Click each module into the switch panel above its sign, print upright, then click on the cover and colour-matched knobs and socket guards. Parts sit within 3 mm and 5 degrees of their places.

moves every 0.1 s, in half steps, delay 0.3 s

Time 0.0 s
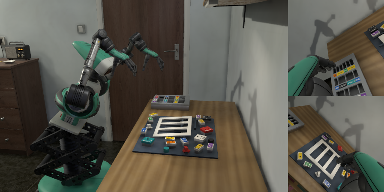C517 R469570580500600500600500498096t515488623i521606624m504606625r487607622l472604602e424582524 L511580658501600500400501503096t515512623i521394624m504394625r487393622l472396602e462570733

hold
R498492501 L496490501e508504498
R494476500499500498500e492478500 L494474500499500498500e518506491
R490458501e490462501 L492456500e519496486
R490446501499500498500e497454503 L492444500501500498500e517488480
R494442500e504452505 L496440499e512482478
R500454500e503458503 L499454498e507480481
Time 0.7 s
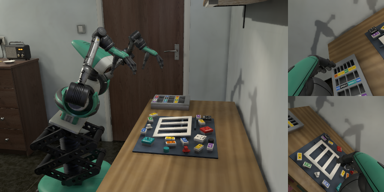C517 R469567580500600500600500498096t515488623i521606624m504606625r487607622l472604602e423580524 L510577658502600500400502503096t515512623i521394624m504394625r487393622l472396602e464570732

R504464499e498462501 L502464499e501480489
R502464501e498462501 L502466499e499478490
R500462500e496462501 L502464499e499480488
R502464499e499464502 L502466499e502486485
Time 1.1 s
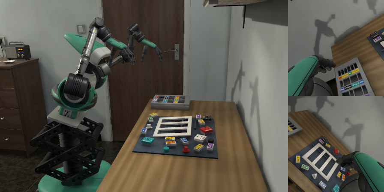C517 R468555580501600500600499498096t515488623i521606624m504606625r487607622l472604602e423570525 L509565658502600500400502503096t515512623i521394624m504394625r487393622l472396602e466567728

R506474498501500502500e498470499 L506474498e503494482
R508488500e491476496 L508488500501500502500e504504484
R506500500 L506502500e505514490
hold
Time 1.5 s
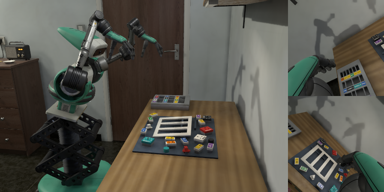C517 R468548580501600500600499498096t515488623i521606624m504606625r487607622l472604602e422562526 L509558658502600500400502503096t515512623i521394624m504394625r487393622l472396602e466562725

hold
hold
hold
B501497503
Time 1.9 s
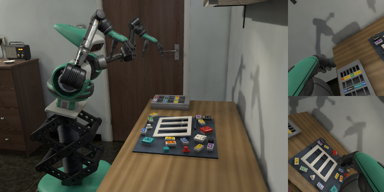C517 R470548580500600500600500498096t515488623i521606624m504606625r487607622l472604602e421560525 L511558658501600500400501503096t515512623i521394624m504394625r487393622l472396602e467564723

B505488513
B511475526
L504500493 B517462539
L505500488501500502500 B521452549
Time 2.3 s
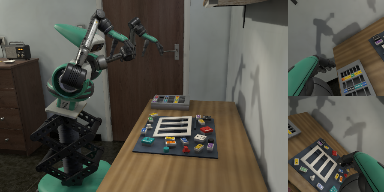C517 R470547580500600500600500498096t515488623i521606624m504606625r487607622l472604602e422560525 L511558659501600500400501503096t515512623i521394624m504394625r487393622l472396602e467564722

B525446557
B526444560
B526445559
B524449554
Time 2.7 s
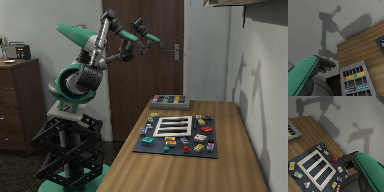C517 R485547575500600500599500511096t515488623i521606624m504606625r487607622l472604602e440560516 L515558658501600500400501490096t515512623i521394624m504394625r487393622l472396602e465564717

B520456547
B515466536
L495498506 B509478523
hold
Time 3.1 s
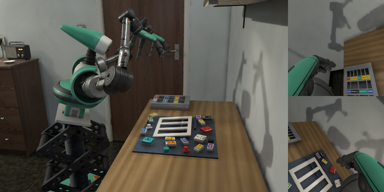C517 R506548571500600500596500527096t515488623i521606624m504606625r487607622l472604602e472560506 L523558658501600500404501474096t515512623i521394624m504394625r487393622l472396602e462564708

hold
hold
hold
hold
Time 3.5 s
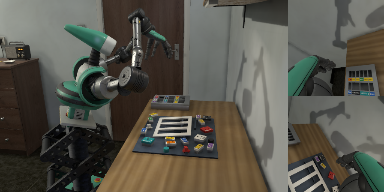C517 R513548571500600500595500533096t515488623i521606624m504606625r487607622l472604602e487560503 L525558659500600501405501468096t515512623i521394624m504394625r487393622l472396602e461564704

hold
hold
hold
hold
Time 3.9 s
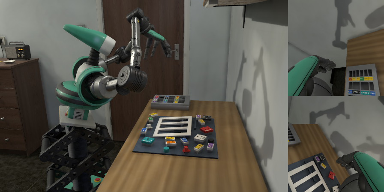C517 R513547571500600500595500533096t515488623i521606624m504606625r487607622l472604602e486560503 L524558659501600500405501468096t515512623i521394624m504394625r487393622l472396602e461564704

Rr500498500
Ri501500500m501500500r500475500l501490505
Ri502500500m502500500r501445484l504460505 L500500500
Ri502500500r502442458l507438483
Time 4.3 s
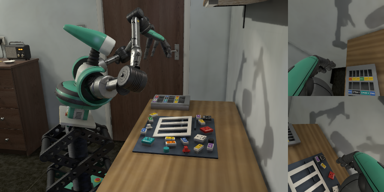C517 R512547572500600500595500533096t515488623i521606624m504606625r487607622l472604602e486560503 L524558659501600500405501468096t515512623i521394624m504394625r487393622l472396602e461564704

Rr502463446l506449456
Rr501488463l503477457
Rl500498475
Rr500501497l500500494
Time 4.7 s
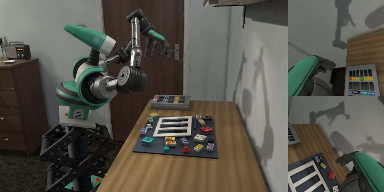C517 R513547571500600500595500533096t515488623i523605624m506606625r488552604l476561606e486560503 L524558659501600500405501468096t515512623i521394624m504394625r487393622l472396602e461564704

R503504495t500503501i500494501m500497500r501500499l500501496 L493500506
R513524480500494500500t500509501i500488501m500491500 L476508526500498500500e472498533
R524544460500490500500t500512501i501486501m500488500 L456518548500496500500e444494560
R532560445500486500500t500511500i501494500m500488500 L438524568500494500500e418490576
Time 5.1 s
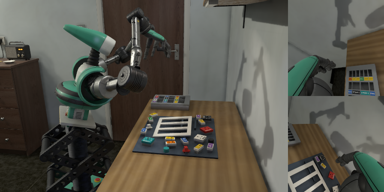C517 R513547571500600500595500533096t515488623i523606624m506606625r490540567l478538562e486560503 L524558659501600500405501468096t515512623i521394624m504394625r487393622l472396602e461564704

R538568437499486498500t500504500i500496500m500495500 L429526577500494500500e396488580
R541574434499484498500t500504500m500495500 L425528580498492501500e388490572
R541574432499484498500t500513500i499494500m500494499r500501498l501500499 L428530581499492502500e391510563
R541574434500484500500t500503500i500499500m501498500r499500500l501500500 L428528581499494502500e396522551
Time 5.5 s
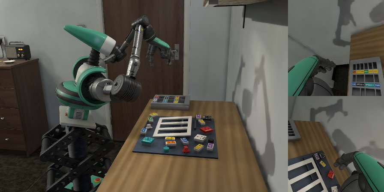C517 R519557563500600500592500540076t515501624i524592626m506593625r490540566l478539560e480567496 L515562670501600501406501466096t515512623i521394624m504394625r487393622l472396602e451563715

R541576434498484501500t500511500i500494500m500494500r500500499l500500499 L428530581499494502500
R541574434498484499500t500495500i500502500m500501501r500500501l500500501 L428528581501494502500
R541572434499484498500i500502500m500502500 L428530581501494502500
R541572434499484498500 L427528579500492500500
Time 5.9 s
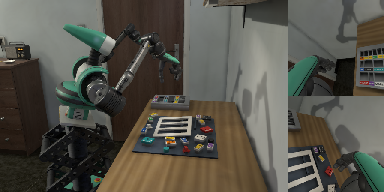C517 R526571551500600501587500549064t515509624i523587626m506588625r490540565l479539559e465577487 L501568685501600500408501461096t515512623i521394624m504394625r487393622l472396602e428564729

R541574432500484500500 L429528579500492500500
R541574434500484500500 L429528579501494502500
R541576434499484498500 L430530581501494502500
R540576436499484498500e502510499 L430528581500492500500
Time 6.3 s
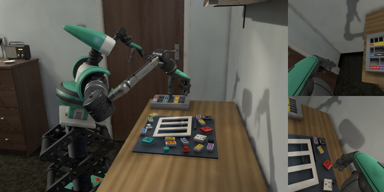C517 R537589535501600500580499560070t515505625i523589626m506589625r490540566l479539560e454581484 L484575704501600500410501456096t515512623i521394624m504394625r487393622l472396602e405572734

R538576437499484498500 L432526576500494500500
R539578439499486498500 L445522562500494500500
R537582441498486501500 L459516545
R534584446498486501500 L479508523
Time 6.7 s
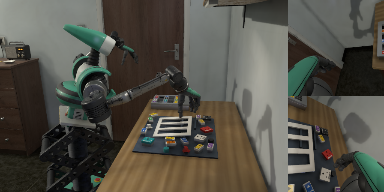C517 R546605522501600501572499569070t515504624i523589626m506590625r490540566l479539560e452582483 L469581721501600500412501452096t515512623i521394624m504394625r487393622l472396602e380578730

R528582454500488500500 L494502508
R518572468499492498500
R510554483 L500500500
R502526493
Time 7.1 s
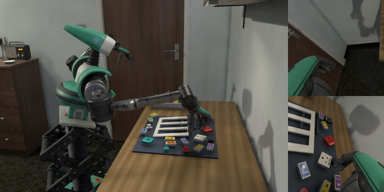C517 R554622510501600501565499576070t515504624i523589626m506590625r490540566l479539560e456582484 L462584729501600500413501450096t515512623i521394624m504394625r487393622l472396602e368580724

hold
R500500500500500500500
hold
hold
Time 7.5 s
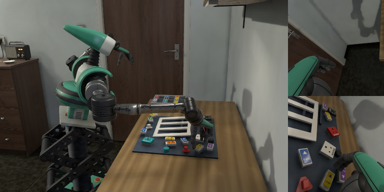C517 R556631507502600501563498578070t515504624i523589626m506590625r490540566l479539560e459582485 L462584729500600500413501450096t515512623i521394624m504394625r487393622l472396602e368580724

R501500512500506500500t500503500i500498500m500497500
R504504522500510500500t500505500i500496500m500495500
R504514515
R502524506t500506500r500500499l500500499
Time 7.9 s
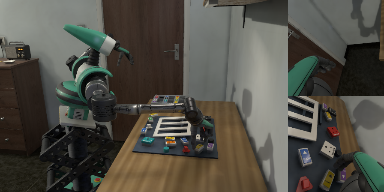C517 R556632507501600501563498578070t515504624i523589626m506590625r490540566l479539560e459582485 L462584729500600500413501450096t515512623i521394624m504394625r487393622l472396602e368580724

R500528500t501519499i500491500m500491499r500500497l500500497
R500524500t500504500i500498500m500497500r500500499l500500499
Rt500495500i500501500m500501500r500500501l500500501
R498504501t499490500
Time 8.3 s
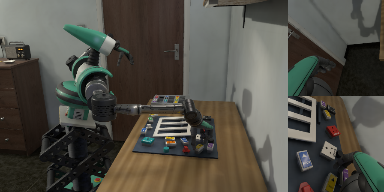C517 R557635509501600501567498575061t515509625i523585626m506585625r490540566l479539560e459582485 L462584729500600500413501450096t515512623i521394624m504394625r487393622l472396602e368580724

Rm500503500
hold
Rt500504500i500498500m500497500
R502498501501502502500t500510500i500492500m500491500
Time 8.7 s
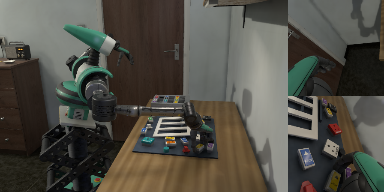C517 R557638509501600501566498575057t515512625i523583626m506583625r490540566l478539560e459582485 L462584729500600500413501450096t515512623i521394624m504394625r487393622l472396602e368580724

R505498503t500512500i500489500m500488500
R505500503500502500500t500502500i500496500m500497500
R502494499t500507499i500497499m500497499r500500499l501500499
R499468498t501519496i499493498m500493498r500500497l501500497
R501438504t502529492i499487497m500488496
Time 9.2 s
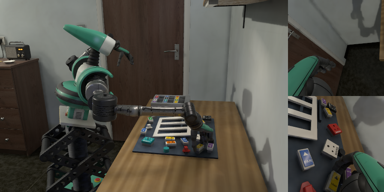C517 R557638510500600502567499574044t515518624i523577626m506576625r490540566l478539560e460582485 L462584729500600500413501450096t515512623i521394624m504394625r487393622l472396602e368580724

R501420525500504500500t502526493r500500497l501500497
R500422552500510500500t503527493i499485497m499485496r500500497l500500498
R502442579500516500500r500500497l500500498
R504464599500518500500r500500497l500500498
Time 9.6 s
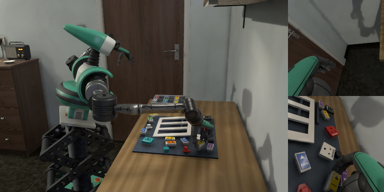C517 R557632510501600501568498574041t515520624i523576625m506576625r490540564l479539557e459582485 L462584729500600500413501450096t515512623i521394624m504394625r487393622l472396602e368580724

R505482609502520499500
R503490612501520498500t502528492r500501497l500501498
R503496612501520498500
R501498612502520499500
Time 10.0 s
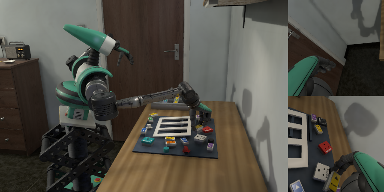C517 R557619525501600501574499567040t515520624i524575625m506575625r491540560l479539555e460581485 L462584729500600500413501450096t515512623i521394624m504394625r487393622l472396602e368580724

R501498612502520499500r499501499l500501498
R503498612500522500500
R503500610500522500500e568492532
R503500610502522499500r500501499l500501499
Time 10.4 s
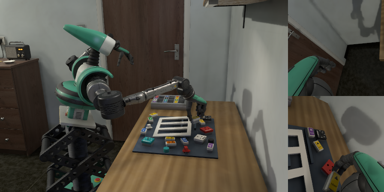C517 R558618548501600501583498555040t515520624i524575625m506575625r491541558l479540553e467580488 L462584729500600500413501450096t515512623i521394624m504394625r487393622l472396602e368580724

R503496612501520498500
R501500612502520499500
R501498612502520499500
R503500610500522500500
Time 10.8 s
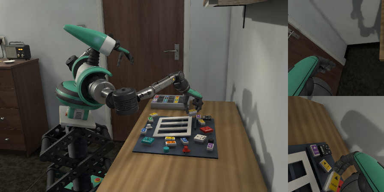C517 R558618571501600501591498542040t515520624i524575625m506575625r490542557l478542551e481579495 L462584729500600500413501450096t515512623i521394624m504394625r487393622l472396602e368580724

R503500610500522500500e570486590
R503500612502520499500e561482595
R501498612501520498500 Le505506503
R501498610499520498500
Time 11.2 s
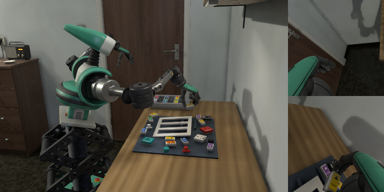C517 R558618595501600500596499528040t515520624i524575625m506575625r490542556l478542551e497578510 L462584729500600500413501450096t515512623i521394624m504394625r487393622l472396602e368580724

R501500610500520500500
R503498610502520499500
R503500610502520499500e517492624
R501500610499520498500e506490627
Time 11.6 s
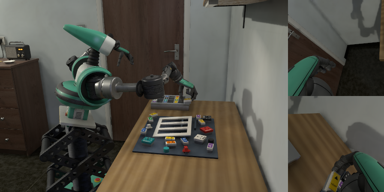C517 R559618618502600500599498513040t515520624i524575625m506575625r490542556l478542551e509575532 L462584729500600500413501450096t515512623i521394624m504394625r487393622l472396602e368581724

R501500610499520498500e495494633
R501504610499520498500e482504632
R502508608502520499500e469506636
R502516601502518499500
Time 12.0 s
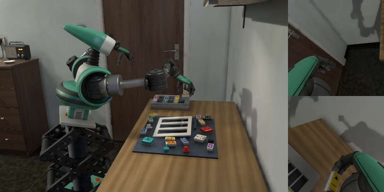C517 R559618641501600500600499498040t515520624i524575625m506575625r490542556l478542551e513574558 L462584729500600500413501450096t515512623i521394624m504394625r487393622l472396602e368581724

R500526573501514498500
R499536540499508498500
R502524514
hold
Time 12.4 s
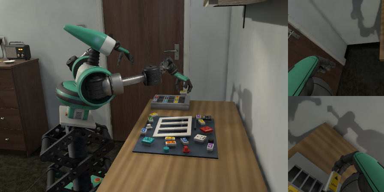C517 R559620661501600500599499485040t515520624i524575625m506575625r490542556l478542551e506575586 L462584729500600500413501450096t515512623i521394624m504394625r487393622l472396602e368581724

hold
R500500500
R500500500
R500500500
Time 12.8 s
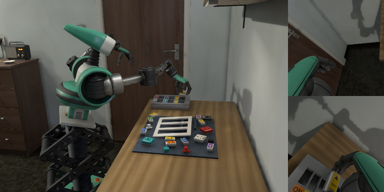C517 R559625669501600499598499480040t515520624i524575625m506575625r490542556l478542551e502578594 L462584729500600500413500450096t515512623i521394624m504394625r487393622l472396602e368581724

R496500507499498502500
R494502514495496506500t501528492m500486496r500501500
R493506512
R497510505
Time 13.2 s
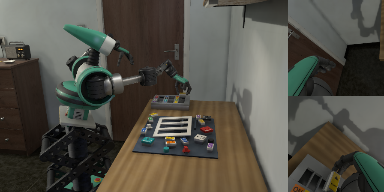C517 R559625669502600499598498480040t515520624i524575625m506575625r490542556l478542551e502578594 L462584729500600500413501450096t515512623i521394624m504394625r487393622l472396602e368581724

R499516498
R499522498
R499522498
R498518501
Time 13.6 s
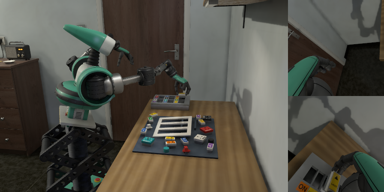C517 R558626671499600497598500482040t514520624i524575625m506575625r490543556l478542551e500579598 L462584729500600500413501450096t515512623i521394624m504394625r487393622l472396602e368581724

hold
hold
R500504500
hold
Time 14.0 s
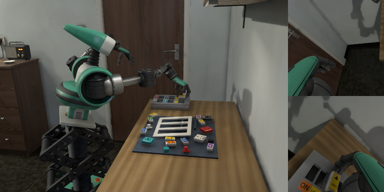C517 R558631671499600497598500481040t515520624i524575625m506575625r490543556l478542551e500581597 L462584729500600500413501450096t515512623i521394624m504394625r487393622l472396602e368581724

Rt501521495i499489498m500489497
R498502501t500507499i500496500m500496499
R499498502499500502500t500499500i500501500m500501500
Rt500499500i500501500m500501500
R498494501t500499500i500502500m500502500
R498482501t500498500i500502500m500502500
R498472501t500494500i500504500m500504500r500499501l500499501
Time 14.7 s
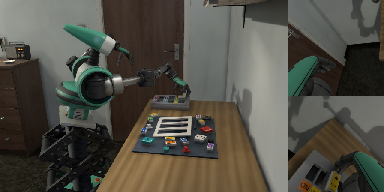C517 R558631671498600497598501481044t515518624i524577625m506577625r490543556l478542551e500581598 L462584729500600500413500450096t515512623i521394624m504394625r487393622l472396602e368581724

R490472501504502505500t500495500i500504500r500500503
R480478502505502511500i500501500m500501500r500499504l501498505
R470488503509502516500r500497505l501499503
R466496504509502518500r500498506l501499506
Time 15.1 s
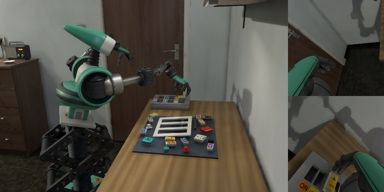C517 R558627671498600497598501481051t515514624i524580625m506580625r490542557l478542551e500580598 L462584729500600500413501450096t515512623i521394624m504394625r487393622l472396602e368581724

R478512502506502513500l500499504e506500492
R490524503t500501500r500501503l500499504
R500530500r500500502
R499538498
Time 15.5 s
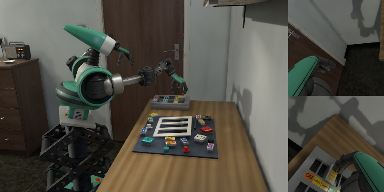C517 R551625672487599503597513480053t515513624i524581625m506580625r490540563l479540557e501579596 L462584729500600500413501450096t515512623i521394624m504394625r487393622l472396602e368581724

R501546498m500501501
R504544499
R500540500m500503501
R498534501i501505502m500505502
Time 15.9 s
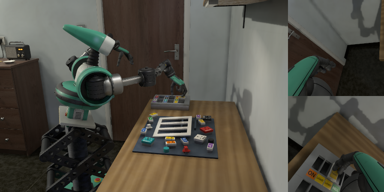C517 R551628672488599503597513480051t515513624i524580625m507579624r490540566l478539559e502580595 L461584729501600500413501450096t515512623i521394624m504394625r487393622l472396602e368581724

R496508501i501507502m500507502
R496482501m500508503
R498480501i501507502m500507502
R498484499i500502500m500501500
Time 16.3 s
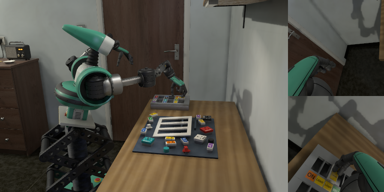C517 R551629672490599504597511480048t515514624i523576624m506576624r490540566l478539559e502581595 L461584729501600500413501450096t515512623i521394624m504394625r487393622l472396602e368581724

Ri500498499m500498499
Rm500497499
R503498495t500496500i500502499m500502499
R508484477500496500500t500491500i500508500m500508500
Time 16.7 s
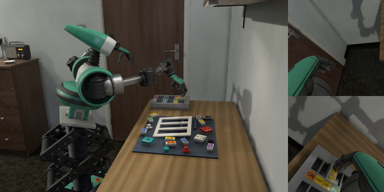C517 R551627673486599503597514480055t515514624i524584626m506584626r490540566l478539559e502579595 L462584729500600500413500450096t515512623i521394624m504394625r487393622l472396602e368581724

R514470454500490500500
R519472424499482498500e543484404
R521486398499478498500m500501500e545490376
R517494387499476498500e536498365
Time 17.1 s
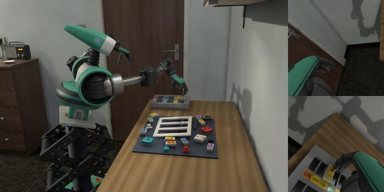C517 R552624669486599503597514482064t515508624i524587625m506587625r490540566l478539559e503579593 L462584729500600500413501450096t515512623i521394624m504394625r487393622l472396602e368581724

R513498386499476498500e522504367
R507498388499476498500e510504370
R501500387499474498500e498508371
R495500389499474498500e486508373
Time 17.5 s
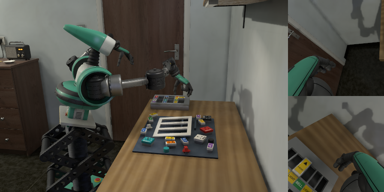C517 R556621649488599501599512497070t515505624i524589625m506589626r490540566l478539559e512577569 L462584729500600500413501450096t515512623i521394624m504394625r487393622l472396602e368581724

R491498388499476498500e475506376
R484500386499476498500e463508380
R480498387500474500500e451506383
R474498389500474500500
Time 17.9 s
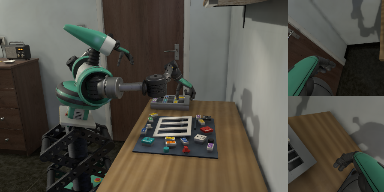C517 R556621625491600499598509516070t515505624i524589625m506589626r490540566l478539559e512578542 L462584729500600500413501450096t515512623i521394624m504394625r487393622l472396602e368581724

R468500391499474498500
R463500394499476498500
R459502393499476498500
R455500394502474499500
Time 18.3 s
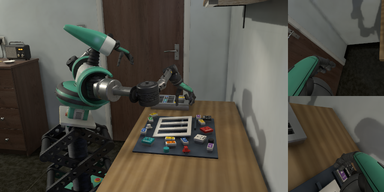C517 R551621601493600498594507534070t515505624i524589625m506589626r490540566l478539559e502579517 L462584729500600500413501450096t515512623i521394624m504394625r487393622l472396602e368581724

R450500398502474499500
R444498402500474500500
R441498403499474498500
R435500404502472499500
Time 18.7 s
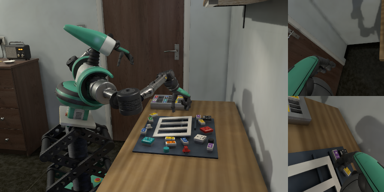C517 R543621579496600498586505551070t515505624i524589625m506589625r490540566l478539559e483581496 L462584729500600500413500450096t515512623i521394624m504394625r487393622l472396602e368581724

R432500407502472499500e371504471
R428500410502472499500e373508485
R423502414502472499500e374512497
R420506417501472502500e383518507
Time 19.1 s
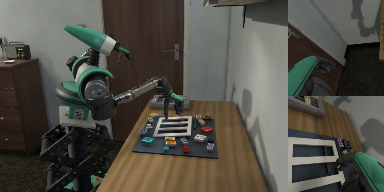C517 R530621559498600498574502567070t515505624i524589625m506589625r490540566l478539559e457580485 L462584729500600500413500450096t515512623i521394624m504394625r487393622l472396602e368581724

R417508422502470501500e390524517
R417524428502470501500e401524525
R423536437502474501500e410522528
R448546459501482502500e443514521
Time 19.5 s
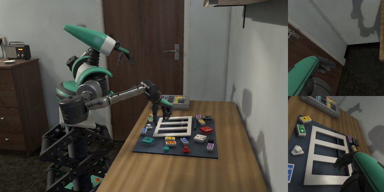C517 R516621544501600500561500579070t515505624i524589625m506589625r490540566l478539559e430583483 L462584729500600500413501450096t515512623i521394624m504394625r487393622l472396602e368581724

R473550479501490502500
R491534492
R497514497
hold
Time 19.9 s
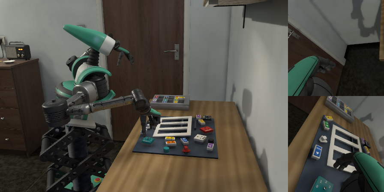C517 R501629531502600502545498589070t515505624i524589625m506589625r490540566l478539559e411587488 L461584729501600500413501450096t515512623i521394624m504394625r487393622l472396602e368581724

hold
R499522496499500502500t500504500i500496500m500497500
R498542492t500509500i500491500m500492500
R498534494t500513500i500487500m500488500
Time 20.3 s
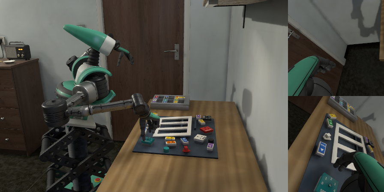C517 R500632530501600502545498589070t515505624i524589625m506589625r490540566l478539559e410587489 L462584729500600500413501450096t515512623i521394624m504394625r487393622l472396602e368581724

R499512496t500512500i500488500m500488500
Rt500510500i500495500m500489500
R500492500t500502500m500494500
R502466499t501503500i499497500m500498499
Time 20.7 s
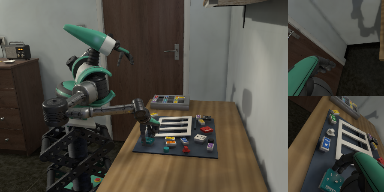C517 R500638529500600502545499589049t515515624i524578625m506580626r490540566l478539559e410587489 L462584729500600500413501450096t515512623i521394624m504394625r487393622l472396602e368581724

R505436503t501514497i499492499m500494497r500500498l501501498e503502497
R520418517500506500500t502526494i499487498m500489496r500500497e522500489
R539418534500514500500t502528493i499487497m500487496l501500497e544492481
R560440556500522500500t502529492i498484496m499485495r500500497l500500498e572482475
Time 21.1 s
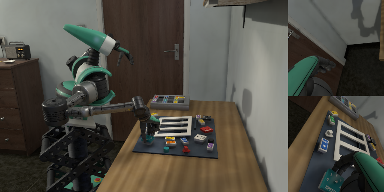C517 R500634529500600501545499589043t515517625i524575625m506575626r490540566l478539559e410587489 L462584729500600500413501450096t515512623i521394624m504394625r487393622l472396602e368581724

R573464571500526500500r500500497l500500498e588478474
R575482580501528498500m499485496r500500497l500500498e596474480
R574492585501530498500i499485497r500500497l501501498e604480486
R572496590501530498500
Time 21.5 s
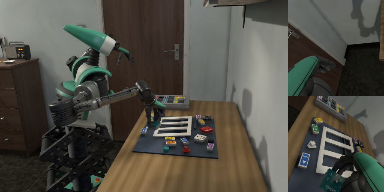C517 R507620536500600501553499585040t515519624i524574625m506574625r490540563l479539556e419585485 L461584729500600500413501450096t515512623i521394624m504394625r487393622l472396602e368581724

R568498593501528498500r500501497l500501498
R563502596501528498500
R560500599501528498500
R556500600501528498500r499501499l500501498
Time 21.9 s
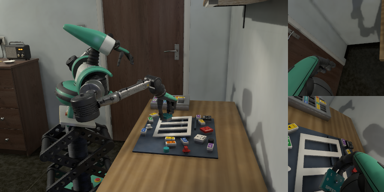C517 R524617556500600501571499570040t515519624i524574625m506574625r491540559l479541554e442580482 L462584729500600500413501450096t515512623i521394624m504394625r487393622l472396602e368580724

R550502602499528498500
R545500606499530498500
R541500607499528498500r500501499
R536502608499528498500
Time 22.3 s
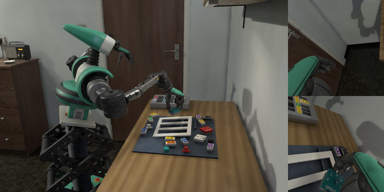C517 R536618576500600501584499555040t515519624i524574625m506574625r490541557l478541551e468580488 L462584729500600500413501450096t515512623i521394624m504394625r487393622l472396602e368580724

R530502610499528498500e596498601
R522500612501528498500e584492609
R518500611499528496500e571492617
R509500612499528498500e560494620
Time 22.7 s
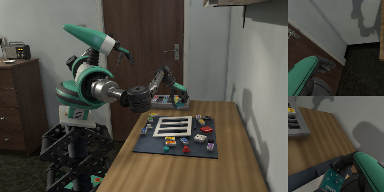C517 R544618599500600501593500537040t515519624i524574625m506574625r490542556l478542551e493581505 L462584729500600501413501450096t515512623i521394624m504394625r487393622l472396602e368580724

R504500613501528498500e547494626
R497500613499528498500e533496630
R491498613499526498500e520492634
R482502611500526500500e507494633
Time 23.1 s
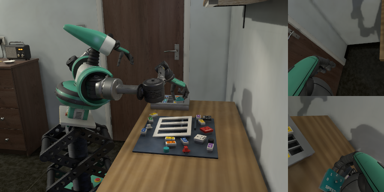C517 R547618620501600500598499519040t515519624i524574625m506574625r490542556l478542551e508580530 L462584729500600501413501450096t515512623i521394624m504394625r487393622l472396602e368581724

R476504611502526499500e496498630
R470510606501526498500e483500630
R466518597499526498500e473504622
R473526570500518500500
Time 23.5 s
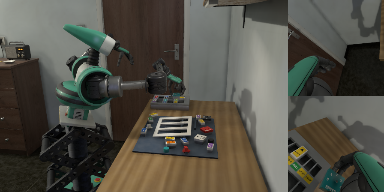C517 R545618646501600499600499497040t515519624i524574625m506574625r490542556l478542551e513579558 L462584729500600500413501450096t515512623i521394624m504394625r487393622l472396602e368581724

R481534541502510499500
R492524517
hold
hold
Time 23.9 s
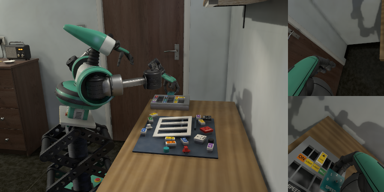C517 R539622663501600499598499482040t515519624i524574625m506574625r490542556l478542551e508579582 L462584729500600500413501450096t515512623i521394624m504394625r487393622l472396602e368581724

Rt501529492r500501500
R500500500
R501508498502500501500
R501514498505500503500
R501522498503500503500
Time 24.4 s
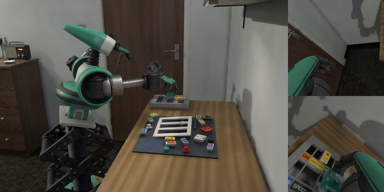C517 R538625665502600500598498480040t515519624i524574625m506574625r490543556l478542551e507581584 L462584729500600500413501450096t515512623i521394624m504394625r487393622l472396602e368581724

R500526500
R500530500
R498528501
R499522498
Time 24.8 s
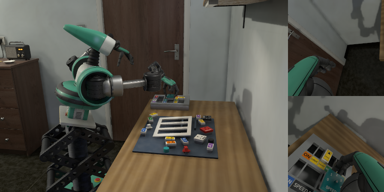C517 R538627665500600502598500480040t514519624i524574625m506574625r490543556l478542551e508583583 L462584729500600500413501450096t515512623i521394624m504394625r487393622l472396602e368581724

R499506498
hold
hold
R500502500500502500500t501522495i499488498m500489497
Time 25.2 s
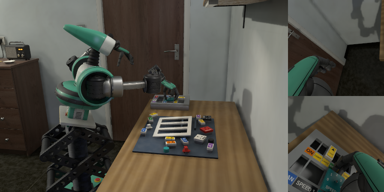C517 R539633665500600502598500480040t514519624i524574625m506574625r490543556l478542551e508586583 L462584729500600500413501450096t515512623i521394624m504394625r487393622l472396602e368581724

R500500500t500508499i500496499m500496499
R500498500501502502500t500499500i500501500m500501500
R500496500t500499500i500502500m500501500
R500486500t500499500i500502500m500502500
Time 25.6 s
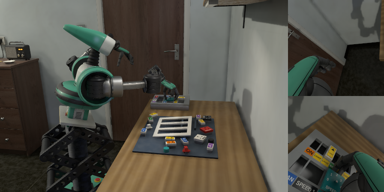C517 R538633665500600502598500479041t514518624i524574625m506574625r490543556l478542551e508586583 L462584729500600500413501450096t515512623i521394624m504394625r487393622l472396602e368581724

R500474500t500499500i500502500m500502500
R492472500499500504500t500495500i500505500m500505500r500499501l500499501
R484478503501498512500t501496500r500500503e501486502
R476488505501498518500t501498500m500502500r500499504l501498505
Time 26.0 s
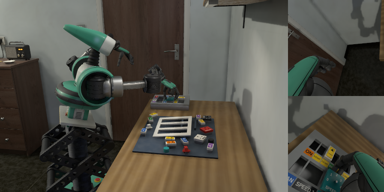C517 R539631665499600502598501479045t514516624i524576625m506577626r490543556l478542551e508585583 L462584729500600500413500450096t515512623i521394624m504394625r487393622l472396602e368581724

R474498503502498520500r500499503l500499504
R482510501r500497504l501498504
R494520500r500498504l501498503
R500524500r500498503l501499503
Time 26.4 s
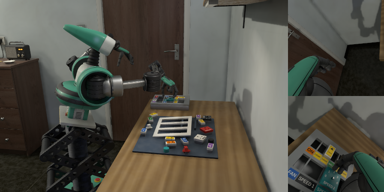C517 R535627666492600502598508480053t515512624i524581625m506581626r490542559l478540553e508583584 L462584729500600500413501450096t515512623i521394624m504394625r487393622l472396602e368581724

R500532500r500500502
R502538499499500504500r500500502
R502542499m501502501l500501501
R500542500m501504501
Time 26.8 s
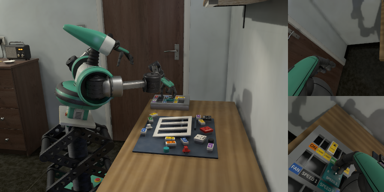C517 R533629666488599503597512480052t515513624i524580625m506579625r490539564l479538558e508585584 L461584729501600500413501450096t515512623i521394624m504394625r487393622l472396602e368581724

R498536501m501506502r500501501
R494510502i500505502m501507502
R494486502i500506502m501508502
R496482501
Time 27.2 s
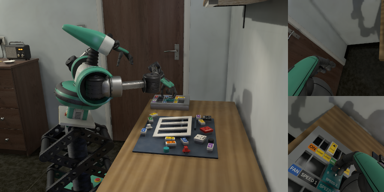C517 R534630666490599504597510480049t515513624i524577624m506576624r490540565l479539559e507585583 L461584729501600501413501450096t515512623i521394624m504394625r487393622l472396602e368581724

Rm501502501
Ri500499500m500498500
Ri500498499m499497499
R501496498500502500500t500496500i500502499m499501499
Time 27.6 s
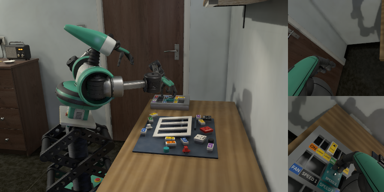C517 R533628666486599503597514480056t515513624i524583626m507584626r490540566l479539559e508585584 L462584729500600500413500450096t515512623i521394624m504394625r487393622l472396602e368581724

R505480480500508500500t500491500i500509500m500508500e506484486
R510464455499518498500t500491500m500509500e511466468
R516468418499532496500e518448441
R521482392499544496500e517434422
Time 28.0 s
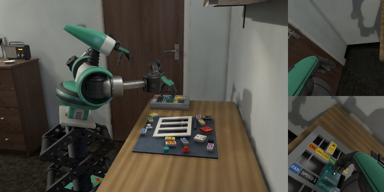C517 R533627665486599503597514479057t515511625i524583625m506583625r490540566l479539559e507584584 L462584729500600500413501450096t515512623i521394624m504394625r487393622l472396602e368581724

R525494376499550498500e511428416
R526496374498552499500e503436418
R526498374496552499500e497446424
R524500374496552499500e491450426
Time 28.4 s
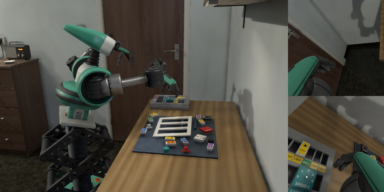C517 R536622651489599505591512460072t515503625i524590626m506591625r490540566l479539559e511574573 L462584729500600500413501450096t515512623i521394624m504394625r487393622l472396602e368581724

R524498374495552497500e488458431
R524500374495550497500e487466433
R526500376496550499500e489484432
R526500374496552499500e485492434
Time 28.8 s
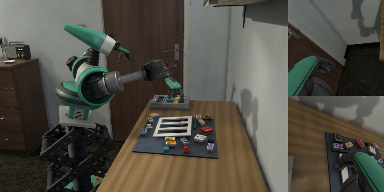C517 R542621621494600507566509426073t515503624i524590626m506591625r490540566l479539559e511562556 L462584729500600500413501450096t515512623i521394624m504394625r487393622l472396602e368581724

R526502374494552500500e483490440
R526500376494552500500e479488443
R525500376494552500500
R525498376494550500500
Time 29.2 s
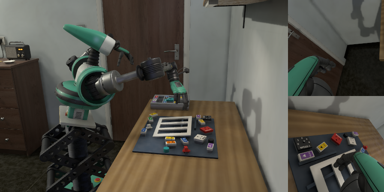C517 R548621595498600506535506407073t515503624i524590626m506591625r490540566l479539559e508558541 L462584729500600500413501450096t515512623i521394624m504394625r487393622l472396602e368580724

R525500376494550500500
R526502376494550500500e483512457
R525504378496550499500e486510465
R525508378496550501500
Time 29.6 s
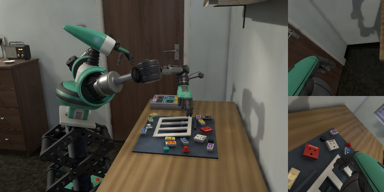C517 R554621569500600503499503400073t515503624i524590626m506591625r490540566l479539559e504558529 L462584729500600500413501450096t515512623i521394624m504394625r487393622l472396602e368581724

R522524383494548502500
R520538396494542502500
R513548430496528501500
R506548465498514499500
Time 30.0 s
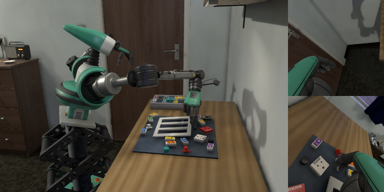C517 R559622547500600501467501406073t515503624i524590626m506591625r490540566l479539559e501561520 L462584729501600500413501450096t515512623i521394624m504394625r487393622l472396602e368581724

R501530489
R499510498
R500500500500500500500
hold
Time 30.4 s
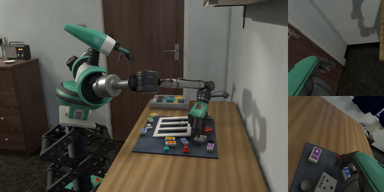C517 R562632531499600499447498416073t515503624i524590626m506591625r490540566l479539559e501567518 L462584729500600500413501450096t515512623i521394624m504394625r487393622l472396602e368581724

R501500502
hold
hold
R501520504t500505500i500496500m500494500
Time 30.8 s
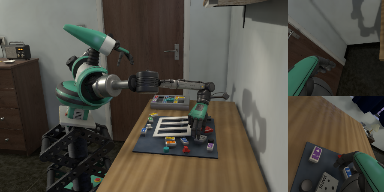C517 R562632531499600499446498416073t515503624i524590626m506591625r490540566l479539559e501568518 L462584729500600500413501450096t515512623i521394624m504394625r487393622l472396602e368581724

R502540506t500511500i500490500m500489500
R502532506t500511500i500490500m500488500
Rt500511500i500489500m500488500
R501500502t500509500i500494500m500495500
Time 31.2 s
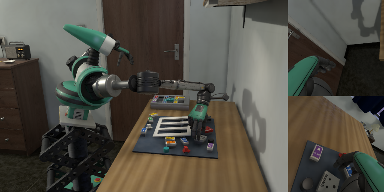C517 R562634531499600499446498416071t515504625i524589626m506590625r490540566l479539559e502568519 L462584729500600500413501450096t515512623i521394624m504394625r487393622l472396602e368581724

R500494500t500502500i500495500m500495500
R500466500t500503499i500497499m500497499
R499434504500498500500t501514497i499492498m500492497r500500498l500500498
R494414523500484500500t502526494i499488497m500488496r500500497
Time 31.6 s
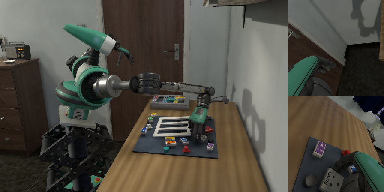C517 R562638532499600499446498416046t515516625i524577626m506577626r490540566l479539559e503570520 L462584729500600500413501450096t515512623i521394624m504394625r487393622l472396602e368581724

R486414546500468500500t502529493i499487497m500487496l501500497e486460496 Le500500500
R480438566500454500500t502529493i499486497m499486496r500500497e490460501
R477466578499444502500m499485496r500500497l501501498
R476486582501440502500l500500498
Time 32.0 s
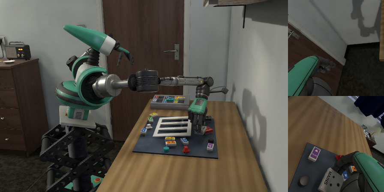C517 R562627534499600499450498413044t515516624i524575625m506575625r490540564l479539558e501566519 L462584729500600500413501450096t515512623i521394624m504394625r487393622l472396602e368581724

R476494584502440499500t503529493r499500497l500500498
R476498582500440500500
R476498582501440502500m500486496r500501497l500501498
R476498582501440502500e501484512
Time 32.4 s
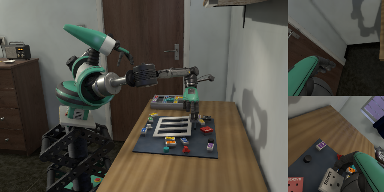C517 R557618551500600498492498400043t515516624i524575625m506575625r491540561l479540555e499560518 L462584729500600500413500450096t515512623i521394624m504394625r487393622l472396602e368581724

R476498582502440499500e499480513
R474498583502440499500r500501498l500501499
R474500583501440502500
R476498582501440502500
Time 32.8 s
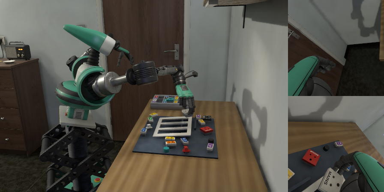C517 R552618566500600498530498405043t515516624i524575625m506575625r490541558l479540553e499558520 L462584729500600500413501450096t515512623i521394624m504394625r487393622l472396602e368581724

R476498582502440499500r499501499l500501499
R476498582502440499500e503488518
R473500581500440500500
R475498580500440500500
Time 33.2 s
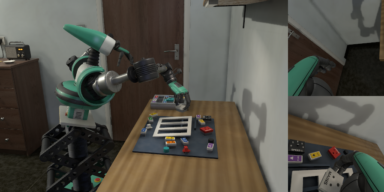C517 R546618586501600498572498431043t515516624i524575625m506575625r490542556l478541552e500555524 L462584729500600500413500450096t515512623i521394624m504394625r487393622l472396602e368580724

R476498582502440501500
R476500582502440501500
R473500581502440499500e506494519
R475498580502440499500
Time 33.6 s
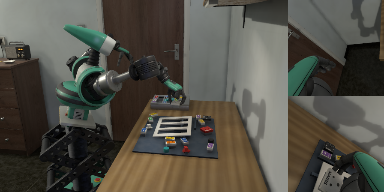C517 R541618603502600498595498468043t515516624i524575625m506575625r490543556l478542551e502554528 L462584729500600500413501450096t515512623i521394624m504394625r487393622l472396602e368581724

R475498580502440499500
R476500582500440500500
R478500581500440500500
R478498581502440501500e510504526
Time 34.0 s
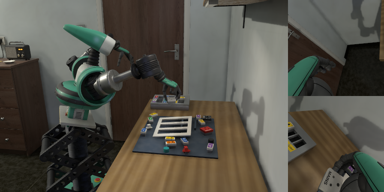C517 R535618620502600499599498512043t515516624i524575625m506575625r490543556l478542551e503553532 L462584729500600500413501450096t515512623i521394624m504394625r487393622l472396602e368581724

R477500579502440501500
R477498579502442499500
R478500581502442499500
R478502581502440501500
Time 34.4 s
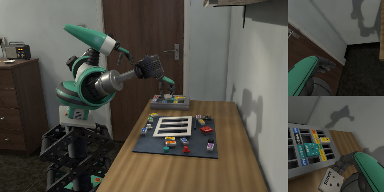C517 R530618637501600500585499553043t515516624i524575625m506575625r490543556l478542551e506554538 L462584729500600500413501450096t515512623i521394624m504394625r487393622l472396602e368581724

R477504579501440502500e514524550
R479508579500442500500e512524557
R480516575502446499500e512534557
R485530554502460501500e510538543
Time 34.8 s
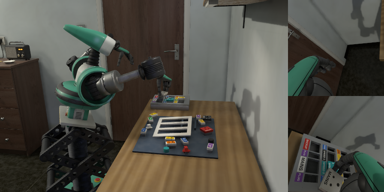C517 R524618654501600501554499584043t515516624i524575625m506575625r490543556l478542551e509558547 L462584729500600500413501450096t515512623i521394624m504394625r487393622l472396602e368581724

R492536531501478502500
R497526511500490500500
hold
hold
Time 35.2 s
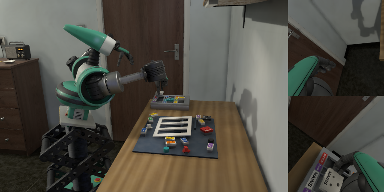C517 R520622668500600501522499597043t515516624i524575625m506575625r490543556l478542551e511564558 L462584729500600500413501450096t515512623i521394624m504394625r487393622l472396602e368581724

R502498499
hold
hold
R501502498
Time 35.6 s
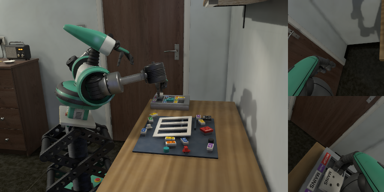C517 R520625669501600501520499598043t515516624i524575625m506575625r490543556l478542551e511566560 L462584729500600500413501450096t515512623i521394624m504394625r487393622l472396602e368581724

R504504499500498500500
R504508499
R502512499500498500500
R499520498
R499526498
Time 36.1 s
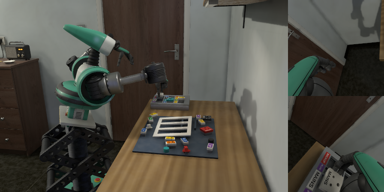C517 R521625669501600501519499598043t515516624i524575625m506575625r490543556l478542551e512567560 L462584729500600500413501450096t515512623i521394624m504394625r487393622l472396602e368581724

R500530500
R500528500
R498518501
hold
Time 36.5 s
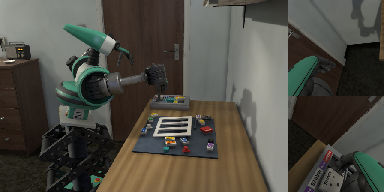C517 R521629668500600501518499598043t515516624i524575625m506575625r490543556l478542551e512569560 L462584729500600500413501450096t515512623i521394624m504394625r487393622l472396602e368581724

hold
hold
Rt501523495i499490498m499489497
R500500500t500508499i500497500m500496499
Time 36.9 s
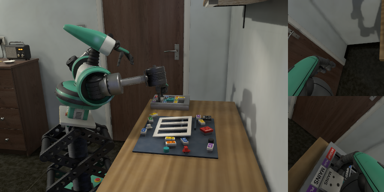C517 R521633669501600501518499598043t515516624i524575625m506575625r490543556l478542551e512571561 L462584729500600500413501450096t515512623i521394624m504394625r487393622l472396602e368581724

R500498500t500499500i500501500m500501500
R500494500t500499500i500501500
R500484500t500499500i500502500m500502500
R499474498498502501500t500498500i500502500m500502500
R499472488492502502500t500495500i500505500m500505500r500499502l500499501e496476501
R496478478487502504500t500497500r500497503l500500503
R493488469483502505500t500499500r500498506l500499504
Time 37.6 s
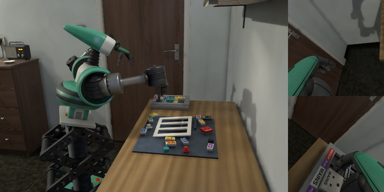C517 R521631669500600501519499598048t515514624i524577625m506577625r490543556l478542551e512570560 L462584729500600500413500450096t515512623i521394624m504394625r487393622l472396602e368581724

R490496465481502506500r500499504l501498506
R493510475485502504500t500501500r500500503
R497520490r500500502l500500502
R500526500r500500502l500500502
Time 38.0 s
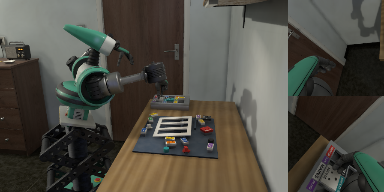C517 R520628663498600491520509598056t515511624i524581625m506581625r490540560l478541554e511566560 L462584729500600500413501450096t515512623i521394624m504394625r487393622l472396602e368581724

R501530502r500500502
R500536500i500502501m500503501r500500502
R502540499i500504501r500500502l501499501
R501540498i500506502m500506502
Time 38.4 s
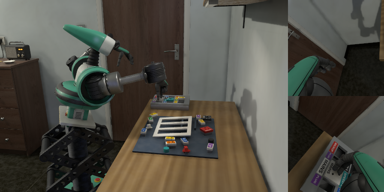C517 R519629661496599488521513597053t515511624i524580625m506580625r490540563l478540558e511566560 L461584729501600500413501450096t515512623i521394624m504394625r487393622l472396602e368581724

R501534496i500508502m500508502
R500508492i500510502m500509502
R501484489i500511502m500510502e496482501
R501480496i501510501m500508502
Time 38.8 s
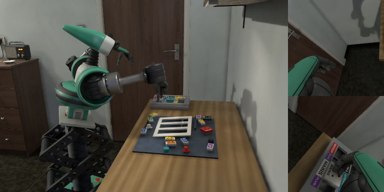C517 R519630662497600491521510597050t515511624i523576624m506577624r490540566l479539560e512567560 L461584729501600501413501450096t515512623i521394624m504394625r487393622l472396602e368581724

Ri500503500m500502500
R498496499i500497499m500497499
Ri500495499m500496499
R501496496t500495500i500502500m500502500
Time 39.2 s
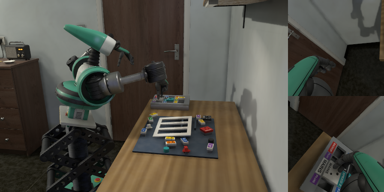C517 R520627661496599487521513597060t515512624i524586626m506586626r490540566l479539560e511565559 L462584729500600500413500450096t515512623i521394624m504394625r487393622l472396602e368581724

R505482480502498499500t500493500i500506500m500506500
R508466456502496499500
R513470421502494499500
R514482398502492499500e489502399
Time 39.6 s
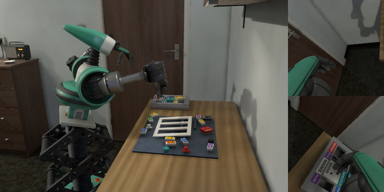C517 R519626660496599486520514597061t515509624i524585626m506585626r490540566l479539560e511565560 L462584729500600500413501450096t515512623i521394624m504394625r487393622l472396602e368581724

R517494387504490501500e482512387
R517498385502490501500e474518389
R517500385502490499500e468524397
R517498387502490499500e459522402 Le498496499
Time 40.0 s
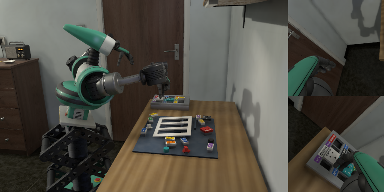C517 R522621643498599489516512598070t515505624i524589625m506590625r490540566l479539560e510564544 L462584729500600500413501450096t515512623i521394624m504394625r487393622l472396602e368581724

R517502385502490501500e452524408
R519498384502490499500
R517504385500490500500
R519502386502490501500
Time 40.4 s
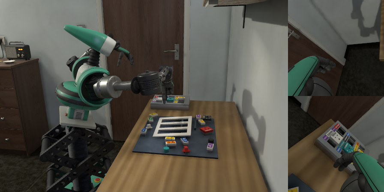C517 R526621620499600491509509599070t515505624i524589625m506590625r490540566l479539560e503569521 L462584729500600500413501450096t515512623i521394624m504394625r487393622l472396602e368581724

R519500386502490501500
R519500384502490501500
R517500385502490501500
R517502385501492502500
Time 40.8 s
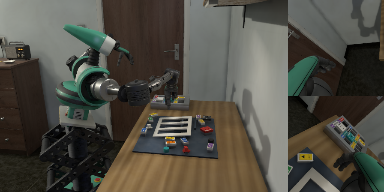C517 R530621596500600494501506600070t515505624i524589625m506590625r490540566l479539560e491574504 L462584729500600500413500450096t515512623i521394624m504394625r487393622l472396602e368580724

R519500386500492500500
R519500386502490499500
R519500384502490501500
R517502385502490501500
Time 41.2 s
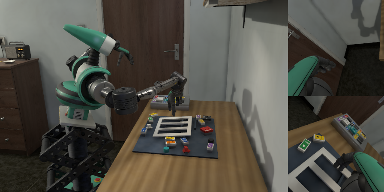C517 R534621572500600497495503600070t515505624i524589625m506590625r490540566l479539560e479579494 L462584729500600500413501450096t515512623i521394624m504394625r487393622l472396602e368580724

R517506387502490501500
R518512389501490502500
R517524393501492502500
R515536402501492502500
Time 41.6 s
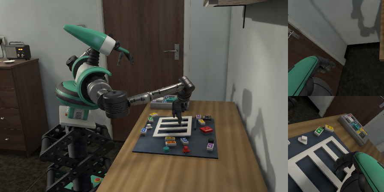C517 R538621548500600500487500599070t515505624i524589625m506590625r490540566l479539560e470581489 L462584729500600500413501450096t515512623i521394624m504394625r487393622l472396602e368580724

R510546433501494502500
R505550467
R502534491
hold
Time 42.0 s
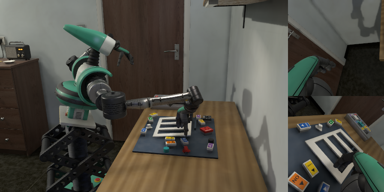C517 R541626529500600502482498598070t515505624i524589625m506590625r490540566l479539560e468581488 L462584729500600500413501450096t515512623i521394624m504394625r487393622l472396602e368580724

hold
hold
hold
hold
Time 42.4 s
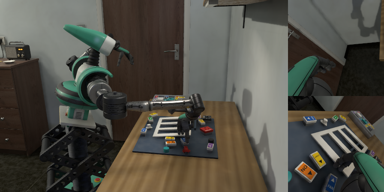C517 R542633525499600502481498598070t515505624i524589625m506590625r490540566l479539560e469582488 L462584729500600500413501450096t515512623i521394624m504394625r487393622l472396602e368580724

R502520501t500507500i500494500m500494500
R505536503500498500500t500512500i500488500m500489500
R505530503t500513500i500488500m500488500
Rt500511500i500488500m500488500
Rt500501500i500499500m500499500
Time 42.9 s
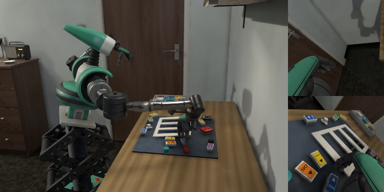C517 R542635525499600502481498598063t515508624i524586625m506586625r490540566l479539560e469582489 L462584729500600500413501450096t515512623i521394624m504394625r487393622l472396602e368580724

R500492500t501510498i500495499m500496498r500501499l500500498
R500466500t502521495i499491498m500492497r500500497
R502434506501502498500t502527493i499487497m500487496l501500497
R499416534501514498500t502525494i499487498r500500497
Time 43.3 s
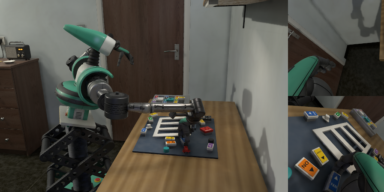C517 R543638525499600502480498598044t515517625i524576625m506576626r490540566l479539560e470582489 L462584729500600500413501450096t515512623i521394624m504394625r487393622l472396602e368580724

R497418563500528500500t502526493i498484497m499485496r500500497l501501497
R496440595500542500500t502527493
R498466615500550500500r500500497l500500498
R497484626502554499500l500500498
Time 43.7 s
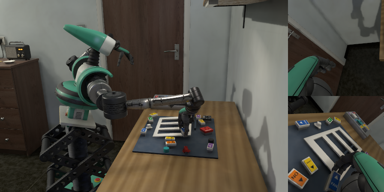C517 R543624530500600502487498599041t515520624i524575625m506576625r490540562l479539556e469581488 L462584729500600500413501450096t515512623i521394624m504394625r487393622l472396602e368580724

R496494628501556498500i499486497m500487497r500501497l500500498
R494498629501556498500
R494498629501556498500r500501498l500501498
R494498629504556499500
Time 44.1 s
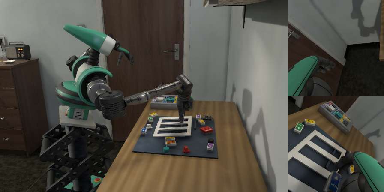C517 R542618553500600501522499597040t515519624i523574625m505574625r490540559l479540554e467580488 L462584729500600500413501450096t515512623i521394624m504394625r487393622l472396602e368580724

R496498630504556499500e571490538
R496500630501554498500r500502499l500501499e587484556
R496498630501554498500e600482579
R494500631501556498500e603480597
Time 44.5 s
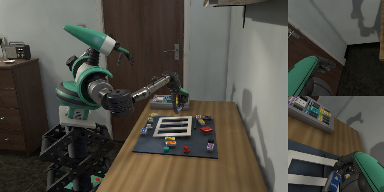C517 R540618577500600501555499583040t515519624i523574625m506575625r490541557l478541552e474580491 L462584729500600500413501450096t515512623i521394624m504394625r487393622l472396602e368580724

R494500631501556498500e602476622
R494498629502556499500
R494502629500556500500
R496502628500556500500e560482670
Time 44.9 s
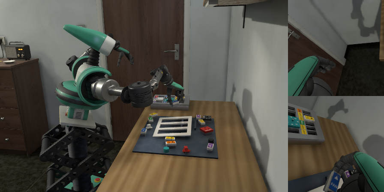C517 R539618607501600501586499551040t515519624i523574625m506575625r490543556l478542551e494577507 L462584729500600500413501450096t515512623i521394624m504394625r487393622l472396602e368580724

R496504628501556498500e537484677
R494508623501556498500e515494673
R494514614502550499500e496504659
R495530583500536500500e488514616
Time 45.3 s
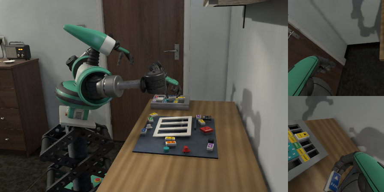C517 R538618630501600500598499518040t515519624i523574625m506575625r490543556l478542551e511572539 L462584729500600501413501450096t515512623i521394624m504394625r487393622l472396602e368580724

R497536547499520498500
R499526517
R499510504502502499500
hold
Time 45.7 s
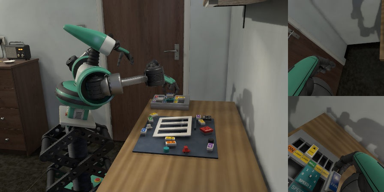C517 R537621653501600499599499483040t515519624i523574625m506575625r490543556l478542551e511573571 L462584729500600500413501450096t515512623i521394624m504394625r487393622l472396602e368580724

hold
R498506501502498501500
R498514501503498503500
R500524500
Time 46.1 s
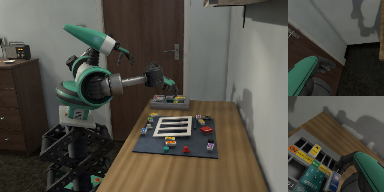C517 R537625655502600500598498479040t515519624i523574625m506575625r490543556l478542551e510575574 L462584729500600500413501450096t515512623i521394624m504394625r487393622l472396602e368580724

R500528500501500502500
R500526500
R500520500
hold
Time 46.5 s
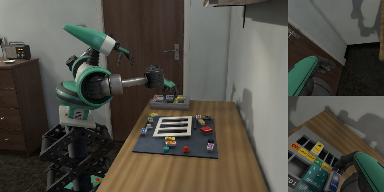C517 R536628656500600501598500480040t515519624i523574625m506575625r490543556l478542551e511576574 L462584729500600500413501450096t515512623i521394624m504394625r487393622l472396602e368580724

R498504501
hold
hold
R500502500t501515497i500493499m500493498
R500498500t501500500i500499500m500499500
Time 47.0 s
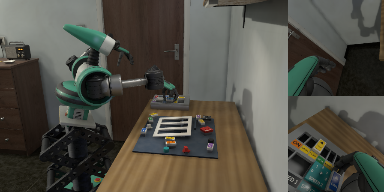C517 R537631656500600501598500480040t515519624i523574625m506575625r490543556l478542551e511578574 L462584729500600500413501450096t515512623i521394624m504394625r487393622l472396602e368580724

Rt500499500i500501500m500501500
R500494500502500499500t500499500i500502500m500502500
R498482501t500499500i500502500m500502500
R498470501501500502500t500498500i500503500m500502500
R490468501500500506500t500495500i500504500m500504500r500500503l500499503
R478476504501500512500t500496500i500503500m500503500r500499504e499486502
R469488507501500518500t500498500i500501500r500498507l501498506
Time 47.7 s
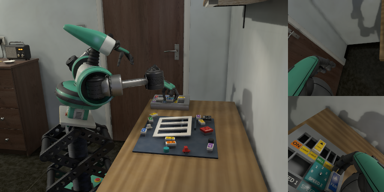C517 R537630656500600502598500480046t515517624i524577625m506577625r490543556l478542551e511578574 L462584729500600500413500450096t515512623i521394624m504394625r487393622l472396602e368580724

R467498508502500520500l500499504
R476512505r499500503l500500503
R492522500r500500502l500500502
R500530500501500502500r500500502l501499502
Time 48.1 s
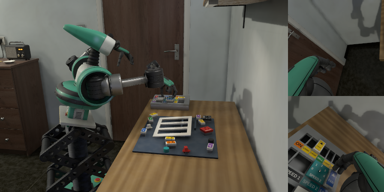C517 R532625657492600502598508480053t515513624i524580625m506580625r490541560l478540554e511576574 L462584729500600500413501450096t515512623i521394624m504394625r487393622l472396602e368580724

R499538498m501500500l501499502
R499546498m501501501r500500502
R502542499i500501501
R499540498
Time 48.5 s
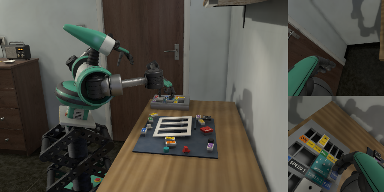C517 R529627657487599503597513480052t515513624i523580625m506580625r490541564l478539558e511578574 L461584729501600500413501450096t515512623i521394624m504394625r487393622l472396602e368580724

R498534499i501504502m501504502
R496508501i501505502m501505502
R494484502i501506502m501506502e500486500
R496480501i500505501
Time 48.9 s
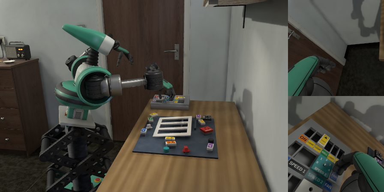C517 R530629657490599504597511480049t515513624i523577624m506577624r490541566l479539559e511579574 L461584729501600501413501450096t515512623i521394624m504394625r487393622l472396602e368580724

Ri500502500m500501500
Ri500498499m499498499
hold
R501498496500502500500t500496500i500503499m500503499
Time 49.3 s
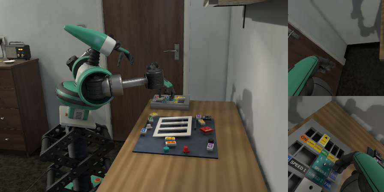C517 R529627657487599503597514480055t515513624i524582626m507582626r490541566l479539559e511577575 L462584729500600500413500450096t515512623i521394624m504394625r487393622l472396602e368581724

R508484477500508500500t500492500i500509500m500508500
R513470452499516498500m500508500
R521472421499526498500e509484443
R525484399499534498500e507472425
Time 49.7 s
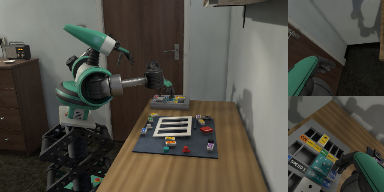C517 R529626657486599503597514480055t515512624i524581625m506582625r490541566l479539559e511577574 L462584729501600500413501450096t515512623i521394624m504394625r487393622l472396602e368580724

R528494388498538499500e502462422
R530498387497538497500e497460424
R530498387497538497500e490460424
R528500388498538499500e489476426
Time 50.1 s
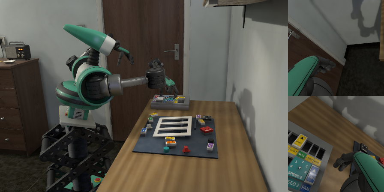C517 R533621642488599505592513463069t515505624i524589626m506589625r490541566l479539559e512573563 L462584729501600500413501450096t515512623i521394624m504394625r487393622l472396602e368580724

R528500388498538499500e485480427
R528502388496538499500e482482432
R530498389495538497500e479484435
R528500390496538499500e479498435
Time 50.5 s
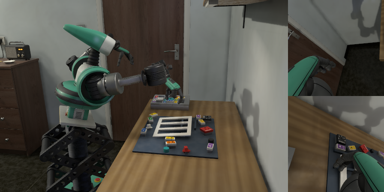C517 R539621622492599507581510442070t515505624i524589626m506589625r490541566l479539559e511566546 L462584729500600500413501450096t515512623i521394624m504394625r487393622l472396602e368580724

R528498388496538499500e477490442
R528502388496538499500e476492447
R530498389495538497500e477500448
R530500389495538497500e480510452
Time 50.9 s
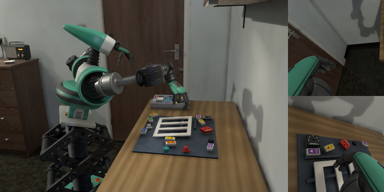C517 R545621598495600507562508422070t515505624i524589626m506589625r490541566l479539559e507563532 L462584729500600500413501450096t515512623i521394624m504394625r487393622l472396602e368580724

R528502390496538499500e479512456
R528500390496538499500e480512460
R528498388496538499500e480510466
R528500390496538499500e483510471
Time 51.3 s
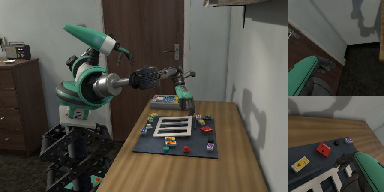C517 R552621575498600505538506408070t515505624i524589626m506589625r490541566l479539559e502563520 L462584729500600500413501450096t515512623i521394624m504394625r487393622l472396602e368580724

R528500390496538499500e486510479
R528502390494538500500e491512484
R530504389494538500500e496510493
R528510390494538502500e499508498
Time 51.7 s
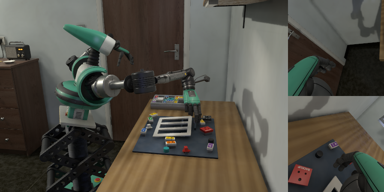C517 R559621549500600503507503400070t515505624i524589626m506589625r490541566l479539559e497566513 L462584729501600500413501450096t515512623i521394624m504394625r487393622l472396602e368580724

R528522394496536501500
R524536403496532499500
R517546435496520499500
R509548468498510499500
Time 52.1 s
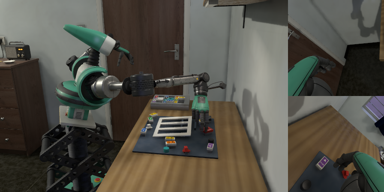C517 R566622525499600500479500402070t515505624i524589626m506589625r490541566l479539559e496568511 L462584729501600500413501450096t515512623i521394624m504394625r487393622l472396602e368580724

R504532491
R500512500
hold
R501500502500500500500
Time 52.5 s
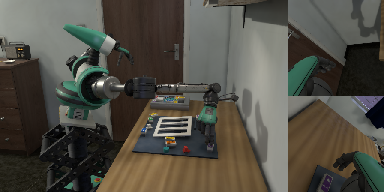C517 R570631511499600499463499407070t515505624i524590626m506589625r490541566l479539559e498572512 L462584729500600500413501450096t515512623i521394624m504394625r487393622l472396602e368580724

R500500500
R500504500t500503500i500498500m500497500
R500522500t500509500i500492500m500492500
R500538500t500512500i500488500m500488500
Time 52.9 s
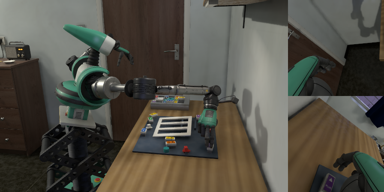C517 R570633511499600499463499407070t515505624i524590626m506589625r490541566l479539559e498573512 L462584729500600500413501450096t515512623i521394624m504394625r487393622l472396602e368580724

R498530501t500511500i500488500m500488500
Rt500510500i500489500m500489500
R500500500t501505499i499497499m500498499r500500499
R500494500t501515497i499494499m500494498r500500497l500501498
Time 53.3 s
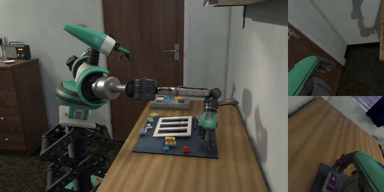C517 R570637511499600499463498407055t515512624i524582626m506582625r490541566l479539559e499574513 L462584729500600500413501450096t515512623i521394624m504394625r487393622l472396602e368580724

R500468500t502526494i498489498m500490497l501500497
R499438502500498500500t502526494i499487498m500488497r500500497l501500497e494476495
R493420521500492500500t502527493i499484497m499485496r500500497l501501497e492468494
R486418546500486500500t502527493r500500497l501500498e490468493
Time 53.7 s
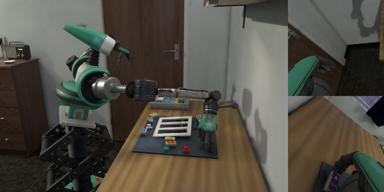C517 R570638511499600499463499407043t515518624i524576625m506576625r490541566l479539559e499575513 L462584729500600500413501450096t515512623i521394624m504394625r487393622l472396602e368580724

R477438571500478500500t502528492r500500497l500500498e489476491
R470462590500470500500r500500497l500500498e492484494
R469480601500466500500e496488499
R467490603501466502500r500501497l500501498e502490506
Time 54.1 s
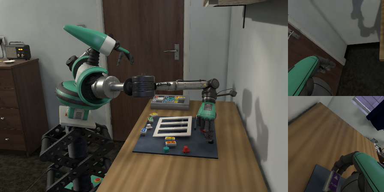C517 R568623515500600499468499405040t515519624i524575625m506575625r490541561l479540555e497569511 L462584729500600500413501450096t515512623i521394624m504394625r487393622l472396602e368580724

R466496606501466502500t503526493i498486497m500483495e508492514
R466498606502464501500e511492518
R466500606502464501500t502522494i499490498m500481494r499501499l500501499e512488521
R465498604502466499500t502517496i499491498m500488496e515478531
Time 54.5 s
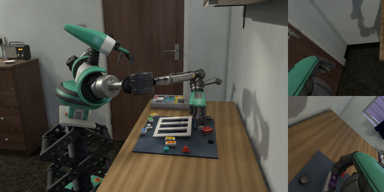C517 R561618535500600498491498400035t514523624i524571625m506575626r490541558l479540553e496566511 L462584729500600500413501450096t515512623i521394624m504394625r487393622l472396602e368580724

R465498604500466500500t502512498i499493499m500491498r499501499l500501499e516466539
R465498604501466502500t501508499i499495499m500493498r500501499e519474543
R465500604502464501500t501506499i500497499m500494498e520480546
R465500604502464501500t501504499i500498499m500496498r500500501l500500501e518480549
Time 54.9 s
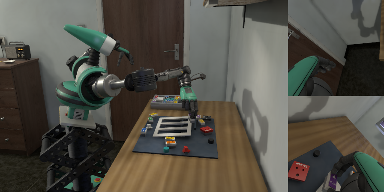C517 R554618557501600498517498401032t514525624i524570625m506573626r490542557l478541551e498563516 L462584729500600500413501450096t515512623i521394624m504394625r487393622l472396602e368580724

R465500604502464501500t501503500i500499500m500497499e515468558
R465498604500466500500t500502500r500499503l501499503e513468561
R465496604500466500500t500503500r500499503e514478563
R465498604502466499500r500499503l501499503e514488563
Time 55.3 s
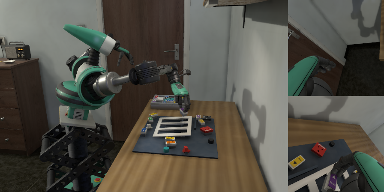C517 R547618579501600498541498409033t515523624i524570625m506572626r490543556l478542551e502558526 L462584729500600500413501450096t515512623i521394624m504394625r487393622l472396602e368580724

R465500602502466501500t500502499e511490568
R467498601502464501500r500500502l500499502e507490569
R465498604502464499500t500501500i500500499r500500502
R465498604500466500500l500500502
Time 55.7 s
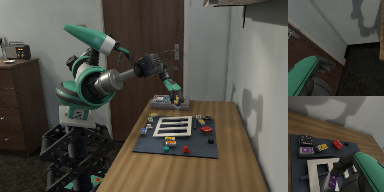C517 R539618600501600498563498422033t515523625i524570625m506572626r490541560l479540554e505553540 L462584729500600500413500450096t515512623i521394624m504394625r487393622l472396602e368580724

R465498604500466500500t500506499i500499500m500497499l501500501
R465500602502464499500t501509499i499498500m500496499r500500498l501501499e496498572
R465502602502464499500l501501498e491496569
R465502602502466499500t500506499r500500497l500500498e493512571
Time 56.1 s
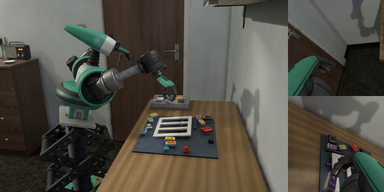C517 R533618619501600499578498438034t515522624i524569625m506572626r490541562l478540556e507551555 L462584729500600500413501450096t515512623i521394624m504394625r487393622l472396602e368581724

R466510599502466499500t500504499i500498500l500500498
R471516594502468499500t500502499m500496499l500500499
R478526567502476499500i500499500m500497499r500500501l500500501
R486532537502486499500t500502500r500500502
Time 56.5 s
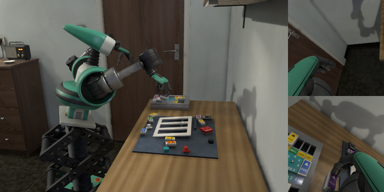C517 R524618644502600499593498463033t515523625i523570625m506572626r490541560l479540555e505552570 L461584729500600500413501450096t515512623i521394624m504394625r487393622l472396602e368581724

R496524514t500502500m500498499r500500503l501499502
hold
Rl500500502
Rr500500501l500500501
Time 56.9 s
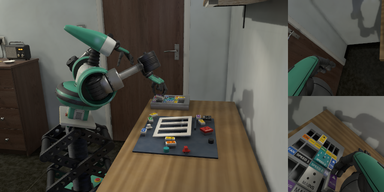C517 R519623659502600499598498479034t515522624i523569625m506572626r490541560l478540555e504557581 L462584729501600500413501450096t515512623i521394624m504394625r487393622l472396602e368581724

Rt500502500r500499501l500500501
Rr500499501
R498500499495502491500r500500501
R491502498491506476500i500501500l500500501
R489504499490506472500r500500501e484504538
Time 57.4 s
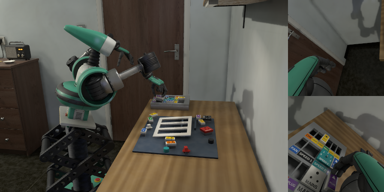C517 R519625659502600500598498480034t515522624i523569625m506572626r490541563l479539557e504558581 L462584729500600500413501450096t515512623i521394624m504394625r487393622l472396602e368581724

R492508500e497514518
R498514499t500501500e506522505
R501520498e507526504
R501520498e510526497
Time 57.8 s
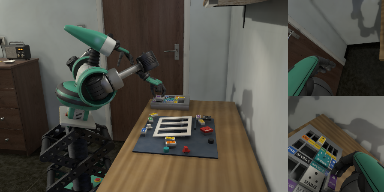C517 R518625659515599495596485478034t515522625i523570625m506572626r490541564l478539558e502557586 L462584729500600500413501450096t515512623i521394624m504394625r487393622l472396602e368581724

R498520501500500500500e507526502
R499522498t501506499i500499500e508524498
R499522498t501510498i500498500m500497501r500500498l501500498
Rt501512497i500496499m500494500r500500497
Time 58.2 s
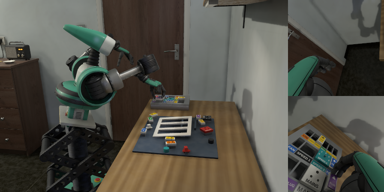C517 R518628658517598494596482477035t515521625i523570625m506571624r490540564l478539558e503562586 L461584729500600500413501450096t515512623i521394624m504394625r487393622l472396602e368580724

Rt501513497i500495499l501501498
Rt501513497r500500497l501501498
R501516498t502518496i499492499m500491499l500500498
R501506498t502520496m500490499r500500497l500500498
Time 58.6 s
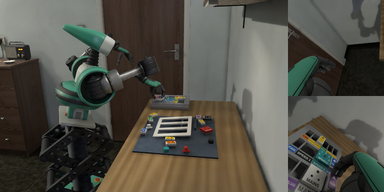C517 R518628659519598494595481477034t515522624i524570625m506572624r490540563l479539557e504564587 L461584729501600500413501450096t515512623i521394624m504394625r487393622l472396602e368580724

R502498499i499492498l500500498
R502494499t501516496i499494498m499491498r500501497l500501498
R502492499t501511498i499495499m500492498l500501498
Rt501507498i500496499m500494498
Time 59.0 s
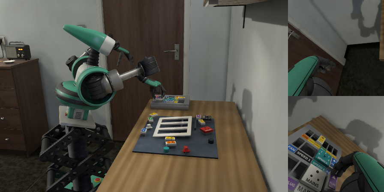C517 R518628658518598494596481477032t515523624i524569625m507572625r490540559l479540554e504564586 L461584729500600500413501450096t515512623i521394624m504394625r487393622l472396602e368580724

Rt501505499i500497499r499502499l500501499
Rt500503500i500498500m500495499r499501500l500500501
Rt500503500i500499500m500496499r500500502
R496502501499500496500t500503500r500499503l501499503
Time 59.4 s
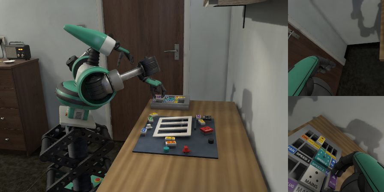C517 R518626658517598494596482477033t515523624i524569625m507572626r491541557l478541552e504563586 L462584729500600500413501450096t515512623i521394624m504394625r487393622l472396602e368580724

R492504502499498490500t500503499i500501500m500497499r500499504l501499503
R492510502499498488500t500502499l501499503e499516511
R494516502m500498499r500500503e504524505
R498518501t500502500l500499502e504524505
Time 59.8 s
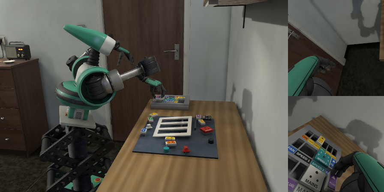C517 R518627659518598494595481477034t515522625i524569625m507572626r490541559l479541554e504563586 L462584729500600500413501450096t515512623i521394624m504394625r487393622l472396602e368580724

R500516500t500505500i500498500m499496500
Rt501510498i499496499m499493499r500500499l500500499
Rt501516496i499493498m499490498r500500497
Rt501514497l501501498
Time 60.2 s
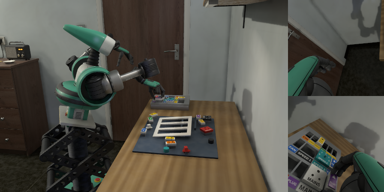C517 R517628659524597494594475478034t515522624i524570625m507573624r490541562l479539557e504566588 L461584729501600500413501450096t515512623i521394624m504394625r487393622l472396602e368580724

R499508498t501512498i499494499m500491499r500500497l501501498
R499500498r500501497l501501498e505508494
R501492498l500500498e505508494
R502488499t501509498i500495499m500492498r500501498l500500498
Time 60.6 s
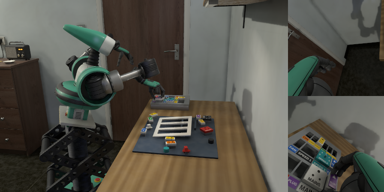C517 R517628659524597493594475478033t515524624i524569625m506573624r490541560l479540555e504567588 L461584729501600500413501450096t515512623i521394624m504394625r487393622l472396602e368580724

R500486500t501507499i500497499m500494498l500501498
Rt501505499i500498499m500495498l500501499
Rt500504500i500499500m500496499r499500501l500500501
Rt500503499r499500502l500499502
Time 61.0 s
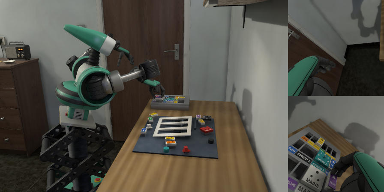C517 R518627659523597493595476478032t515523624i524569625m506572626r490542557l479540553e505567587 L462584729500600500413501450096t515512623i521394624m504394625r487393622l472396602e368580724

Rt500503499m500497499r500499503l500499503
R500502500499500498500t500502500i499500500r500499503l501499503
R500504500499498496500r500499503
R500512500t500502500r500500503l501500502
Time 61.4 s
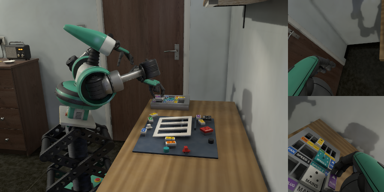C517 R517626659523597493595477478033t515522624i524569625m507572626r490542558l478541553e505567587 L462584729500600500413501450096t515512623i521394624m504394625r487393622l472396602e368580724

R500522500m500498500l500500502
R500522500i501500500r500500502e504524501
R500512500t500502500
Rt500501500
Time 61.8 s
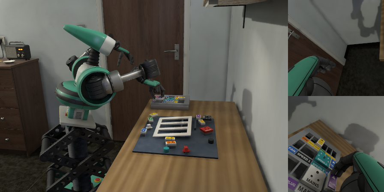C517 R518628659524597493595475479034t515522625i523569625m507572626r490541562l479540556e505567587 L462584729500600500413501450096t515512623i521394624m504394625r487393622l472396602e368580724

Rr500500501l501500501
hold
R498502501t500501500m500499500
R496502501498500499500t500501500m500500501r500500499l499500499e499510504
R497500503496500499500t500499500i500501500m500501500e498512507
R499498502t500498500i500502500m500502500
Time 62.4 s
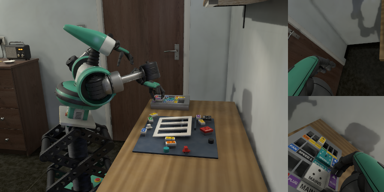C517 R518629659525597493594475479034t515522625i524569625m507572626r490541564l479540558e505570587 L461584729501600500413501450096t515512623i521394624m504394625r487393622l472396602e368580724

R500492500t500496500i500502500m500502499
R499486498t500496500i500504500m500503500
R498482499502500508500t500492500i500509500m500507500r500500502l501500501e502484491
R492482500507500525500t500494500m500506500e508488479
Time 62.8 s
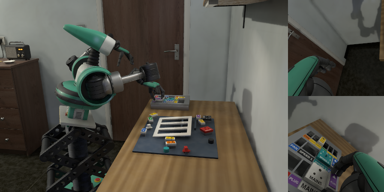C517 R517629659525596491594474480037t515521625i524571626m507574626r490541563l478540557e505572588 L462584729500600500413501450096t515512623i521394624m504394625r487393622l472396602e368580724

R486486502512500542500i500505500l501500501e517502464
R482494501516500556500m500501499r500499501l500500501e521520457
R484504503516498549500
R492518500
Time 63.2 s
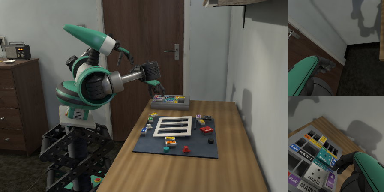C517 R515626660513599495597486479052t515514625i524580626m507581626r490541565l478540558e505570586 L461584729500600500413501450096t515512623i521394624m504394625r487393622l472396602e368580724

R498528501502500508500
R500536500l501499501
R499542498m499500501
R499542498
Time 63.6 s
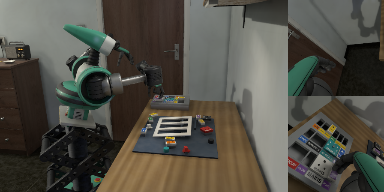C517 R512627660487599503597513480052t515513625i524580625m507580625r490540566l478540559e509574579 L462584729500600500413501450096t515512623i521394624m504394625r487393622l472396602e368580724

R499542498
Ri500504501m500503502
R494524500i500506502m500505503
R492494500
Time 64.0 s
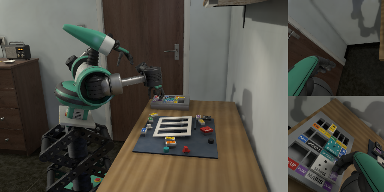C517 R513629660489599504597511480049t515513625i523577624m506577624r490540566l479539560e509575579 L461584729501600500413501450096t515512623i521394624m504394625r487393622l472396602e368580724

R494482500i501507502m500505503
R498484499m500503501e499488498
Ri500499500m500499499
Ri500497499
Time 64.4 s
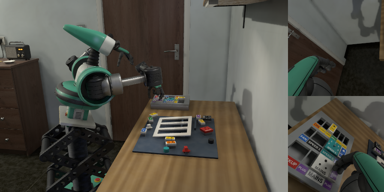C517 R512628661488599503597513480053t515513625i523581626m506581626r490540566l479539560e509575580 L462584729500600500413500450096t515512623i521394624m504394625r487393622l472396602e368580724

Rm500498499
hold
Li501500500r500508501l500501501
Li502500500m501500500r500538496l502520507
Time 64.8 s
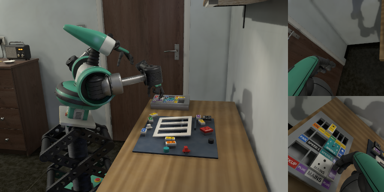C517 R512627660486599503597514480053t515513625i524581626m506581626r490540566l479539560e509574579 L461584729501600500413501450096t515512623i521394624m504394625r487393622l472396602e368580724

Li502500500m502500500r502563471l505552498
Lr502553450l507562471
Lr502525452l505540452
Lr501504474l502513463
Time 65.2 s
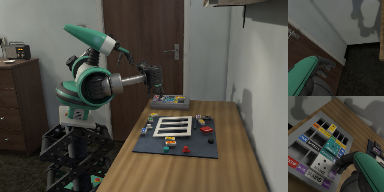C517 R512627660486599503597514480053t515513625i524580625m506580626r490540566l479539560e509574579 L462584729500600500413501450096t515512623i522395624m505394625r487420621l473409608e368580724

Ll500499483
Lr500500498
R500480500 Lt500495501i501509501m500506500r500500498l500499498
R499448498e495460497 Lt500489501i501514501m500511500
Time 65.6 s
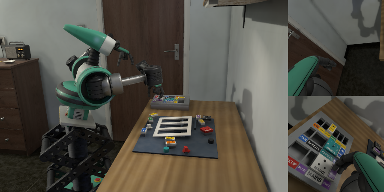C517 R512627660486599503597514480053t515513625i524580625m506580626r490540566l479539560e509574579 L462584729500600500413501450096t515512623i523394624m506394625r490460569l479462565e368580724

R500418494e491432490 Lt500489501i500514500m500512500
R501398489e485418485 Lt500489500i500504500m500511500
R502392479499498498500e483414476 Lt500495500i500502500m500505500
R505392467e480418466 Lt500495500i500503500l501500499
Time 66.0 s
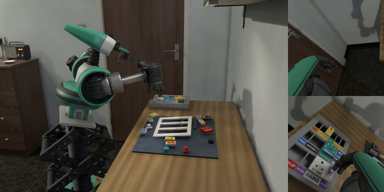C517 R512622660486599503597514480053t515513625i524580625m506580626r490540566l479539560e508571579 L462584729500600500413500450090t515507624i524404626m506400625r490460566l478461560e368580724

R506402450499496498500e481426449 Lt500484500i499510500m500507499r500499498l501500498
R508414433e484438430 Lt500494500i500502500m500503500r500499500l500500499
R507430417499494498500 L511504486500506500500t500503500i500497500m501500500r500500501
R510450404499492498500 L529512463500520500500l500500501
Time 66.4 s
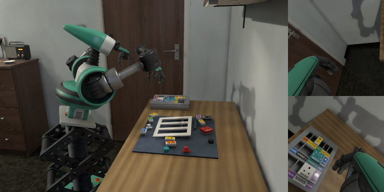C517 R512598655487599503597513481053t515513625i524580625m506580626r490540566l479539560e505553574 L462584729500600500413501450070t515496624i524411625m506409625r490460566l479461560e368580724

R511470395498492499500 L548522436500534500500m500498500
R511486388497492497500 L561528416500544500500
R511496388499492496500 L566530406500548500500
R511500388499492496500 L565530400498548499500
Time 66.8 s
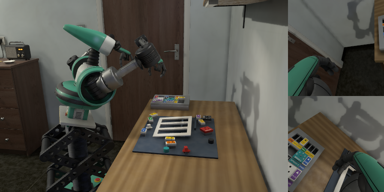C517 R514585637489599502598511486053t515513625i524580625m506580626r490540566l479539560e503544557 L465586724500600500409500459069t515495625i524411625m507411625r490460566l478461559e369580725

R511502386498494499500 L560532397498548499500
R509500387498494499500 L555532395499548498500
R511500388499492496500e452540393 L552530393499546498500
R511500388499492496500e443544398 L550528392499546498500
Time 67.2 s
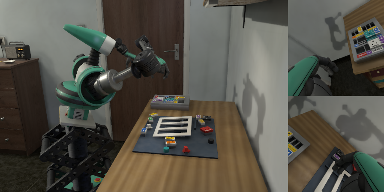C517 R517584613492600501599508491053t515513625i524580625m506580626r490540566l479539560e502549533 L479592704500600500400500492070t515495625i524411625m506411625r490460566l479461560e380578730

R511500386497492497500e437550404 L547528390499546498500e595500510
R509500387497492497500e429554412 L543530390499546498500e596496501
R509500389499492496500 L539530389498544499500
R509500389499494498500 L534528388498544499500
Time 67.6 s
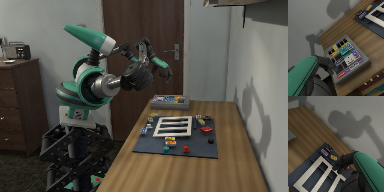C517 R519584592494600501600506496053t515513625i524580625m506580626r490540566l479539560e492558510 L489598685500600500402500521070t515495625i524411625m506411625r490460566l479461560e398578734

R511498386499494498500 L529528385498544499500
R511500386499492496500 L527528384499544498500
R511500386499492496500 L523528385499544498500e601510460
R509500389497492497500 L520528384499544498500e598508451
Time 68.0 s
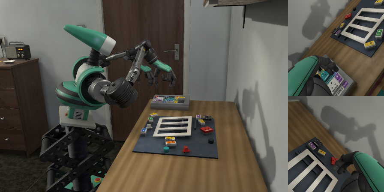C517 R522584569496600501600504502053t515513625i524580625m506580626r490540566l479539560e476571493 L498604661501600499415501552070t515495625i524411625m506411625r490460566l479461560e420578733

R507500402 L516528383498544499500e594512444
R506500421499496498500 L512530382498544499500e591516434
R504500449499496498500 L506532384498544501500e585518427
R502498479 L502536385499544498500e577520421
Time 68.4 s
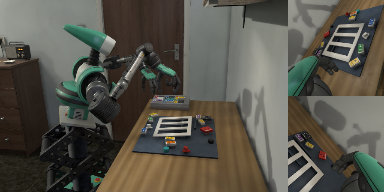C517 R524584543499600500600501508053t515513625i524580625m506580626r490540566l479539560e459583485 L504611633501600499439501579070t515495625i524411625m506411625r490460566l479461560e442580724

R501500496 L499544390499542498500e566526420
L496554399498538499500e554532422
L495560424498528501500
L498558457498516499500
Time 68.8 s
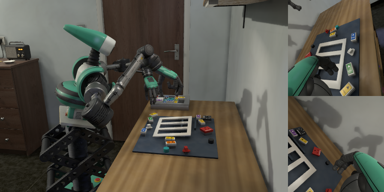C517 R525584534500600500599500511053t515513625i524580625m506580626r490540566l479539560e452587484 L505619608500600499468501595070t515495625i524411625m506411625r490460566l479461560e460584709

L499542484
R499498502 L499520496499502498500
L498504501
L501500502500500500500
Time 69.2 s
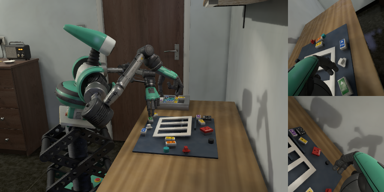C517 R525584534500600500599500510053t515513625i524580625m506580626r490540566l479539560e452587484 L504631594500600498485502599070t515495625i524411625m506411625r490460566l479461560e469590696

hold
L503500497t500495500i500505500m500505500
L506504492t500488500i500506500m500506500r500500499l500500499
L505510490t500499500i500502500m500502500r500500499l501500500
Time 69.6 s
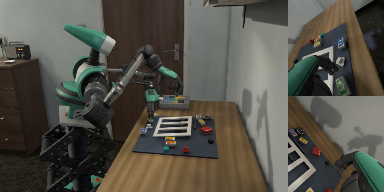C517 R525584534500600500599500510053t515513625i524580625m506580626r490540566l479539560e452587484 L504632594500600498486502599070t515495625i524411625m506411625r490460566l479461560e469592696

L505520494t500494500i500504500m500504500
L502526499t500503500i500501500m500501500r500500501
L498526501
L498520501i500499500m500499500
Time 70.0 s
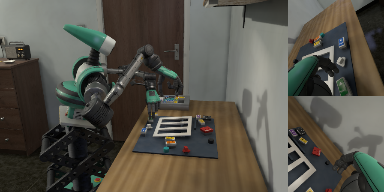C517 R525584534500600500599500510053t515513625i524580625m506580626r490540566l479539560e452587484 L505634593500600498486502599060t515489625i524415625m506415625r490460566l479461559e469592694

hold
hold
hold
hold
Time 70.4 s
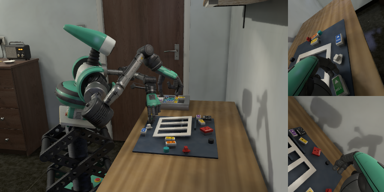C517 R525584534500600500599500510053t515513625i524580625m506580626r490540566l479539560e452587484 L505638593500600498486502599059t515490625i524416625m506416625r490460566l479461560e469595694

Lt500498500i500503500m500503500
Lt500492500i500508500m500508500
Lt500489500i500512500m500512500
L498494499t500489500i500507500m500510500
L498468501t500496500i500505500m500505500e504480501
L503436503500498500500t500495499i500502499m500502499r500500499e505464503
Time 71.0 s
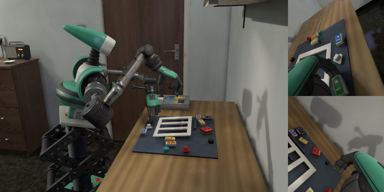C517 R525584534500600500599500510053t515513625i524580625m506580626r490540566l479539560e452587484 L505639593500600498486502599050t515486625i524421625m506421625r490460567l479461560e469595694

L517416522500488500500t501484497i499508499m500507498r500500497l500500498e499456513
L534414546501476502500t502473493i499512497m500511496e489458528
L552436572501464502500t502472492i499513497m500513495r500500497l500500497e479466542
L565464589500456500500t502471492i499516496m500515495r500500497e470476548
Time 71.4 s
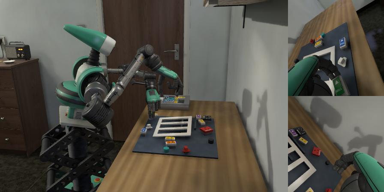C517 R525584534500600500599500510053t515513625i524580625m506580626r490540566l479539560e452587484 L506630593500600498484502599043t515483625i524426625m506426625r490460566l479461560e470591694

L572484598500452500500r500500497l501500498e468484549
L573492600500450500500i498516497r500500497l501499498
L573498600502450499500r500500497l500499498
L573498600502450499500
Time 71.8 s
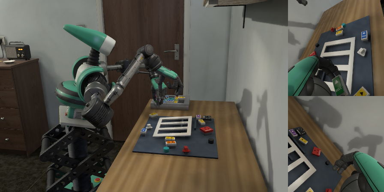C517 R525584534500600500599500510053t515513625i524580625m506580626r490540566l479539560e452587484 L517618609500600498458502591040t515482624i524427625m507426625r490460562l479461556e465584702

L573500600502450499500t503471492r500499497l500500498
L573500600502452499500e484488517
L573502600502452499500m499515496l500499498e489488512
L573504600502450499500e497492503
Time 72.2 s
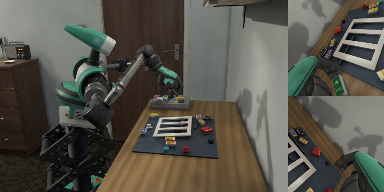C517 R525584534500600500599500510053t515513625i524580625m506580626r490540566l479539560e452587484 L533618631501600498428502569040t515482624i524427625m507426625r490460559l479460554e460583710

L570510596502450499500r499499499l500499499e500496500
L565516587501456498500e505500494
L547530563501468498500e505508494
L527536536500482500500t503470492r500498499l500500499e501510498
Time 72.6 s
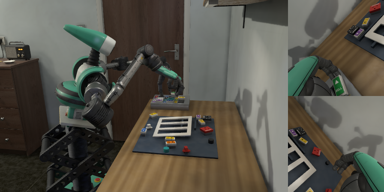C517 R525584534500600500599500510053t515513625i524580625m506580626r490540566l479539560e452587484 L546618649501600499410501544040t515482624i524427625m507427625r490459557l478459552e457581712

L508528512e502510499
L502508501502498499500
hold
Lt503471492i498515496m499514495
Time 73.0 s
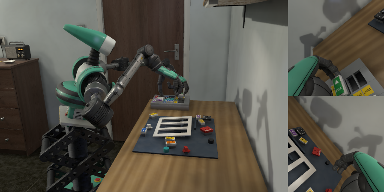C517 R525584534500600500599500510053t515513625i524580625m506580626r490540566l479539560e452587484 L556625664501600499402501520040t515482624i524427625m507427625r490457556l478458551e458582711

hold
hold
L507502502499500498500
L514502504499500496500
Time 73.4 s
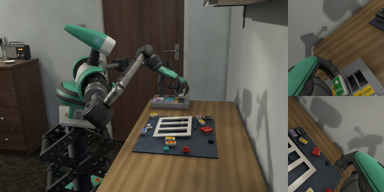C517 R525584534500600500599500510053t515513625i524580625m506580626r490540566l479539560e452587484 L556625664501600500402501520040t515482624i524427625m506427625r490457556l478458551e458582711

L511506503
L504512501
L500520500
L498524501
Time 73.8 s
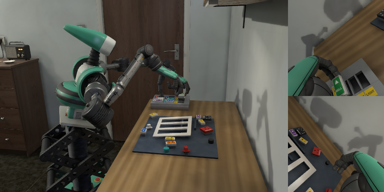C517 R525584534500600500599500510053t515513625i524580625m506580626r490540566l479539560e452587484 L558625664503600499402503520040t515482624i523427625m506427625r490457556l478458551e459583711

L498522501
L500518500
L500510500
hold
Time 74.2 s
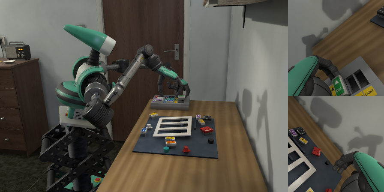C517 R525584534500600500599500510053t515513625i524580625m506580626r490540566l479539560e452587484 L558630664503600499402503520040t515482624i523427625m506427625r490457556l478458551e459585711

hold
Lt501484497i500507499m500507498
L500500500501500502500t499500500i500500501m500501500
L500498500t500501500i500499500m500499500
L500494500t500501500i500499500m500499500
L498482501t500501500i500498500m500498500
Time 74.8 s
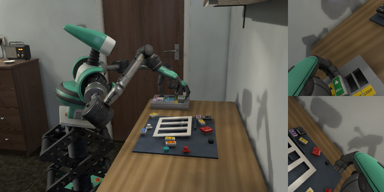C517 R525584534500600500599500510053t515513625i524580625m506580626r490540566l479539560e452587484 L559631664503600499402503520041t515482624i523427625m506427625r490457556l478458551e459586711

L496470501t500502500i500497500m500497500
L488470501502500506500t500504500i500495500m500495500r500502504l500501503
L478478502504500513500t500503500
L468488505506500521500t500501500r500502507l501502506
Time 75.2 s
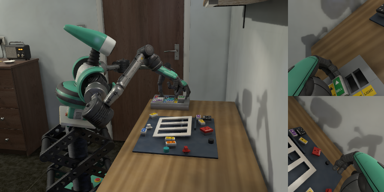C517 R525584534500600500599500510053t515513625i524580625m506580626r490540566l479539560e452587484 L559630664502600500402502520045t515485625i523425626m506425625r490457556l478458551e459585711

L464498506507500523500r500500504l501500503
L474510505504500515500t500499500r500500504l500500503
L490522501l500500502e498500501
L498532501r500500502
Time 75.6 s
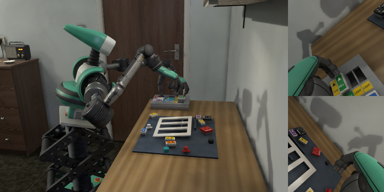C517 R525584534500600500599500510053t515513625i524580625m506580626r490540566l479539560e452587484 L554625665494600502402493520053t515488625i523420626m506420625r490459560l478460554e459582710

L500540500r500500502
L501546502l501500501
L502542501r500501501
L499540502m501497501
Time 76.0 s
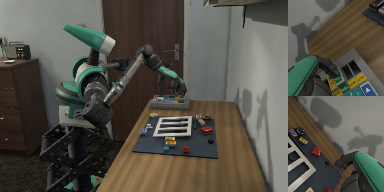C517 R525584534500600500599500510053t515513625i524580625m506580626r490540566l479539560e452587484 L551627665489599504403488520051t515487625i523421625m506421625r490459564l478460558e459581710

L496534501i501495501m501496501l500501501
L494508502i502494501m501495501
L492484502i502493502m501495502
L494480502i502494501m500496501
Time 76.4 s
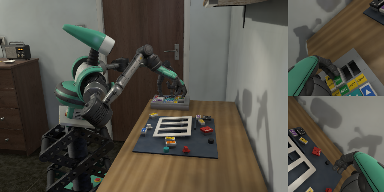C517 R525584534501600500599499510053t515513625i524580625m506580626r490540566l479539560e452587484 L552629665491600503402490520049t515487625i523424624m506423624r490459566l479460559e459583711

Li500498500m500499500
L498492499i499502500m499502500
Li499503500m500502500
hold
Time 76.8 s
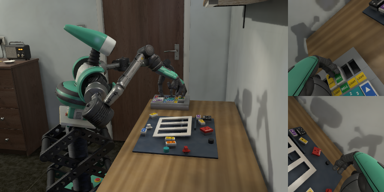C517 R526584534500600500599500510053t515513625i524580625m506580626r490540566l479539560e452587484 L551627666488599503403487519055t515487625i525417626m507418626r490460566l478461560e459582711

hold
L502472499
L504442499499500498500e505472494
L513426496498500492500e503468495
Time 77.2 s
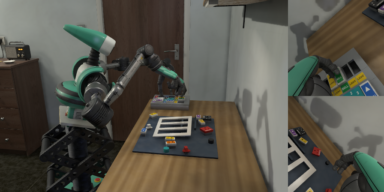C517 R525584534500600500599500510053t515513625i524580625m506580626r490540566l479539560e452587484 L550626666487599504403487520053t515487625i524419626m507419626r490460566l478461560e459581710

L521432494496500487500e503476495
L527458492495500483500
L527484492495500483500
L517500495
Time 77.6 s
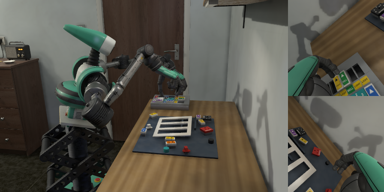C517 R525584534500600500599500510053t515513625i524580625m506580626r490540566l479539560e452587484 L552617665489599503403489519053t515487625i524419626m507419626r490460566l478461560e460577710

L506500498499500496500
hold
hold
B500500497
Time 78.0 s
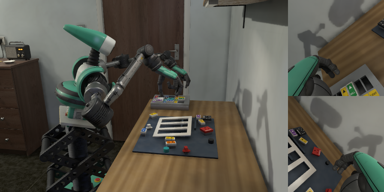C517 R525584534500600500599500510053t515513625i524580625m506580626r490540566l479539560e452587484 L557611664499600500402499520053t515487625i524419626m507419626r490460566l478461560e460577709

B499499489
B498498478
B497497466
B497496455
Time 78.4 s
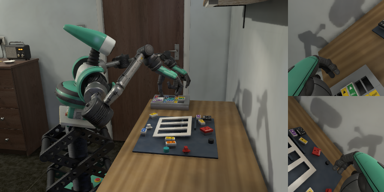C517 R525584534500600500599500510053t515513625i524580625m506580626r490540566l479539560e452587484 L557611664500600500402500520053t515487625i524419626m507419626r490460566l478461560e460577709

B496494445
B495494437
B494494430
B493493425
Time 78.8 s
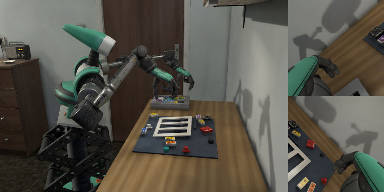C517 R518584521500600500600500501053t515513625i524580625m506580626r490540566l479539560e440587478 L562611647500600500404500529053t515487625i524419626m507419626r490460566l478461560e469577702

B493492421
B493493419
B494493419
B494493422
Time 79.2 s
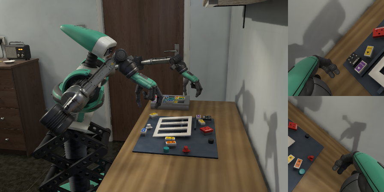C517 R498584496500600500598500481053t515513625i524580625m506580626r490540566l479539560e414587469 L566611611500600500412500547053t515487625i524419626m507419626r490460566l478461560e486577683

B494493426
B494494431
B495494438
B496495447
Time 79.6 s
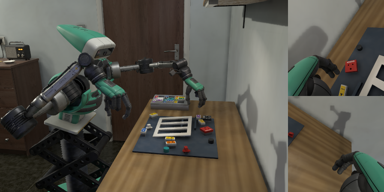C517 R469584472500600500591500459053t515513625i524580625m506580626r490540566l479539560e381587466 L562611568500600500425500567053t515487625i524419626m507419626r490460566l478461560e501577657

B496496457
B497497468
B498498480
hold
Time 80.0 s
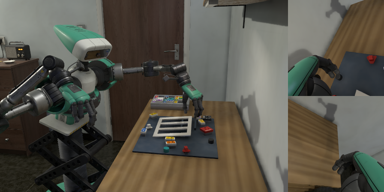C517 R442584459500600500582500443053t515513625i524580625m506580626r490540566l479539560e355587469 L552611536500600500439500579053t515487625i524419626m507419626r490460566l478461560e508577634

hold
hold
L489504499500484500500t500506500i500495500m500495500 B500500499
L477510494500466500500t500509500i500491500m500492500
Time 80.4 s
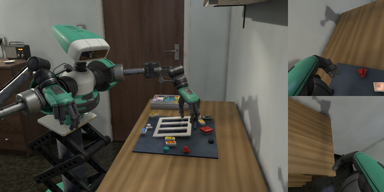C517 R432584455500600500578500437053t515513625i524580625m506580626r490540566l479539560e345587472 L546611525500600500444500583053t515487625i524419626m507419626r490460566l478461560e510577626

L468516491499452498500
L464518492499444498500
L464520492500440500500
L464518492500438500500e494488456
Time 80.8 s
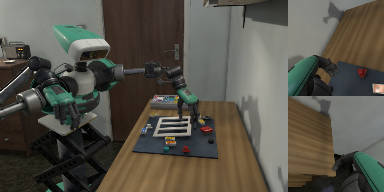C517 R433584456500600500578500437053t515513625i524580625m506580626r490540566l479539560e345587472 L545612525500600500435500576062t515492625i524415626m507415626r490460566l478461560e510576626

L462522490502438499500
L462524490501440498500
L464536492501440498500
L467546493502444499500
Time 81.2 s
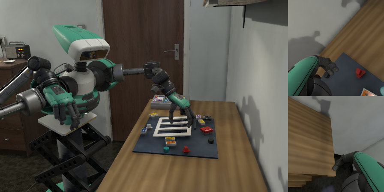C517 R433584456500600500578500437053t515513625i524580625m506580626r490540566l479539560e345587472 L537617523500600499410501543070t515496625i524411626m507411626r490460566l478461560e509575620

L476554495500460500500
L486552496500476500500e490518474
L494536500
hold
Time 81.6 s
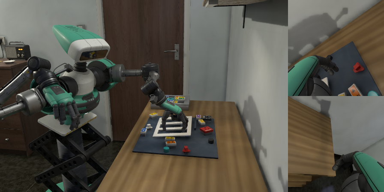C517 R432584456500600500578500437053t515513625i524580625m506580626r490540566l479539560e345587472 L530624521501600500400501501070t515496625i524411626m507411626r490460566l478461560e506577607

L498502501500500500500
hold
hold
L496502493500502500500t500498500i500501500m500503500
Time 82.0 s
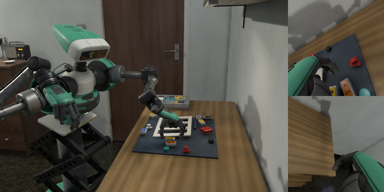C517 R433584456500600500578500437053t515513625i524580625m506580626r490540566l479539560e345587472 L528631521501600500400501490070t515496625i524411626m507411626r490460566l478461560e505579604

L492506488t500495500i500503500m500504500
L493516490
L499526496i500503500
L500528500i500499500m500502500
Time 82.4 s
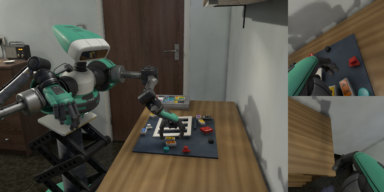C517 R433584456500600500578500437053t515513625i524580625m506580626r490540566l479539560e345587472 L527632519501600500400502491068t515495625i524411626m507413626r490460566l478461560e505579603

L500524500t501489500i499504500m499506499r500500498l500499499
L498514501t501500500i500499500m500501500r500499500l501500500
Lt500491499i500505499m500504499r500500499l501500499
Lt500505500i500500499m500497500r500500501l500500501
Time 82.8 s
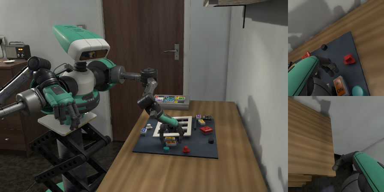C517 R433584456500600500578500437053t515513625i524580625m506580626r490540566l479539560e345587472 L527637519502600500400502491061t515491625i524413626m507416626r490460566l478461560e504582602

hold
Lt500506500
hold
hold
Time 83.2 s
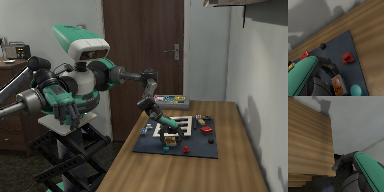C517 R432584455500600500578500437053t515513625i524580625m506580626r490540566l479539560e345587472 L527638519502600500400502491052t515485624i524417625m506419625r490460565l479461559e504583602

L501498502
hold
hold
hold
L500500500t500493500i500506500m500506500
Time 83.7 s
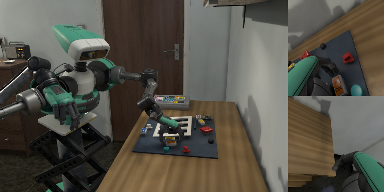C517 R432584455500600500578500437053t515513625i524580625m506580626r490540566l479539560e345587472 L527638519502600500400502491060t515491624i523415625m506416625r490460566l478461560e504583602

L499502498t500488500i500512500m500511500
Lt500488500i500513500m500512500
L500494500t500494499i500503500m500502499l501500499
L500468500500502500500t501485497i499505499m500505498r500500497l501500497
L501438504t502474493i499510498m500510496
L504420522t502474493i499513497m500512496r500500497l501500497e509458524
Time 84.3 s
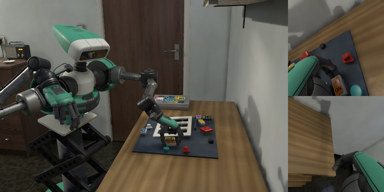C517 R432584456500600500578500437053t515513625i524580625m506580626r490540566l479539560e345587472 L527638518502600500400502491043t515482625i524425625m506424626r490460566l478461560e504583602

L509420545500502500500t502473493i499515497m499515496r500500497l501500498
L515438575500504500500m499515496r500500497l500500498
L521460594500504500500r500500497l500500498
L522480606501504502500r500500497l500500498e517488608
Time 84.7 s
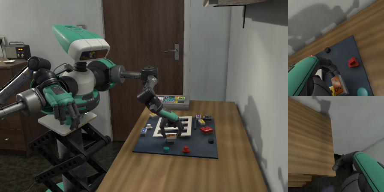C517 R432584455500600500578500437053t515513625i524580625m506580626r490540566l479539560e345587472 L527628520502600500400502492041t515480624i524424625m507424625r490460563l479461557e505578604

L523490608502506501500
L522496606m500513496r500499498l500499498
L520500607501504502500
L522500606501506502500
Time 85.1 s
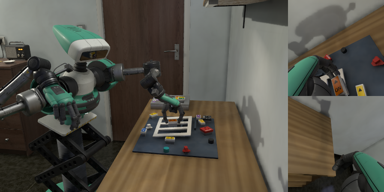C517 R433584456500600500578500437053t515513625i524580625m506580626r490540566l479539560e345587472 L531618538502600500400502495040t515480624i524425625m506425625r490460560l479461554e509574623

L523500608500506500500r499499499l500499499e474504612
L522500606500506500500e465502608
L522498606
L522498606501504502500r500499499l500499499
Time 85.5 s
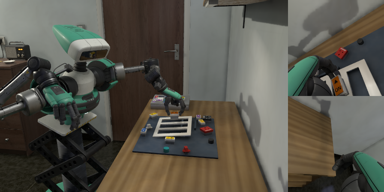C517 R433584455500600500578500437053t515513625i524580625m506580626r490540566l479539560e345587472 L536618561502600500400502499040t515480624i524425625m506425625r490459558l479460552e508575647

L522500606501506502500
L522500606500506500500
L522500606500504500500
L522500606500504500500
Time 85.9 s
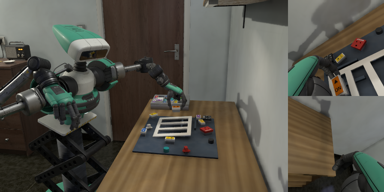C517 R432584456500600500578500437053t515513625i524580625m506580626r490540566l479539560e345587472 L540618583502600500400502502040t515480624i524425625m506425625r490458557l478459551e499577669

L522498606500506500500
L522498606502506499500
L522498606500504500500
L522500606500504500500
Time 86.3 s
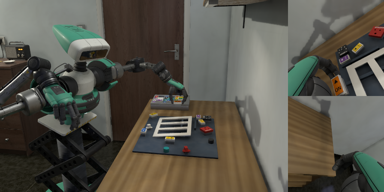C517 R432584456500600500578500437053t515513625i524580625m506580626r490540566l479539560e345587472 L545618606502600500400502506040t515480624i524425625m506425625r490458556l478458551e484579686

L523500608500504500500e437510533
L524498605500506500500e447516526
L524498605499506498500
L524498605499506498500
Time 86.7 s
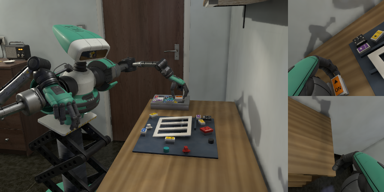C517 R432584456500600500578500437053t515513625i524580625m506580626r490540566l479539560e345587472 L550618629501600500401501510040t515480624i524425625m506425625r490458556l478458551e469580696

L521502608
L522500606500504500500
L524502605502506499500
L524510603502506499500e490508503
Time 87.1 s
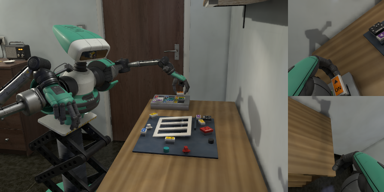C517 R433584456500600500578500437053t515513625i524580625m506580626r490540566l479539560e345587472 L555618651502600500401502514040t515480624i524425625m506425625r490458556l478458551e458583700

L520516598500504500500
L514526571
L507534540501502498500
L504524515
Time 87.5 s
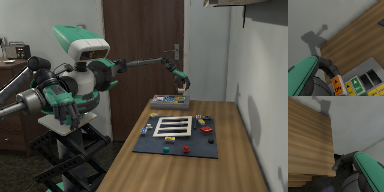C517 R432584456500600500578500437053t515513625i524580625m506580626r490540566l479539560e345587472 L559619674501600500402501518040t515480624i524425625m506425625r490458556l478458551e455583702

L501510504
L500500500500500500500
hold
hold
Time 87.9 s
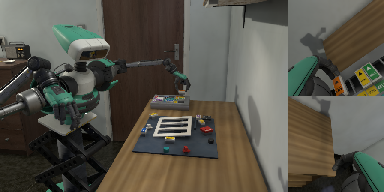C517 R433584456500600500578500437053t515513625i524580625m506580626r490540566l479539560e345587472 L562625684502600500402502519040t515480624i524425625m506425625r490458556l478458551e454584702

L500500494498500501500
L501502489496502499500
L502506491
L499512498
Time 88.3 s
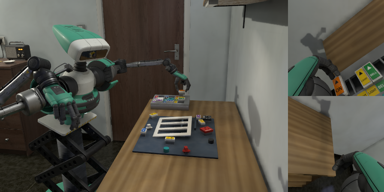C517 R432584456500600500578500437053t515513625i524580625m506580626r490540566l479539560e345587472 L562625684502600500402502519040t515480624i524425625m506425625r490458556l478458551e454584702

L500518500
L500520500
L500520500
L498518501
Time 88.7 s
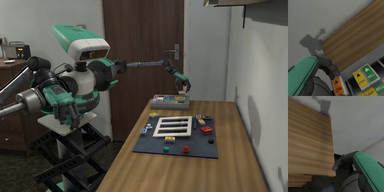C517 R432584456500600500578500437053t515513625i524580625m506580626r490540566l479539560e345587472 L562626683502600498402503520040t515480624i524425625m506425625r490458556l478458551e454584702

hold
hold
hold
hold
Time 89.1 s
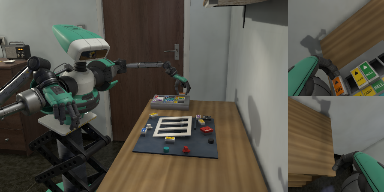C517 R432584455500600500578500437053t515513625i524580625m506580626r490540566l479539560e345587472 L562630683503600498402503520040t515481624i524425625m506425624r490458556l478458551e454584702

L502500501498500501500t501485497i499507499m500506499
L502498501t500501500i500501500m500501500
L502496499498500501500i500499500m500499500
L502492499t500501500i500498500m500498500
L500484500t500501500i500497500m500497500
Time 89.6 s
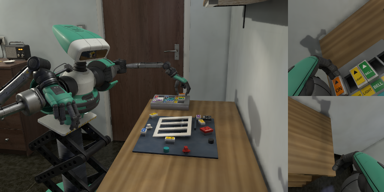C517 R432584456500600500578500437053t515513625i524580625m506580626r490540566l479539560e345587472 L562630683502600497402503520041t515481624i524425625m506425625r490458556l478458551e454584702

L498476501501500502500t500501500i500497500m500497500
L490476501504500507500t500504500i500497500m500497500r500500503l501502502
L480480504506500513500r500501504l500501503
L469488507509500518500t500502500r500503505l501502505
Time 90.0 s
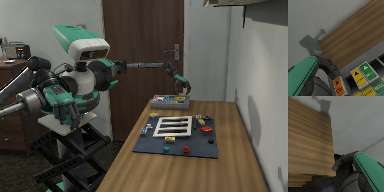C517 R433584456500600500578500437053t515513625i524580625m506580626r490540566l479539560e345587472 L562629683502600497402503520045t515484624i524424625m507424625r490458556l478458551e454584702

L465496508511500522500r500501505l500501503
L476512505508500514500r500500504l501502503
L492524500r500499503l501501503e500506500
L500530500501500502500r500500502
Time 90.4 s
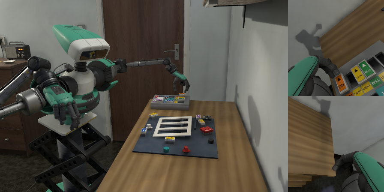C517 R433584456500600500578500437053t515513625i524580625m506580626r490540566l479539560e345587472 L558625684494600501402494520052t515487624i524420625m507420625r490459560l478460554e454583702

L502536499m500499501r500500502
L502544499i500497501m500498501l500500501
L501546502i501497501m500497502
L499538502i501495502m500495502l500500501
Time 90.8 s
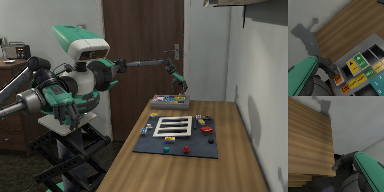C517 R432584455500600500578500437053t515513625i524580625m506580626r490540566l479539560e345587472 L555627684489599504403488520051t515487624i523422624m506422624r490459565l479461558e454583702

L497532503i502493502m500494502
L495506504i502492502m500493502
L495482504i502491502m500492502
L496478501i502492501
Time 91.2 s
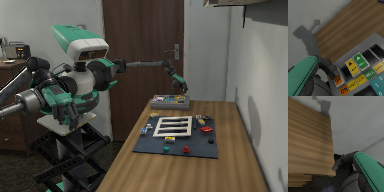C517 R432584455501600500578500437053t515513625i524580625m506580626r490540566l479539560e345587472 L556629684491600503402490519048t515487624i523425624m506424624r490459566l479461559e454583702

Li500499500m500499500
L498494499i499503499m500503499
Li499504499
L501498498t500498500i500501500m500503500
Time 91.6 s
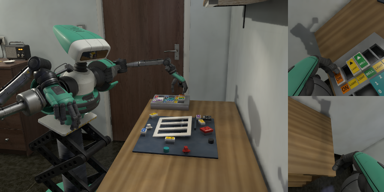C517 R433584456500600500578500437053t515513625i524580625m506580626r490540566l479539560e345587471 L555627684488599504403487520056t515487624i525416626m506416626r490459566l479461559e454583702

L505484480500498500500t499500500i500501500m500501500
L508470456499496498500t500493499i500504500m500503499r500500499l500499499
L512474426499494496500t500498500i500502500m500502500r500501500l500499500
L516486404499490496500t501493500i500503500m500504500
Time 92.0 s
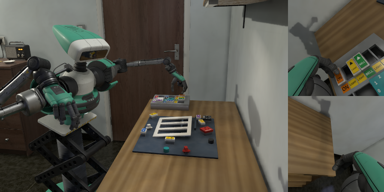C517 R432584456500600500578500437053t515513625i524580625m506580626r490540566l479539560e345587471 L554626684487599504403486520053t515487624i524419625m506419625r490459566l479461559e455583701

L519494394499490496500t500502500i500501500m500501500r500500501l500500501
L519496393499490496500
L517498393499490496500m500499500
L517500393499490496500
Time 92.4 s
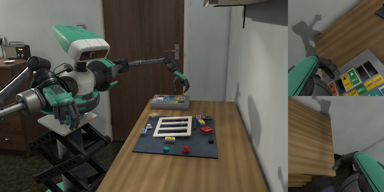C517 R432584456500600500578500437053t515513625i524580625m506580626r490540566l479539560e345587472 L557621670489599503402489515046t515482624i524421625m506422625r490460566l479461559e459582700

L519500394499490496500
L519500394501490496500
L519500394501490496500
L519500393498490494500e567492449
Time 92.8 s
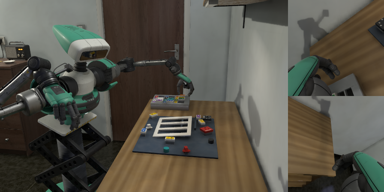C517 R432584456500600500578500437053t515513625i524580625m506580626r490540566l479539560e345587472 L561621647492600501401492508048t515485624i524422625m506422625r490460567l478461560e470581696

L517500395498488494500e563488444
L517498395501488496500
L517502393501490496500
L519504394501490496500
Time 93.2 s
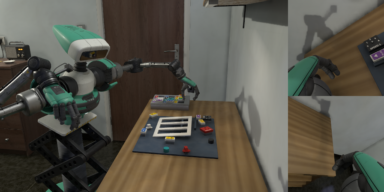C517 R433584456500600500578500437053t515513625i524580625m506580626r490540566l479539560e345587472 L566621625495600501400495500048t515485624i524422625m506422625r490460567l478461560e484580686

L519506394500490494500
L519510394498490494500e548494413
L517524401499490496500
L514534413501492496500
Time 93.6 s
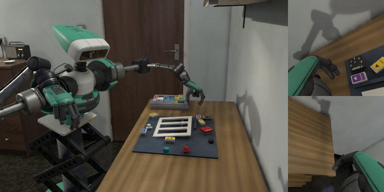C517 R433584456500600500578500437053t515513625i524580625m506580626r490540566l479539560e345587472 L570621602498600501400498492048t515485624i524422625m506422625r490460567l478461560e498578671

L508546441
L504548472499498498500
L502530493
L500510500
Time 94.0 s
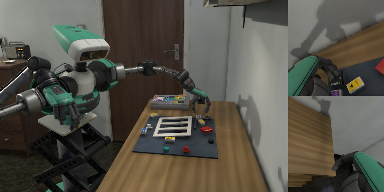C517 R432584455500600500578500437053t515513625i524580625m506580626r490540566l479539560e345587472 L573625583500600500401500486048t515485624i524422625m506422625r490460567l478461560e506579653

hold
hold
L499522502t500494500i500506500m500505500
L499540504499500498500t500489500i500511500m500511500
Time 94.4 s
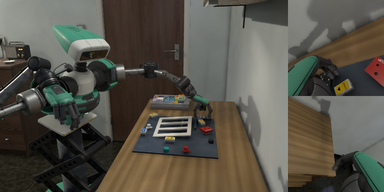C517 R433584456500600500578500437053t515513625i524580625m506580626r490540566l479539560e345587471 L574633577501600500401501484048t515485624i524422625m506422625r490460567l478461560e508581649

L501534502t500488500i500512500m500512500
Lt500490500i500512500m500512500
L500500500t500491500i500506500m500505500
L498494501t500502500i500502500
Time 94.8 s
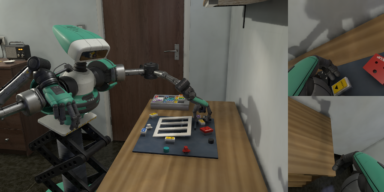C517 R432584456500600500578500437053t515513625i524580625m506580626r490540566l479539560e345587472 L574637578502600500401502485037t515480624i524428626m506427625r490460567l478461560e507583649

L498466501t501495498i499503498m500503498r500500499l500500499e500482500
L499434504500504500500t501487496i499507498m500506497r500500497l501500497e498470507
L496414522500516500500t502480494i499509497m500508496e489468534
L489416543500530500500t502482494r500500497l501499497e479476562
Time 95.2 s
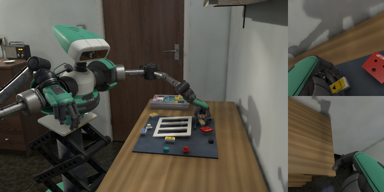C517 R432584455500600500578500437053t515513625i524580625m506580626r490540566l479539560e345587472 L574638578502600500401502484021t515472625i524436626m506436626r490460567l478461560e507584649

L485436563500546500500t502481495i498510497m500509497r500500497l501500498e465486587
L482464574501556502500r500500497l500500498
L480484581499560502500m499509497r500500497l500500498
L480494581498560501500t502482494r500500497l500500498
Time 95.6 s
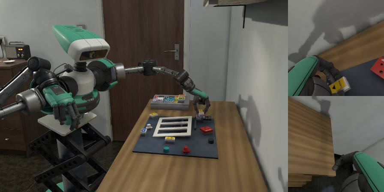C517 R432584455500600500578500437053t515513625i524580625m506580626r490540566l479539560e345587472 L573623582502600500400502496019t515471624i524437625m506437625r490460563l479460557e505578656

L479498579498560501500
L479500579500560500500r500499497l500499498
L480498581498560501500
L482500580498560501500
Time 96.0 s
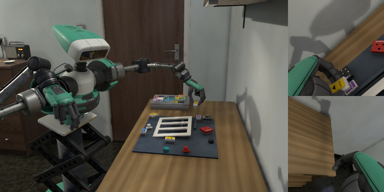C517 R433584456500600500578500437053t515513625i524580625m506580626r490540566l479539560e345587472 L569618598502600499407502537019t515471624i523437625m506437625r490460560l479460554e494579676

L482498580500560500500r499499499l500499499
L482500580500560500500
L482498580500560500500
L479502579501560502500r500498499
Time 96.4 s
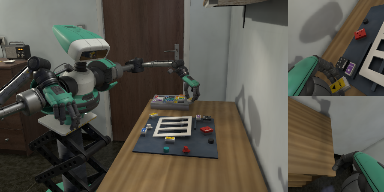C517 R432584456500600500578500437053t515513625i524580625m506580626r490540566l479539560e345587472 L565618615502600498431503572019t515471624i523437625m506437625r490459557l479459552e484580687

L480502581501562502500
L481504578500562500500
L482510576500560500500
L483516571502554501500
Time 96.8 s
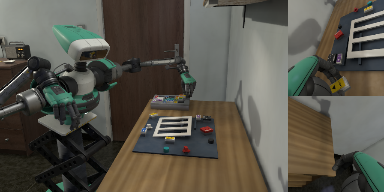C517 R432584456500600500578500437053t515513625i524580625m506580626r490540566l479539560e345587472 L561618632501600498467502594019t515471624i523437625m506437625r490458556l478458551e480580690

L486528554502540501500
L491538532502524501500
L496528514502512501500
hold
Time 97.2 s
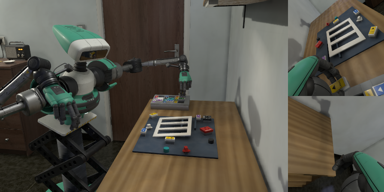C517 R432584456500600500578500437053t515513625i524580625m506580626r490540566l479539560e345587472 L557620648501600497509503600019t515471624i523437625m506437625r490457556l478458551e482581688

hold
hold
hold
L498506501
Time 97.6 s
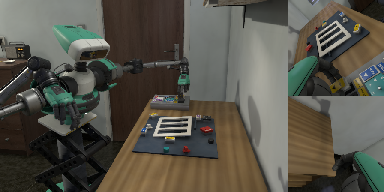C517 R433584456500600500578500437053t515513625i524580625m506580626r490540566l479539560e345587472 L556625652500600498520502598019t515471624i523437625m506437625r490457556l478458551e483582687

L498516499
L498524499
L500528500
L501526502t501482495
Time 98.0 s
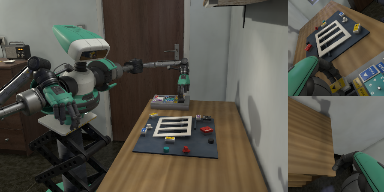C517 R432584456500600500578500437053t515513625i524580625m506580626r490540566l479539560e345587472 L555626652500600498520502598019t515471624i523437625m506437625r490457556l478458551e483582687

L500520500
L500510500
hold
hold
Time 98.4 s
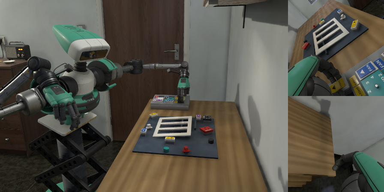C517 R432584456500600500578500437053t515513625i524580625m506580626r490540566l479539560e345587472 L555631652500600498520502598019t515471624i523437625m506437625r490457556l478458551e483582688

hold
L500502500t500491498i500505499m500504499
L500498500t499500500i500501500m500501500
Lt500501500i500499500m500499500
L500494500t500501500i499498500m500498500
L498482501t500501500i500498500m500498500
L499470502t500502500i500497500m500497500
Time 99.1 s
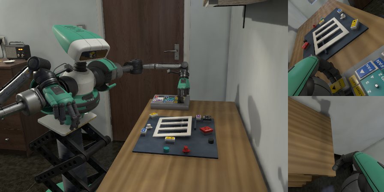C517 R432584456500600500578500437053t515513625i524580625m506580626r490540566l479539560e345587472 L556631651500600498520502598020t515472624i524437626m506437625r490457556l478458551e483583688

L502470506508500498500t500503500i500497500m500497500
L504478513517500495500t500502500i500496500m500497500r500501502l500501503
L506490519525500493500m500498500r500502506
L504498522527500494500r500501504l501502506
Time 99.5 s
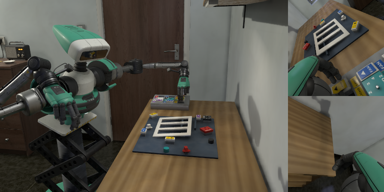C517 R433584456500600500578500437053t515513625i524580625m506580626r490540566l479539560e345587472 L555628652500600498520501598025t515474624i523434626m506434625r490457556l478458551e482582688

L502512514518500497500m500499500r500503504
L501524504r500502504l500500503
L499530498l500500502
L499538498
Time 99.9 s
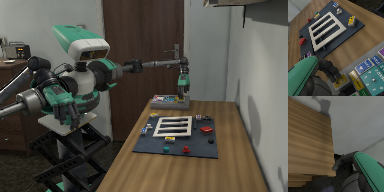C517 R432584456500600500578500437053t515513625i524580625m506580626r490540566l479539560e345587472 L557626656504599514520485597030t515476624i523431626m506431625r490459560l478460555e482581688

L502544499r500499501
L502542499r500499501
L501538504i501493502m501495502r500499501
L504532507i501490503m501493503
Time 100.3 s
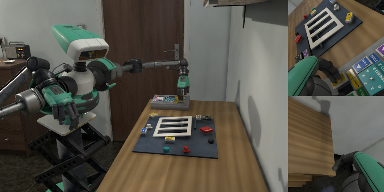C517 R432584455501600500578500437053t515513625i524580625m506580626r490540566l479539560e345587472 L556629655505599516520483597028t515476624i523434625m506433624r490461564l478460559e482582688

L506504513i502487504m501491503
L505480517i502485504m501489504
L503478512i502487503
Li500495501m500498501l500500501
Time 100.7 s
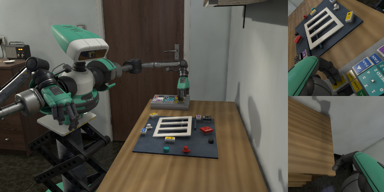C517 R432584455501600500578500437053t515513625i524580625m506580626r490540566l479539560e345587472 L556630654505599515520484597024t515476624i523439622m506437623r490460565l478461559e482582688

Li499504499m499503499
Li499507499m499504499
hold
Lm500502499
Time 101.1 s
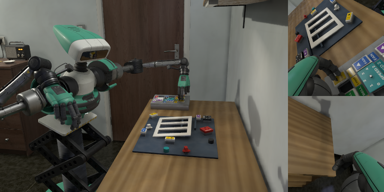C517 R433584456500600500578500437053t515513625i524580625m506580626r490540566l479539560e346587472 L557627657504599516520483597036t515476624i525424627m507426627r490460565l478461559e482582688

hold
L500500500
hold
hold
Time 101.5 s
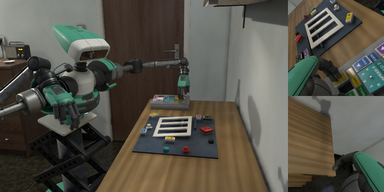C517 R432584456500600500578500437053t515513625i524580625m506580626r490540566l479539560e345587472 L557627657504598517520483596031t515476624i524431626m506431625r490460566l478461560e482582688

L494484481500492500500t500505500i500494500m500494500
L489470455500484500500t500511500i500489500m500489500
L483472428498474501500t500515500i500484500m500484500
L477484407496468501500t500515500i500486500m500485500
L474494397494464502500
L474496395494462500500m500496500
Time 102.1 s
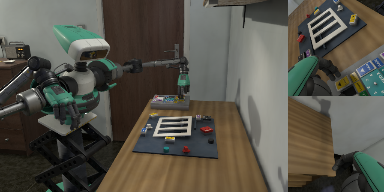C517 R433584456500600500578500437053t515513625i524580625m506580626r490540566l479539560e345587472 L556624652503598517514483597041t515481624i524425626m506425625r490460566l478461560e482581688

L474498395494462500500
L474498395496462499500
L474500397496462499500
L474500397496464499500
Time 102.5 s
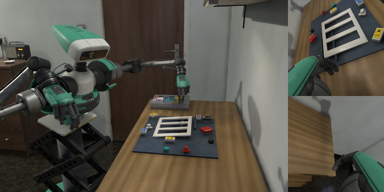C517 R432584456500600500578500437053t515513625i524580625m506580626r490540566l479539560e345587472 L551622632499599514490486598069t515495625i524411626m506411625r490460566l478461560e480581689

L474500397494464500500e525496480
L474500395495462497500
L474498397495462497500
L474500397495462497500
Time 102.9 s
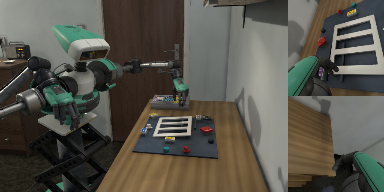C517 R432584456500600500578500437053t515513625i524580625m506580626r490540566l479539560e345587472 L546622610496599511464489592070t515496624i524411626m506411625r490460566l478461560e483582687

L476500397495462497500
L474500395497462497500
L474500395497462497500e554494420
L474500397497462497500e551492410
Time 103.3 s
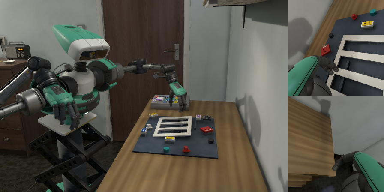C517 R432584456500600500578500437053t515513625i524580625m506580626r490540566l479539560e345587472 L540622587496600506440493580070t515496624i524411626m506411625r490460566l478461560e491581680

L474500397497462497500e548494399
L474502397496462495500e541496388
L474506397498462494500e532496380
L474510397498462494500e522498375
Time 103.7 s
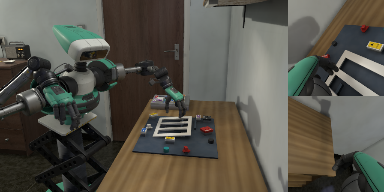C517 R433584456500600500578500437053t515513625i524580625m506580626r490540566l479539560e345587472 L536622568497600503423495563070t515496624i524411626m506411625r490460566l478461560e502581663

L475524401498464494500e512506376
L479534412499470496500e501512389
L485544442499480498500
L492544471498490499500
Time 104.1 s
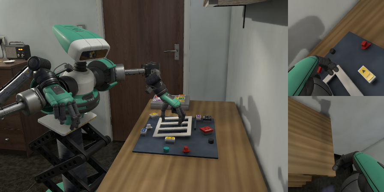C517 R432584456500600500578500437053t515513625i524580625m506580626r490540566l479539560e345587472 L530623543499600501407499537070t515496624i524411626m506411625r490460566l478461560e510580638

L496532493498496499500
hold
hold
hold
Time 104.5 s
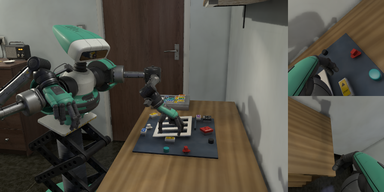C517 R432584455500600500578500437053t515513625i524580625m506580626r490540566l479539560e345587471 L527632530501600500402501521070t515496624i524411626m506411625r490460566l478461560e509584621

hold
hold
L500496500
hold
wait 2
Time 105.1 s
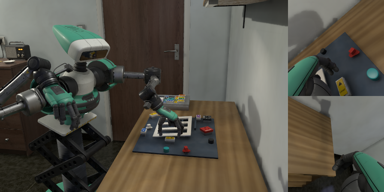C517 R432584455500600500578500437053t515513625i524580625m506580626r490540566l479539560e345587472 L527633529501600499402502521070t515496624i524411626m506411625r490460566l478461560e509584621

L501522502t500494500i500503500m500506500
L501540502t500489500i500509500m500511500
L501532502t500488500i500510500m500512500
Lt500489500i500510500m500512500
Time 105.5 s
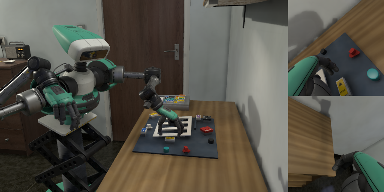C517 R432584455500600500578500437053t515513625i524580625m506580626r490540566l479539560e345587472 L527633529501600499402502521070t515496624i524411626m506411625r490460566l478461560e509584621

Lt500491500i500510500m500505500
L500494500t500502500i500506500
L500466500t501497499i500503499m500503499
L501436504t502485497i499506498m500508498r500500498l501500498e501466504
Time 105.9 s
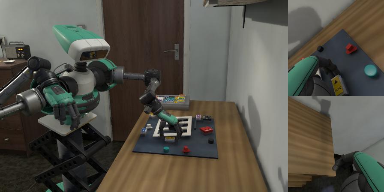C517 R433584455500600500578500437053t515513625i524580625m506580626r490540566l479539560e345587472 L527638530501600499402501521049t515485625i524420626m506422625r490460566l478461560e509587621

L505420526t503473493i499510497m500512496r500500497
L513420551502500499500t502471493i498513497m500513496l501500497
L519442580t502471492i498515497m499515495r500500497
L524464597t502472493r500500497l501500498
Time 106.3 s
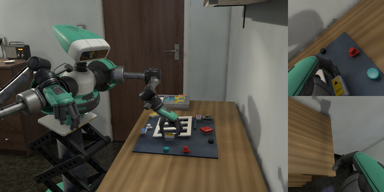C517 R433584455500600500578500437053t515513625i524580625m506580626r490540566l479539560e345587472 L527632530501600499402502521042t515483624i524426625m506426625r490460565l478461559e509584621

L525484607i499515497r500500497l500500498e491494607
L525492609r500500497l500500498e482494609
L525496609
L525498609t502471492m500514496r500499497l500499498
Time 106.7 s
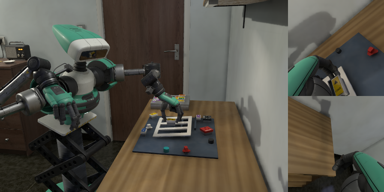C517 R433584455500600500578500437053t515513625i524580625m506580626r490540566l479539560e345587472 L530619545502600500402502521040t515482624i523426625m506427625r490460561l479460556e510579636

L525500609
L525498607
L525500607r499499499l500499498
L525500607498498501500
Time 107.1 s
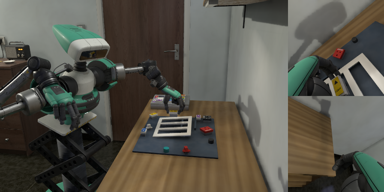C517 R432584456500600500578500437053t515513625i524580625m506580626r490540566l479539560e345587472 L536618568502600500402502521040t515482624i524426625m506427625r490460558l479460554e504579659

L527498609
L525498609501500502500r500498499
L527498609
L527500607
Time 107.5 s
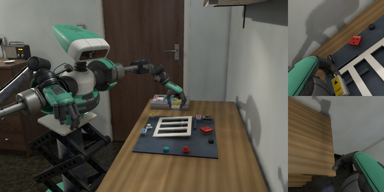C517 R433584456500600500578500437053t515513625i524580625m506580626r490540566l479539560e345587472 L541618588502600500402502521040t515482624i524426625m506427625r490459557l478459552e492581678

L527500607
L525500607e434500540
L525498609e439502532
L527498609499498498500e443506527
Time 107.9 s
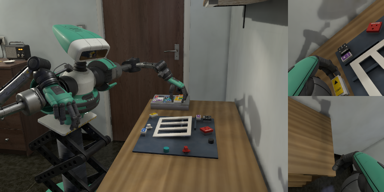C517 R432584456500600500578500437053t515513625i524580625m506580626r490540566l479539560e345587472 L547618614501600500402501521040t515482624i524426625m506427625r490457556l478459551e477580692

L527498609
L525502607
L525502607
L527504609500500500500
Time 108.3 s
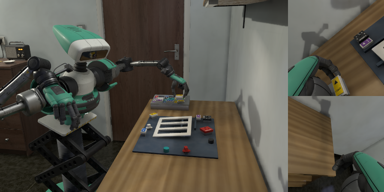C517 R432584456500600500578500437053t515513625i524580625m506580626r490540566l479539560e345587472 L551618634501600500402501521040t515482624i524426625m506427625r490457556l478459551e464580699

L527508607
L525516599e490508503
L517528572
L510534543
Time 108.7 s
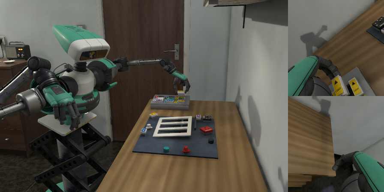C517 R432584456500600500578500437053t515513625i524580625m506580626r490540566l479539560e345587472 L558619660502600500402502520040t515482624i524426625m506427625r490457556l478459551e456580701

L503524518
hold
hold
hold
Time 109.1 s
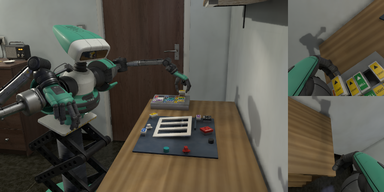C517 R433584456500600500578500437053t515513625i524580625m506580626r490540566l479539560e345587472 L561624676502600500402502520040t515482624i524426625m506427625r490457556l478459551e455581701

hold
hold
hold
L499500498
hold
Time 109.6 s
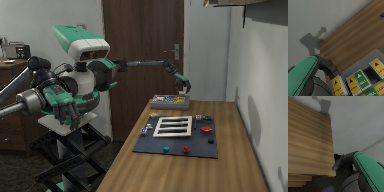C517 R433584456500600500578500437053t515513625i524580625m506580626r490540566l479539560e345587472 L561625676502600500402502520040t515482624i524426625m506427625r490457556l478459551e455581702

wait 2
L498506501502502499500
L496514501506504500500
L498520501
L500522500
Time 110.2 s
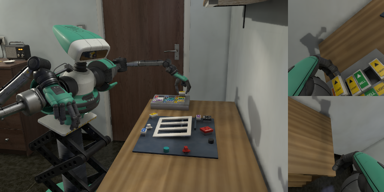C517 R432584456500600500578500437053t515513625i524580625m506580626r490540566l479539560e345587472 L561625676502600500402502520040t515482624i524426625m506427625r490457556l478459551e455581701

L500520500
L498516501
L500510500
hold
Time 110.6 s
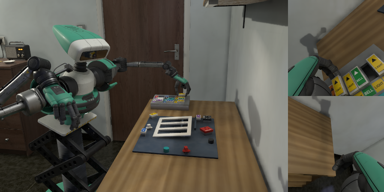C517 R432584456500600500578500437053t515513625i524580625m506580626r490540566l479539560e345587472 L561630676501600503402501522040t515482624i524426625m506427625r490457556l478459551e455581701

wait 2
L499500498t500485497i499507499m500508498
Lt500499500i500500501m500501500
L499498498t500501500i500499500m500499500
L499494498t500501500i500498500m500498500
L500482500t500501500m500498500
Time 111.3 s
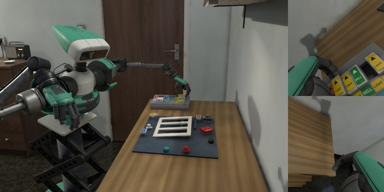C517 R432584456500600500578500437053t515513625i524580625m506580626r490540566l479539560e345587472 L561631676502600503402501522041t515482624i524426625m506426625r490457556l478459551e455581701

L498470501t500502500i500498500m500498500
L488470503502500506500t501504500i500496500m500496500r500502504l500500502
L476478505502498514500t501503500m500496500r500501503l500501503
L469488507501498518500t500501500r500502507l501502506
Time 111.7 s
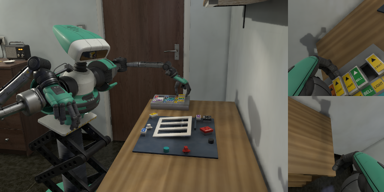C517 R433584456500600500578500437053t515513625i524580625m506580626r490540566l479539560e345587472 L561629676502600503402501522046t514485624i524424626m506424625r490457556l478459551e455581701

L465498508502498520500r500500504
L475512507502498514500r500500504l500500503
L490524503r500500502l500500502
L500530500r500500502
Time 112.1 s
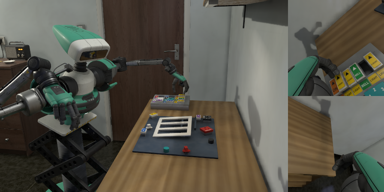C517 R432584456500600500578500437053t515513625i524580625m506580626r490540566l479539560e345587472 L555625677492600504403491521052t515487624i524420626m506420625r490459561l478460556e454580702

L502538501i500499500
L502546501r500501501l501500501
L502542501i500498500r500501501
L499540502i501495501m501496501
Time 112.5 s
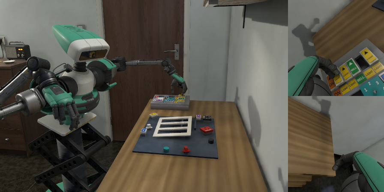C517 R432584455500600500578500437053t515513625i524580625m506580626r490540566l479539560e345587472 L553628678489599504403489520051t515487624i523421625m506421625r490459564l478461558e454580702

L497532503i501493502m501494502
L495508504i501492502m501493502r500500501e502508499
L493482504i501491502m501493502
L497480503m501494501
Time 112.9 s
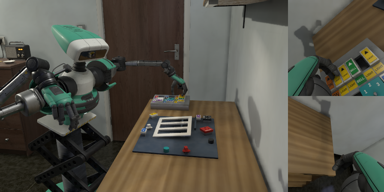C517 R432584455501600500578500437053t515513625i524580625m506580626r490540566l479539560e345587472 L554629677492600503402491520048t515487624i523425624m506424624r490460565l479461559e454580702

Li500498500m500499500
L498494499i500503499m500502499
Lm499503499
L499496496t500504500i500498500m500498500
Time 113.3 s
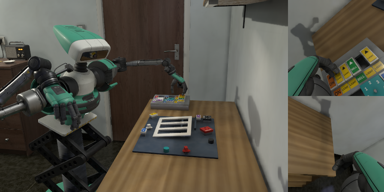C517 R433584456500600500578500437053t515513625i524580625m506580626r490540566l479539560e346588471 L553627678488599504403488520056t515487624i524416626m507416626r490460566l479461559e454581702

L492484479500508500500t500509500i500492500m500492500
L479472456499516498500
L465472429498526499500
L455482409498534499500
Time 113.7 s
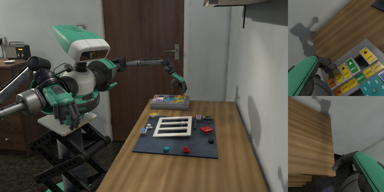C517 R432584456500600500578500437053t515513625i524580625m506580626r490540566l479539560e345587471 L553626677488599504403487520057t515489624i524417625m506417625r490460566l479461559e454580702

L452494399498536499500e492506502
L452498397497536497500e498508501
L450498398497538497500e502506499
L450498398497538497500
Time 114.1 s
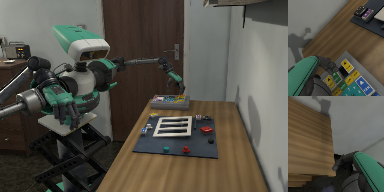C517 R432584456500600500578500437053t515513625i524580625m506580626r490540566l479539560e345587471 L545621661490599506409489540070t515496624i524411625m507410625r490460566l479461559e452580702

L450502398496538499500
L452500399496538499500
L450500400496536499500
L450498400496536499500
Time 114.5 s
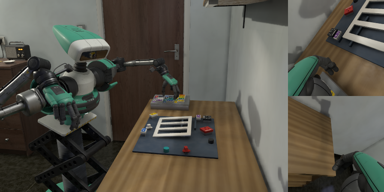C517 R432584456500600500578500437053t515513625i524580625m506580626r490540566l479539560e345587471 L535621640495600507423492563070t515496624i524411625m507410625r490460566l479461559e452581702

L450498400496536499500
L452500399496538499500
L452500399496538499500
L452500399496536499500
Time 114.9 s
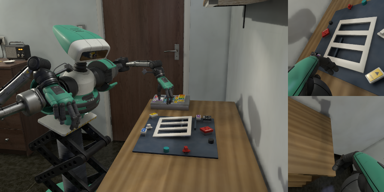C517 R432584456500600500578500437053t515513625i524580625m506580626r490540566l479539560e346587471 L526621621497600506440494579070t515496624i524411625m507410625r490460566l479461559e459580700

L451500402496536499500
L451500402496536499500
L452500399496536499500e576494447
L452502399496536501500
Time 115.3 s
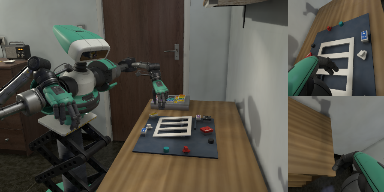C517 R432584456500600500578500437053t515513625i524580625m506580626r490540566l479539560e346587471 L515621597499600504466496594070t515496624i524411625m507410625r490460566l479461559e471580695

L453504401496538499500
L451512404494538502500
L456522406494534502500
L461534416496530501500
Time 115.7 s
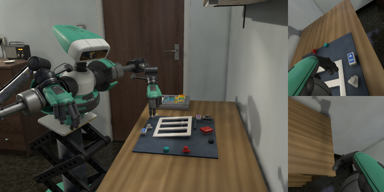C517 R432584456500600500578500437053t515513625i524580625m506580626r490540566l479539560e345587472 L505621575500600502493498600070t515496624i524411625m507410625r490460566l479461559e488579683

L473546443496520499500
L486548473496510499500
L494532493498504501500
hold
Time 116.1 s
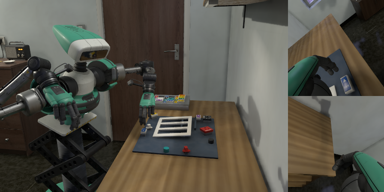C517 R433584455500600500578500437053t515513625i524580625m506580626r490540566l479539560e345587472 L496627556500600499517501599070t515496624i524411625m507410625r490460566l479461559e501581666

hold
hold
hold
hold
L502500501
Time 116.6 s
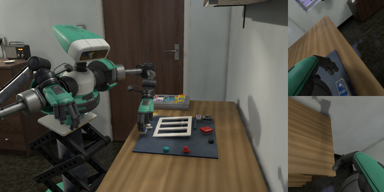C517 R432584456500600500578500437053t515513625i524580625m506580626r490540566l479539560e345587472 L495633554500600498520502598070t515496624i524411625m507410625r490460566l479461559e503584662

hold
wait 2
L502522499t500494500i500507500m500506500e500500500
L502540499500498500500t500488500i500512500m500511500
L502532499t500487500i500513500m500512500
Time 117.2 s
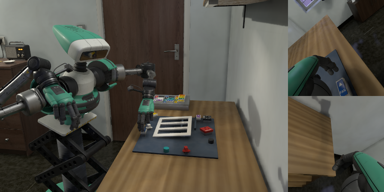C517 R432584456500600500578500437053t515513625i524580625m506580626r490540566l479539560e345587472 L495633554500600498520502598070t515496624i524411625m507410625r490460566l479461559e502585663

L500512500t500489500i500512500m500512500
Lt500491500i500505500m500505500
L498494501t500503500i500499500m500505500
L500466500t501492499i499504500m499504499r500500499
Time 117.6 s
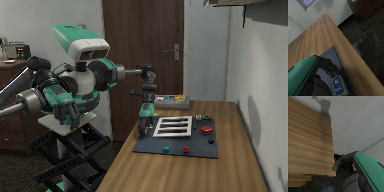C517 R433584456500600500578500437053t515513625i524580625m506580626r490540566l479539560e345587472 L496638554499600498519502598050t515486624i524422625m507420625r490460566l479461559e502586662

L503436503t502481496i499510498m499509497r500500497l500500497
L509418522500492500500t503470493i498514497m499512496
L518418547500484500500t502472493m500512496r500500497
L528438575500474500500t502471492i499516497m500514496r500500497l501499498
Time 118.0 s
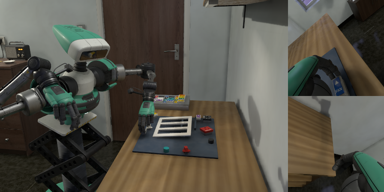C517 R433584456500600500578500437053t515513625i524580625m506580626r490540566l479539560e345587472 L496634554500600498519502598043t515483624i524426626m506426625r490460566l479461559e503585662

L536462596500468500500r500500497l501499498
L539482605500466500500r500500497l500499498
L539492605501464502500
L539498605502464501500r500499497l500500498
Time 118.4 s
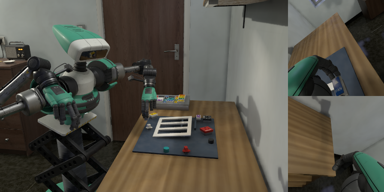C517 R432584455500600500578500437053t515513625i524580625m506580626r490540566l479539560e345587472 L499620563500600498508502600040t515482624i523426625m506426625r490460562l479460556e497580672

L539498605502464499500
L539500605502464499500r500499498l500499498
L541500605502464501500e411508545
L541500605501464502500i498516496r499499498l500499499e414514535
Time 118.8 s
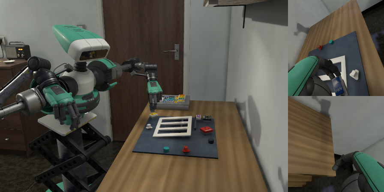C517 R432584456500600500578500437053t515513625i524580625m506580626r490540566l479539560e345587472 L508618588500600498479502598040t515481624i524427626m507426625r490459559l479459553e479580690

L541500605500464500500
L541496605501464498500
L539502607502464499500
L541500605502464501500
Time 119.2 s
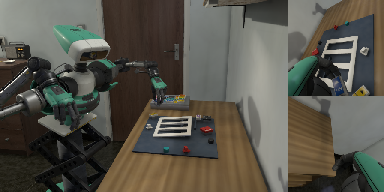C517 R432584456500600500578500437053t515513625i524580625m506580626r490540566l479539560e346588471 L516618608500600498457502590040t515481624i524427626m507426625r490458557l478458552e459581700

L541500605502464501500e456506505
L541500605502464499500
L541500607500464500500
L539498607500464500500
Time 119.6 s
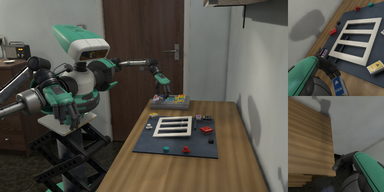C517 R432584456500600500578500437053t515513625i524580625m506580626r490540566l479539560e345587472 L525618634501600499432502574040t514482624i524427626m506426625r490458556l478458551e445581703

L539498605502464499500e482500501
L541502605502464499500e490502501
L541504605502464499500e498500501
L540510603502464499500e502496499
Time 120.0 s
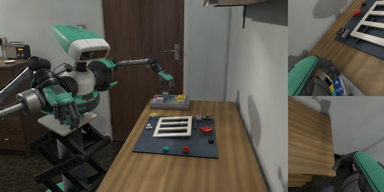C517 R432584456500600500578500437053t515513625i524580625m506580626r490540566l479539560e345587472 L534618656501600498415502553040t514482624i524427626m506426625r490458556l478458551e437582704

L536516596502466499500e502496499
L527528571502476499500
L516534541502486499500
L507524517
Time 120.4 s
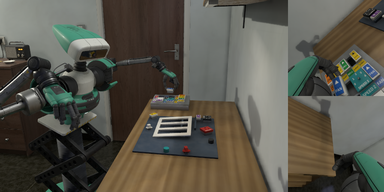C517 R432584456500600500578500437053t515513625i524580625m506580626r490540566l479539560e345587472 L542619678501600499404502529040t514482624i524427626m506426625r490458556l478458551e436581704

L501510504
hold
hold
hold
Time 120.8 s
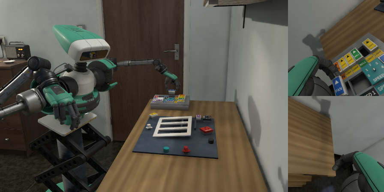C517 R432584456500600500578500437053t515513625i524580625m506580626r490540566l479539560e346587471 L545625687501600500402501521040t514482624i524427626m506426625r490458556l478458551e437581704

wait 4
L498506501491496498500
L497514503483494499500
L497520503
L498524501
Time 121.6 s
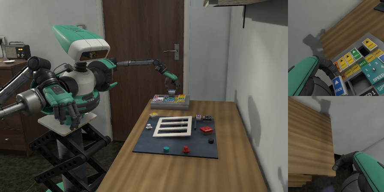C517 R432584456500600500578500437053t515513625i524580625m506580626r490540566l479539560e345587471 L545625686502600500402502521040t514482624i524427626m506426625r490458556l478458551e437581704

L500522500498500501500
L500518500
L500510500
L500504500
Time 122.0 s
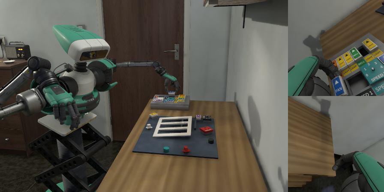C517 R432584456500600500578500437053t515513625i524580625m506580626r490540566l479539560e345587471 L544629686502600493402504518040t514482624i524427626m506426625r490458556l478458551e436582704

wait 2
L500500500t502485497i499508498m500507498
Lt500499500i500500501m500501500
L499498498t500501500i500499500m500499500
L499494498t500501500i500498500m500498500
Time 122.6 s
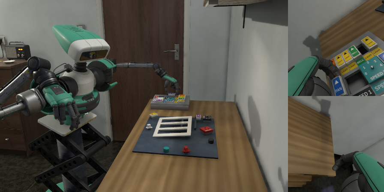C517 R432584455500600500578500437053t515513625i524580625m506580626r490540566l479539560e345587471 L544631686502600492402504518041t514482624i524427625m507426625r490458556l478458551e436582704

L500482500t500501500m500498500
L498472501t500502500i500498500m500498500
L488472501506500507500t500505500i500495500m500496500r500500503l500502502
L476480503512502513500t501503500r500501504l500501502
L468488505516504518500t501501500r500502507l501502505e500492500
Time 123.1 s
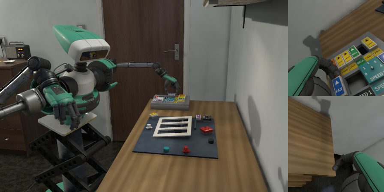C517 R433584456500600500578500437053t515513625i524580625m506580626r490540566l479539560e345587471 L544630686502600492402503518046t514484624i524424626m507424625r490458556l478458551e436582704

L464496506516504520500l500500504e500494500
L476510503511502516500i499500500r500500504l500500502
L492524500r500500502l500500502
L500532500r500500502
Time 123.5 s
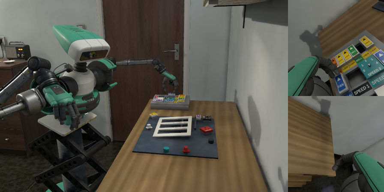C517 R432584456500600500578500437053t515513625i524580625m506580626r490540566l479539560e345587471 L540625687494600499402494519053t515488624i524420626m507420625r490459560l478460554e436580704

L500538500r500500502
L501546502m500498501l501500501
L502542501i500498500
L499540502i501496501m500496501l500500501
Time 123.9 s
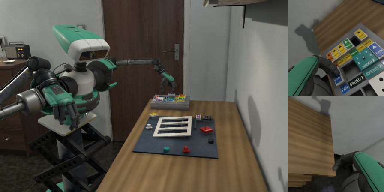C517 R432584455500600500578500437053t515513625i524580625m506580626r490540566l479539560e345587471 L537627687488599504403488519051t515487624i524421625m506421625r490460564l478460557e436579704

L497534503i501494501m500494501l500501501
L495508504i502493502m500493502
L493482504i502492502m500492502
L497480503
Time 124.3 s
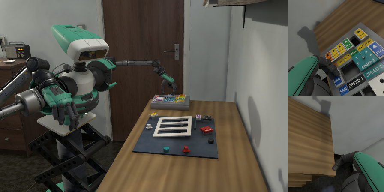C517 R432584455501600500578500437053t515513625i524580625m506580626r490540566l479539560e345587472 L538629687492600503402491519048t515487624i523424624m506424624r490460566l479460559e436579704

L498484501i500499500m500499500
L498494499i499503500m500503500
Lm500503499
L503498497t500504500i500498499m500498499
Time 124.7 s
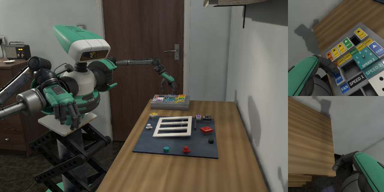C517 R433584456500600500578500437053t515513625i524580625m506580626r490540566l479539560e346588471 L537627688488599503403488519056t515487624i525417626m506416626r490460566l478461559e436579704

L508484479500498500500t500509500i500491500m500491500
L513470452501494498500t500509500i500491500e521502500
L521472421501490498500e531500499
L528482402499488498500e549496496
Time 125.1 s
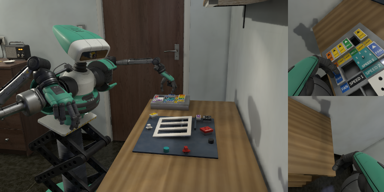C517 R432584456500600500578500437053t515513625i524580625m506580626r490540566l479539560e345587471 L537626687487599504403487519055t515488624i524419626m506418625r490460566l478461559e436579704

L531496391499486498500e564496492
L532496389499486496500e568500491
L530498389499486496500e579502483
L529498392499486496500e583504478
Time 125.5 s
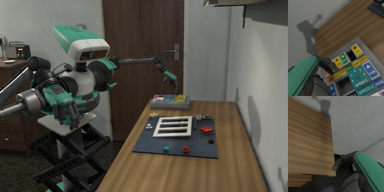C517 R432584456500600500578500437053t515513625i524580625m506580626r490540566l479539560e346588471 L541621673488599503402488513072t515496624i524410626m506410626r490460566l478461559e443578703

L528504390499486496500
L532500389501486496500
L530502389501486496500
L531500391499486496500
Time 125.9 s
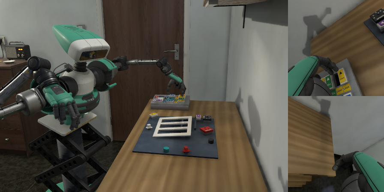C517 R432584456500600500578500437053t515513625i524580625m506580626r490540566l479539560e345587472 L548621649491600501400491503072t515497624i524410626m506410626r490460566l478461559e459579700

L531498391499486496500
L531498391501486496500
L530500389501486496500
L530500389501486496500
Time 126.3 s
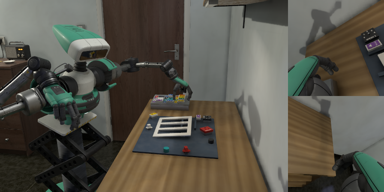C517 R433584456500600500578500437053t515513625i524580625m506580626r490540566l479539560e345587472 L554621629493600501400493494072t515497624i524410626m506410626r490460566l478461559e479581690

L530500389501486496500e567502401
L532500389501486496500e559496395
L532498389501486496500
L530500389501486496500
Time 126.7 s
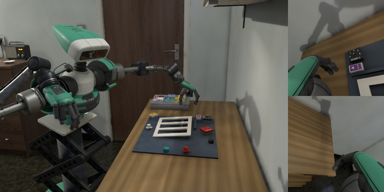C517 R433584456500600500578500437053t515513625i524580625m506580626r490540566l479539560e345587472 L561621602496600500402496482072t515497624i524410626m506410626r490460566l478461559e497583673

L530502389500486494500
L531508391500486494500
L530522395501488496500
L527536405501488496500
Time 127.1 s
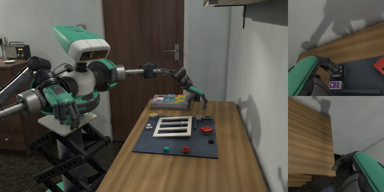C517 R433584456500600500578500437053t515513625i524580625m506580626r490540566l479539560e346587471 L568621579498600500404498472072t515497624i524410626m506410626r490460566l478461559e508583649

L517548435499492496500e492512421
L509550468e493514462
L504534493
hold
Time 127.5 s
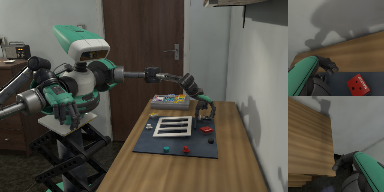C517 R432584455500600500578500437053t515513625i524580625m506580626r490540566l479539560e346587471 L574625557500600501407501463072t515497624i524410626m506410626r490460566l478461559e510584623

hold
hold
L498522501t500497500i500501500m500503500
L499540502t500491500i500507500m500508500
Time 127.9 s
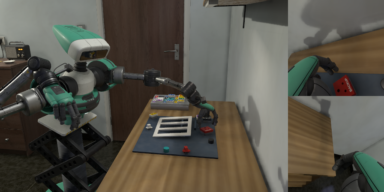C517 R433584456500600500578500437053t515513625i524580625m506580626r490540566l479539560e345587472 L576633553501600501408501461072t515497624i524410626m506410626r490460566l478461559e509586618

L499534502t500488500i500511500m500512500
Lt500488500i500511500m500512500
Lt500490500i500511500
L500494500t500498500i500505500m500506500
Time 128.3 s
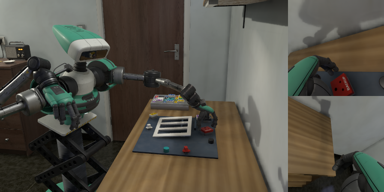C517 R432584456500600500578500437053t515513625i524580625m506580626r490540566l479539560e345587472 L575637553501600500408502462066t515493624i524412626m506413626r490460566l478461559e509588618

L500466500t500501500i500501500m500502500
L499434504502502499500t501490498i499505499m500506498r500500499l501500499
L489414528502512499500t502477496i499509498m500510497r500500497l501500497
L477416559500526500500t502470492i499513497m500513495e509466595
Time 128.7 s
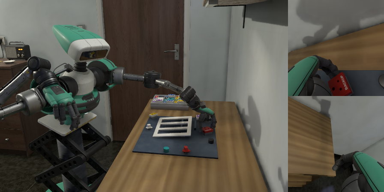C517 R432584456500600500578500437053t515513625i524580625m506580626r490540566l479539560e345587472 L575638553502600500408502462046t515485625i524423626m506423626r490460566l478461559e509589618

L468436591498540501500t502472493r500500497l501500497e501476641
L459464610499550502500t502470492i499515497m500516495r500500497l501499497e485492663
L455486619501554502500t502471493e464504669
L453494620501556502500r500500497l500500498e444504660
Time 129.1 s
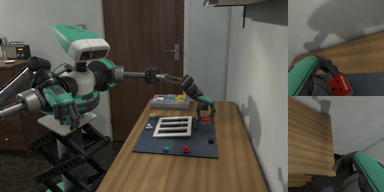C517 R433584455500600500578500437053t515513625i524580625m506580626r490540566l479539560e345587472 L573623558502600501405502470044t516483624i524424625m506425625r490460564l479461557e510583628

L453498620499556502500r500499497l500500498e427500650
L453500620499556502500e410496641
L453500620499558502500
L455498619498558501500m499515496r500499498l500499499
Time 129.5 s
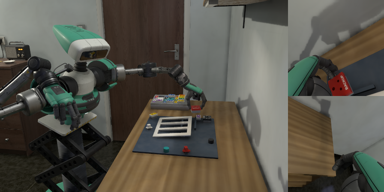C517 R433584456500600500578500437053t515513625i524580625m506580626r490540566l479539560e345587472 L565618582503600500400503507043t516483624i524425625m507425625r490460561l479460554e503582661

L455500619498556501500
L455500619500556500500
L458498620500556500500r500499499l500499499
L458498620498556501500e414496540
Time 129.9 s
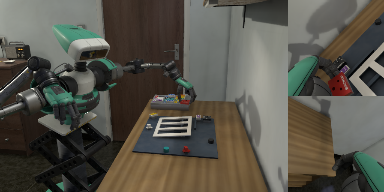C517 R432584456500600500578500437053t515513625i524580625m506580626r490540566l479539560e345587472 L555618607502600499411502546043t516483624i524425625m507425625r490459558l479460552e483581687

L458500620499556502500
L457500619499556502500
L458500620499556502500
L458498620500556500500
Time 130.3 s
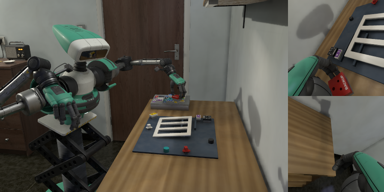C517 R432584456500600500578500437053t515513625i524580625m506580626r490540566l479539560e345587472 L546618632502600499436502577043t516483624i524425625m507425625r490458557l478459551e462578699

L456500621500556500500
L456504621500556500500
L459510616501556502500
L462518607501552502500
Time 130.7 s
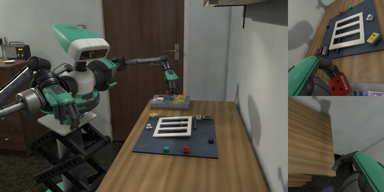C517 R432584456500600500578500437053t515513625i524580625m506580626r490540566l479539560e345587472 L538618653501600498467502594043t516483624i524425625m507425625r490458556l478458551e453579702

L473530579501536502500
L482536547501522502500
L492526521
hold
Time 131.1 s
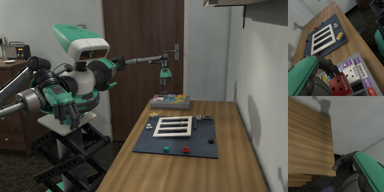C517 R432584456500600500578500437053t515513625i524580625m506580626r490540566l479539560e345587472 L528620680501600498510502599043t516483624i524425625m507425625r490458556l478458551e452579702

hold
hold
L500506500504502499500
L501516498506502498500e500508500
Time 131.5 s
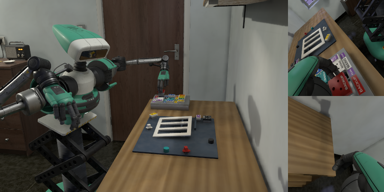C517 R432584456500600500578500437053t515513625i524580625m506580626r490540566l479539560e345587472 L526625686500600498520502598043t516483624i524425625m507425625r490458556l478458551e453579702

L501524498
L500528500
L501530502
L501530502
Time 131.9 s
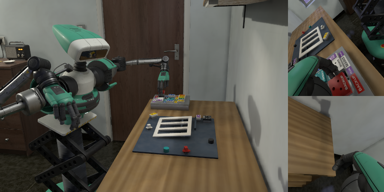C517 R432584456500600500578500437053t515513625i524580625m506580626r490540566l479539560e345587472 L526627686500600500521499598043t516483624i524425625m507425625r490458556l478458551e453580702

L500518500
hold
L500502500501500498500
hold
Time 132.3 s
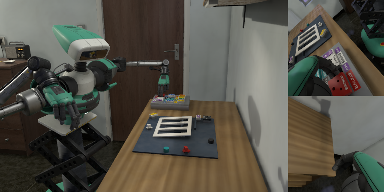C517 R432584456500600500578500437053t515513625i524580625m506580626r490540566l479539560e345587472 L526633686500600501521499598043t516483624i524425625m507425625r490458556l478458551e453580702

L498502501500500500500
Lt502477495i499511498m499512497r500499499
L500500500t500492499i500504499m500504499r500499500
Lt500501500i500499500m500499500r500501500
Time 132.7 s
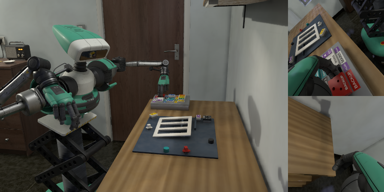C517 R432584455500600500578500437053t515513625i524580625m506580626r490540566l479539560e345587472 L526633686501600501521499598043t516483624i524425625m507425625r490458556l478458551e453580702

L500498500499500498500t500501500i500499500r500501500
L500494500t500501500i500498500m500498500
L500484500t500502500i500498500m500498500
L499476502502500499500t500505500i500495500m500495500r500500502l500501501
L501474510506500500500t500504500r500500504
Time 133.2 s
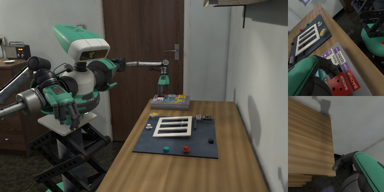C517 R432584456500600500578500437053t515513625i524580625m506580626r490540566l479539560e345587472 L526633686502600501521499598048t515485624i524423625m507423626r490458556l478458551e452580702

L504478522512500499500t500502500r500501503l501502505
L507488531518498497500r500501506l501501504
L508498535520498496500t500499500i499500500
L505510524r499501504l500499503
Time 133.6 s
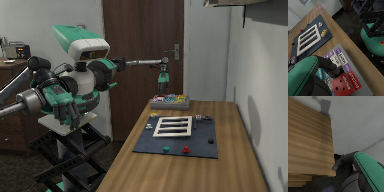C517 R432584456500600500578500437053t515513625i524580625m506580626r490540566l479539560e345587472 L526629688502600503521496598056t515489625i524418625m507418626r491458559l478460552e452580702

L500520508506500498500l500500503
L500524500r500500502l500500502
L499530498l500500501
L500536500l500500501
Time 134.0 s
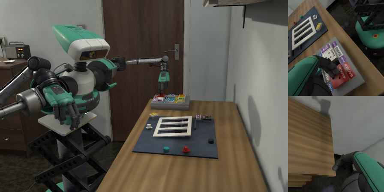C517 R432584456500600500578500437053t515513625i524580625m506580626r490540566l479539560e345587472 L527629694504599513520486597056t515489625i524418625m507418625r490460564l479460557e452579702

L501540504
Li501494502m500494501
L503532510i501492503m500492502l500501501
L503508512i501491503m500491502
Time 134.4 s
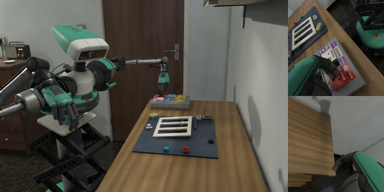C517 R432584455501600500578500437053t515513625i524580625m506580626r490540566l479539560e345587472 L527630692504599512519487597050t515489625i523423624m506423624r490460566l478460559e452579702

L504484513i501489503m500491502
L502480508m500493501
Li500497500m500499500
Li500503499m500503500
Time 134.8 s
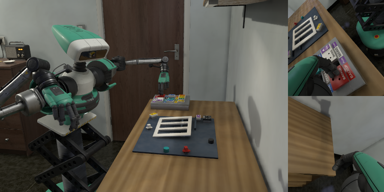C517 R432584455500600500578500437053t515513625i524580625m506580626r490540566l479539560e345587472 L527629693503599512520487597055t515488625i523420626m506418625r490460566l478461560e453579702

Li500505499m500504500
Lm500503499
L505492496500496500500t500507500i500494499m500494499
L508474483498486501500
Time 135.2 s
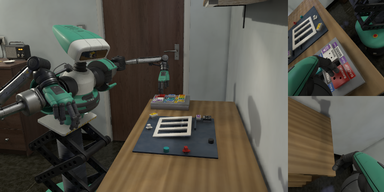C517 R432584455500600500578500437053t515513625i524580625m506580626r490540566l479539560e345587472 L527627694504599514520485597058t515488624i524416626m506416626r490460566l478461560e452579702

L515468466498470501500
L523476452498454501500e494506502
L528488440498444501500
L531494435496442499500
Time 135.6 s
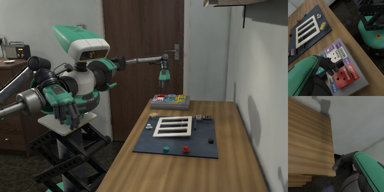C517 R433584456500600500578500437053t515513625i524580625m506580626r490540566l479539560e345587472 L528624692503599514513486598068t515494625i524412625m506411625r490460566l478461560e452578702

L529498435496442499500
L530500437498440499500
L530500437498440499500
L529500435497440497500
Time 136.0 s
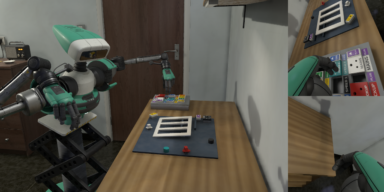C517 R433584456500600500578500437053t515513625i524580625m506580626r490540566l479539560e345587472 L534621679498599512474488596070t515495625i524411625m506411625r490460566l478461560e451579702

L529500435497440497500
L530500437497440497500
L530500437497440497500e518502497
L529502435499442498500e531502493
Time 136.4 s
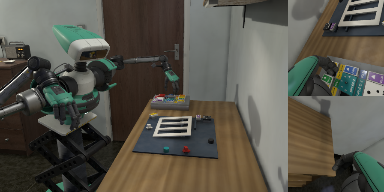C517 R432584456500600500578500437053t515513625i524580625m506580626r490540566l479539560e345587472 L541621666494599509436490576070t515495625i524411625m506411625r490460566l478461560e450577703

L529500435499440498500e539500491
L529502435499440498500
L530498437499440496500
L530500437499440496500
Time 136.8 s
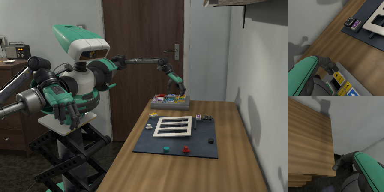C517 R432584456500600500578500437053t515513625i524580625m506580626r490540566l479539560e345587472 L546621654493600505412492547070t515495625i524411625m506411625r490460566l478461560e454577702

L530500437501440496500
L529500435501440496500
L529500435501440496500
L529500435501440498500
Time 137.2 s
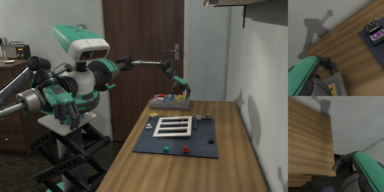C517 R432584456500600500578500437053t515513625i524580625m506580626r490540566l479539560e345587472 L553621639494600501400494500070t515495625i524411625m506411625r490460566l478461560e466578697

L530500437501440498500
L529500435503440497500e582514410
L529500435503440497500
L531498435503442497500
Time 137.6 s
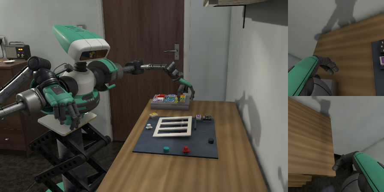C517 R432584456500600500578500437053t515513625i524580625m506580626r490540566l479539560e345587472 L560621625497600499409497458070t515495625i524411625m506411625r490460566l478461560e485583686

L529504435503442497500
L529506435503442497500e547482389
L529514435503442497500e537458385
L530522439503442497500e526462380
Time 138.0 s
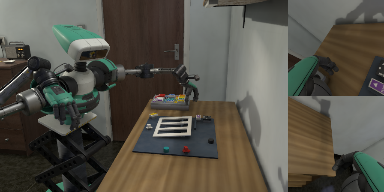C517 R432584456500600500578500437053t515513625i524580625m506580626r490540566l479539560e345587472 L565622613499600499431498427070t515495625i524411625m506411625r490460566l478461560e501586665

L523536450503452497500e515488394
L514548469501472498500e505510432
L507544488500488500500e501516468
L502524499
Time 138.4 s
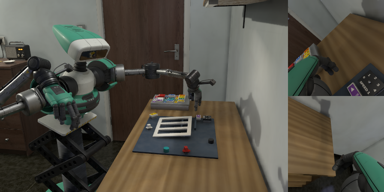C517 R432584455500600500578500437053t515513625i524580625m506580626r490540566l479539560e345587472 L572626598500600502472502404070t515495625i524411625m506411625r490460566l478461560e509581641

hold
L500498500499500498500
hold
hold
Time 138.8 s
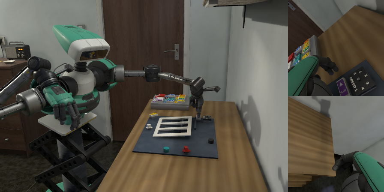C517 R433584456500600500578500437053t515513625i524580625m506580626r490540566l479539560e345587472 L573633595500600502481502402070t515495625i524411625m506411625r490460566l478461560e510583631

L500522500t500495500i500507500m500505500
L498540501498502501500t500489500i500512500m500511500
L498534501t500488500i500513500m500512500
Lt500489500i500512500m500512500
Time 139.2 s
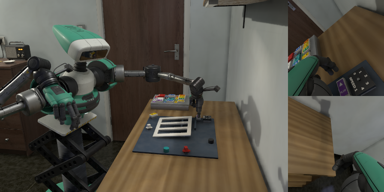C517 R432584456500600500578500437053t515513625i524580625m506580626r490540566l479539560e345587472 L574633595501600502481502402069t515495625i524411625m506411625r490460566l478461560e510583631

Lt500491500i500505500m500505500
L500494500t500503500i500499500m500505500
L500468500t500496499i499502500m500502499
L497438503500502500500t501484497i499508499m500507498r500500498l501499498
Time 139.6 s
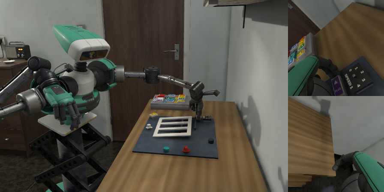C517 R433584456500600500578500437053t515513625i524580625m506580626r490540566l479539560e345587472 L574639595500600501480501402044t515483625i524426625m506425625r490460566l478461560e510585631

L486418523500512500500t502472493i499513497m500511496r500500497e498448544
L472418548500526500500t502472493i499513497m499512496l501499497e491436584
L457438575501540502500t502471493i498516497m499515496r500500497
L446464593501550502500r500500497l500500498
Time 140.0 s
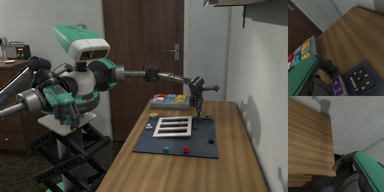C517 R433584455500600500578500437053t515513625i524580625m506580626r490540566l479539560e345587472 L573630596501600501479501402042t515482624i524426625m506426625r490460565l479461559e510583632

L440486603501554502500t502471492m500514496r500500497l500500498
L438492601501556502500r500500497l500500498
L435496600499556502500
L438498601498556501500r500499497l500499498
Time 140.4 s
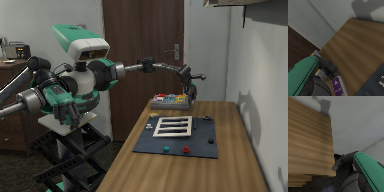C517 R432584456500600500578500437053t515513625i524580625m506580626r490540566l479539560e345587472 L564619612501600501450502413040t515482624i523427625m506427625r490460561l479460556e505574656

L438500603498556501500
L438500601500556500500e354536599
L438498601500556500500r499499499l500499498e345542574
L440500601501556502500e336546554
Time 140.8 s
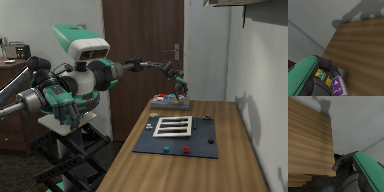C517 R432584456500600500578500437053t515513625i524580625m506580626r490540566l479539560e345587472 L551618633502600501420502440040t515482624i523427626m506427625r491459558l479459553e485578686

L440500603498556501500e336546531
L438506603498556501500r500499499e348546509
L442508600500554500500e371540494
L448516592500550500500e399534483
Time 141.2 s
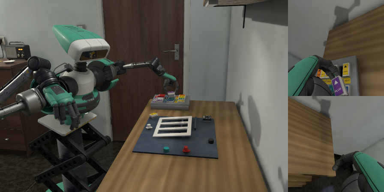C517 R433584456500600500578500437053t515513625i524580625m506580626r490540566l479539560e345587472 L538618654502600501403502477040t515482624i523427626m506427625r490458557l478458551e452586702

L465526564500536500500
L480536537500520500500
L492524515502510499500
hold
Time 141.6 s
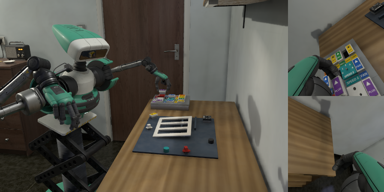C517 R432584456500600500578500437053t515513625i524580625m506580626r490540566l479539560e345587472 L526621674502600499401502514040t515482624i523427626m506427625r490457556l478458551e425595702

hold
L500500500
hold
L501506502496496501500
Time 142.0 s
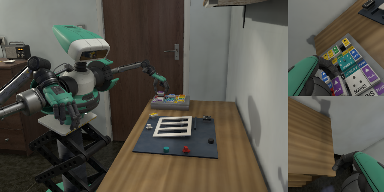C517 R432584456500600500578500437053t515513625i524580625m506580626r490540566l479539560e345587472 L525625677502600500402502521040t515482624i523427626m506427625r490457556l478458551e420597700

L499514502492494500500
L499520502
L501524502
L501522502
L500518500e499508498
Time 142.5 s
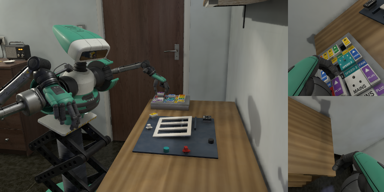C517 R432584456500600500578500437053t515513625i524580625m506580626r490540566l479539560e345587472 L525627677502600497402502518040t515482624i523427626m506427625r490457556l478458551e419597700

L500510500
hold
hold
hold
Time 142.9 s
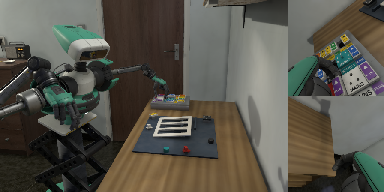C517 R432584455500600500578500437053t515513625i524580625m506580626r490540566l479539560e345587472 L525631677502600496402503518040t515482624i523427626m507427625r490457556l478458551e418598700

L498502501498500501500t501485497i500508498m500507498
L498500501496500501500t500499500i500500501m500501500
L498498501t500501500i500499500m500499500
L500494500t500502500i499499500m500499500
L500484500t500502500i500499500m500499500
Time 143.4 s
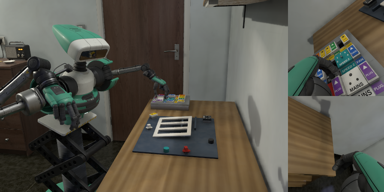C517 R432584455500600500578500437053t515513625i524580625m506580626r490540566l479539560e345587472 L525631677502600496402503518041t515482624i524427626m507426625r490457556l478458551e418598699

L498472501501500502500t500502500i500498500m500498500
L488470501504500507500t500504500i500495500m500495500r500500503l501502502
L478478504508502512500t500503500m500496500r500501504l501503503
L468490505514504519500t500501500r500503504l500502505
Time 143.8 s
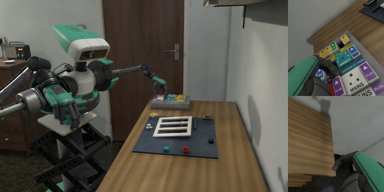C517 R433584456500600500578500437053t515513625i524580625m506580626r490540566l479539560e345587472 L524630678501600495402502518046t515485624i523424626m507424625r490457556l478458551e418598699

L464498506514504521500r500502505e501484504
L476510505508502514500r500500504l500500503e502492501
L492522502r500500504e496504499
L500530500501500502500l501500502
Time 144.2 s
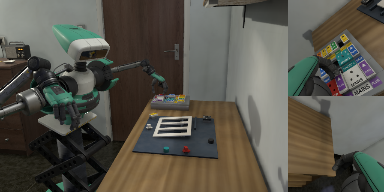C517 R432584456500600500578500437053t515513625i524580625m506580626r490540566l479539560e345587472 L520626678493600500402493519053t515488624i523420626m507420625r490459560l479461554e419595700

L500540500r500500502
L501542502i501500500l500500502
L501540502i501498500
L499540502m500497501l500500501
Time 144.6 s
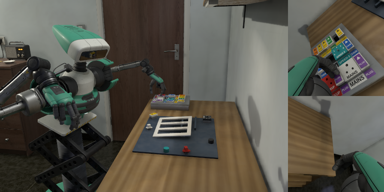C517 R432584455500600500578500437053t515513625i524580625m506580626r490540566l479539560e345587472 L517628679488599504403488519052t515487624i523420626m507420625r490460565l478461558e419594701

L497534503i501495501m500495501
L493508504i502493502m500494502
L491482505m500493502e511494503
L494480502i502494502e511496503
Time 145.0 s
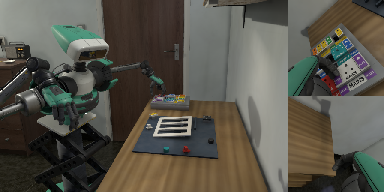C517 R432584455501600500578500437053t515513625i524580625m506580626r490540566l479539560e345587472 L518630679491600504402491519049t515487624i523424624m506423624r490460566l478461559e418594700

L498484501i500499500m500499500
Li499502500m500502500
Li499503500
L501498498500502500500t500504500i499498500m500498500
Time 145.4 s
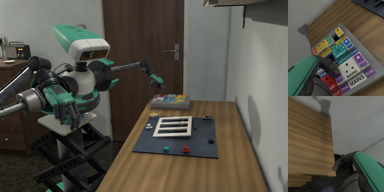C517 R433584456500600500578500437053t515513625i524580625m506580626r490540566l479539560e345587472 L517627679488599504403487519055t515487624i525417626m506417626r490460566l478461559e419594700

L501484487500512500500t500509500i500492500m500492500
L497470474499526498500t500508500
L494472456499542496500
L492484444497552497500e521508502
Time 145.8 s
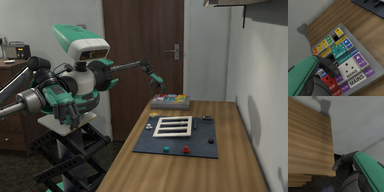C517 R432584456500600500578500437053t515513625i524580625m506580626r490540566l479539560e345587472 L517626679487599504403486520055t515488624i524418626m506418626r490460566l478461559e419594701

L492492438497558497500e528510502
L492498438497560497500e532510503
L492500438497560497500e535508505
L492498438495560497500
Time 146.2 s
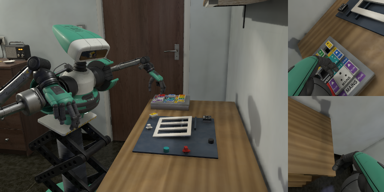C517 R432584456500600500578500437053t515513625i524580625m506580626r490540566l479539560e345587472 L516622672490599507409488541070t515495624i524411626m506411626r490460566l478461559e422594701

L490500438496560499500
L492500438496560499500
L493500440494560500500e555492503
L493500440494560500500e556492500
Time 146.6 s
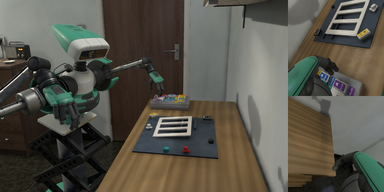C517 R432584456500600500578500437053t515513625i524580625m506580626r490540566l479539560e345587472 L514621657496600508439491579070t515496624i524411626m506411626r490460566l478461559e429595702

L493500440496560499500e563494496
L492498438496560499500
L491500440494558502500
L491500440494558502500
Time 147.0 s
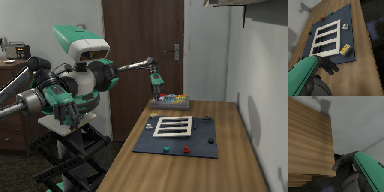C517 R432584456500600500578500437053t515513625i524580625m506580626r490540566l479539560e345588471 L513621644499600506479494598070t515496624i524411626m506411626r490460566l478461559e440593703

L493500440496560501500
L495500439497560503500
L495504439497560503500
L493510440495558504500
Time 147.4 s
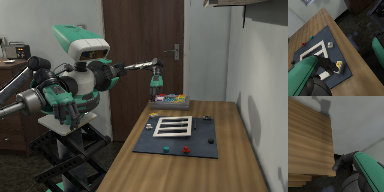C517 R432584456500600500578500437053t515513625i524580625m506580626r490540566l479539560e345587472 L512621633501600503517496598070t515496624i524411626m506411626r490460566l478461559e455589701

L493522440495558504500
L493536446497552503500
L496548464498536501500
L497550482498518501500
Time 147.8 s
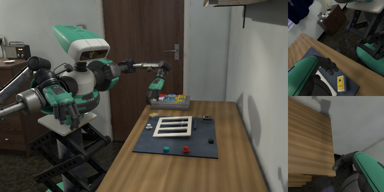C517 R432584456500600500578500437053t515513625i524580625m506580626r490540566l479539560e345587472 L510622618500600500562500578070t515496624i524411626m506411626r490460566l478461559e472582695

L499534496
hold
hold
hold
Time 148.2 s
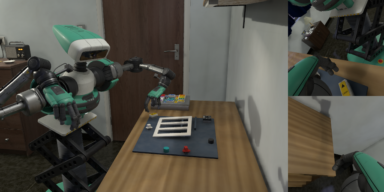C517 R433584455500600500578500437053t515513625i524580625m506580626r490540566l479539560e345587472 L509631609498600499582502558070t515496624i524411626m506411626r490460566l478461559e483579687

L502522499t500497500i500501500m500503500
L504540499t500491500i500506500m500508500
L504534499502500499500t500488500i500510500m500512500
Lt500489500i500510500m500512500
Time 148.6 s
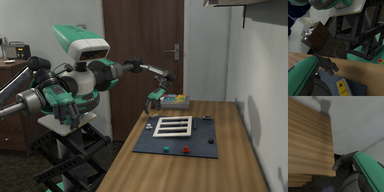C517 R432584456500600500578500437053t515513625i524580625m506580626r490540566l479539560e345587472 L509633609498600499582502558070t515496624i524411626m506411626r490460566l478461559e483579687

Lt500490500i500511500m500511500
L498494501t500496500i500506500m500506500
L500466500t500503499i500507499m500501499
L502436501500498500500t500491499i499505499m500506498r500500499l500500499
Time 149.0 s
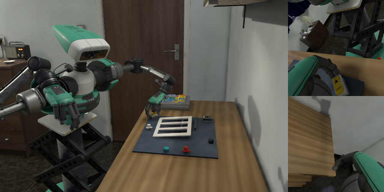C517 R433584456500600500578500437053t515513625i524580625m506580626r490540566l479539560e345587472 L510639609498600500582502558049t515485625i524420626m506422626r490460566l478461559e484580686

L512416511500486500500t501478495i499508498m500510496r500500497l501500497
L521412523500470500500t503469492i499511497m499514495
L530434533500456500500i499512497r500500497l501499497
L538464539500446500500t502471492i499514497m499516495r500500497l501499498
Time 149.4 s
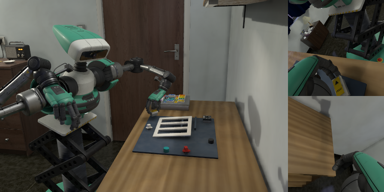C517 R433584456500600500578500437053t515513625i524580625m506580626r490540566l479539560e345587472 L510632609499600499581501558043t515485624i524427625m506427625r490460566l478461559e484579687

L541486542500442500500l500500498
L542494544500442500500r500500497l500500498
L541498542500442500500e458520520
L541498542502442499500i498514497r500499497l500499498e461522517
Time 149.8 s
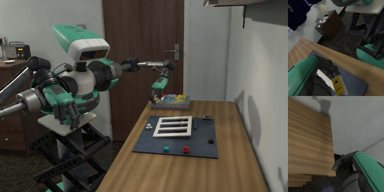C517 R432584456500600500578500437053t515513625i524580625m506580626r490540566l479539560e345587472 L515619614499600499565501576040t515481624i524426625m506427625r490460562l479460556e477580692

Re504504499 L541500542502442499500e463522517
L541498542500442500500e462514513
L541500542500440500500r499499498l500499498e466514512
L541500542501440498500
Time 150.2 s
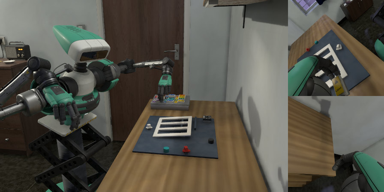C517 R432584456500600500578500437053t515513625i524580625m506580626r490540566l479539560e346588471 L525618625499600499522502597040t515482624i524426625m506427625r490459559l479460553e468584697

L541502542502442499500
L541500542502442499500
L541500542502442499500
L539500543501442498500
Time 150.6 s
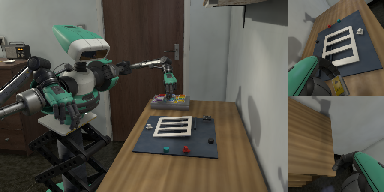C517 R432584456500600500578500437053t515513625i524580625m506580626r490540566l479539560e345587472 L534618634500600498479502598040t515482624i523426625m506427625r490458556l478459551e461587699

L539498543499442498500e486504502
L541498542500442500500e492508500
L543502542502442499500
L541504542502442499500
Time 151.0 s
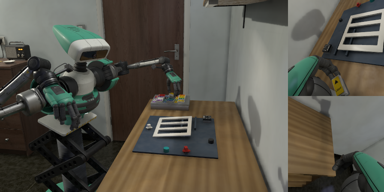C517 R432584456500600500578500437053t515513625i524580625m506580626r490540566l479539560e345587472 L543618643501600499440501580040t515482624i523426625m506427625r490458556l478458551e457587701

L539510541502442499500
L538516537502446499500
L526528526500462500500
L515536516500478500500
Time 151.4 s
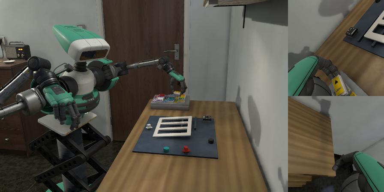C517 R433584456500600500578500437053t515513625i524580625m506580626r490540566l479539560e345587472 L551618652501600499412501548040t515482624i523426625m506427625r490458556l478458551e456588701

L507526508502490499500
hold
hold
hold
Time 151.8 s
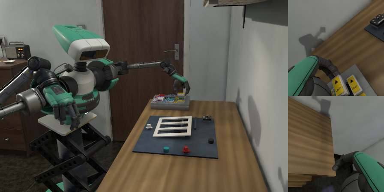C517 R433584456500600500578500437053t515513625i524580625m506580626r490540566l479539560e345587472 L557623658501600499403502523040t515482624i523426625m506427625r490458556l478458551e457586701

L498506499498504499500
L498514499498506499500t501471492m500516495r500499500
L498522499498506501500
L500526500
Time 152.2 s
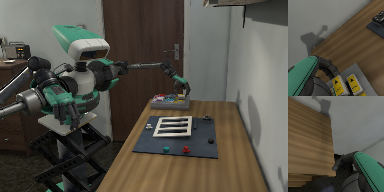C517 R432584456500600500578500437053t515513625i524580625m506580626r490540566l479539560e345587472 L558625658502600500402502520040t515482624i523426625m506427625r490458556l478458551e457586701

L501526502
L500518500
L500510500
hold
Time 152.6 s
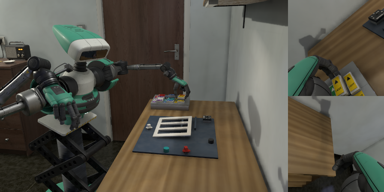C517 R432584456500600500578500437053t515513625i524580625m506580626r490540566l479539560e345587472 L557629658502600499403502523040t515482624i523426625m506427625r490457556l478458551e456586701

L500504500500500500500
hold
Lt500478495i499510498m500512496
L500500500t500493499i500504500m500504499e500506500
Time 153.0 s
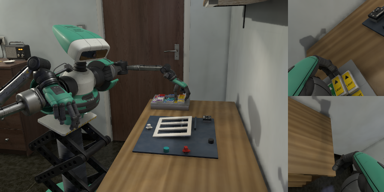C517 R432584456500600500578500437053t515513625i524580625m506580626r490540566l479539560e345587472 L557631658502600499403502523040t515482624i523426625m506427625r490457556l478458551e456586701

L500498500502500499500t500501500i500499500m500499500e500506500
Lt500501500i500499500m500499500e500504500
L500494500t500501500i500498500m500498500
L498482501t500501500i500498500m500498500
L498470501501500502500t500505500i500495500m500495500r500501501l500501501
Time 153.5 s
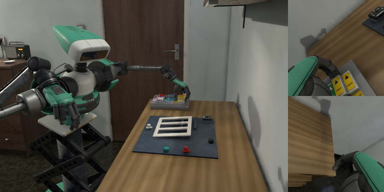C517 R433584456500600500578500437053t515513625i524580625m506580626r490540566l479539560e346588471 L558631658502600499403502523044t515484624i523425625m506426625r490457556l478458551e456587701

L488470501502498508500t500504500r500503503
L478478502504498513500t500502500i500498500r500502506l500501504
L468486505507496519500
L464496506508496521500t500499500r500500503l501501506
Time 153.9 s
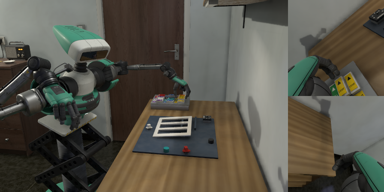C517 R432584456500600500578500437053t515513625i524580625m506580626r490540566l479539560e346588471 L557627658501600500403501523051t515487624i523421625m506422625r490458557l478459551e456587701

L476512503506498515500r500500502
L492524500r500500502l501501504
L500530500r500500502
L501538502i500499500r500500502
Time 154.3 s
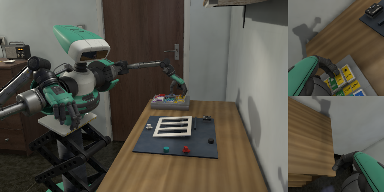C517 R432584456500600500578500437053t515513625i524580625m506580626r490540566l479539560e346588471 L551625659490599504403490520053t515488624i523420625m506420625r490460562l478460556e457586701

L501546502i501497501m500498501r500500502
L502542501m500497501
L499538502i501495501
L497534503i501493501m500494501
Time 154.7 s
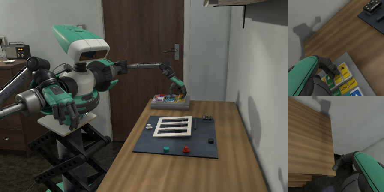C517 R432584455500600500578500437053t515513625i524580625m506580626r490540566l479539560e346588471 L550628659489599505403489520051t515487624i523422625m506421625r490460565l479461559e457586701

L495508504i502492502e504506501
L493482504i502491502m501493502e506504500
L497478503i502492502e506502498
Li500498500m500501500
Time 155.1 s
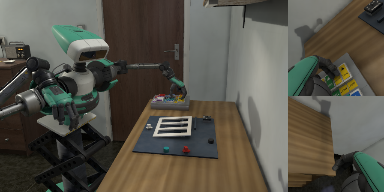C517 R432584455500600500578500437053t515513625i524580625m506580626r490540566l479539560e346588471 L551629659491600504402491520049t515487624i523424624m506422624r490460566l479461560e456586701

Li499503499
Li499504499m500503499
L503498495t500504500i500498500m500497500
L511484480t500509500i500492500m500492500
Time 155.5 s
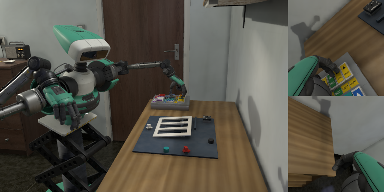C517 R432584456500600500578500437053t515513625i524580625m506580626r490540566l479539560e346587471 L550626660488599505403487520056t515487624i524416626m507417626r490460566l479461560e457587701

L521470458499500498500t500508500
L534472432498500494500
L545486412498500494500
L549494403498500494500
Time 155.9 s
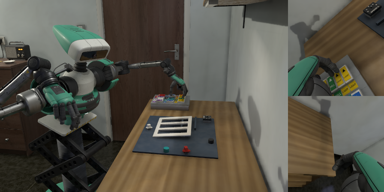C517 R432584456500600500578500437053t515513625i524580625m506580626r490540566l479539560e345587471 L551624657488599505403487520065t515493624i524413626m506413625r490460566l479461560e459586700

L550498400498500494500
L551498402498500492500
L551500402498500492500e570476448
L549500403498500492500
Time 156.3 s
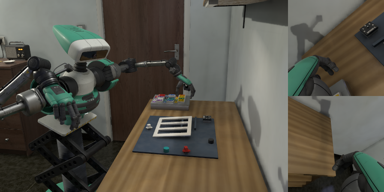C517 R433584456500600500578500437053t515513625i524580625m506580626r490540566l479539560e345587471 L561621638491600503402491520070t515496624i524411625m506411625r490460566l479461560e472582695

L551500402498498492500
L549506403498498492500
L549512403498500492500
L548524407498500492500
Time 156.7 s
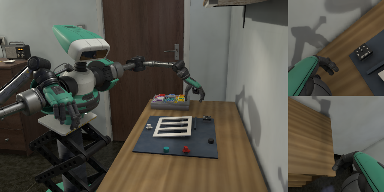C517 R432584456500600500578500437053t515513625i524580625m506580626r490540566l479539560e345587472 L572621617496600502402496520070t515496624i524411625m506411625r490460566l479461560e487577683

L543538417498500494500e541498428
L528548446
L514546475497500497500
L505532496
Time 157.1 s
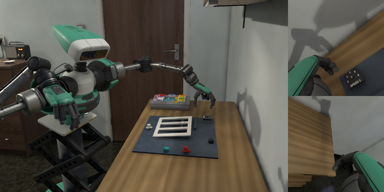C517 R432584456500600500578500437053t515513625i524580625m506580626r490540566l479539560e345587472 L582625597500600501402500520070t515496624i524411625m506411625r490460566l479461560e500575668

L501512502499500498500
hold
hold
L501522502t500497500i500503500m500503500
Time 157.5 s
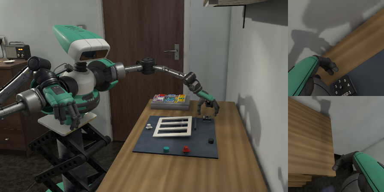C517 R433584456500600500578500437053t515513625i524580625m506580626r490540566l479539560e345587472 L585633591501600499402501520070t515496624i524411625m506411625r490460566l479461560e503577661

L501540504t500491500i500508500m500508500
L501534504t500487500i500512500m500512500
Lt500488500i500512500m500512500
Lt500490500i500511500m500511500
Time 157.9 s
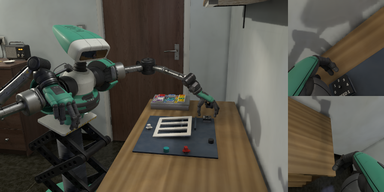C517 R432584455500600500578500437053t515513625i524580625m506580626r490540566l479539560e345587472 L585634591502600500402502520069t515495624i524411625m506411625r490460566l479461560e503577661

L500492500t500498500i500502500m500502500
L500464500t501487498i499505499m500505498r500499498l500499498
L499434502t502476494i499509498m499509496r500500497l501500497
L488416524t502473493i499512497m499512496r500500497l501500497e485472527
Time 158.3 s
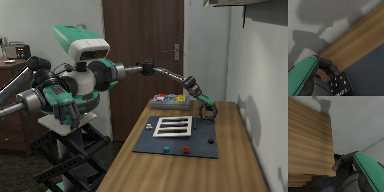C517 R432584456500600500578500437053t515513625i524580625m506580626r490540566l479539560e345587472 L585639592502600500402502520043t515483625i524425626m506425626r490460566l479461560e504579660

L475416549t502472492i499516497m499515496r500500497l501500497e474474547
L462438576r500500497e458488570
L454462592r500500497l500500498
L449484604r500500497l500500498
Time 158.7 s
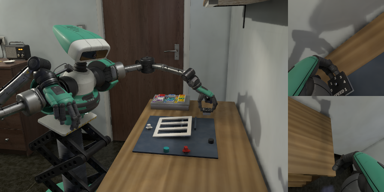C517 R433584455500600500578500437053t515513625i524580625m506580626r490540566l479539560e345587472 L584625595502600500402502520041t515480624i524425625m506425625r490460563l479461557e502576663

L449492604
L447498605t502472492r500499497l500499498
L447498605
L447498605
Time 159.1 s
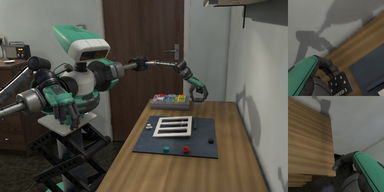C517 R433584456500600500578500437053t515513625i524580625m506580626r490540566l479539560e345587471 L574618614502600500402502520040t515481624i524426625m506426625r490460559l479461554e491575679

L449500604r500499499l500499499
L449500604
L449500604
L449502604r499499499l500499499e413532529
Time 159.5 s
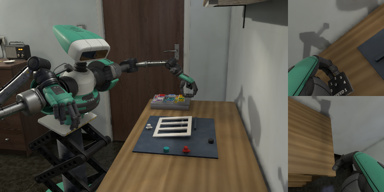C517 R432584456500600500578500437053t515513625i524580625m506580626r490540566l479539560e345587471 L563618636502600500402502520040t515481624i524426625m506426625r490459557l479460552e474581693

L451504604498500501500e417534522
L450508602e418532513
L453514595e427526507
L466528568
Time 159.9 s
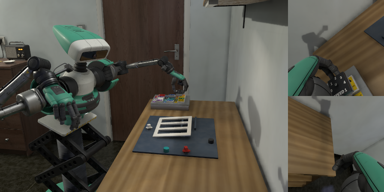C517 R432584456500600500578500437053t515513625i524580625m506580626r490540566l479539560e346587471 L552618658502600500402502520040t515481624i524426625m506426625r490458556l478458551e456587701

L481536541
L492526517
L497510505
L500500500
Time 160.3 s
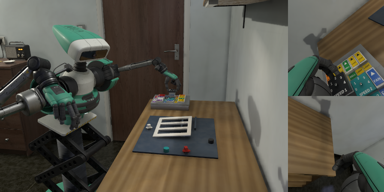C517 R432584456500600500578500437053t515513625i524580625m506580626r490540566l479539560e345587472 L544622675502600499402502520040t515481624i524426625m506426625r490458556l478458551e440592703

hold
L500500500
L499506502
L497514503
L499522502
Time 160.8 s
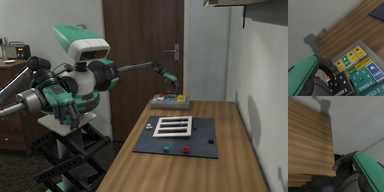C517 R432584456500600500578500437053t515513625i524580625m506580626r490540566l479539560e345587472 L543625677502600499402502520040t515481624i524426625m506426625r490458556l478458551e438593703

L501528502
L501532502
L498532501
L498524501e500506500
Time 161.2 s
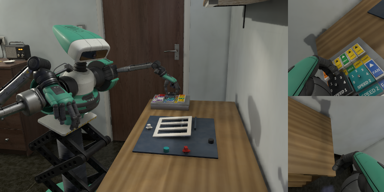C517 R432584456500600500578500437053t515513625i524580625m506580626r490540566l479539560e345587472 L543628677502600499402502520040t515481624i524426625m506426625r490458556l478458551e437593703

Le502506499
hold
hold
L500502500501500502500t501485497i499507498m500507498
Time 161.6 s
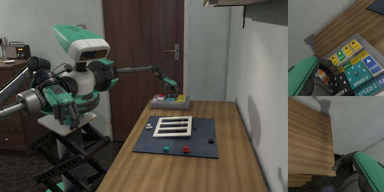C517 R432584455500600500578500437053t515513625i524580625m506580626r490540566l479539560e345587472 L543633677502600499402502520040t515481624i524426626m506426625r490458556l478458551e437593703

L500500500t500501500i500501500m500501500
L500496500i500499500m500499500
L500494500t500501500i500498500m500498500
L500482500t500501500i500498500m500498500
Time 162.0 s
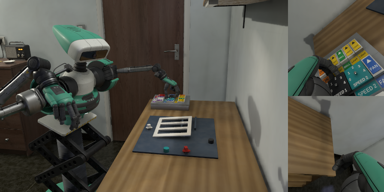C517 R432584456500600500578500437053t515513625i524580625m506580626r490540566l479539560e345587472 L543633677501600500402501520041t515482624i524426625m506426625r490458556l478458551e437593703

L498472501501498502500t500502500i500497500m500497500
L492472500502500506500t500504500i500496500m500495500r500500503l500502503
L484480501503500512500t500503500m500497500r500501503l500501503
L476488503507502517500r500502507l501502506
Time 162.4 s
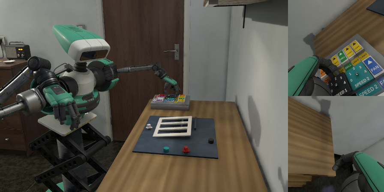C517 R432584456500600500578500437053t515513625i524580625m506580626r490540566l479539560e345587471 L543631677501600500402501520046t515484624i524423625m506423625r490458556l478458551e437593703

L474496503507502519500l501500504
L482510503504500513500t500499500r500500504l500500503e506500500
L494522502r500500502l500500502
L500526500501500502500r500500502
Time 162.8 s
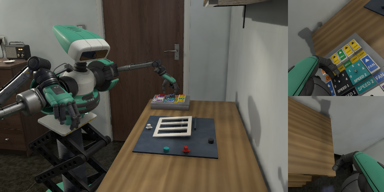C517 R432584456500600500578500437053t515513625i524580625m506580626r490540566l479539560e345587471 L539627678493600502402493519053t515487624i524420625m506420625r490459560l478460554e439591703

L500528500r500500502
L501536502l501500501
L501540502i500497501m501497501
L499540504l501501501
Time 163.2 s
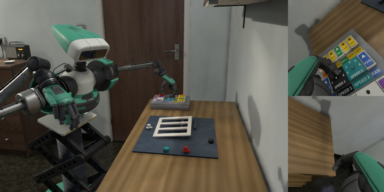C517 R432584455500600500578500437053t515513625i524580625m506580626r490540566l479539560e345587472 L537629678489599504403488519050t515487624i524421625m506421625r490460565l478460558e439591703

L497534503i500493502m501494502
L493508504i501492502m501493502
L493482504i501491502m501493502
L497480503i501492501m501495501e506502500
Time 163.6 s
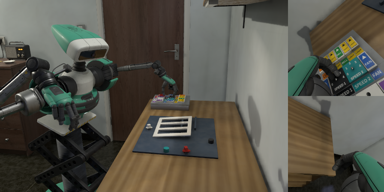C517 R432584455501600500578500437053t515513625i524580625m506580626r490540566l479539560e345587472 L538630678492600503402491519047t515486624i523425624m506424624r490460566l479461559e439591703

Li500498500m500499500
Li500503499m500502499
L500496500m499503499
L499496498500502500500t500497500i500501499
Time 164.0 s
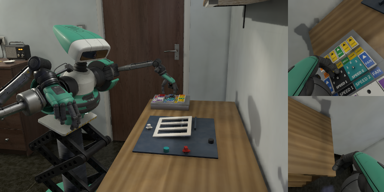C517 R433584456500600500578500437053t515513625i524580625m506580626r490540566l479539560e345587472 L537628678488599504403487519055t515486624i524416626m507416626r490460566l479461559e439591703

L499482482500508500500t500495500i500504500m500505500
L498466459499516498500i500505500
L497468426501528498500t500496500m500505500
L495482397501540496500t500497500i500505500m500505500
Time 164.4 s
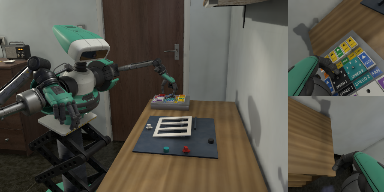C517 R432584456500600500578500437053t515513625i524580625m506580626r490540566l479539560e345587471 L537627678487599504403487520052t515486624i524419625m506419625r490460566l479461559e440591703

L493494383501546496500t501500500i499500500m500501500e541494497
L493498381499548496500t501493499i499504500m500503499r500500499l500500499e546494493
L493498381499546496500t500499500i500502500m500501500r500500501l500500501e552488493
L493500381499546496500t500493499i500503500m500504499r500500499l500500499e557484488
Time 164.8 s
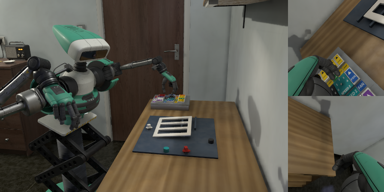C517 R432584456500600500578500437053t515513625i524580625m506580626r490540566l479539560e345587472 L537621664490599507408488538041t515481624i524424625m506425625r490460566l479461559e444589703

L493500381496546495500t501484497i500508499m500509498r500500497l500499498e562480484
L495500383496546495500t500502500i500500501m500500501r500500501l501500500e567480479
L493500383497546497500i500498500r500500501l500500501
L493500383497548497500t499510502r500500502
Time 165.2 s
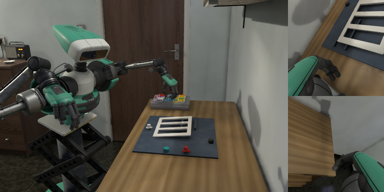C517 R432584456500600500578500437053t515513625i524580625m506580626r490540566l479539560e345587472 L535621635497599510429491570032t515475624i523428625m506429624r490460565l479461559e455587701

L495500383496548495500m500498500
L495500383494546495500
L495500383495546497500
L496502385495546497500e578472432
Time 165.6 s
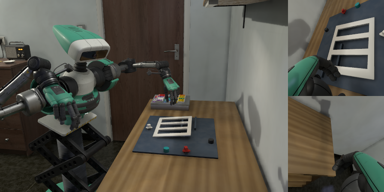C517 R432584456500600500578500437053t515513625i524580625m506580626r490540566l479539560e345587471 L535621610503600509457494590035t515478624i523428625m506428626r490460566l478461559e471582695

L496506385494546495500e572476425
L497512388494544495500e566480418
L497530397495542497500
L497544411493536498500
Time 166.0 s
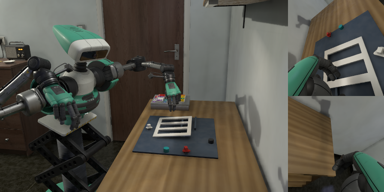C517 R432584456500600500578500437053t515513625i524580625m506580626r490540566l479539560e345587471 L534621588507600505486496599036t515479625i523428625m506427625r490460566l478461559e488577683

L497556447496522499500
L500552479
L501532498
hold
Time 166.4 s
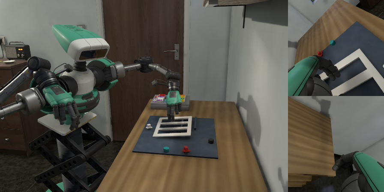C517 R432584455500600500578500437053t515513625i524580625m506580626r490540566l479539560e345587472 L533629564510600499518500598036t515479625i523428625m506427625r490460566l478461559e501575666

L501500502
hold
hold
hold
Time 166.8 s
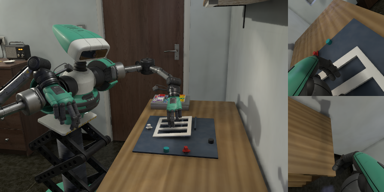C517 R432584456500600500578500437053t515513625i524580625m506580626r490540566l479539560e345587472 L533634563510600498520500598036t515479625i523428625m506427625r490460566l478461559e502578663

hold
L501498502
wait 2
L500500500
hold
L500508500
L504524499499502496500
L504534499
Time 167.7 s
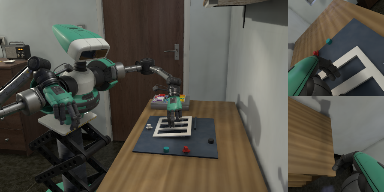C517 R432584456500600500578500437053t515513625i524580625m506580626r490540566l479539560e345587472 L533634563510600498519500598036t515479625i523428625m506427625r490460566l478461559e502578663

L502532499e502504499
L501522502499500498500
L500510500
hold
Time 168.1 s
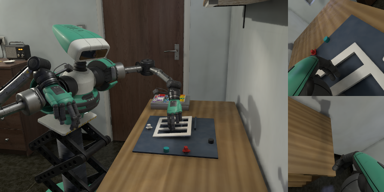C517 R432584456500600500578500437053t515513625i524580625m506580626r490540566l479539560e345587472 L534639563511599498520500598036t515479625i523428625m506427625r490460566l478461559e502579663

hold
hold
Lt500493500i500504500m500506500
L499498502500498500500t500488500i500510500m500511500
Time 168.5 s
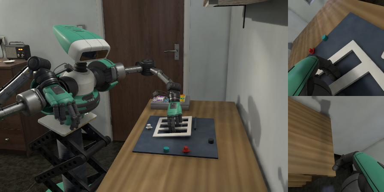C517 R432584456500600500578500437053t515513625i524580625m506580626r490540566l479539560e346587471 L534641563512599497520500598036t515479625i523428625m506427625r490460566l478461559e502580663

L499498502t500494500i500511501m500511500
Lt500495500i500504500m500505500
Lt500495499m500503499
L500496500t502483495i499504498m499506497r500500498l501500498
L500468500t503473490i499510497m499511495r500500497
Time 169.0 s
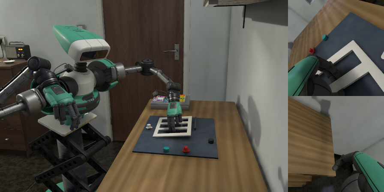C517 R433584456500600500578500437053t515513625i524580625m506580626r490540566l479539560e346587471 L534641563512599498519500598022t515471625i523434625m507434626r490460566l478461559e502579663

L501436502t503471489i498513496m499514494r500500497l501499497
L502416514500494500500i498514496m499515494r500500497
L503416530501486502500i498514495r500500497l501500498e481470528
L508438556501476502500t502472489r500500497l500500498
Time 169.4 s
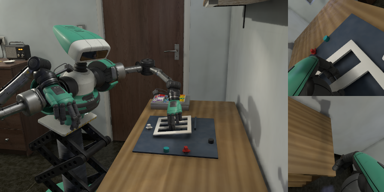C517 R433584456500600500578500437053t515513625i524580625m506580626r490540566l479539560e346588471 L534637563512599497519500598018t516469624i524435625m506436625r490460564l479461558e502579663

L511462574499470502500r500500497l500500498
L512484584499466504500
L514488583499464504500i499513496m500513494r500499497l500499498
L514492583501462504500
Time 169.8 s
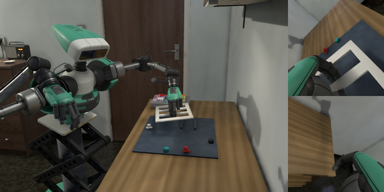C517 R432584455500600500578500437053t515513625i524580625m506580626r490540566l479539560e345587472 L535623572512599499507501600018t516470625i523436625m505437625r490460561l479460555e498574670

L514494585501464502500
L514498585501464502500t501471488r500499499l500499498
L514500585499464502500
L514500583499464502500
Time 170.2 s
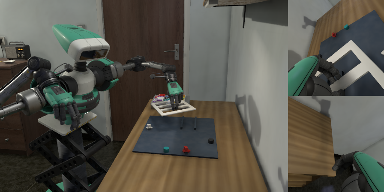C517 R433584456500600500578500437053t515513625i524580625m506580626r490540566l479539560e345587472 L538621588509600500483502599018t516470625i524436625m505437625r490459558l478459553e487577683

L514498583499464502500r499499499
L512498584501464502500e448520528
L512498586501464502500e448522523
L514498583499464502500e450520521
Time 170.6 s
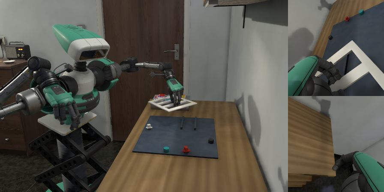C517 R433584456500600500578500437053t515513625i524580625m506580626r490540566l479539560e345587472 L541621608508600501455503589018t515469624i524436625m505437626r490458557l478458551e475580693

L514496583499464502500e454514520
L514498585499464502500e455514517
L514498585498464501500e458514514
L514500583498464501500e460512512
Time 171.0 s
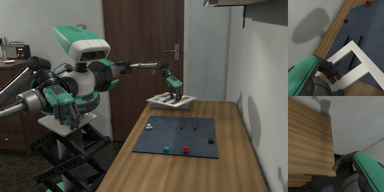C517 R433584456500600500578500437053t515513625i524580625m506580626r490540566l479539560e346588471 L543621624506600501436503576018t515469624i524436625m505437626r489458556l478458551e464584698

L514500583498464501500e465510510
L512502586499464502500e469510507
L512502586498464501500e471510506
L514506583498464501500e474508503
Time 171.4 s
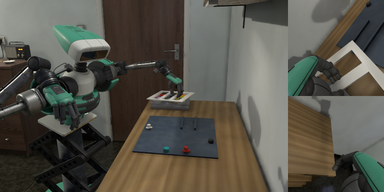C517 R433584456500600500578500437053t515513625i524580625m506580626r490540566l479539560e346588471 L546621644505600500416504554018t515469624i524436625m505437626r489458556l478458551e454587701

L513510580498466501500
L509522560500474500500
L507530538500484500500
L503522516
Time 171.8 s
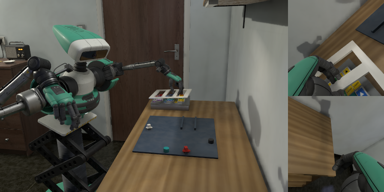C517 R432584456500600500578500437053t515513625i524580625m506580626r490540566l479539560e345587472 L549622662504600499405504530018t515469624i524436625m505437626r489458556l478458551e448589702

L500508506
hold
hold
hold
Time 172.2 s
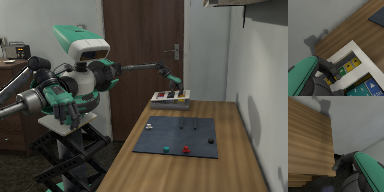C517 R433584456500600500578500437053t515513625i524580625m506580626r490540566l479539560e345587471 L550627669504600499402504520018t515469624i524436625m505436626r489458556l478458551e445589703

hold
L499498498
L499496496
hold
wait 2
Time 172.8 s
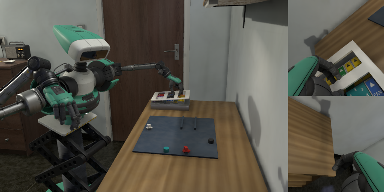C517 R433584456500600500578500437053t515513625i524580625m506580626r490540566l479539560e345587471 L550627669504600499402504520018t515469624i524436625m505436626r489458556l478458551e445589703

L498500501499500496500
L496502501500502492500
L496506501
L498508501499502498500
L500510500t502472489i498514495m500514494r500499500
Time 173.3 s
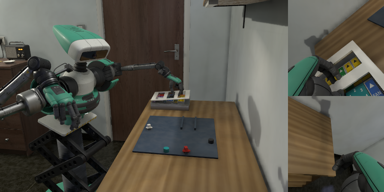C517 R433584456500600500578500437053t515513625i524580625m506580626r490540566l479539560e345587471 L550627669505600499402505521018t515469624i524436625m505436626r489458556l478458551e444590703

L500508500
hold
hold
hold
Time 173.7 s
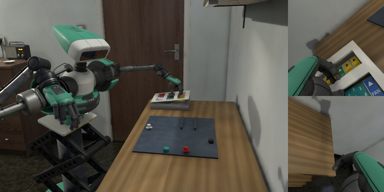C517 R433584456500600500578500437053t515513625i524580625m506580626r490540566l479539560e345587471 L550629669508600499403508522018t515469624i524436625m506436626r489458556l478458551e443590703

L500500500t501485496i499507498m500507497
Lt500501500i500501500m500501500
L498498501i500499500m500499500
Lt500501500i500498500m500498500
Lt500501500i500498500m500498500
L500498500t500502500i500498500m500498500
Lt500508500i500492500m500493500r500502503l500501503
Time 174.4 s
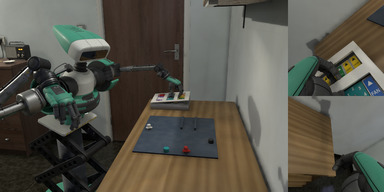C517 R433584456500600500578500437053t515513625i524580625m506580626r490540566l479539560e345587471 L550629669508600499403508522021t515472625i524435625m506435626r490457556l478458551e443590703

Lt500513500i500487500m500488500r500503504
Lt500516499i500484500m500485499r501503504l501502506
Li500490500r500501505l501501503
Lt500506500r500500504l500500503
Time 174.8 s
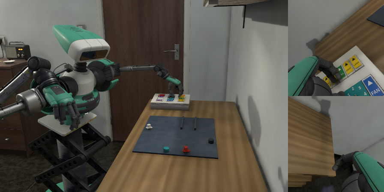C517 R432584456500600500578500437053t515513625i524580625m506580626r490540566l479539560e345587471 L550629669508600499403508522028t515474625i524431625m506432626r490458557l478458551e443590703

Lr500499503l500500502
Lr500500502
Lr500500502
Ll500500501
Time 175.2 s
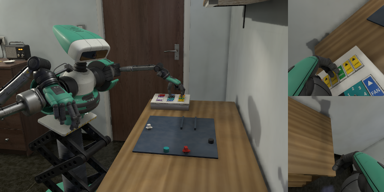C517 R432584456500600500578500437053t515513625i524580625m506580626r490540566l479539560e345587471 L550629669508600499403508522058t515490624i524417625m506417625r490460563l478460556e443590703

hold
L500498500
L500494500l501501501
L500488500
L500482500
L482488503501498504500e490508501
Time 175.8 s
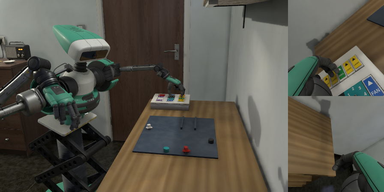C517 R432584456500600500578500437053t515513625i524580625m506580626r490540566l479539560e345587471 L550629669508600499403508522059t515490625i524417625m506417625r490460566l478460559e443590703

L451500510503496512500e471508500
L445508512504496513500e469504501
L468506505
hold
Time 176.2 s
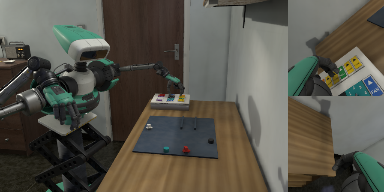C517 R433584455500600500578500437053t515513625i524580625m506580626r490540566l479539560e345587472 L547627670506600499402506521059t515490625i524416625m506417625r490460566l479461560e442590703

hold
hold
hold
L501514502
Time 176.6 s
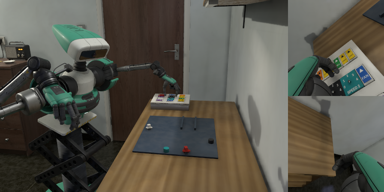C517 R432584456500600500578500437053t515513625i524580625m506580626r490540566l479539560e345587472 L541628671501600501402501520059t515490625i524416625m506417625r490460566l479461560e437591703

L501530502502502501500
L501534502
L500528500
L498534501
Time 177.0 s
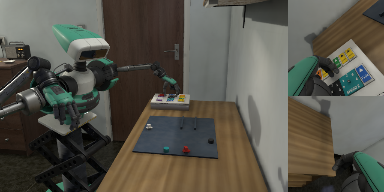C517 R432584456500600500578500437053t515513625i524580625m506580626r490540566l479539560e345587472 L541630671501600501402501520059t515490625i524416625m506417625r490460566l479461560e438591703

L499542502t501498500i500499500
L499542504
L497540505
L499524504e489512499
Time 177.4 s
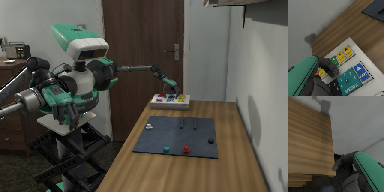C517 R432584455501600500578500437053t515513625i524580625m506580626r490540566l479539560e345587472 L541631671502600502402501520059t514491624i523417625m506417625r490460566l479461560e438590703

L499506504t503497501m500500501
L499492504t503497501m500500501
L499482502t502497500i500499501
L498482501t499500499
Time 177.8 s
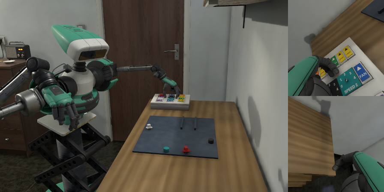C517 R432585455500600500578500437053t515513625i524580625m506580626r490540566l479539560e345587472 L541631671501600502402501521059t514491624i524417625m506416625r490460566l479461560e438590703

Lt499501500i500501500
L500498500t499502500
hold
hold
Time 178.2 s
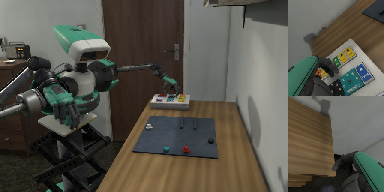C517 R432584456500600500578500437053t515513625i524580625m506580626r490540566l479539560e346588471 L541629671501600502402500521057t516488624i524416626m506416626r490460566l479461560e438591703

hold
L498476486t500495500i500505500m500505500
L497456468t500493500i500503500m500504499
L492460438500498500500t500498500m500502500
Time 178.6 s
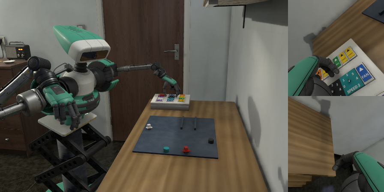C517 R433584456500600500578500437053t515513625i524580625m506580626r490540566l479539560e346588471 L541629671501600502402500521058t515490624i524417625m506416626r490460566l479461560e438591703

L486478410500496500500t500497500i500502500m500502500e531494499
L486492394500496500500t500487498i499508499m500508499r500499498l500500498e544494495
L487496391t500496500i500503500m500502500r500499500l500499500e553488495
L485502392499498502500t500503500i500499500m500499500r500500501l500500501e562486490
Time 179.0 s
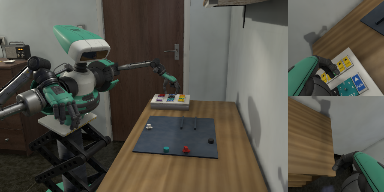C517 R432584456500600500578500437053t515513625i524580625m506580626r490540566l479539560e346588471 L540622662501600502402501520050t515485624i524420626m506420625r490460566l479461560e440589703

L485496392498496501500l500500501e567480487
L483500392500496500500e576478482
L485500392500496500500i500499500e584478474
L486500394
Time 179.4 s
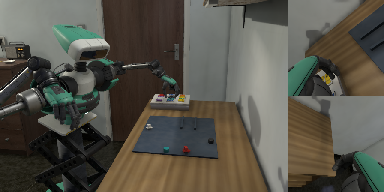C517 R433584456500600500578500437053t515513625i524580625m506580626r490540566l479539560e345587472 L537621639501600501401500517044t515482624i523423625m506423625r490460566l479461560e451587702

L488500393500496500500
L488500393
L486500394500496500500
L486500394e589472420
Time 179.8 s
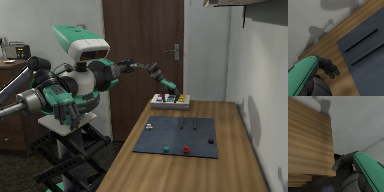C517 R432584456500600500578500437053t515513625i524580625m506580626r490540566l479539560e345587472 L535621616501600501401501515048t515484624i523422625m506422625r490460566l479461560e468582697

L488500393499496498500e583470412
L486500394e574474404
L485500392498498501500e565476400
L485500392498498501500
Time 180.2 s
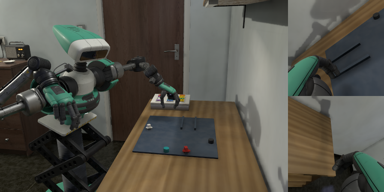C517 R432584456500600500578500437053t515513625i524580625m506580626r490540566l479539560e345587472 L532621593501600501401501512048t515484624i523422625m506422625r490460566l479461560e488577682

L488498393500496500500
L488498393
L485500392499498498500
L485500392498496499500e517492387
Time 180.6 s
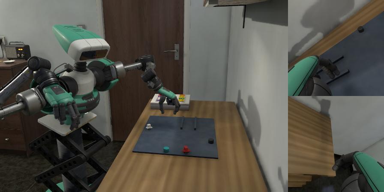C517 R432584456500600500578500437053t515513625i524580625m506580626r490540566l479539560e345587472 L529621570501600501400501510048t515484624i523422625m506422625r490460566l479461560e502572661

L485500392498496499500e507490388
L488500393e499496388
L486502394499498498500e491502390
L486508394e483506392
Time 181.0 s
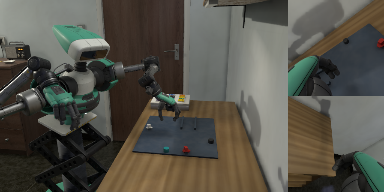C517 R433584456500600500578500437053t515513625i524580625m506580626r490540566l479539560e345587472 L526621547501600501400501507048t515484624i523422625m506422625r490460566l479461560e509571637

L488514393498496499500e474508397
L489532403
L489548420
L495556454
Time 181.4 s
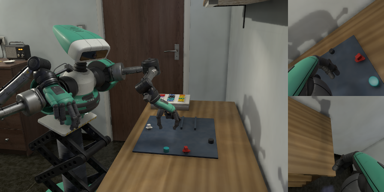C517 R433584455500600500578500437053t515513625i524580625m506580626r490540566l479539560e345587471 L523623524501600501400501505048t515484624i523422625m506422625r490460566l479461560e507570614

L499554484
L502534499
hold
L501500502
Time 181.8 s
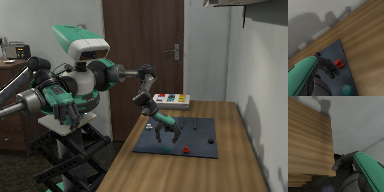C517 R432584455500600500578500437053t515513625i524580625m506580626r490540566l479539560e345587472 L522632510501600501400501504048t515484624i523422625m506422625r490460566l479461560e502576597

L501500502500498500500
L501500502
hold
L498502501t500497500i500503500m500503500
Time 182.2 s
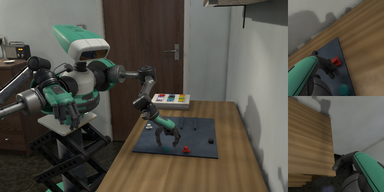C517 R432584456500600500578500437053t515513625i524580625m506580626r490540566l479539560e345587472 L522635510502600500400502504048t515484624i523422625m506422625r490460566l479461560e502578597

L496520501t500492500i500508500m500508500
L492536500t500488500i500512500m500512500
L494528500t500489500i500512500m500512500e499508498
L498510501t500490500m500510500e500498500
Lt500497500i500505500m500505500
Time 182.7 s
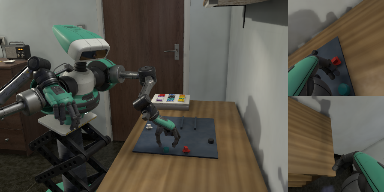C517 R432584456500600500578500437053t515513625i524580625m506580626r490540566l479539560e345587472 L521637510502600500400502503041t515481624i523425625m506425625r490460566l479461560e502579596

L498494501t500499499i500502499m500501499
L500466500t500491497i499505498m500504497r500500498l500500498
L501434504t501482494i499507497m500507496r500500497l501500497
L504416528t502481494i499508498m500508497r500500497
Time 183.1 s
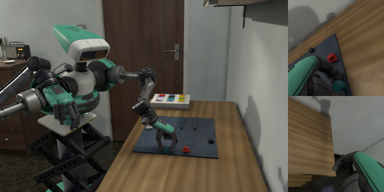C517 R432584455500600500578500437053t515513625i524580625m506580626r490540566l479539560e345587472 L521641510502600500400502503021t515472625i524436626m506436626r490460566l479461560e501580596

L506420557500502500500i499509497m499508497r500500497l501499497e521456558
L512442584500504500500r500500497e528464583
L513464602500504500500i498509497m499509497r500500497l500500498e529478600
L514486613501504502500r500500497l500500498e525490616
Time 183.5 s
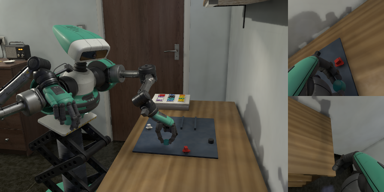C517 R432584455500600500578500437053t515513625i524580625m506580626r490540566l479539560e345587472 L521630512502600500400502503018t515470624i524437625m507437624r490460564l479461557e503575599

L514492615
L515498616502504501500r500499497l500499498
L515500616
L515500616501504502500e486504623
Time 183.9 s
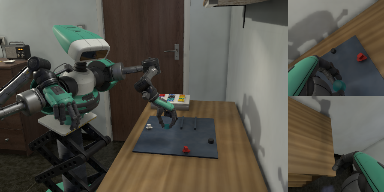C517 R433584456500600500578500437053t515513625i524580625m506580626r490540566l479539560e345587472 L524621532502600499400502506018t515470624i523437625m505438625r490460560l479460554e508570619

L514500615r499499499l500499499e475504622
L514500615500504500500e464510619
L514500613e454516615
L514500613502504501500r500499499l500500499e444518610
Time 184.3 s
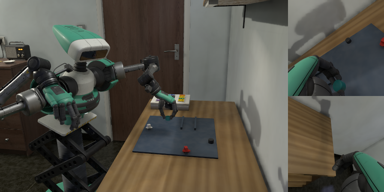C517 R432584455500600500578500437053t515513625i524580625m506580626r490540566l479539560e345587472 L527620556502600499400502509018t516470624i523437625m505438625r490459557l479459552e508571645

L514500613e434522609
L514502615501504502500e420526604
L516498612
L514498613500504500500
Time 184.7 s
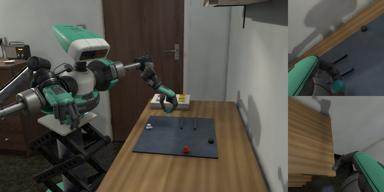C517 R432584456500600500578500437053t515513625i524580625m506580626r490540566l479539560e345587472 L530620580502600499401502511018t516470624i523437625m505438625r490458557l478458551e498573670

L514500613
L516500612500502500500
L516498614500502500500
L516500614500504500500e407528537
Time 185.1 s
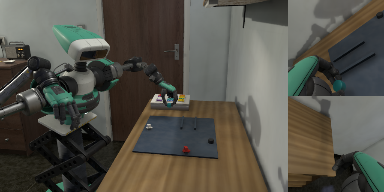C517 R432584456500600500578500437053t515513625i524580625m506580626r490540566l479539560e345587472 L533621604502600499401502514018t516470624i523437625m505438625r490458556l478458551e480579690

L516500612e414528527
L516500612500504500500e420524519
L516500612502504499500e429518514
L516504612502504499500t500483495r500499500e443518506
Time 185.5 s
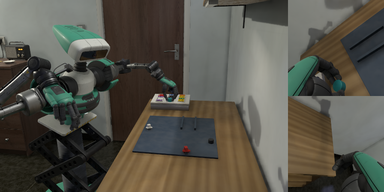C517 R433584456500600500578500437053t515513625i524580625m506580626r490540566l479539560e345587472 L536620626502600499401502516018t516470624i523437625m505438625r490458556l478458551e459585700

L514508606
L511520580500502500500
L508524550
L503518524
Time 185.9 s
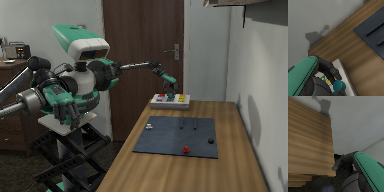C517 R432584456500600500578500437053t515513625i524580625m506580626r490540566l479539560e345587472 L539621652502600500402502519018t515470624i523437625m505438625r490458556l478458551e444589703

hold
hold
L499500498
hold
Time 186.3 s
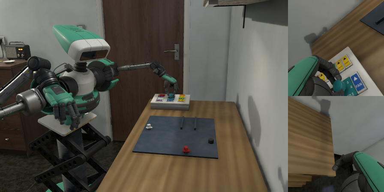C517 R432584456500600500578500437053t515513625i524580625m506580626r490540566l479539560e345587471 L541625665502600499402502520018t515470624i523437625m505438625r490457556l478458551e439590703

L498502499502500499500
L495506497504500499500
L498516499
L500524500
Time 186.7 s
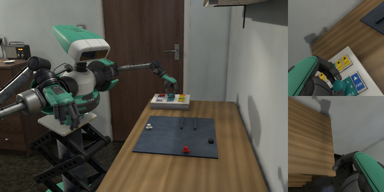C517 R432584456500600500578500437053t515513625i524580625m506580626r490540566l479539560e345587471 L541625665502600500402502520018t515470624i523437625m505438625r490457556l478458551e439590703

L500518500
hold
Lt502482495
hold
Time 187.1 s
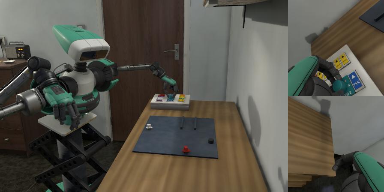C517 R432584456500600500578500437053t515513625i524580625m506580626r490540566l479539560e345587471 L540628664502600501402502520018t514470624i523438625m505438625r490457556l478458551e438590703

Lt502486496i499506498m500506497
Lt500495499i500502500m500502499
L502500501t500501500i500499500m500499500
L502498501t500501500i500499500m500499500
L501494502t500502500i500498500m500498500
L500484500t500502500i500497500m500498500e502506499
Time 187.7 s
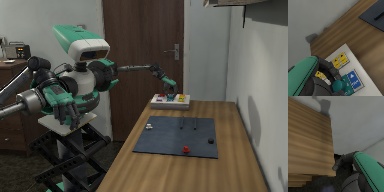C517 R432584456500600500578500437053t515513625i524580625m506580626r490540566l479539560e345587471 L540629664502600501402502520018t515471624i523438625m505438625r490457556l478458551e438590703

L498474501t500503500i500497500m500497500e502506499
L492474500t500502500m500496500r500501502l500501502e498506499
L482482503i500498500r500503504l500501503
L474494505501500502500i500498500m501498500r500503505l501503504
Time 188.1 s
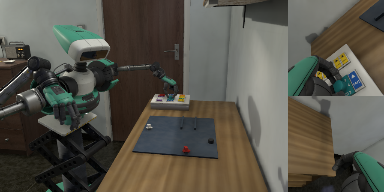C517 R432584456500600500578500437053t515513625i524580625m506580626r490540566l479539560e345587471 L540628665502600501402502520024t514474624i524435625m505435625r490457556l478458551e439590703

L473500506r500501506l501501505
L483512505
L494520502t501500500r500499503l500500503
L502526499r500500502
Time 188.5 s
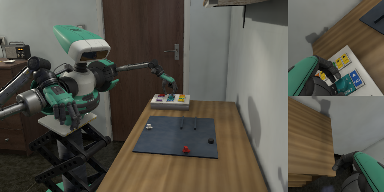C517 R433584456500600500578500437053t515513625i524580625m506580626r490540566l479539560e346588471 L537624665502600502402502520029t514475624i524432625m506431625r490460560l478460554e436591703

L504530499i500499501m500499501r500500502l500500502
L504538499503500503500i500497501
L502542499506500505500i501496502m500496502
L501542502498500509500i501494502m500494502
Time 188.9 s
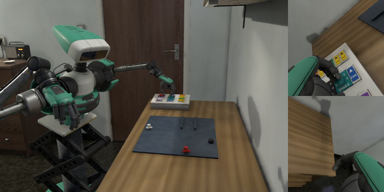C517 R432584455500600500578500437053t515513625i524580625m506580626r490540566l479539560e346588471 L535626666503600502402503520028t515475624i523433624m506433624r490459565l478461558e433591703

L499538504491500511500i502492503m500493503l501500500
L495514506495500510500i502490504m501492504e499510498
Re496498501 L495490504505500509500i502489504m501491504
L514484498506502505500i502490503m500492503
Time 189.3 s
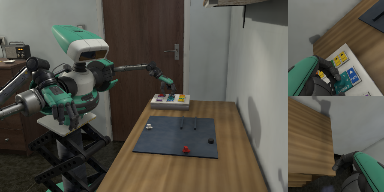C517 R432584455501600500578500437053t515513625i524580625m506580626r490540566l479539560e346588471 L536627665505600502402505520025t515475624i523436623m506435623r490459566l478461559e434591703

L533486492502502499500m500495501
L526504495i500503499m500502499
L510516497i499505498m500505498e508504500
L502526499i499505499m500504499
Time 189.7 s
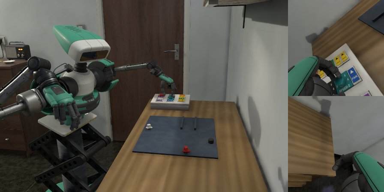C517 R433584456500600500578500437053t515513625i524580625m506580626r490540566l479539560e345587471 L537625665502600501402502520034t515475624i524426627m507427627r490459566l479461559e435591703

L500524500
L500516500m500501500
hold
hold
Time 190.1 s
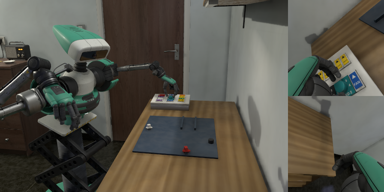C517 R432584456500600500578500437053t515513625i524580625m506580626r490540566l479539560e345587472 L540627665503600501402502520031t515476624i524430625m507430625r490459566l479461559e438591703

L500500500
hold
hold
hold
L501500502
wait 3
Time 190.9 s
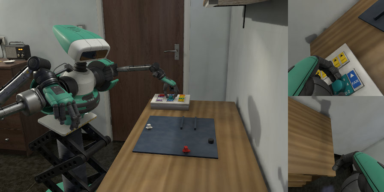C517 R432584456500600500578500437053t515513625i524580625m506580626r490540566l479539560e345587472 L540630665503600501402502520030t515476624i524431626m507431625r490459566l479461559e438590703

Lt500496500i500506500m500505500
hold
L500500500t500496500i500507499m500505500
Lt500501500m500505500
Lt500497499m500501499r500500499
Lt500496499r500500497l500500498
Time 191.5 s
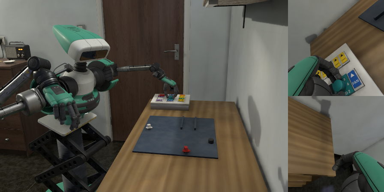C517 R432584456500600500578500437053t515513625i524580625m506580626r490540566l479539560e345587472 L540630665503600501402502520025t515474624i524434626m507433625r490459566l479461559e438590703

Lt500495499m500500499
Li499503500m500501500r500500497l500500497
L500498500r500500497
L500492500r500499498l500499498
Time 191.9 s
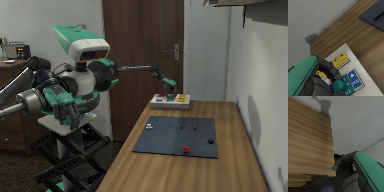C517 R433584456500600500578500437053t515513625i524580625m506580626r490540566l479539560e345587472 L540630665503600501402502520021t515473624i524437625m507436625r490459565l479461559e438590703

L500492500
L500494500
hold
hold
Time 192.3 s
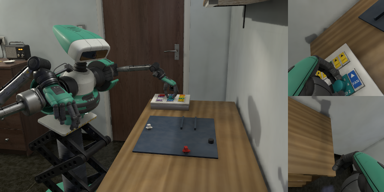C517 R433584456500600500578500437053t515513625i524580625m506580626r490540566l479539560e345587472 L540629665502600501402502520021t515472624i524437626m507436625r490459561l479460556e438590703

hold
Lt500498500i500502500
Lt500499500i500499500m500499500
L500500500t500501500
L500500500t500502500i500498500m500498500
L500496500t500503500i500497500m500497500
L499490498t500503500i500497500m500497500
L503476482500498500500t500508500i500490499m500491500r500500502l500500502
L510464462t500511500i500487499m500488500
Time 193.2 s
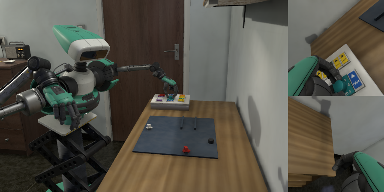C517 R432584456500600500578500437053t515513625i524580625m506580626r490540566l479539560e345587472 L540629665503600501402502520023t515474624i524436626m507436625r490459561l478460555e438590703

L518470432500498500500t500508500i500490499r500500502
L523482408500498500500r500500502l500500502e573490493
L526492395500496500500
L526496395500496500500r500500502
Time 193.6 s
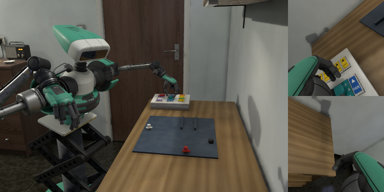C517 R432584456500600500578500437053t515513625i524580625m506580626r490540566l479539560e345587472 L541624661503600501402502519040t515481624i524426626m507426625r490459563l478460557e441589703

L526502395501496502500r500501501l500501501
L526498395500496500500r500501501
L526498395t500499500
L526500395500496500500l501500500
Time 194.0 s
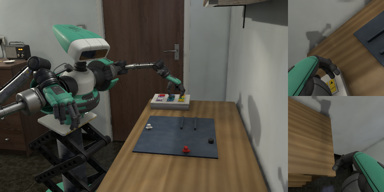C517 R433584456500600500578500437053t515513625i524580625m506580626r490540566l479539560e345587472 L547622640503600501401502517049t515485624i524421625m507422625r490459565l478460558e458585701

L528500394500496500500
L528500394500496500500
L526498395499496498500
L526500395e570476417
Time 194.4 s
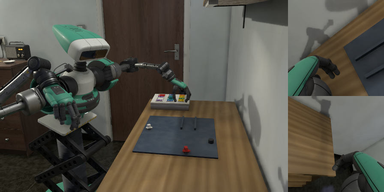C517 R432584456500600500578500437053t515513625i524580625m506580626r490540566l479539560e345587472 L552622618502600501401502514049t515485624i524421625m507422625r490460566l478461559e478580691

L526500397499496498500
L528498396
L528500394500496500500
L528498394498496501500
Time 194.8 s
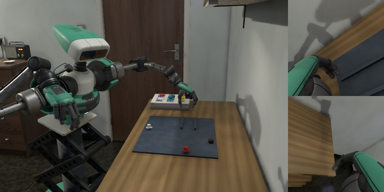C517 R433584456500600500578500437053t515513625i524580625m506580626r490540566l479539560e345587472 L557622598502600501401502512048t515485624i524421625m507422625r490460566l479460559e494576675

L526498395498496499500
L526498397e526492395
L528500394499498498500e518492389
L528500394499496498500
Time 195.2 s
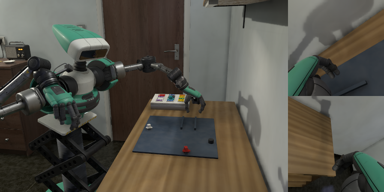C517 R433584456500600500578500437053t515513625i524580625m506580626r490540566l479539560e345587472 L564622573501600501400501509048t515485624i524421625m507422625r490460566l479460559e505573654

L528506394499496498500
L529514398499496498500
L525530407
L521546421499498498500
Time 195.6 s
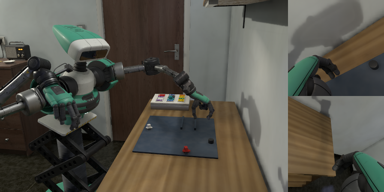C517 R432584456500600500578500437053t515513625i524580625m506580626r490540566l479539560e345587472 L569622553501600500400501507048t515485624i524421625m507422625r490460566l479460559e509572631

L515554452
L508552483
L504532501
L501512504498500499500
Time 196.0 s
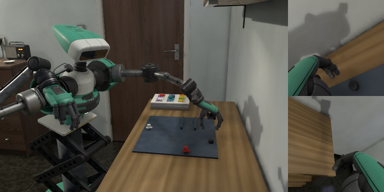C517 R432584455500600500578500437053t515513625i524580625m506580626r490540566l479539560e345587472 L575628531501600501400501504048t515485624i524421625m507422625r490460566l479460559e506578606

hold
hold
L500522500t500497500i500503500m500502500
L501540502t500492500i500508500m500508500e498512494
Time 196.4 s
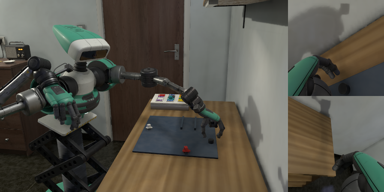C517 R433584456500600500578500437053t515513625i524580625m506580626r490540566l479539560e345587472 L576635528502600500400502504048t515485624i524421625m507422625r490460566l479460559e504582602

L499534502t500488500i500512500m500512500
L500510500t500489500i500511500m500512500
Lt500490500i500511500m500511500
L500492500t501497499i500502499m500502499
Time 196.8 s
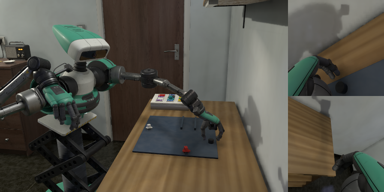C517 R432584456500600500578500437053t515513625i524580625m506580626r490540566l479539560e345587472 L575640528502600500400502504042t515482624i524425625m507424625r490460566l479460559e504583602

L500466500t501490497i499503499m499504498r500500498l500500498
L499436504t502482494i498506498m499506497r500500497
L495418524t501482494i499508498m499508497l501500497
L488418551i499510497m500509497r500500497
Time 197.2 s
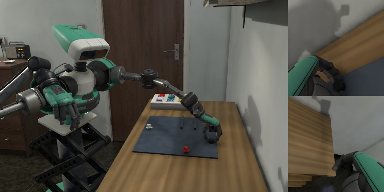C517 R432584456500600500578500437053t515513625i524580625m506580626r490540566l479539560e345587472 L575641528502600500400502504021t515472625i524436625m507436626r490460566l479460559e504583602

L482438580500502500500t501484495r500500497l501500498e526460603
L479462600501504502500r500500497l500500498e520470619
L476484611r500500497l500500498e511482624
L476492611501504502500
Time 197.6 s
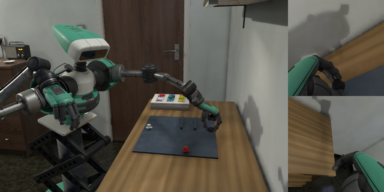C517 R432584455500600500578500437053t515513625i524580625m506580626r490540566l479539560e345587472 L574626533502600500400502504018t515469623i524435625m506436625r490460562l479460556e507576610

L474498612501504502500r500499497l500499498
L477498613501504502500
L477500613501504502500
L476500611501504502500t501484495r499499499l500499499e462502607
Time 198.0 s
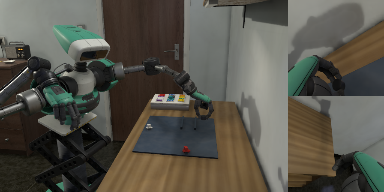C517 R433584456500600500578500437053t515513625i524580625m506580626r490540566l479539560e345587472 L570621552503600499400503506018t515469624i524436625m506436625r491460559l479460554e509572636

L474500612501504502500
L474500612501504502500
L476502611501504502500r500498499l500499499
L478500611
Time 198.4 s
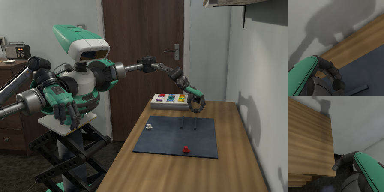C517 R433584456500600500578500437053t515513625i524580625m506580626r490540566l479539560e345587472 L565621578503600499400503509018t515469624i524436625m506436625r490459557l479459552e504573659

L475500609501504502500
L475500609
L475500609500504500500
L475500609500504500500
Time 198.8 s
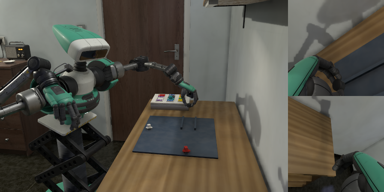C517 R433584456500600500578500437053t515513625i524580625m506580626r490540566l479539560e345587472 L560621601502600499401502511018t515469624i524436625m506436625r490457556l478458551e491576679

L477500609
L477500609501504502500e417526543
L477498609e416528535
L477498609500504500500e418528526
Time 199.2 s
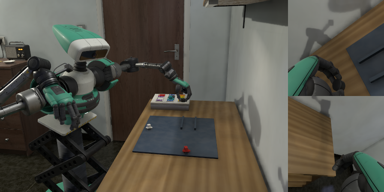C517 R432584456500600500578500437053t515513625i524580625m506580626r490540566l479539560e345587472 L555621622503600499401503514018t515469624i524436625m506436625r490457556l478458551e473581694

L478498611e424520518
L476504611500504500500e429522512
L477504609e436522508
L479508602500504500500
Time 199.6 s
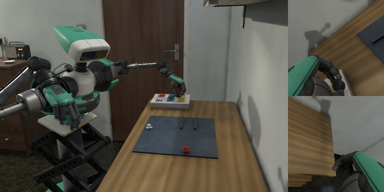C517 R433584456500600500578500437053t515513625i524580625m506580626r490540566l479539560e345587472 L550621645502600500401502516018t515469624i524436625m506436625r490457556l478458551e455586701

L484518575
L491526546t500484495m500509496
L496518522
hold
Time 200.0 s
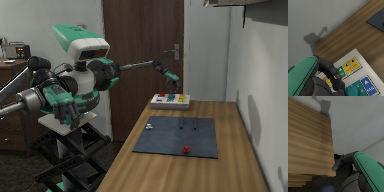C517 R432584456500600500578500437053t515513625i524580625m506580626r490540566l479539560e345586472 L545622670502600499402502519018t515469624i524436625m506436625r490457556l478458551e441590703

L500500500
hold
hold
L500500500
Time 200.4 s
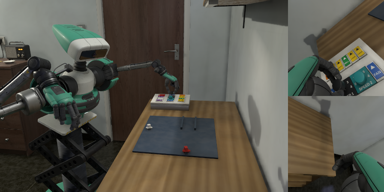C517 R433584456500600500578500437053t515513625i524580625m506580626r490540566l479539560e345587472 L543625677502600499402502520018t514470624i524436625m507436625r490457556l478458551e438591703

L498500501502500499500
L494502500
L494502500502500499500
L496504501
L498510501
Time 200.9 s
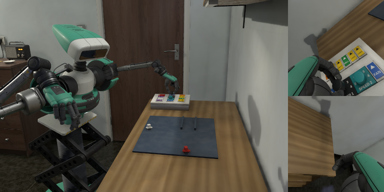C517 R433584456500600500578500437053t515513625i524580625m506580626r490540566l479539560e345587472 L543626677502600500402502520018t514470624i524436625m507436625r490457556l478458551e438591703

L500522500
L500522500
hold
L500502500
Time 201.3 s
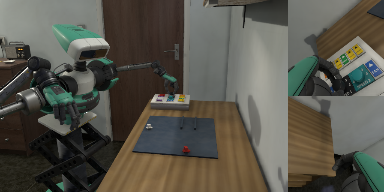C517 R432584456500600500578500437053t515513625i524580625m506580626r490540566l479539560e345586472 L542627677502600501402502520018t514470624i524437625m507436625r490457556l478458551e437591703

L500500500
hold
Lt501492498i499504499m500505499
Lt501500500i500500501m500501500
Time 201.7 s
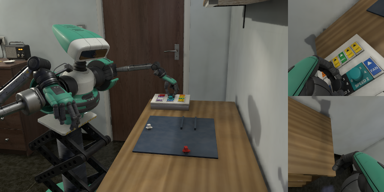C517 R432584456500600500578500437053t515513625i524580625m506580626r490540566l479539560e345586472 L542630677502600501402502520018t514470624i524437625m507436625r490457556l478458551e436591703

Lt500501500i500499500m500499500
L500498500t500501500i500499500m500498500
L500490500t500501500i500498500m500498500
L500476500t500502500i500497500m500497500
L496472501e502506499
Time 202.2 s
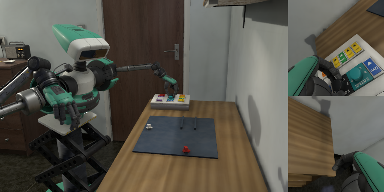C517 R432584456500600500578500437053t515513625i524580625m506580626r490540566l479539560e345586472 L542630677502600501402502520022t515472624i524435625m507435625r490457556l478458551e436591703

Re501506498 L488476501t500502500r500501502l500501501
L480488504501500502500t500502500m500499500r500504504l501502505e483508499
L474498505i500499500r500501505l500501503e479498500
Re500500500 L478504504501500502500r500501503l501502505e479498500
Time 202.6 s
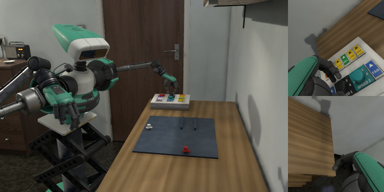C517 R432584456500600500578500437053t515513625i524580625m506580626r490540566l479539560e345586472 L542625677502600501402502520027t514473624i524432625m507432625r490457556l478458551e437591703

L488514503r500500502l500500503
L498526501r500500502
L504528499r500500502l500500502
L504536499502500501500i500498501m500498501r500500502
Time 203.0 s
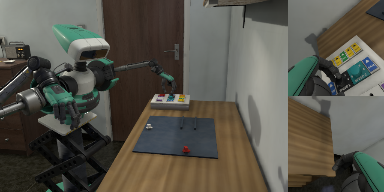C517 R432584456500600500578500437053t515513625i524580625m506580626r490540566l479539560e345587472 L537625678501600501402501520029t514475624i524431625m507431625r490459561l479460556e433592703

L502540499507500502500i500496502m500496502r500500502
L500544500504500507500i500494502r500500502
L501544504495500510500i501492503m500494502r500500502l501501501
L498528507493500510500i501490504m500493503
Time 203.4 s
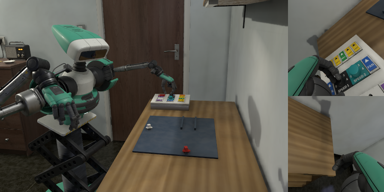C517 R432584455501600500578500437053t515513625i524580625m506580626r490540566l479539560e345587472 L538627678505600502402504520025t514475624i523436623m506434624r490459563l478460558e432592703

L492502507499500511500i502489504m500492504
L502488501504502507500i502488504m500492504e511500501
L528488496504500501500i502490502
L533496492i500498500
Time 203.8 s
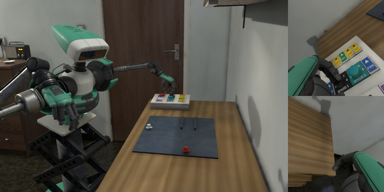C517 R432584455500600500578500437053t515513625i524580625m506580626r490540566l479539560e345587472 L538626678504600499402504519027t514475624i523435624m506432624r490459565l479461559e432592703

L517510495i499505499m500503499
L504520499i499506498m500504498
L501524502m500504498
L502520501i500502499
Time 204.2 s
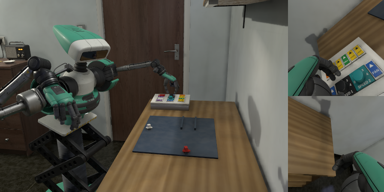C517 R433584456500600500578500437053t515513625i524580625m506580626r490540566l479539560e346587471 L542625677503600501402502520035t514475624i524425627m506426627r490459566l479461559e436592703

hold
hold
hold
Lt501499500i500502500m500503500
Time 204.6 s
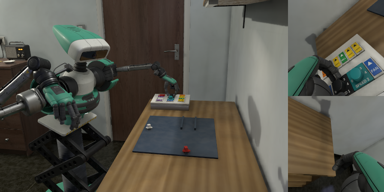C517 R432584456500600500578500437053t515513625i524580625m506580626r490540566l479539560e345587471 L542630677502600501402502519030t514475624i524430625m506430625r490459566l479461559e436591703

Lt501496500i500504500m500505500
Li500504500
Li500504500m500505500
Lt500502500i500504500m500505500
Li500504500
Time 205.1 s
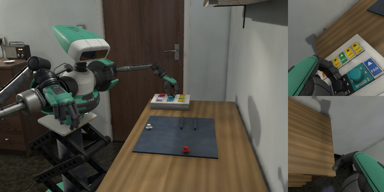C517 R432584456500600500578500437053t515513625i524580625m506580626r490540566l479539560e345587471 L543630677503600502402502519025t515473624i524433625m506434625r490459566l479461559e436591703

Lt500497500i500501500m500501499
Lm500501499r500500498l500499498
Lt500494499i499501499m500502499r500500497l500500497
Li499502499m500503499
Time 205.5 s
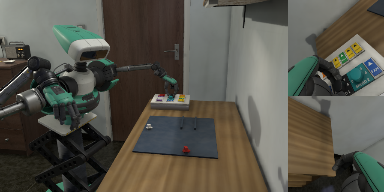C517 R433584456500600500578500437053t515513625i524580625m506580626r490540566l479539560e345587471 L543630677503600502402502520022t515474624i524437625m506437626r490459566l479461559e437591703

Li500503499r500500497l500500498
L500496500r500499498
L500490500l500499499
hold
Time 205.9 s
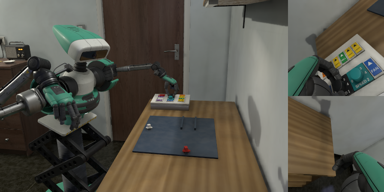C517 R432584456500600500578500437053t515513625i524580625m506580626r490540566l479539560e345587471 L543630677503600502402502519020t515472624i523436625m506437625r490460563l479461557e436591703

hold
hold
Lt500498500i500501500m500501500
L500500500t500501500i500499500m500501500
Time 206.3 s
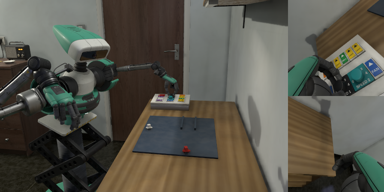C517 R433584456500600500578500437053t515513625i524580625m506580626r490540566l479539560e345587471 L543629677503600501402502519021t515472624i524436625m506437626r490459561l479460555e437591703

Lm500499500
Lt500502500i500498500m500498500
L498496501t500502500i500497500m500497500
L499490496t500503500i500497500m500497500
L499476482t500504500i500494500m500493500r500500502l500500502
L499464467
L500472473e515502500
Lr500500502l500500502
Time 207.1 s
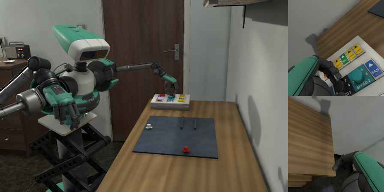C517 R432584456500600500578500437053t515513625i524580625m506580626r490540566l479539560e345587471 L543628677503600501402502519026t515475624i524433625m506434626r490459561l479460555e437591703

L500498500
Li499500500r500500502
Li499499500
Lt500504501i499495502m500504498
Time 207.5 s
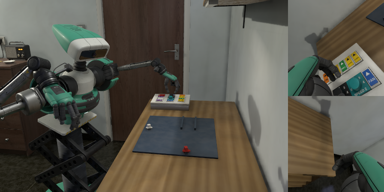C517 R432584455500600500578500437053t515513625i524580625m506580626r490540566l479539560e345587472 L543623672503600502402502519034t515478624i524429625m506428626r490459564l478460558e439591703

Lt500514502i497484502m499517486
Lt500525501i495474500m499527468r500501501l501501500
Lt501528498i493473497m500521459
Lt501520496m501510466l500501501
Lm501502484
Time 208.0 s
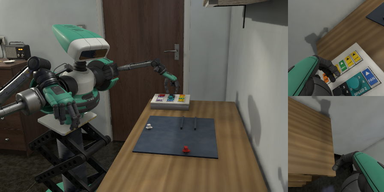C517 R432584455500600500578500437053t515513625i524580625m506580626r490540566l479539560e345587472 L543623672503600501402502519037t514480625i523425627m506431624r490459565l478460559e439591703

Lt500505499i499498499m501501494
Lm500500497
hold
L499496475500498500500t500487502i499510502
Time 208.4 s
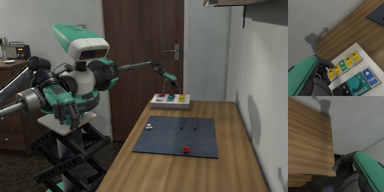C517 R432584456500600500578500437053t515513625i524580625m506580626r490540566l479539560e345587472 L543623672503600501402502519070t515510623i516395624m506457577r490460566l479461560e439591703

L499492432500496500500t500483502i499516502
L500492398500494500500t500485501i500516501
L499496388500494500500t500490500i500511500e555488495
L499498388498494501500t500490500i500511500e562492492
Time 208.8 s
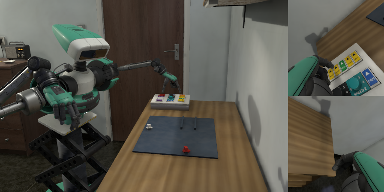C517 R432584456500600500578500437053t515513625i524580625m506580626r490540566l479539560e345587472 L542623671503600501402502519068t515510624i515397624m506457575r490460566l478461560e439590703

L499500390499496502500t500487500i500512500
L499496390500496500500t500489500i500512500
L497500390500494500500t500491500i500511500
L497500388500494500500t500492500i500505500
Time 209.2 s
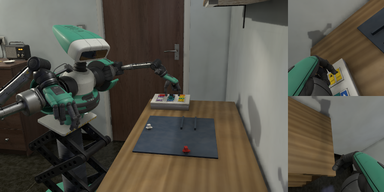C517 R432584456500600500578500437053t515513625i524580625m506580626r490540566l479539560e345587472 L542622651503600501401502515043t515493625i515414625m506457575r490460566l478461560e450588702

L499500390501494502500t500501500
L499500390t500496499i500508499m500499499r500500499l501499499
L499500390498496501500t500498500i500503500m500499500r499500500l501500500
L499498390500494500500t500496499i500502499
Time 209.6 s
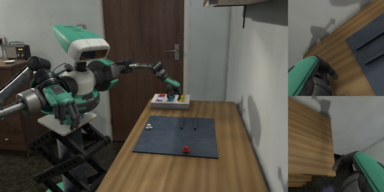C517 R432584456500600500578500437053t515513625i524580625m506580626r490540566l479539560e345587472 L542621625502600501401502511021t515479625i515429626m506457574r490460566l478461560e468582697

L499500390500494500500t501492499i501505499m500500499r500500499l500500499e584474415
L501500389500494500500t500499500i500499500m500500501r501500500l500499500e574472412
L501498389500494500500l500500501e567476401
L499498390500494500500m500500501r500500501l500500501e558482398
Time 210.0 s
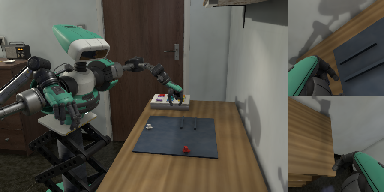C517 R432584456500600500578500437053t515513625i524580625m506580626r490540566l479539560e345587472 L542621601501600501400501507017t515476624i515432625m506456574r490460566l479461560e487578683

L497500390e548484392
L499500390498496499500
L499500388498494499500
L499498390500494500500
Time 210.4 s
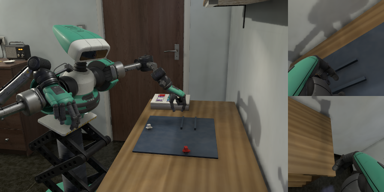C517 R433584456500600500578500437053t515513625i524580625m506580626r490540566l479539560e345587472 L543621580501600501400501503015t515475624i516432625m506456575r491460566l479461560e502573663

L499498390500496500500e511496388
L499498390498496499500e502494385
L499500388498494499500e492498386
L501502387e483504384
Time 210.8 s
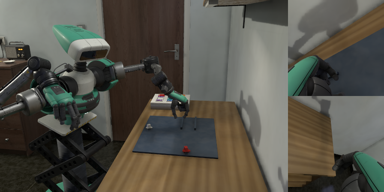C517 R433584456500600500578500437053t515513625i524580625m506580626r490540566l479539560e345587472 L542622554500600501400500499016t515475624i515432625m506456575r490460566l479461560e509571639

L501506389499496498500e472508383
L500516394499496498500e465516385
L500528398498494499500e455524386
L500542421
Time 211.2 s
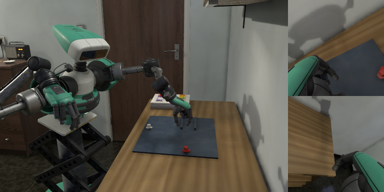C517 R433584456500600500578500437053t515513625i524580625m506580626r490540566l479539560e345587472 L542622530500600500400500495016t515475624i515432625m506456575r490460566l479461560e507571615

L501548454
L501542483
hold
L502504501
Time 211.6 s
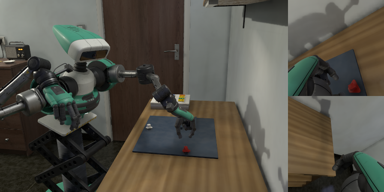C517 R432584455500600500578500437053t515513625i524580625m506580626r490540566l479539560e345587472 L542628510500600500400500492016t515475624i515432625m506456575r490460566l479461560e499576592

hold
hold
L501518502t500494500i500504500e502522499
L501534502e500536500
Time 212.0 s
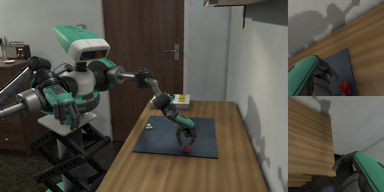C517 R433584456500600500578500437053t515513625i524580625m506580626r490540566l479539560e345587472 L542633507500600500400500492016t515475624i515432625m506456575r490460566l479461560e497579589

L499530502t500494500i500504500e500528500
L498510501500500500500t500495500i500504500e500510500
Lt500496500i500504500
Lt500496500i500504500
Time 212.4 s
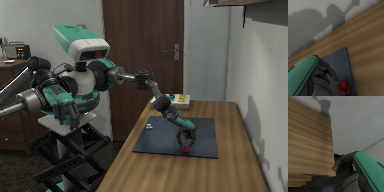C517 R432584456500600500578500437053t515513625i524580625m506580626r490540566l479539560e345587472 L542637508500600500400500492011t515471625i516434625m506456574r490460566l479461560e497583589

Lt499496500i500505500
L500494500i500503500
L500466500t500496499i500504499m500500499r500500499l500500499
L499434504500502500500t501492497i501508497m500500497r500500497l500500497
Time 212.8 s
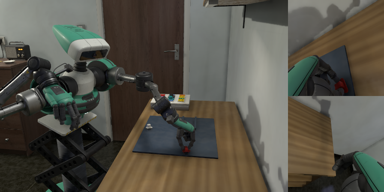C517 R432584455500600500578500437053t515513625i524580625m506580626r490540566l479539560e345587472 L542638507500600500400500492004t516466625i516438625m506456574r490460566l479461560e497584589

L498418530500508500500t502488496i502511496l501500497
L494422558500518500500m500500497r500500497
L495444589501526502500t502488496i502511496m500500497r500500497l501499497e552470616
L492468609501530502500m500500497r500500497e547480640
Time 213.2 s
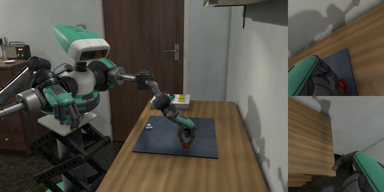C517 R433584455500600500578500437053t515513625i524580625m506580626r490540566l479539560e345587472 L542631508500600500400500492002t515465625i516440626m506456573r490460565l478461559e498581590

L490486617501534502500t501488496m500500497r500500497l500500498e535494650
L488492618501536502500m500500497r500500497l500500498e519502646
L488498618501536502500e504506644
L488500618501534502500m500500497r500499498l500499498e489508643
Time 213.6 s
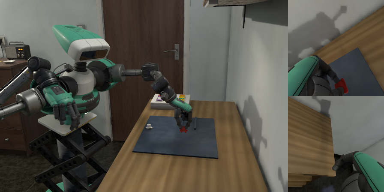C517 R433584456500600500578500437053t515513625i524580625m506580626r490540566l479539560e345587472 L541619524500600500400501509001t515464624i516440625m506456570r490460561l479460555e507575612

L488500618501534502500e474510641
L488500618501536502500m500500497r499499498l500499498e460508634
L490500617501536502500
L490500615501534502500
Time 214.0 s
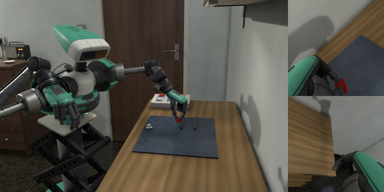C517 R432584455500600500578500437053t515513625i524580625m506580626r490540566l479539560e345587472 L539618548501600500406501533001t515464624i516440625m506456566r491460558l479460553e509576643

L490500615501534502500m500499499r500498499
L490502615501534502500
L490500615499534502500
L490498615499536502500
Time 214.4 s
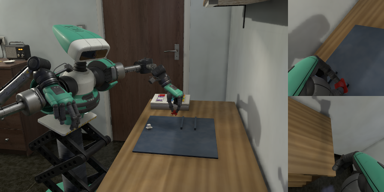C517 R432584456500600500578500437053t515513625i524580625m506580626r490540566l479539560e345587472 L537618573501600500417501556001t515464624i516440625m506456564r490459556l478459551e498578670

L492498615500536500500
L492500615500534500500
L492500615500534500500e422506539
L492498615500536500500e428512531
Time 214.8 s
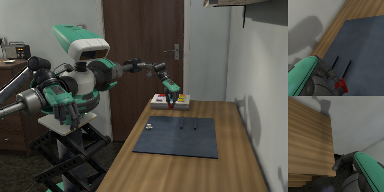C517 R432584456500600500578500437053t515513625i524580625m506580626r490540566l479539560e345587472 L534618597500600500434500575002t515464624i516440625m506455563r490457556l478459551e479580690

L492498615501536502500
L492500615501534502500
L492500615501534502500
L492500615500536500500
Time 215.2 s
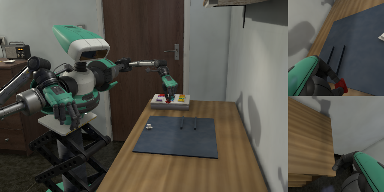C517 R432584456500600500578500437053t515513625i524580625m506580626r490540566l479539560e345587472 L532618621501600500454501589002t515464624i516440625m506455563r490457556l478459551e461581700

L492500617501536502500
L492500617502536501500
L492502617502536501500e502506499
L492504615502536501500e510508497
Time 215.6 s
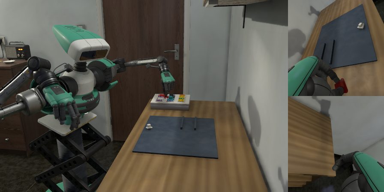C517 R432584456500600500578500437053t515513625i524580625m506580626r490540566l479539560e345587472 L530618642501600499474501597002t515464624i516440625m506455563r490457556l478459551e452582702

L492508615502536501500
L494512608502532501500
L495526574502522501500
L496540537502512501500t502488497
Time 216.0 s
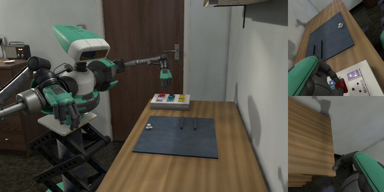C517 R432584456500600500578500437053t515513625i524580625m506580626r490540566l479539560e345587472 L528619670501600499503501600002t515464624i516440625m506455563r490457556l478459551e451583702

L499530513
L501512504502502501500
hold
hold
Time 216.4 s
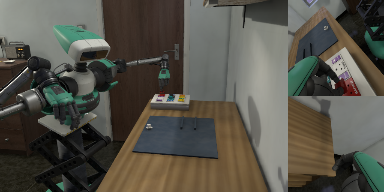C517 R432584456500600500578500437053t515513625i524580625m506580626r490540566l479539560e346588471 L527624686501600499519501598002t515464624i516440625m506455563r490457556l478459551e453583702

L499500498502506499500
L501502498502512499500
L501504498
L500506500500504500500
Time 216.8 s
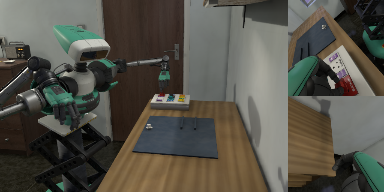C517 R432584456500600500578500437053t515513625i524580625m506580626r490540566l479539560e346588471 L527625686500600500520500598002t516464625i516440625m506455563r490457556l478459551e454583702

L500514500
L500520500
L500518500
hold
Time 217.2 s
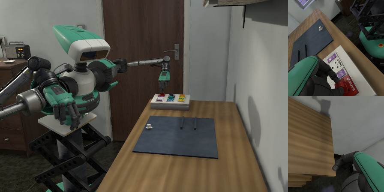C517 R433584456500600500578500437053t515513625i524580625m506580626r490540566l479539560e346588471 L527626686501600501526499597002t516464625i516440625m506455563r490457556l478459551e455583701

hold
hold
L501506502
L501496502500498500500
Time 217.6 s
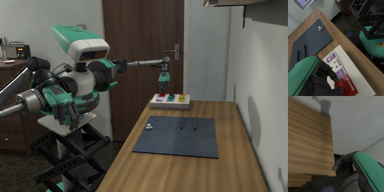C517 R432584455500600500578500437053t515513625i524580625m506580626r490540566l479539560e346588471 L527627686501600500526499597002t516464625i516441625m506455563r490457556l478459551e455583701

L501496502498492501500
L499498504499484502500
L499502502499488502500
L499506502
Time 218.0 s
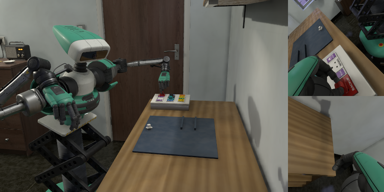C517 R432584456500600500578500437053t515513625i524580625m506580626r490540566l479539560e346588471 L527627686501600500525499597002t516465625i516441625m506455563r490457556l478459551e455583701

L500512500
L500514500
L500510500
hold
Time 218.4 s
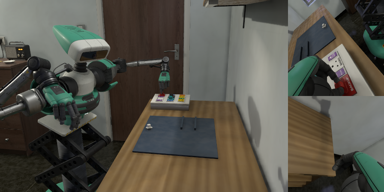C517 R432584456500600500578500437053t515513625i524580625m506580626r490540566l479539560e346588471 L527628686500600500519500598002t516465625i516441625m506455563r490457556l478459551e454583702

hold
hold
L500510500t502489496i501508498
L500518500t501491497i500506499
L500526500t501492497
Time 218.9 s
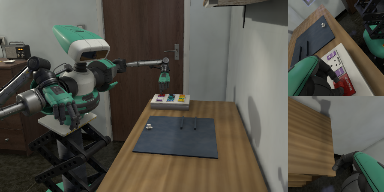C517 R432584455500600500578500437053t515513625i524580625m506580626r490540566l479539560e346588471 L527629686500600499519501598002t516465625i516441625m506455563r490457556l478459551e453583702

L500532500t501493498i501505499m500500501r500500501l500500501
L501536502t500494498m500501502r500500502
L501540502m500501503r500501502l500500502
Lr500501502l501501502
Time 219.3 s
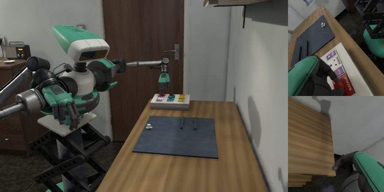C517 R432584455500600500578500437053t515513625i524580625m506580626r490540566l479539560e346588471 L527630686501600499518501598002t516465624i516441625m506455563r490457556l478459551e453583702

L501538504t499493499m500500502
L501522504i500503499r500500501
L501506504r500500501l500500501
L501496504m500500501
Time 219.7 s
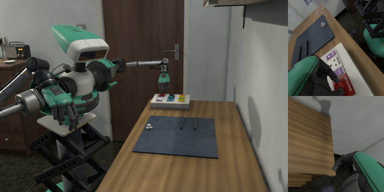C517 R432584455501600500578500437053t515513625i524580625m506580626r490540566l479539560e346588471 L527630686501600500518500598003t516467624i516442625m507456566r490458558l478459553e453582702

L501490502
L500490500t500496499m500500501
Li501505499
Lr500500501
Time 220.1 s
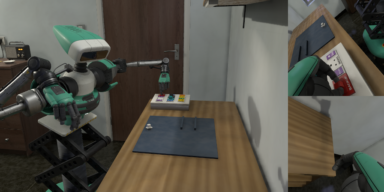C517 R433584456500600500578500437053t515513625i524580625m506580626r490540566l479539560e346588471 L527629687500600500519500598002t516465624i516440625m507456567r490458560l478460554e453583702

Li501506499
Lt500497499i501505499
Lt500499500i500502500r500500499
L499498498t500501500i500499500
Lt500501500i500498500
L500500500t500502500
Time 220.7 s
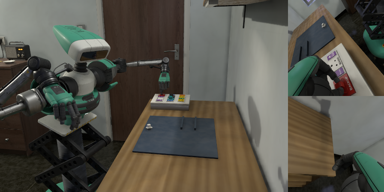C517 R432584456500600500578500437053t515513625i524580625m506580626r490540566l479539560e346588471 L527629687500600499519501598003t515465625i516439626m507456567r490458560l478460554e453582702

L500498500t500502500i499497500
L499492498t500506500i499494500m500500501r500500501l500500501
L495478483500504500500t500511500i499490500m500500502r500500502l500500502e498508501
L491466463500508500500t500512499i500489499r500500503l500500502
L485470434500512500500m500500502r500500503
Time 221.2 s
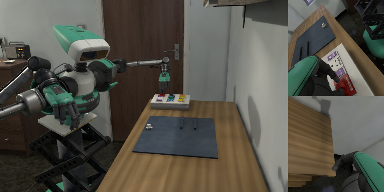C517 R432584456500600500578500437053t515513625i524580625m506580626r490540566l479539560e346588471 L527628686500600499519501598007t515468625i516436626m507456568r490458560l478460554e453582702

L480482408500516500500t500505500m500501505l500500502
L476492397500518500500i500499500r500500502
L476496395501518502500
L476498395499518502500r500501502
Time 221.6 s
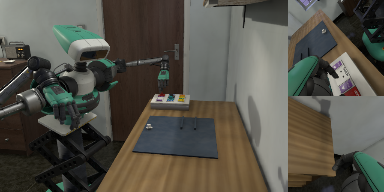C517 R432584456500600500578500437053t515513625i524580625m506580626r490540566l479539560e345587471 L525623676500600500525500597025t515480624i515425625m507456570r490459563l478460557e453583702

L476500395498518501500l501501501
L476500397498518501500l501501502
L476500397498518501500l500501501
L476500397498520501500l500500501
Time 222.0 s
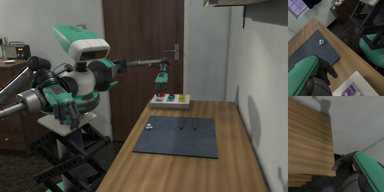C517 R432584456500600500578500437053t515513625i524580625m506580626r490540566l479539560e346587471 L520622654500600500538500593026t515482625i515425625m507457574r490459565l478460558e454582702

L476500397500520500500
L476500397500518500500
L476500397498518501500
L476500397498518501500
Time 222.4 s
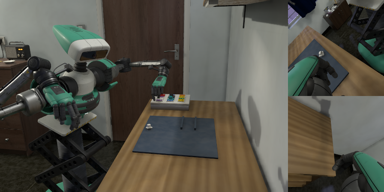C517 R432584456500600500578500437053t515513625i524580625m506580626r490540566l479539560e346587471 L515622632500600500551500586026t515482625i515425625m507457574r490460566l478461560e462581699

L476498397498518501500
L476500397499518498500e572488448
L476502397499518498500
L477504398499518498500
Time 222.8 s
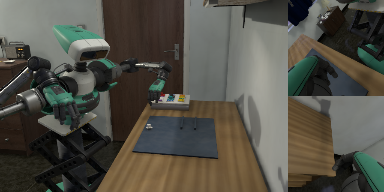C517 R432584456500600500578500437053t515513625i524580625m506580626r490540566l479539560e346587471 L511622612499600500560500580026t515482625i515425625m507457574r490460566l478461560e476581693

L477514400498518501500
L480524404498518501500
L481536414498514501500
L486544444498510501500e531506447
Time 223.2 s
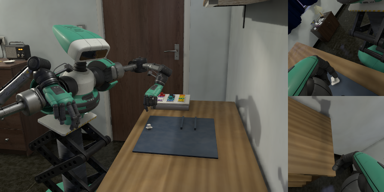C517 R432584456500600500578500437053t515513625i524580625m506580626r490540566l479539560e345587472 L505623588500600501572499570026t515482625i515425625m507457574r490460566l478461560e491579680

L494546473
L500530494
L500512500
hold
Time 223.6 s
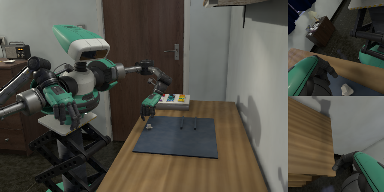C517 R433584455500600500578500437053t515513625i524580625m506580626r490540566l479539560e345587472 L502629573499600501578500563026t515482625i515425625m507457574r490460566l478461560e501580665

hold
L502520501500502500500t500497500i500502500
L505538503t500491500i500508500
L502530501t500488500i500511500
L502510499499500498500t500488500i500511500
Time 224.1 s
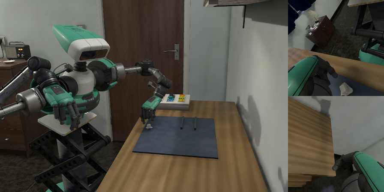C517 R432584456500600500578500437053t515513625i524580625m506580626r490540566l479539560e345587472 L502633572500600500578500562026t515482625i515425625m507457574r490460566l478461560e502581664

L500500500t500497499i500503499l500500499
L498494501t500493498i501507498m500500498r500500498l500500498
L500468500t500498500i500503500m499500500r500500501l501500500
L501438504500498500500t500498500i500502500r499500500
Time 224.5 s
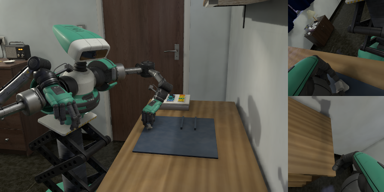C517 R433584456500600500578500437053t515513625i524580625m506580626r490540566l479539560e345587472 L503639572500600500579500562010t515471625i515435625m507457574r490460566l478461560e502583664

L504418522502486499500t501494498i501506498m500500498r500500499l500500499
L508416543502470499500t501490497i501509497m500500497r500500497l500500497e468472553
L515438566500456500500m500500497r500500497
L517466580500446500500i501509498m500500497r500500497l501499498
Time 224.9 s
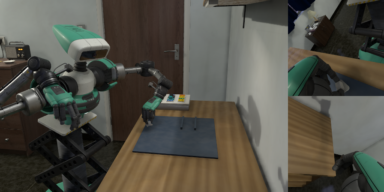C517 R433584455500600500578500437053t515513625i524580625m506580626r490540566l479539560e345587472 L503632572500600500578500562006t515469624i515438625m506457574r490460566l479461559e501581665

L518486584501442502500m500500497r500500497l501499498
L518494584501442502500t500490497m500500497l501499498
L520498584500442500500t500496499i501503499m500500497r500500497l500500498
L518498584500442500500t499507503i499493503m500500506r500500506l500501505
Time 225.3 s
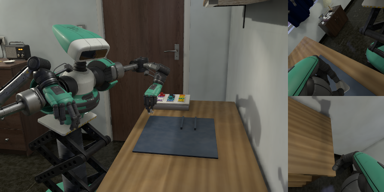C517 R432584456500600500578500437053t515513625i524580625m506580626r490540566l479539560e345587472 L505619585501600500557500582005t515467624i516439625m506457570r490460562l479460556e491578680

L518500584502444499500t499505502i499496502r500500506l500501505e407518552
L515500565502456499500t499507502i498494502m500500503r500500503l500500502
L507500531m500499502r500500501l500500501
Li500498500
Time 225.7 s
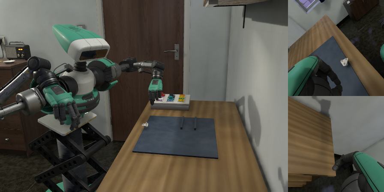C517 R433584456500600500578500437053t515513625i524580625m506580626r490540566l479539560e345587472 L509619600500600500523500597000t516459622i517446623m506457567r490460560l479460554e471580695

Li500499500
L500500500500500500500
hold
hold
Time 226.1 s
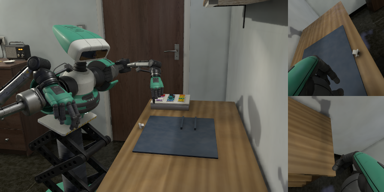C517 R432584456500600500578500437053t515513625i524580625m506580626r490540566l479539560e345587472 L511619611500600500498500600004t515467624i516440625m506456574r490460565l479461559e461583700

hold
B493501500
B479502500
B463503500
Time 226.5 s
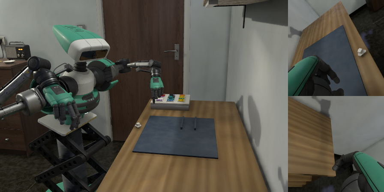C517 R432584456500600500578500437053t515513625i524580625m506580626r490540566l479539560e345587472 L511619611501600500498500600004t515467624i516440625m506456574r490460566l479461559e461583700

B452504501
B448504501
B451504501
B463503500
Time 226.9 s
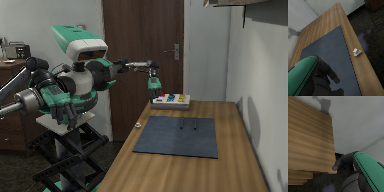C517 R427585459499600500578501437053t515513625i524580625m506580626r490540566l479539560e339587476 L505619615500600500498500600004t515467624i516440625m506456574r490460566l479461559e455583704

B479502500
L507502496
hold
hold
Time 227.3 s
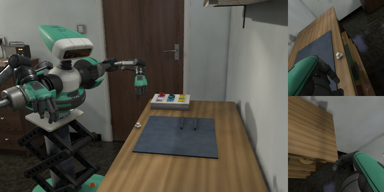C517 R408583471501600500578499437053t515513625i524580625m506580626r490540566l479539560e322587486 L486618627501600500498500600004t515467624i516440625m506456574r490460566l479461559e437583714

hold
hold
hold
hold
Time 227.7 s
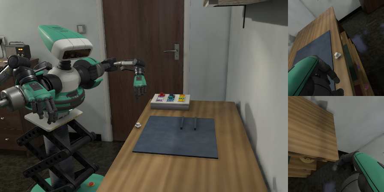C517 R408584471500600500578500437053t515513625i524580625m506580626r490540566l479539560e321587487 L487619626500600500498500600004t515467624i516440625m506456574r490460566l479461559e436583715

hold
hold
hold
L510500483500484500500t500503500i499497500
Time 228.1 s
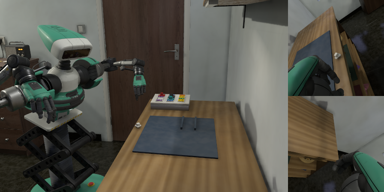C517 R408584471500600500578500437053t515513625i524580625m506580626r490540566l479539560e320587487 L486618627501600500498500600004t515467624i516440625m506456574r490460566l479461559e436583715

L519502465500466500500t500508500i499491500
L527502450500454500500t500513500i499486500
L530502445500446500500t500511500
L529502444500440500500
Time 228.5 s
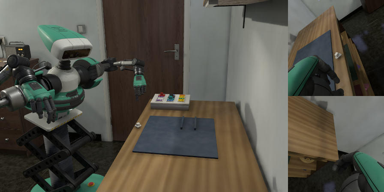C517 R408584471500600500578500437053t515513625i524580625m506580626r490540566l479539560e320587487 L487619626500600500493500600005t515468624i516439625m506456574r490460566l479461559e437582715

L528502444502440499500i500498500
L522502446501440498500
L518504449499440498500
L515502452499438498500
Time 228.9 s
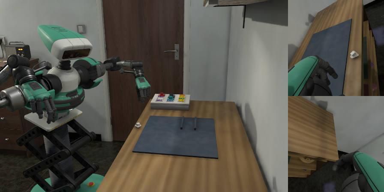C517 R408584471500600500578500437053t515513625i524580625m506580626r490540566l479539560e320587487 L492619616500600500462500593024t515480624i515426625m506456574r490460566l479461559e445581711

L512502455502438499500
L509502458502440499500e567486437
L505504459501440498500e565484429
L497502461501440498500e562484420
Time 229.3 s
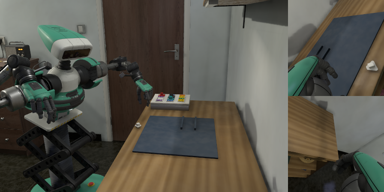C517 R408584471500600500578500437053t515513625i524580625m506580626r490540566l479539560e320587487 L497620604500600500423500564026t514481624i515425625m506456574r490460566l479461559e458580703

L491502463500440500500
L488502464500440500500
L482504466502440499500
L476508467502440499500e536484400
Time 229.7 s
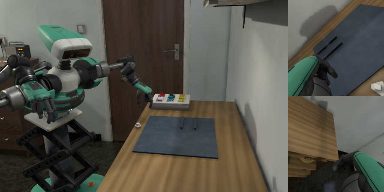C517 R408584471500600500578500437053t515513625i524580625m506580626r490540566l479539560e321587487 L498620596500600500405500531026t514481624i515425625m506456574r490460566l479461559e472577688

L472514469502440499500e526468403
L469528472499442498500e515460408
L468544476500446500500e510470418
L479552483500464500500e506486440
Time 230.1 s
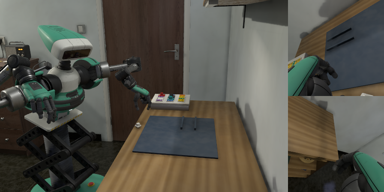C517 R408584471500600500578500437053t515513625i524580625m506580626r490540566l479539560e321587487 L494622588500600500402500482026t514481624i515425625m506456574r490460566l479461559e481575668

L490552493500484500500e502496464
L498532501e499492490
L501510502e498492499
hold
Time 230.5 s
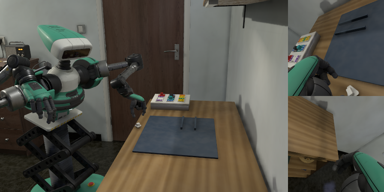C517 R407584471500600500578500437053t515513625i524580625m506580626r490540566l479539560e320587487 L488630582500600500414500449026t514481624i515425625m506456574r490460566l479461559e483569651

hold
hold
hold
L497522497501498502500t500494500i500506500e500494485
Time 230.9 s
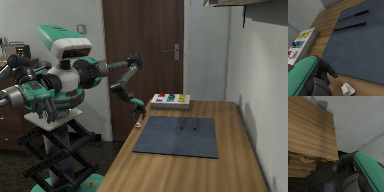C517 R408584471500600500578500437053t515513625i524580625m506580626r490540566l479539560e320587487 L488634582501600500415500447026t514481624i515425625m506456574r490460566l479461559e483568650

L494542493501496502500t500488500i500511500e500500473
L496534493t500488500i500512500e501500483
Lt501498499i501503499e500500492
Lt501494498i501507498m500500498r500500499l500500499
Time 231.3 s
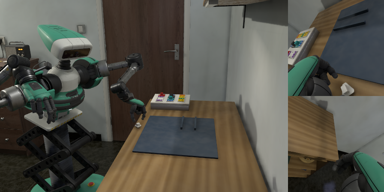C517 R408584471500600500578500437053t515513625i524580625m506580626r490540566l479539560e320587487 L488635582500600500415500447025t515481624i515425625m506456574r490460566l479461559e483567649

L501496502t500497500i500503500m500501500r500500501l500500501
L500470500t500499501i500502501l500500501e495478506
L501440504t500502500i500499500m500500501r500500501e488452510
L507418517500504500500t501497499i501504498m500500498r500500498l500500498e484442532
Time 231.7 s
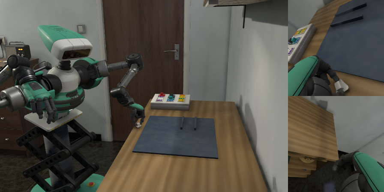C517 R408584471500600500578500437053t515513625i524580625m506580626r490540566l479539560e321587487 L487640581499600500416500446009t515470624i516437625m506456574r490460565l479461559e484568646

L514416533500510500500t501488497i502511497m500500497r500500497e486466558
L525432559500516500500m500500497l501500497e486492594
L534456582500520500500m500500497r500500497l501499497e477504615
L539476593500524500500i501510497m500500497r500500497e466514626
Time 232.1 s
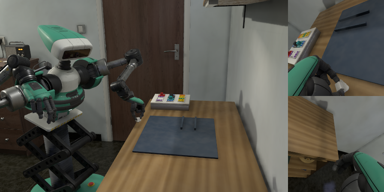C517 R408584471500600500578500437053t515513625i524580625m506580626r490540566l479539560e321587487 L488632582500600500416500446008t515470624i516438625m507457574r490460566l479461560e481560650

L539486597500526500500m500500497l500500498e454528628
L539494597500526500500m500500497r500500497l500500498e444544629
L539498597500526500500e433554615
L540500597500524500500m500500497r500500497l500499498e423560608
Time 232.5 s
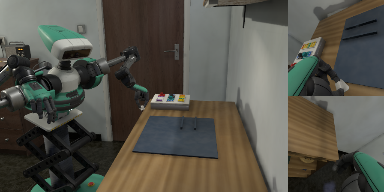C517 R408584471500600500578500438053t515513625i524580625m506580626r490540566l479539560e321587487 L495619598500600500409500459005t515468624i516439625m507457570r491460562l479460556e476560672

L542500596500524500500
L540500595500526500500m500500497r499499498l500499498
L540500597499526498500
L541500598499526498500
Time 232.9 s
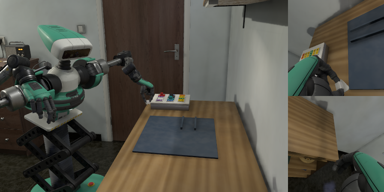C517 R408584471500600500578500437053t515513625i524580625m506580626r490540566l479539560e320587487 L503618619500600500403499476005t515468624i516439625m507457566r491460559l479460553e463570697

L540500597499526498500m500499499r500498499l500499499
L540500597500526500500e434548523
L542502596500524500500e446542516
L542506594499524498500e459532508
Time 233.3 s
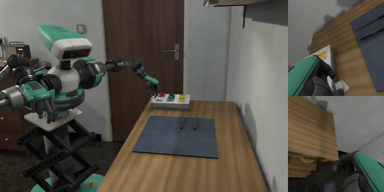C517 R408584471500600500578500437053t515513625i524580625m506580626r490540566l479539560e321587487 L512619639500600500400500495005t515468624i516439625m507456564r490459557l478459552e444584711

L536514588499524498500e466522506
L523528558501516498500e474512505
L510538526502506499500e486510502
L504526507
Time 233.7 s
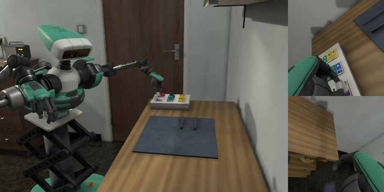C517 R408584471500600500578500437053t515513625i524580625m506580626r490540566l479539560e320587487 L520619660499600500401499513005t515468624i516439625m507456563r490458556l478458551e432593715

hold
L498502501
hold
hold
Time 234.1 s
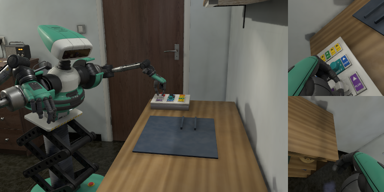C517 R408584471500600500578500437053t515513625i524580625m506580626r490540566l479539560e320587487 L524625668500600500402500520005t515468624i516439625m507456563r490458556l478458551e429595716

L500502500501498498500
L498506501503498497500
L496514501
L498518501502498499500
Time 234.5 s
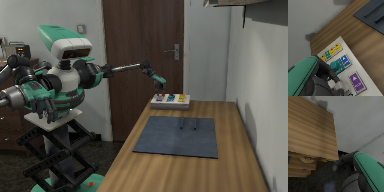C517 R408584471500600500578500437053t515513625i524580625m506580626r490540566l479539560e320587487 L523626668500600500402500520005t515468624i516439625m507456563r490458556l478458551e428595716

L500514500
hold
hold
L500510500t502493498i501508497m500499500
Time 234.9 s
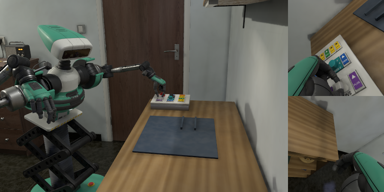C517 R408584471500600500578500437053t515513625i524580625m506580626r490540566l479539560e320587487 L523628668501600502402501518005t515468624i516439625m507456563r490458556l478458551e427595716

L500518500t502494499i501507498
L498526501t502495499i501505499l500501500
L500530500t501495499i500504499m500501501r500500501l501501501
L498534501t501495499m500501502
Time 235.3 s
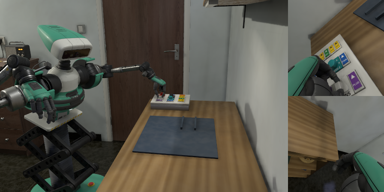C517 R407584471500600500578500437053t515513625i524580625m506580626r490540566l479539560e320587487 L523629668502600502402501518006t515468624i516440625m507455563r490458556l478458551e427595716

L499536502t500495499i500502500m500501503r500500502l501501502
L497538503t500495499
L496534501r500500502
L496518501t500495499m500500502l500500501
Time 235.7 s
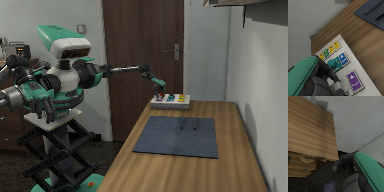C517 R407584471501600500578500437053t515513625i524580625m506580626r490540566l479539560e320587487 L523630668503600502402503518006t515469624i516441624m507456564r490458557l479459552e427595716

L498502501r500501501
L498494501l500500501
L498486501e504502499
Le502502499
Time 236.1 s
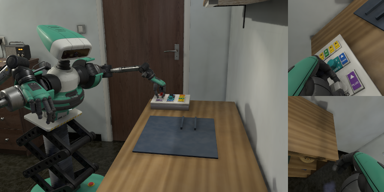C517 R407584471500600500578500437053t515513625i524580625m506580626r490540566l479539560e320587487 L523630668503600502402503518006t515469624i516440624m507456567r490458559l479459554e427595716

Li501505499r500500501
L500496500
hold
Lt500497500i500504499
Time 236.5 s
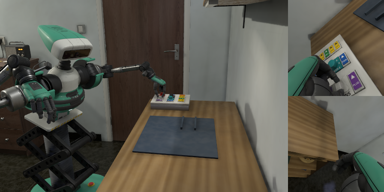C517 R408584471500600500578500437053t515513625i524580625m506580626r490540566l479539560e321587487 L523628668501600502402501518006t515469624i515439625m507456567r490459560l478459554e427595716

Lt500499500i500501500
L500498500t500501500i500499500
Li500499500
Lt500502500i500498500
L500498500t500502500i500497500
L498490501t500505500i500494500m500500501l500500501
L498466501t500510500i499489500m500500502r500500502l500501502
L498438501t500515500i499485500r500502503l501502503
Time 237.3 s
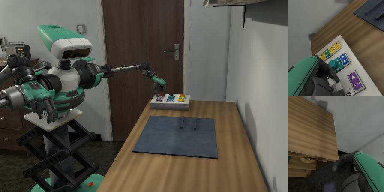C517 R408584471500600500578500437053t515513625i524580625m506580626r490540566l479539560e320587487 L523628668501600502402501518009t515470625i516437626m507456567r490459561l478459554e428595716

L496412499500494500500t500517500i499483500m499500502r500502503l501501503e524492495
L489398497500486500500t500518500i500483500m499500505r500500502e529488494
L477404494500470500500t500515499i500485499r500500502l500500502e529482494
L467420493501456502500m500500503e529478494
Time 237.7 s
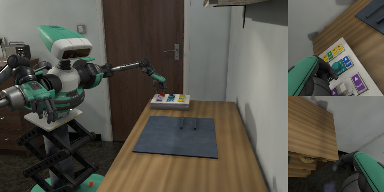C517 R408584471500600500578500437053t515513625i524580625m506580626r490540566l479539560e320587487 L523623668501600502402501518020t515478625i515429626m507456569r490459562l478460556e429594716

L460450493501448502500
L460478491499446502500r500500501
L460496491499446502500
L462500492500450500500
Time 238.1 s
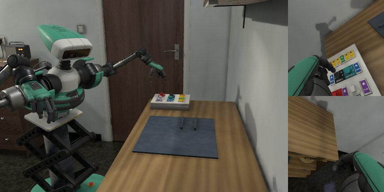C517 R408584471500600500578500437053t515513625i524580625m506580626r490540566l479539560e321587487 L518602667501600502400501498053t515499624i515407625m506456574r490460565l479461559e434591715

L469500494500460500500
L478500496501470502500
L489500497501484502500
hold
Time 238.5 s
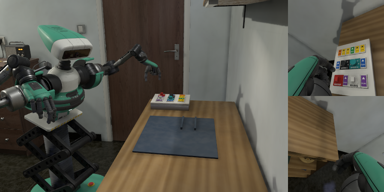C517 R408584471500600500578500437053t515513625i524580625m506580626r490540566l479539560e321587487 L510599665501600500408501461055t515501624i515405625m506456574r490460566l479461559e437588714

hold
hold
hold
hold
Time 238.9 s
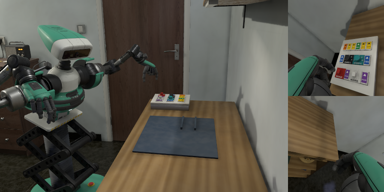C517 R408584471500600500578500437053t515513625i524580625m506580626r490540566l479539560e321587487 L507599664500600500414500449055t515501624i515405625m506456574r490460566l479461559e439587714

hold
hold
hold
hold
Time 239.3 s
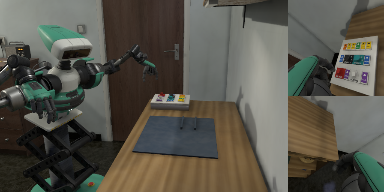C517 R408584471500600500578500437053t515513625i524580625m506580626r490540566l479539560e321587487 L507599664500600500414500449055t515501624i515405625m506456574r490460566l479461559e439586714

hold
hold
hold
hold
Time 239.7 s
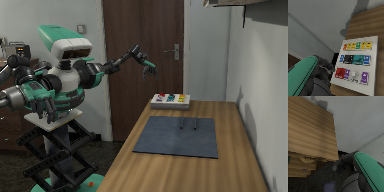C517 R408584471500600500578500437053t515513625i524580625m506580626r490540566l479539560e321587487 L507599664500600500414500449055t515501624i515405625m506456574r490460566l479461559e439586714

done
